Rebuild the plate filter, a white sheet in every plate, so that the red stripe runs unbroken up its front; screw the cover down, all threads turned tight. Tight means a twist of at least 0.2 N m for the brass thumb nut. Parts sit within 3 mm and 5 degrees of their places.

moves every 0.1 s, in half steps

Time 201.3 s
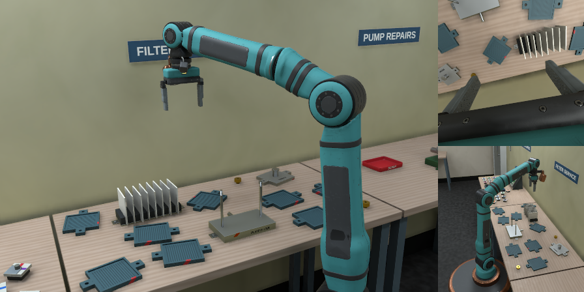C517 R468566586500600500409500458110

R504498498
R516512489498498500500
R535532473496494498500
R560558454494490496500
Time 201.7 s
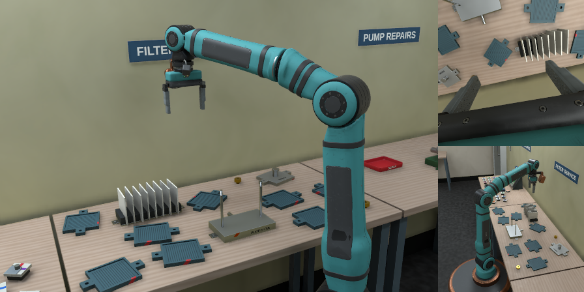C517 R471569584501600498410500456110

R582580439490486494500
R591592430490484494500
R597598428488484494500
R595598426490484494500
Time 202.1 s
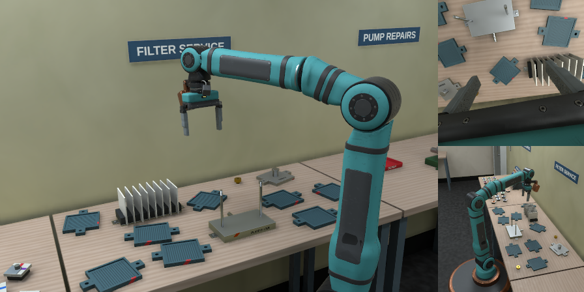C517 R487586572505600492415500448110

R597598426488484492500
R595598426490484492500
R595596428490484492500
R584584437492486492500
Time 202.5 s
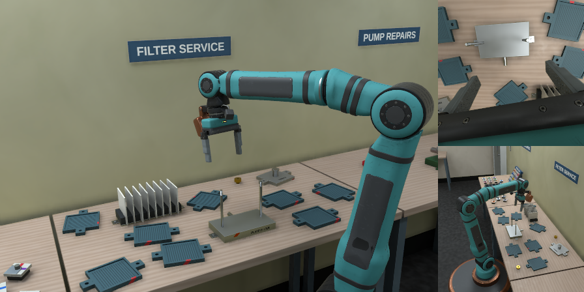C517 R502602561509599487419500441110

R566566449492488494500
R541540468494492496500
R519518485
hold
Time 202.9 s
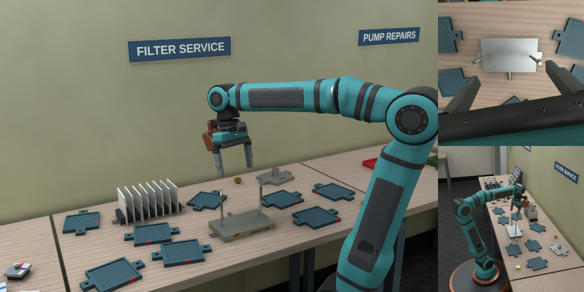C517 R511611554513598484423500436110

hold
R502498498
R502498498502500500460
R482504497500488500460
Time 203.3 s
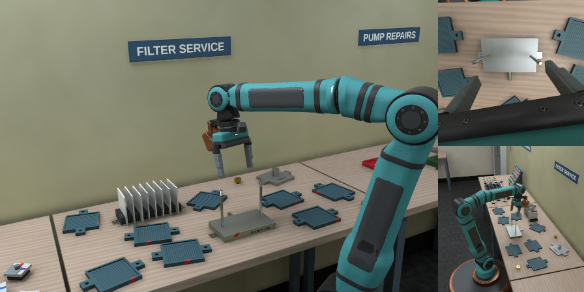C517 R511611554513598484423500436097

R448510496500468498460
R408522496498442498460
R378528493498424496500
R362532491498412496500
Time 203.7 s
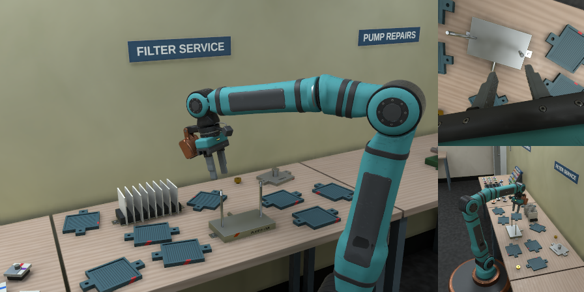C517 R494615553520597489450500413046

R354534492498408496500
R352534494498406496500
R352534494498408496500
R352534496500408496500
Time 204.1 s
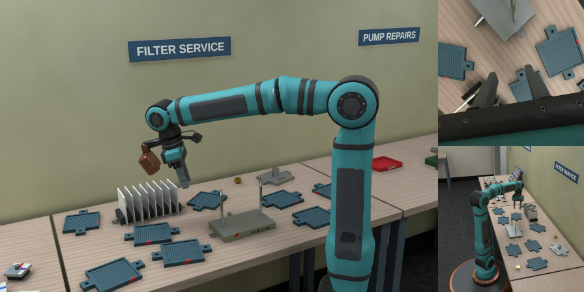C517 R468622553526597501505500400046

R352534496500408498500
R350534496502406498500
R350534496502406498500
R348534496502406498500
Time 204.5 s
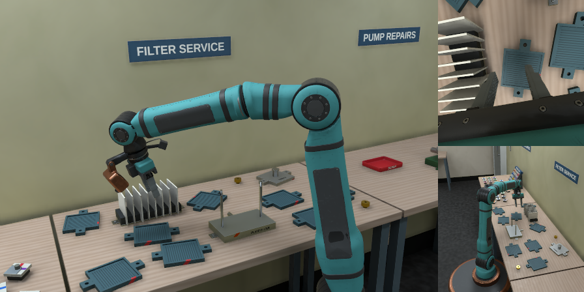C517 R441628552523596517559500419046

R348532498504408498500
R346532496504408498500
R346532496504406500500
R344532494504406500500
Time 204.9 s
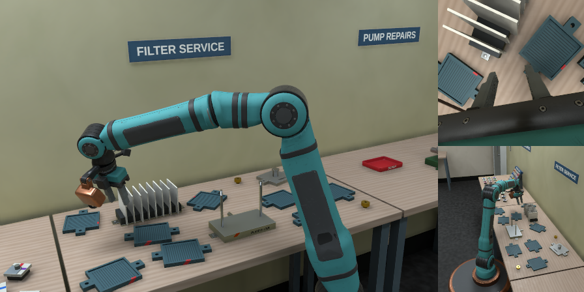C517 R413635551512595529593499463046

R344532496504406502500
R352546494504412502500
R368566495504422502500
R404580496504442502500
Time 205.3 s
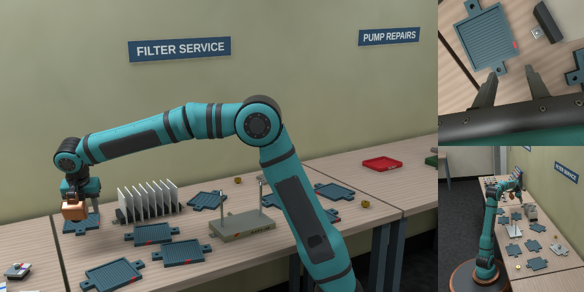C517 R390642550498594533600499510046

R444578496502464502500
R480556499
hold
hold
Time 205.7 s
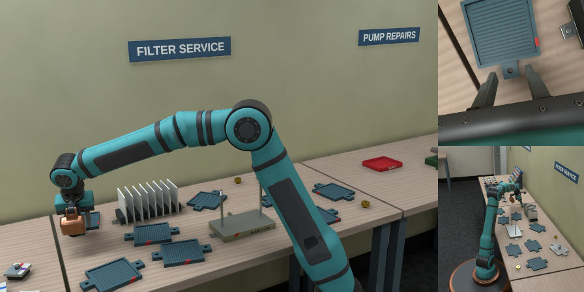C517 R383654550492594533597499525046

R502496500500500502500
hold
hold
R502506498
R500518494
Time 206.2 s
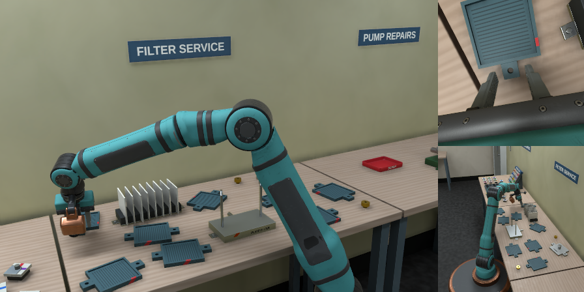C517 R382654550491594533597500525046

R500530492
R500530494
R502520498
R502508500
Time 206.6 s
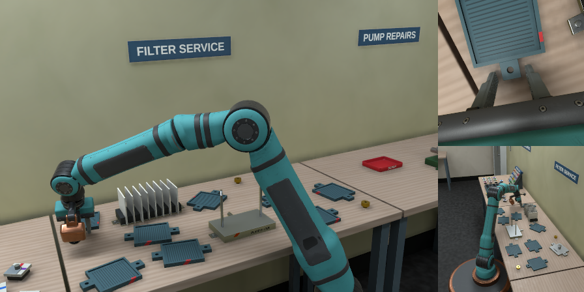C517 R382659549491594533597500525046

hold
R502498500500500500460
R502496500500500500460
R502496500500500500462
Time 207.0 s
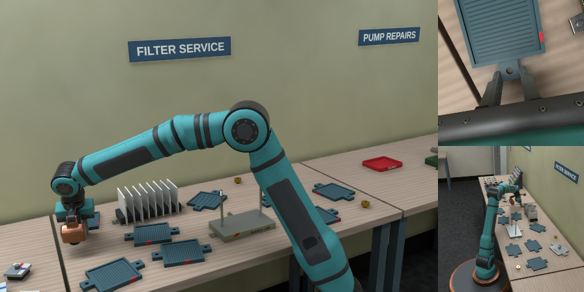C517 R382660549491594533597500525029

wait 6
R504494498
hold
hold
hold
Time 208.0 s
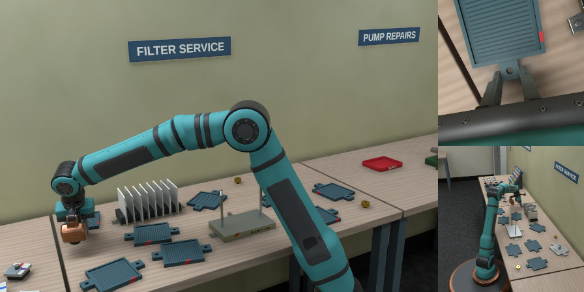C517 R382660549492594533597500525029

hold
R504460500
R510422500
R522378499500506502500
R540360498502512502500
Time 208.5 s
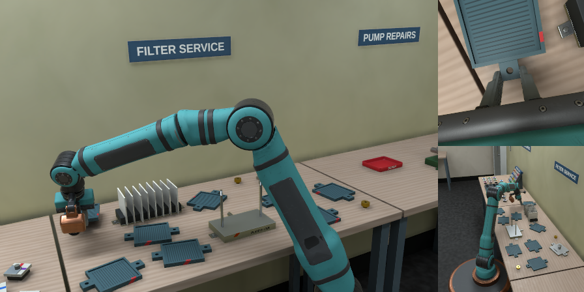C517 R384649549492594533597500525029

R564356498502522500500
R588366497502530500500
R614388498500538500500
R634410499500544500500
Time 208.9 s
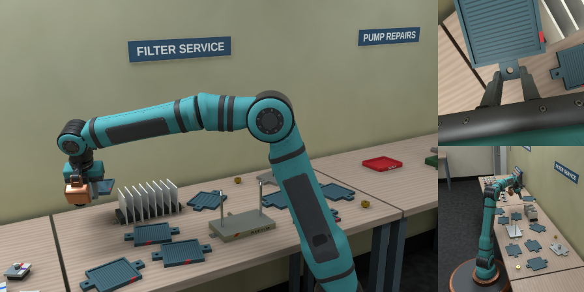C517 R397626548496594534600501508029

R650436498500550498500
R660458496500554498500
R664476494500556498500
R668484494500556500500
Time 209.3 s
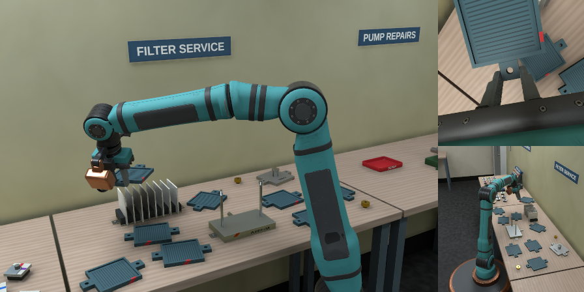C517 R424617548507594533597501477029

R668488494500556500500
R668488494500556498500
R668488494500556498500
R666490494500556498500
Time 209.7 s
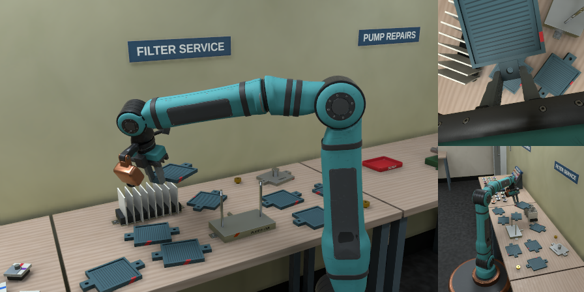C517 R449615547517594530586501449029

R668490494500556500500
R666492492500556498500
R662496492500554498500
R650506492500550498500
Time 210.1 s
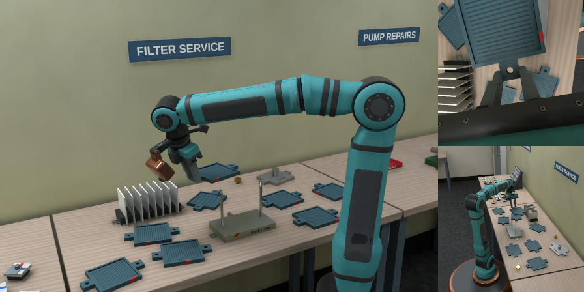C517 R482614546527594521561500421029

R614526494500538500500
R572542495500524500500
R532538497500512498500
hold
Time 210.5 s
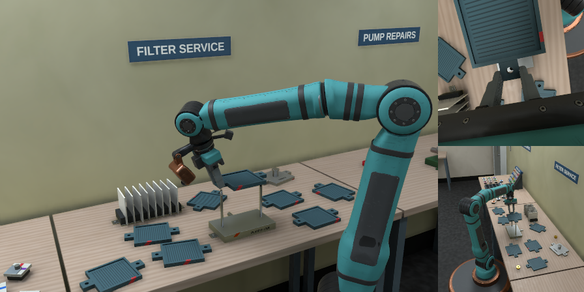C517 R497619545530594516546500411029

hold
hold
hold
R502502500
R500506500
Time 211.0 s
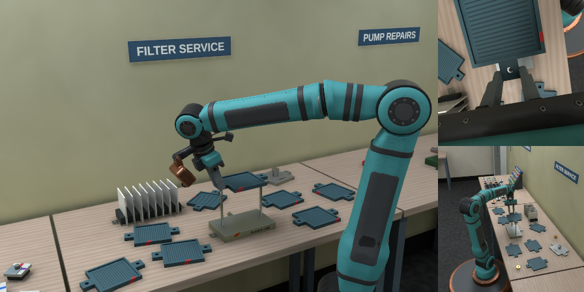C517 R497620545531594516545500411029

R500508500
R500508498
R502508498
R502508498
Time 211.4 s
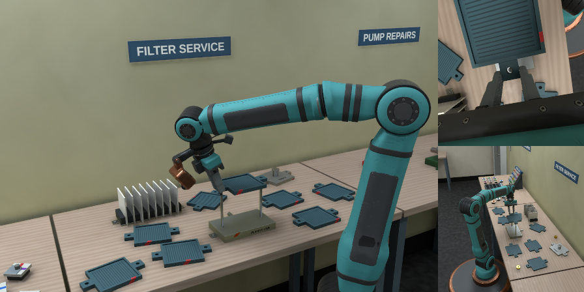C517 R497622545531594516545500411029

hold
hold
hold
R502530500
R502562500
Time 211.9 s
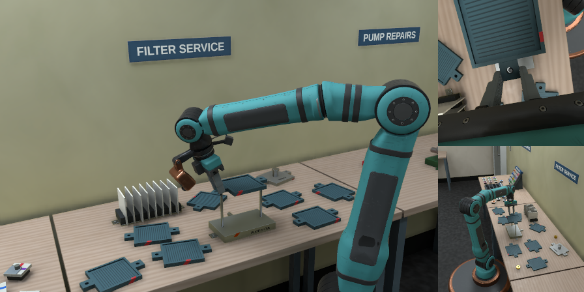C517 R497624545531594516545500411029

R502592498
R502600498
R502604498
R502600500
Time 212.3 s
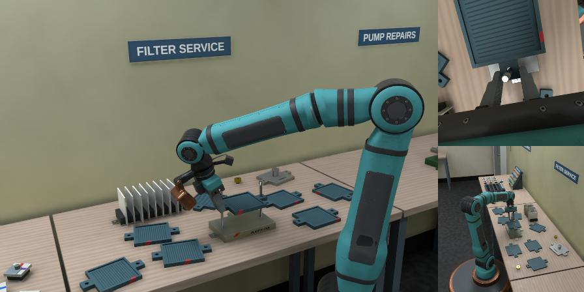C517 R497641545531594516545500411029

R502580498
R502556498
R502528498
R502510500500500502512
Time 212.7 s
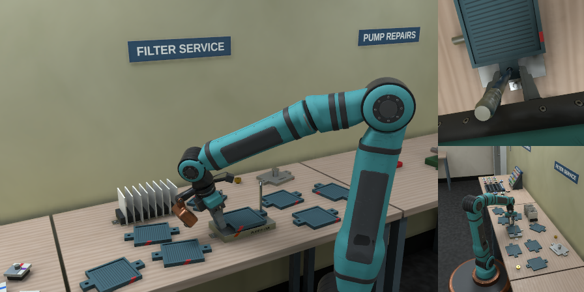C517 R497653545531594516545500411029

hold
hold
hold
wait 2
R478472489
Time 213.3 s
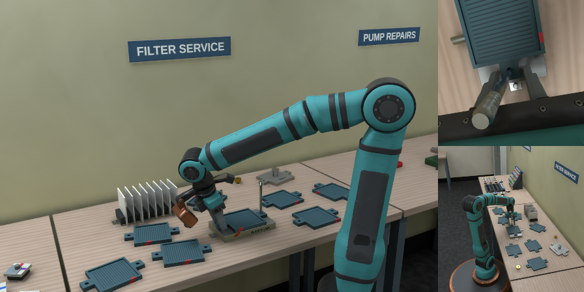C517 R497654545530594516545500411041

R453448484498500504540
R424432503489500522540
R415438535478500541540
R423458569470500557540
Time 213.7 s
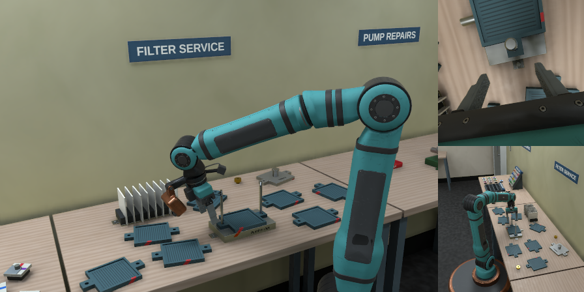C517 R486644545520597510545500411085

R439480588466500563525
R452494598468500565500
R458496602469500567500
R458496606469502567500
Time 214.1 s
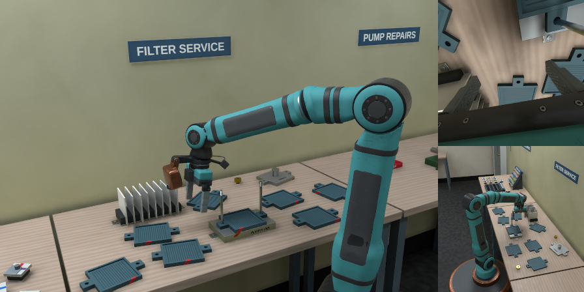C517 R476642561483598490546499411110

R456494610467502569500
R454492616465502571500
R453488620465502575500
R456486618465502573500
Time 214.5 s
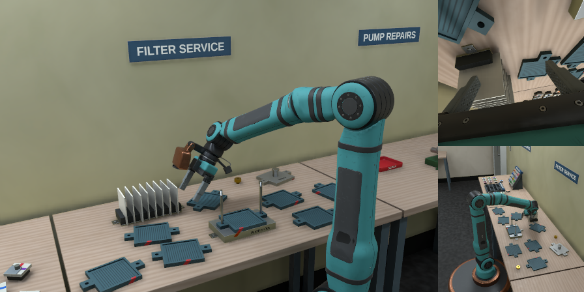C517 R468641581444577470546499411110

R466488601470502563500
R475490575478500547500
R488492541487500527500
hold
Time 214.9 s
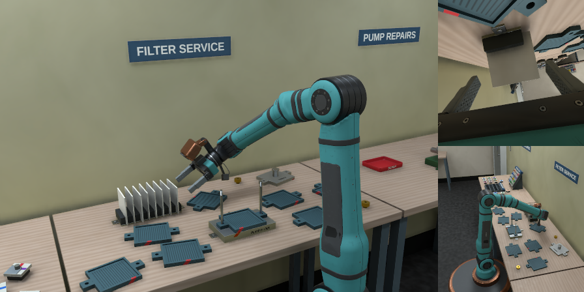C517 R463639596423551461545500411110

hold
hold
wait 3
R500498498
hold
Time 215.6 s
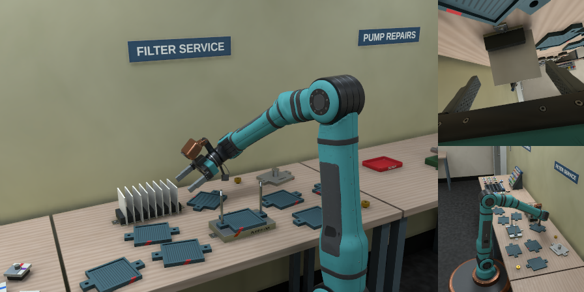C517 R463639597423550461545500411110

hold
hold
R487506486
R475514475500500500497
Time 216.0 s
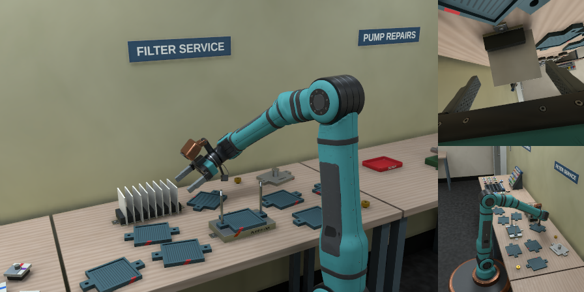C517 R461640596423550461545500411110

R465522469
R465522473
R471518479
R477514485
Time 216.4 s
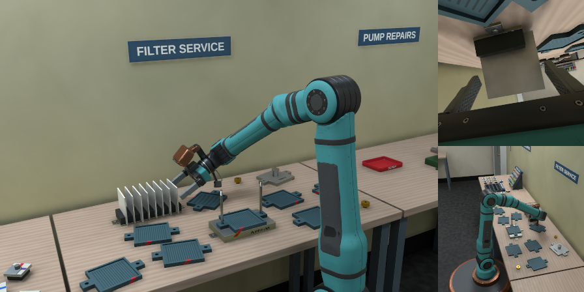C517 R455644591423550461545500411107

hold
hold
hold
R502498500500500502497
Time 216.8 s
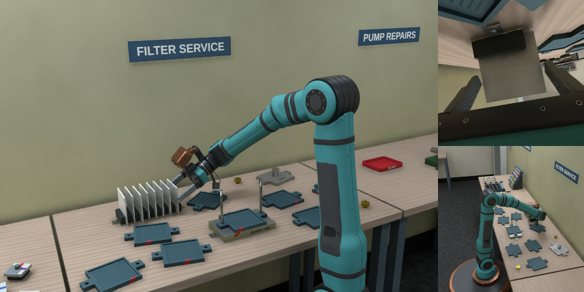C517 R454645591423550461545500411107

R502498498500500502496
R502498498500500500497
hold
R502496500502500500497
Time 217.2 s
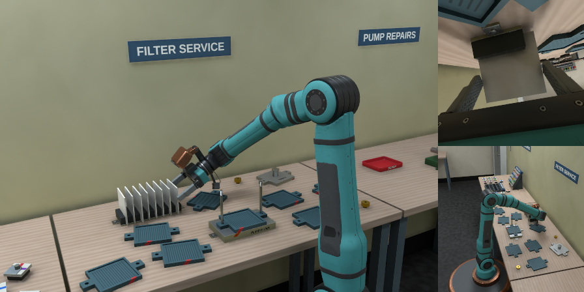C517 R454645590423550461545500411099

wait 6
R502498500
hold
hold
R502470500
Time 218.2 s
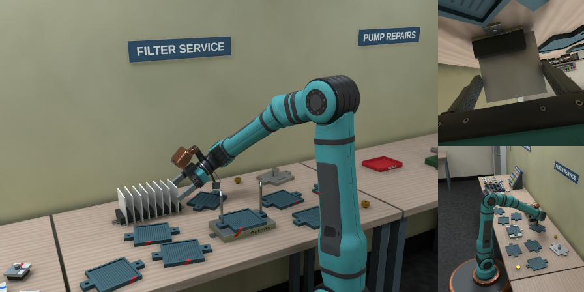C517 R454645591423550461545500411099

R502438500
R504398498500502498500
R508376496502504496500
R522366489507518484500
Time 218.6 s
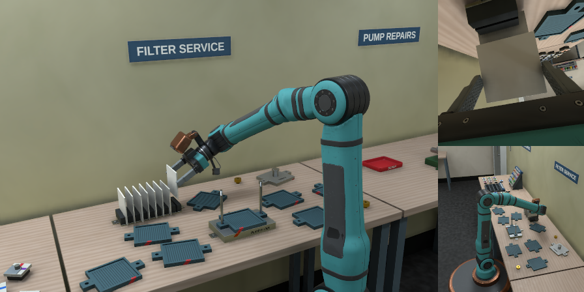C517 R454631591423551462544500410099

R539370484513532471500
R561394476514548457500
R575424471514558447500
R581452469510562442500
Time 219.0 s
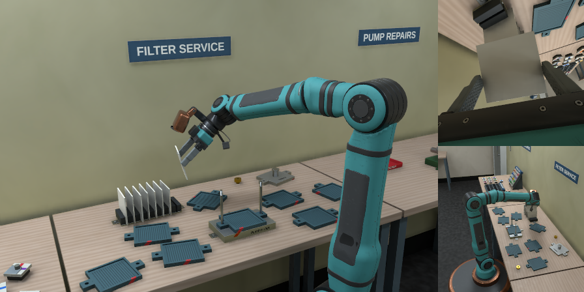C517 R465611586433573488516499401099

R583466467508564440500
R587472465500564438500
R591472460494566436500
R594474456486568437500
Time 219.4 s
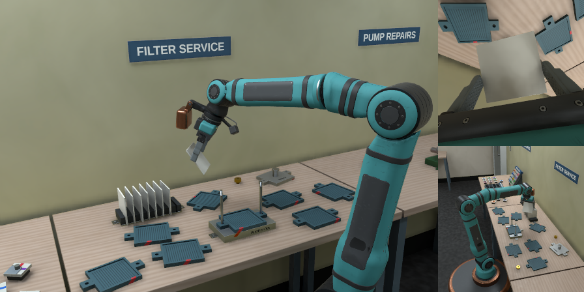C517 R480605580464593508477499403099

R594476452480568437500
R594488448472568439500
R594498444466568441500
R592524438458568446500
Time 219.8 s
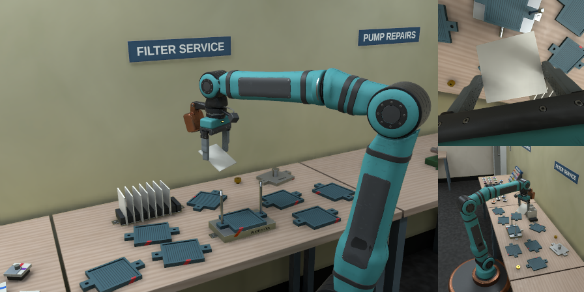C517 R497604571501600499439500421099

R590550437454568450500
R576586441454560458500
R562616452459550468500
R543636464469534479500
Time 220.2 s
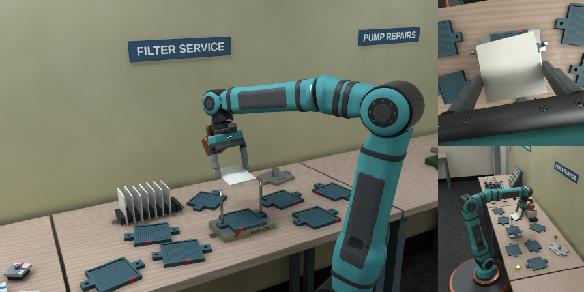C517 R509619562518594470415500448099

R529646475477522487500
R515628485488512492500
R508602492
R504560496
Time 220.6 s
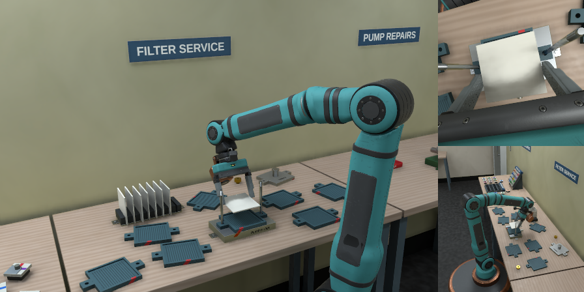C517 R512641560520590461411500455099

R502528498
hold
hold
hold
R506510490
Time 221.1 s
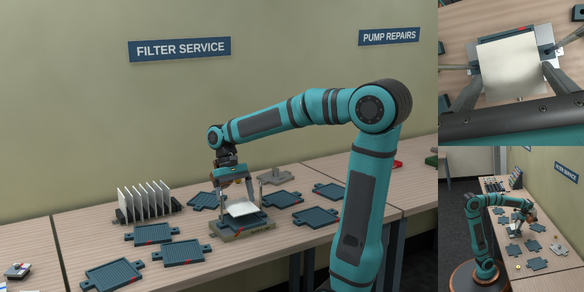C517 R512643559520590462411500455099

R511522482502502502500
R513530477
R511528482502502502500
R506526490
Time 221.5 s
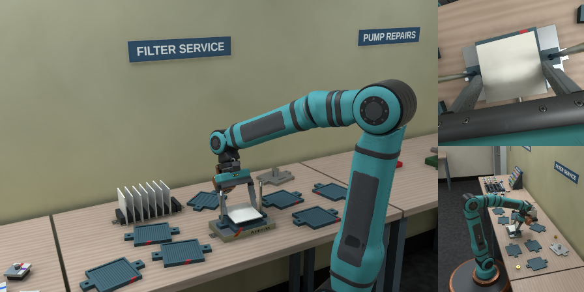C517 R514648556519591462411500455099

R504522496
hold
R502504498500500500507
hold
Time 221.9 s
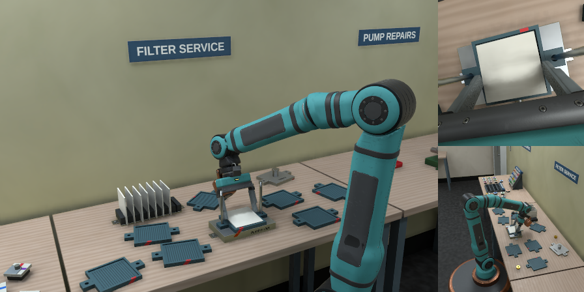C517 R514651556519591462410500455106

hold
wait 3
R511476518502500500460
R526458539502500502460
R557458568502498502460
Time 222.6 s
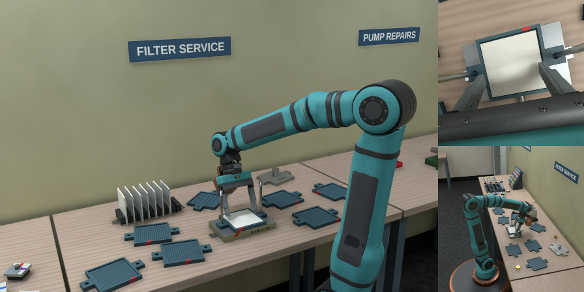C517 R515648559519591463410500455078

R585478587502496502468
R604494600502494500500
R610500604504494500500
R612502604504494500500
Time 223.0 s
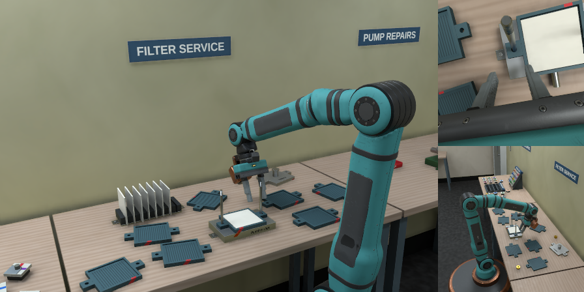C517 R531645575518591464412499453046

R612502604504494500500
R612502604504494500500
R612502604504492500500
R612504604504492500500
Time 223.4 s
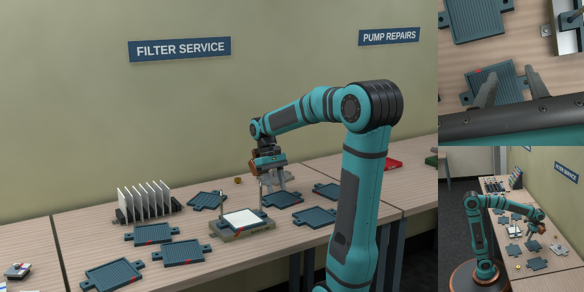C517 R551645593518592466413499451046

R612504604504494500500
R612502604504494500500
R612502604504494500500
R612502604504492500500
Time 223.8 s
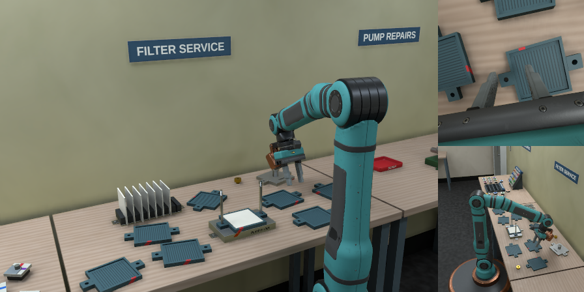C517 R570646612519593468415499448046

R610504604504494500500
R610508602504494500500
R604516596504494500500
R579530573
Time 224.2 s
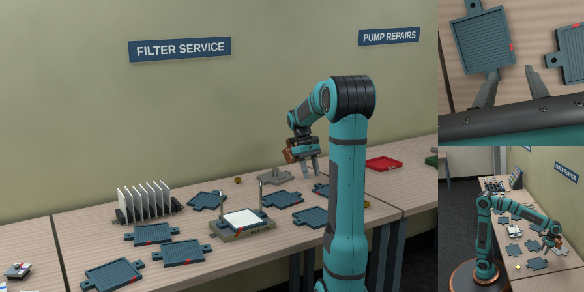C517 R590648630519594470416499445046

R550540544
R521532519502498500500
hold
R500502500
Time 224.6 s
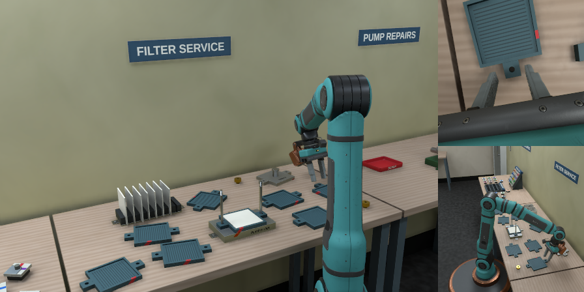C517 R596653636519594471417499444046

hold
hold
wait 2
R496498498
hold
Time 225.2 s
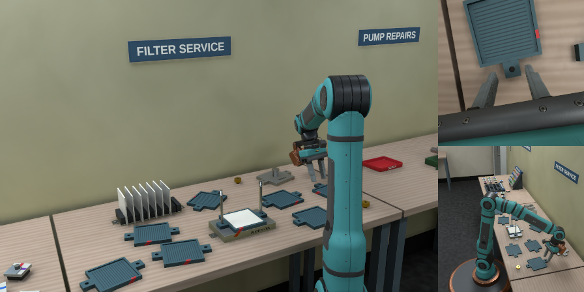C517 R596654636519594471417500444046

hold
hold
R500512496
R500526496
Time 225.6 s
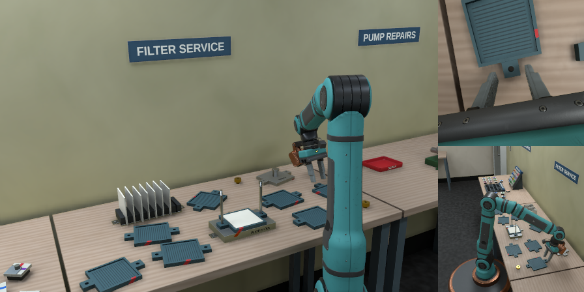C517 R596655636519594471417500444046

R500534498
R498528498
R498516498
hold
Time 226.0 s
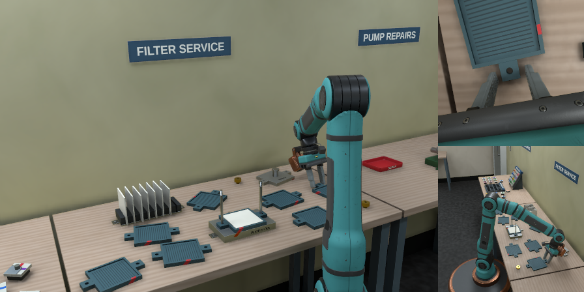C517 R596660636519594471417500444046

R500500498
R500498498502500500460
R500498498500500500460
R500496498500500500460
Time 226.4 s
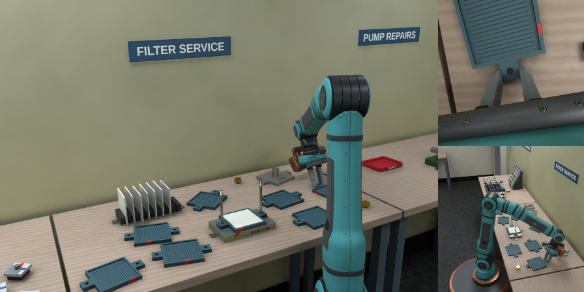C517 R596660636519594472417500444029

hold
hold
hold
R496466496500498500500
R490430490500496500500
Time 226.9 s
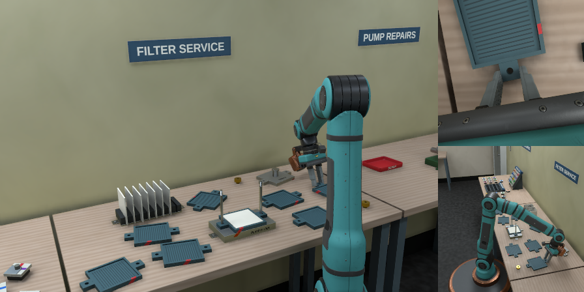C517 R595657636519594471418499443029

R473394473502490500500
R454384454502482498500
R431396433500470498500
R415418417498462500500
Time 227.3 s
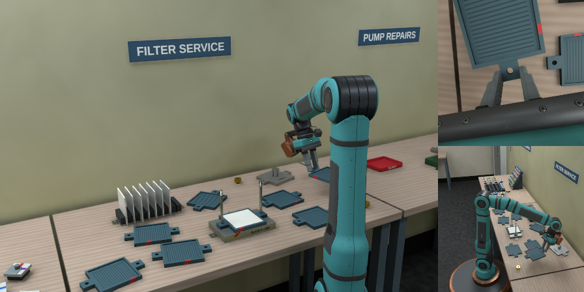C517 R589640629522594475424501436029

R402442406498458500500
R396456400498458500500
R394464398500456500500
R394466398500456502500
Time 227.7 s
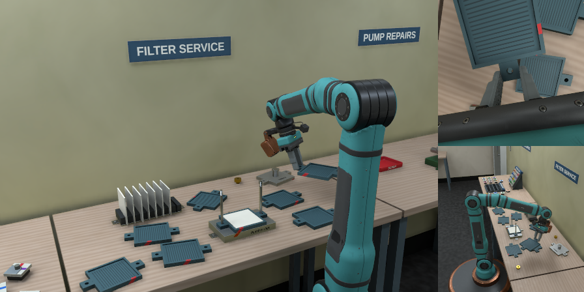C517 R569631611530594482446501416029

R394464398500456502500
R394464398498456502500
R394464398498456502500
R392466398498454502500
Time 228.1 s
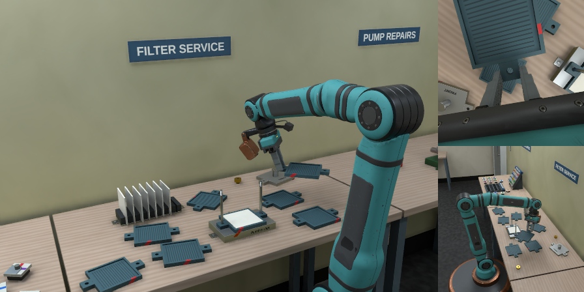C517 R552625595533594490468501405029

R392466398498456502500
R392466398498456500500
R392464400498456500500
R392464400498456502500
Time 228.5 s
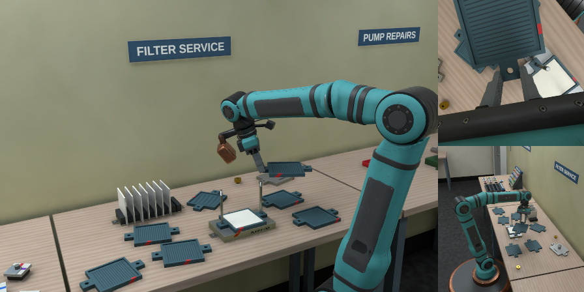C517 R531618575535594500499501400029

R390464400498456502500
R390466398498456502500
R390466398498454500500
R392470400498456500500
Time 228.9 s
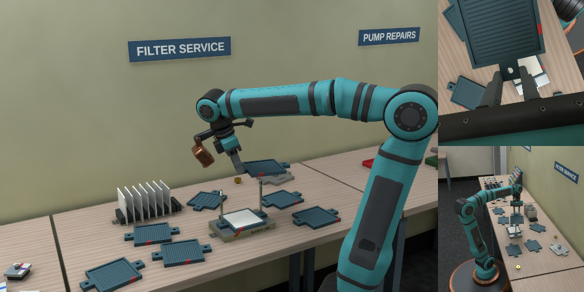C517 R512612558533594510526501403029

R400494408498460500500
R413522421498466502500
R442548446498476502500
R469556469
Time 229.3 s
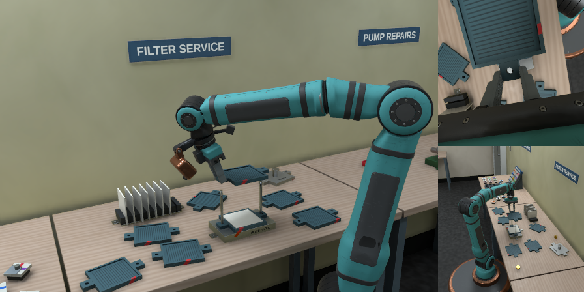C517 R498616546531594516544500410029

R490542488
R498522496
hold
hold
hold
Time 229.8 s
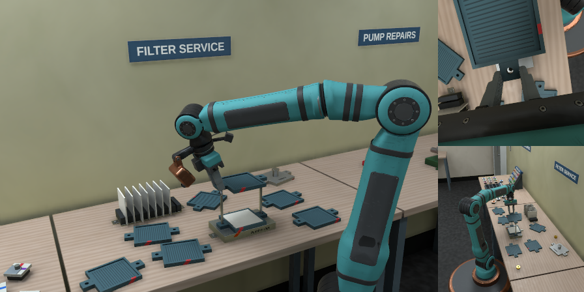C517 R497621545530594515545500411029

hold
hold
R504498500
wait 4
R502500500
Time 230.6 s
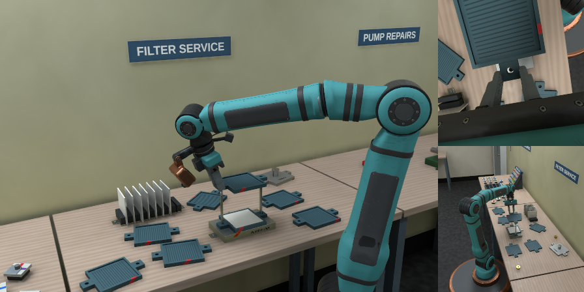C517 R497621545530594515545500411029

R502504500
R502510500
R502512498
R502510498
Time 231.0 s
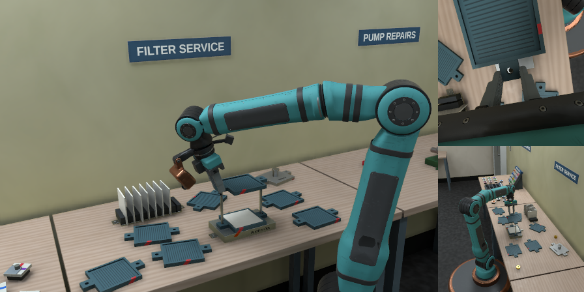C517 R497623545530594515545500411029

hold
hold
hold
R502526498
R500556498
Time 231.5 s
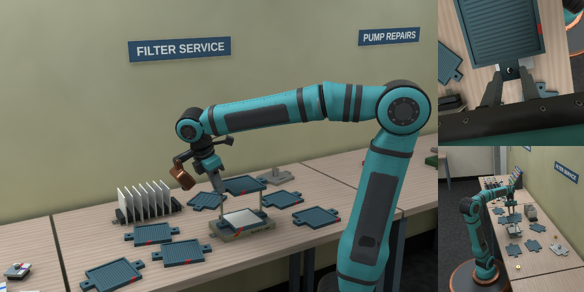C517 R497624545530594515545500411029

R502584500
R500592500
R502594500
R502590498500498500500
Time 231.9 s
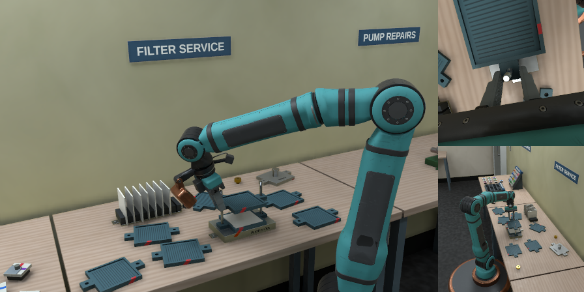C517 R497640545530594515545500411029

R502572498
R502550498
R502524498
R502508498500500500512
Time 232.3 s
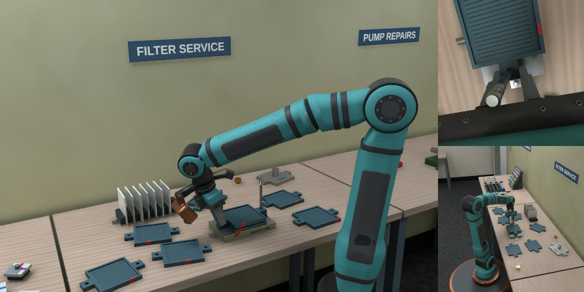C517 R497651545530594516545500411029

hold
hold
R502498500
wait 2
R476476499496500506540
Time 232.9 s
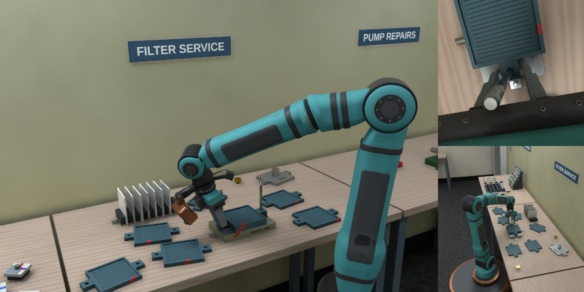C517 R497651545531594515545500411041

R450458504493500516540
R425452533481500537540
R418464565470500555533
R421472591465500569500
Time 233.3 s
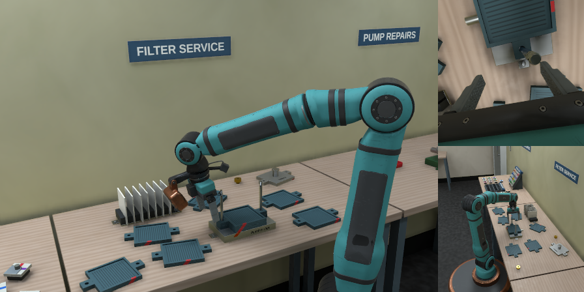C517 R486644550514599506546499411104

R424476601465500573500
R426476603465500573500
R426476605465500573500
R426474607463502575500
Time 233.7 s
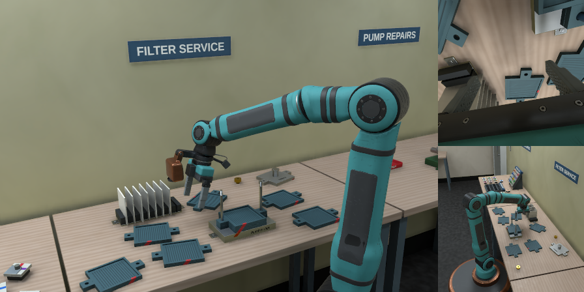C517 R473641567471594483546499411110

R426470609463502575500
R428472609463502575500
R432476605465500573500
R449498584472502559500
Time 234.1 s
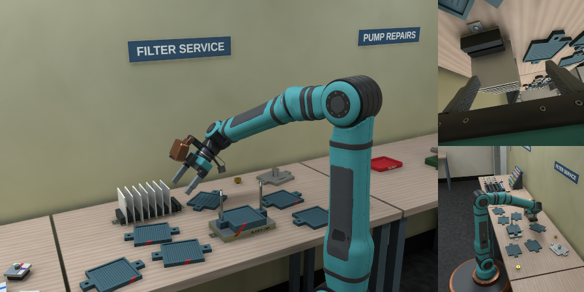C517 R460636586434566465546499411110

R466520557482502541500
R485524527491502520500
R494514508
hold
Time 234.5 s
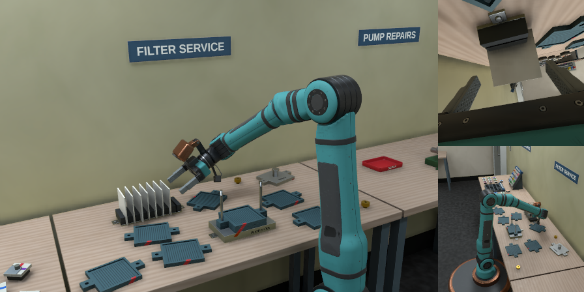C517 R455639594423550461546500411110

hold
hold
R490508490
R479516479500500500497
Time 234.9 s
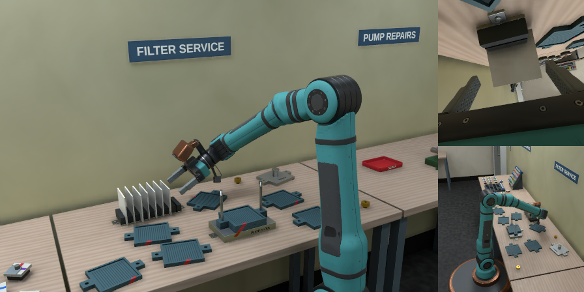C517 R454640593423550461545500411110

R469522473
R469520475
R473516483
R479512487
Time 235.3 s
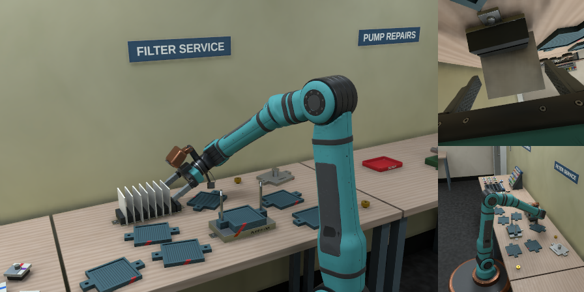C517 R449644589423550461545500411107

R490506492
hold
hold
R502496498500500502497
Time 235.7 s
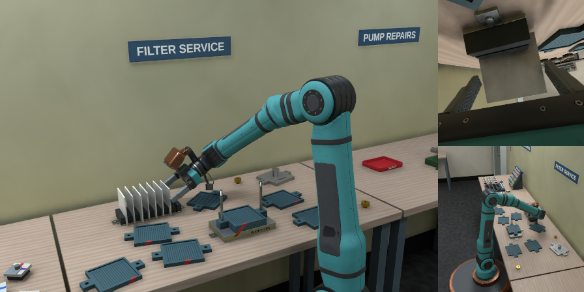C517 R448645588423550461545500411107

R502496498500500500496
R502496498500500500497
hold
R502498500500500500497
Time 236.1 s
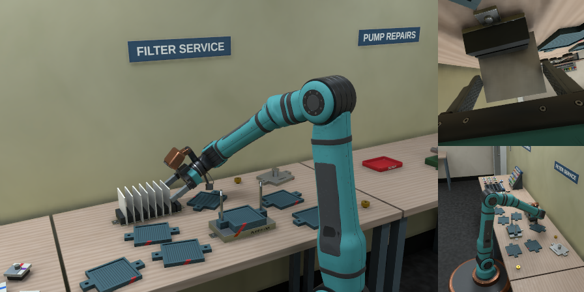C517 R448645588423550461545500411099

hold
R502498500500500500497
hold
hold
R502498498500500500496
R502498498500500500508
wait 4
R500472500
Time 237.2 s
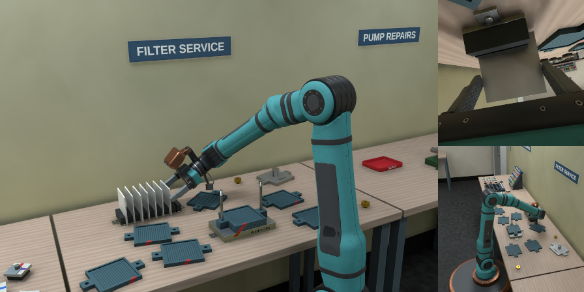C517 R448645588423550461545500411099

R504444498502502498500
R518418493506512490500
R538416487511526478500
R559430482515542463500
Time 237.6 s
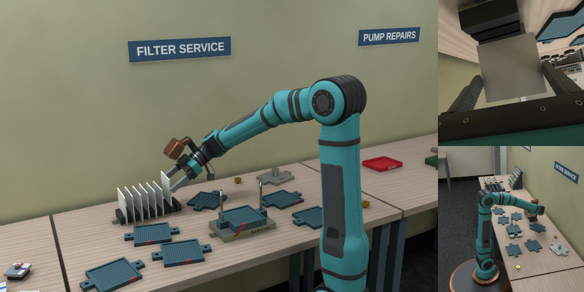C517 R450634588424555466540499408099

R573446477516552451500
R581458475512558446500
R583460473508558444500
R585460473504558444500
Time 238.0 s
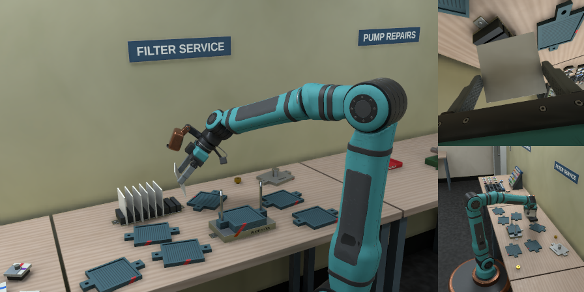C517 R463626583439579494508499400099

R589460473500558444500
R591458468494560442500
R597456462486564441500
R598452456480566439500
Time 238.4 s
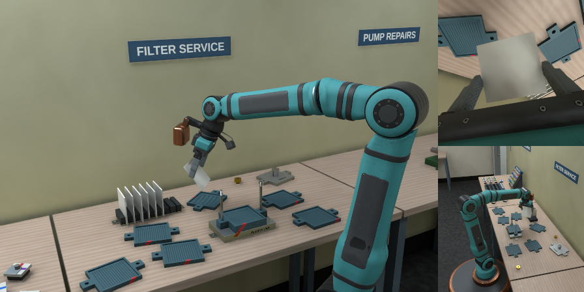C517 R479618578469595509471499404099

R600450452472566441500
R600448450466564443500
R598448446460564445500
R596458442456564450500
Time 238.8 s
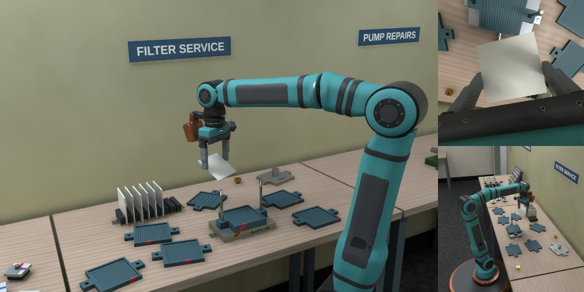C517 R496610570504600496436499423099

R592484440450564454500
R580524447453558464500
R555576462463540475500
R529616477479522487500
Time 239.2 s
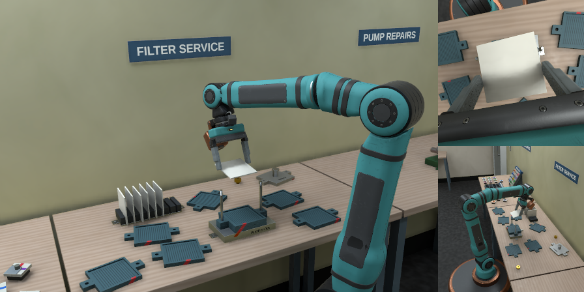C517 R509610561518593469414500449099

R512638490490508494500
R504632496
R502608498
R502574498
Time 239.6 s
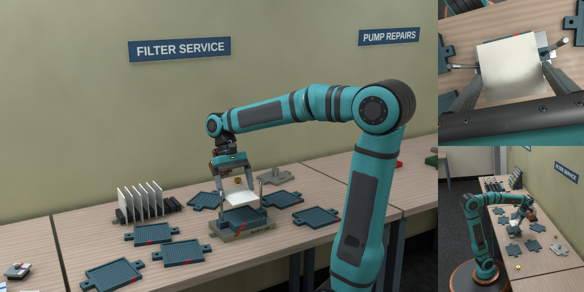C517 R512633560520590461411500454099

R502538498
hold
hold
hold
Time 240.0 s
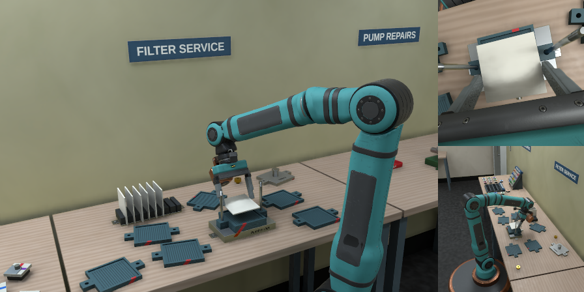C517 R512640559520590461411500454099

R506508490
R511520484
R513530479
R511530482
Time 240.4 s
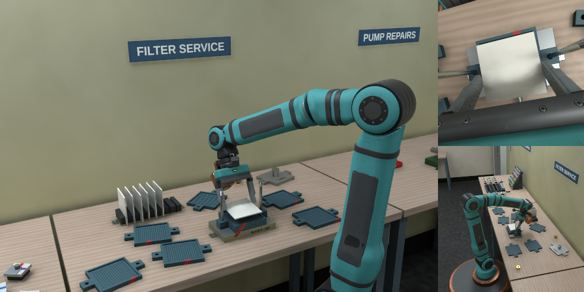C517 R513644557520590461411500454099

R506526488
R504520494
hold
R500504500502500500510
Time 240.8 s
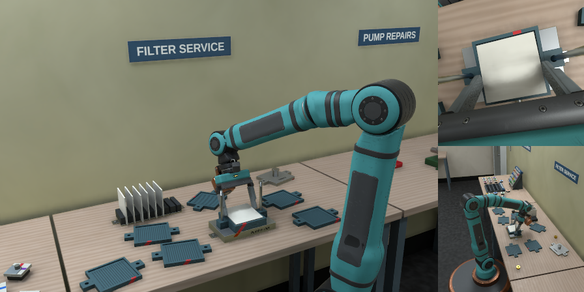C517 R514648556520590461411500454099

R502500498502500500507
hold
R502498498
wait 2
R491476518
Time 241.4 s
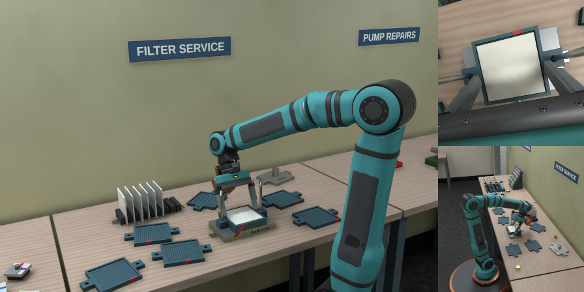C517 R514648556520590462411500454106

R475454537500498500460
R444434548500488502460
R417432539502476502460
R390448512502460502466
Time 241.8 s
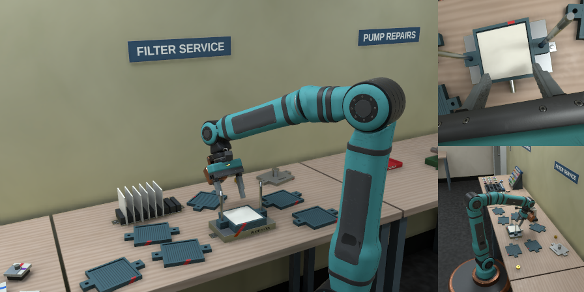C517 R506639563522590463414500449064

R375468485502448502500
R367488465502442502500
R366494457502440504500
R366496455502440504500
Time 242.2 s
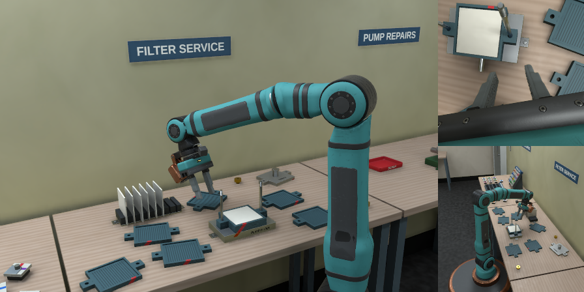C517 R483635560532591474436501424046

R366496455502438506500
R364496455502438506500
R364496455500438506500
R364496455500440506500
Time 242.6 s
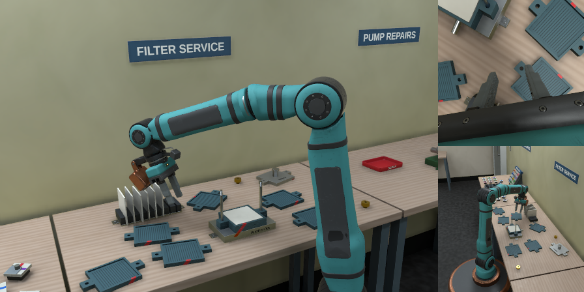C517 R459634552536592488469500405046

R364498457500440506500
R366510457500440506500
R370528459500442504500
R393562464500452504500
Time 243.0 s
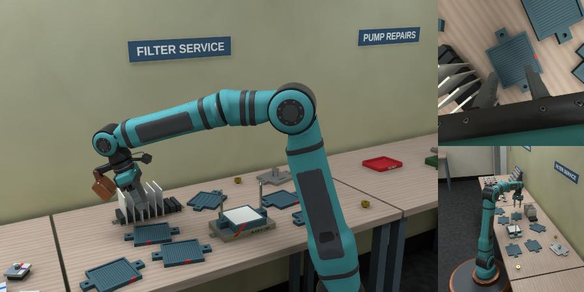C517 R435636545536593502505500400046

R419590473498464504500
R453594484498478504500
R478578491
R494542496
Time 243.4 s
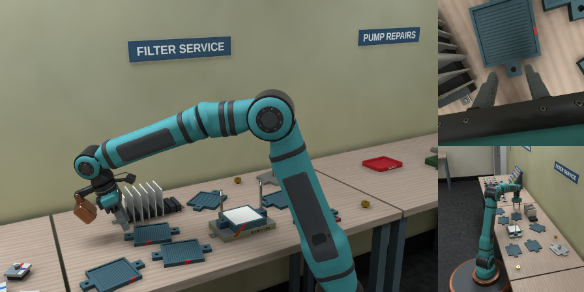C517 R423651541534594507522500402046

R502518498
hold
R504498500500500500500
R502496500
hold
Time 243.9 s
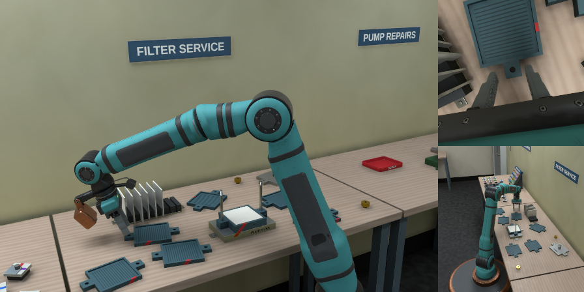C517 R423654541534594507522500402046

hold
hold
hold
R504496500
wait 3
R500512496
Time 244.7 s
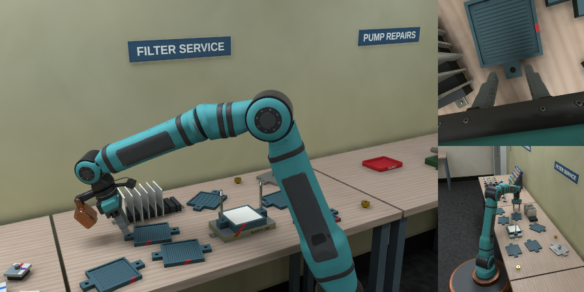C517 R423653541534594507522500402046

R500526494
R500534494
R500528496
R502516498
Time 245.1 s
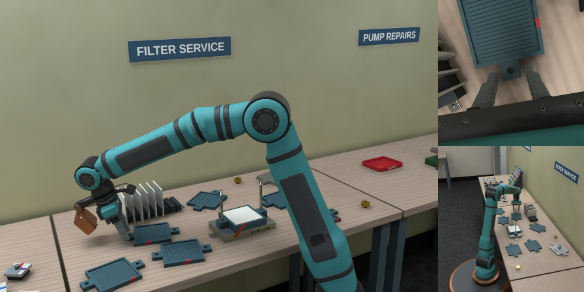C517 R423659541534594507522500402046

hold
hold
hold
R502496500500500500460
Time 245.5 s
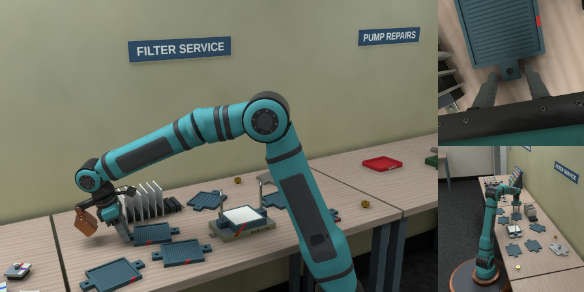C517 R423660540534594507522500402046

R502496500500500500460
R502496500500500500460
R502498498500500500490
R502498498500500500490
R502498498500500500490
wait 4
R504466500
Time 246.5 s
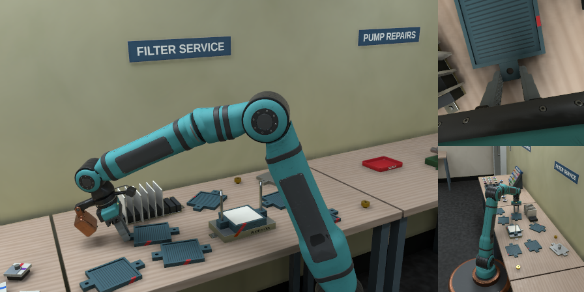C517 R423660540534594507522500402029

R508430500500498500500
R518388501
R532368501500496502500
R552362502500496500500
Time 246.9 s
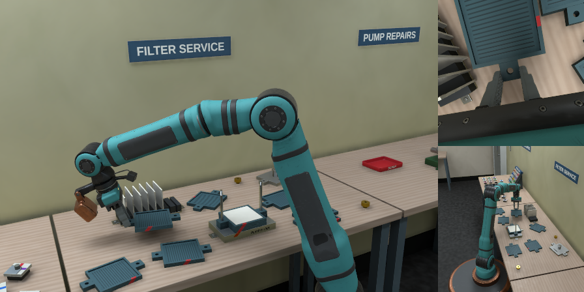C517 R425644541533594508523500403029

R570368503500494500500
R594386506500492498500
R612404508502490500500
R628426507502488500500
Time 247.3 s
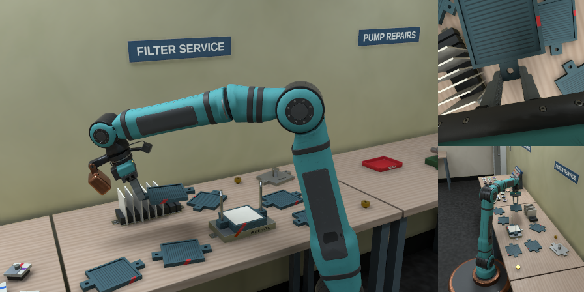C517 R440624542533594509528500404029

R638442507500486500500
R644462508500486498500
R648474508500486498500
R648482508500486498500
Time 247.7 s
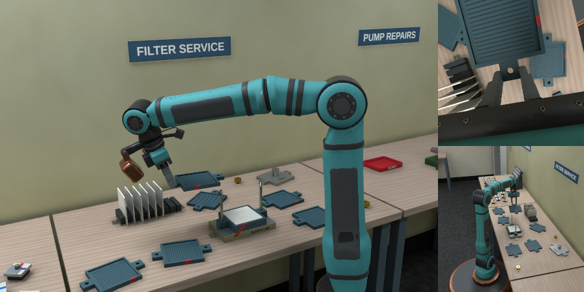C517 R461616543532594512535500406029

R648484508500486500500
R644492508500488500500
R634502509502488500500
R600522504
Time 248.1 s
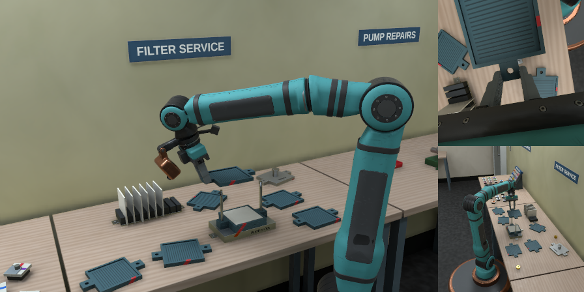C517 R490615545530594514543500410029

R560536502500494498500
R526534501500498498500
hold
hold
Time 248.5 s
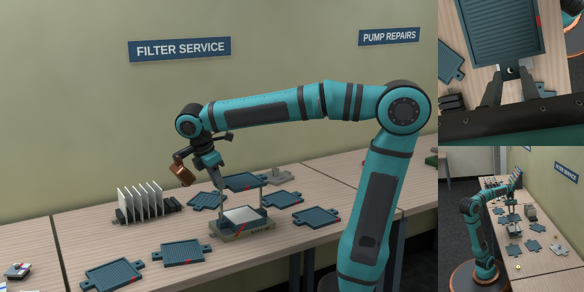C517 R498620545531594515545500411029

hold
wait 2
R500502498
R500508498
R502512498
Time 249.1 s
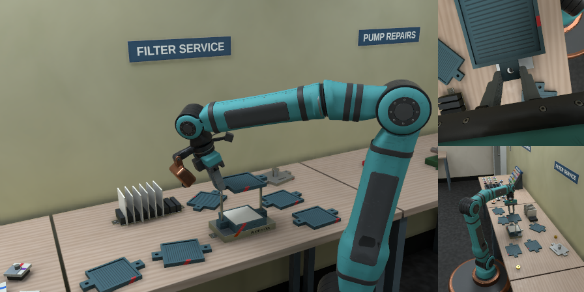C517 R497621545531594516545500411029

R502512498
hold
hold
hold
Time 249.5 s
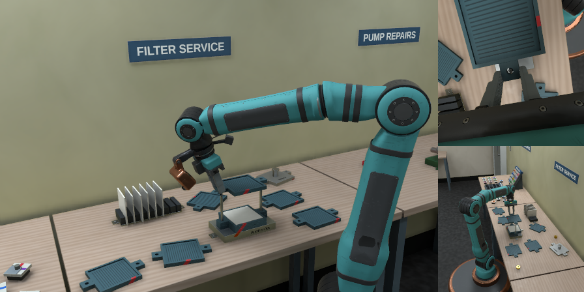C517 R497623545531594515545500411029

R502524500
R502550500
R502576500
R502584498
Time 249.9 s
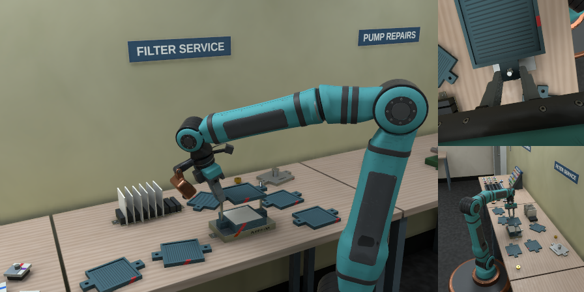C517 R497632545531594515545500411029

R502586498
R502580498
R502562500
R502542498
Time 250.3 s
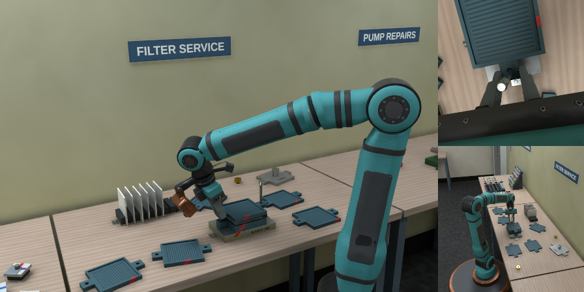C517 R497646545531594516545500411029

R502520498
R502506498500500502512
hold
hold
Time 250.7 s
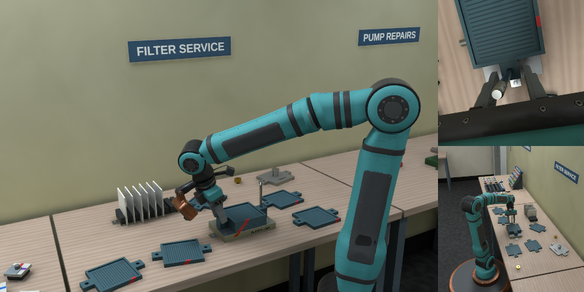C517 R498647545530594515545500411041

hold
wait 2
R476478499496500506540
R450462502493500514540
R421462529481500535540
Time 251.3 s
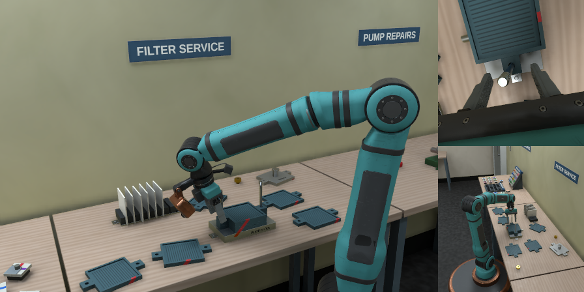C517 R494645545527595514545500411075

R412478557472500553535
R411492583465500567500
R412496593465500571500
R414496597465500573500
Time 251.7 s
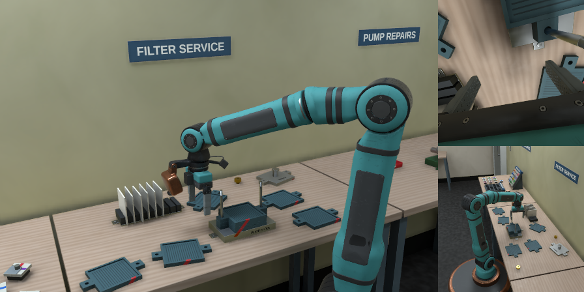C517 R480642555498600498546499411110

R414494597465500573500
R416492597465500573500
R418492599465502573500
R420490599465502573500
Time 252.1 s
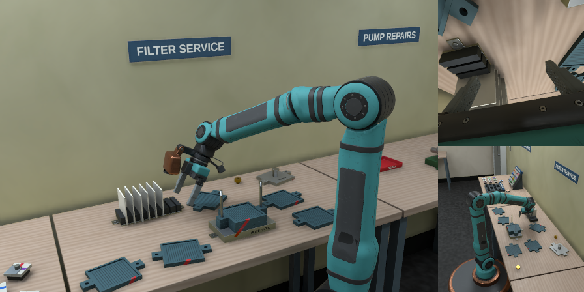C517 R463641574452584474546499411110

R424488597465502571500
R437488580470502559500
R454490560478500545500
R475492533489500526500
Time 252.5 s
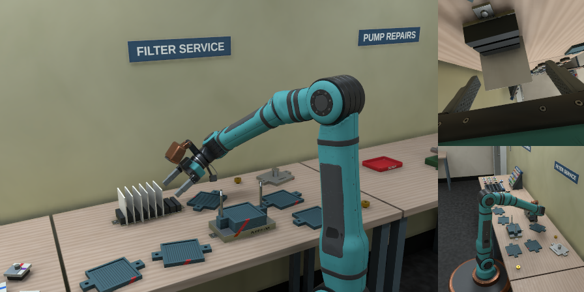C517 R451640589426555461546499411110

hold
hold
hold
hold
hold
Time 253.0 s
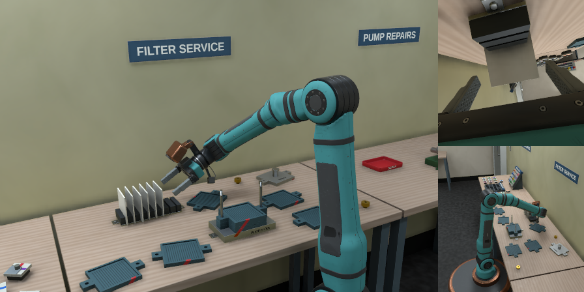C517 R450639591423550460546500411110

hold
R488506492
R475516485500500500497
R465522479
R467522481
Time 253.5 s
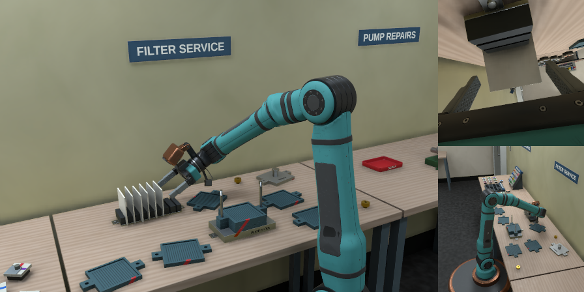C517 R446642589423550460546500411110

R473516483500500500496
R482512489
R490504492
hold
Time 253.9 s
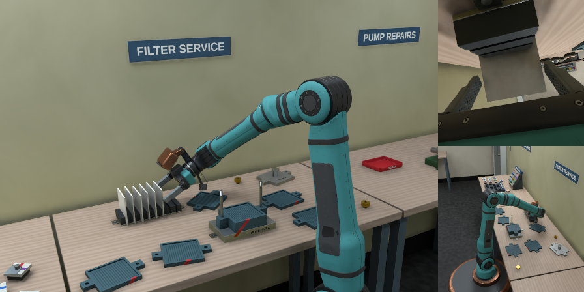C517 R442645587423550460546500411106

hold
hold
R502498500500500500497
R502498498500500500496
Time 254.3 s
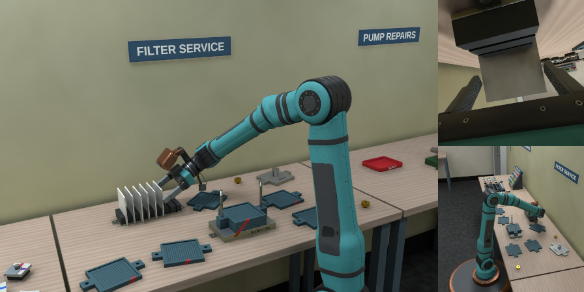C517 R442645587423550460546500411103

R502498498500500500497
hold
R502498500500500502497
hold
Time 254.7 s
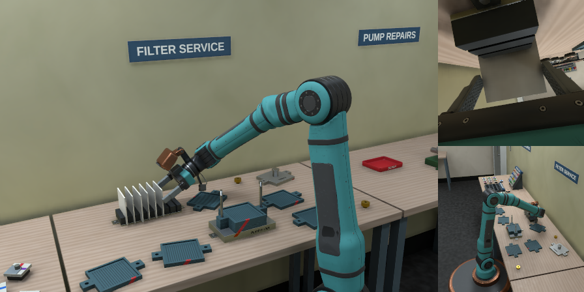C517 R442645587423550460546500411099

hold
hold
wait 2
R502470498
R502440498
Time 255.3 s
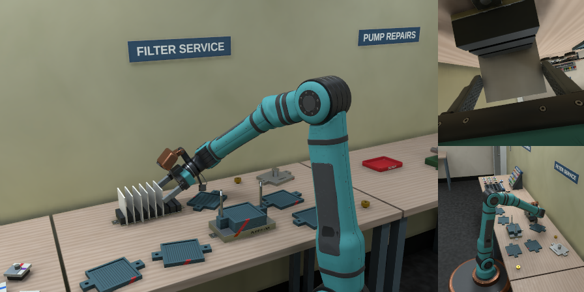C517 R442644587423550460546500411099

R506402498502504498500
R512384498504508494500
R536380491509522480500
R559388484513538465500
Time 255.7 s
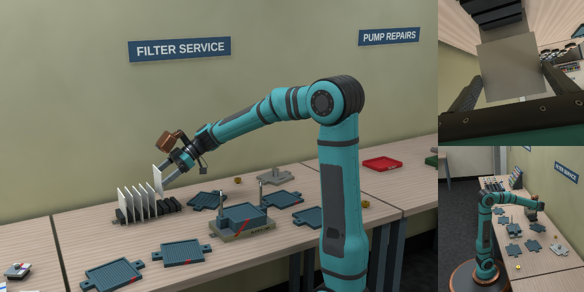C517 R443629586423552463543500410099

R581412477514552453500
R591434476514558447500
R593454476510560444500
R597458476506562442500
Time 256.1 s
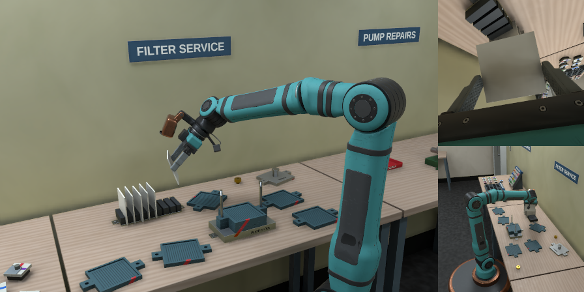C517 R456614583434575490515499401099

R601458472500564440500
R607454468492564438500
R609456462486566437500
R611456460480566437500
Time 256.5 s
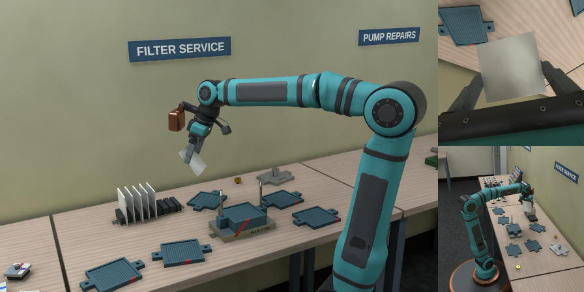C517 R474607578465593508476499403099

R610466456472566439500
R610478452466566443500
R608504448460566447500
R606530444456566450500
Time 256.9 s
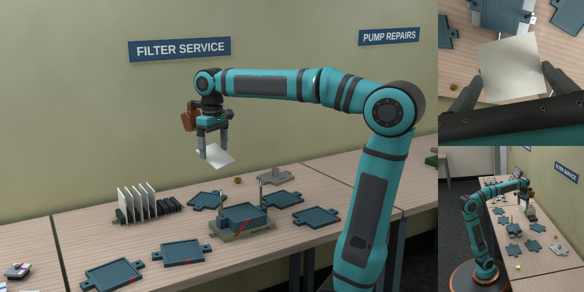C517 R495601569504600496435499424099

R594566448454560458500
R576600455459550468500
R553626466467536477500
R535638477477522487500
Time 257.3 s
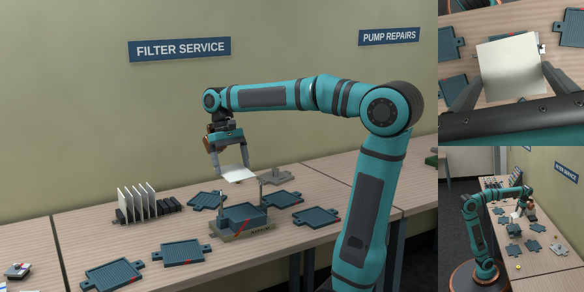C517 R509617561519593468414500449099

R520624487488512492500
R510598494
R504562496
R502530498500500500500
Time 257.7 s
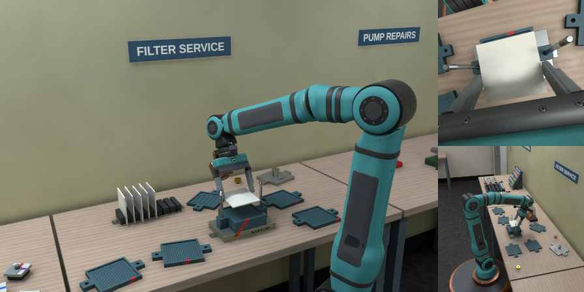C517 R512636559520590462411500454099

hold
hold
R502500498
R506510490
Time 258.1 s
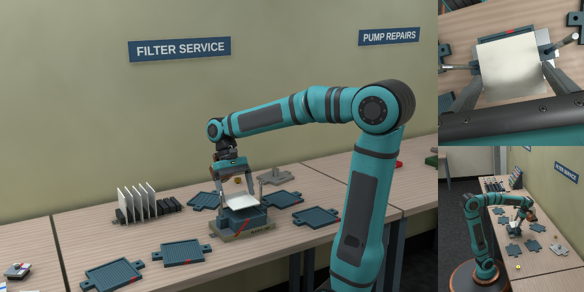C517 R512637559520590462411500454099

R511520484502500502500
R513528479
R511528482504500502500
R508526488
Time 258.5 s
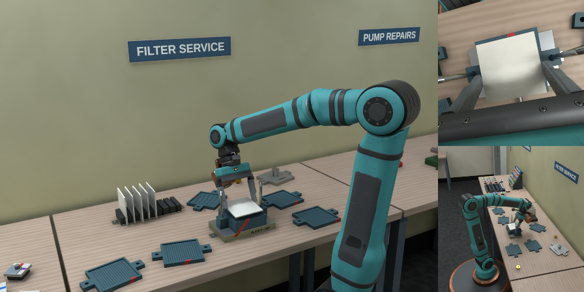C517 R514642556519591463411500454099

R504520494
R502512498
R500504500500500500507
hold
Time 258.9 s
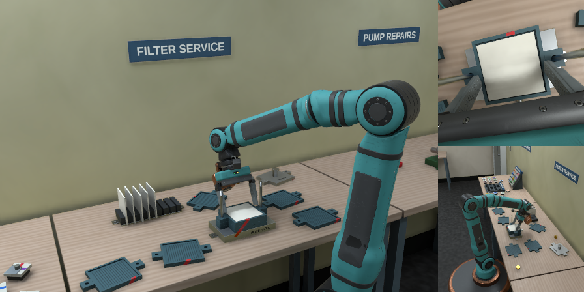C517 R514645556519591463411500454106

hold
R502498498
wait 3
R491484520500504502500
R480472547500508502460
R467474583502522502460
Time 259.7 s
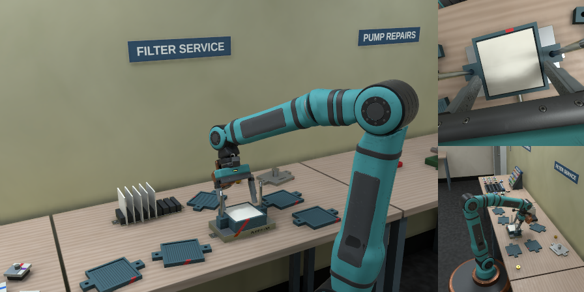C517 R512642559518591463410500456104

R462490610504534502460
R459508624506546502464
R459522630506550502500
R461528630508554500500
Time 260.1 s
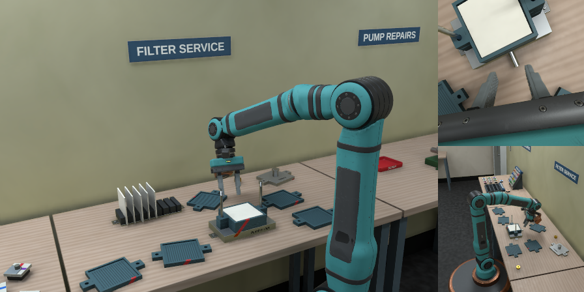C517 R505643580508592462402500479046

R461530632508554500500
R463530632508554500500
R463530632508554500500
R463530630508554500500
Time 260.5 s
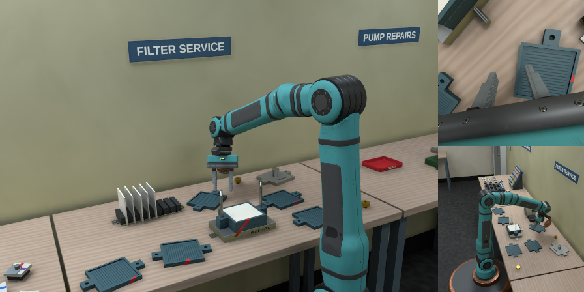C517 R498648603496594465401500512046

R465528623508552500500
R470524603508542500500
R479516575506530500500
R488508541504518500500
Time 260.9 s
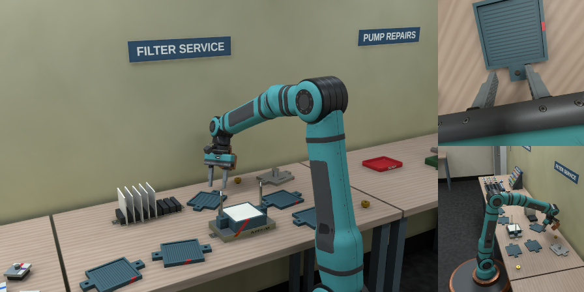C517 R493653621488595470407500536046

R495502516502508500500
hold
hold
hold
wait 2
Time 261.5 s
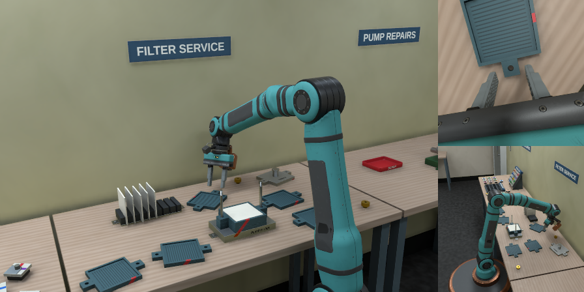C517 R492654625487595472409500541046

R500498498
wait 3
R502512498
R502526496
R502534496
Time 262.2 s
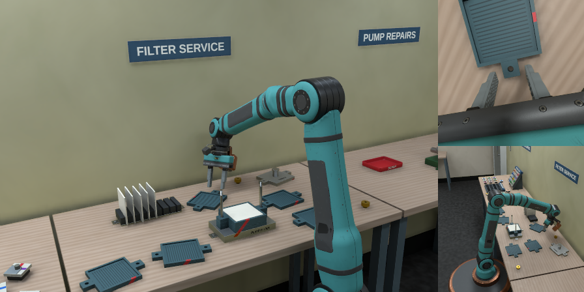C517 R492656625487595472409500541046

R502528498
R502516500
hold
R500500498
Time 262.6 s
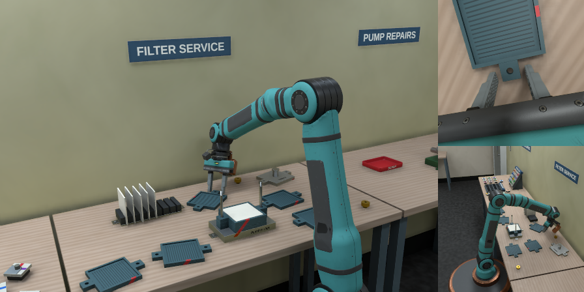C517 R492660625487595472409500541046

R500498498500500500460
R500498498500500500460
R502498498500500500464
hold
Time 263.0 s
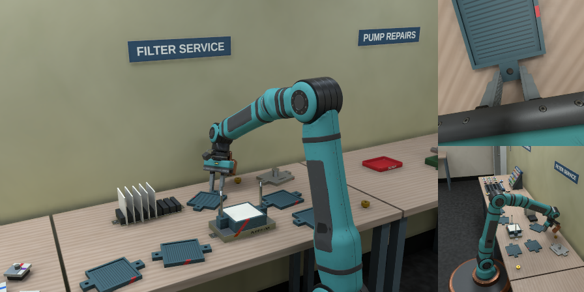C517 R492660625487595472409500541029

hold
hold
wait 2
R502462498500498500500
R502426492500494500500
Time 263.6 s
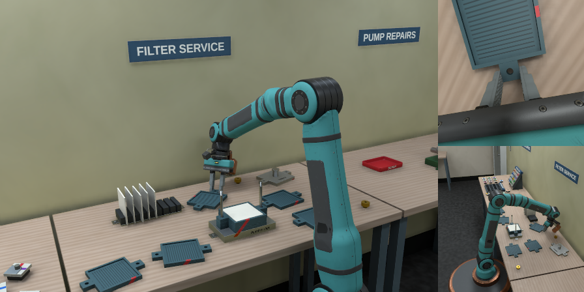C517 R492657624487595471409500541029

R503382478500482500500
R504366458500466500500
R507364432500444500500
R508376408500424500500
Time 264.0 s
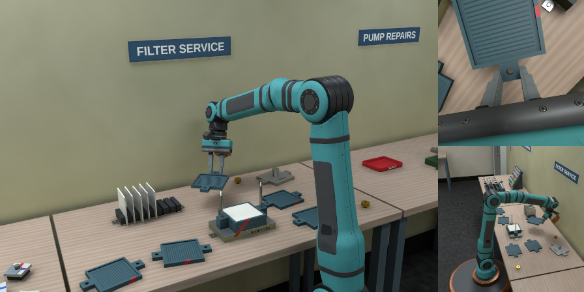C517 R493635616494595470402500518029

R512402387500406500500
R513426375498394500500
R515446371498388500500
R513458371498388498500
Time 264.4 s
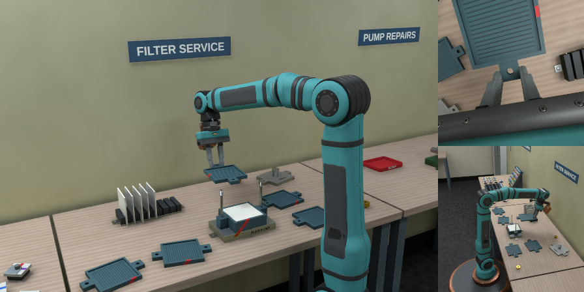C517 R495622595514595473411500455029

R513464371498388498500
R511464373498388500500
R511464373498388500500
R511464375498388500500
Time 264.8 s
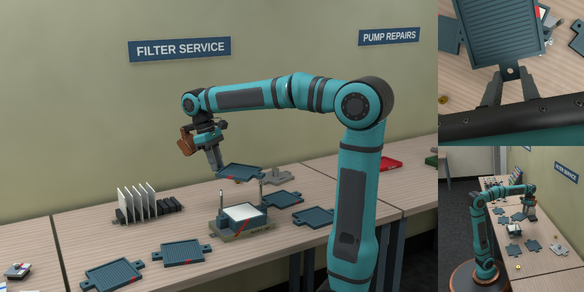C517 R496616573528595488460501408029

R509464376498388500500
R507468378498390500500
R506490386498396500500
R504518400498410500500
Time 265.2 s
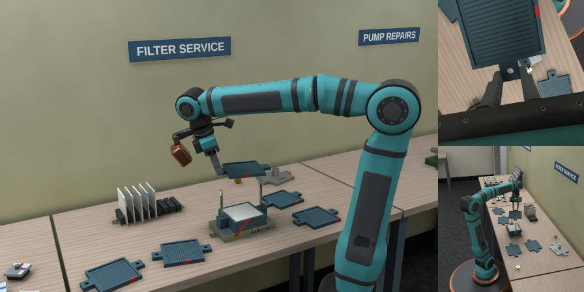C517 R497612552530595508525500403029

R501546432498438500500
R501558462498468500500
R499546486
R500524494500498502500
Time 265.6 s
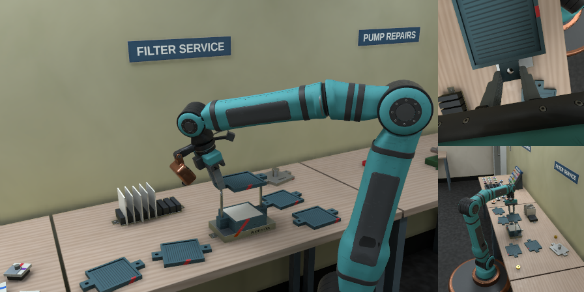C517 R497620545528595513545499411029

hold
hold
R502496500500500500500
R502498500
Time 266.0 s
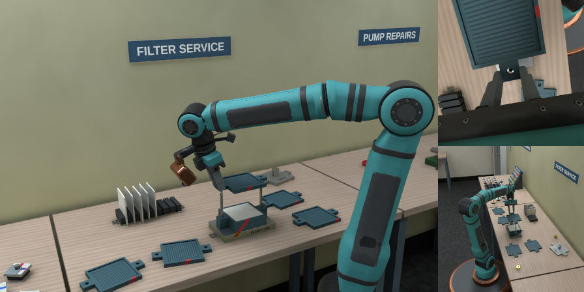C517 R497621545527595514545500411029

R502502500
R502508498
R500510498
R500512498
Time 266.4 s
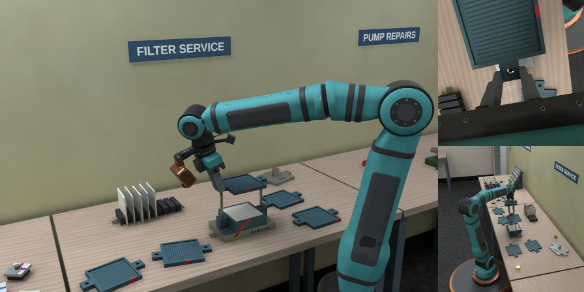C517 R497622545527595514545500411029

R502508500
hold
hold
hold
R500530498
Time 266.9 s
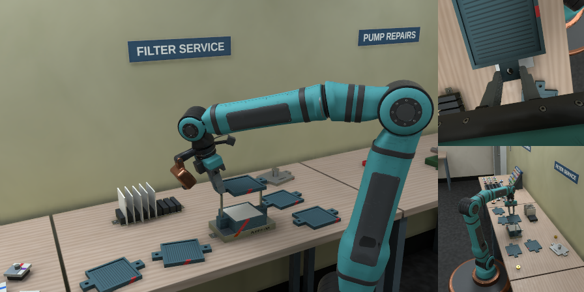C517 R497623545527595514545500411029

R500564498
R502594498
R502598500
R502580498
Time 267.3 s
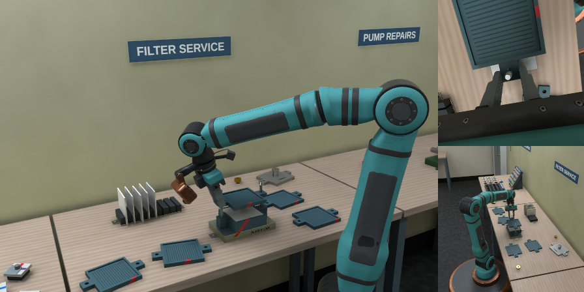C517 R497635545528595514545500411029

R502558498
R502528498
R502512500500500500512
R502500500
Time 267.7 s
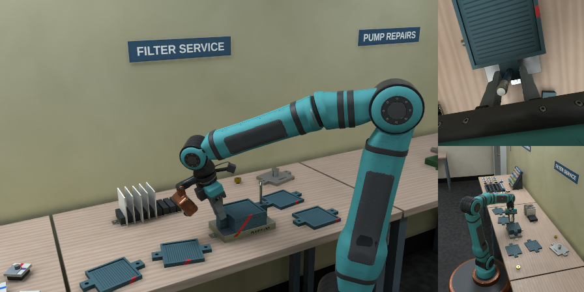C517 R497645545528595514545500411029

hold
hold
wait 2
R476480497498500506540
R448464500493500514540
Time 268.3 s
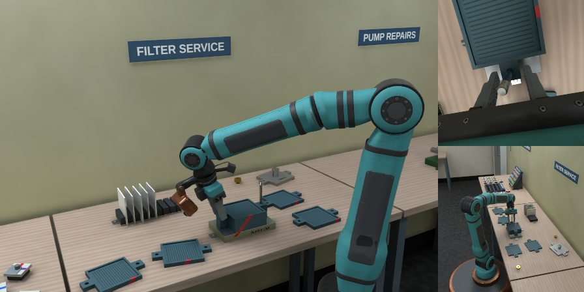C517 R497645545528595514545500411041

R417464523483500533540
R404480554472500551540
R399494578466500565528
R399500588465500571500
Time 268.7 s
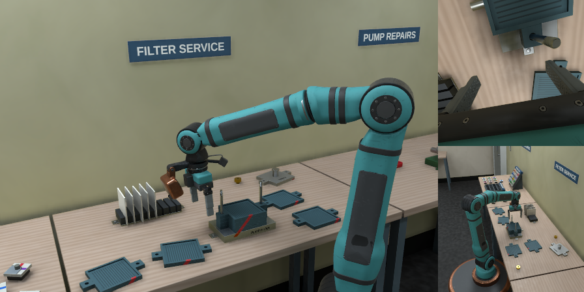C517 R481640552502600499545499411110

R401502590465500573500
R403500592465500573500
R404498594465500573500
R406496594467500571500
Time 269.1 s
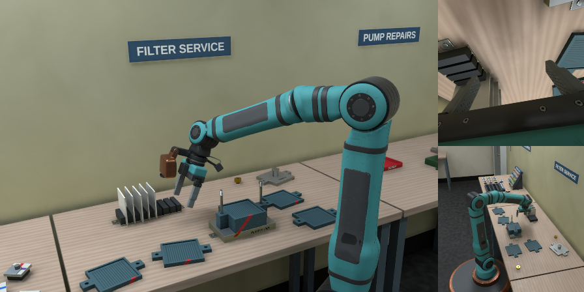C517 R463640568460589478546499411110

R407494592467502571500
R413492587467502567500
R429492575472502557500
R448494558480500545500
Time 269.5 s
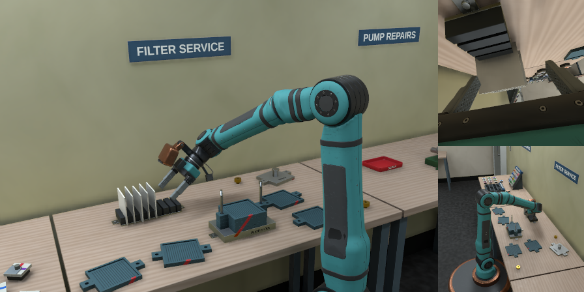C517 R448640584430561463546499411110

R471494531489500526500
R488494512
R498496502498502504500
hold
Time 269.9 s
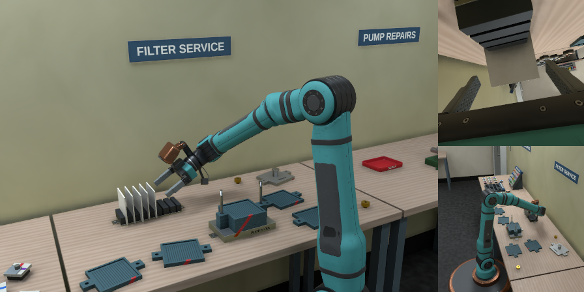C517 R444639588423550460546500411110

hold
R490508492
R475516485500500500497
R465522479
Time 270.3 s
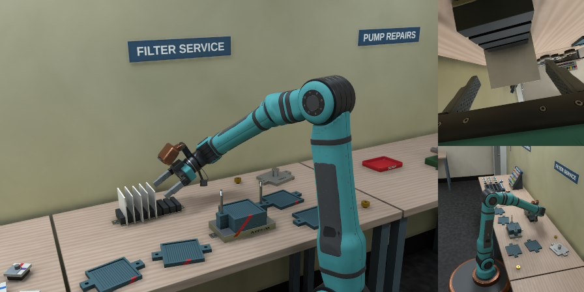C517 R442641587423550461545500411107

R465520479
R473516483
R482512489
R490504492
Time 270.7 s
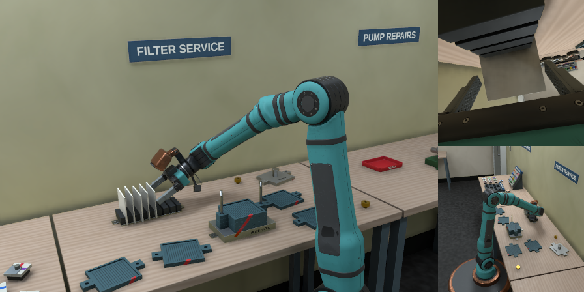C517 R436644584423550461545500411107

hold
hold
hold
R504498500500500500497
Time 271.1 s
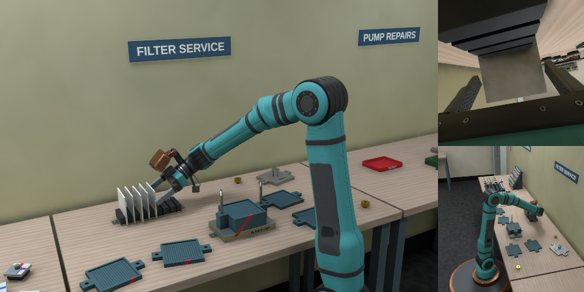C517 R436645584423550461545500411107

R502498500500500500496
R502498500500500500497
hold
R502496498500500500497
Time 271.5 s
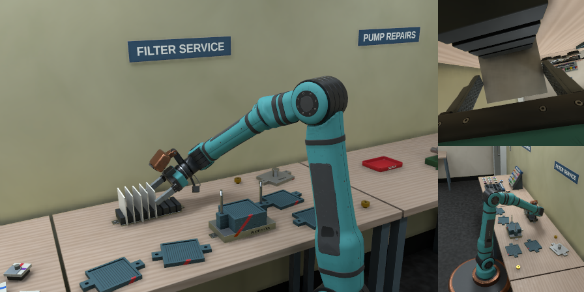C517 R436645584423550461545500411101

hold
R502496498500500500497
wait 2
R504498500500500502496
R504498500500500502508
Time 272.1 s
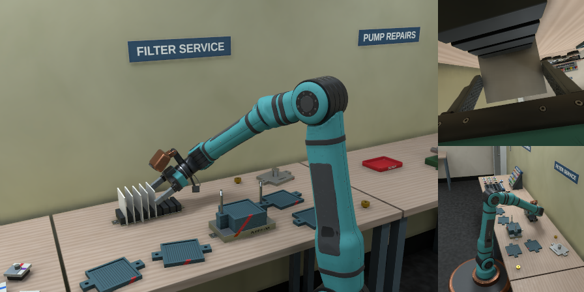C517 R436645584423550460545500411098

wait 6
R502496500
hold
hold
R502468500
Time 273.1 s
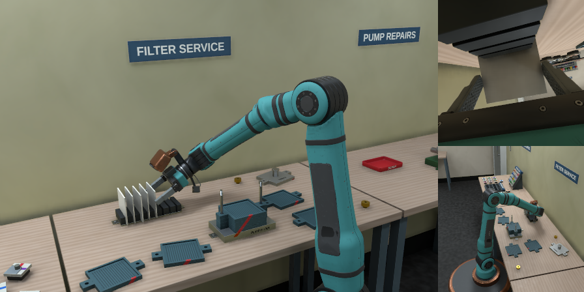C517 R436645584423550460545500411099

R506438498502502498500
R524412495508514488500
R548408490511528476500
R571416485515542461500
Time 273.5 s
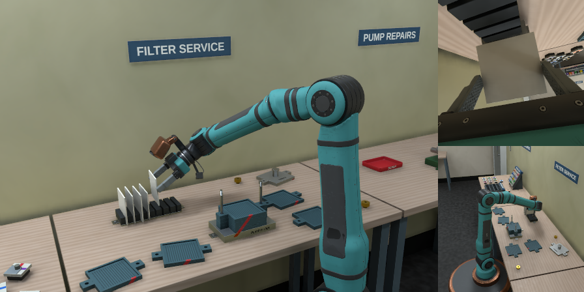C517 R440631583424558470536499407099

R585428483514550453500
R591440480512554448500
R595442480508556448500
R597442478504556446500
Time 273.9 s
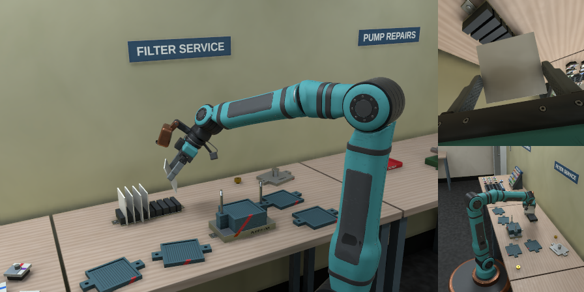C517 R456620579441580497504499400099

R603440476498560444500
R611436474494562440500
R617434467486566437500
R621434461480566437500
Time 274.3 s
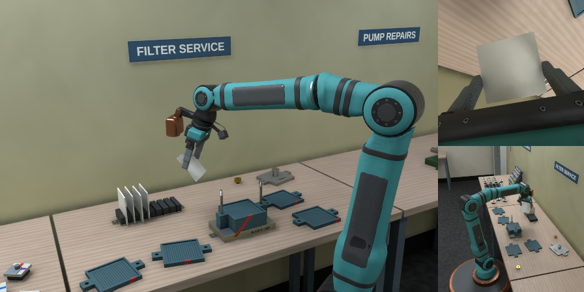C517 R475609575473596509466499406099

R622442457472568437500
R622456453466568441500
R620480451458568446500
R614508450454566450500
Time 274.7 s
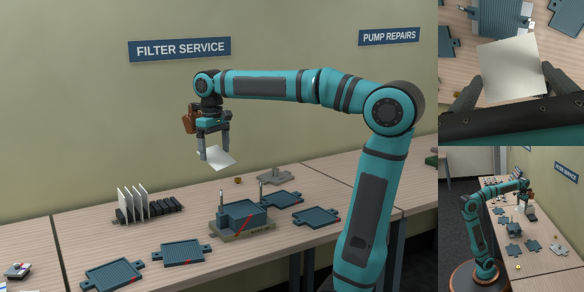C517 R497602567507599492430499428099

R602552452452560458500
R584592457457550466500
R559626468467536477500
R537636479479522487500
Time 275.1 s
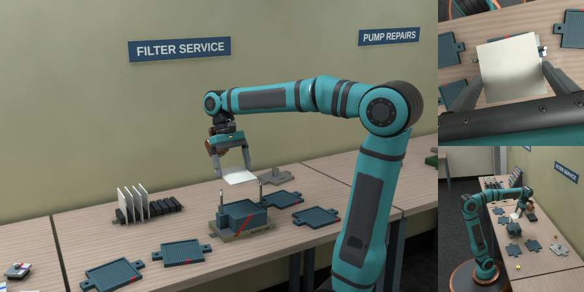C517 R510619560519592465412500452099

R518620487490510494500
R510588492496504498500
R504548496
R502520498
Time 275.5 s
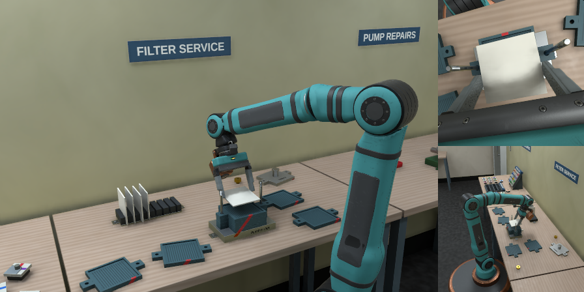C517 R512634559520590462411500454099

hold
hold
hold
R506510492
R509522484498502500500
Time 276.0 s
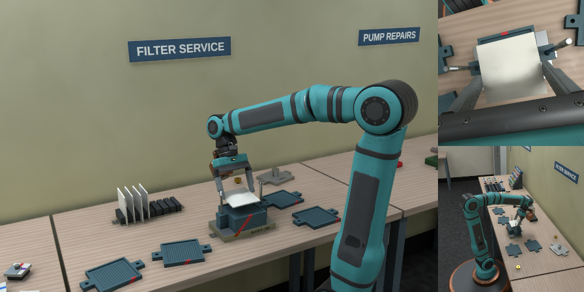C517 R512635559520590462411500454099

R513530479
R511530482
R508524488
R504520494
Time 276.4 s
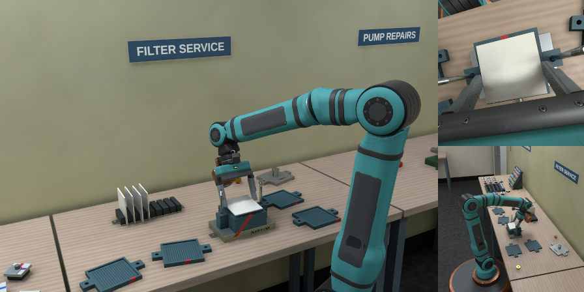C517 R514640556519590461411500455099

R502510498
R500504500500500500510
R500500498500500500507
hold
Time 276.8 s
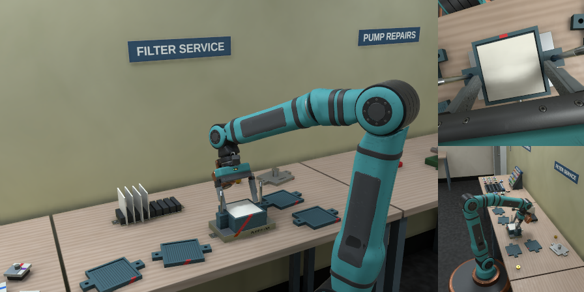C517 R514642556520590461411500455106

R502498498
hold
hold
R489474520
R473452535502496500460
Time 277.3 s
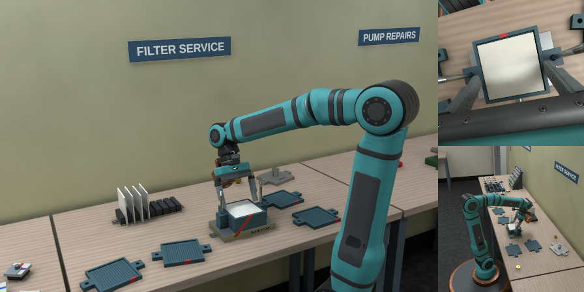C517 R513640557519590461411500455106

R439444530502478502460
R412458501502460502460
R396488458504442502468
R395516424504436502500
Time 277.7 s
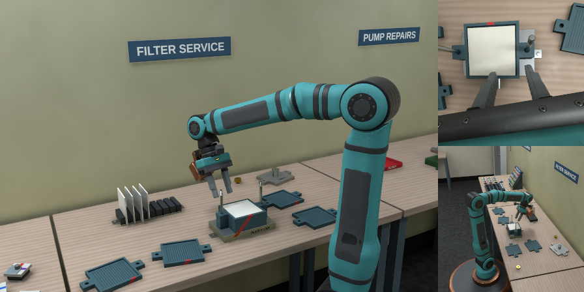C517 R498634557528591469424500434046

R398536404504432504500
R398542400502430506500
R398544400500430506500
R398544400500432506500
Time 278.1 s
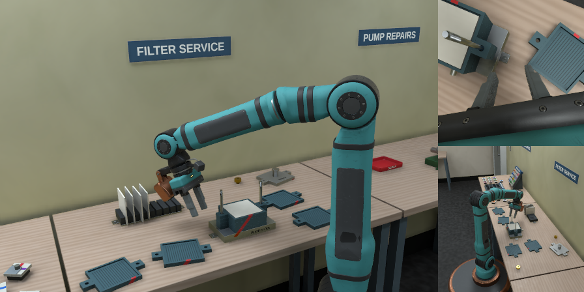C517 R479641540536592484459501409046

R398544400500432506500
R396542400500432506500
R396542400498432506500
R400540404498434506500
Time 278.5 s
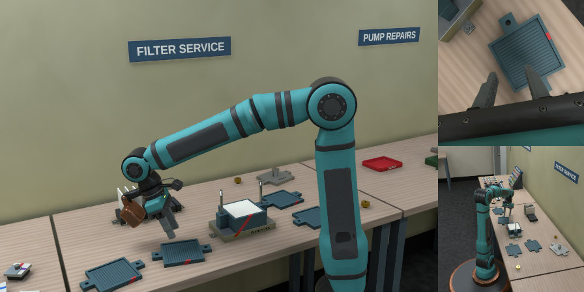C517 R460649522537593500499500400046

R417534419498446506500
R438524440498458506500
R465512467498476504500
R485504485
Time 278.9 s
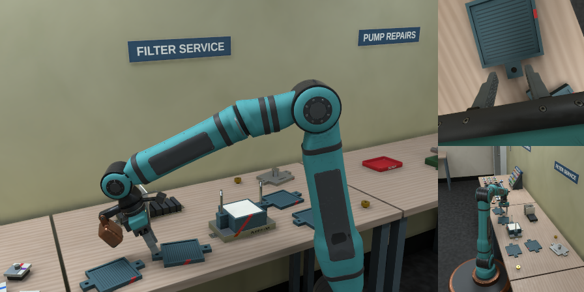C517 R450653513534594508524500403046

R500500496
hold
hold
R502512496
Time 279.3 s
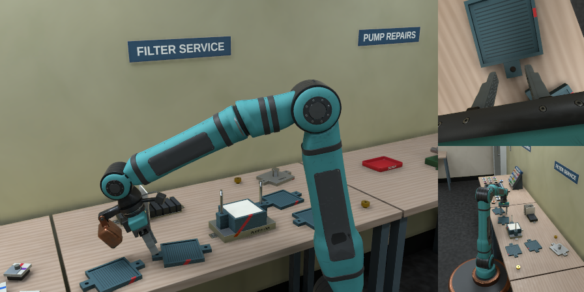C517 R450653512533594508524500403046

R502526494
R502534494
R500530496
R502516498
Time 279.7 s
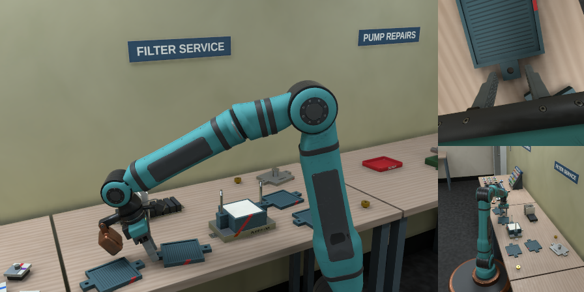C517 R449659512533594508524500403046

hold
hold
R502498500500500500460
R502498500500500500460
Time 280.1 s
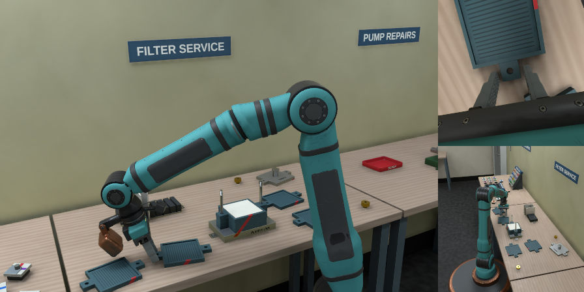C517 R449660512533594508524500403031

R502498500500500500460
R502498500500500500490
R502498500500500500490
R502498498500500500490
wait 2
R502498500
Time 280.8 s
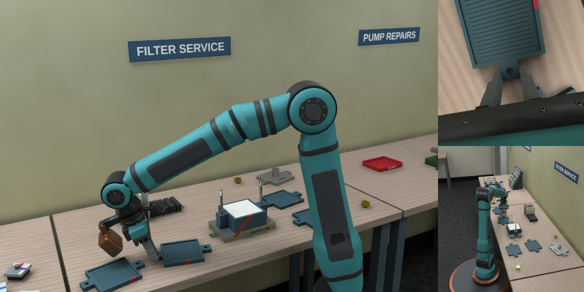C517 R449660512533594508524500403029

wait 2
R504464500
R506428502
R516384509500498502500
R527364517500496500500
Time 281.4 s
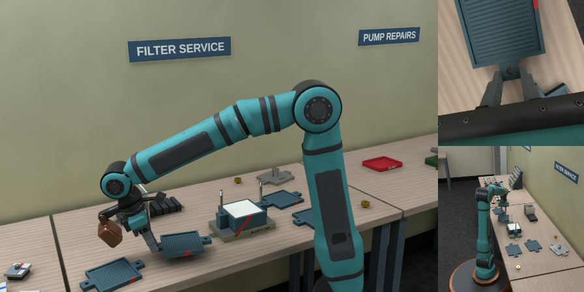C517 R450650512533594508524500403029

R543358528500494500500
R558362540502492498500
R578378551502490500500
R592392562502488500500
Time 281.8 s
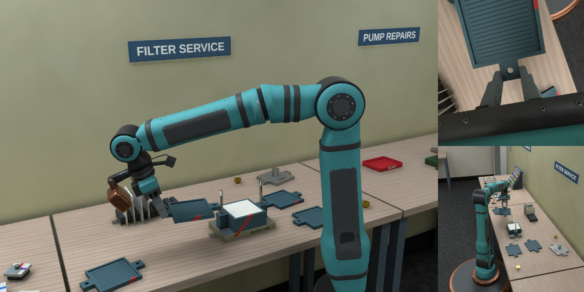C517 R459626519533594509528500404029

R607414572500486500500
R615430578500484498500
R621448581500482498500
R621462583502482498500
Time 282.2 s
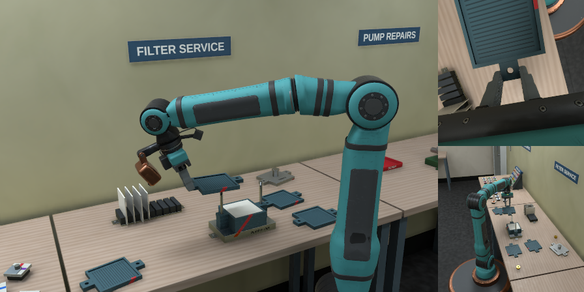C517 R478613532531594512537499407029

R613492578502484500500
R597522566502488498500
R566548544502492498500
R535558523
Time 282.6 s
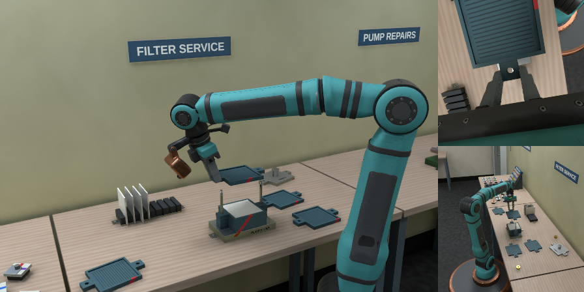C517 R496614544531594515544499410029

R512544508502498500500
hold
hold
hold
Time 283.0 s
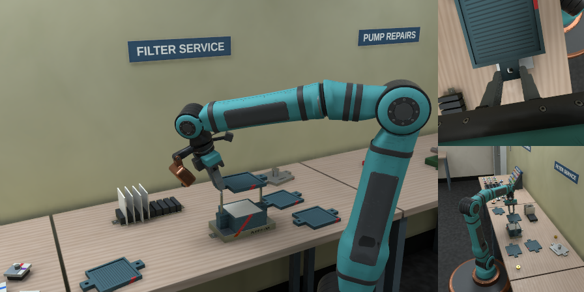C517 R497620545531594516545500411029

hold
R502504500
R502508500
R502512498
R502510498
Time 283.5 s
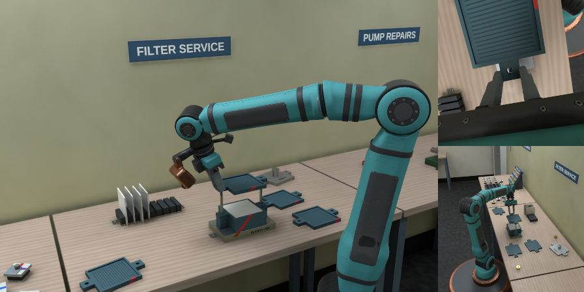C517 R497622545531594515545500411029

R502508498500498500500
hold
hold
hold
R502526498
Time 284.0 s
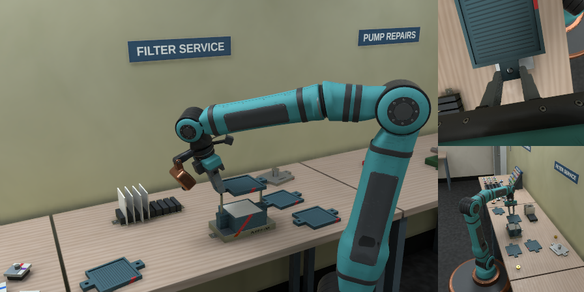C517 R497623545531594516546500411029

R502554498
R502582500
R502584500
R502570500
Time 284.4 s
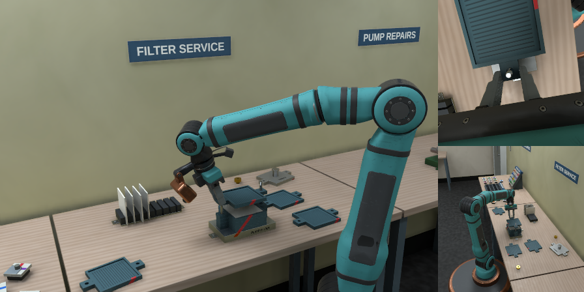C517 R497635545531594516546500411029

R502548498
R502524498
R502508498500500500512
hold
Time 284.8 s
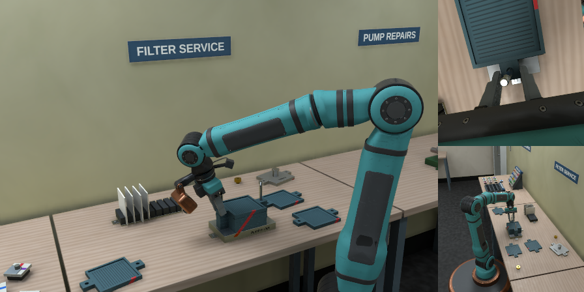C517 R497641545531594516546500411041

hold
hold
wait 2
R480480507494500510540
R457464516489500520540
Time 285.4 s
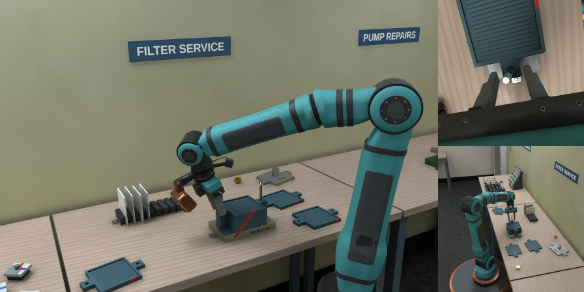C517 R496640546528595514546500411053

R425468537480500541540
R404488558472500555540
R391504572467500567528
R385508578465500571500
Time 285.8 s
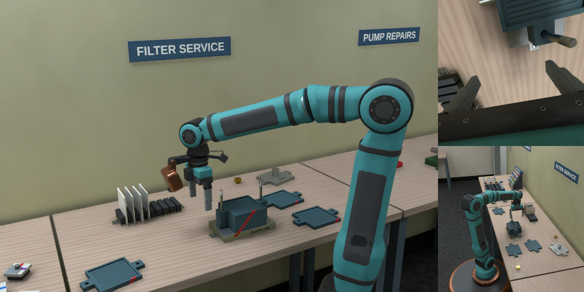C517 R481638554502600500546499411110

R385510578465502571500
R387508580465502571500
R387504580465502571500
R389502580465500573500
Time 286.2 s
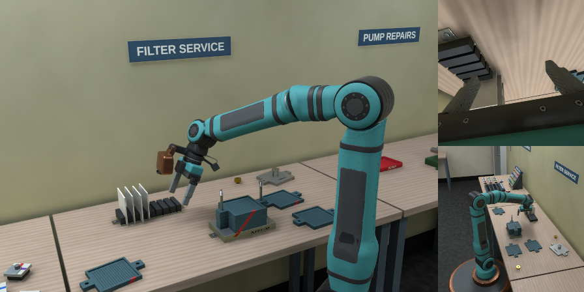C517 R459639569456586476546499411110

R391500580465502571500
R397498578467502569500
R417496567472502557500
R438496548480502545500
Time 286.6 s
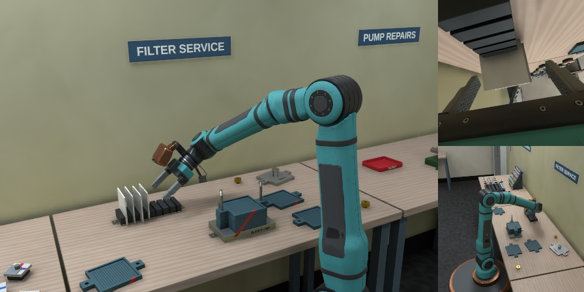C517 R441639583428558462546499411110

R467496527489500526500
hold
R498498500498500504500
R502498498
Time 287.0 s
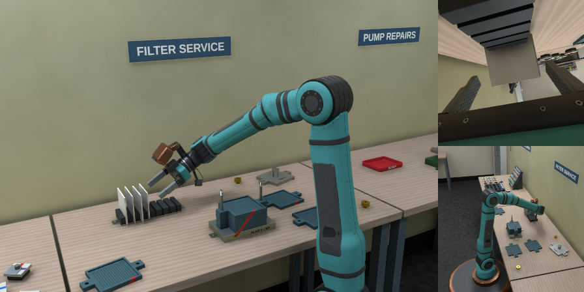C517 R438639585423550460546500411110

hold
R500498498
R490506490
R475516485500500500497
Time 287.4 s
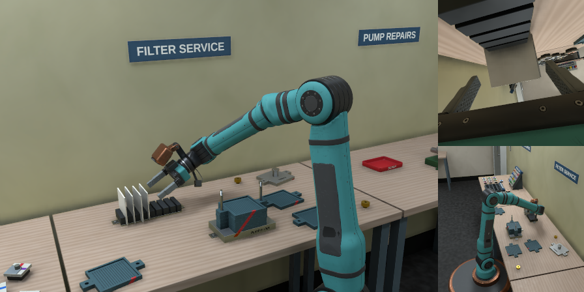C517 R437640584423550461546500411108

R467522479
R467522481
R475516483
R481510487
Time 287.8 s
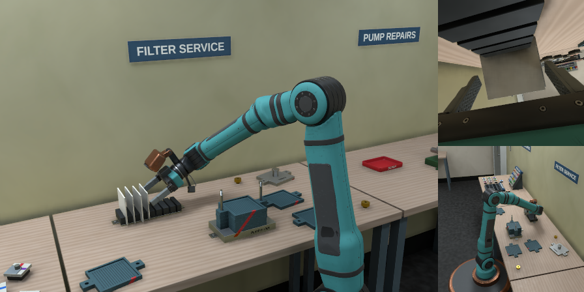C517 R431644581423550460546500411107

R490504492
hold
hold
hold
R504496500500500500497
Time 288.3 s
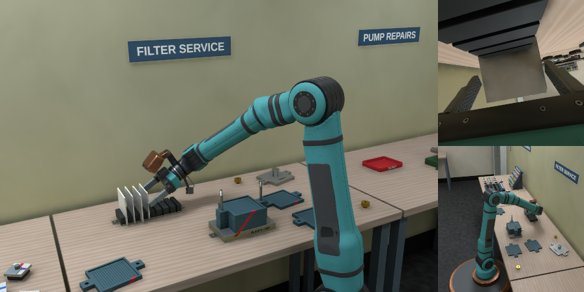C517 R430645581423550460546500411107

hold
R502498500500500500497
R502498498
R502498498500500500497
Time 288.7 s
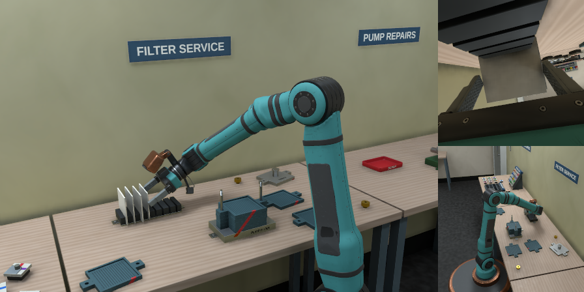C517 R430645581423550460546500411101

hold
R502496500500500500497
hold
hold
R502498498500500500496
R502498498500500500508
hold
hold
R502496500
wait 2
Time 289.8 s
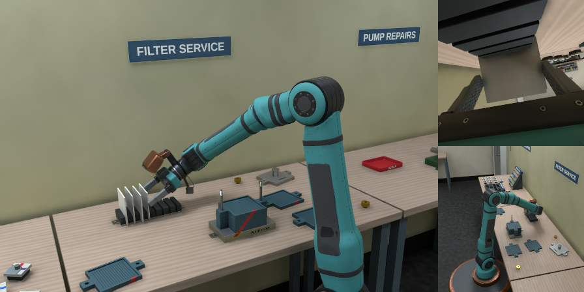C517 R430645581423550460546499411099

R502468500
R504438500502502500500
R514402497504508496500
R530388495508516488500
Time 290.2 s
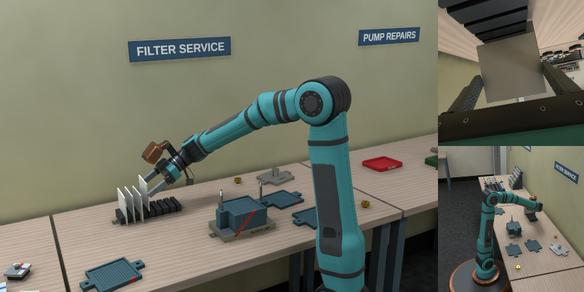C517 R431634581423552463543500410099

R558402490511532474500
R582424487514544459500
R599444484514554449500
R606452486512558446500
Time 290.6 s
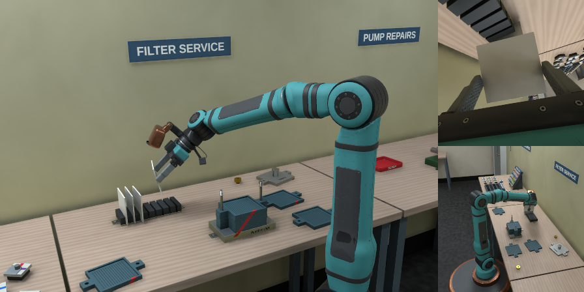C517 R445621578432572486518499402099

R607456484508558444500
R611456482502560442500
R617452479496562440500
R625450475490566438500
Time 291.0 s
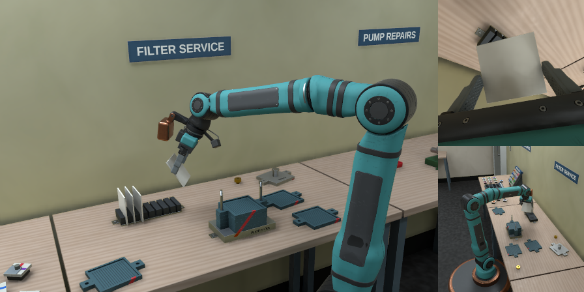C517 R464613575459591507481499402099

R631448471484566437500
R633448465476568437500
R633452461468568437500
R630468457460568442500
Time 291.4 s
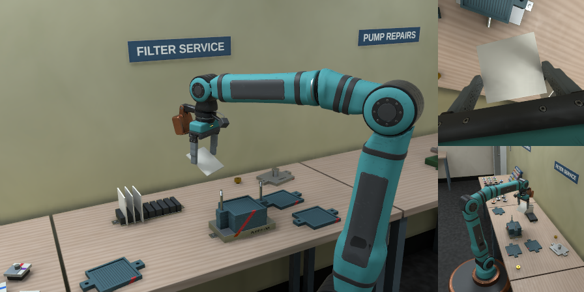C517 R485605570492600504447499415099

R626490455456566446500
R618532453452564454500
R602570456454556462500
R577608467463542473500
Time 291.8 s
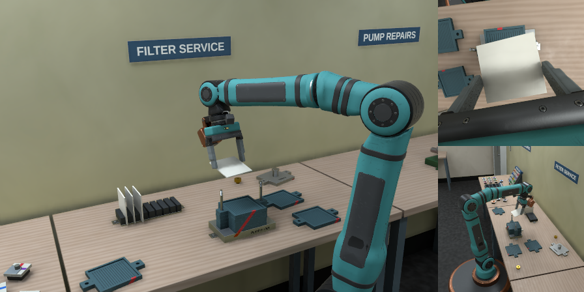C517 R507611562517594472416499446099

R549624478475526483500
R526614487486514491500
R512586492
R504546496
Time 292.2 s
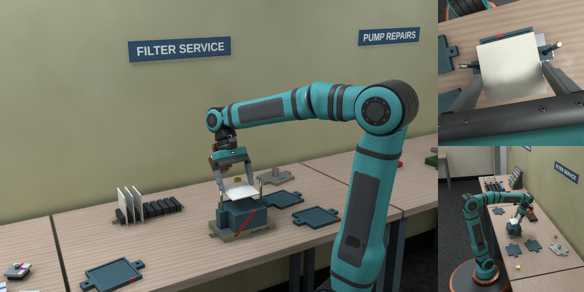C517 R512630559520590462411500454099

R502520498
hold
hold
hold
R506508492
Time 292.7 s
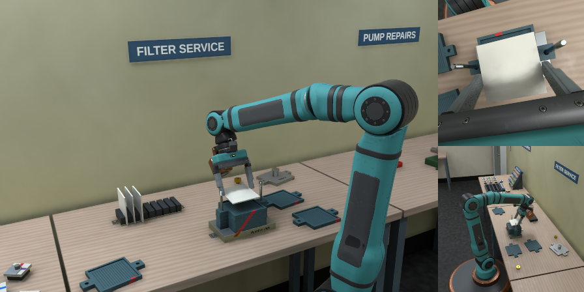C517 R512631560520590462411500454099

R511520484502502502500
R513530477
R511528482
R508526488
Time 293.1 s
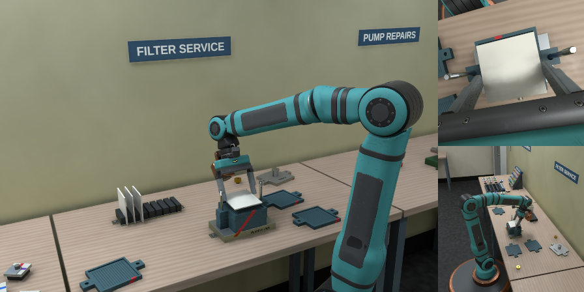C517 R513636557519591463411500454099

R504520494
R502512498
R502504498500500500510
R502498500500500500507
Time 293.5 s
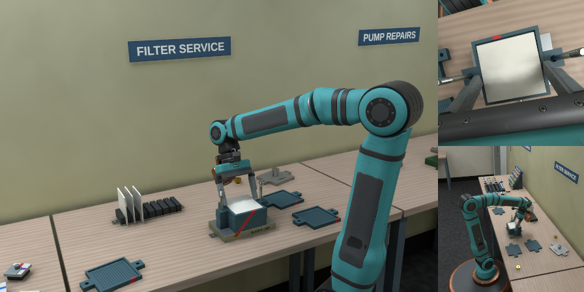C517 R514639556519591463411500454109

R502498498
hold
hold
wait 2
R501480526500506500460
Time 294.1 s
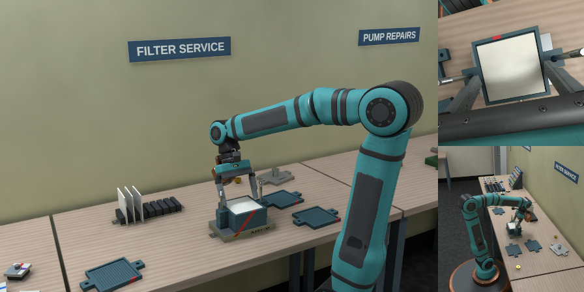C517 R514639556519591463411500454106

R506464552500516500460
R533466581502536500460
R563482590504554502477
R590500591504566502500
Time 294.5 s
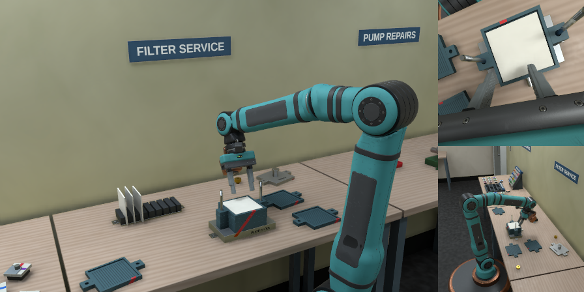C517 R518634568512591460404500471046

R598508590506568500500
R602512592506570498500
R604514594506572498500
R608514598506574498500
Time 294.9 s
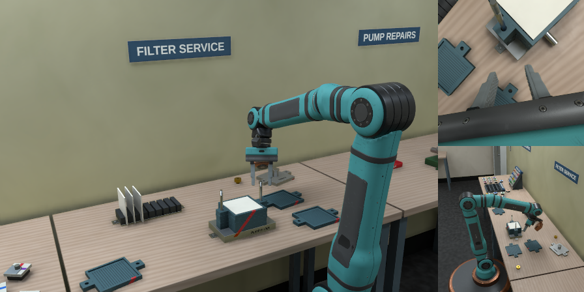C517 R535636584494592461401500514046

R612516600506576498500
R612516602506576498500
R614516602504578496500
R610528598504574496500
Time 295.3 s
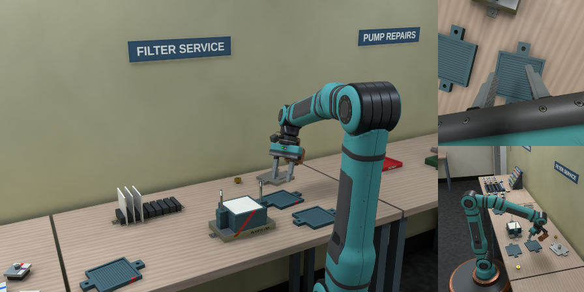C517 R555639602478593470418499557046

R602550590504568494500
R579570571504552496500
R548574542504532496500
R521560517502514498500
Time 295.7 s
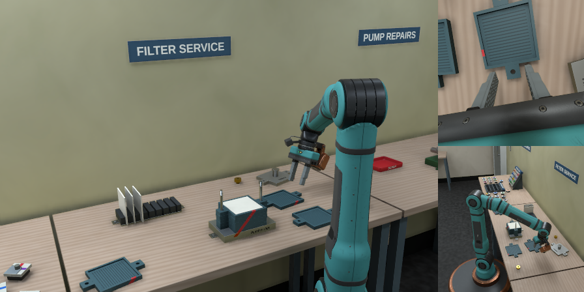C517 R570649616471594480442500582046

hold
hold
R500500498
hold
hold
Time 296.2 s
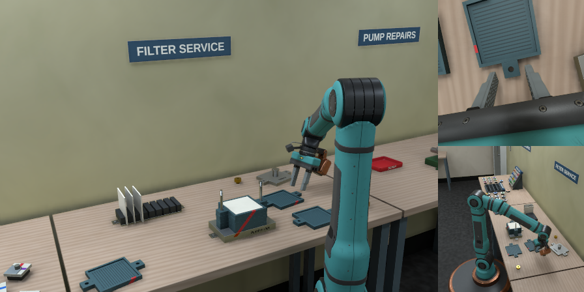C517 R571653616472594481444500583046

hold
hold
R498500498
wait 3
R500512498
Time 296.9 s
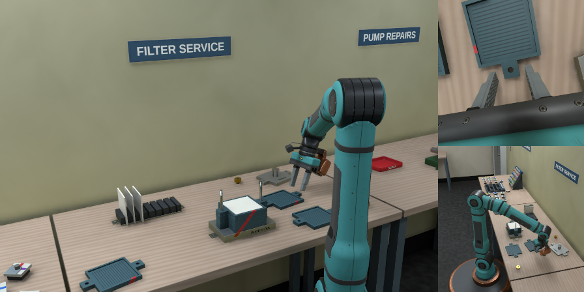C517 R570654616472594481444500583046

R502526498
R502534498
R502528498
R500516498
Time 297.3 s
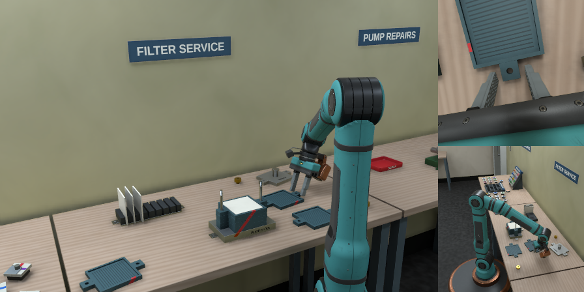C517 R571659616472594481444500583046

hold
R500500498
hold
R500498498500500500460
R500498498500500500460
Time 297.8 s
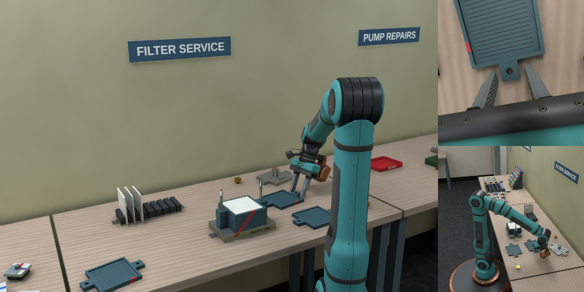C517 R571660616472594481444500583035

R500498498500500500460
R500498498500500500471
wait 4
R500466496
R498432494
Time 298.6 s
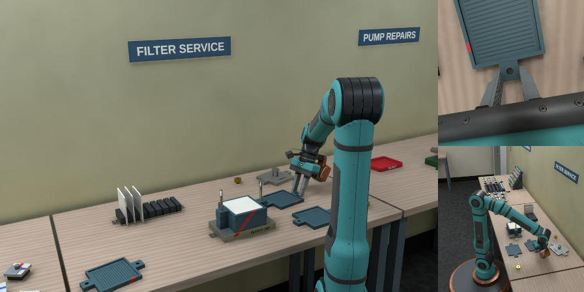C517 R571659616472594480444500583029

R491392486
R483372477500502500500
R473364463500502500500
R462368447500504500500
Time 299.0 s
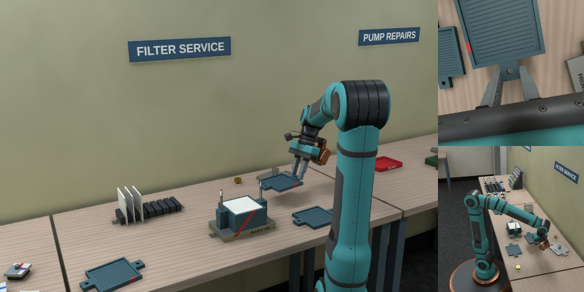C517 R568639613472594481445500583029

R449382430500504500500
R441396416500506502500
R430414403500506502500
R426430395500508502500
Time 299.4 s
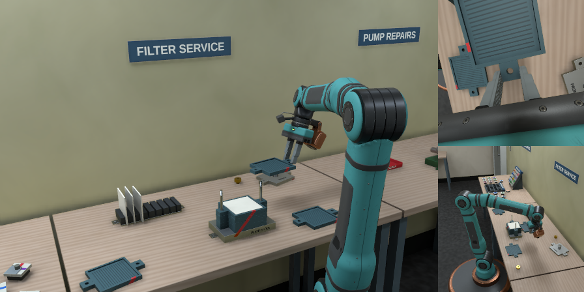C517 R560621602472594482447500585029

R420448387498508502500
R418462385498508502500
R415470383498508502500
R418478385
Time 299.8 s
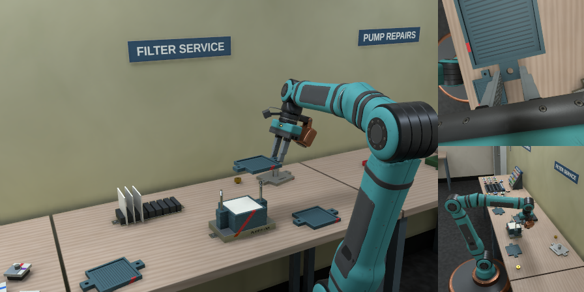C517 R544612580471594484452500588029

R426504395500506502500
R439532412498506502500
R460554444
R479556469
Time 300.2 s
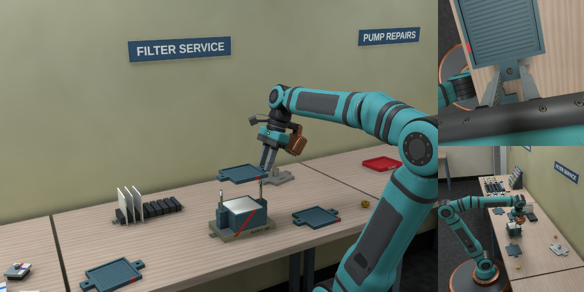C517 R533615564470594485455500589029

R492542490
hold
R500504500
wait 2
R500502498
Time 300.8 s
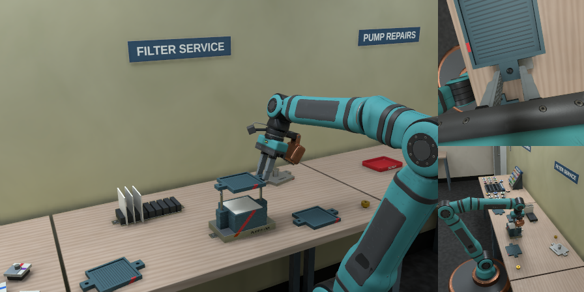C517 R531620563469594484455500589029

R500506498
R500510498
R502512500
R502510500
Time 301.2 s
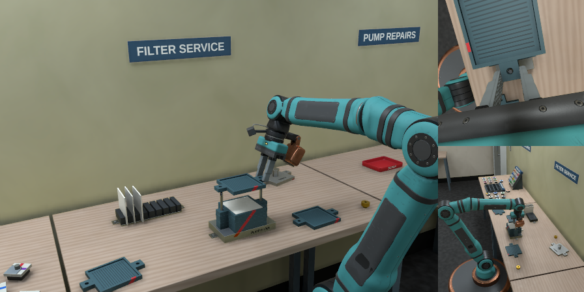C517 R531622562469594484455500589029

hold
hold
hold
R500524498
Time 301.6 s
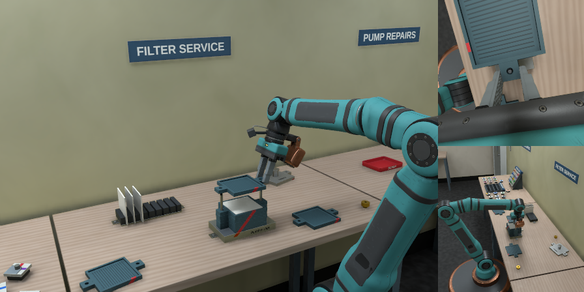C517 R532623563469594484455500589029

R500548498
R500570498
R500498498
hold
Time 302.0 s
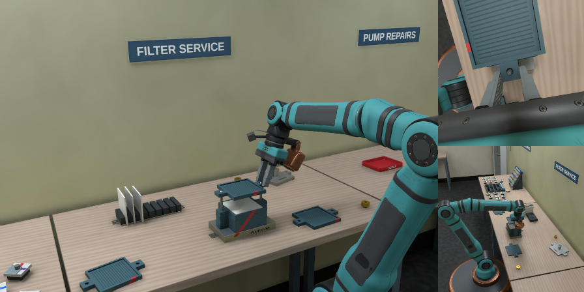C517 R532626562470594484455500589029

hold
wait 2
R500498500500500500512
R502498500
R502500500
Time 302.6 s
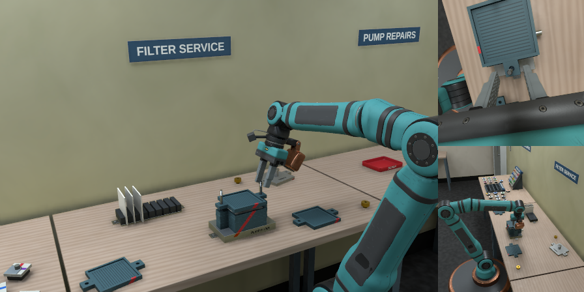C517 R532626562470594484455500589041

R504502500
R502506500
R502508500
R500510498
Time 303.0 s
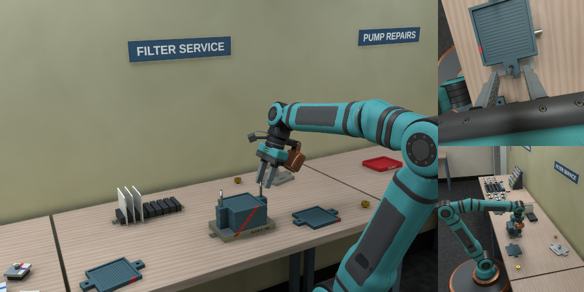C517 R532627563469594484455500589041

R500510498
R500510498
R500508500
hold
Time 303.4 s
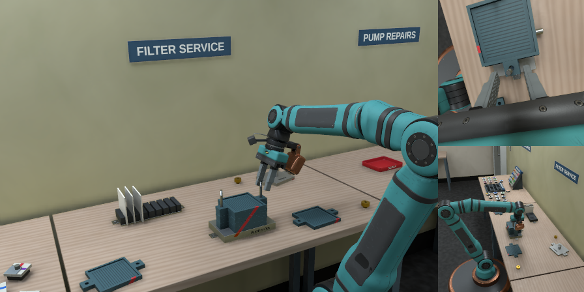C517 R532629562470594484455500589041

hold
hold
R508464504502498498500
R510432510504490496540
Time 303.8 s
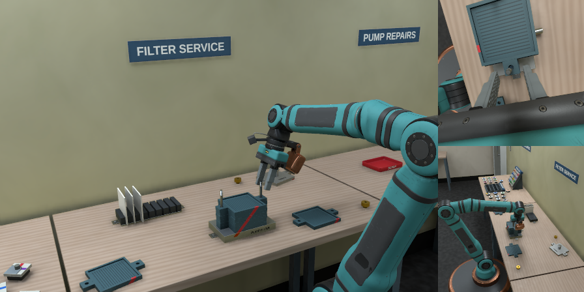C517 R532627563470594485454500589041

R495408520510466488540
R469418527515440479540
R441454530523420473539
R423492527527414473500
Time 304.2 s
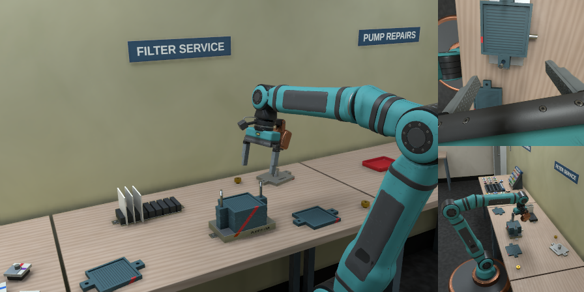C517 R527615568488598487426500567110

R411520523531410477500
R401530526535408483500
R395532528540404488500
R391534528544404494500
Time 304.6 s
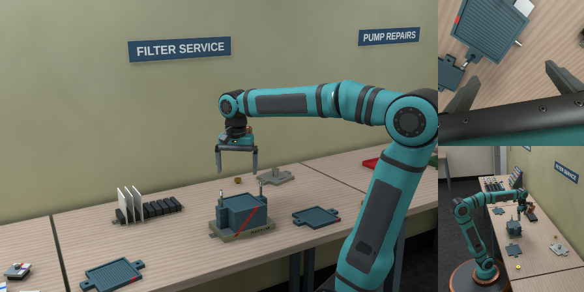C517 R509620573501600506401500516110

R387534526544402500500
R385534526544402508500
R381532527543402514500
R381530525541402520500
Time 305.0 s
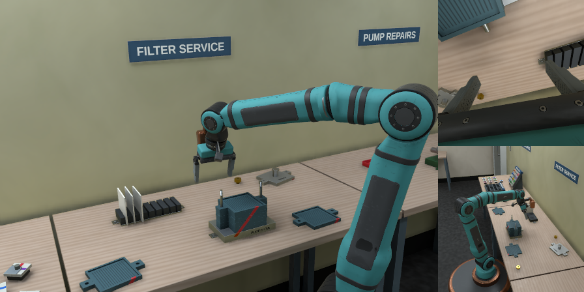C517 R489626578487595529409501458110

R383528521535406527500
R389526516531412529500
R400522514525420531500
R414520509519430529500
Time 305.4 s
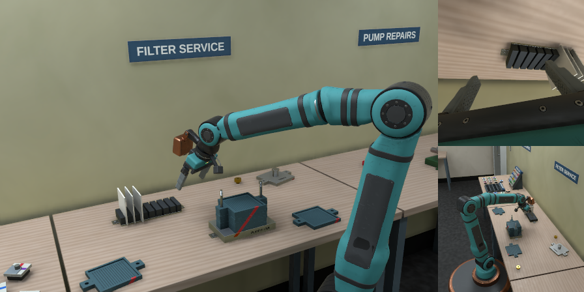C517 R469631581456585530444501417110

R426516509513440528500
R434514507509446526500
R436512506507448524500
R438512504505448524500
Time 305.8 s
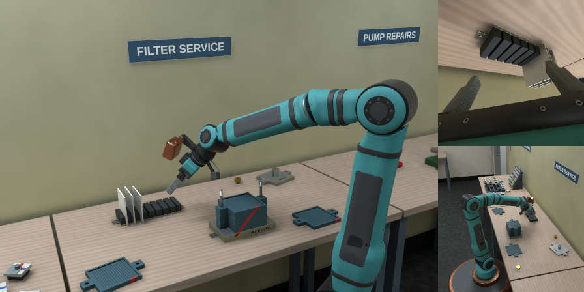C517 R457634582437576516475500403110

R438512502503450526500
R438512502501448526500
R432514501499442528500
R422514501497434532500
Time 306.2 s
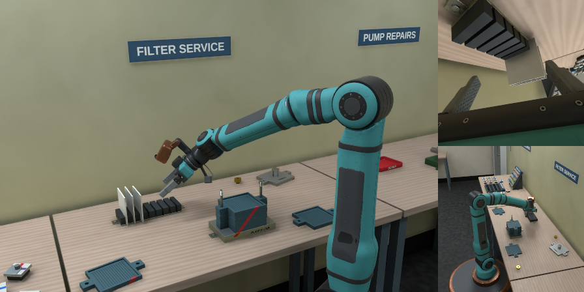C517 R445637582424565493508499400110

R420516499495430534500
R430512499493436530500
R450510498493452522500
R474504497494472512500
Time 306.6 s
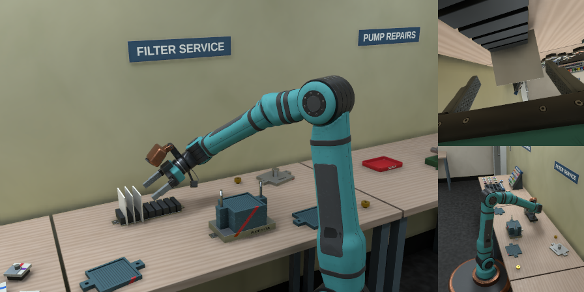C517 R433639582422551464543500409110

hold
hold
hold
hold
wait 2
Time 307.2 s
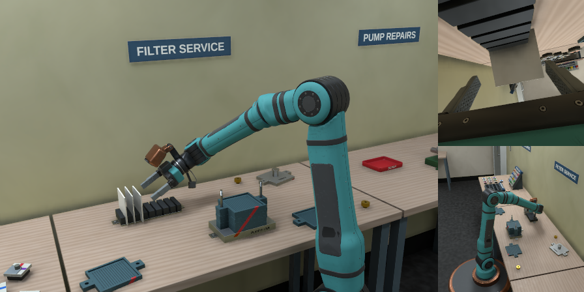C517 R432640582423550461545500411110

R504496500
hold
hold
hold
R493506486
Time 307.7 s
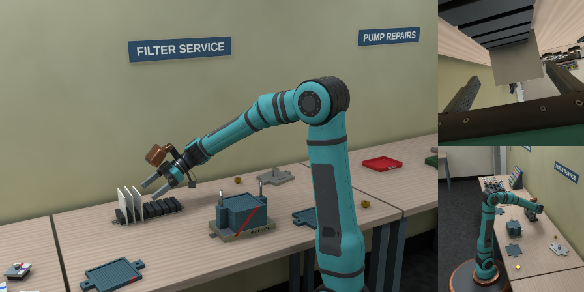C517 R433639582423550461545500411110

R481514475500500500497
R473520469
R471520473
R475516481
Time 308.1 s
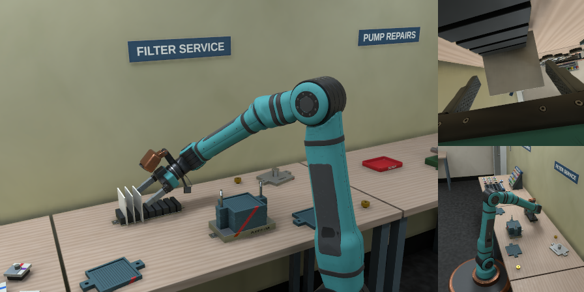C517 R428643578423550461545500411107

R481512487
R490504492
hold
hold
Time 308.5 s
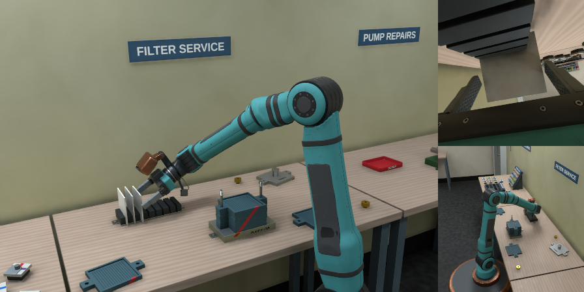C517 R425645576423550461545500411107

R502498498500500500497
R502498500500500500496
R502498500500500500497
hold
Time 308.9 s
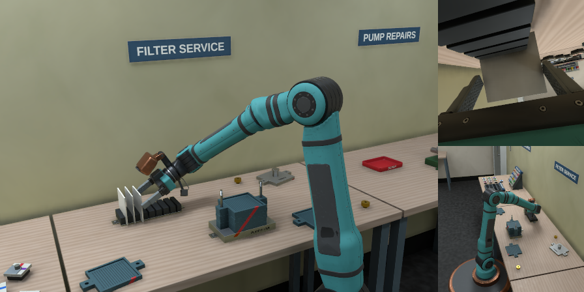C517 R425645576423550461545500411101

R502496498500500500497
hold
hold
hold
R502470500
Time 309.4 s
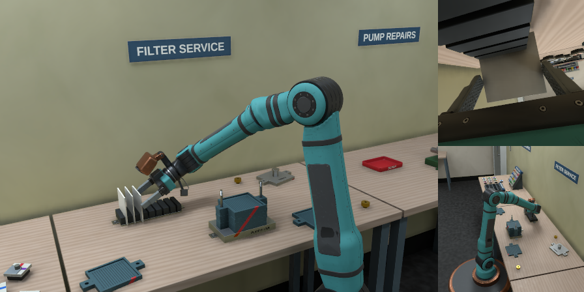C517 R425645576423550461545500411099

R506444500500502500500
R524420499506510492500
R548418496509524480500
R574428493513538465500
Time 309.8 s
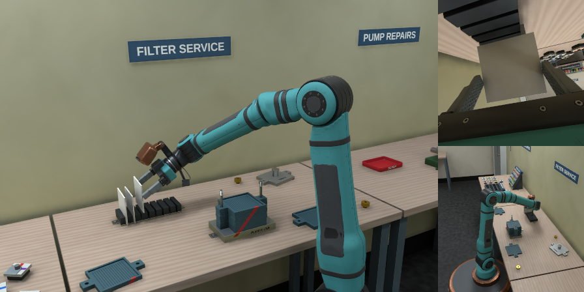C517 R428634576423555466540500408099

R594444490514548455500
R604456490512554449500
R606462490510554448500
R610460490504556446500
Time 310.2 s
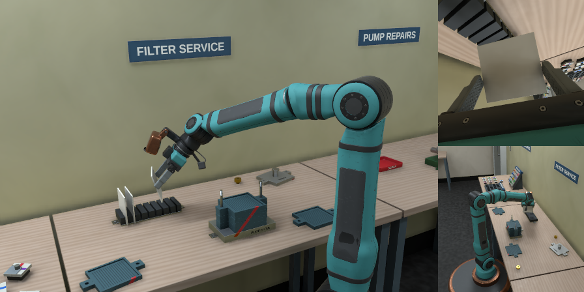C517 R445625574436577493510499401099

R618458487500558442500
R626454485494562440500
R631452481490564438500
R633450477484566439500
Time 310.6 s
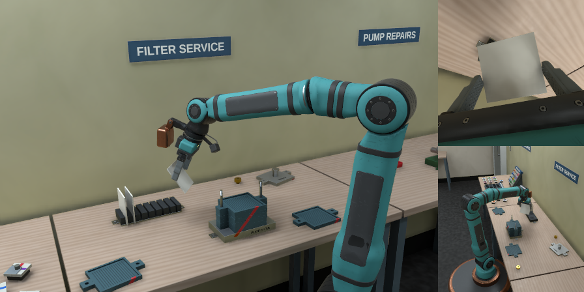C517 R466618572466594508474499404099

R633448471476566439500
R633448467470566441500
R631454465462564445500
R627470463458562450500
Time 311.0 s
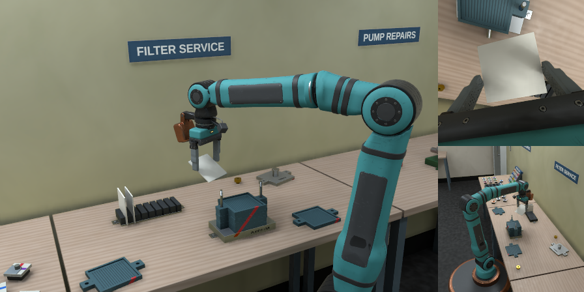C517 R489609567502600498437500422099

R623500461452562456500
R611536462454556462500
R585578469463544471500
R555600478473528481500
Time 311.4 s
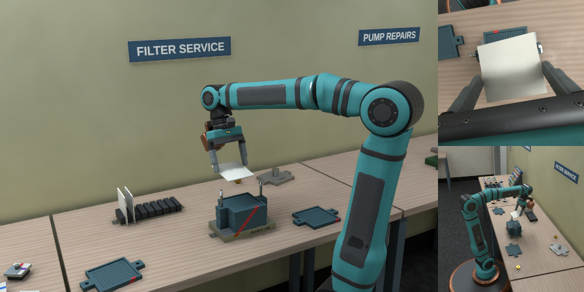C517 R507612561517594472416499446099

R528598489486514491500
R512572494494506496500
R504536496
hold
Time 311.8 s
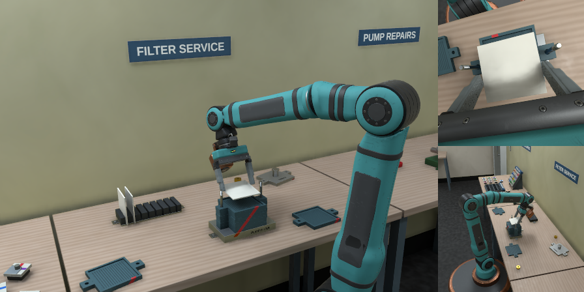C517 R512628559520590462411500455099

hold
hold
R506510492498500500500
R509522482496502498500
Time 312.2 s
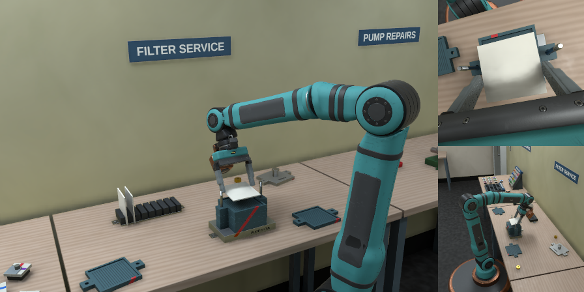C517 R512629559520590461411500455099

R511530478
R509530482496502498500
R506524488
R504520494
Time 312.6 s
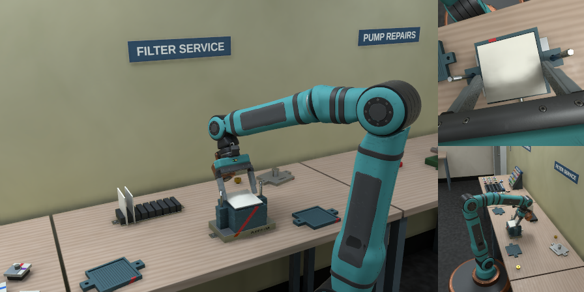C517 R514635556520589459410500456099

R502512496
R502504498500500500506
hold
hold
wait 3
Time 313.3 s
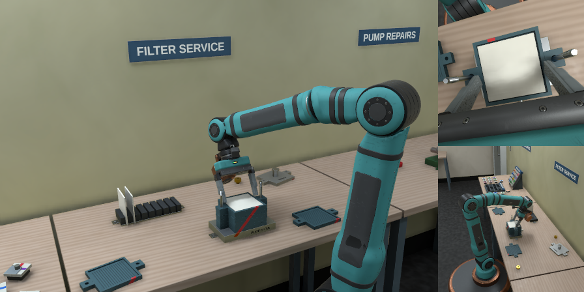C517 R514636556521589459410500456105

R491476518
R477452539
R454426560502506502500
R434420557502516502460
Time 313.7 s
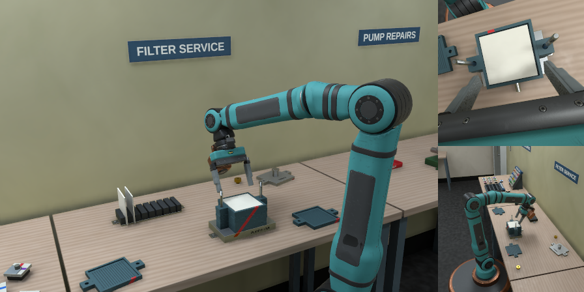C517 R509627563519589459410500457103

R411442517504532502460
R393478468504548500460
R391516422504558500475
R396538402504560502500
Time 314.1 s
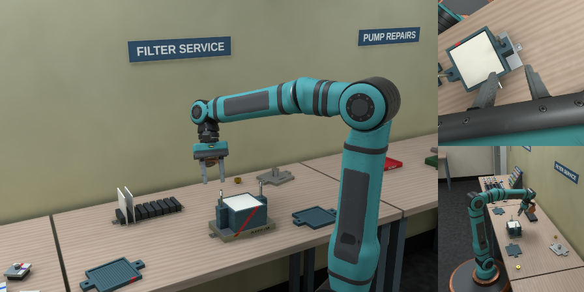C517 R491624558508590458401501484045

R404552394504560502500
R406554392506558502500
R408554391504560502500
R408554393504558502500
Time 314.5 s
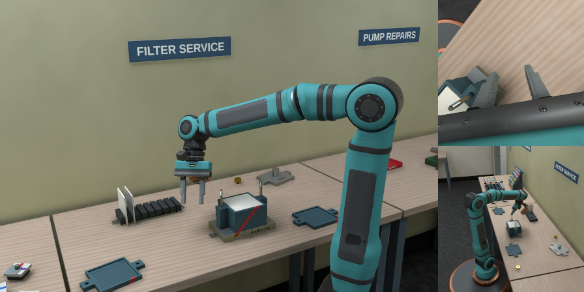C517 R474634539493592461402501519045

R408552393504560502500
R408554393504558500500
R410552393504560500500
R412554395504558498500
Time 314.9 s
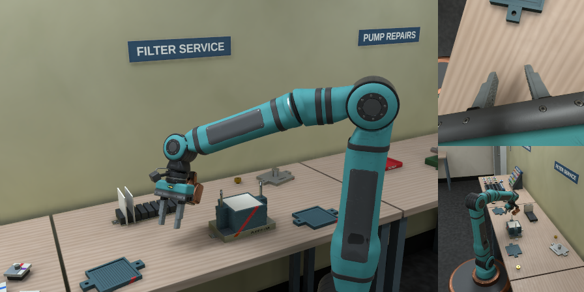C517 R457643522481593468415500552045

R412552397504558498500
R416552401504556498500
R431542417502546500500
R450532438502534500500
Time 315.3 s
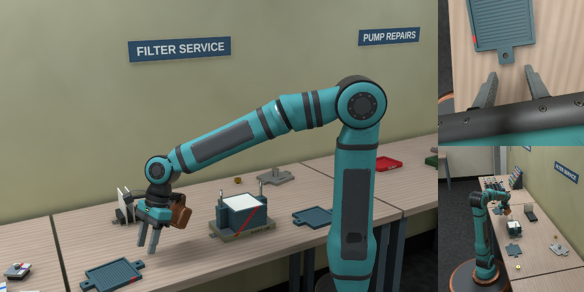C517 R443652506474594478435500576045

R473516463500520500500
hold
hold
hold
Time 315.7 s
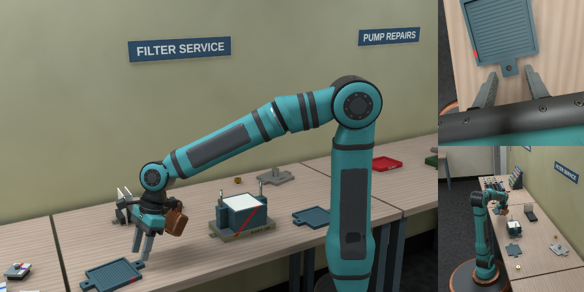C517 R440653503473594479440500580045

R504512496
R504526492
R502534492
R502530496
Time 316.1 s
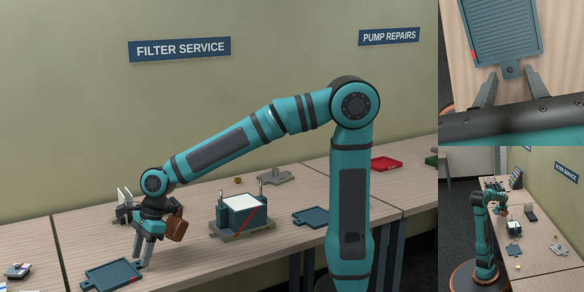C517 R440658502473594479440500580045

R502516498
hold
hold
R502498500500500502460
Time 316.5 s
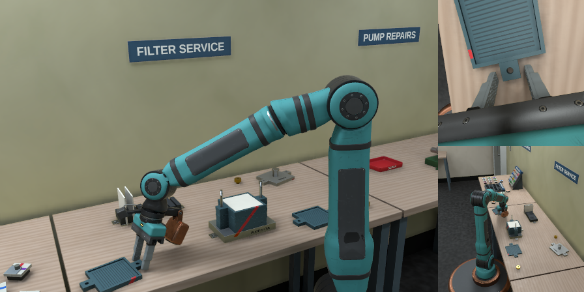C517 R440660502473594479440500580045

R502498500500500502460
R502498500500500500463
hold
hold
hold
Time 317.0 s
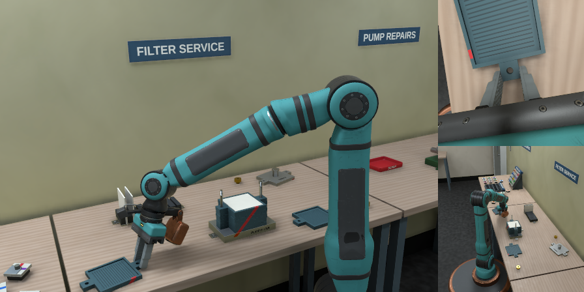C517 R440660502473594479440500580029

R506464500
R510426504
R523382513
R539364525500502502500
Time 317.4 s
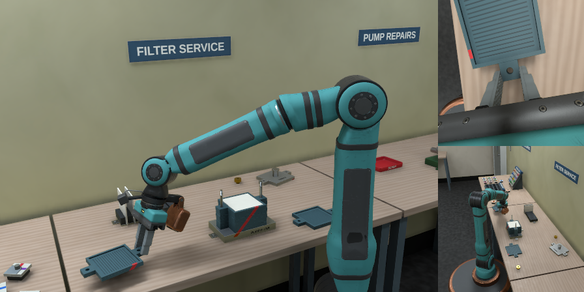C517 R442647503473594479440500580029

R564366542500504502500
R586382555500506500500
R607408568500506500500
R619432577500506500500
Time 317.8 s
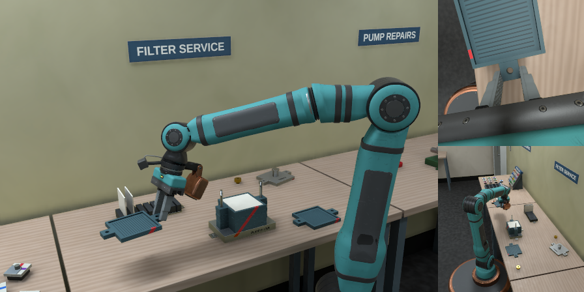C517 R457627513472594480442500582029

R627452583500506500500
R629462585502508500500
R631468587502508498500
R633470587502508498500
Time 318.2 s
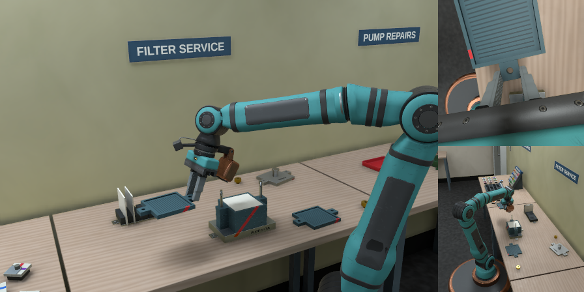C517 R477621526471594481446500584029

R631470585500508498500
R627470583
R621472579502506500500
R615474576502506498500
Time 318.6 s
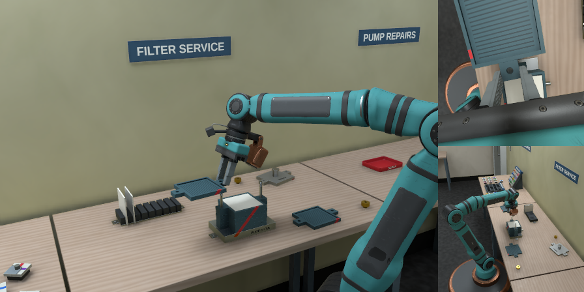C517 R502615543470594482449500586029

R609476572502508498500
R607476572502508498500
R605480570
R603498568502506500500
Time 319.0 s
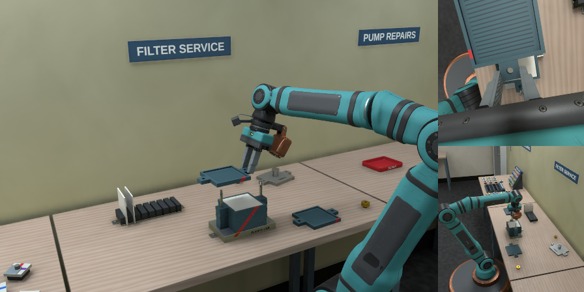C517 R521611555469594484453500588029

R594524562500506498500
R568550547
R537560527
R514546511
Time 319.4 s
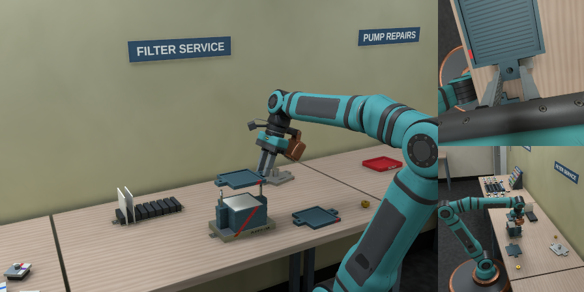C517 R532619562470594484455501589029

R504522504502500500500
R502504500
hold
hold
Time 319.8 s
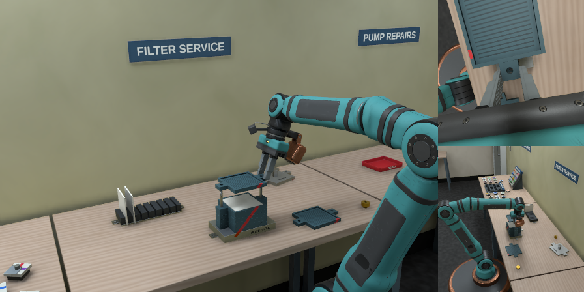C517 R532620563470594485455500589029

hold
hold
R500500500
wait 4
R500502498
R498508498
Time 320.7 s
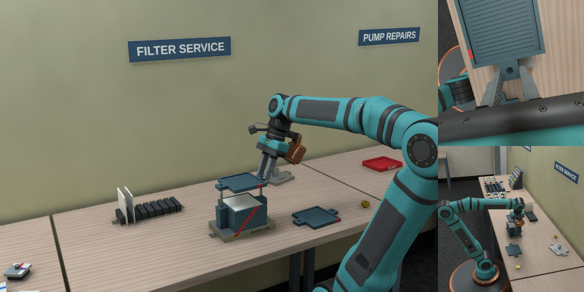C517 R532621563470594485455500589029

R498512498
R500512500
R502508500
hold
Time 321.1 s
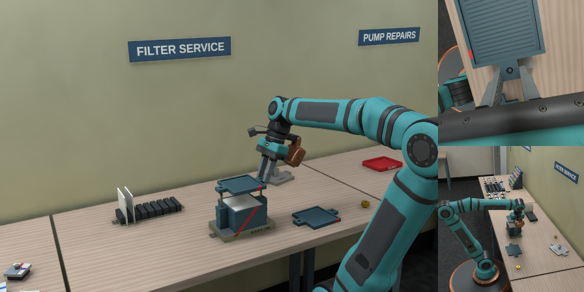C517 R532623563469594485455500589029

hold
hold
R500512498
R500528498
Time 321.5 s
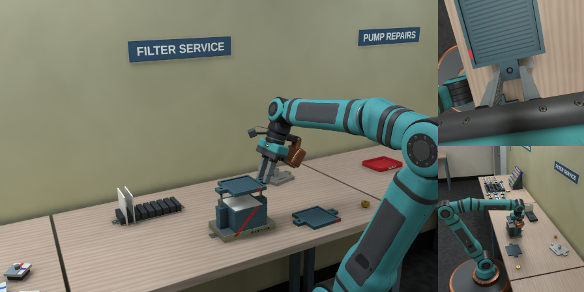C517 R532624563470594485455500589029

R500548496
R500556498
R500554498
R500540500
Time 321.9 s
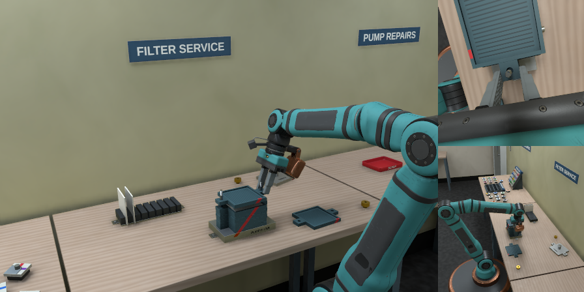C517 R532634562469594484455500589029

R502522500
R502508500500500500512
hold
R500500498
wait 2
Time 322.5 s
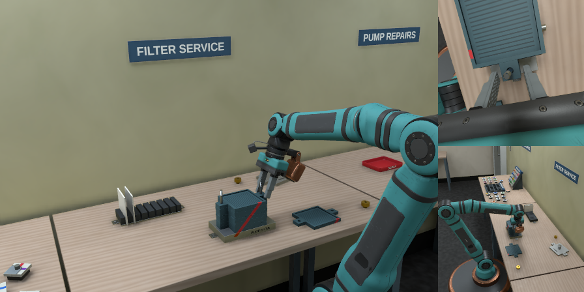C517 R532636562469594484455500589041

hold
R506466502
R508432508502496498500
R503394514506482494500
R489382518508464488540
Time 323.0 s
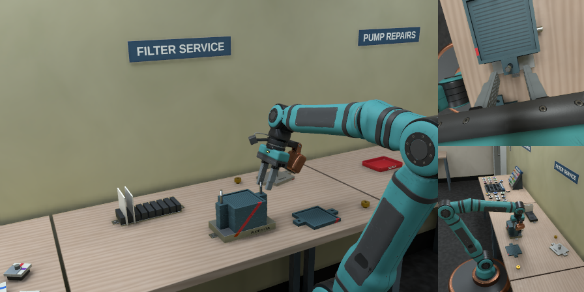C517 R533626564471595485452500588041

R463400521513444481540
R441432524519428477540
R419474523525416477540
R407502522531410479528
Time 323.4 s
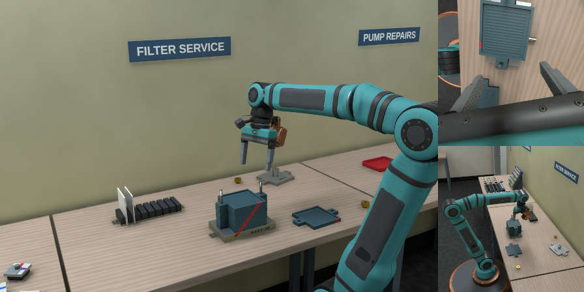C517 R524613568489599487422500562104

R397522522533408483500
R393532522538406489500
R389534524538406495500
R387534522538406501500
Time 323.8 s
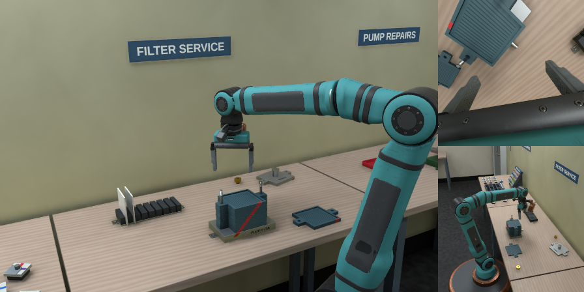C517 R506617572501600507400500510110

R385534522538408507500
R381534521539408513500
R379534519537408519500
R377532517535406523500
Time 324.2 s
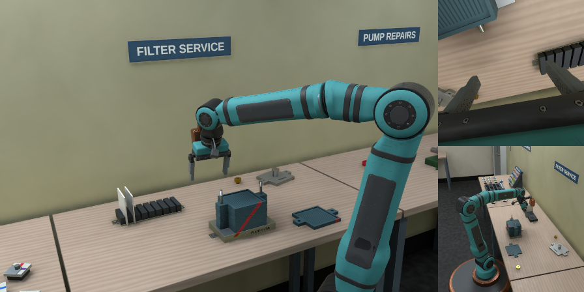C517 R485624576487596526411500454110

R380530515529408527500
R382528513525412529500
R394524510519420531500
R406524508515430529500
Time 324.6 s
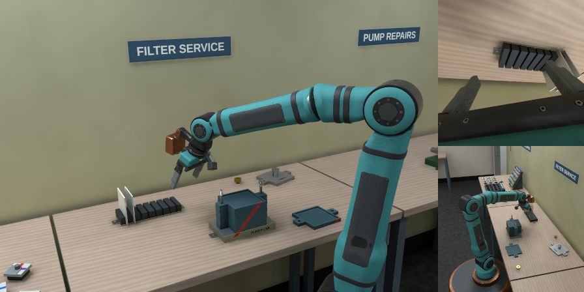C517 R464629579458587526448500415110

R416520505511436528500
R422518503507440528500
R424516503505442528500
R426516503503442528500
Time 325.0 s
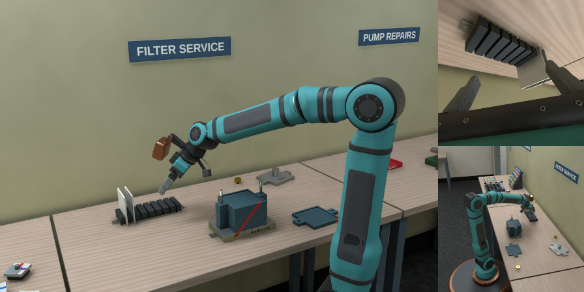C517 R449633579438578510484500401110

R426516501501440528500
R420518499497436530500
R416518499493432532500
R424516499491438528500
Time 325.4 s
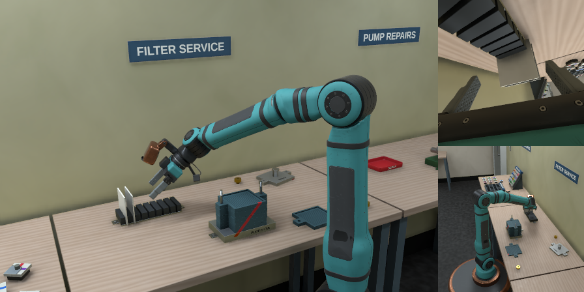C517 R435637579427566483522500402110

R440512500491448524500
R466504499495468516500
R486500501496484508500
hold
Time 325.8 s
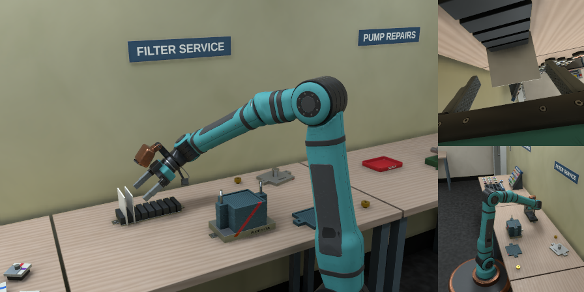C517 R426639579427557464545501411110

hold
hold
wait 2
R504496498
hold
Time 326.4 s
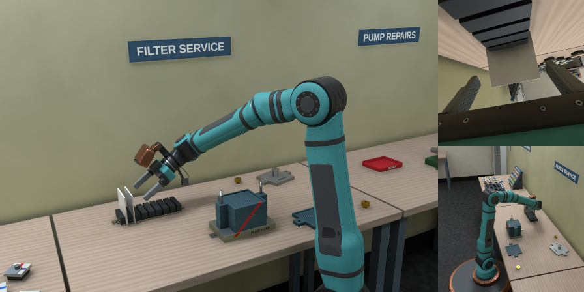C517 R426639579427557463545500411110

hold
hold
R490508492
R477518485500500500497
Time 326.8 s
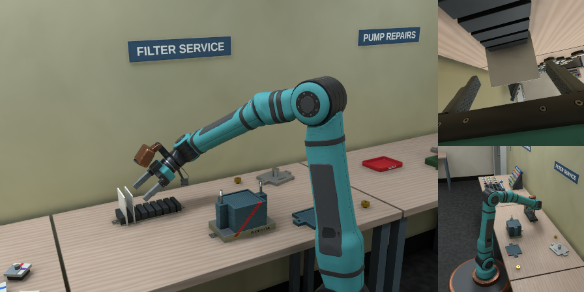C517 R426639579427557463545500411108

R467526479
R469524481
R475518485
R482512489
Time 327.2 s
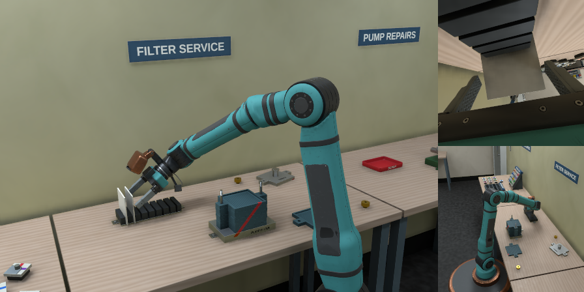C517 R420644576427557463545500411107

hold
R498500496
hold
R502498500500500500497
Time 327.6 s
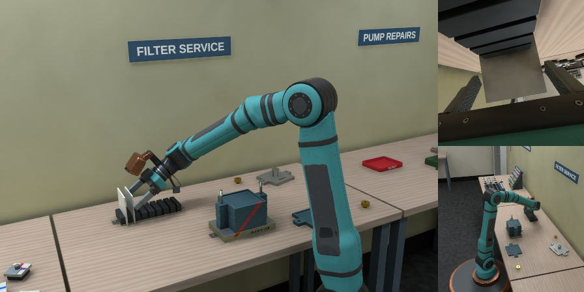C517 R419645575427557463545500411105

R502496500500500500496
R502496500500500500497
hold
R502498500500500500497
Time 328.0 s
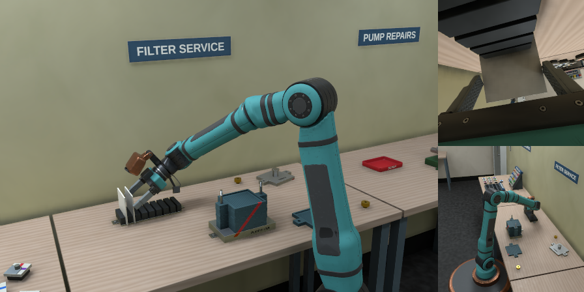C517 R419645575427557463545500411099

R502498500
R502498500500500500497
hold
hold
R502498498500500500496
R502498498500500500508
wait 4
R502468500
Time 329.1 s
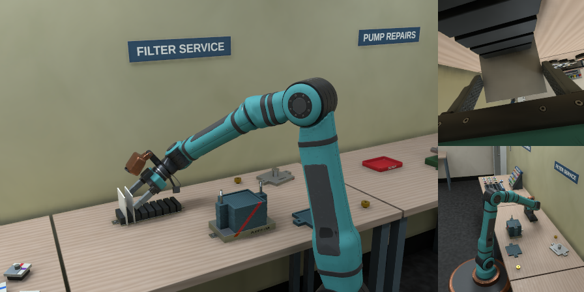C517 R419645575427557463545500411099

R508440500502502498500
R532416499506514488500
R562418496511530474500
R592434492514544459500
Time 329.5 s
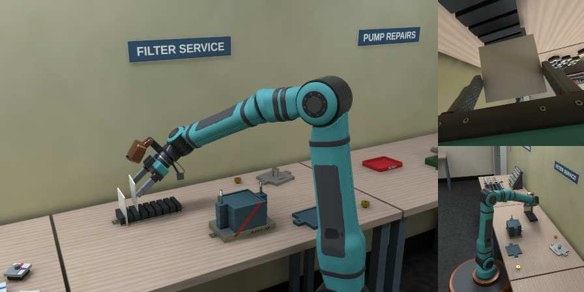C517 R425632575430566472536499407099

R610452492516552451500
R618466491512556448500
R622470493508558446500
R626468491504560444500
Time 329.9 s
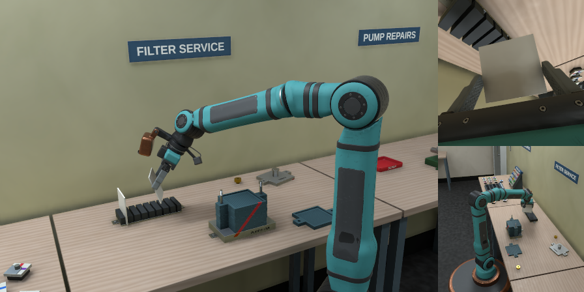C517 R445626573449586498502499400099

R636464487498562438500
R645460482491566434500
R651458478483568433500
R651456474475568435500
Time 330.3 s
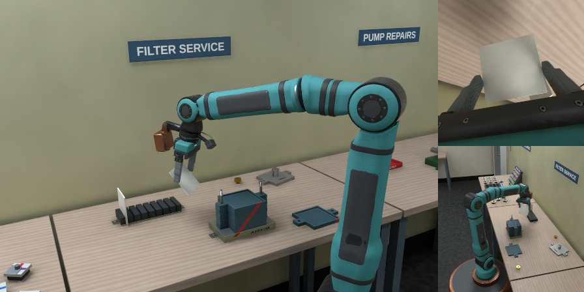C517 R467620571480598506467499406099

R651454468468568439500
R649454466462568441500
R647458462456568446500
R639476463452566450500
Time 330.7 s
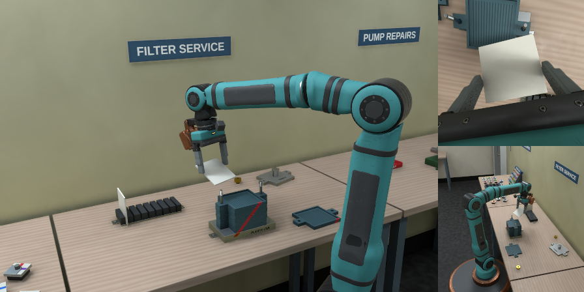C517 R496612564516597482427499432099

R623518463452560460500
R597558468459548470500
R561578480473530483500
R530570489486514491500
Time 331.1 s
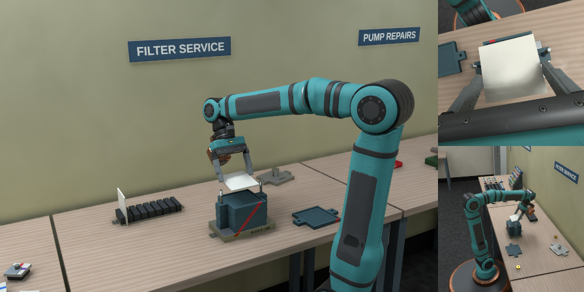C517 R512621560523587456411500454099

R510542496
hold
hold
R500498498
hold
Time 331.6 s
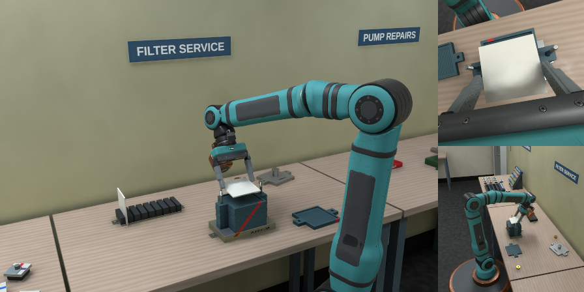C517 R512625559523586455411500455099

hold
R506510490
R509522482498500500500
R511530478
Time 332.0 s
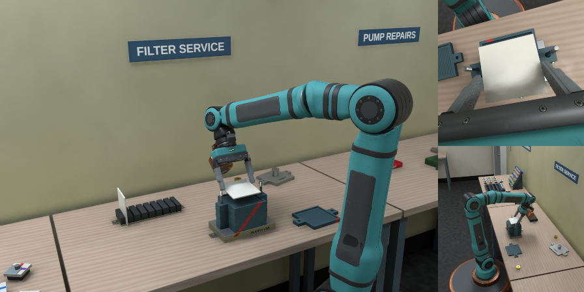C517 R512627558524586454411500455099

R509530482
R508526490
R504520494
R502512498
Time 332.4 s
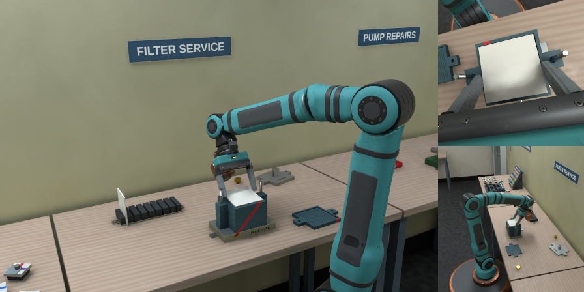C517 R514632556524585454411500455099

R500504500500500500510
R502500500500500500507
hold
hold
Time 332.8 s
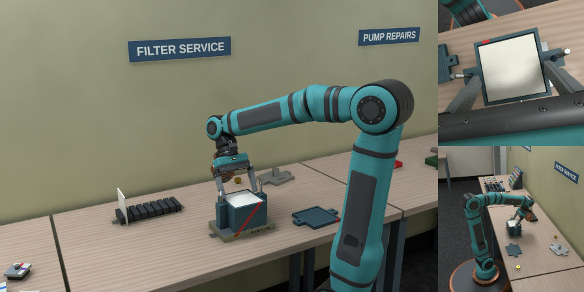C517 R514633556524585454411500455106

hold
hold
R491474520
R488452541500506500460
R512444562504522502460
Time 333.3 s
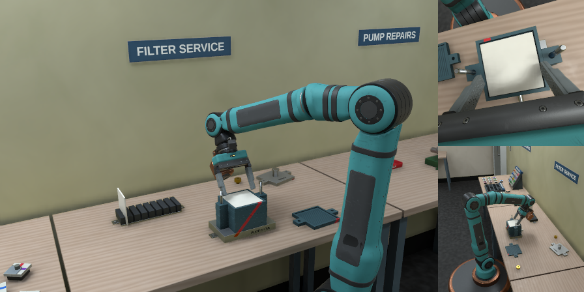C517 R512629559523585454411500455084

R552458564506542502462
R598488550510560504500
R623516531510568502500
R635534517510568502500
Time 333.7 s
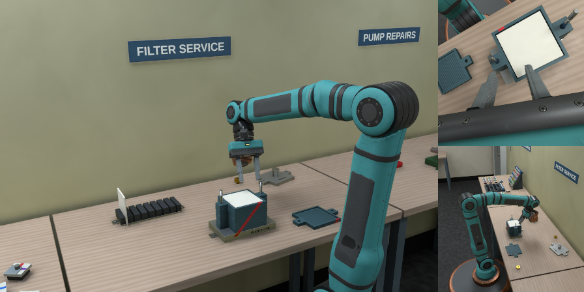C517 R525626569507588452401500485046

R633540511510566500500
R627540511512564498500
R623538511512562496500
R621536511510558496500
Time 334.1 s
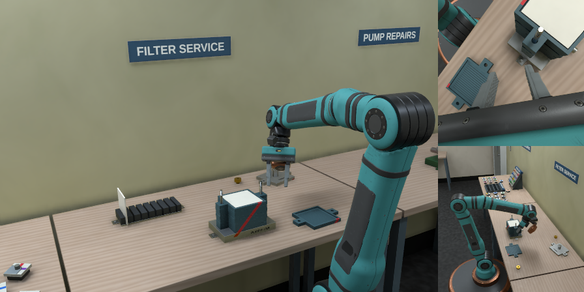C517 R548633571489590458403499525046

R617536514510556496500
R617536512510556494500
R617536512508556494500
R617534512508558492500
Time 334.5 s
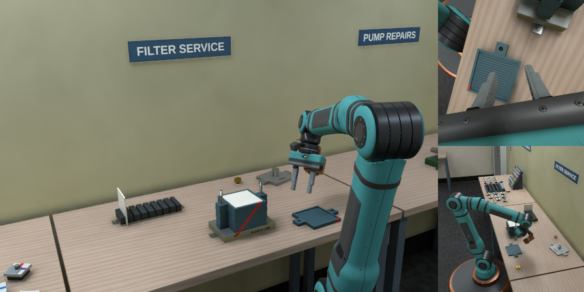C517 R566638573479592467415499553046

R619538513508558492500
R621544513508558490500
R615550512506554492500
R586556509504540492500
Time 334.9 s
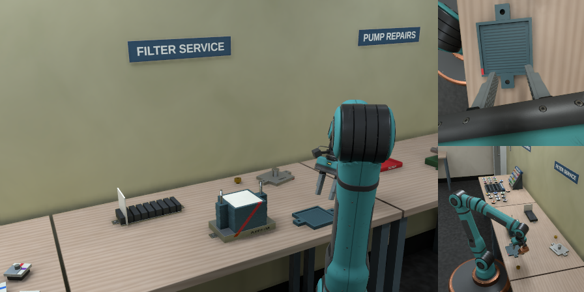C517 R589646576472594481442499582046

R552554506502524494500
R522538501502510496500
hold
R502502498
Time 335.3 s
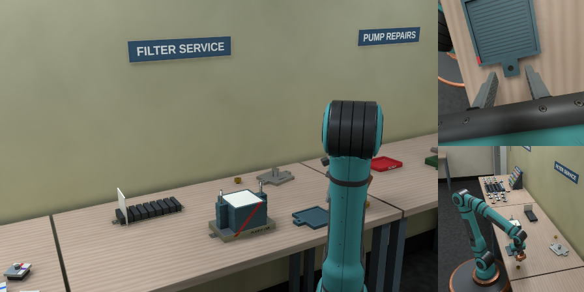C517 R596653577472595485452500588046

hold
hold
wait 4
R500514498
R500528498
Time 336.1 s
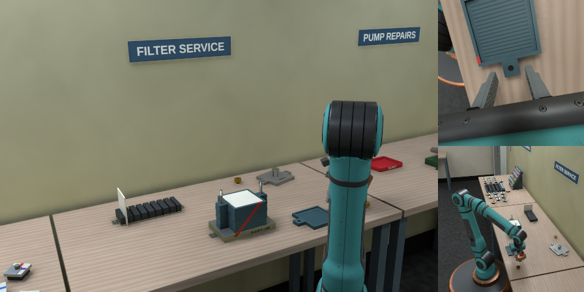C517 R596654577473595485452500588046

R500536498
R500530498
hold
R500506498
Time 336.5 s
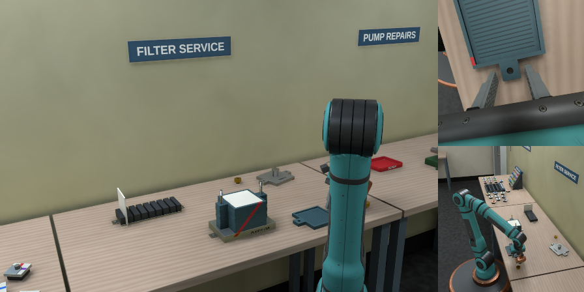C517 R595660577473595485452500588046

hold
R500500498500500500460
R500498498500500500460
R500498498500500500460
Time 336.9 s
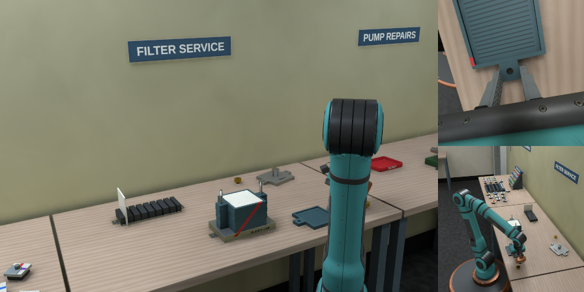C517 R595660577473595485452500588029

hold
hold
hold
R500468498
R496434498
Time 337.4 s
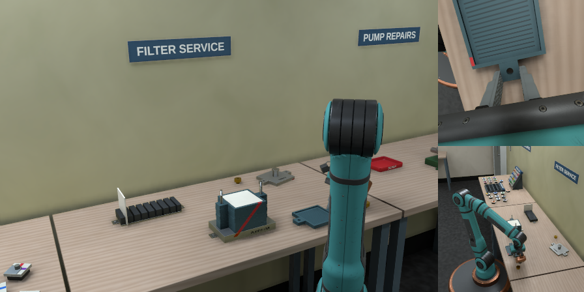C517 R595657577473595485452500588029

R488394496
R476374493
R458366490
R441370486
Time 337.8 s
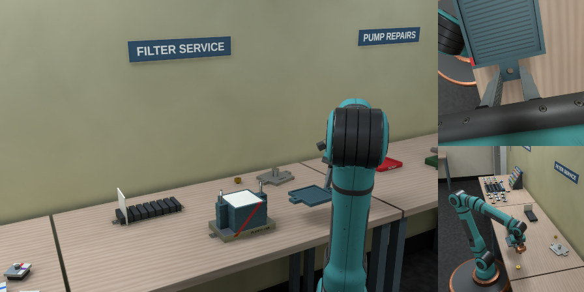C517 R590636576474595486452500588029

R421382481
R405396476500502502500
R389414472
R381430471
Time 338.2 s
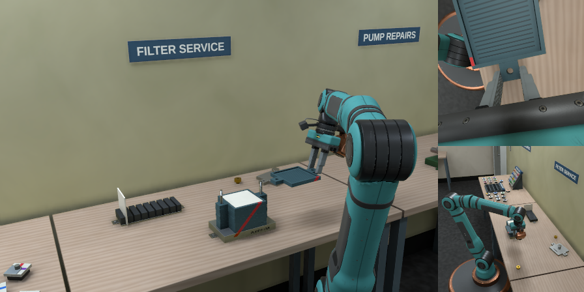C517 R573618572474596486453500588029

R379448473498502502500
R383462472
R385472472
R383478472500502504500
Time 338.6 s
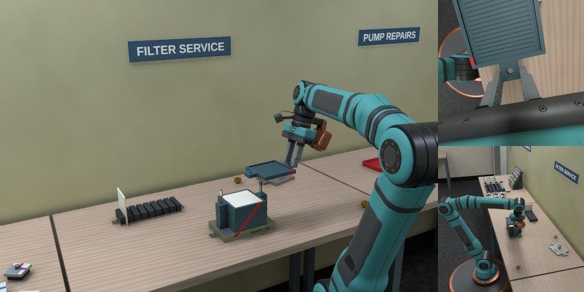C517 R553612567474596486453501588029

R385486474
R393510476
R407536480
R437556484
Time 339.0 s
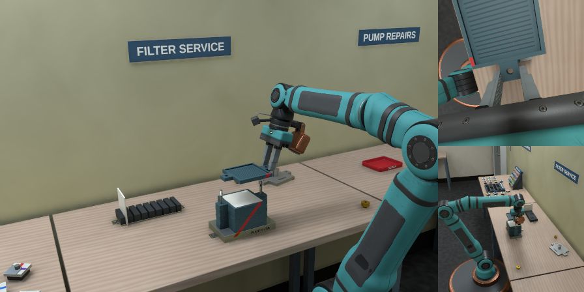C517 R535614563473595486454500589029

R466556491
R490538496
hold
R500504500
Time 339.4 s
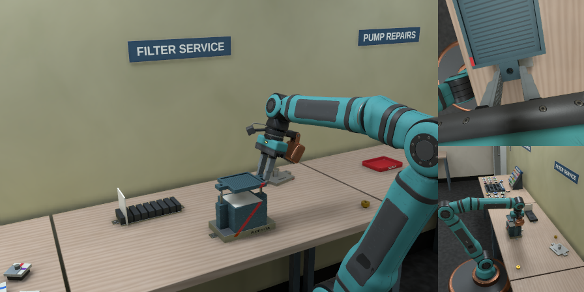C517 R532620562473595486454500589029

hold
hold
hold
R500502498
R500508498
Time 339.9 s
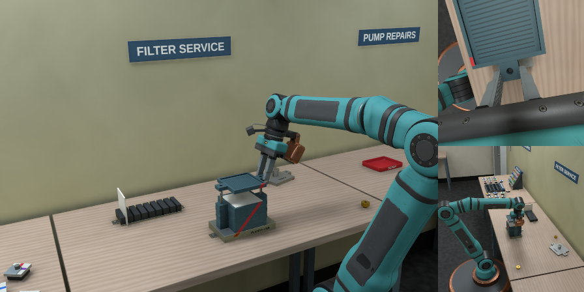C517 R532621562473595486454500589029

R500512498
R502512500
R502508500
hold
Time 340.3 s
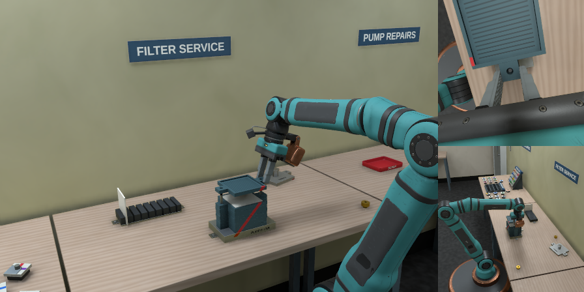C517 R532623563473595486454500589029

hold
hold
R500508498500502500500
R500520498
R500536498
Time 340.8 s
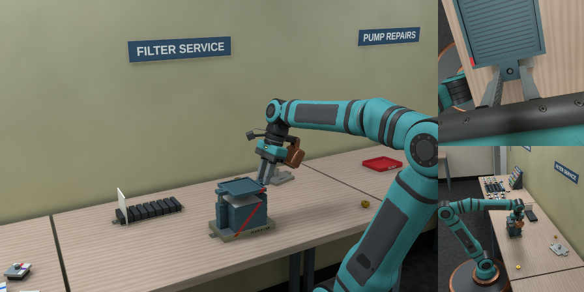C517 R532626562473595486455500589029

R500544500
R500540500
R500532500
R500516498
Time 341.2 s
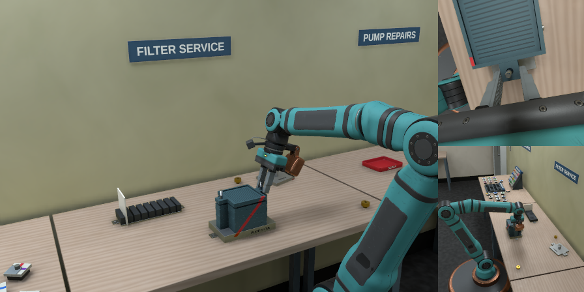C517 R532632563473595486455500589029

R500506498500500500512
hold
hold
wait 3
R508466504500498500500
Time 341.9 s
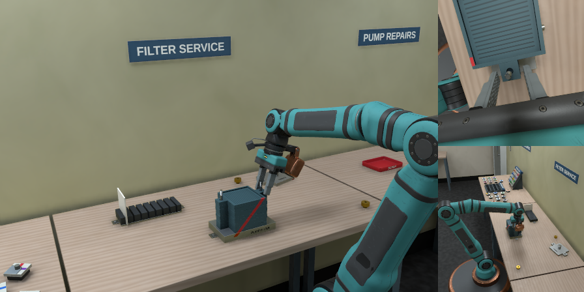C517 R532633562473595486455500589041

R508432510502490496540
R489404518508466490540
R459408522515440479540
R431444523521422475533
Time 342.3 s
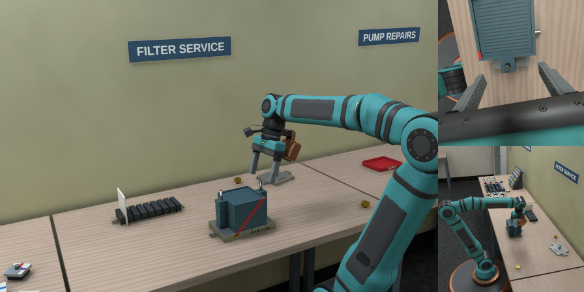C517 R530620565480597486440499580096

R415480519525416477500
R401510518527412481500
R389518520533406483500
R379522521538402489500
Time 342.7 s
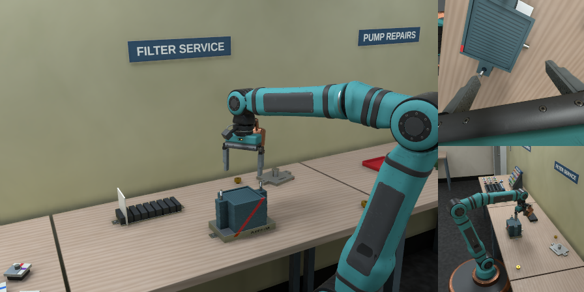C517 R516618569497600495411500545110

R373522523540400494500
R371522521540400500500
R369522521540400506500
R365522519541400514500
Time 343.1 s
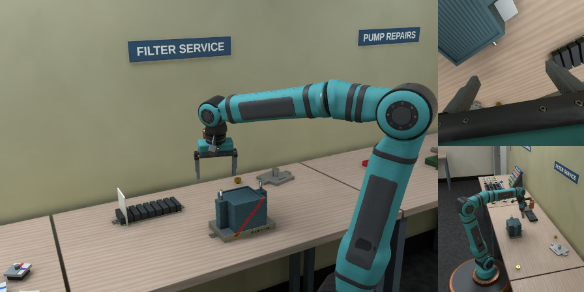C517 R491622573496598521402501478110

R365520517537400521500
R364520513533400527500
R368518511529404529500
R378516507523410531500
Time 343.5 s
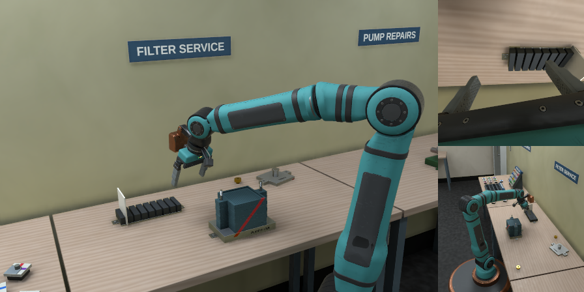C517 R467626576468590529433500426110

R392512506517422531500
R406510504511430530500
R414510503509438528500
R418508501505440528500
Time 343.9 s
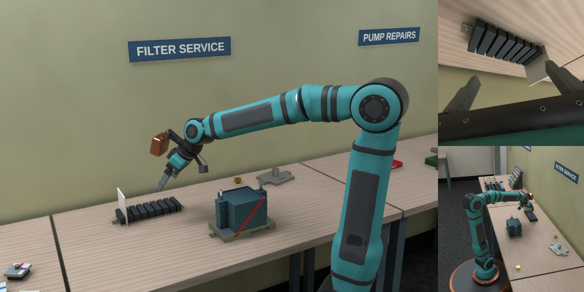C517 R449629577443580516472500404110

R420508499503440528500
R422506499501440528500
R418510497499436528500
R410514497495430530500
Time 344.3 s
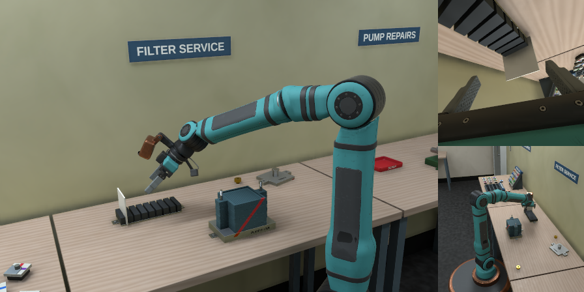C517 R434631576429570494509500400110

R412524497491430530500
R432538499491446524500
R460542498493464516500
R484526497496484510500
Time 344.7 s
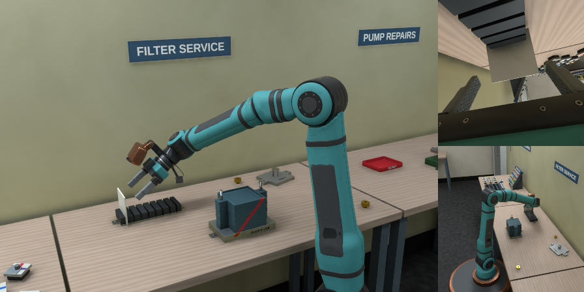C517 R421637576427559465543500410110

hold
R502498500
R504498500500500500500
hold
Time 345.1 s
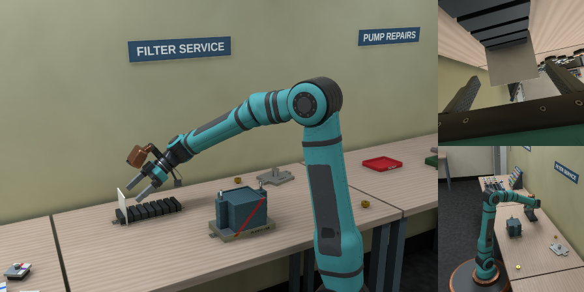C517 R420638576427557463545500411110

R498502498
R486510493
R473518485500500500497
R469524481
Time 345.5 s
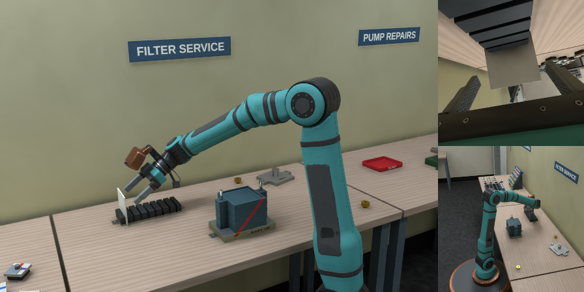C517 R418640575427558463545500411110

R471522481
R477516487
R486510491
hold
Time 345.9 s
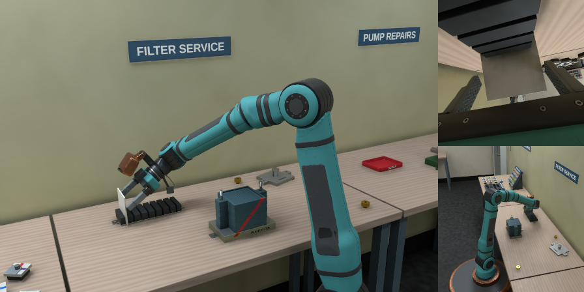C517 R413644573427558463545500411107

hold
R502496498500500500497
hold
hold
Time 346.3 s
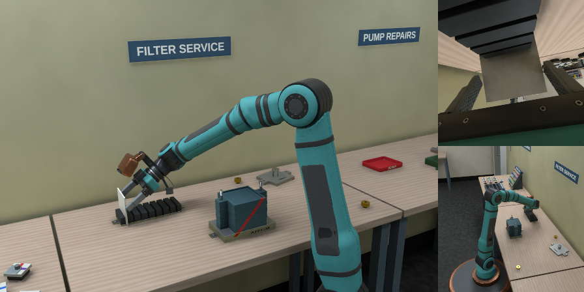C517 R413644572427558463545500411104

R502498500500500500497
hold
R502498500500500500497
hold
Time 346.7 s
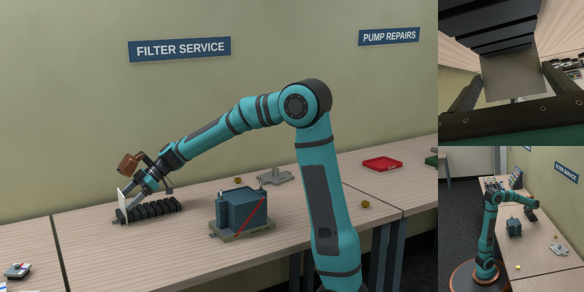C517 R413645572427558463545500411099

R502496500500500500497
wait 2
R502496498500500502496
R502498498500500502508
hold
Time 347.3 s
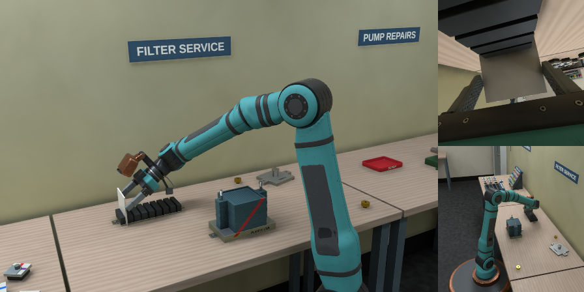C517 R413645572427557463545500411098

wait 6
R504496500
hold
hold
hold
R502466500
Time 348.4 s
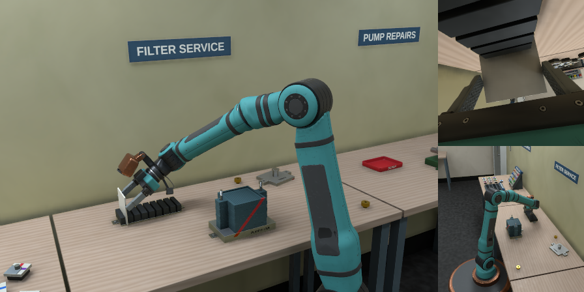C517 R413645572427557463545500411099

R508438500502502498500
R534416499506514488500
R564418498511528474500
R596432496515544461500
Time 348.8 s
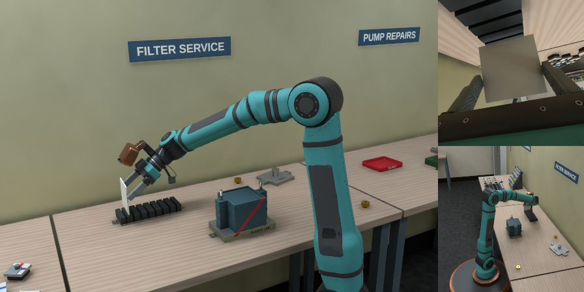C517 R418633572429563469539499408099

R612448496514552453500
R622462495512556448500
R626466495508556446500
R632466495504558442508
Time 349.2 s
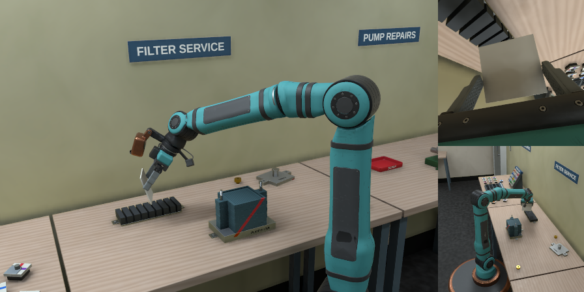C517 R438626571445583495508499400099

R642462493498562440500
R654456486491566434500
R659454482483568435500
R661452478477570435500
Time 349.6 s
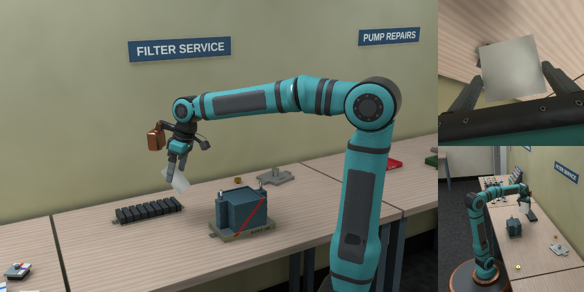C517 R463619569479598506469499405099

R659450474470570437500
R659450470464568439500
R655454468456568444500
R649468466452566450500
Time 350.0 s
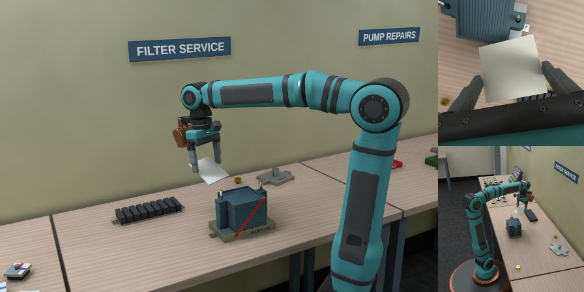C517 R487611565510599491436499424099

R631510467452560460500
R609552472457550470500
R569576479471532481500
R536570489484516491500
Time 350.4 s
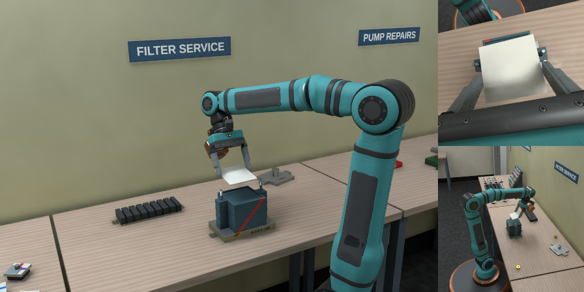C517 R509614560522588459413500451099

R510544494
R504520498
hold
hold
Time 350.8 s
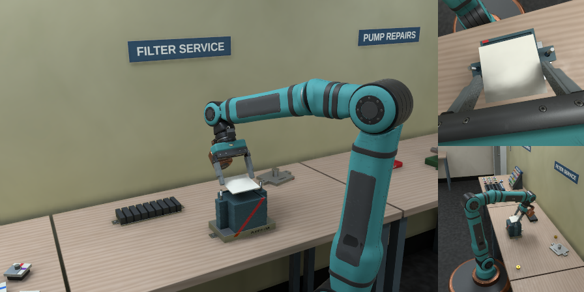C517 R512622559523586454411500455099

hold
R504510490
R507522482
R511530480498500498500
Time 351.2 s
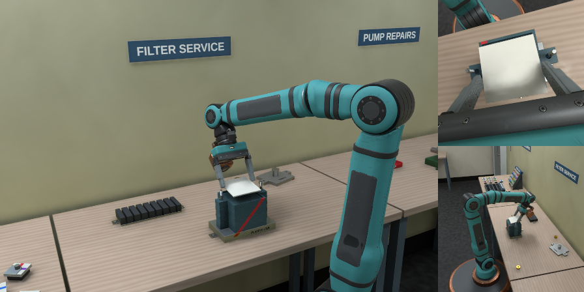C517 R513625557523586454411500455099

R509530484
R506526490
R502522494
hold
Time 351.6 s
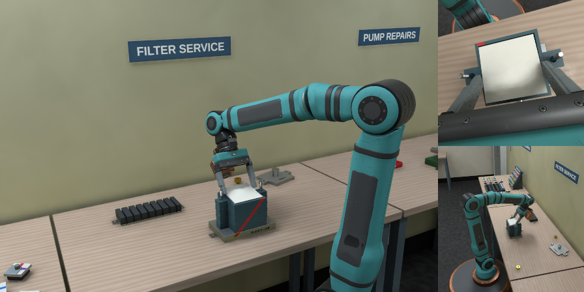C517 R513629556524585453411500455099

R502504498500502500510
R502498498500502500507
hold
R502498500
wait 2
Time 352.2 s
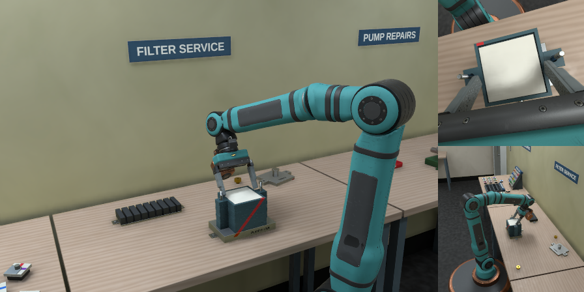C517 R514630556523585453410500456106

R497482524502498502460
R496468552504498502460
R510470592508496506470
R531486617512492508500
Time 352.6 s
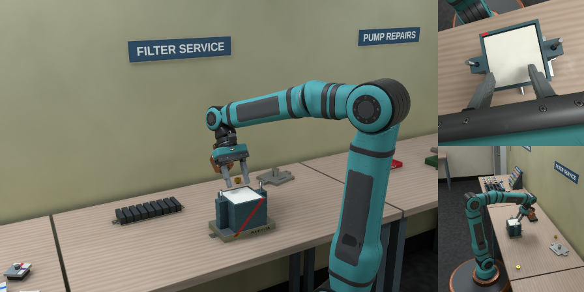C517 R513626564523586455411500455054

R549504632516490509500
R559514636520490509500
R563520636520490509500
R565522636520488511500
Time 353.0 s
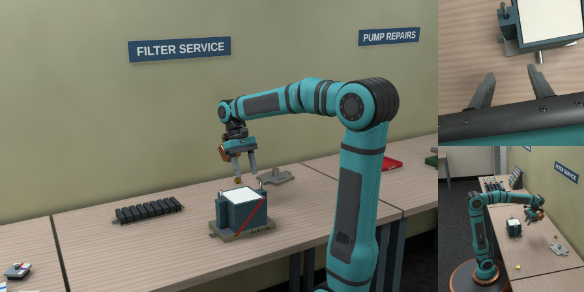C517 R522628587519592465413499450054

R563522638520488511500
R561522638520488511500
R561522636520490511500
R563522636520488511500
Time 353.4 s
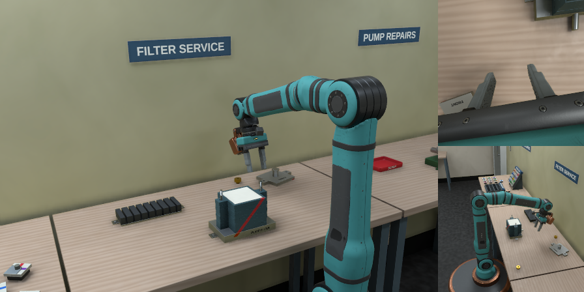C517 R533632612515596477417499444054

R563520636520488511500
R561520636520488511500
R561520636519490513500
R561522636519490513500
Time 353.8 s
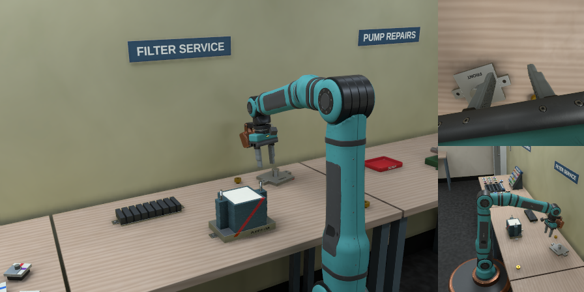C517 R544636636508599488421499439054

R559526632519490513500
R555532622518490511500
R540540591514492509500
R524546555
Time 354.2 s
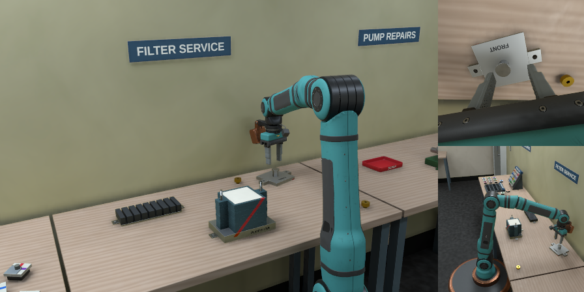C517 R553640656502600497424499435054

R509534524
hold
hold
hold
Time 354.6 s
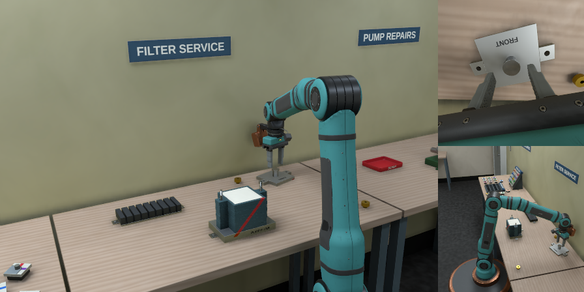C517 R555646661500600499425500434054

hold
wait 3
R498498496
hold
hold
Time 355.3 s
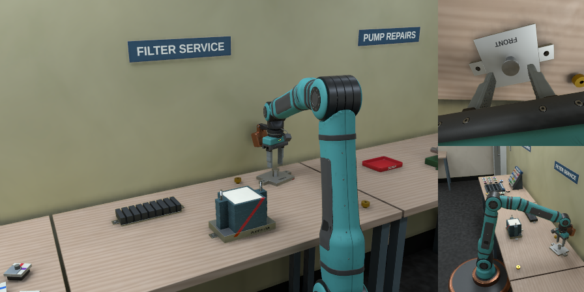C517 R555646660500600500425500434054

hold
R502522496
R502542496
R502556496
R502546498
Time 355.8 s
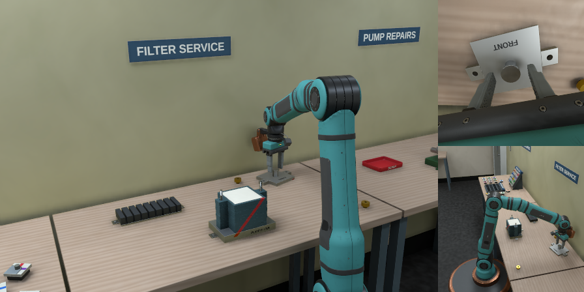C517 R555652660500600499425500434054

R502528496
hold
hold
hold
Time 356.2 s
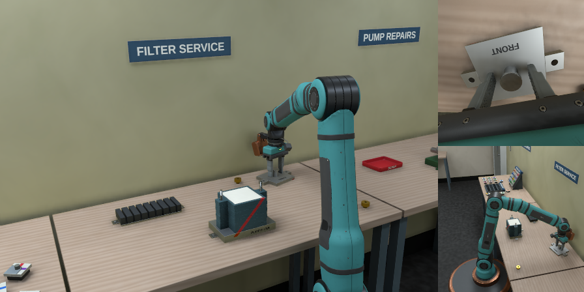C517 R555656660500600499425500434054

R498496500500498500460
R498498500500498500460
R500498498500500500460
R500498498502500500469
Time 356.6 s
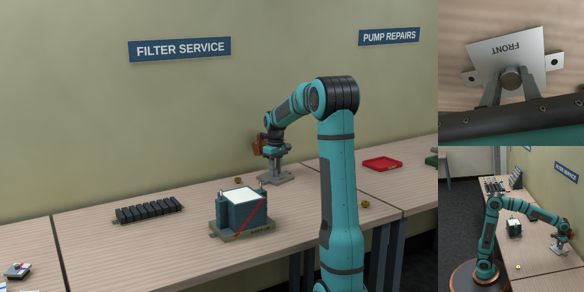C517 R555656660500600499426500433031

hold
hold
R500498498
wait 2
R495470484500502500500
R489444464
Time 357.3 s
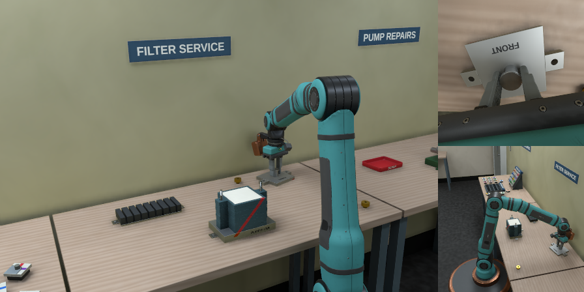C517 R555655660500600500425500433031

R473424429500504500500
R462422397502506500500
R451430376500508500500
R449434368500510500500
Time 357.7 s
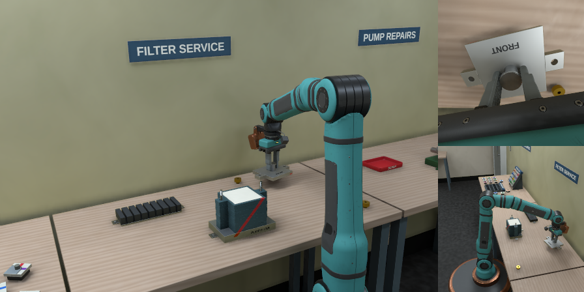C517 R549643644500600500423501436031

R449438368498510500500
R451440368500510502500
R451440366500508502500
R451438366500508502500
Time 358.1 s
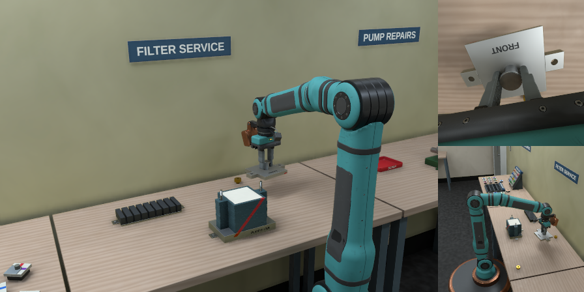C517 R540633621500600500420500441031

R451440366498508500500
R451440368498510500500
R451440368498510500500
R449438368500510500500
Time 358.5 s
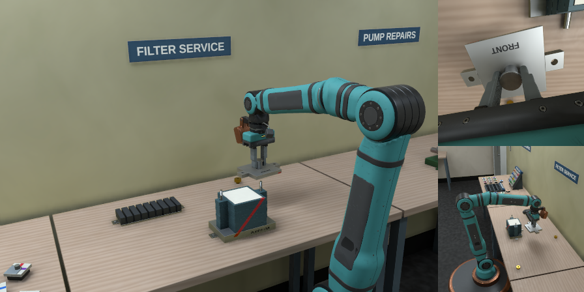C517 R532624601500600500417500445031

R449438368500508500500
R449440368500508502500
R451440368498508502500
R453444368498510502500
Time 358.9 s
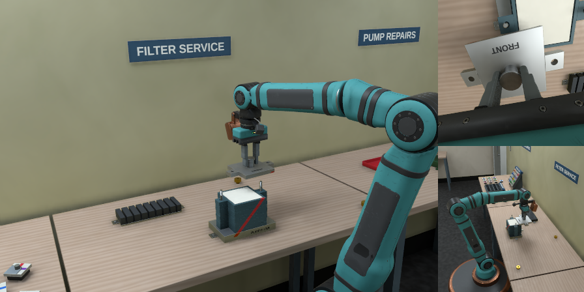C517 R522613575500600501414501450031

R455468376498508500500
R460498391498508500500
R471530427
R484544459
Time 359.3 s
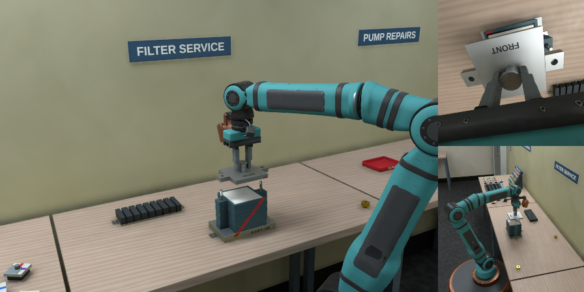C517 R515611556500600500411500454031

R493538484
hold
hold
hold
hold
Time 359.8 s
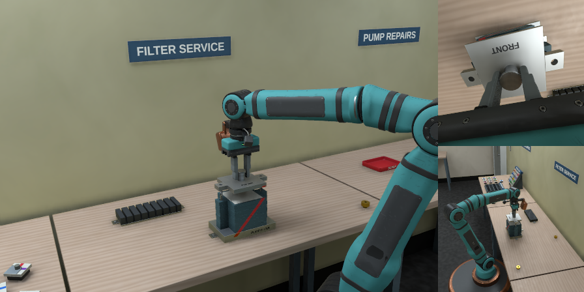C517 R514616554500600499411500454031

R500500498
R500504498
R502510498
R502510500
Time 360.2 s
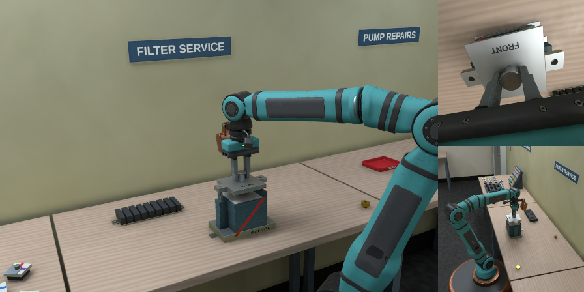C517 R514618554500600499411500454031

hold
hold
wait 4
R502498498
hold
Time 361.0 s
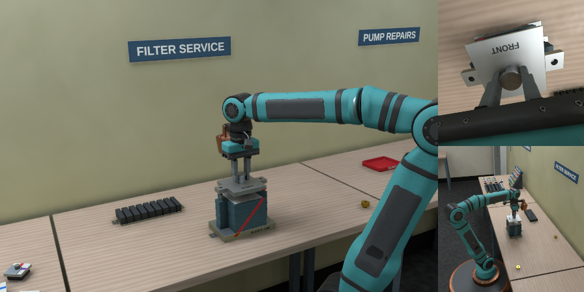C517 R514619554500600499411500454031

hold
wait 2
R502498498
R502502498
R502506498
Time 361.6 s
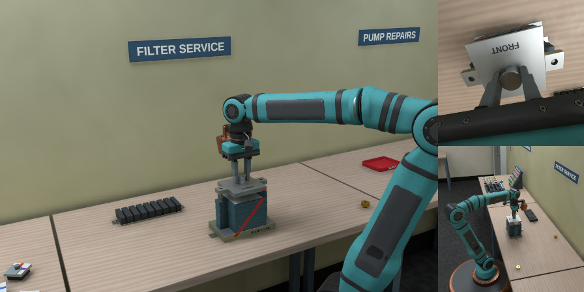C517 R515620554500600499411500454031

R500508498
R500508498
R500508498
R502508498
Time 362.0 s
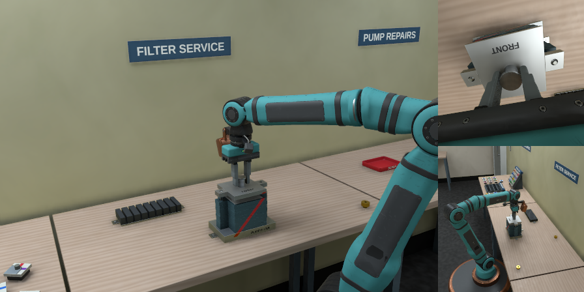C517 R514622554500600499411500454031

R502508498
R502508498
R502508498
R500508498
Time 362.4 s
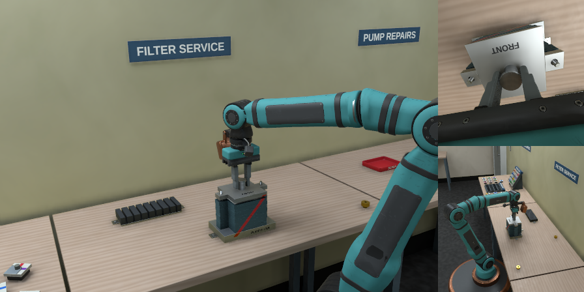C517 R515624554500600499411500454031

R500508498
R500504498
hold
hold
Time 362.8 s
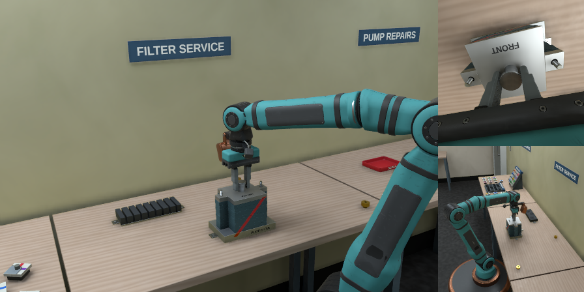C517 R514626554500600499411500454031

R502498498502500500516
hold
hold
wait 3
R504464500
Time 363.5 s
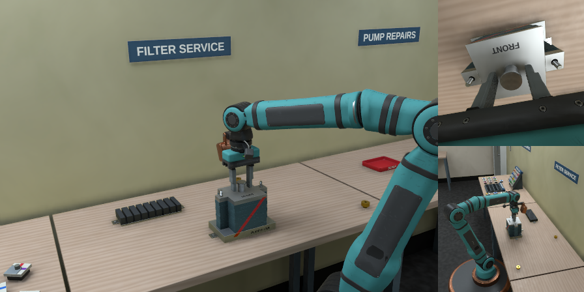C517 R515626554500600500411500454047

R510428502500496500503
R534392509500486502500
R563388516500474500500
R595420526500460500500
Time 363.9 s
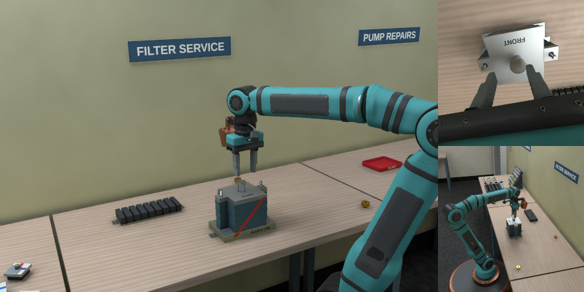C517 R520611555500600500415500448050

R615466532500452500500
R623512535500448500500
R621536535500448498500
R617550536502448498500
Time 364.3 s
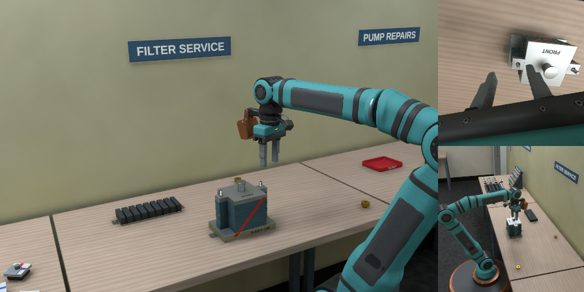C517 R540608561499600500434499425050

R613556534502450498500
R611556532502452498500
R607554532502454498500
R605554532500454498500
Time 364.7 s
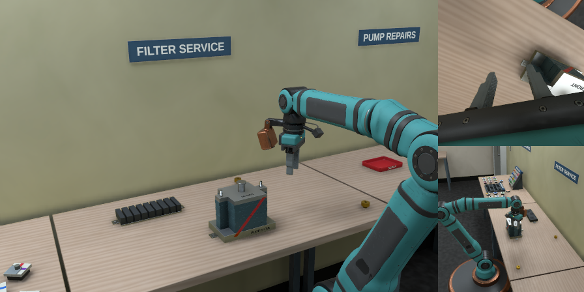C517 R559618567499600500459499409050

R607556532500456498500
R607556532500454498500
R609556532502454498500
R609556534502454498500
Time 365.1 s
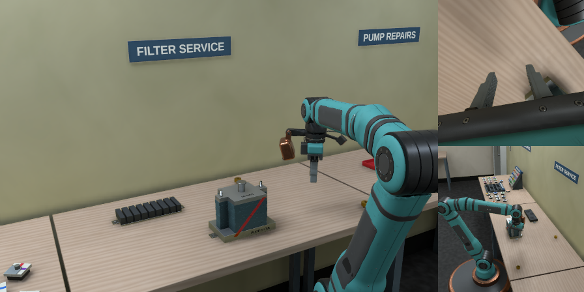C517 R578627572499600499486499401050

R613558534502454498500
R615558536500452496500
R623562535500448496500
R630566539500444496500
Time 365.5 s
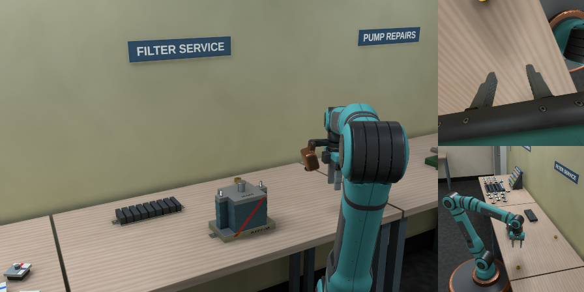C517 R595636578499600500511500401050

R634568539500442498500
R632568539500444498500
R613558532500452498500
R587544525502464498500
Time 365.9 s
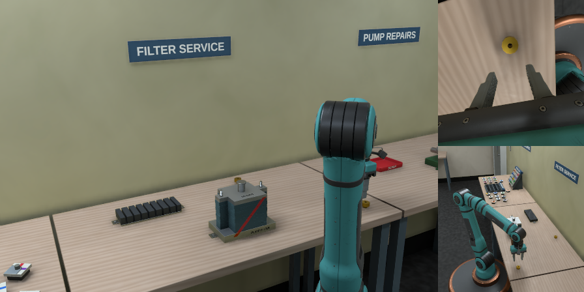C517 R618648585499600500544500410050

R551524512502480498500
R522512505
R506502500500498498500
hold
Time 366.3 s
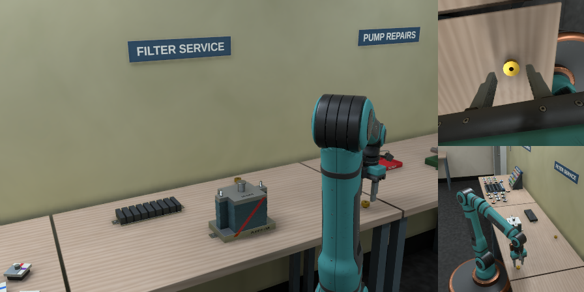C517 R626652587500600500555500416050

hold
R500518498
R502536498
R502546498
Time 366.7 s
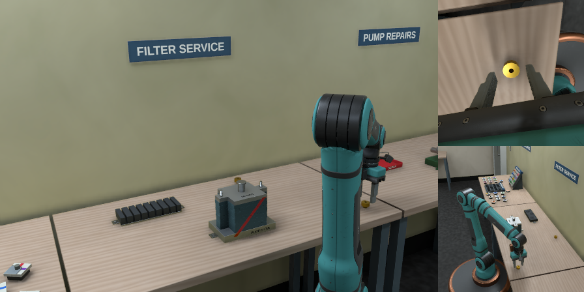C517 R627654587500600500555500416050

R502536498
R500520498
hold
hold
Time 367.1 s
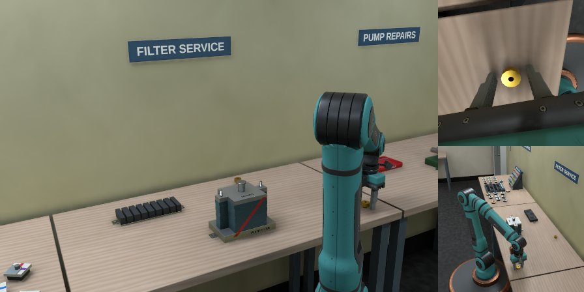C517 R627660587500600500555500416050

hold
R500498498500500500460
R500498498500500500460
R500498498500500500460
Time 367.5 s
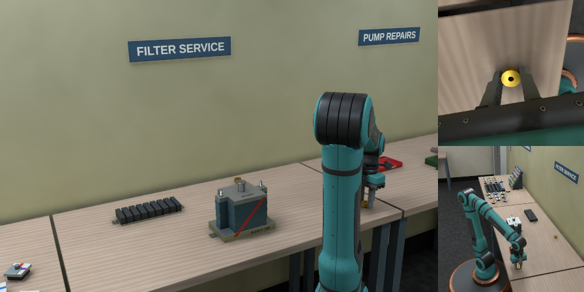C517 R627660587500600500555500416029

R500498498500500500490
R500498498500500500490
R500498498500500500490
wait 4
R484470495500494500500
R462442489500484500500
R423424479500466500500
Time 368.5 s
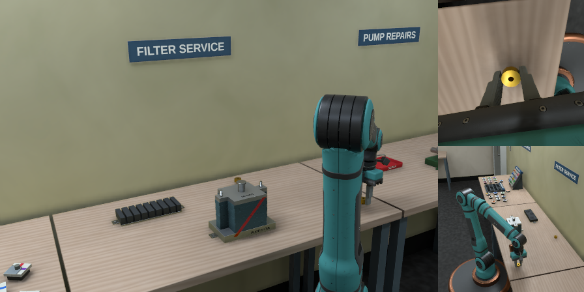C517 R623654586500600500559500420028

R391428468500450500500
R368434463500442500500
R364440461500440502500
R368444463500442502500
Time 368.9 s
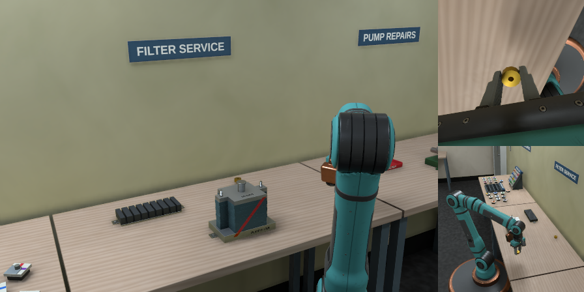C517 R601643580501600500583499444028

R375448467500444504500
R381450469500446502500
R387452470500448502500
R389454470498450502500
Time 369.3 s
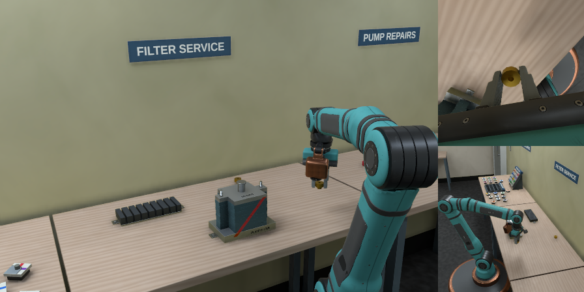C517 R580634575502600500596499473028

R391454470498452502500
R389454470498452502500
R391456470500450502500
R389454470500450504500
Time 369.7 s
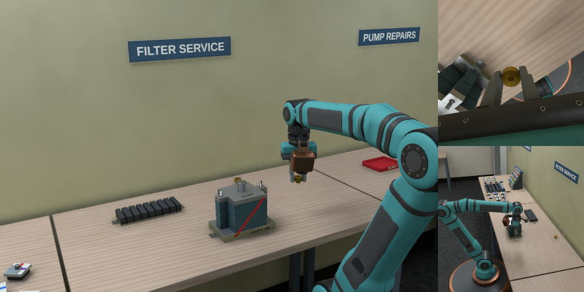C517 R560626570502600500600498503028

R389454470498450504500
R385454470498450502500
R383456470498448502500
R391470472500452502500
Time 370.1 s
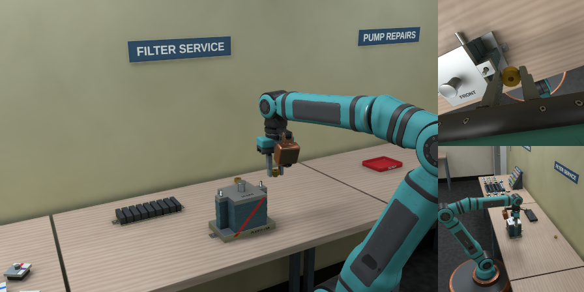C517 R540618564501600500594499533028

R413500477498462502500
R443520484498476502500
hold
R490508496
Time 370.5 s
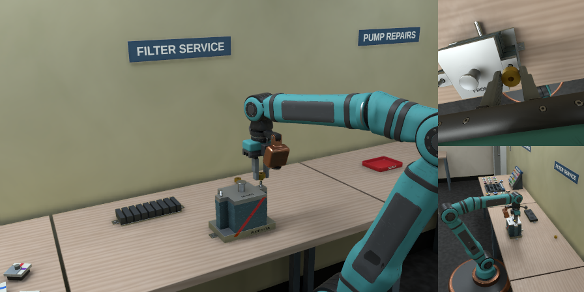C517 R531621562500600500589500546028

hold
hold
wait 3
R500502500
R500506500
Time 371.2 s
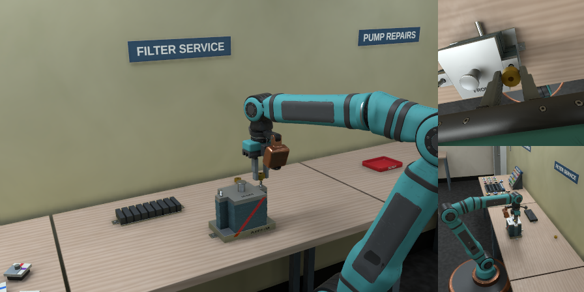C517 R531621562500600500589500546028

R500510500
R502510500
R502510500
R500512500
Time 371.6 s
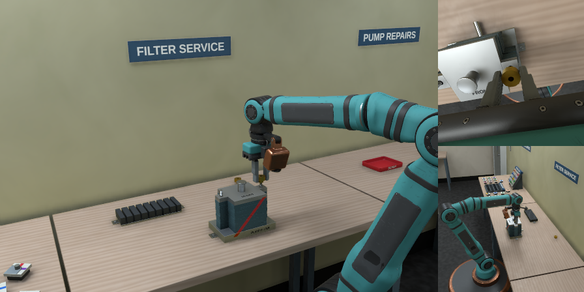C517 R531623562500600499589500546028

R500512500
R500512500
R500510500
R500510500
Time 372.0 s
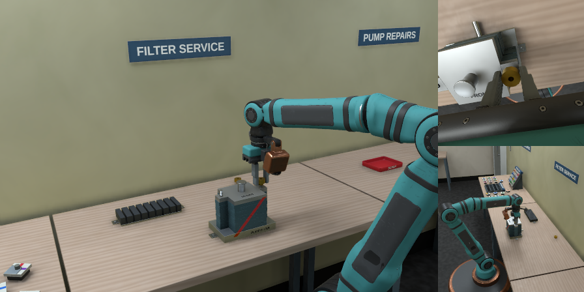C517 R531625562500600499589500546028

R500506500
R500498500
hold
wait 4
R500498500502544500500
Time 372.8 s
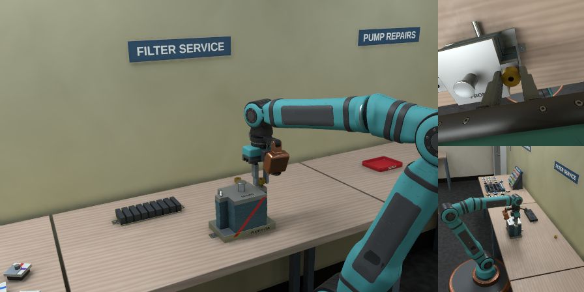C517 R531625562500600500589500546028

R500498500502590500500
R500498500500626500500
R500498500500634500500
R500498500500634500500
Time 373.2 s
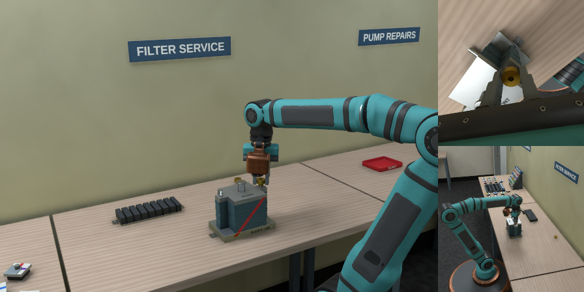C517 R531625562500600500597500475028

R500498500500634500500
R500498500500634498500
R500498500500634498500
R500498500500634498500
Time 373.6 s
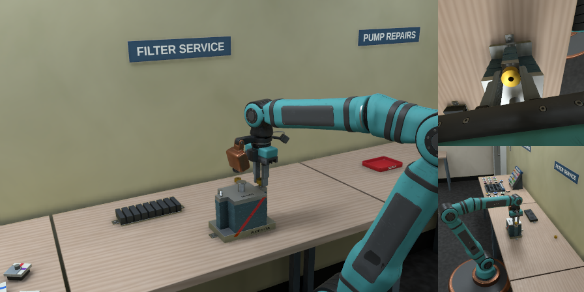C517 R531625562500600500547500412028

R500498500500634498500
R500498500500634498500
R500498500500634500500
R500498500500634500500
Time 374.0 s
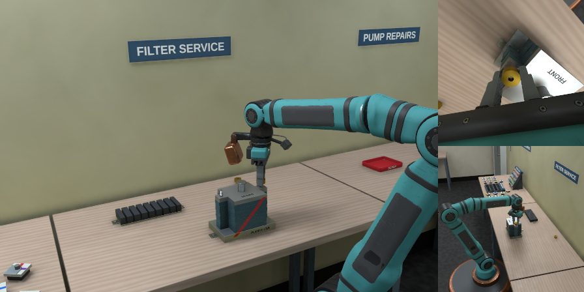C517 R531625562500600500467500406028

R500498500500634500500
R500498500500634500500
R500498500500634500500
R500498500500632500500
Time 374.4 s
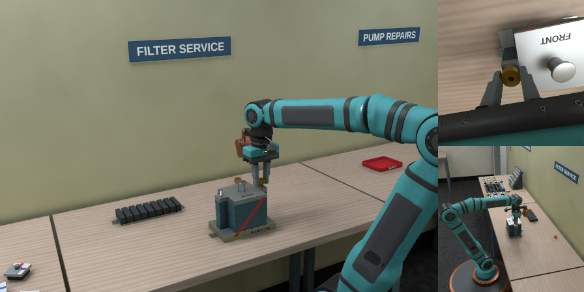C517 R531626562500600500408500460028

R500498500500632500500
R500498500500634500500
R500498500500634500500
R500498500500634500500
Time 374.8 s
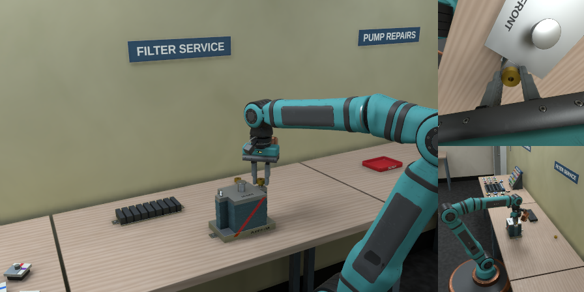C517 R531626562500600500408500539028

R500498500500634500500
R500498500500634500500
R500498500500634500500
R500498500500634500500
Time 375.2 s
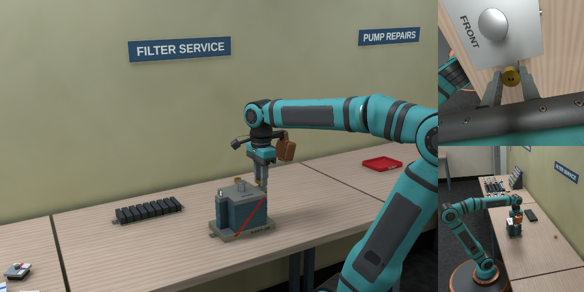C517 R531626562500600500467500594028

R500498500500634500500
R500498500500634500500
R500498500500626500500
R500498500500588500500
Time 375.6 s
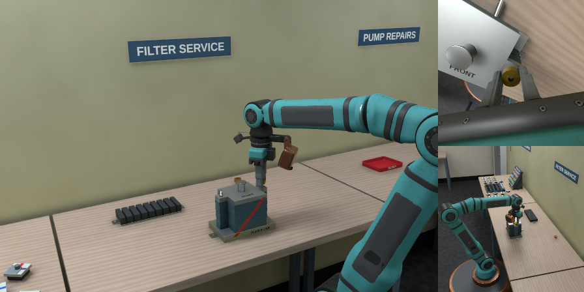C517 R531626562500600500536500593028

hold
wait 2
R500498500502500500500
hold
hold
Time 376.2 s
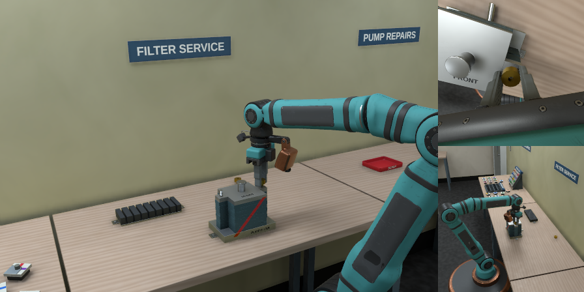C517 R531626562500600500554500584028

R500498500500454500510
R500498500500408500509
R500498500500372500500
R500498500502366502500
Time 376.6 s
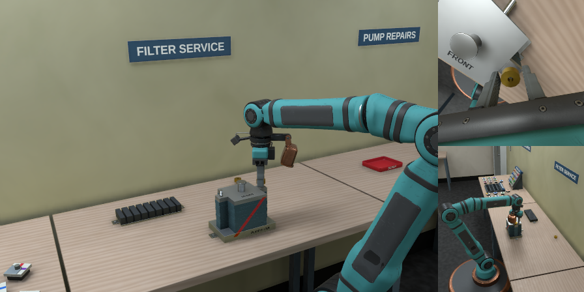C517 R531626562500600500503500600037

R500498498500366502500
R500500498500366500500
R500500498500366500500
R500498500502366500500
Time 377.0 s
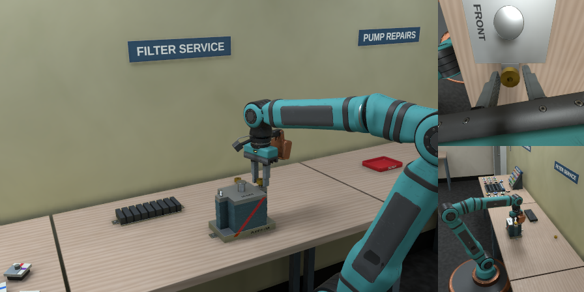C517 R531626562500600500429500570037

R502498498500366502500
R502498498500366500500
R502498498500366500500
R500498500502366500500
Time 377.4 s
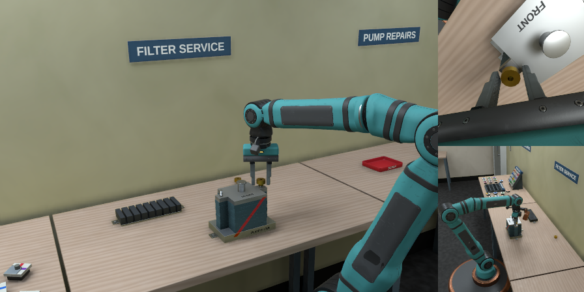C517 R531626562500600500400500495037

R500498498500366502500
R500498498500366502500
R500498498500368500500
R502498500500368500500
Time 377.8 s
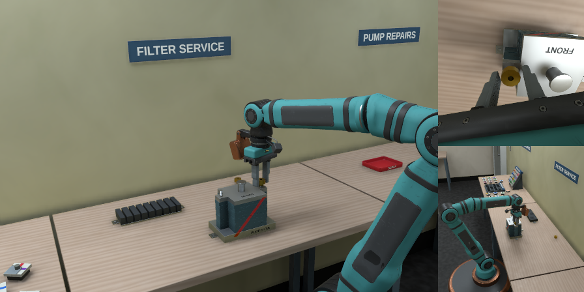C517 R531626562500600500435500424037

R502500500500366500500
R502500500498366500500
R500498498500366500500
R500498498500366500500
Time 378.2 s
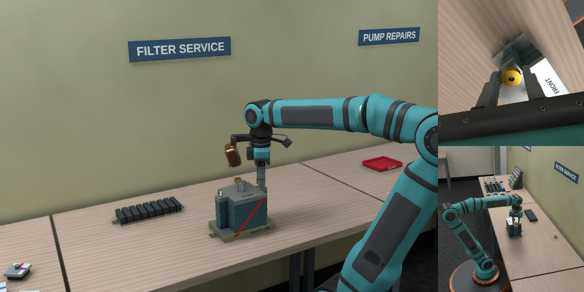C517 R531626562500600500512500401037

R500498498500366500500
R500498500498366500500
R500498500498366500500
R500498500500366500500
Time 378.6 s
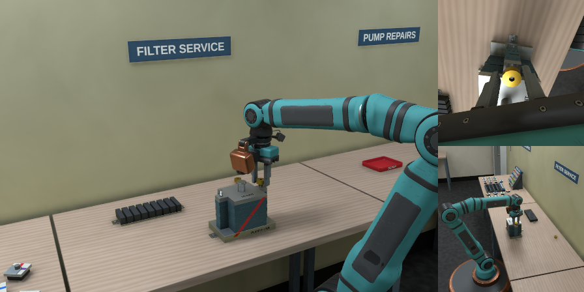C517 R531626562500600500581500442037

R500498498500366500500
R500498498500368500500
R500500498500368500500
R502500500500374500500
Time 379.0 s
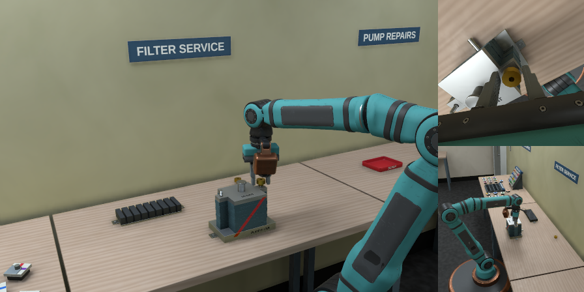C517 R531626562500600500598500519037

R502498498500412500500
R500498500500456500500
hold
hold
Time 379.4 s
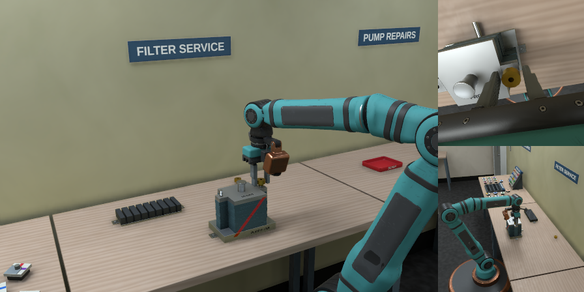C517 R531626562500600500589500547037

hold
R502498498500500500487
hold
hold
hold
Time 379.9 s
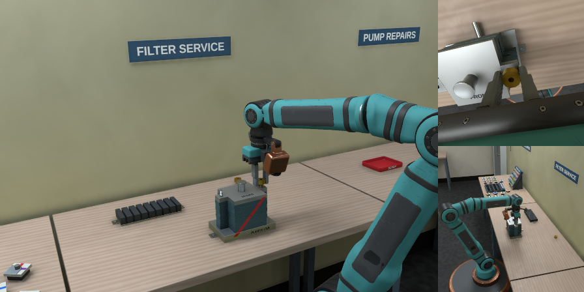C517 R531626562500600500589500547028

R502498498500508500500
R502498498500546500500
R502498498500590500500
R500498498500622500500
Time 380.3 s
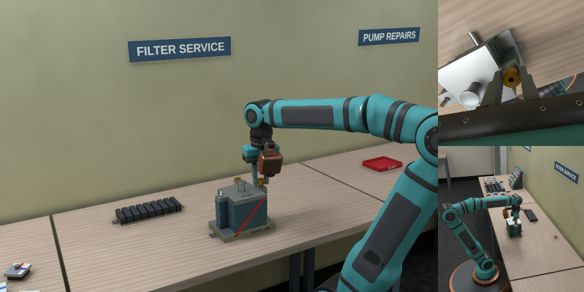C517 R531626562500600500597500525028

R500498498500632500500
R500498498500634500500
R500498498500634500500
R500498498500634500500
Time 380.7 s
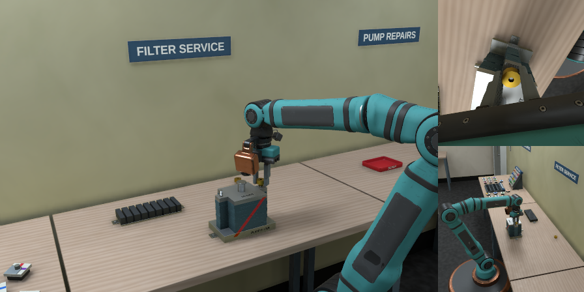C517 R531626562500600500579500438028

R498498498500634500500
R498498498500634500500
R498498498500634500500
R498498500500634500500
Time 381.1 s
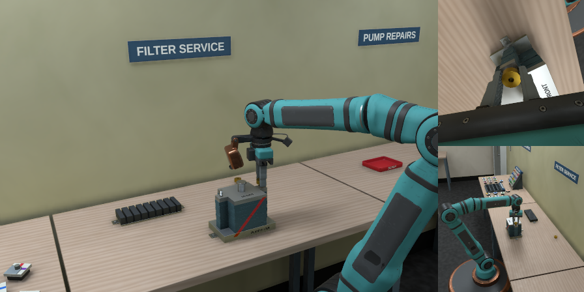C517 R531626562500600500508500400028

R498498500500634500500
R498498500500634500500
R498498500500634500500
R498498502500636500500
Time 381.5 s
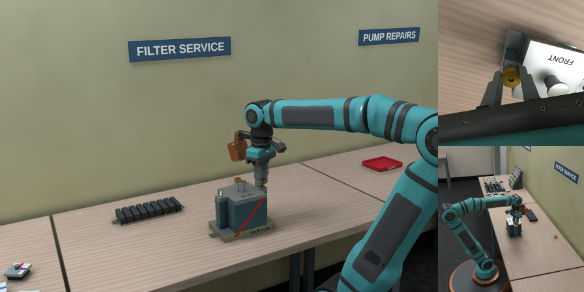C517 R531626562500600500433500426028

R498498502500636500500
R498498502500634500500
R498498502500634500500
R498498502500634500500
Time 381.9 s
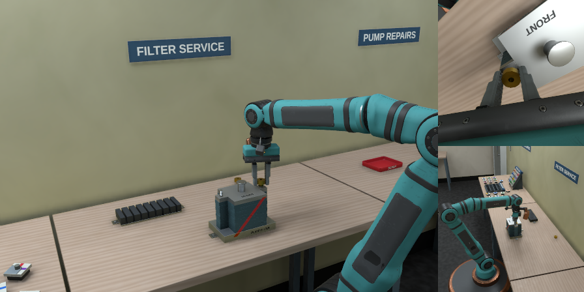C517 R531626562500600500400500499028

R500498502500634500500
R500498504500634500500
R500498504500634500500
R500498502500634500500
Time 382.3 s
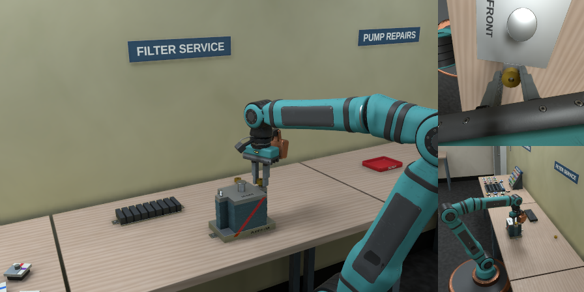C517 R531626562500600500424500566028

R502498502500634500500
R502498502500634500500
R502498502500634500500
R502498502500634498500
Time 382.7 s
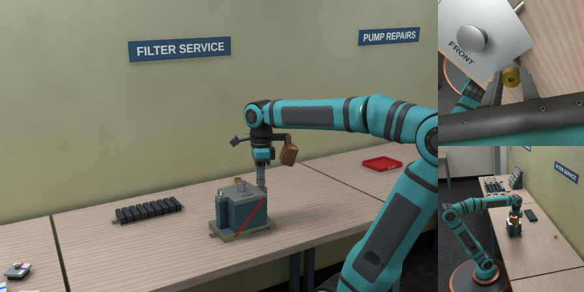C517 R530626562500600500507500600028

R502498500500628498500
R502498500500590500500
hold
hold
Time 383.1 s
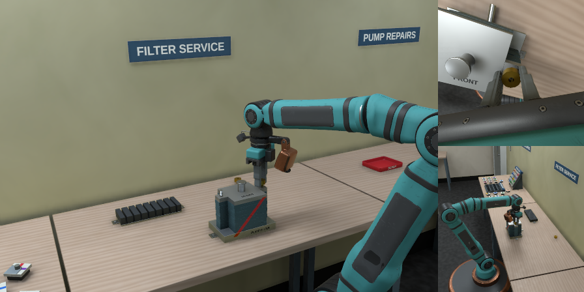C517 R531626562500600500554500584028

hold
hold
R502498500500454500510
R502498500500408500500
R502498500500372500500
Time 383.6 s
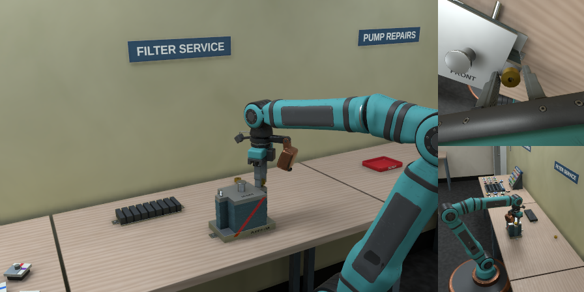C517 R531626562500600500533500594038

R500498498500366500500
R500498498502366500500
R500498498502366500500
R502498498502366500500
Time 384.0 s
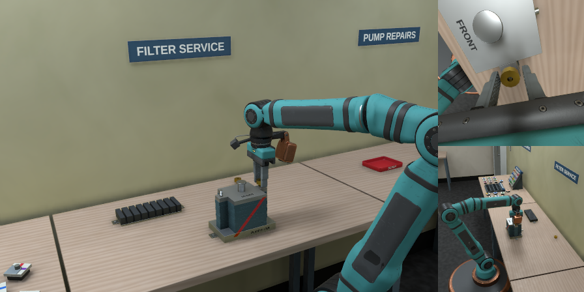C517 R531626562500600500454500589038

R502498498500366500500
R500500498500366500500
R500500498500368500500
R500500500500368500500
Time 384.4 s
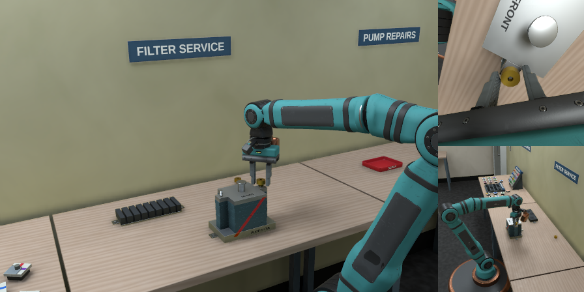C517 R531626562500600500403500526038

R502498500500366500500
R500498500500366500500
R500498498500366502500
R500498498500366502500
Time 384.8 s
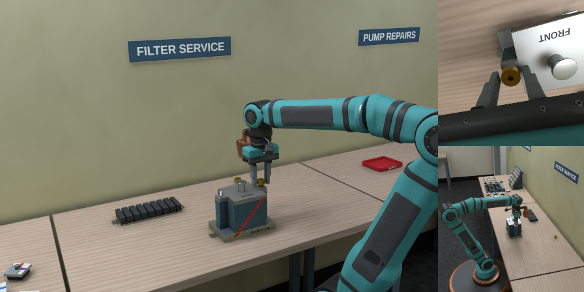C517 R531626562500600500415500447038

R502498498500366502500
R502498498500366500500
R500498498500366500500
R500498500500366500500
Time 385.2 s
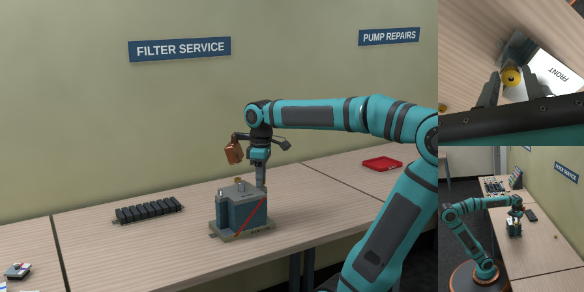C517 R531626562500600500481500402038

R500498500500366500500
R502498500500368500500
R500498498500368500500
R500498498500366500500
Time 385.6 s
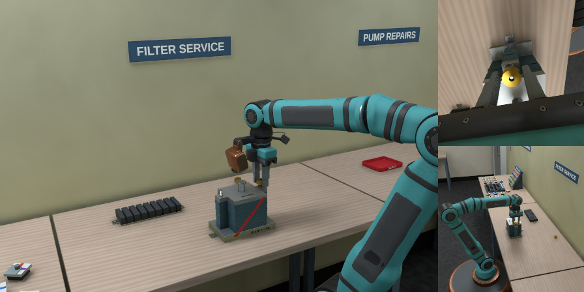C517 R531626562500600500559500419038

R500500498500366500500
R502500500500366500500
R502498500500366500500
R500498500500366498500
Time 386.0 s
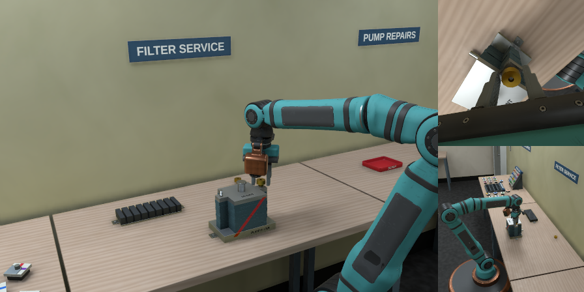C517 R531626562500600500599500488038

R500498498500374498500
R500500498500412498500
R500498498500456500500
hold
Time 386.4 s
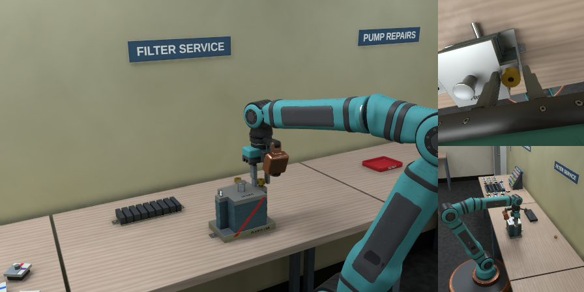C517 R531626562500600500589500546038

hold
hold
R500498500500500500487
hold
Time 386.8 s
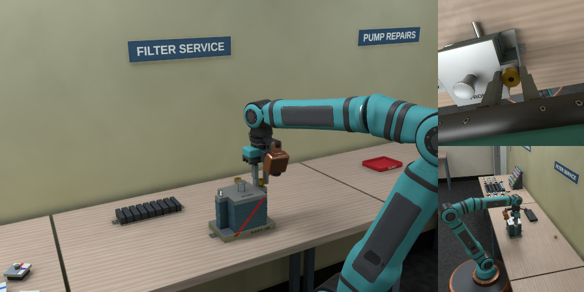C517 R531626562500600500589500546028

hold
hold
R500498498500508500500
R500498498500546500500
R500500498500590500500
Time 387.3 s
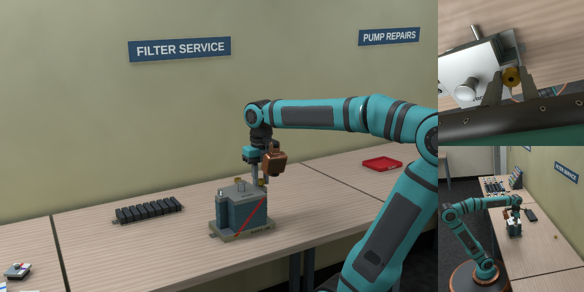C517 R531626562500600500594500533028

R500500498500622500500
R500500498500632500500
R500500498500634500500
R500498498500634500500
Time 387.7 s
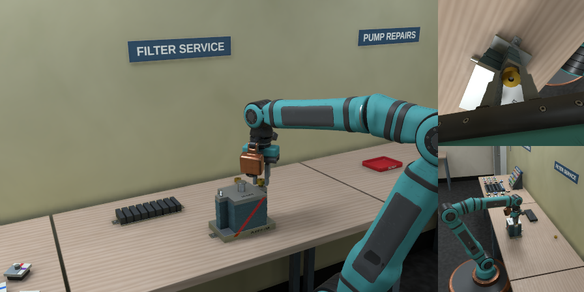C517 R531626562500600500589500455028

R500498498500634500500
R500500498500634500500
R498500500500634500500
R498500500500634500500
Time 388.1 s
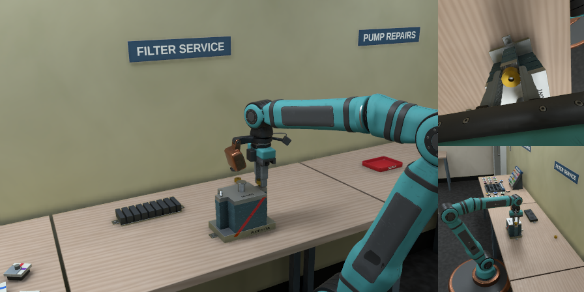C517 R531626562500600500528500404028

R498500500500634500500
R498500500500634500500
R498500500500634500500
R498500500500634500500
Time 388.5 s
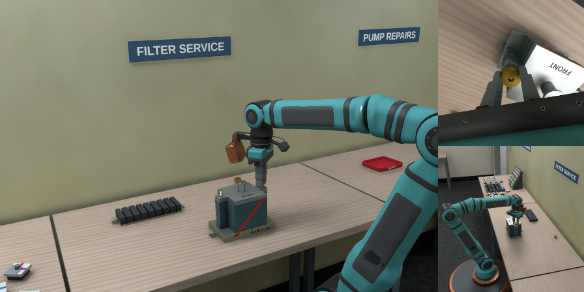C517 R531626562500600500448500414028

R498500500500634500500
R498500502500634500500
R498500502500634500500
R498500502500634500500
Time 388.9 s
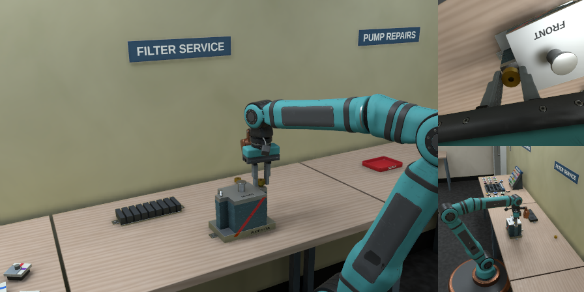C517 R531626562500600500402500480028

R498500502500632500500
R500500502500632500500
R500500502500634500500
R500500502500634500500
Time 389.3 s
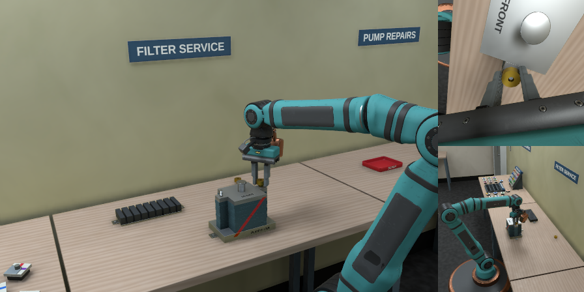C517 R531626562500600500418500558028

R500500502500634500500
R500500502500634500500
R500500502500634500500
R502500502500634500500
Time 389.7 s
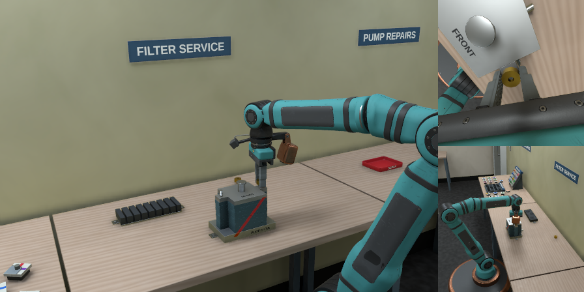C517 R531626562500600500487500599028

R502500502500634500500
R502498500500626500500
R502498500500588500500
R502498500500544500500
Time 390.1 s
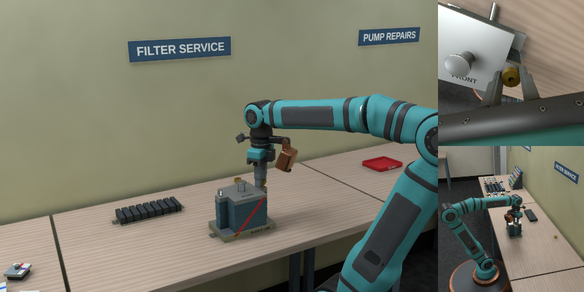C517 R531626562500600500549500587028

hold
hold
hold
R502498500500454500510
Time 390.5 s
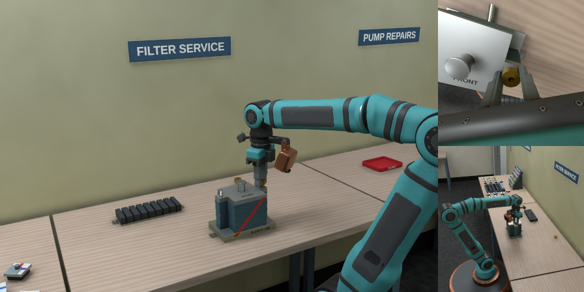C517 R531626562500600500554500584028

R502498500500408500500
R500498500500372500500
R500500498500366500500
R500500498500366500500
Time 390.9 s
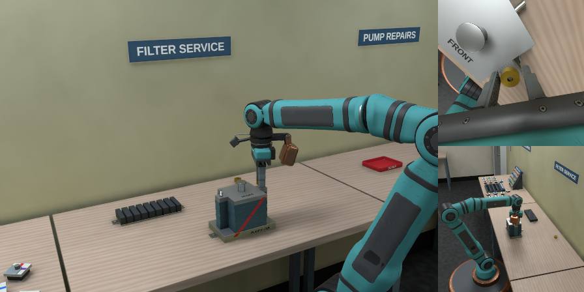C517 R531626562500600500493500600038

R500498498500366500500
R500498498502366500500
R500498498502366500500
R502498498500366500500
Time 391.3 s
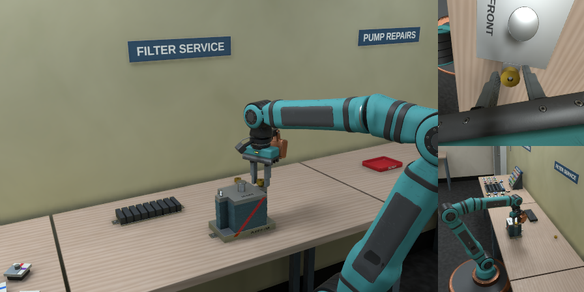C517 R531626562500600500416500554038

R502498500500366500500
R500498500500366502500
R500498498500366502500
R500498498500366500500
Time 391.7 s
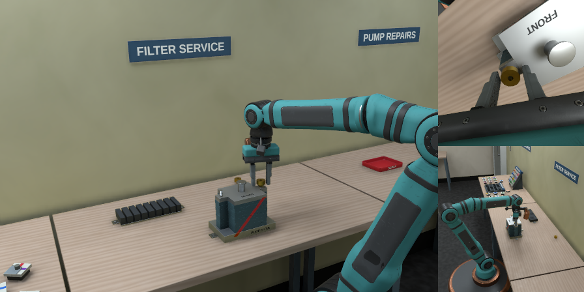C517 R531626562500600500403500475038

R502500498500366500500
R502500500500366500500
R502498498500366502500
R500498498500366500500
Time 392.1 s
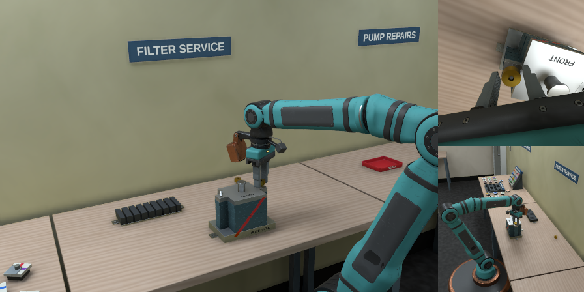C517 R531626562500600500452500412038

R500498498500368500500
R500498500500368500500
R500498500500366500500
R500498500500366500500
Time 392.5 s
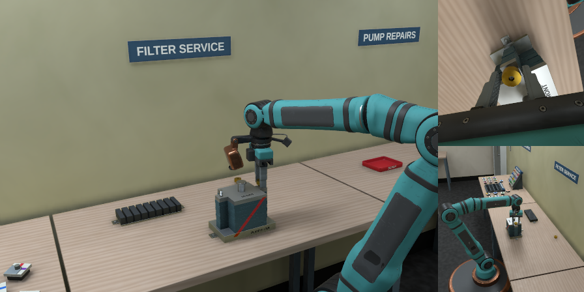C517 R531626562500600500532500405038

R500500498500366500500
R502498500498366500500
R502498498498366500500
R500498500500366500500
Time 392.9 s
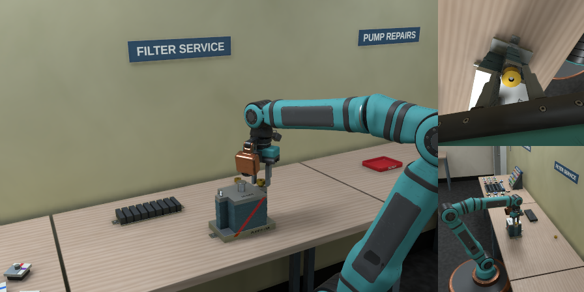C517 R531626562500600500591500459038

R500500498500366500500
R500498498500366500500
R500498498500374500500
R500498500500412500500
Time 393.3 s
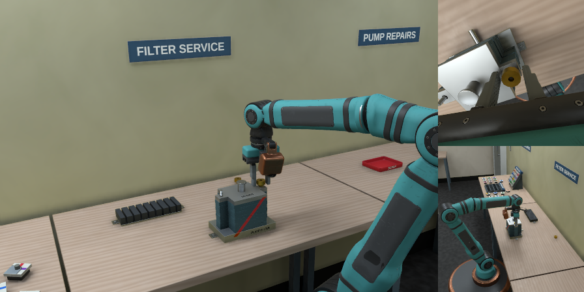C517 R531626562500600500593500537038

hold
hold
hold
hold
R500498498500500500486
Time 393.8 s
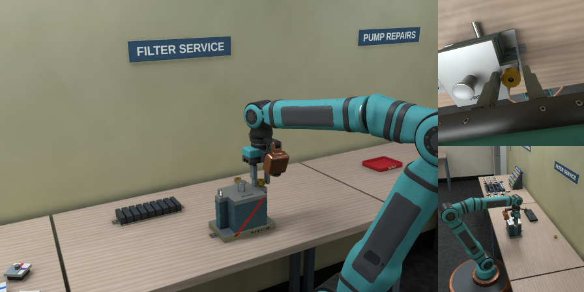C517 R531626562500600500589500546038

hold
hold
hold
R502498498500524500500
R502498498500568500500
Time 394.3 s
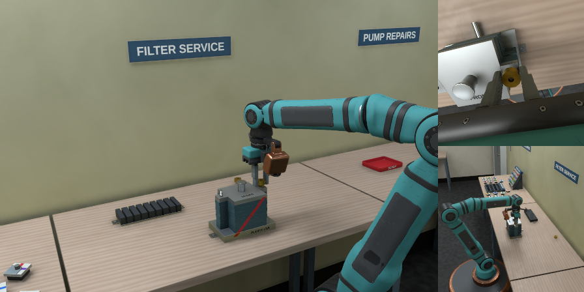C517 R531626562500600500590500544029

R502498498500610500500
R500498498500630500500
R500498498500634500500
R500498498500634498500
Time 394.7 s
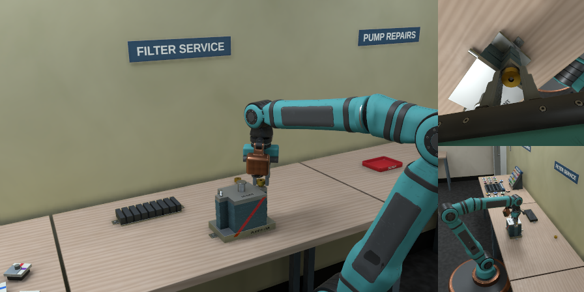C517 R531626562500600500597500474029

R500498498500634498500
R500498498500634500500
R498498498500634500500
R498498498500634500500
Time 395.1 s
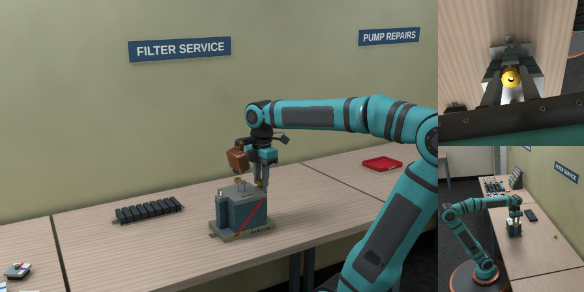C517 R531626562500600500547500411029

R498498500500634500500
R498498500500632500500
R498498500500634500500
R498498500500634500500
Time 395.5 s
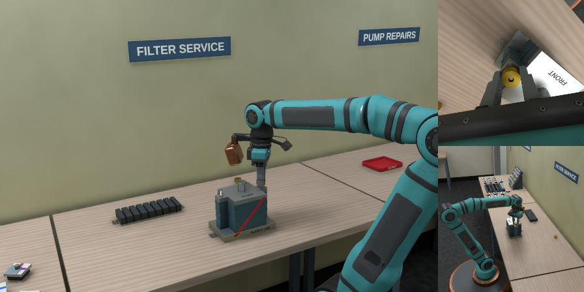C517 R531626562500600500467500406029

R498498500500634500500
R498498502500634500500
R498498502500634500500
R498498502500634500500
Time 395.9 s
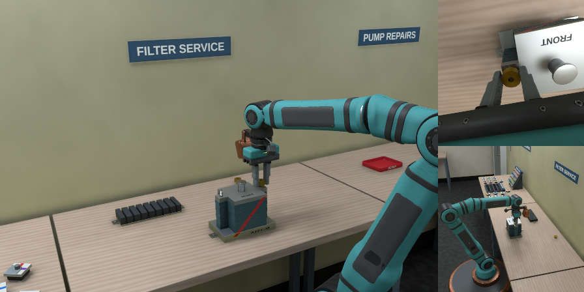C517 R531626562500600500408500460029

R498498502500634500500
R498498502500634500500
R500498502500634500500
R500498502500634500500
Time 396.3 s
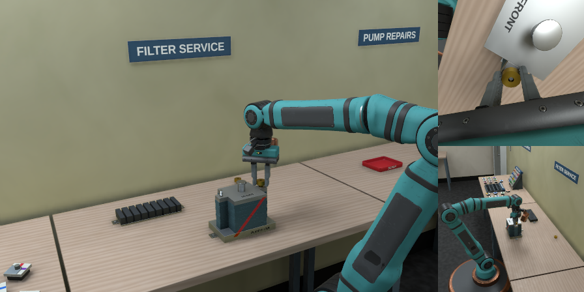C517 R531626562500600500408500540029

R500498502500634500500
R500498502500634500500
R502498502500634500500
R502498502500634500500
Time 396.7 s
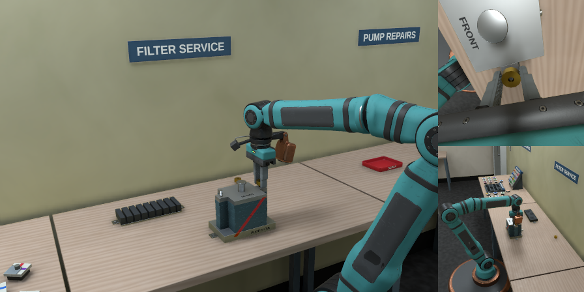C517 R531626562500600500467500594029

R502498502500634500500
R502498502500634500500
R502498500500608500500
R502498500500566500500
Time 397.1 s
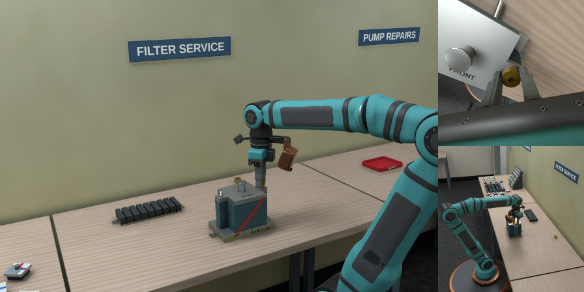C517 R531626562500600500545500590029

hold
hold
hold
R502498500500452500510
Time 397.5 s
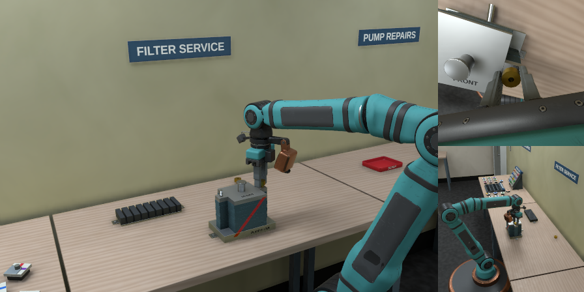C517 R531626562500600500555500584029

R502498500500408500508
R502498500500372500500
R500498498500366500500
R500498498502366500500
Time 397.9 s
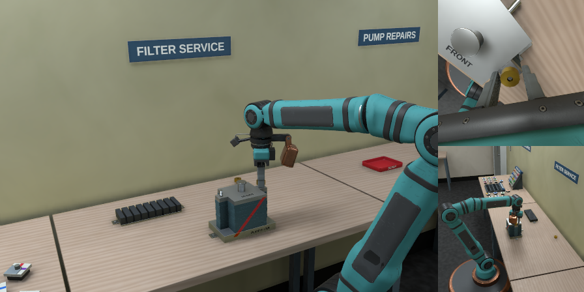C517 R531626562500600500494500600037

R500498498502366500500
R500500498500366502500
R500500498500366500500
R500500500500366500500
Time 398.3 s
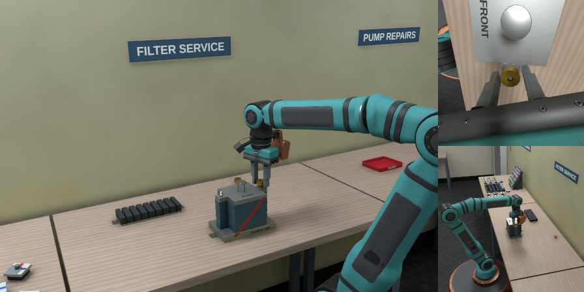C517 R531627562500600500422500563037

R502498498500366500500
R502498498500366500500
R502498498500366502500
R500498500500366502500
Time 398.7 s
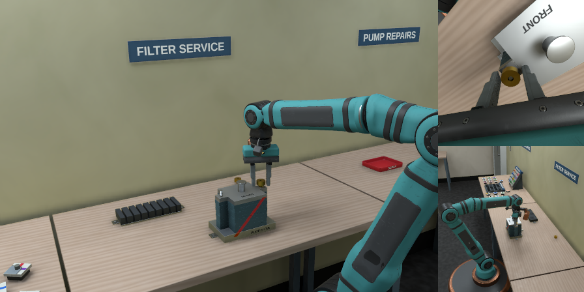C517 R531627562500600500401500486037

R500498500500366502500
R500498500500366500500
R500498498500366500500
R500498498500368500500
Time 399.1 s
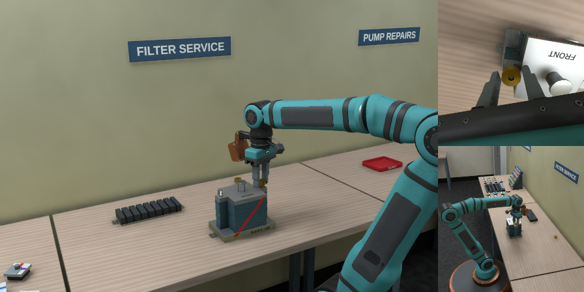C517 R531626562500600500443500418037

R500498498500368500500
R502498498500366500500
R502498498500366500500
R502498500500366500500
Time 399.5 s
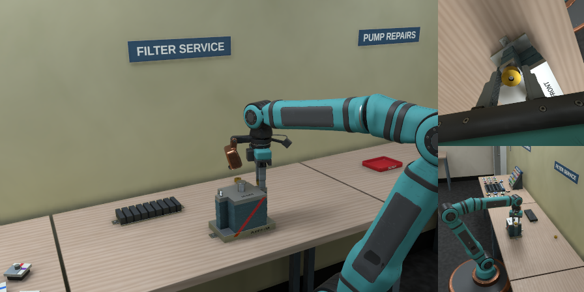C517 R531626562500600500522500402037

R500500500498366500500
R500500500498366500500
R500500498498366500500
R500498498500366500500
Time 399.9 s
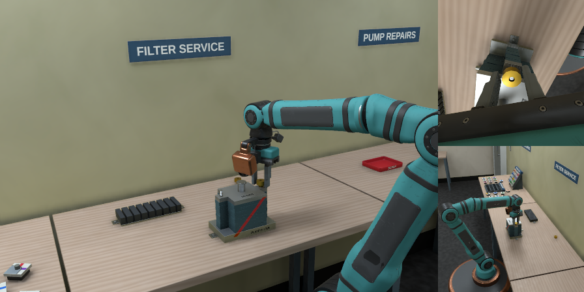C517 R531627562500600500586500449037

R500498498500366500500
R500498500500366500500
R500498500500374500500
R500498500500412500500
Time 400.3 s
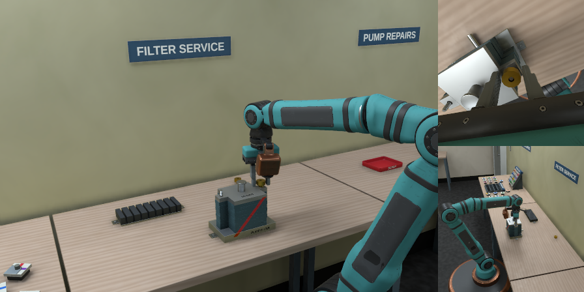C517 R531627562500600500596500528037

hold
hold
hold
hold
R502498498500500500487
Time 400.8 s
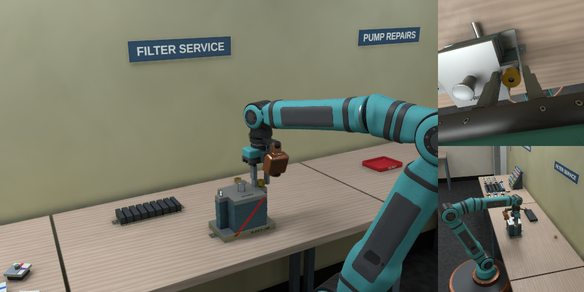C517 R531626562500600500589500546037

hold
hold
hold
R500498498500524500500
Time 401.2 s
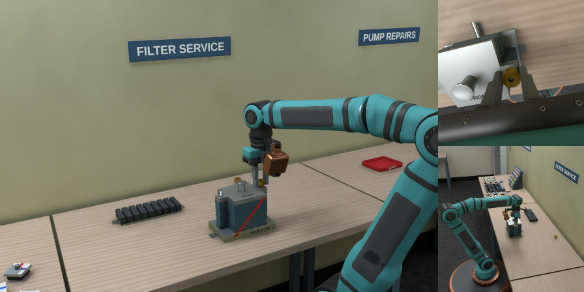C517 R531626562500600500589500546028

R500498498500568500500
R500498498500608500500
R500498498500630500500
R500498498500634500500
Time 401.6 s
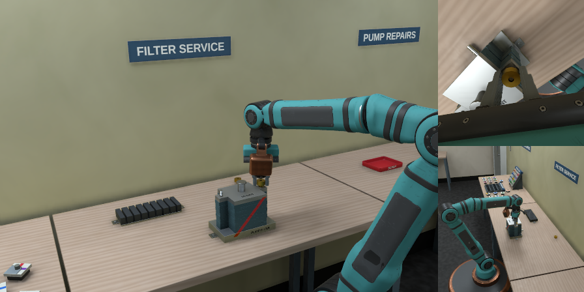C517 R531626562500600500599500484028

R500498498500634500500
R500498498500634500500
R500498498500634500500
R498498498500634500500
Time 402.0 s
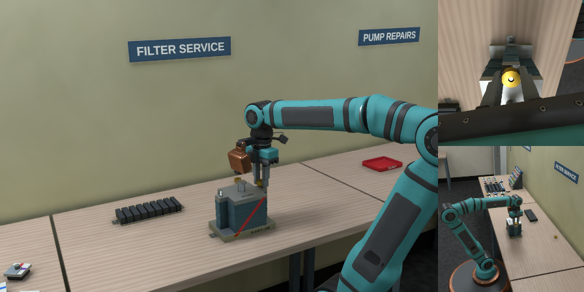C517 R531627562500600500555500417028

R498498498500632500500
R498498500500632500500
R498498500500634500500
R498498500500618500500
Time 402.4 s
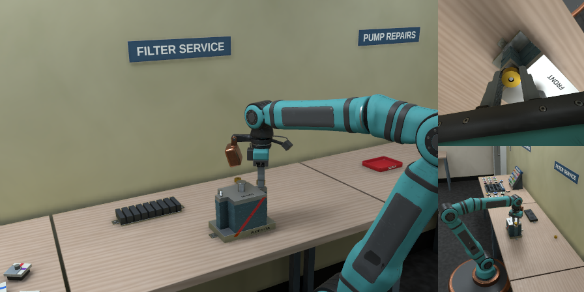C517 R531627562500600500477500403028

R498498500500588500500
R498498500500560500500
R498498502500548500500
R498498502500544500500
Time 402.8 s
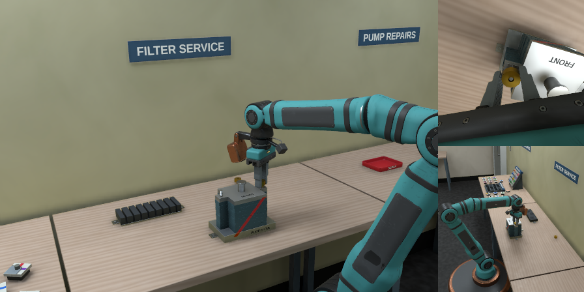C517 R531627562500600500441500419028

R498498502500544500500
R498498502500560500500
R498498502500590500500
R498498502500616500500
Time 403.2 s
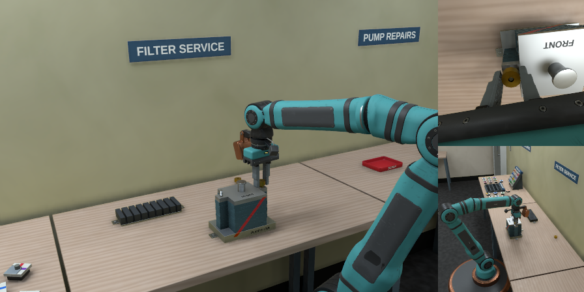C517 R531627562500600500418500443028

R498498502500630500500
R498498502500634500500
R498498502500634500500
R500498502500634500500
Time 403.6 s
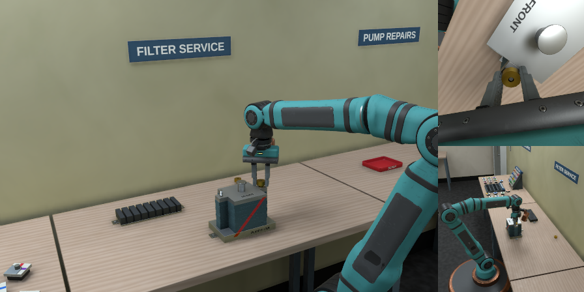C517 R531627562500600500402500521028

R500498502500634500500
R500498502500634500500
R500498502500634500500
R502498502500634500500
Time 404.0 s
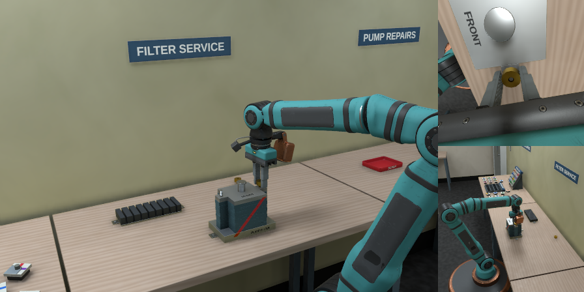C517 R531627562500600500458500591028

R502498502500634500500
R502498502500632500500
R502498502500632500500
R502498500500608500500
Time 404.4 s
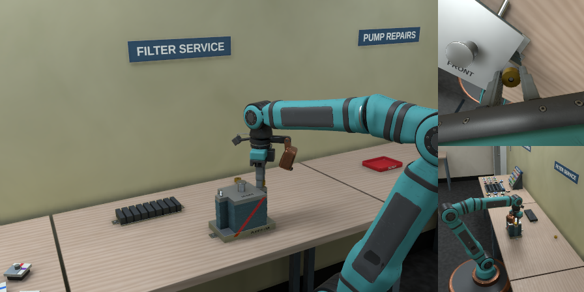C517 R531627562500600500537500593028

R502498500500566500500
R502498500500526500500
hold
hold
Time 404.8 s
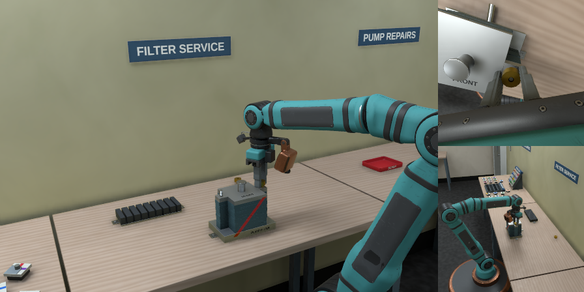C517 R531627562500600500554500584028

hold
R502498500500454500510
R502498500500408500509
R502498500500372500500
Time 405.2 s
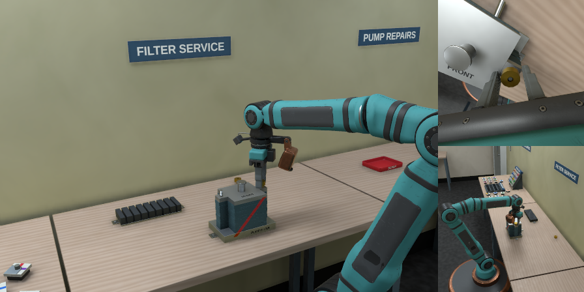C517 R531627562500600500524500597037

R500498498500366500500
R500500498500364500500
R500500498500366500500
R500500498500366500500
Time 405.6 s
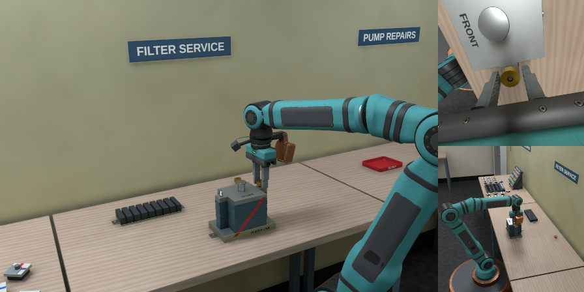C517 R531627562500600500445500584037

R500498498500366500500
R500498498500366502500
R502498500500366502500
R502498500500366502500
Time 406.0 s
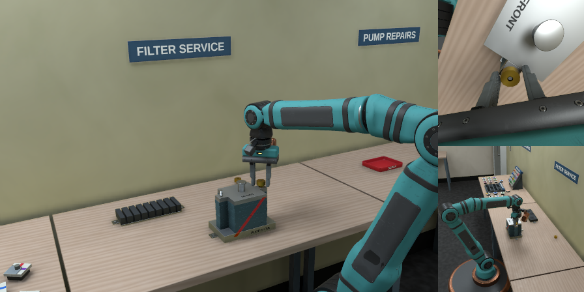C517 R531627562500600499401500516037

R502498498502366500500
R500498498502366500500
R500498498500366500500
R500498500500366500500
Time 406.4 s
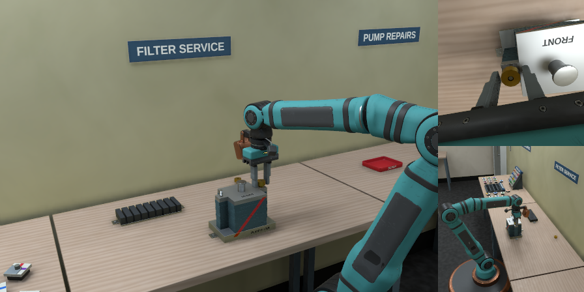C517 R531627562500600500421500439037

R500498500498366500500
R502498498500368502500
R502498498498368502500
R502498498500366502500
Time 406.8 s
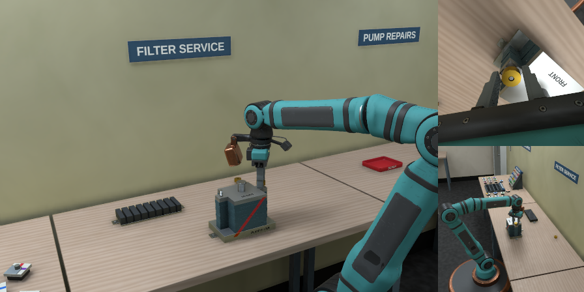C517 R531627562500600500491500400037

R500498500500366500500
R500500500500366500500
R500500498500366500500
R500500498500366500500
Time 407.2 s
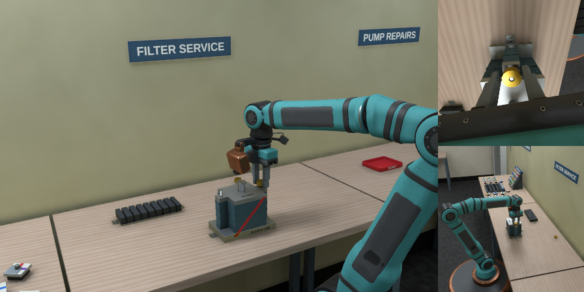C517 R531627562500600500567500426037

R500498498500366500500
R500498500500366500500
R500498500500366500500
R500498500500366500500
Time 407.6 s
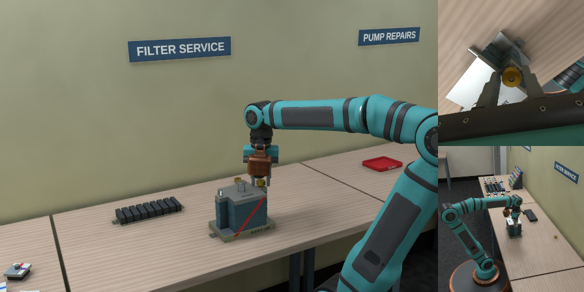C517 R531627562500600500600500499037

R500498498500374500500
R500498498500412498500
hold
hold
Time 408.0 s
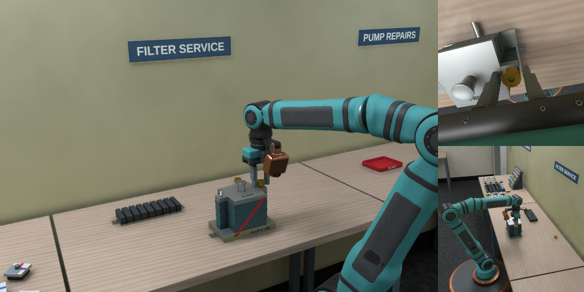C517 R531627562500600500589500546037

R502498500500500500500
hold
hold
R500498498500500500487
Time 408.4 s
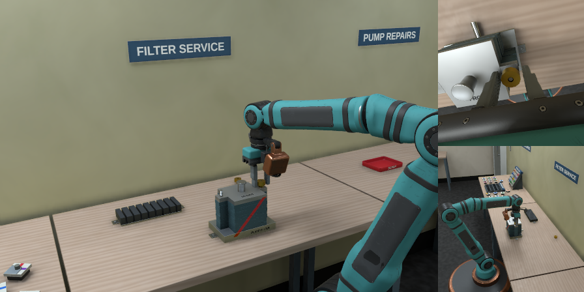C517 R531627562500600500589500546036

hold
hold
hold
R500500498500508500500
R500500498500546500500
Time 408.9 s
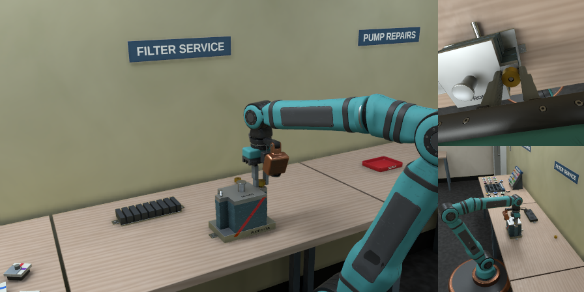C517 R531627562500600500590500544027

R500500498500590500500
R500500498502622500500
R500500498502632500500
R500498498500472498500
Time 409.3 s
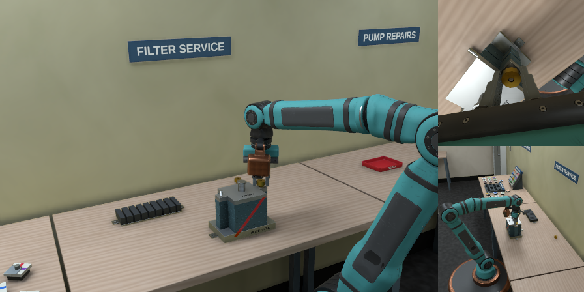C517 R531627562500600500598500478030

R500498498498426500500
hold
hold
R500496498
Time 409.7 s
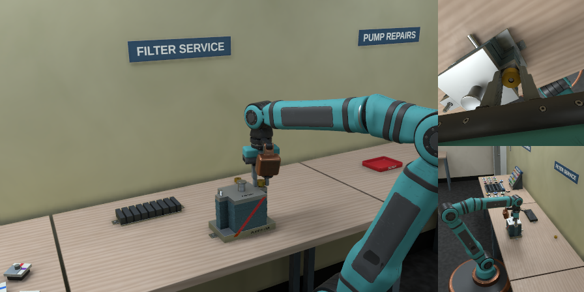C517 R531627562500600499598501518028

hold
R500496498502506500490
R500496498500524500490
R500496498500536500490
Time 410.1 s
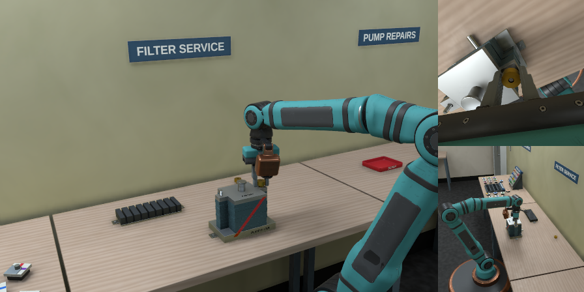C517 R531627562500600499599500515027

R500498498500494500500
hold
hold
hold
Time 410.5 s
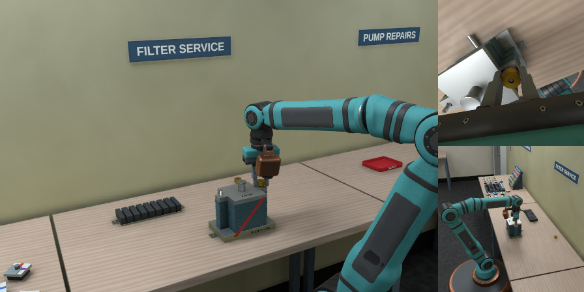C517 R531627562500600499598500519027

hold
R500496498500502502500
R500496498500506502500
R500496498502514500500
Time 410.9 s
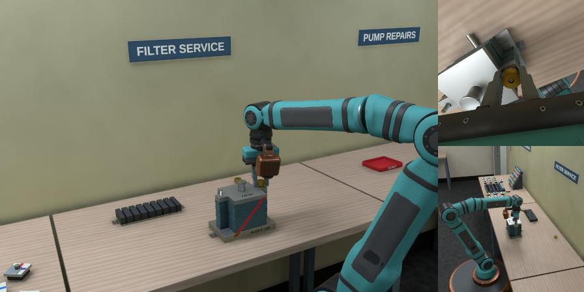C517 R531627562500600499598501519027

R500496498500518502500
R500496498502522500500
R500498498500498500500
hold
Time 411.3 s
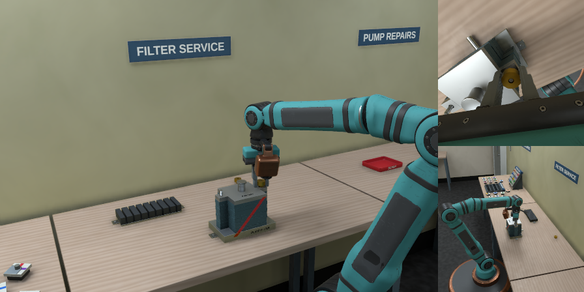C517 R531627562499600499599501516027

hold
hold
hold
hold
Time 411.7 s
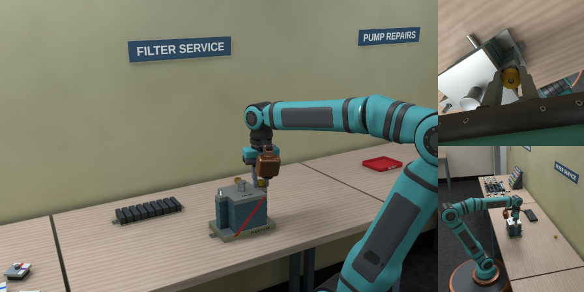C517 R531628562500600499598500518027

R500498498500500500500
hold
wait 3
R500498498500500500518
hold
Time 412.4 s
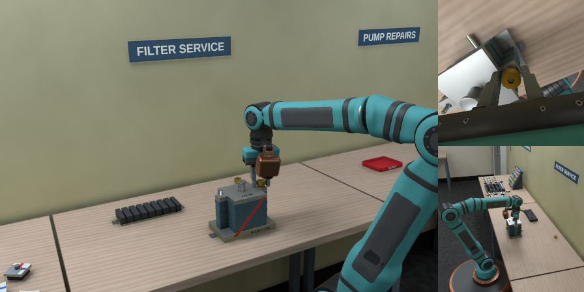C517 R531628562500600499598500518035

hold
hold
hold
hold
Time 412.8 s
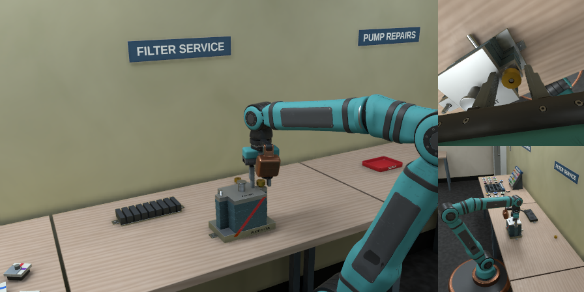C517 R531628562500600499598500518045

hold
hold
hold
hold
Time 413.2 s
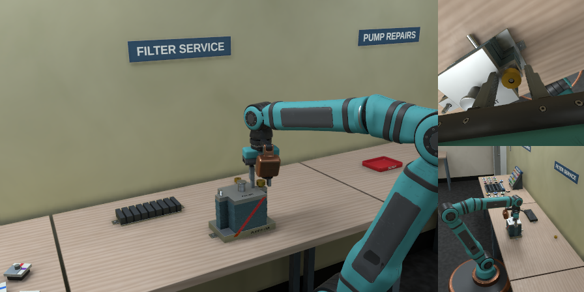C517 R531628562500600499598500518045

hold
hold
hold
hold
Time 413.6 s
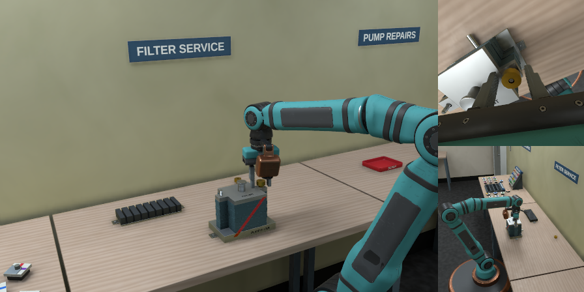C517 R531628562500600499598500518045

hold
hold
hold
hold
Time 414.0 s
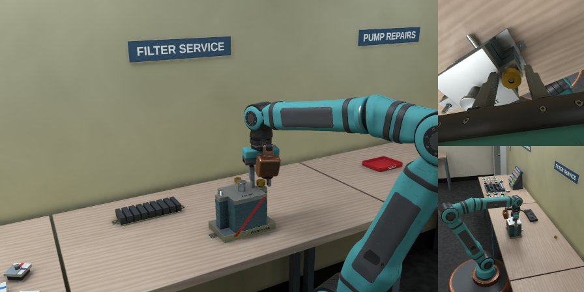C517 R531628562500600499598500518045

hold
hold
hold
hold
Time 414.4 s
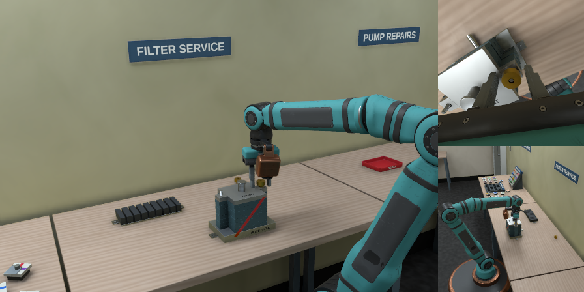C517 R531628562500600499598500518045

hold
hold
hold
hold
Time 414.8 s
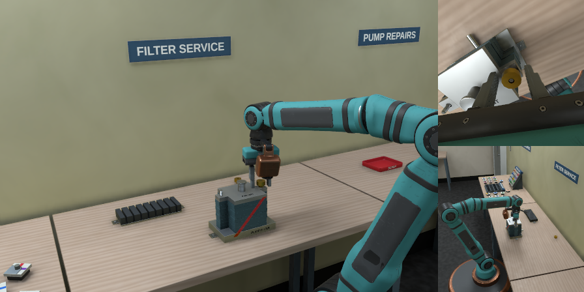C517 R531628562500600499598500518045

hold
hold
hold
hold
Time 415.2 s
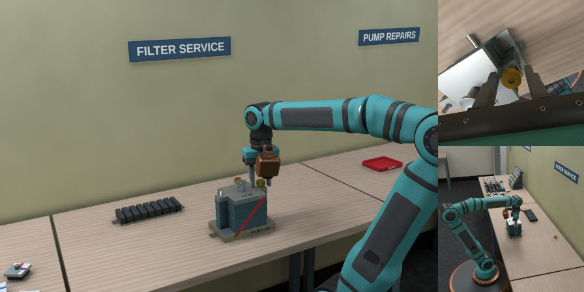C517 R531628562500600499598500518045

hold
hold
hold
hold
hold
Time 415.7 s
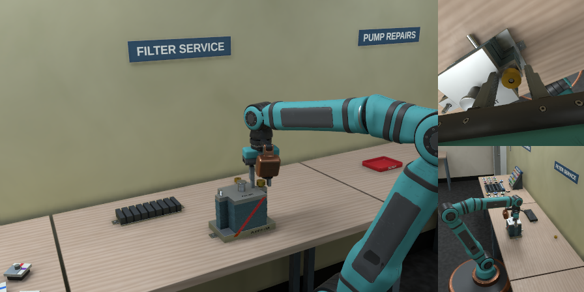C517 R531628562500600499598500518045

hold
hold
hold
hold
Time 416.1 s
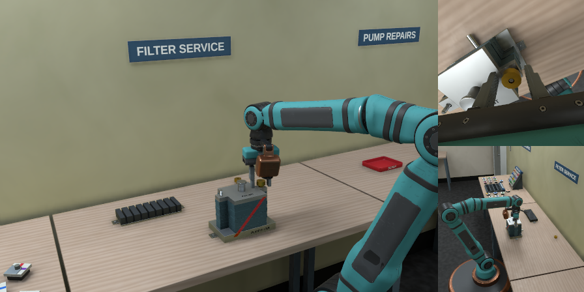C517 R531628562500600499598500518045

hold
hold
hold
hold
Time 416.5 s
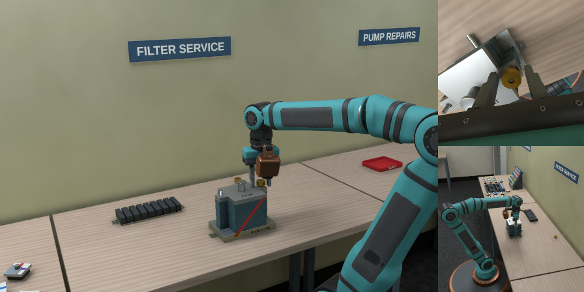C517 R531628562500600499598500518045

R497480520500504502505
R492464544500510502500
R485472585500516502500
R478496613500520500500
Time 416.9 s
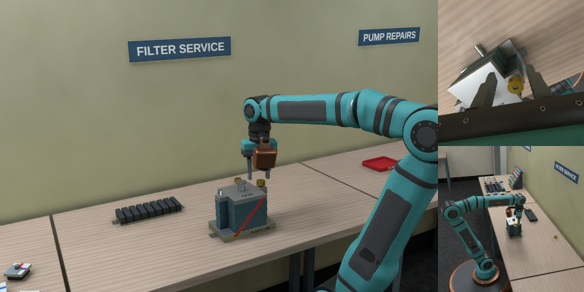C517 R529623571499600499599501512050

R475518635500522500500
R475526641500524500500
R475528643502524500500
R475528641502524500500
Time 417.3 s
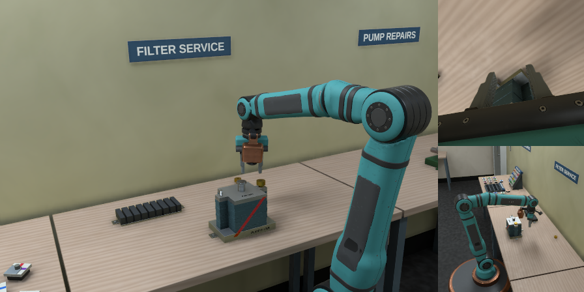C517 R525628596499600499600501497050

R475528641502524500500
R477528639502524500500
R475528641502524500500
R475528639502524500500
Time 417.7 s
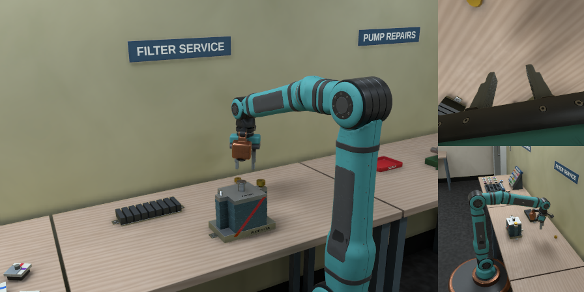C517 R520633621499600499598501483050

R475528641502524500500
R475534637502522500500
R479552623502520500500
R482572603502518500500
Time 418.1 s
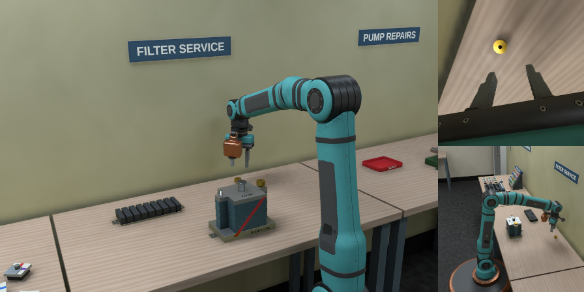C517 R516641645499600499595501469050

R489578566
R493568534502506500500
R498540508
R500516498
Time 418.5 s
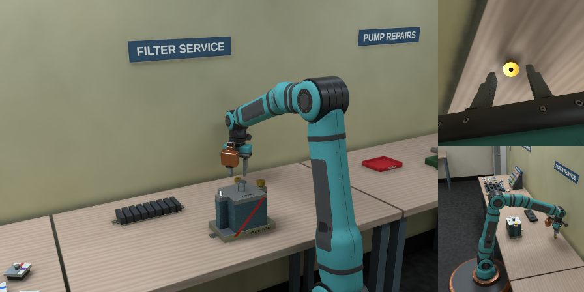C517 R515652652499600500594501466050

hold
hold
hold
hold
R500516498
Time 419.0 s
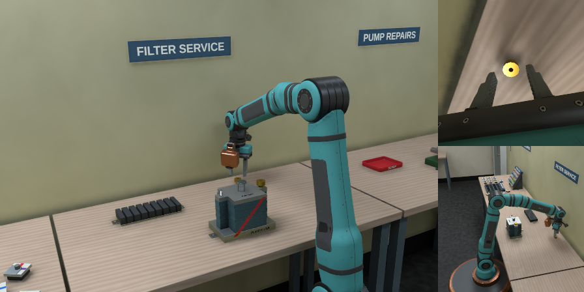C517 R515652651499600500594501466050

R500534498500498498500
R500544498
R500538498
R500522498
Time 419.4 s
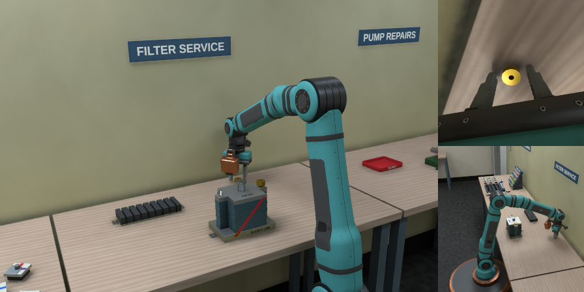C517 R515659651500600500594500467050

hold
hold
R500496498500500500460
R500496498500500500460
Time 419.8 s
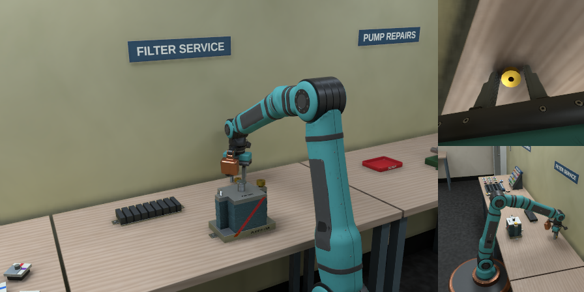C517 R515660651500600500594500466041

R500496498500500500460
hold
hold
R502498500
hold
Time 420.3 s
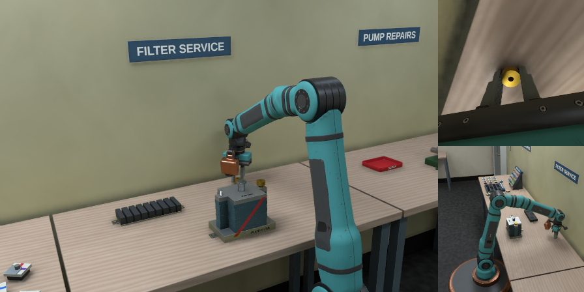C517 R515660651500600500594500466028

hold
hold
hold
hold
R497470482500496500500
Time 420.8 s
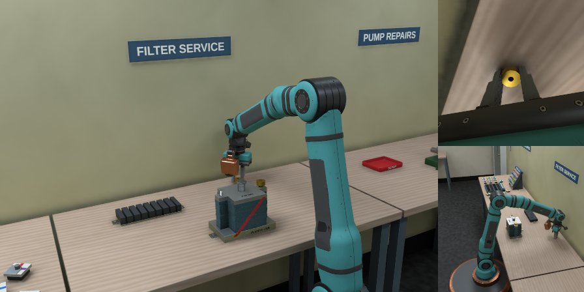C517 R515660651500600500594500467028

R495444462500488500500
R489426422500476500500
R486432390500466500500
R481440369500458500500
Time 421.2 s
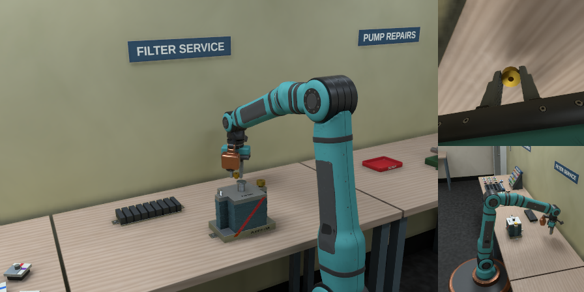C517 R512649638500600500598500481028

R481442361500456500500
R479446359498454500500
R479446359498454500500
R481448359498454500500
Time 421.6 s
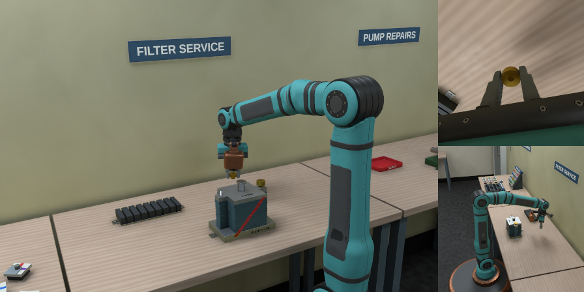C517 R509639613500600500600500509028

R481446359498454500500
R480446357498454500500
R479446359498454500500
R481446359498454500500
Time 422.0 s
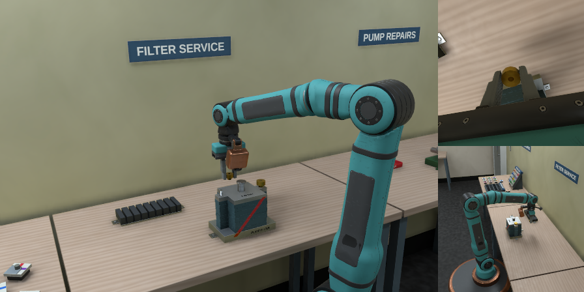C517 R505630588501600500593499536028

R481446359498454500500
R479446359498454502500
R479448359498454500500
R479452359498454500500
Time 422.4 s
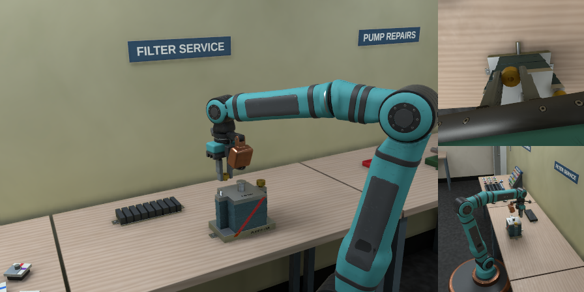C517 R501621564501600500580499561028

R481460367498456500500
R486486394498466502500
R491514430498478500500
R495522464498490500500
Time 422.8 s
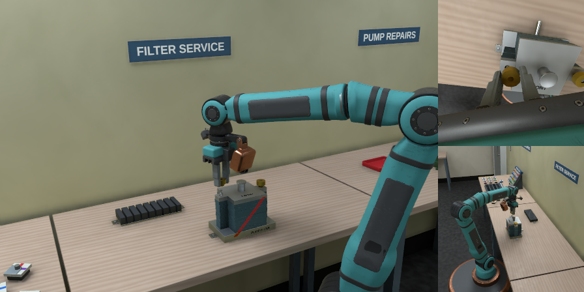C517 R499620546500600500566500575028

hold
hold
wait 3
R502500498
R502504498
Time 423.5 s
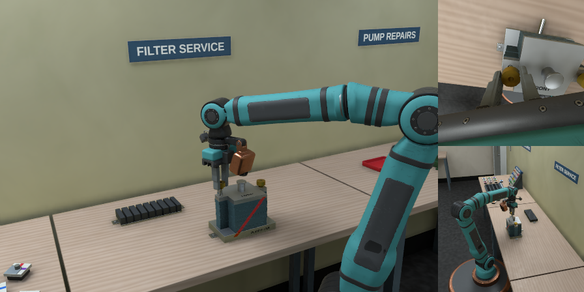C517 R498621546500600500566500575028

R502508500
R500510500
R500510500
R500510498
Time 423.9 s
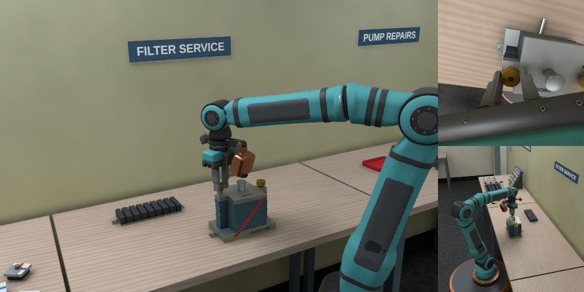C517 R498622546500600499566500575028

R502498500
hold
hold
hold
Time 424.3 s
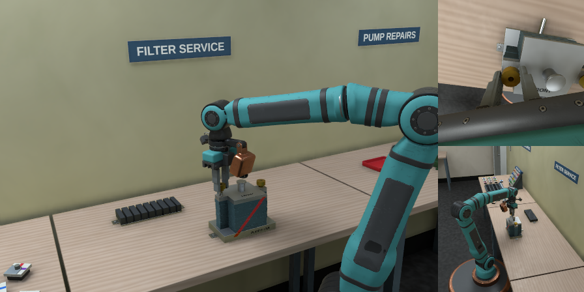C517 R499622546500600499566500575028

hold
hold
hold
hold
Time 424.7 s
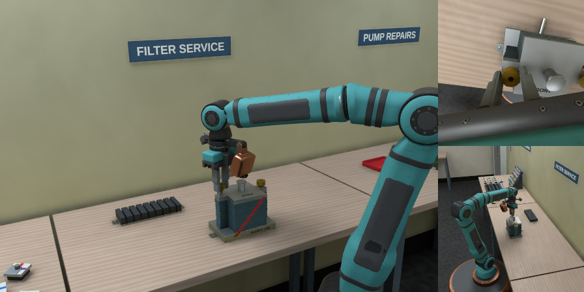C517 R499622546500600499566500575028

R500492498
R500486498
hold
hold
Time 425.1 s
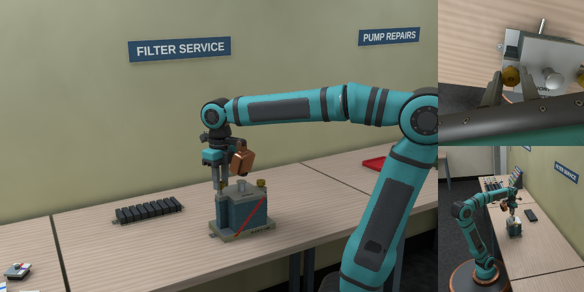C517 R498621546500600500566500575028

hold
hold
hold
R502500498
R502504498
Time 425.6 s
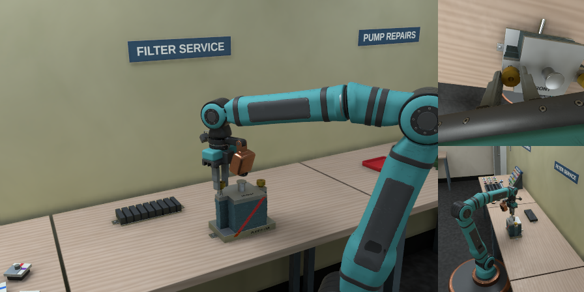C517 R498621546500600500566500575028

R502508498
R500510498
R500510498
R500508498
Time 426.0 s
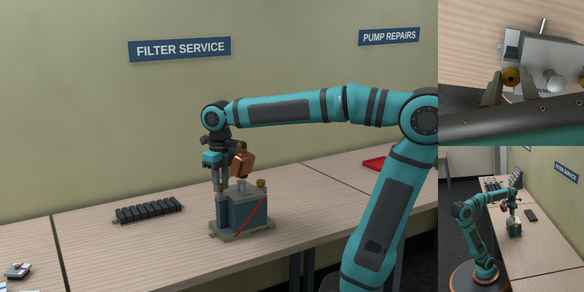C517 R498623545500600500566500575028

R502508498
R502508498
R502510498
R500510498
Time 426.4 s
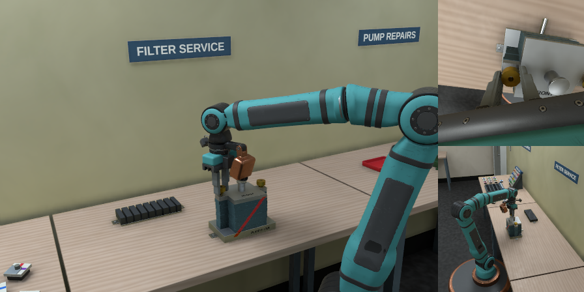C517 R498625545500600500566500575028

hold
R502498498
R500498498
hold
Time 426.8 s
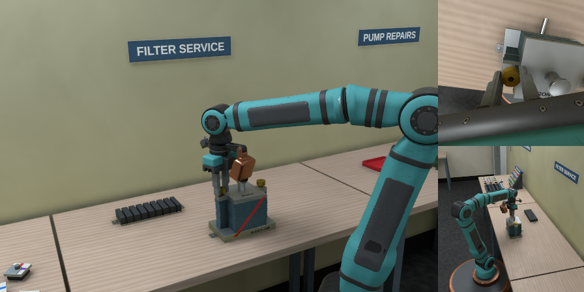C517 R499625545500600500566500575028

hold
hold
hold
hold
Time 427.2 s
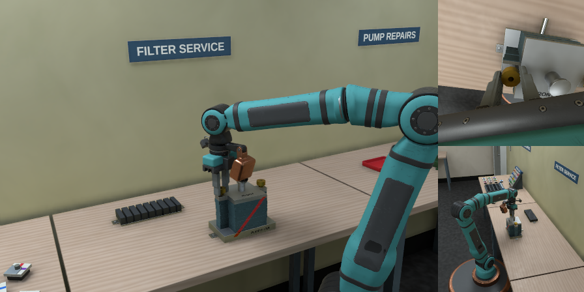C517 R499625545500600500566500575028

R500498500502544500500
R500498500502590500500
R500498500502626500500
R500498500502634500500
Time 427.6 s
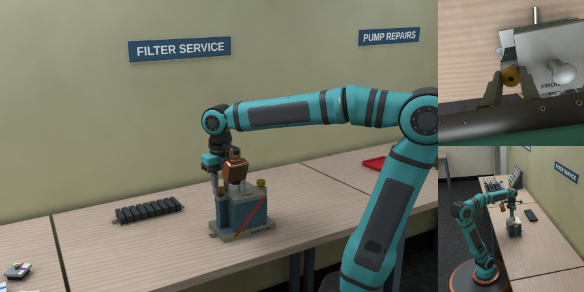C517 R498626545500600500591500542028

R500498500502636500500
R500498498502636500500
R500498498502634500500
R500498498500634498500
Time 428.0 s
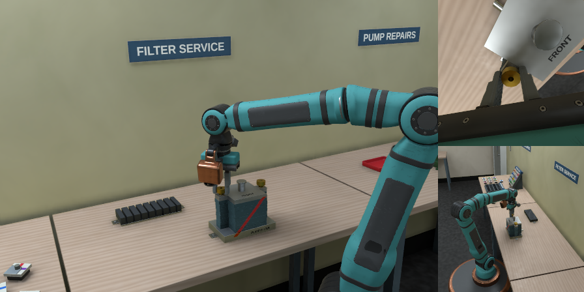C517 R498626545500600500592500462028

R502498500500634498500
R502498498500634498500
R502498498500634498500
R502498498500634498500
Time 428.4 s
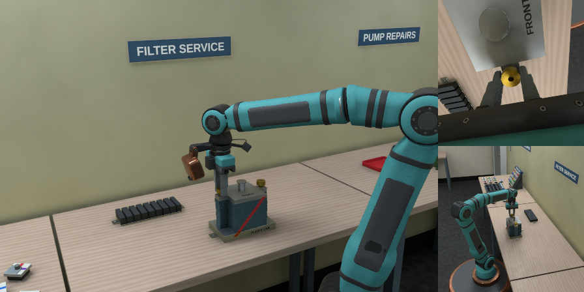C517 R498626545500600500535500406028

R502498498500634498500
R502498498500634498500
R502498498500634500500
R502498498500634500500
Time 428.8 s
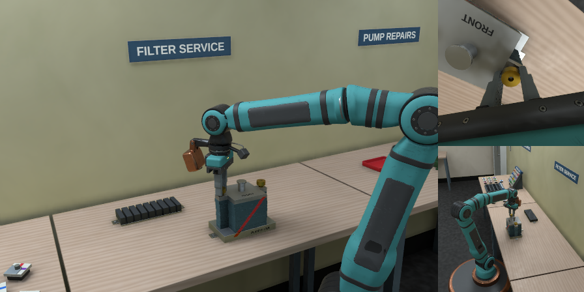C517 R498626545500600500464500407028

R502498498498634500500
R500498498498634500500
R500498498498632500500
R500498498498632500500
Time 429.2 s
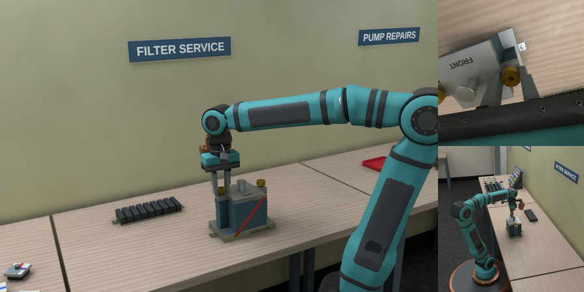C517 R498626546500600500404500472028

R500498498498634500500
R500498498498634500500
R500498498500634500500
R500498498500634500500
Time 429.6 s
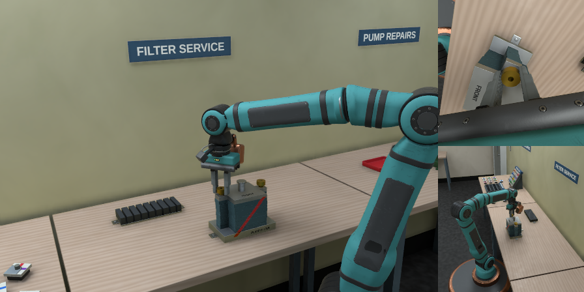C517 R499626546500600500414500551028

R500498498500634500500
R500498498500634500500
R500498498500634500500
R500498498500626502500
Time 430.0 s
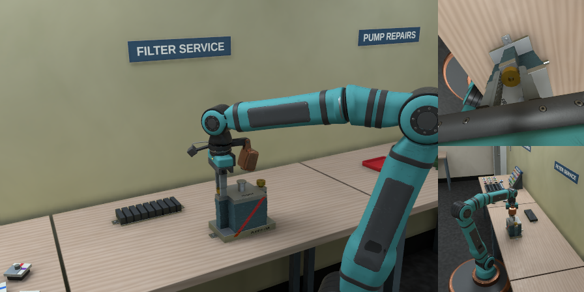C517 R499626545501600500479500598028

R500498498500588502500
R500498498500544502500
hold
hold
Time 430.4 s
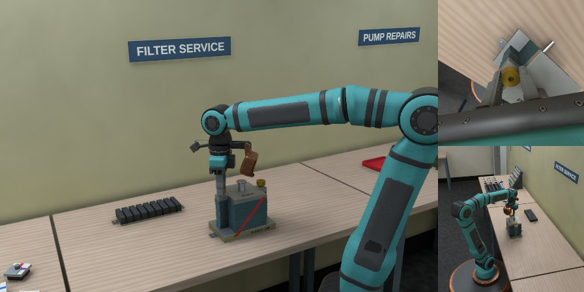C517 R499626545501600500518500598028

hold
R500498498500454502510
R500498498500410502500
R500498498500374502500
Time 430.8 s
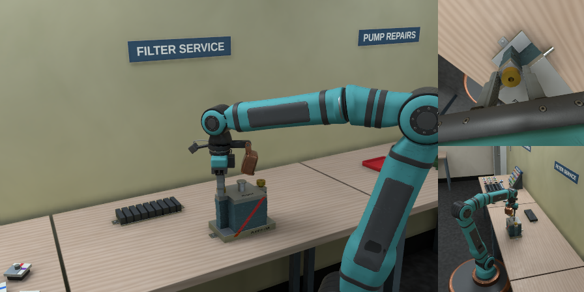C517 R498626545500600500496500600038

R502498498500368502500
R502498498500366502500
R502498498500366500500
R500498498502366500500
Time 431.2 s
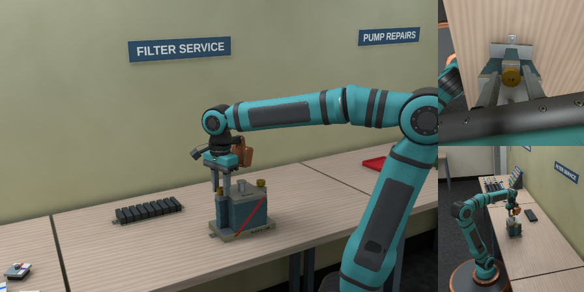C517 R498626545500600499424500565038

R500498500502366500500
R500498498500366502500
R502498498500366502500
R502498498500366500500
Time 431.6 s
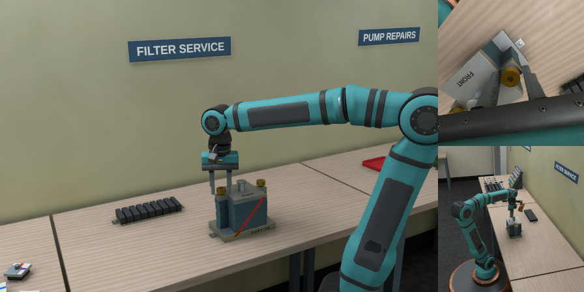C517 R498626545500600500401500489038

R502498498500368500500
R502498498500368500500
R502498500500368500500
R502498500500366502500
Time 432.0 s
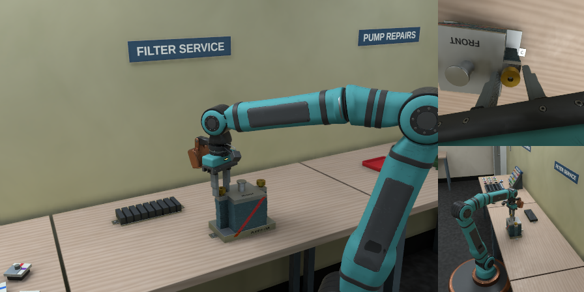C517 R498626545500600500440500420038

R502498500500366500500
R500498498498366500500
R500498498500366500500
R500498498500366500500
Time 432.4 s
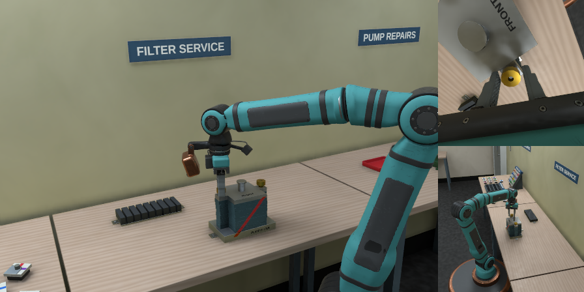C517 R498626545500600500518500402038

R502498498500366500500
R502498498500366500500
R502498500498366500500
R502498500498368500500
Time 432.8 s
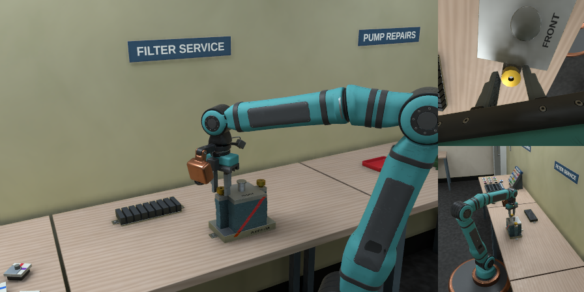C517 R498626545500600500585500447038

R502498498500368500500
R500498498500366500500
R500498498500366500500
R500498500500366500500
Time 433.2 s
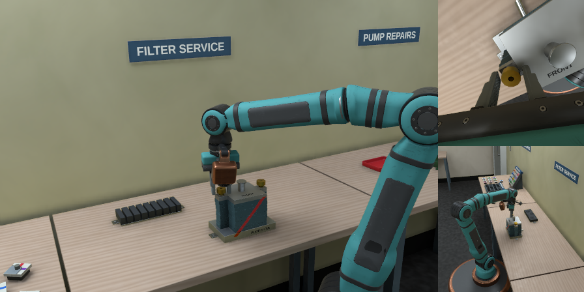C517 R498626545500600500597500526038

R502498498500374500500
R502498498500412500500
R502498498500456500500
hold
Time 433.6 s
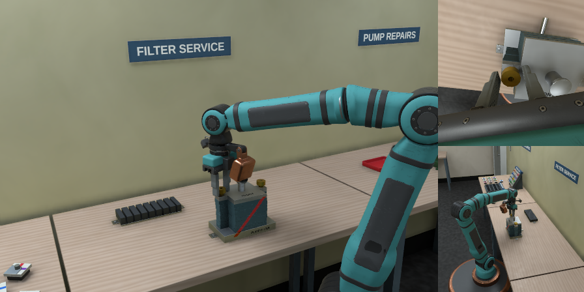C517 R498626545500600500566500575038

hold
hold
R502498498502500500486
hold
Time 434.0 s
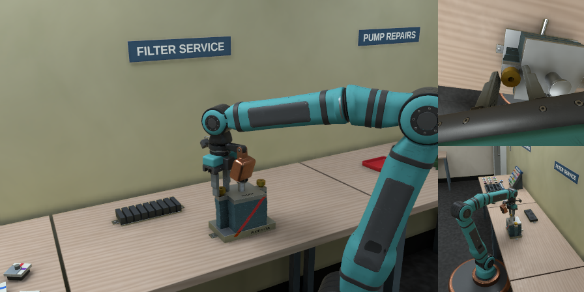C517 R498626546500600500566500575038

hold
hold
R502498498500502500500
R502498498500534500500
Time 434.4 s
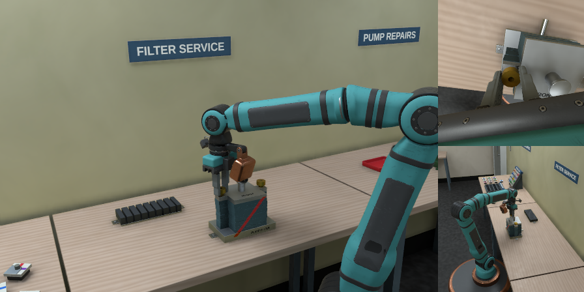C517 R498626546500600500566500575027

R502498498500578500500
R502498498500616500500
R502498498500630500500
R502498498500634500500
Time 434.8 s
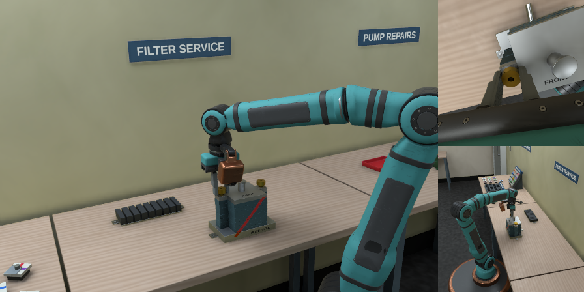C517 R498626546500600500596500527027

R500498498500634500500
R500498498500634500500
R500498498500634500500
R500498498500634500500
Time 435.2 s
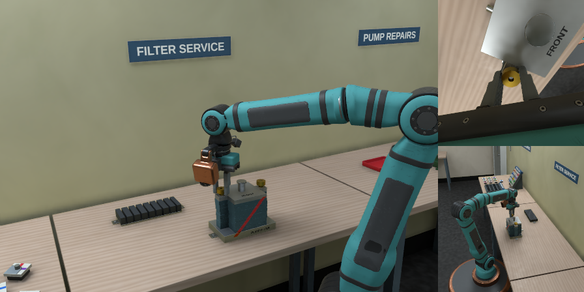C517 R499626546501600500585500448027

R500498498500634500500
R500498498500634500500
R500498498500634500500
R500498498500634500500
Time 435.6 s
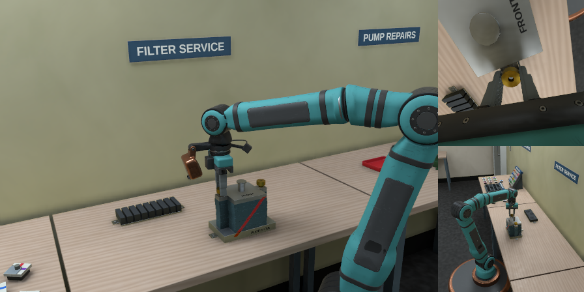C517 R499626545501600500520499402027

R500498498500634500500
R500498498502634500500
R500498498502634500500
R500498498502634500500
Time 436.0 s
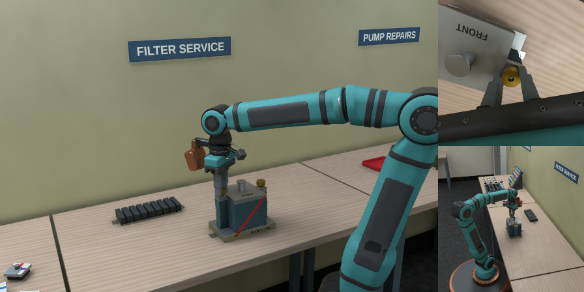C517 R499626545501600499442500419027

R500498498502634502500
R500498498502634502500
R500498498502632502500
R500498500502612502500
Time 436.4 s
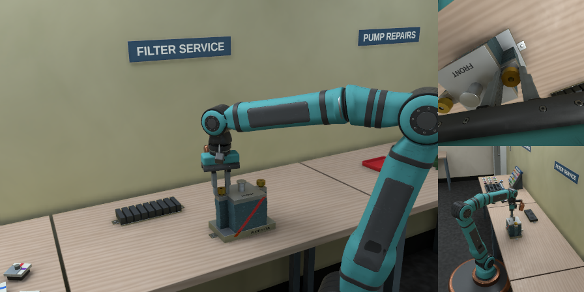C517 R498626545501600499401500487027

R500498500502582502500
R500498500502558502500
R500498500500546502500
R500498498500544502500
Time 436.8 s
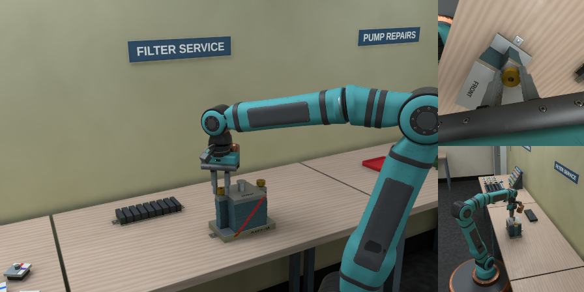C517 R498626545501600500405501531027

R500498498500546502500
R500498498502566502500
R500498500502596502500
R500498500502620502500
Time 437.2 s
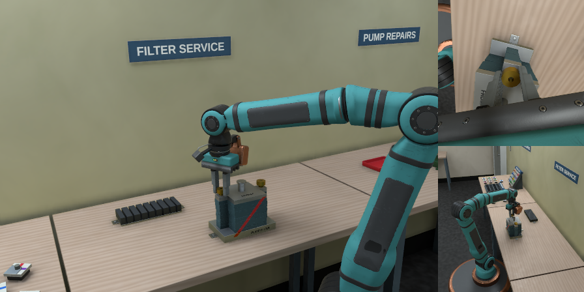C517 R498626545501600500424501565027

R500498500502632502500
R500498498500612502500
R500498498500584502500
R502498498500464500500
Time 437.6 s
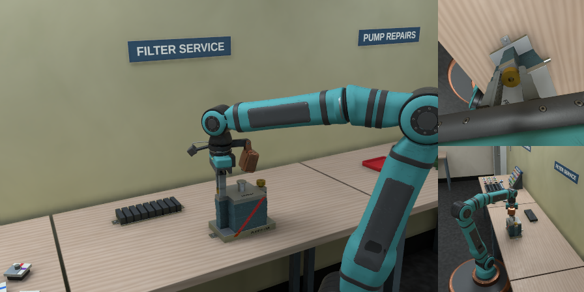C517 R498626545500600500482500598027

hold
hold
hold
hold
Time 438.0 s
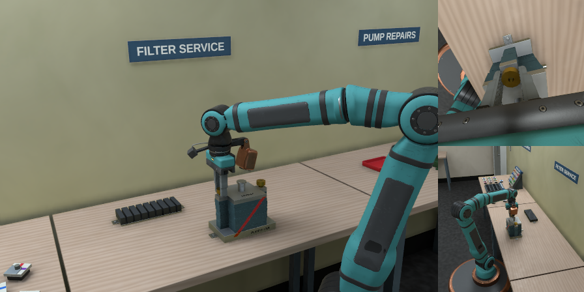C517 R498626545501600501457500590027

R502498498498452500510
R502498498498406500500
R500498500498370500500
R500498500500364500500
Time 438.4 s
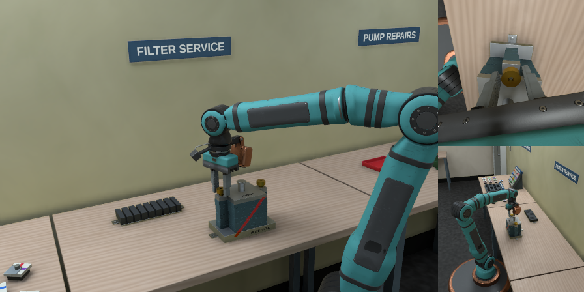C517 R498626545501600500422501563037

R500498498500364502500
R502498498500364502500
R502498498500364502500
R502498498500364500500
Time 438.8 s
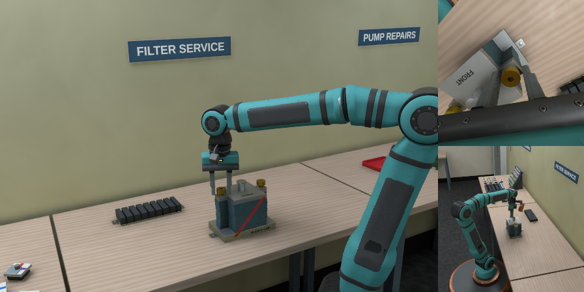C517 R498626545500600500401500485037

R502498498500364500500
R502498498500372500500
R500498498500410502500
R500498498500454502500
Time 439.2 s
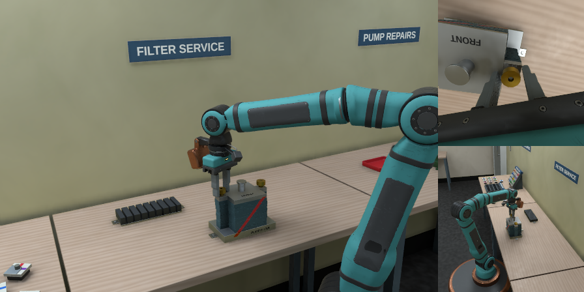C517 R498626545500600500439500420037

hold
hold
hold
R502498498500502500463
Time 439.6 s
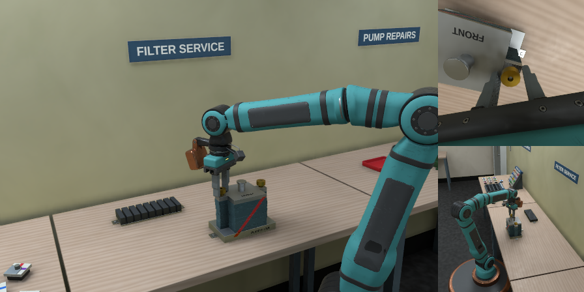C517 R498626545499600500444500417037

hold
hold
R502498498500500500500
hold
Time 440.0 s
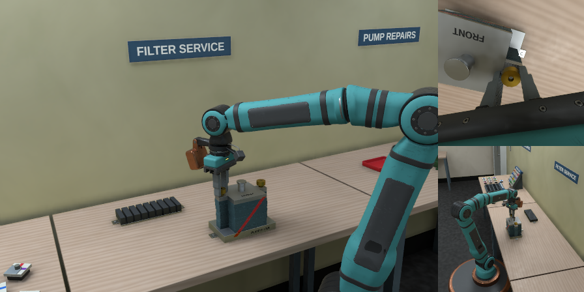C517 R498626545500600500444500417028

R502498498500510500500
R502498498500526500500
R502498498500542500500
R502498498500548500500
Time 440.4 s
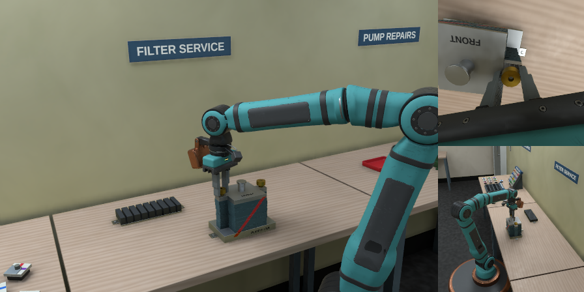C517 R498626546500600500431500427028

R502498498500550500500
R500498498500550500500
R500498498500550500500
R500498498500548500500
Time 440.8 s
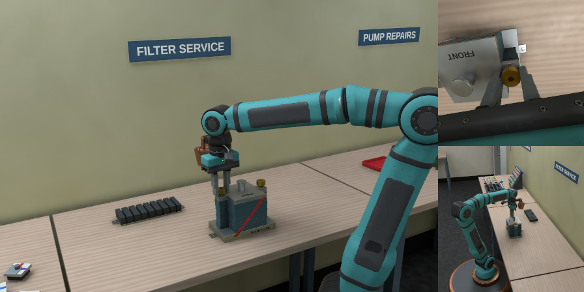C517 R498626546500600500413500451028

R500498498500548500500
R502498498500548500500
R500498498500550500500
R500498498500550500500
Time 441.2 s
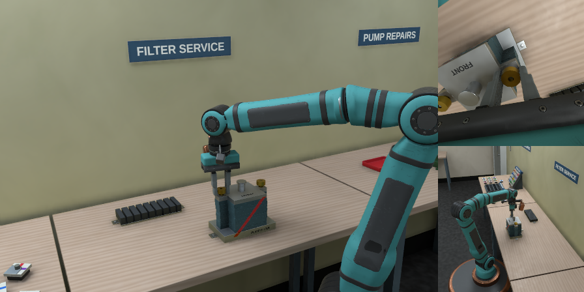C517 R498626546500600500403501474028

R500498498500550500500
R500498498500550502500
R500498498500542502500
R500498498500532502500
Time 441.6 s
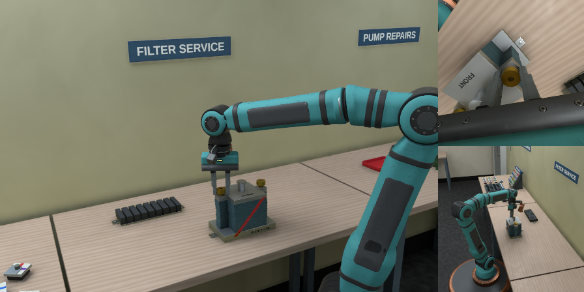C517 R498626546501600501400501506028

R500498498500522502500
R500498498500518502500
R500498498500516502500
R500498498500516502500
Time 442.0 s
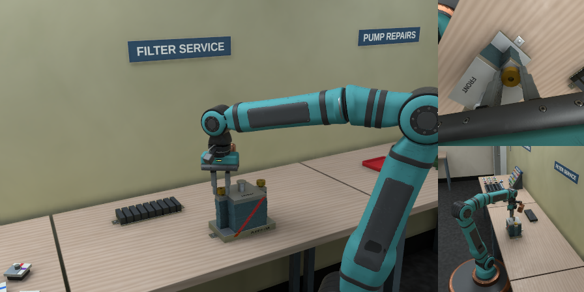C517 R499626546501600501401501517028

R500498498500524502500
R500498498500536502500
R500498498500544502500
R500498498500548502500
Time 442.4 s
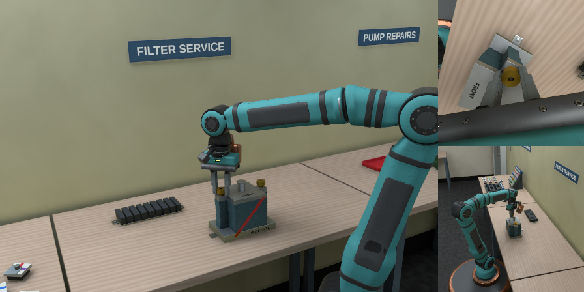C517 R499626546501600500406501533028

R500498498500542502500
R500498498500532502500
R500498498500522502500
R500498498500518502500
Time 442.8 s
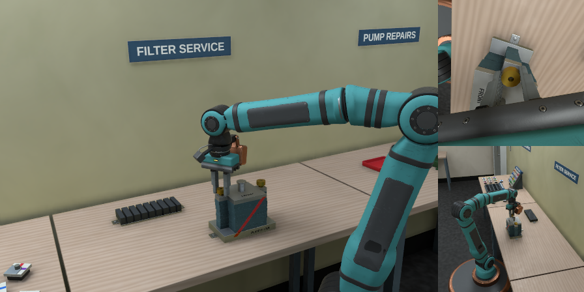C517 R499626546501600500415501553028

R500498498500516502500
R500498498500516502500
R500498498500522502500
R500498498500534502500
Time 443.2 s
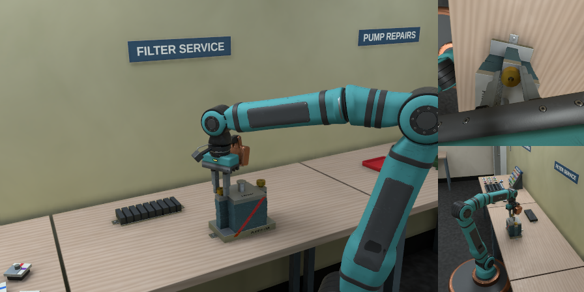C517 R499626546501600500423501563028

R500498498500544502500
R500498498500548502500
R500498498500548500500
R500498498500548500500
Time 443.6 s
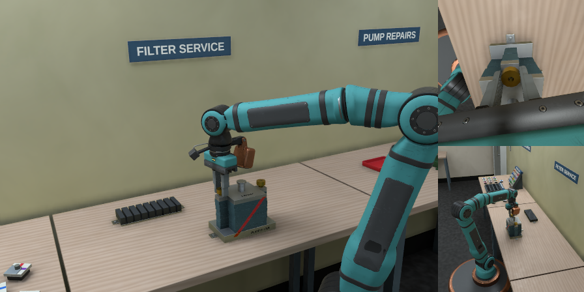C517 R499626545501600500441501580028

R500498498500550500500
R500498498500550502500
R500498498500550502500
R500498498502548500500
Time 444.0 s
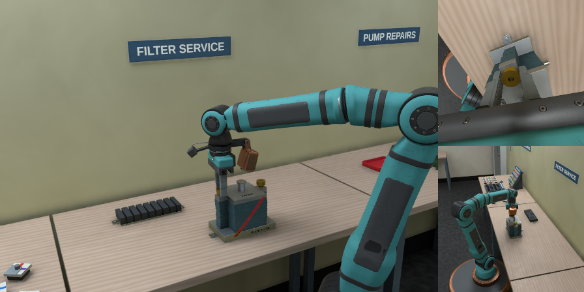C517 R499626545501600500471501596028

R500498498502542500500
R500498498502532500500
R500498498500522502500
R500498498502518502500
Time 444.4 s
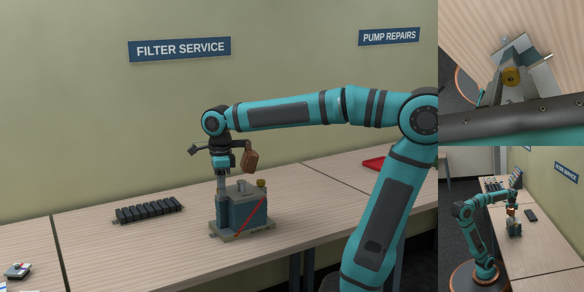C517 R499626545501600499488501599028

R500498498502516502500
R500498498502516500500
R500498498500512502500
hold
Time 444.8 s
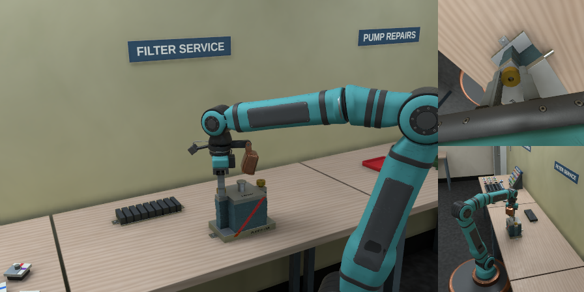C517 R499626545501600499497501600028

hold
R500498498502500500500
R500498498500500500500
hold
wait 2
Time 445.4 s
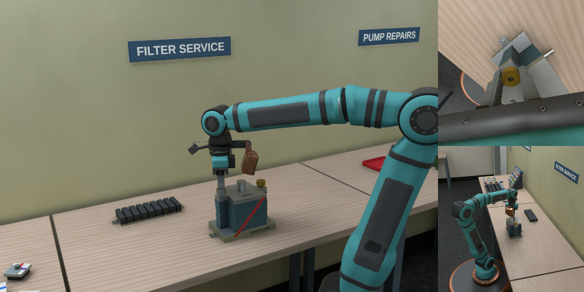C517 R499626545501600499499501600028

R500498498500492500510
R500498498500452502509
R500498498500408502500
R502498498500376502500
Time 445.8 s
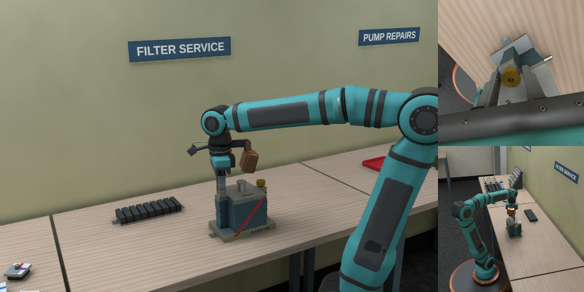C517 R498626545500600499475501597037

R502496498502366500500
R500498498502364500500
R500498498500364500500
R502498498500364500500
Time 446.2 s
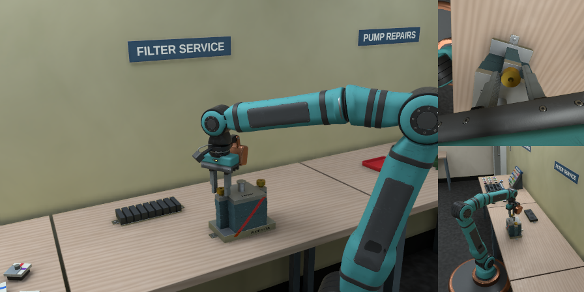C517 R498626545501600500412500547037

R502498500500364500500
R502498498500364502500
R502498500500372502500
R502498498500410502500
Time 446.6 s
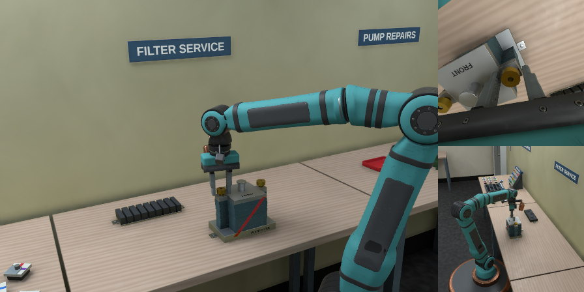C517 R498626545500600500406500467037

R502498498500454500500
hold
hold
hold
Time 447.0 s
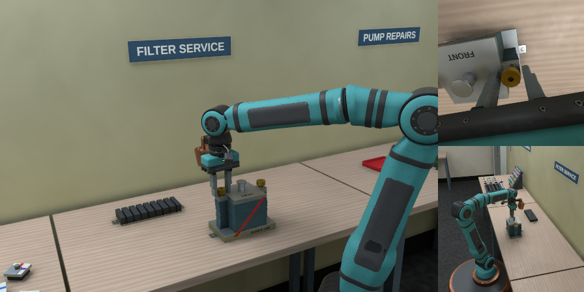C517 R498626545500600500414500448037

hold
R500498500500500500463
hold
hold
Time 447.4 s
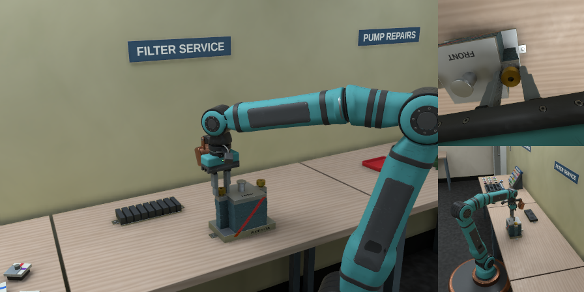C517 R498626545500600500414500448028

R500498498
R500498498500506500500
R500498498500520500500
R500498498500536500500
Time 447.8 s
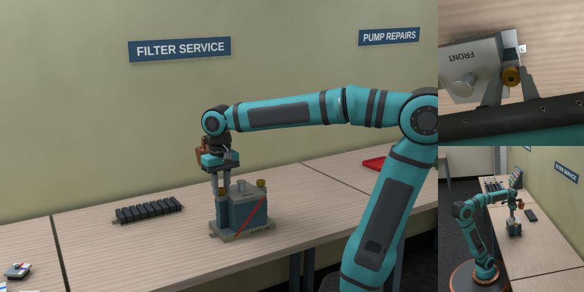C517 R498626545500600500412500452028

R500498498500546500500
R500498498500550500500
R500498498500550500500
R500498498500548500500
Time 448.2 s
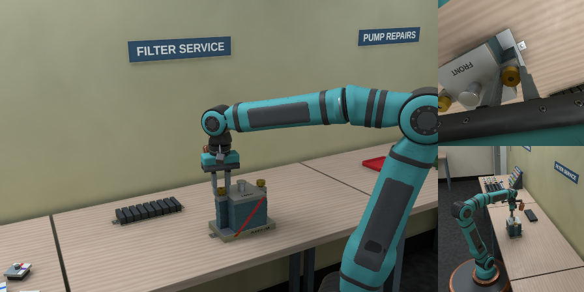C517 R498626545500600500402500478028

R500498498500548500500
R500498498500548500500
R500498498502550500500
R500498498502550500500
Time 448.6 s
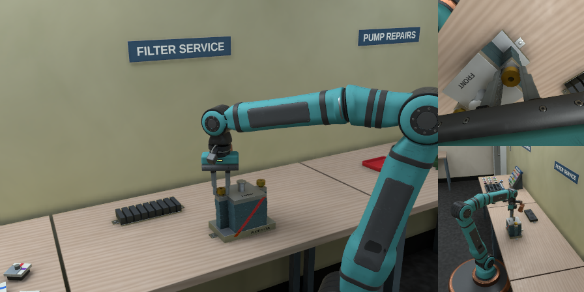C517 R498626545500600500400500507028

R500498498500550500500
R500498498500548500500
R500498498500548500500
R500498498500550500500
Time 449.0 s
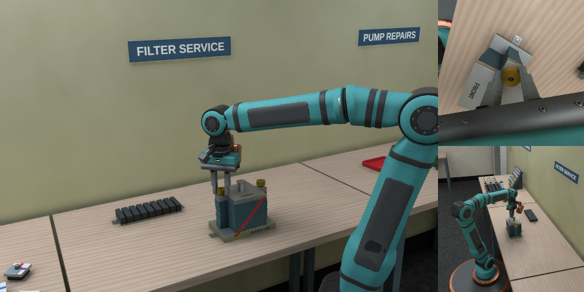C517 R498626545500600500407500537028

R500498498500550500500
R500498498500546500500
R500498498500536500500
R500498498500524500500
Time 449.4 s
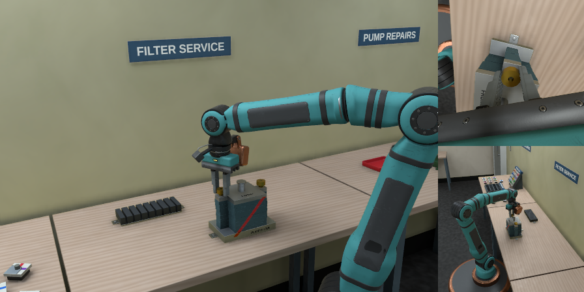C517 R499626545501600500421500561028

R500498498500518500500
R500498498500516500500
R500498498500518500500
R500498498500518500500
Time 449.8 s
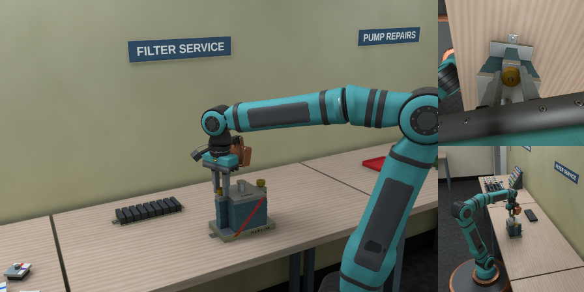C517 R499626545501600500427500568028

R500498498500516500500
R500498498500516500500
R500498498500516500500
R500498498500518500500
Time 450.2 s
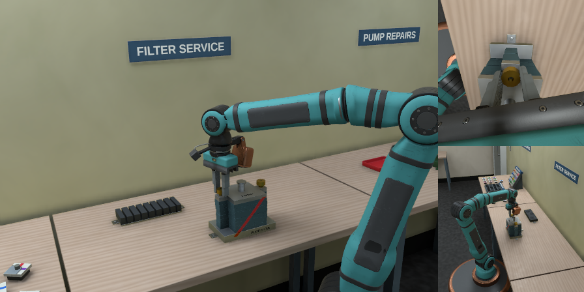C517 R499626545500600500434500576028

R500498498502518500500
R500498498500520500500
R500498498500530500500
R500498498500540500500
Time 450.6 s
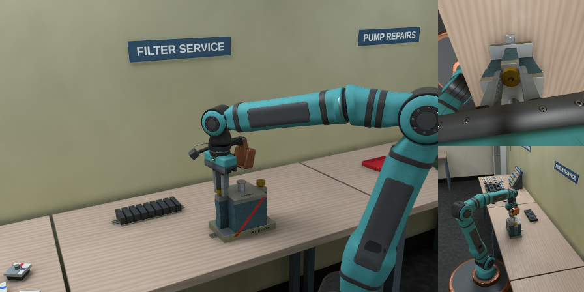C517 R499626545500600500442500582028

R500498498500548500500
R500498498500548500500
R500498498500550502500
R500498498500546500500
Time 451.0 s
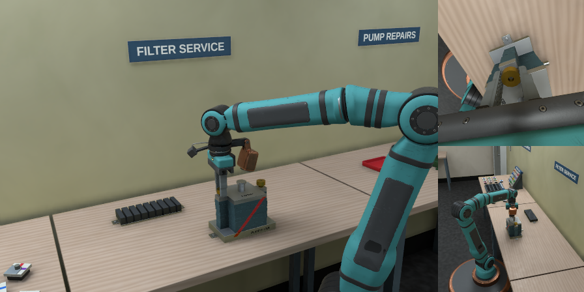C517 R499626545500600500470500595028

R500498498500538500500
R500498498500526500500
R500498498500520500500
R500498498500516500500
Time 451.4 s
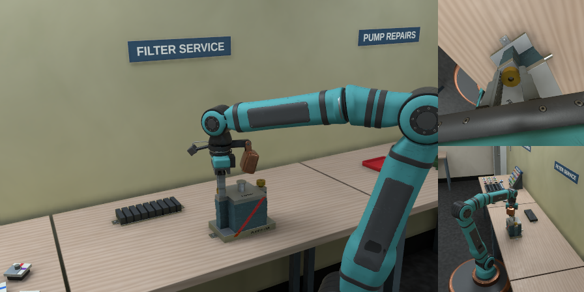C517 R499626545501600500489500599028

R500498498500516500500
R500498498500516500500
hold
hold
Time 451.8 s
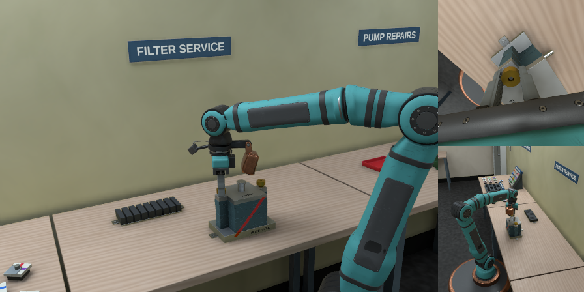C517 R499626545500600499497501600028

hold
hold
R500498498500454500510
R500498498502406500500
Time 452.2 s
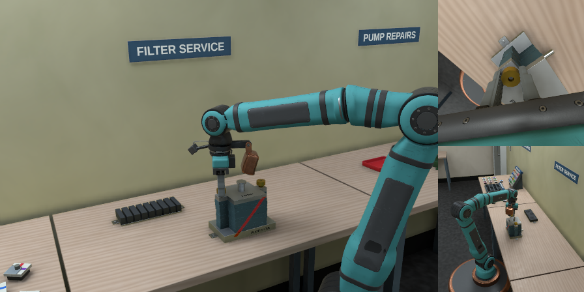C517 R498626545500600499493501600032

R500498498502370500500
R502498498500364500500
R502498498500364500500
R502498498500364500500
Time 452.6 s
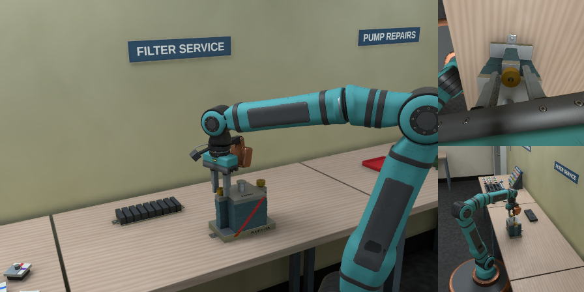C517 R498626545500600500430500572038

R502498498500364500500
R502498498500364500500
R502498500500364502500
R500498500500372502500
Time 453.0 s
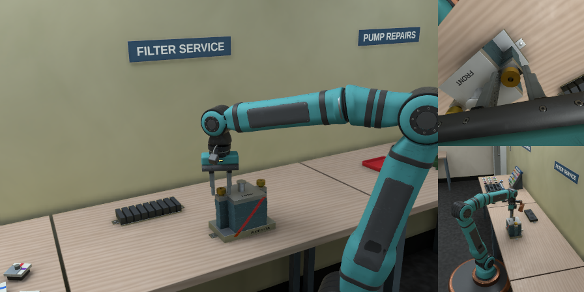C517 R498626545501600500401501486038

R502498498500410502500
R500498498500454500500
hold
hold
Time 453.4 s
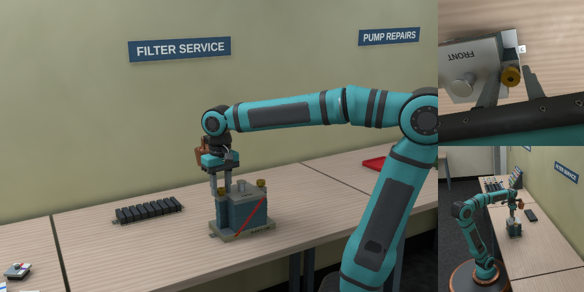C517 R498626545500600500415500448038

hold
hold
R502498498500502500462
hold
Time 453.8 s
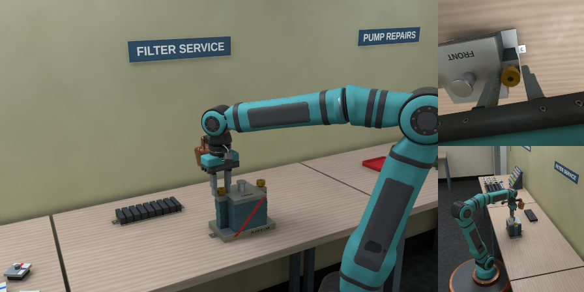C517 R498626545500600500414500448028

hold
hold
R500498498500504500500
R500498498500520500500
R500498498500536500500
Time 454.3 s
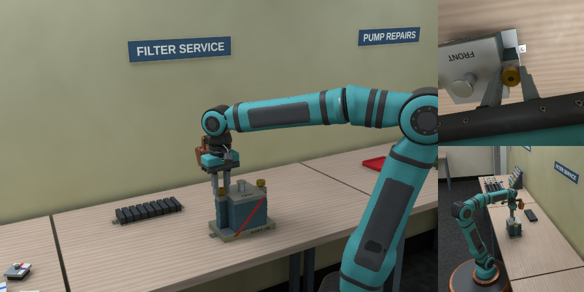C517 R498626545500600500413500451028

R500498498500546500500
R500498498500548500500
R500498498500550500500
R500498498500548500500
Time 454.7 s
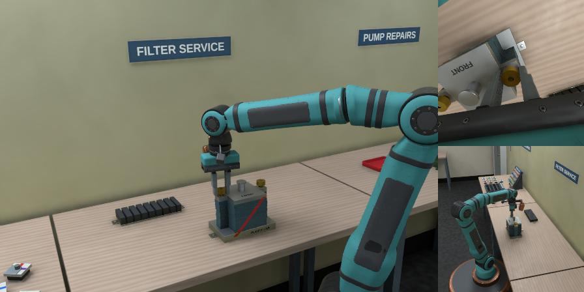C517 R498626545500600500403500477028

R500498498500538500500
R500498498500526500500
R500498498502520500500
R500498498502518500500
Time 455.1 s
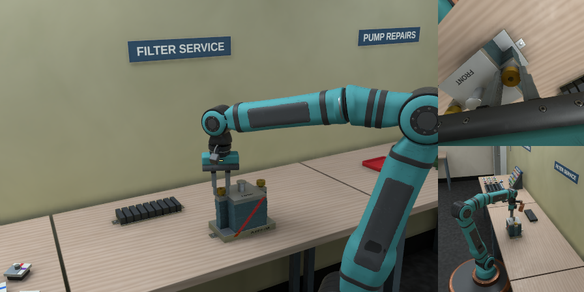C517 R498626545500600500400500496028

R500498498500516500500
R500498498500520500500
R500498498500530500500
R500498498500542500500
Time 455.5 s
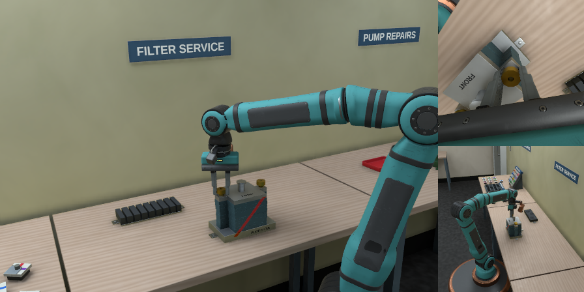C517 R498626545500600500400500508028

R500498498502548500500
R500498498502546500500
R500498498500536500500
R500498498500526500500
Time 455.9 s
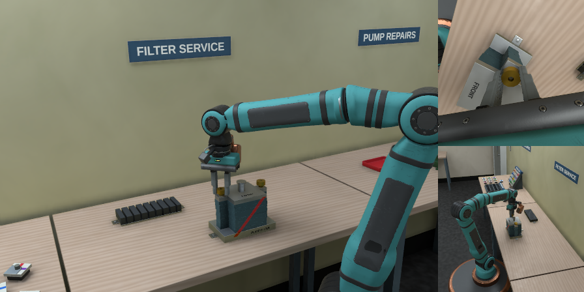C517 R498626545500600500406500534028

R500498498500520500500
R500498498500518500500
R500498498500518500500
R500498498500520500500
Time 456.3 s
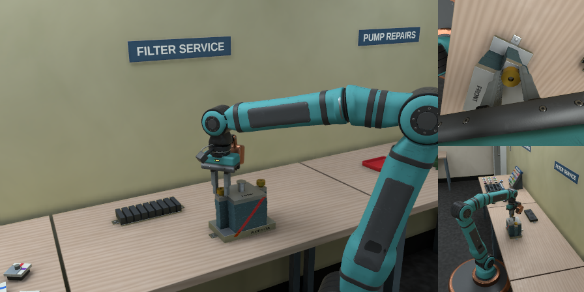C517 R498626545500600500410500544028

R500498498502530500500
R500498498502542500500
R500498498502548500500
R500498498500550500500
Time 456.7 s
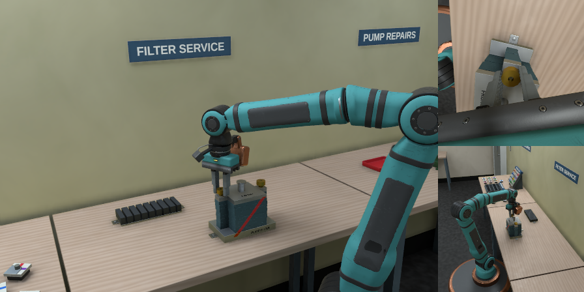C517 R499626545500600500422500562028

R500498498500550500500
R500498498500550500500
R500498498500550498500
R500498498502550498500
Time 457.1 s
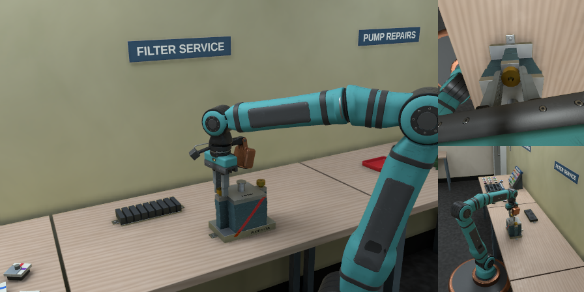C517 R499626545500600500443500582028

R500498498500550498500
R500498498500548500500
R500498498500538500500
R500498498500528500500
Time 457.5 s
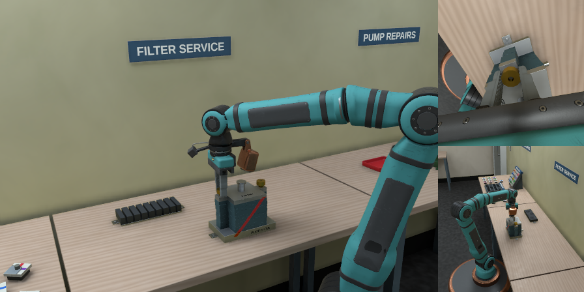C517 R499626545500600500468500595027

R500498498500520500500
R500498498500518498500
R500498498500516498500
R500498498500520500500
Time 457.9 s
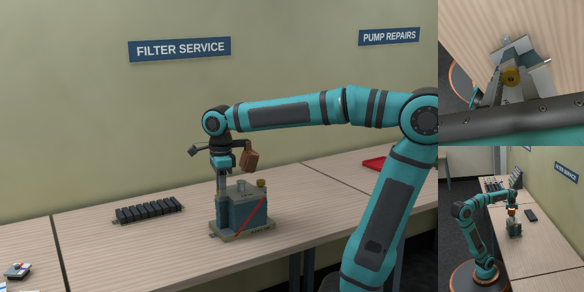C517 R499626545500600500479500598027

R500498498500530500500
R500498498500538498500
hold
hold
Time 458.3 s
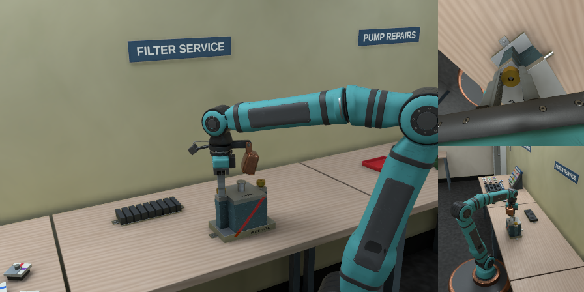C517 R499626545500600500497500600027

R500498498500504500500
hold
hold
hold
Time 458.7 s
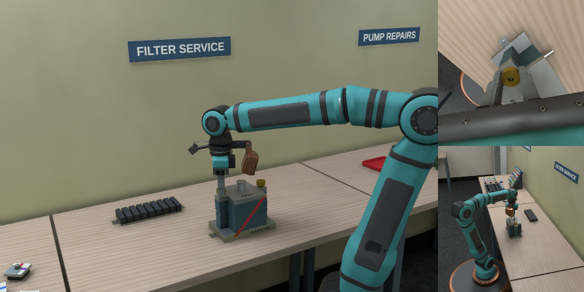C517 R499626545500600500498500600027

R500498498500454500510
R500498498500408500500
R500498498500370500500
R502498498502364500500
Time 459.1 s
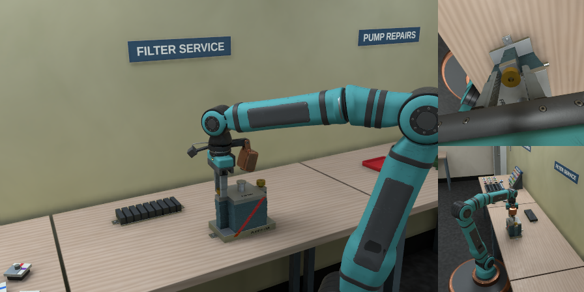C517 R498626545500600499456501590037

R502498498502364500500
R502498498502364500500
R502498498500364500500
R502498500500364500500
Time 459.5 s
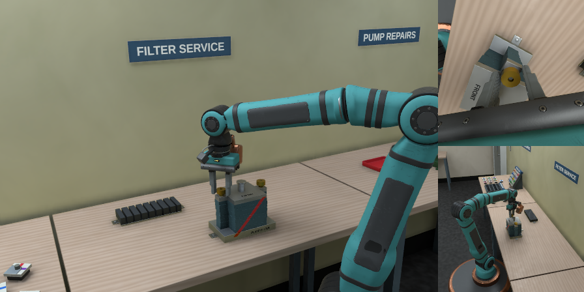C517 R498626545501600500404500528037

R502498498500364500500
R500498498500372500500
R500498498500410502500
hold
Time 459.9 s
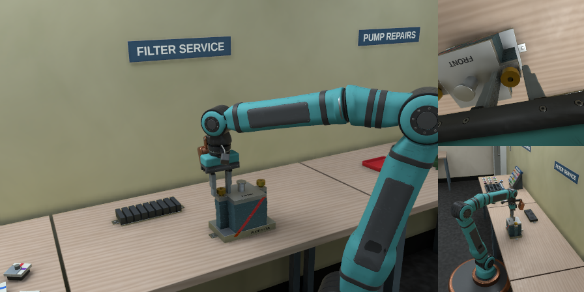C517 R498626545500600500412501453037

R502498500500488502500
hold
hold
hold
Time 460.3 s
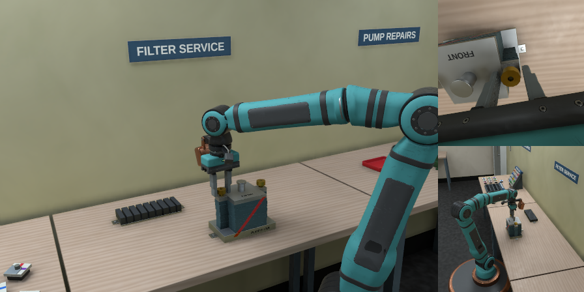C517 R498626546500600500414500448037

R502498498500500500462
hold
hold
hold
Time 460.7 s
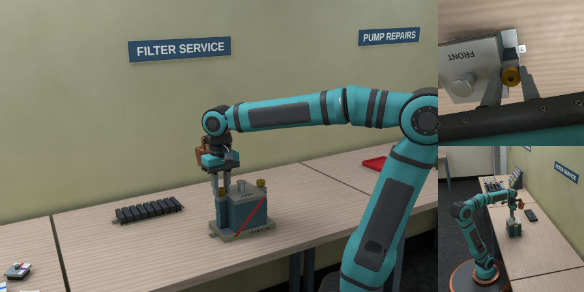C517 R498626545500600500414500448028

R500498498500504500500
R500498498500520500500
R500498498500534500500
R500498498500546500500
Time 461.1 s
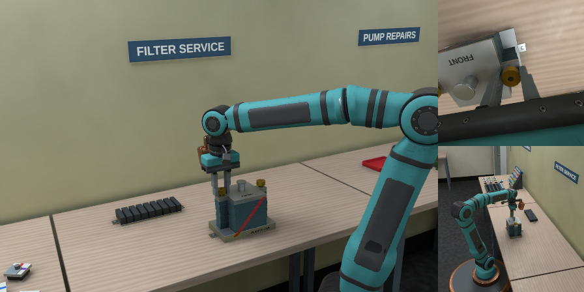C517 R498626545500600500409500459028

R500498498500548500500
R500498498500540500500
R500498498500528500500
R500498498500520500500
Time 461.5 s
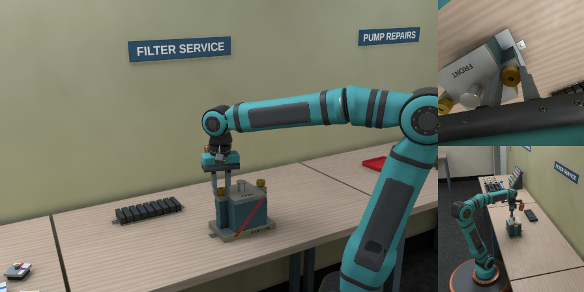C517 R498626546500600500402500480028

R500498498500518500500
R500498498500518500500
R500498498500518500500
R500498498500518500500
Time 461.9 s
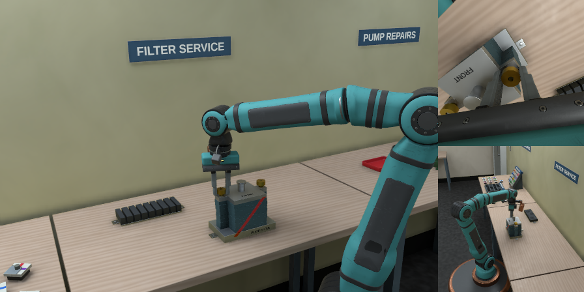C517 R498626546500600500401500490028

R500498498500518500500
R500498498500518500500
R500498498500518500500
R500498498500516500500
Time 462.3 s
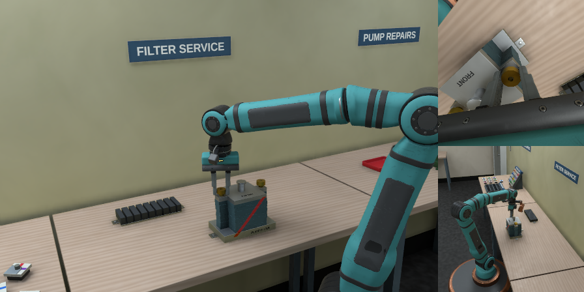C517 R498626546500600500400500500028

R500498498500516500500
R500498498500518500500
R500498498500518500500
R500498498500518500500
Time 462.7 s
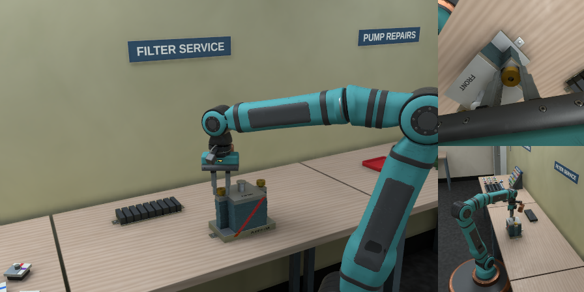C517 R498626546500600500400500508028

R500498498500518500500
R500498498500518500500
R500498498500520500500
R500498498500530500500
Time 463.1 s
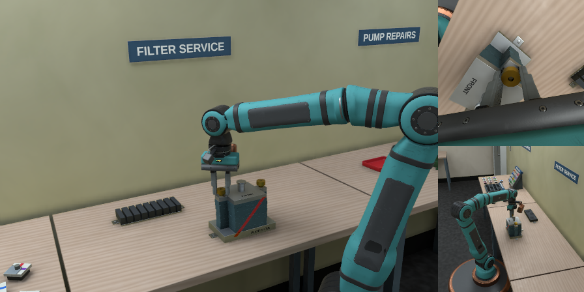C517 R498626545500600500402500520028

R500498498500540500500
R500498498500548500500
R500498498500550500500
R500498498500550500500
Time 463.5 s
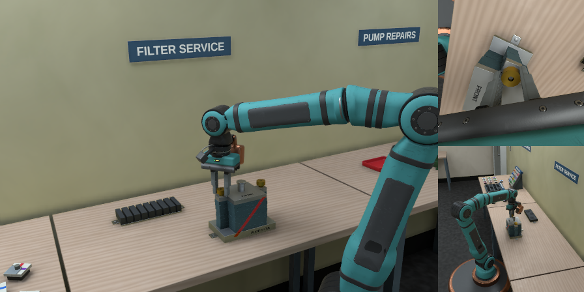C517 R498626545500600500411500546028

R500498498500548500500
R500498498500538500500
R500498498500528500500
R500498498500520500500
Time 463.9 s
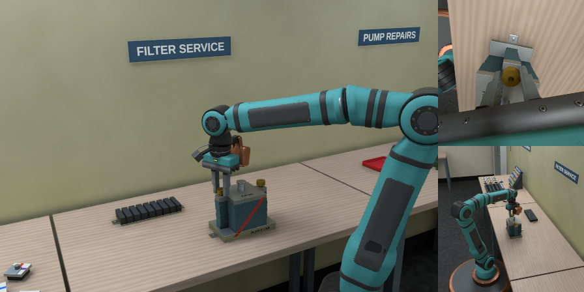C517 R499626545500600500423500564028

R500498498500518500500
R500498498500518498500
R500498498500518500500
R500498498500518500500
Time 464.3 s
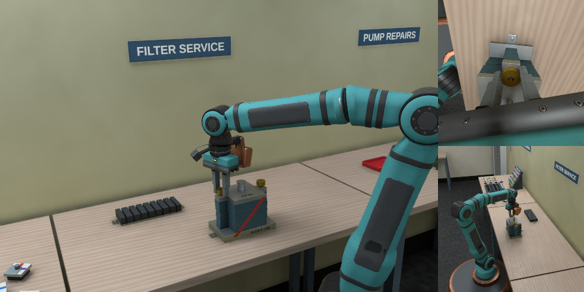C517 R499626545500600500429500571028

R500498498500518500500
R500498498500518498500
R500498498500518498500
R500498498500518500500
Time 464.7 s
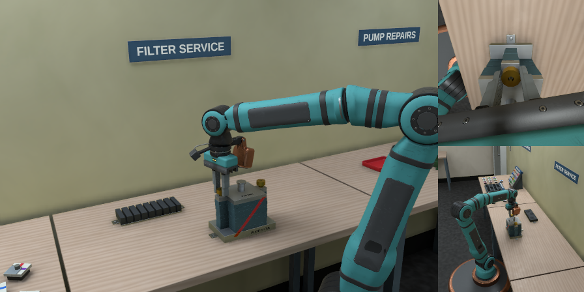C517 R499626545500600500437500578028

R500498498500520500500
R500498498500530500500
R500498498500540498500
R500498498500548498500
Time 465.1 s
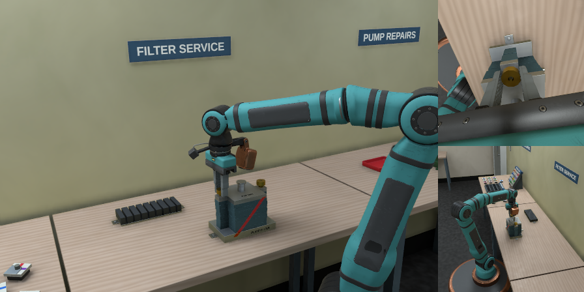C517 R499626545500600500452500588028

R500498498500548498500
R500498498500540498500
R500498498500528498500
R500498498500520498500
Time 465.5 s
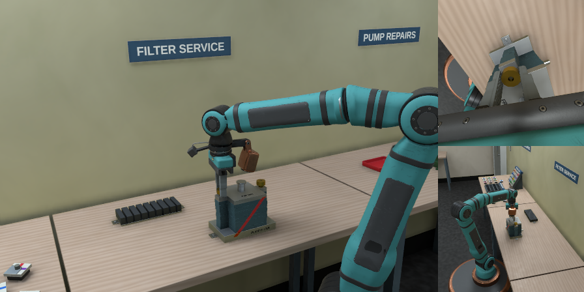C517 R499626545500600500472500596028

R500498498500518500500
R500498498500518500500
R500498498500520500500
R500498498500530500500
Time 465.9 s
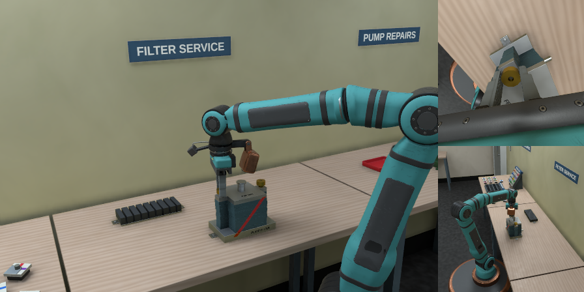C517 R499626545500600500482500598028

R500498498500536498500
R500498498500530498500
hold
hold
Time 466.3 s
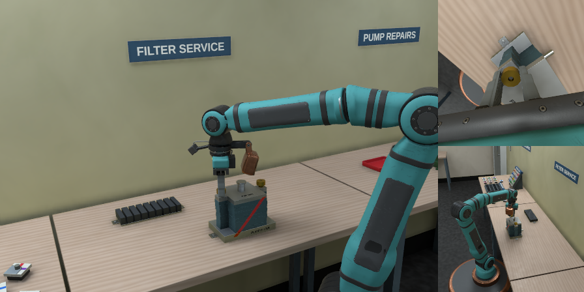C517 R499626545500600500497500600028

hold
hold
hold
hold
hold
R500498498500500500500
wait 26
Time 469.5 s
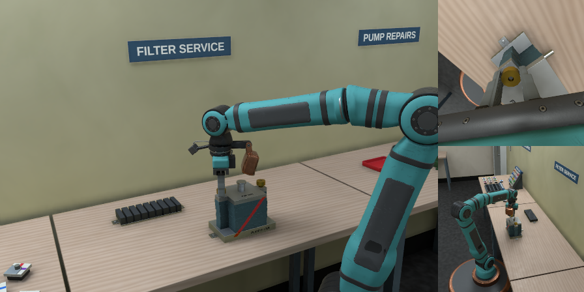C517 R499626545500600500498500600028

hold
hold
hold
hold
hold
hold
R500498498500500500500
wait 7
R500498498500456498510
R500498498500412498509
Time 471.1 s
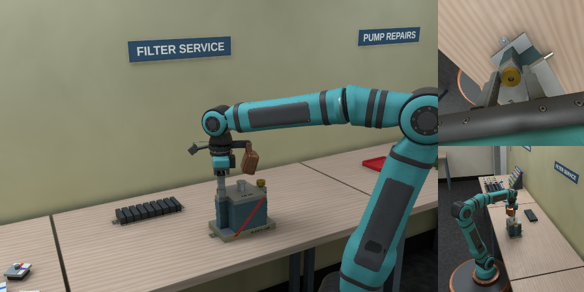C517 R498626545500600500485500599038

R500498498500378500500
R502498498500372500500
R502498498500372502500
R502498498500372500500
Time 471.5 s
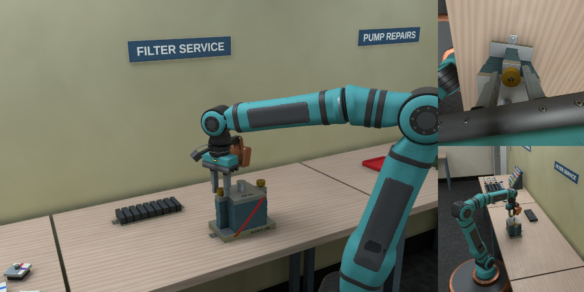C517 R498626545500600500420501560037

R502498500500372502500
R502498498502372500500
R502498498500372502500
R502498498500372500500
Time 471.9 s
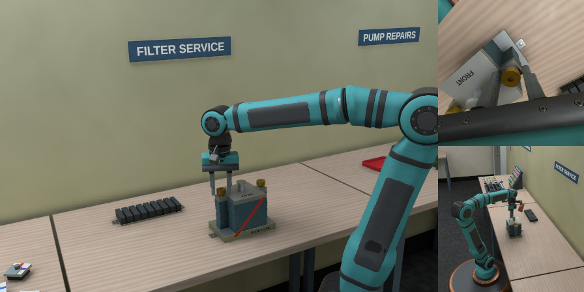C517 R498626545500600500401500485037

R502498500500372500500
R500498500500370500500
R500498498500370502500
R500498498500372502500
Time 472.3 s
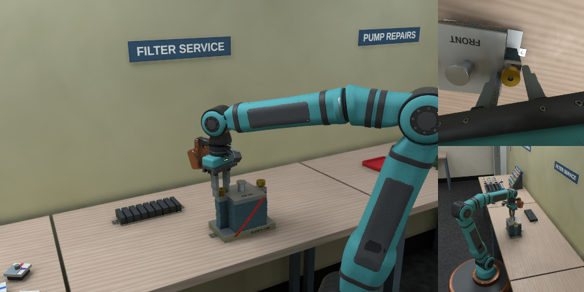C517 R498626545500600500441500419037

R502498498500372502500
R502498498500372500500
R502498500500372500500
R502498500500372500500
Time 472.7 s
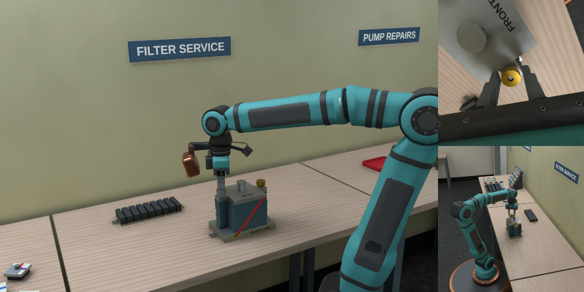C517 R498626545500600500516500401037

R502498498500372500500
R502498498500370500500
R500498498500370500500
R500498498500370500500
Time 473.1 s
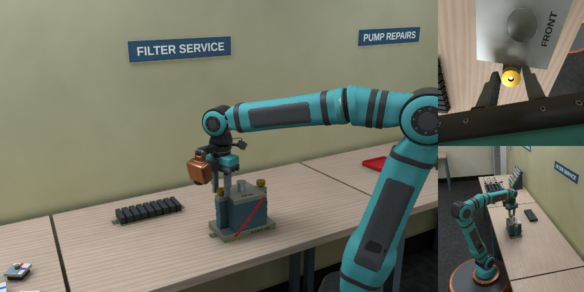C517 R498626545499600500582501442037

R502498498500372500500
R502498498500372500500
R502498498500372498500
R500498498500372498500
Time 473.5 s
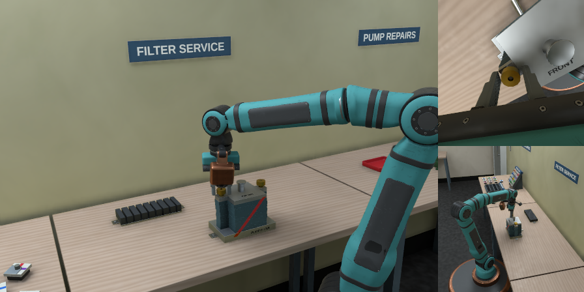C517 R499626545500600500598500517037

R500500498500372498500
R502498500500378500500
R502498498500414500500
R502498498
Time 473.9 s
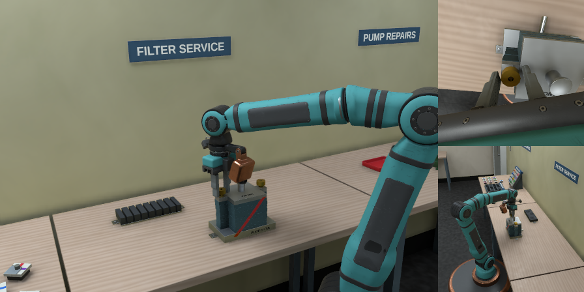C517 R499626545500600500567500574037

hold
hold
hold
hold
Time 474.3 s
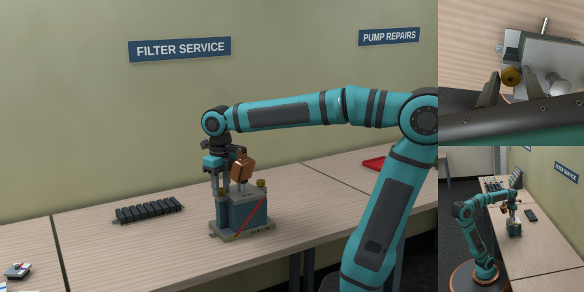C517 R499626545500600500566500575037

hold
R502498500500500500487
hold
hold
hold
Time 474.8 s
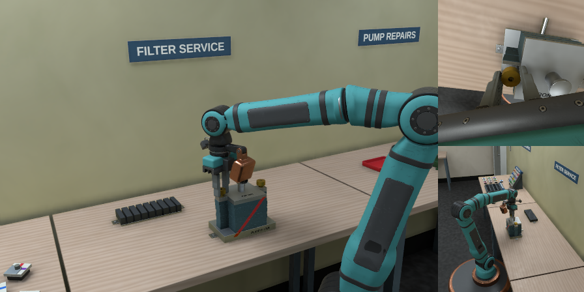C517 R499626545500600500566500575029

R502498498500502500500
R502498498500536500500
R502498498500582500500
R502498498500620500500
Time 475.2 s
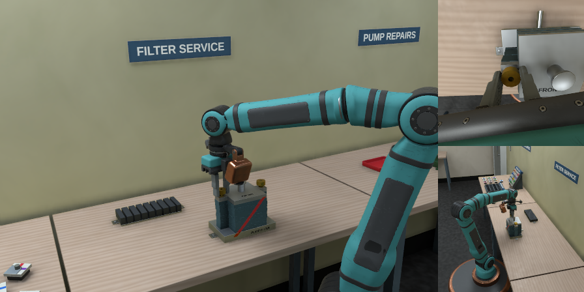C517 R499626545500600499585500553029

R502498498500630500500
R502498498500610500500
R502498498500580500500
R502498498500470500500
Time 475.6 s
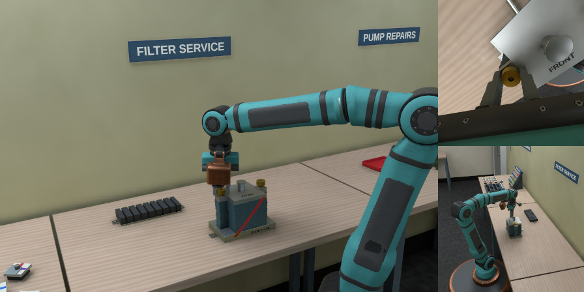C517 R498626545500600499600500495029

hold
hold
hold
hold
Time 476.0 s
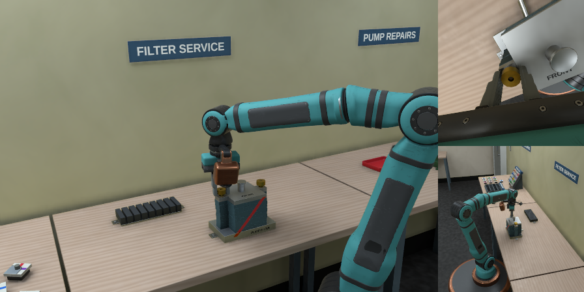C517 R498626545500600499598501521029

hold
hold
R502498498500498500490
hold
R502498498500502500500
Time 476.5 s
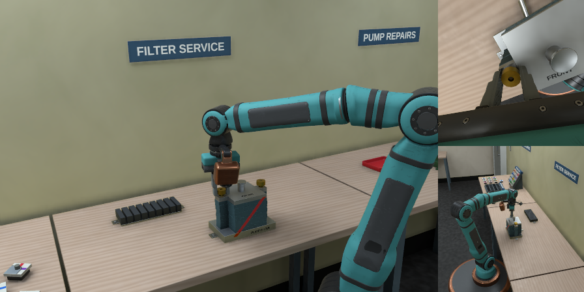C517 R498626545499600499598501522028

R502498498500518500500
R502498498500534500500
R502498498500548500500
R502498498500552500500
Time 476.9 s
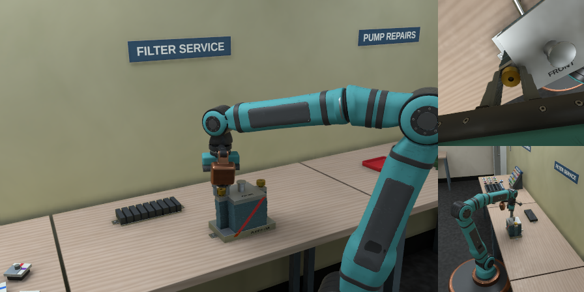C517 R498626545499600499600501507028

R502498498500554500500
R502498498500552498500
R502498498500552498500
R502498498500550500500
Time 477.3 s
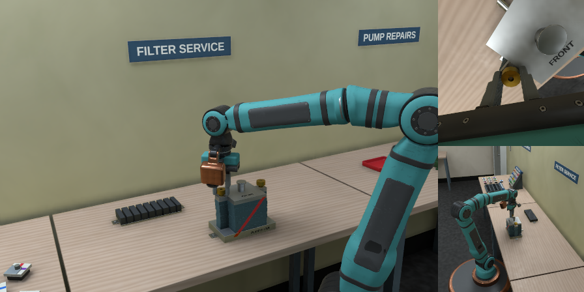C517 R498626545499600499597501476028

R502498498500542500500
R502498498500530498500
R502498498500522498500
R502498498500520498500
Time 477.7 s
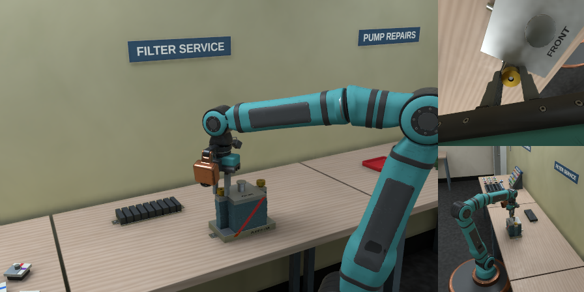C517 R498627545499600499590501457028

R502498498500520498500
R502498498500520498500
R502498498500530498500
R502498498500542498500
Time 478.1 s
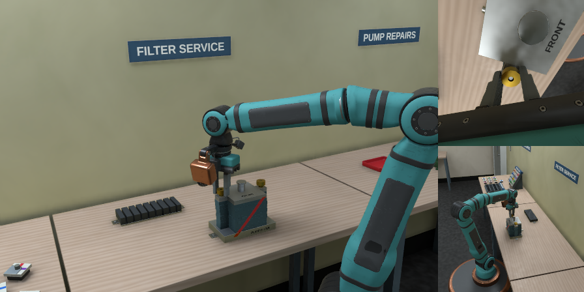C517 R498627545499600499584501446028

R502498498500550498500
R502498498500550498500
R502498498500540498500
R502498498500530498500
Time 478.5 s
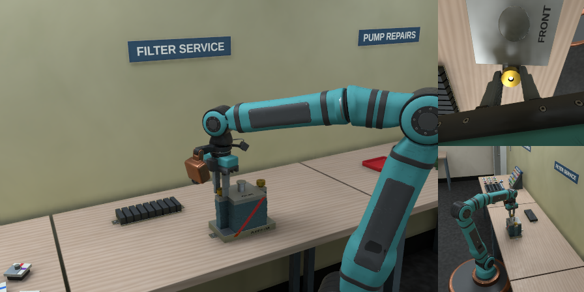C517 R498627545499600500565501424028

R502498498500522498500
R502498498500520498500
R502498498500520498500
R502498498500522498500
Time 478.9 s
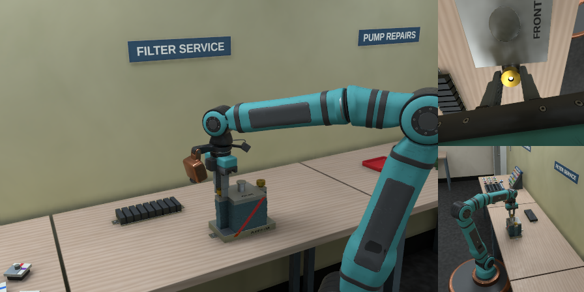C517 R498627545499600500556501417028

R502498498500530498500
R502498498500542498500
R502498498500550498500
R502498498500550500500
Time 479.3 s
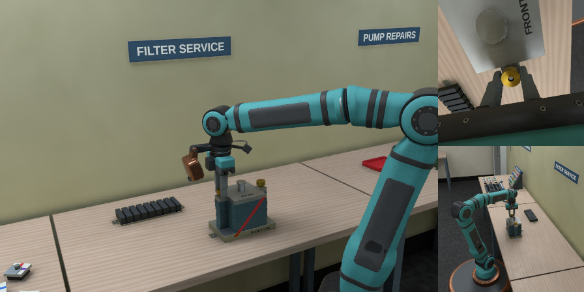C517 R498627545499600500537500407028

R502498498500540500500
R502498498500530500500
R502498498500522498500
R502498498500520498500
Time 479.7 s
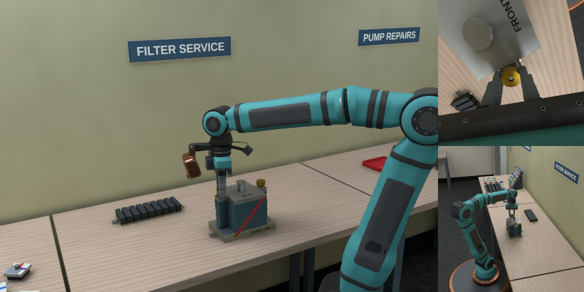C517 R498627545499600500517500402028

R502498498500520498500
R502498498500520498500
R502498498500530500500
R502498498500540500500
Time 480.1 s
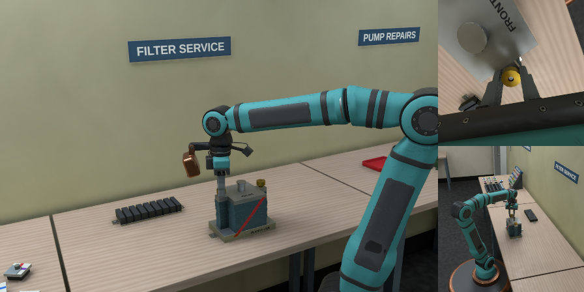C517 R498627545499600500505500400028

R502498498500550498500
R502498498500552498500
R502498498500554498500
R502498498500552498500
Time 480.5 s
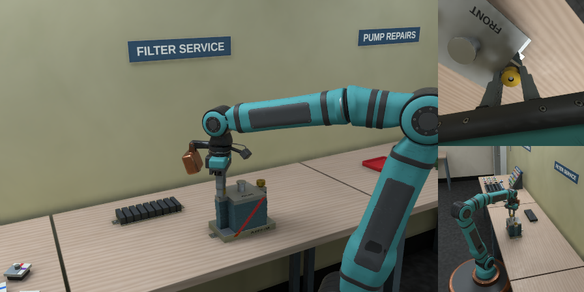C517 R498627545499600501476500403028

R502498498500542498500
R502498498500530500500
R502498498500522500500
R502498498500520498500
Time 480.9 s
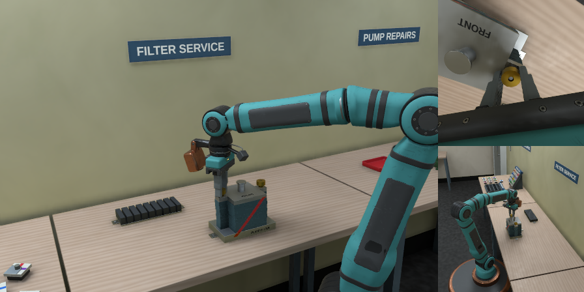C517 R498627545499600501456500410028

R502498498500520498500
R502498498500520500500
R502498498500530500500
R502498498500542498500
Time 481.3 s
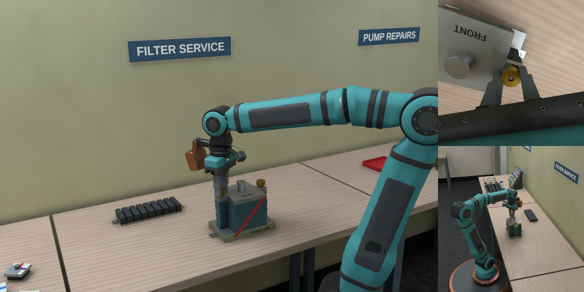C517 R498627545499600501446500416028

R502498498500550498500
R502498498500552500500
R502498498500552500500
R502498498500552498500
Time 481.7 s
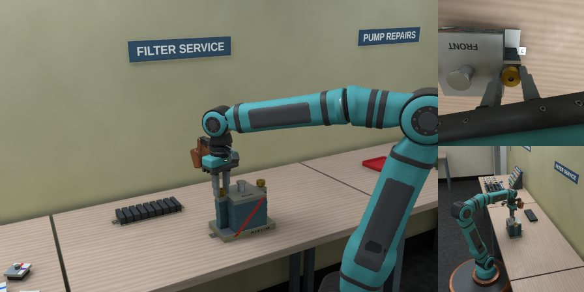C517 R498627545499600501423500436028

R502498498500542498500
R502498498500532500500
R502498498500522500500
R502498498500520500500
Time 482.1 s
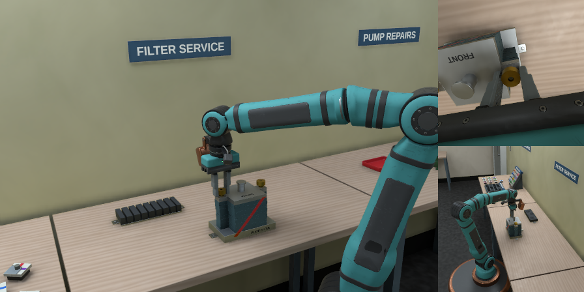C517 R498627546500600501412500453028

R502498498500518500500
R502498498500522500500
R502498498500532500500
R502498498500542500500
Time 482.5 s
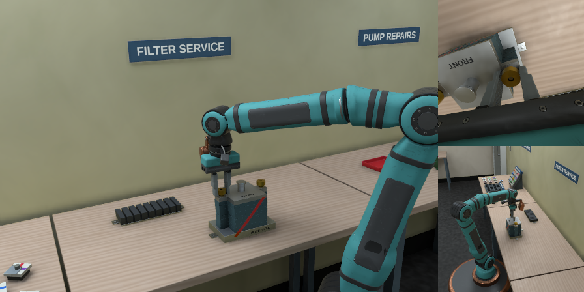C517 R498627546500600501407500464028

R502498498500550500500
R502498498500552500500
R502498498500554500500
R502498498500552500500
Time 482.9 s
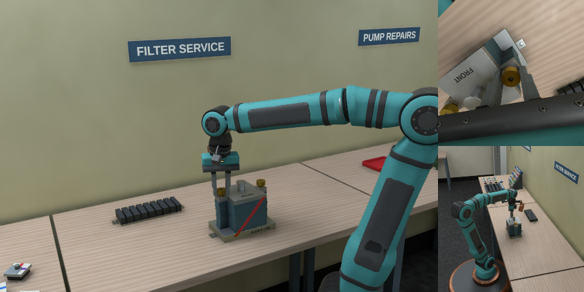C517 R498627546500600501400500493028

R502498498500544500500
R502498498500532500500
R502498498500524500500
R502498498500520500500
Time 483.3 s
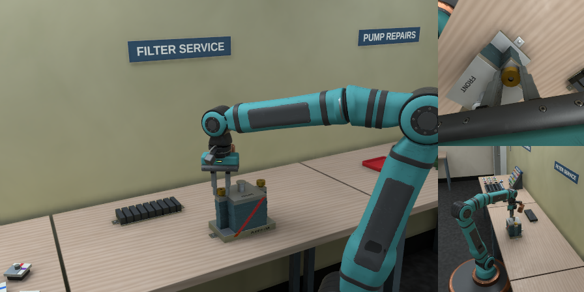C517 R498627546500600501401500514028

R502498498500520500500
R502498498500518500500
R502498498500514500500
hold
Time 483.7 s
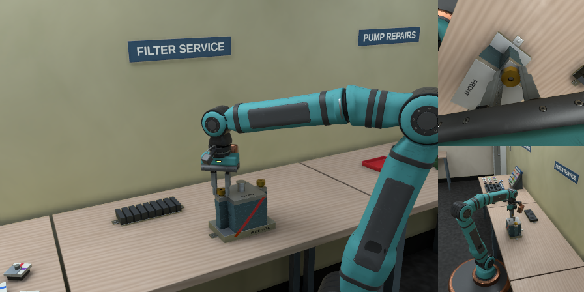C517 R498627546500600501403500523028

hold
hold
hold
R502498498500456500510
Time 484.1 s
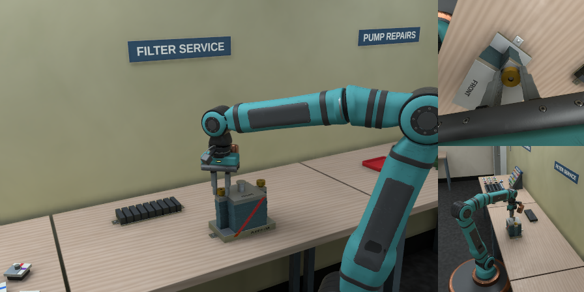C517 R498627546500600501403500524028

R502498498500408500509
R502498498500374500500
R500498500500368500500
R500498500500370500500
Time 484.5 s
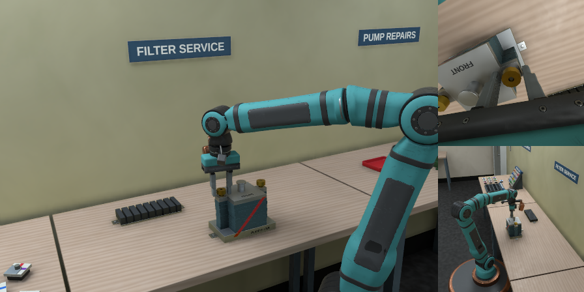C517 R499627545500600501407500462037

R500498500500370500500
R502498498500370500500
R502498498500370500500
R500498498500370500500
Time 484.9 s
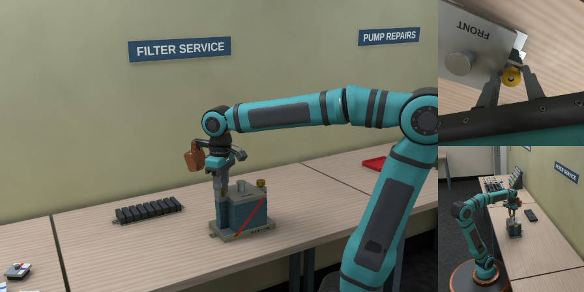C517 R498627546500600501454501411037

R500498498500372500500
R500498498500372500500
R502498498498370500500
R502498498498370500500
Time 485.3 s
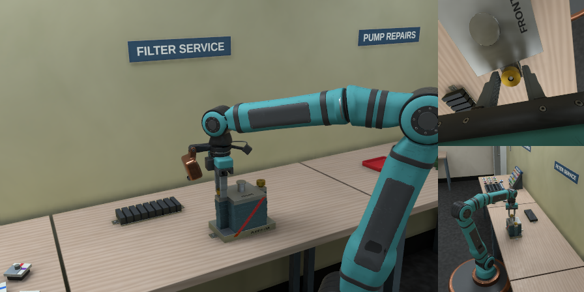C517 R498627545500600501540501408037

R500498500498370500500
R500498498500390500500
R500498498500432500500
R502498498
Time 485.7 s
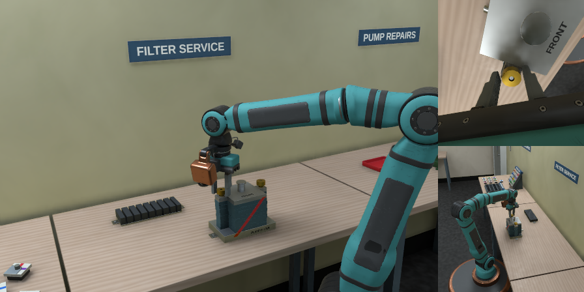C517 R498627545500600500589500454037

hold
hold
hold
R502498498500500500463
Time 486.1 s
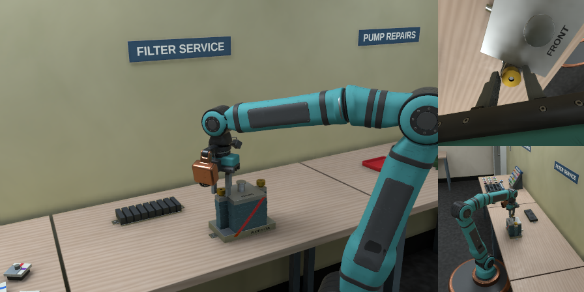C517 R498627545500600500590500456036

hold
hold
hold
R500498498500508502500
R500498498500524502500
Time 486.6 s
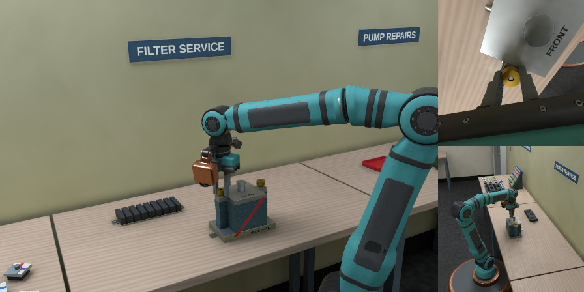C517 R498627545500600499589500455027

R500498498500540502500
R500498500500552500500
R500498500500550500500
R500498500500538502500
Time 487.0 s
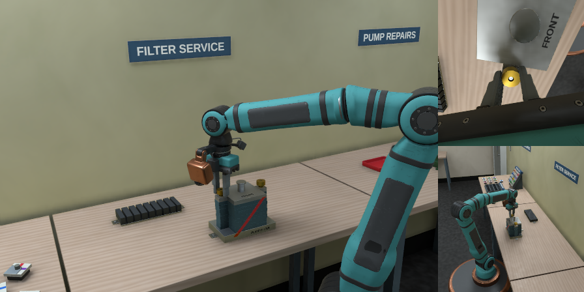C517 R498627545500600499576500435027

R500498500502528500500
R500498498502522500500
R500498498502522500500
R500498500500520500500
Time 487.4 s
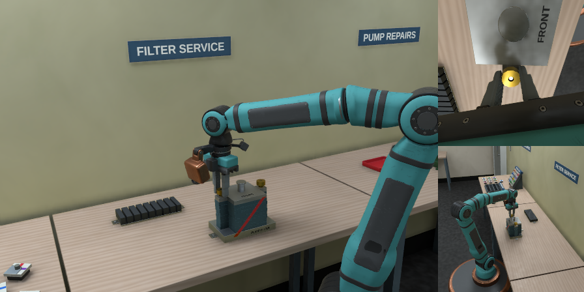C517 R498627545500600499566500425027

R500498500500520500500
R500498500502520500500
R500498500502520500500
R500498500502520500500
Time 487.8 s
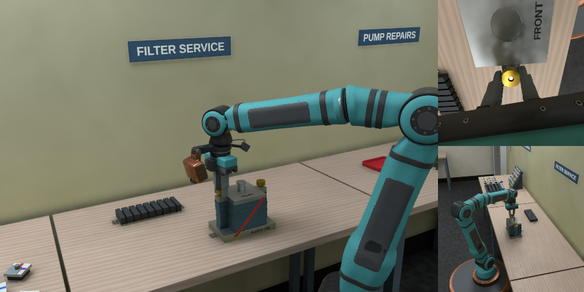C517 R498627545500600499558500419027

R500498500502520500500
R500498500500522500500
R500498500500526500500
R500498500502538502500
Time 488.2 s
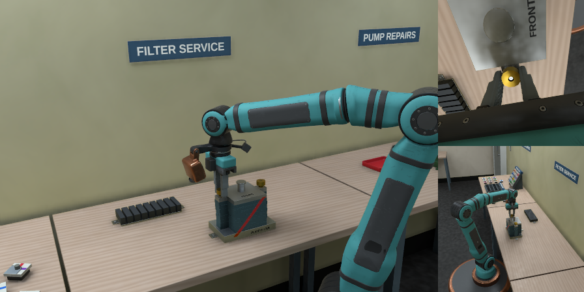C517 R498627545500600500550500413027

R500498500502546500500
R500498500502554500500
R500498500502550500500
R500498500502540500500
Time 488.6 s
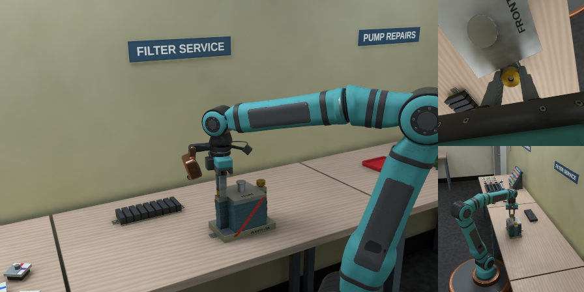C517 R498627545500600500523500403027

R500498500500528500500
R500498500500522502500
R500498500500520502500
R500498498500494500500
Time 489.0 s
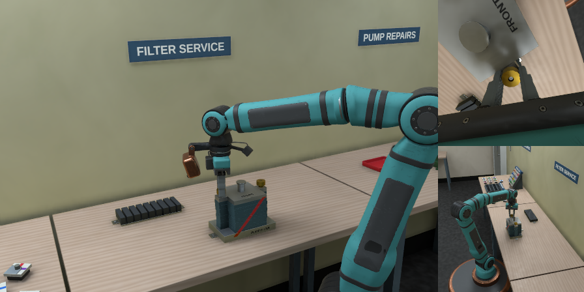C517 R498627545500600500510500400026

hold
hold
hold
hold
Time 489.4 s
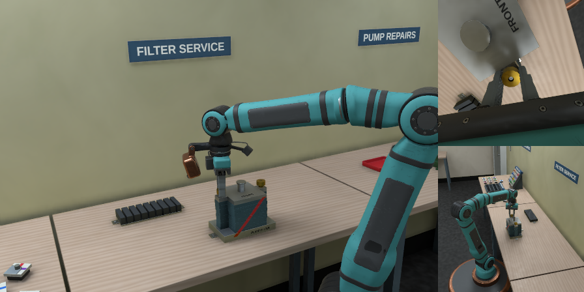C517 R498627545500600499514499401026

R500498498500500500500
hold
hold
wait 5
R500498498500500500511
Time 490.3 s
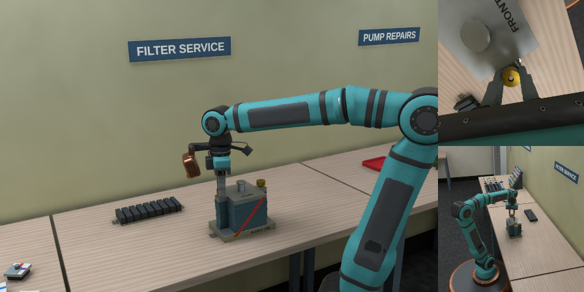C517 R498627545500600499513499401026

hold
hold
R502498498
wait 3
R502498500502498500500
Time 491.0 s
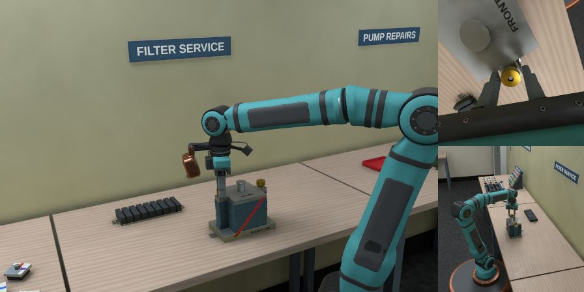C517 R498627545500600499513499401037

R502498500502498500462
hold
R500498500502500500500
hold
hold
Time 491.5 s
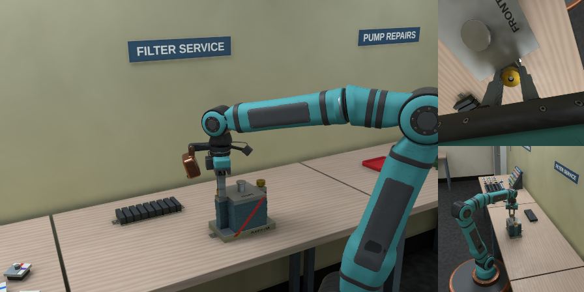C517 R499627545500600500514500401026

R500498500502508500500
R500498500502514500500
R500498500502518500500
R500498500502516500500
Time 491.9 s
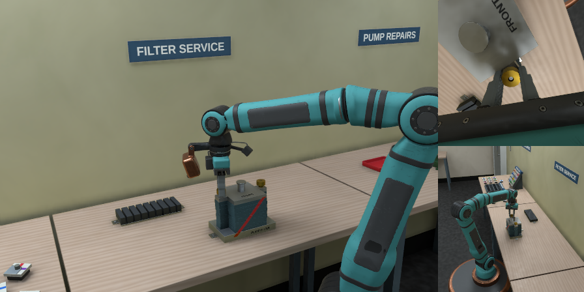C517 R499627545500600500509500400026

R500498500502514500500
R500498500502512500500
R500498500502510500500
R500498498500500500500
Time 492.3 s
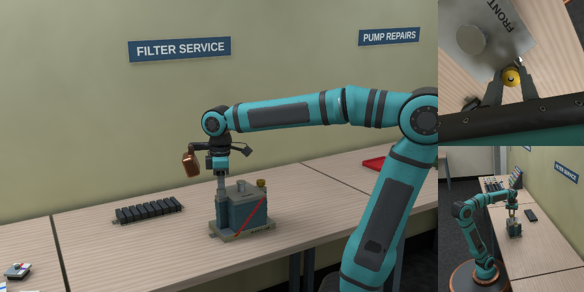C517 R499627545500600500504500400026

hold
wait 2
R500498498500498500500
R500498498500500500500
hold
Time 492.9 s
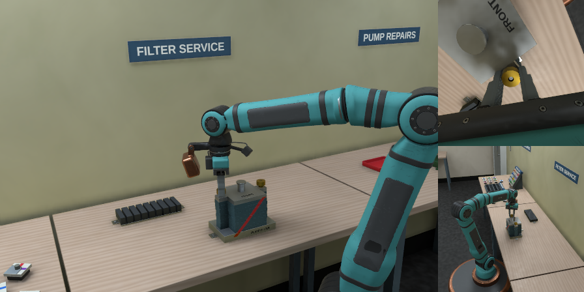C517 R499627545501600500505500400026

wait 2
R500498498500500500519
hold
R502498498
hold
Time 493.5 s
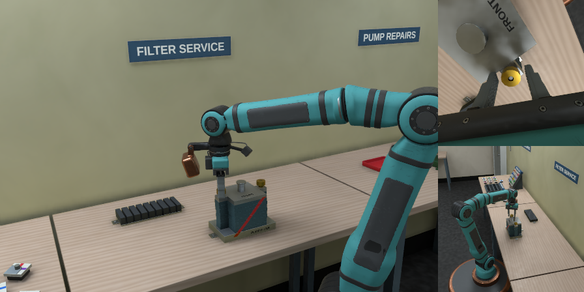C517 R498627545501600499505499400045

hold
hold
R502494498
R506472502
R514450507
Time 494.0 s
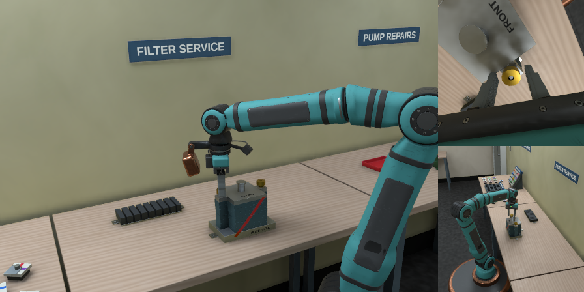C517 R499624546501600499505499400045

R543438522
R573444535
R602462550502498500500
R614482556
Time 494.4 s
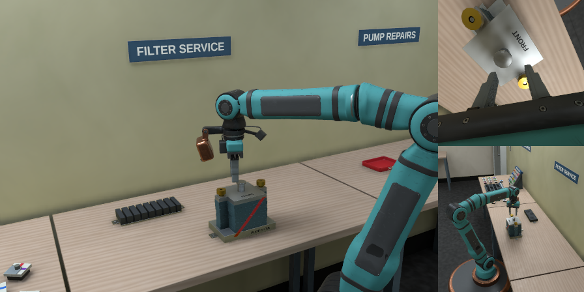C517 R512616552500600500505500400045

R614500558502500500500
R608512552
R582524539
R553532524
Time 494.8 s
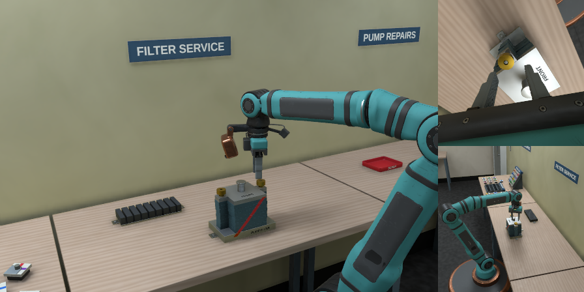C517 R529618561499600500505500400045

R523526513
hold
R502502500
hold
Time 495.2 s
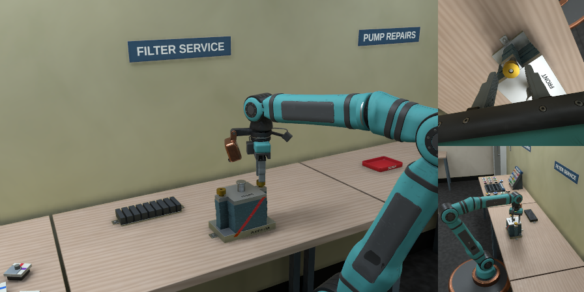C517 R531621562500600500505500400045

hold
R502514498
R502526500
R502534500
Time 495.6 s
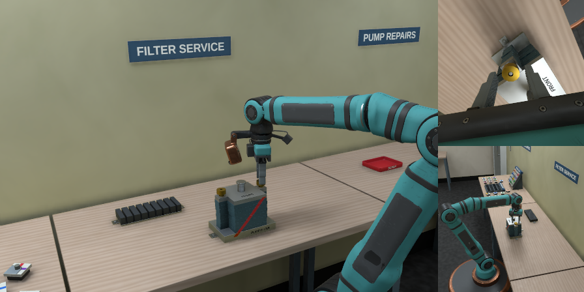C517 R531624562500600500505500400045

R500528500
R500518498
R500506498
hold
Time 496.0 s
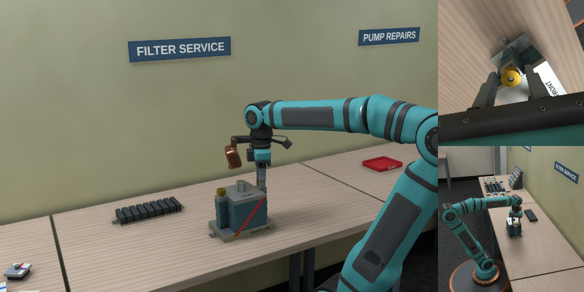C517 R531627562500600500505500400045

hold
R500498498500500500460
R500498498500500500460
R500498498500500500460
R500498498500500500472
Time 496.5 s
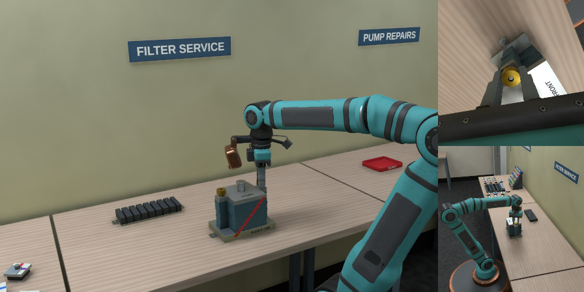C517 R531627562500600500505500400027

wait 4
R500498498500504500500
R500498498500510500500
R500498498500516502500
R500498498500520502500
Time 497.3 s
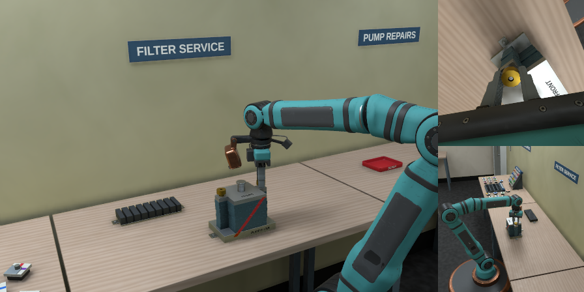C517 R531627562500600500502500400027

R500498498500498500500
hold
hold
hold
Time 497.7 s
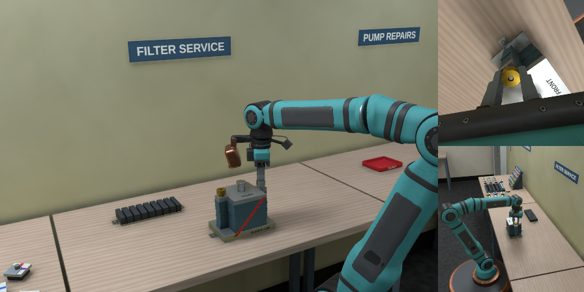C517 R531627562500600500499500400027

hold
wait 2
R502498498500496500500
R502498498500500500500
R502498498500502500500
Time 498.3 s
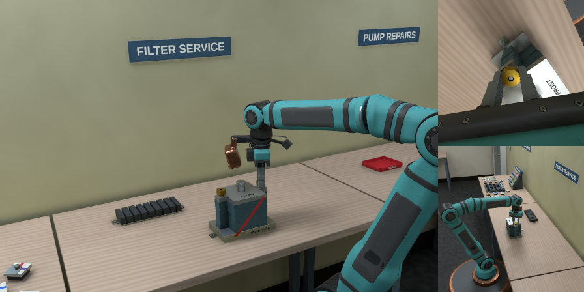C517 R531627562500600500500500400027

R502498498500504500500
hold
R502498498500504500500
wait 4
R500498498500500500500
hold
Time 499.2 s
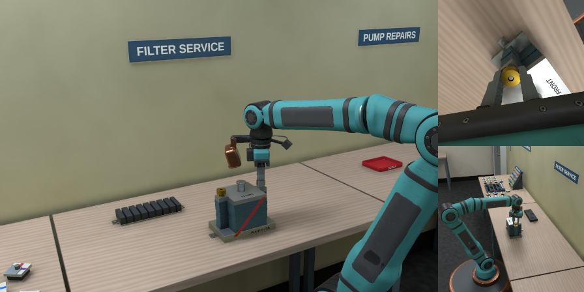C517 R531627562500600500499500400027

hold
hold
R502498498500498500518
hold
hold
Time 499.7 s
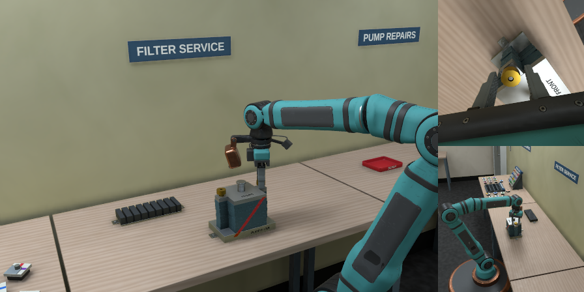C517 R531627562500600500499500400045

hold
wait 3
R500468498500504500510
R500436494500510500540
R495406474502532500540
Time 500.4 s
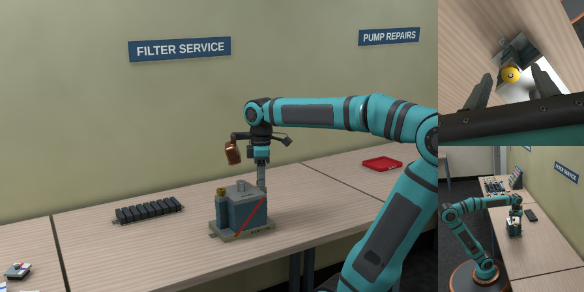C517 R531622562500600500497500400076

R492402450500556500534
R489408428500580500500
R489422418500590500500
R489440424500584500500
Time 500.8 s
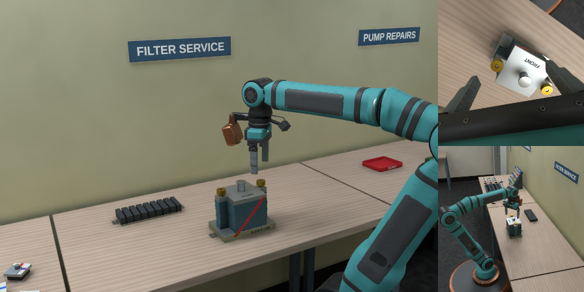C517 R529608553500600500464500407110

R492456440500568500500
R493474466498540500500
R497488484498518500500
hold
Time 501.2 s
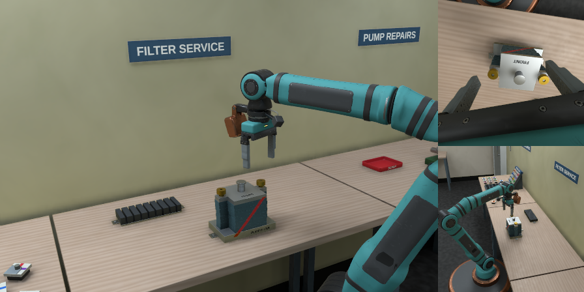C517 R528600544500600500432500427110

hold
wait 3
R498500500
hold
hold
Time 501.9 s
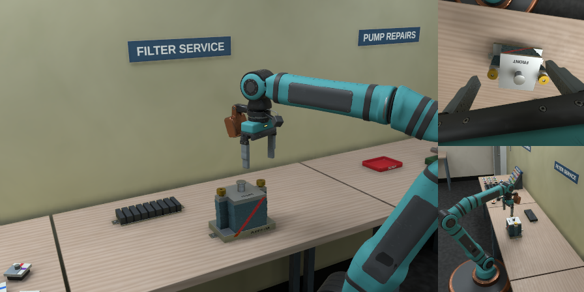C517 R528600544500600500432500427110

hold
hold
hold
hold
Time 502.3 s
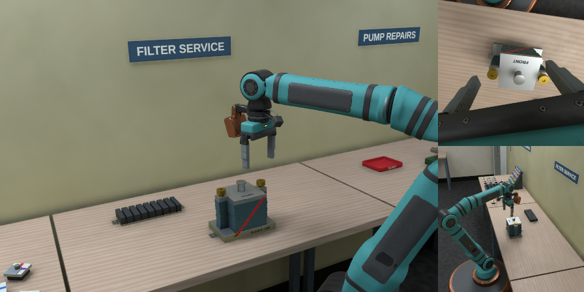C517 R528601544500600500432500427110

hold
hold
hold
hold
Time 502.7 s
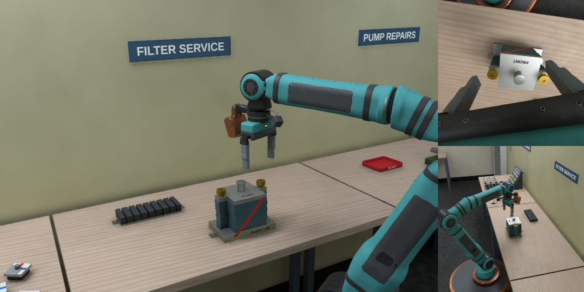C517 R528601544500600500432500427110

done
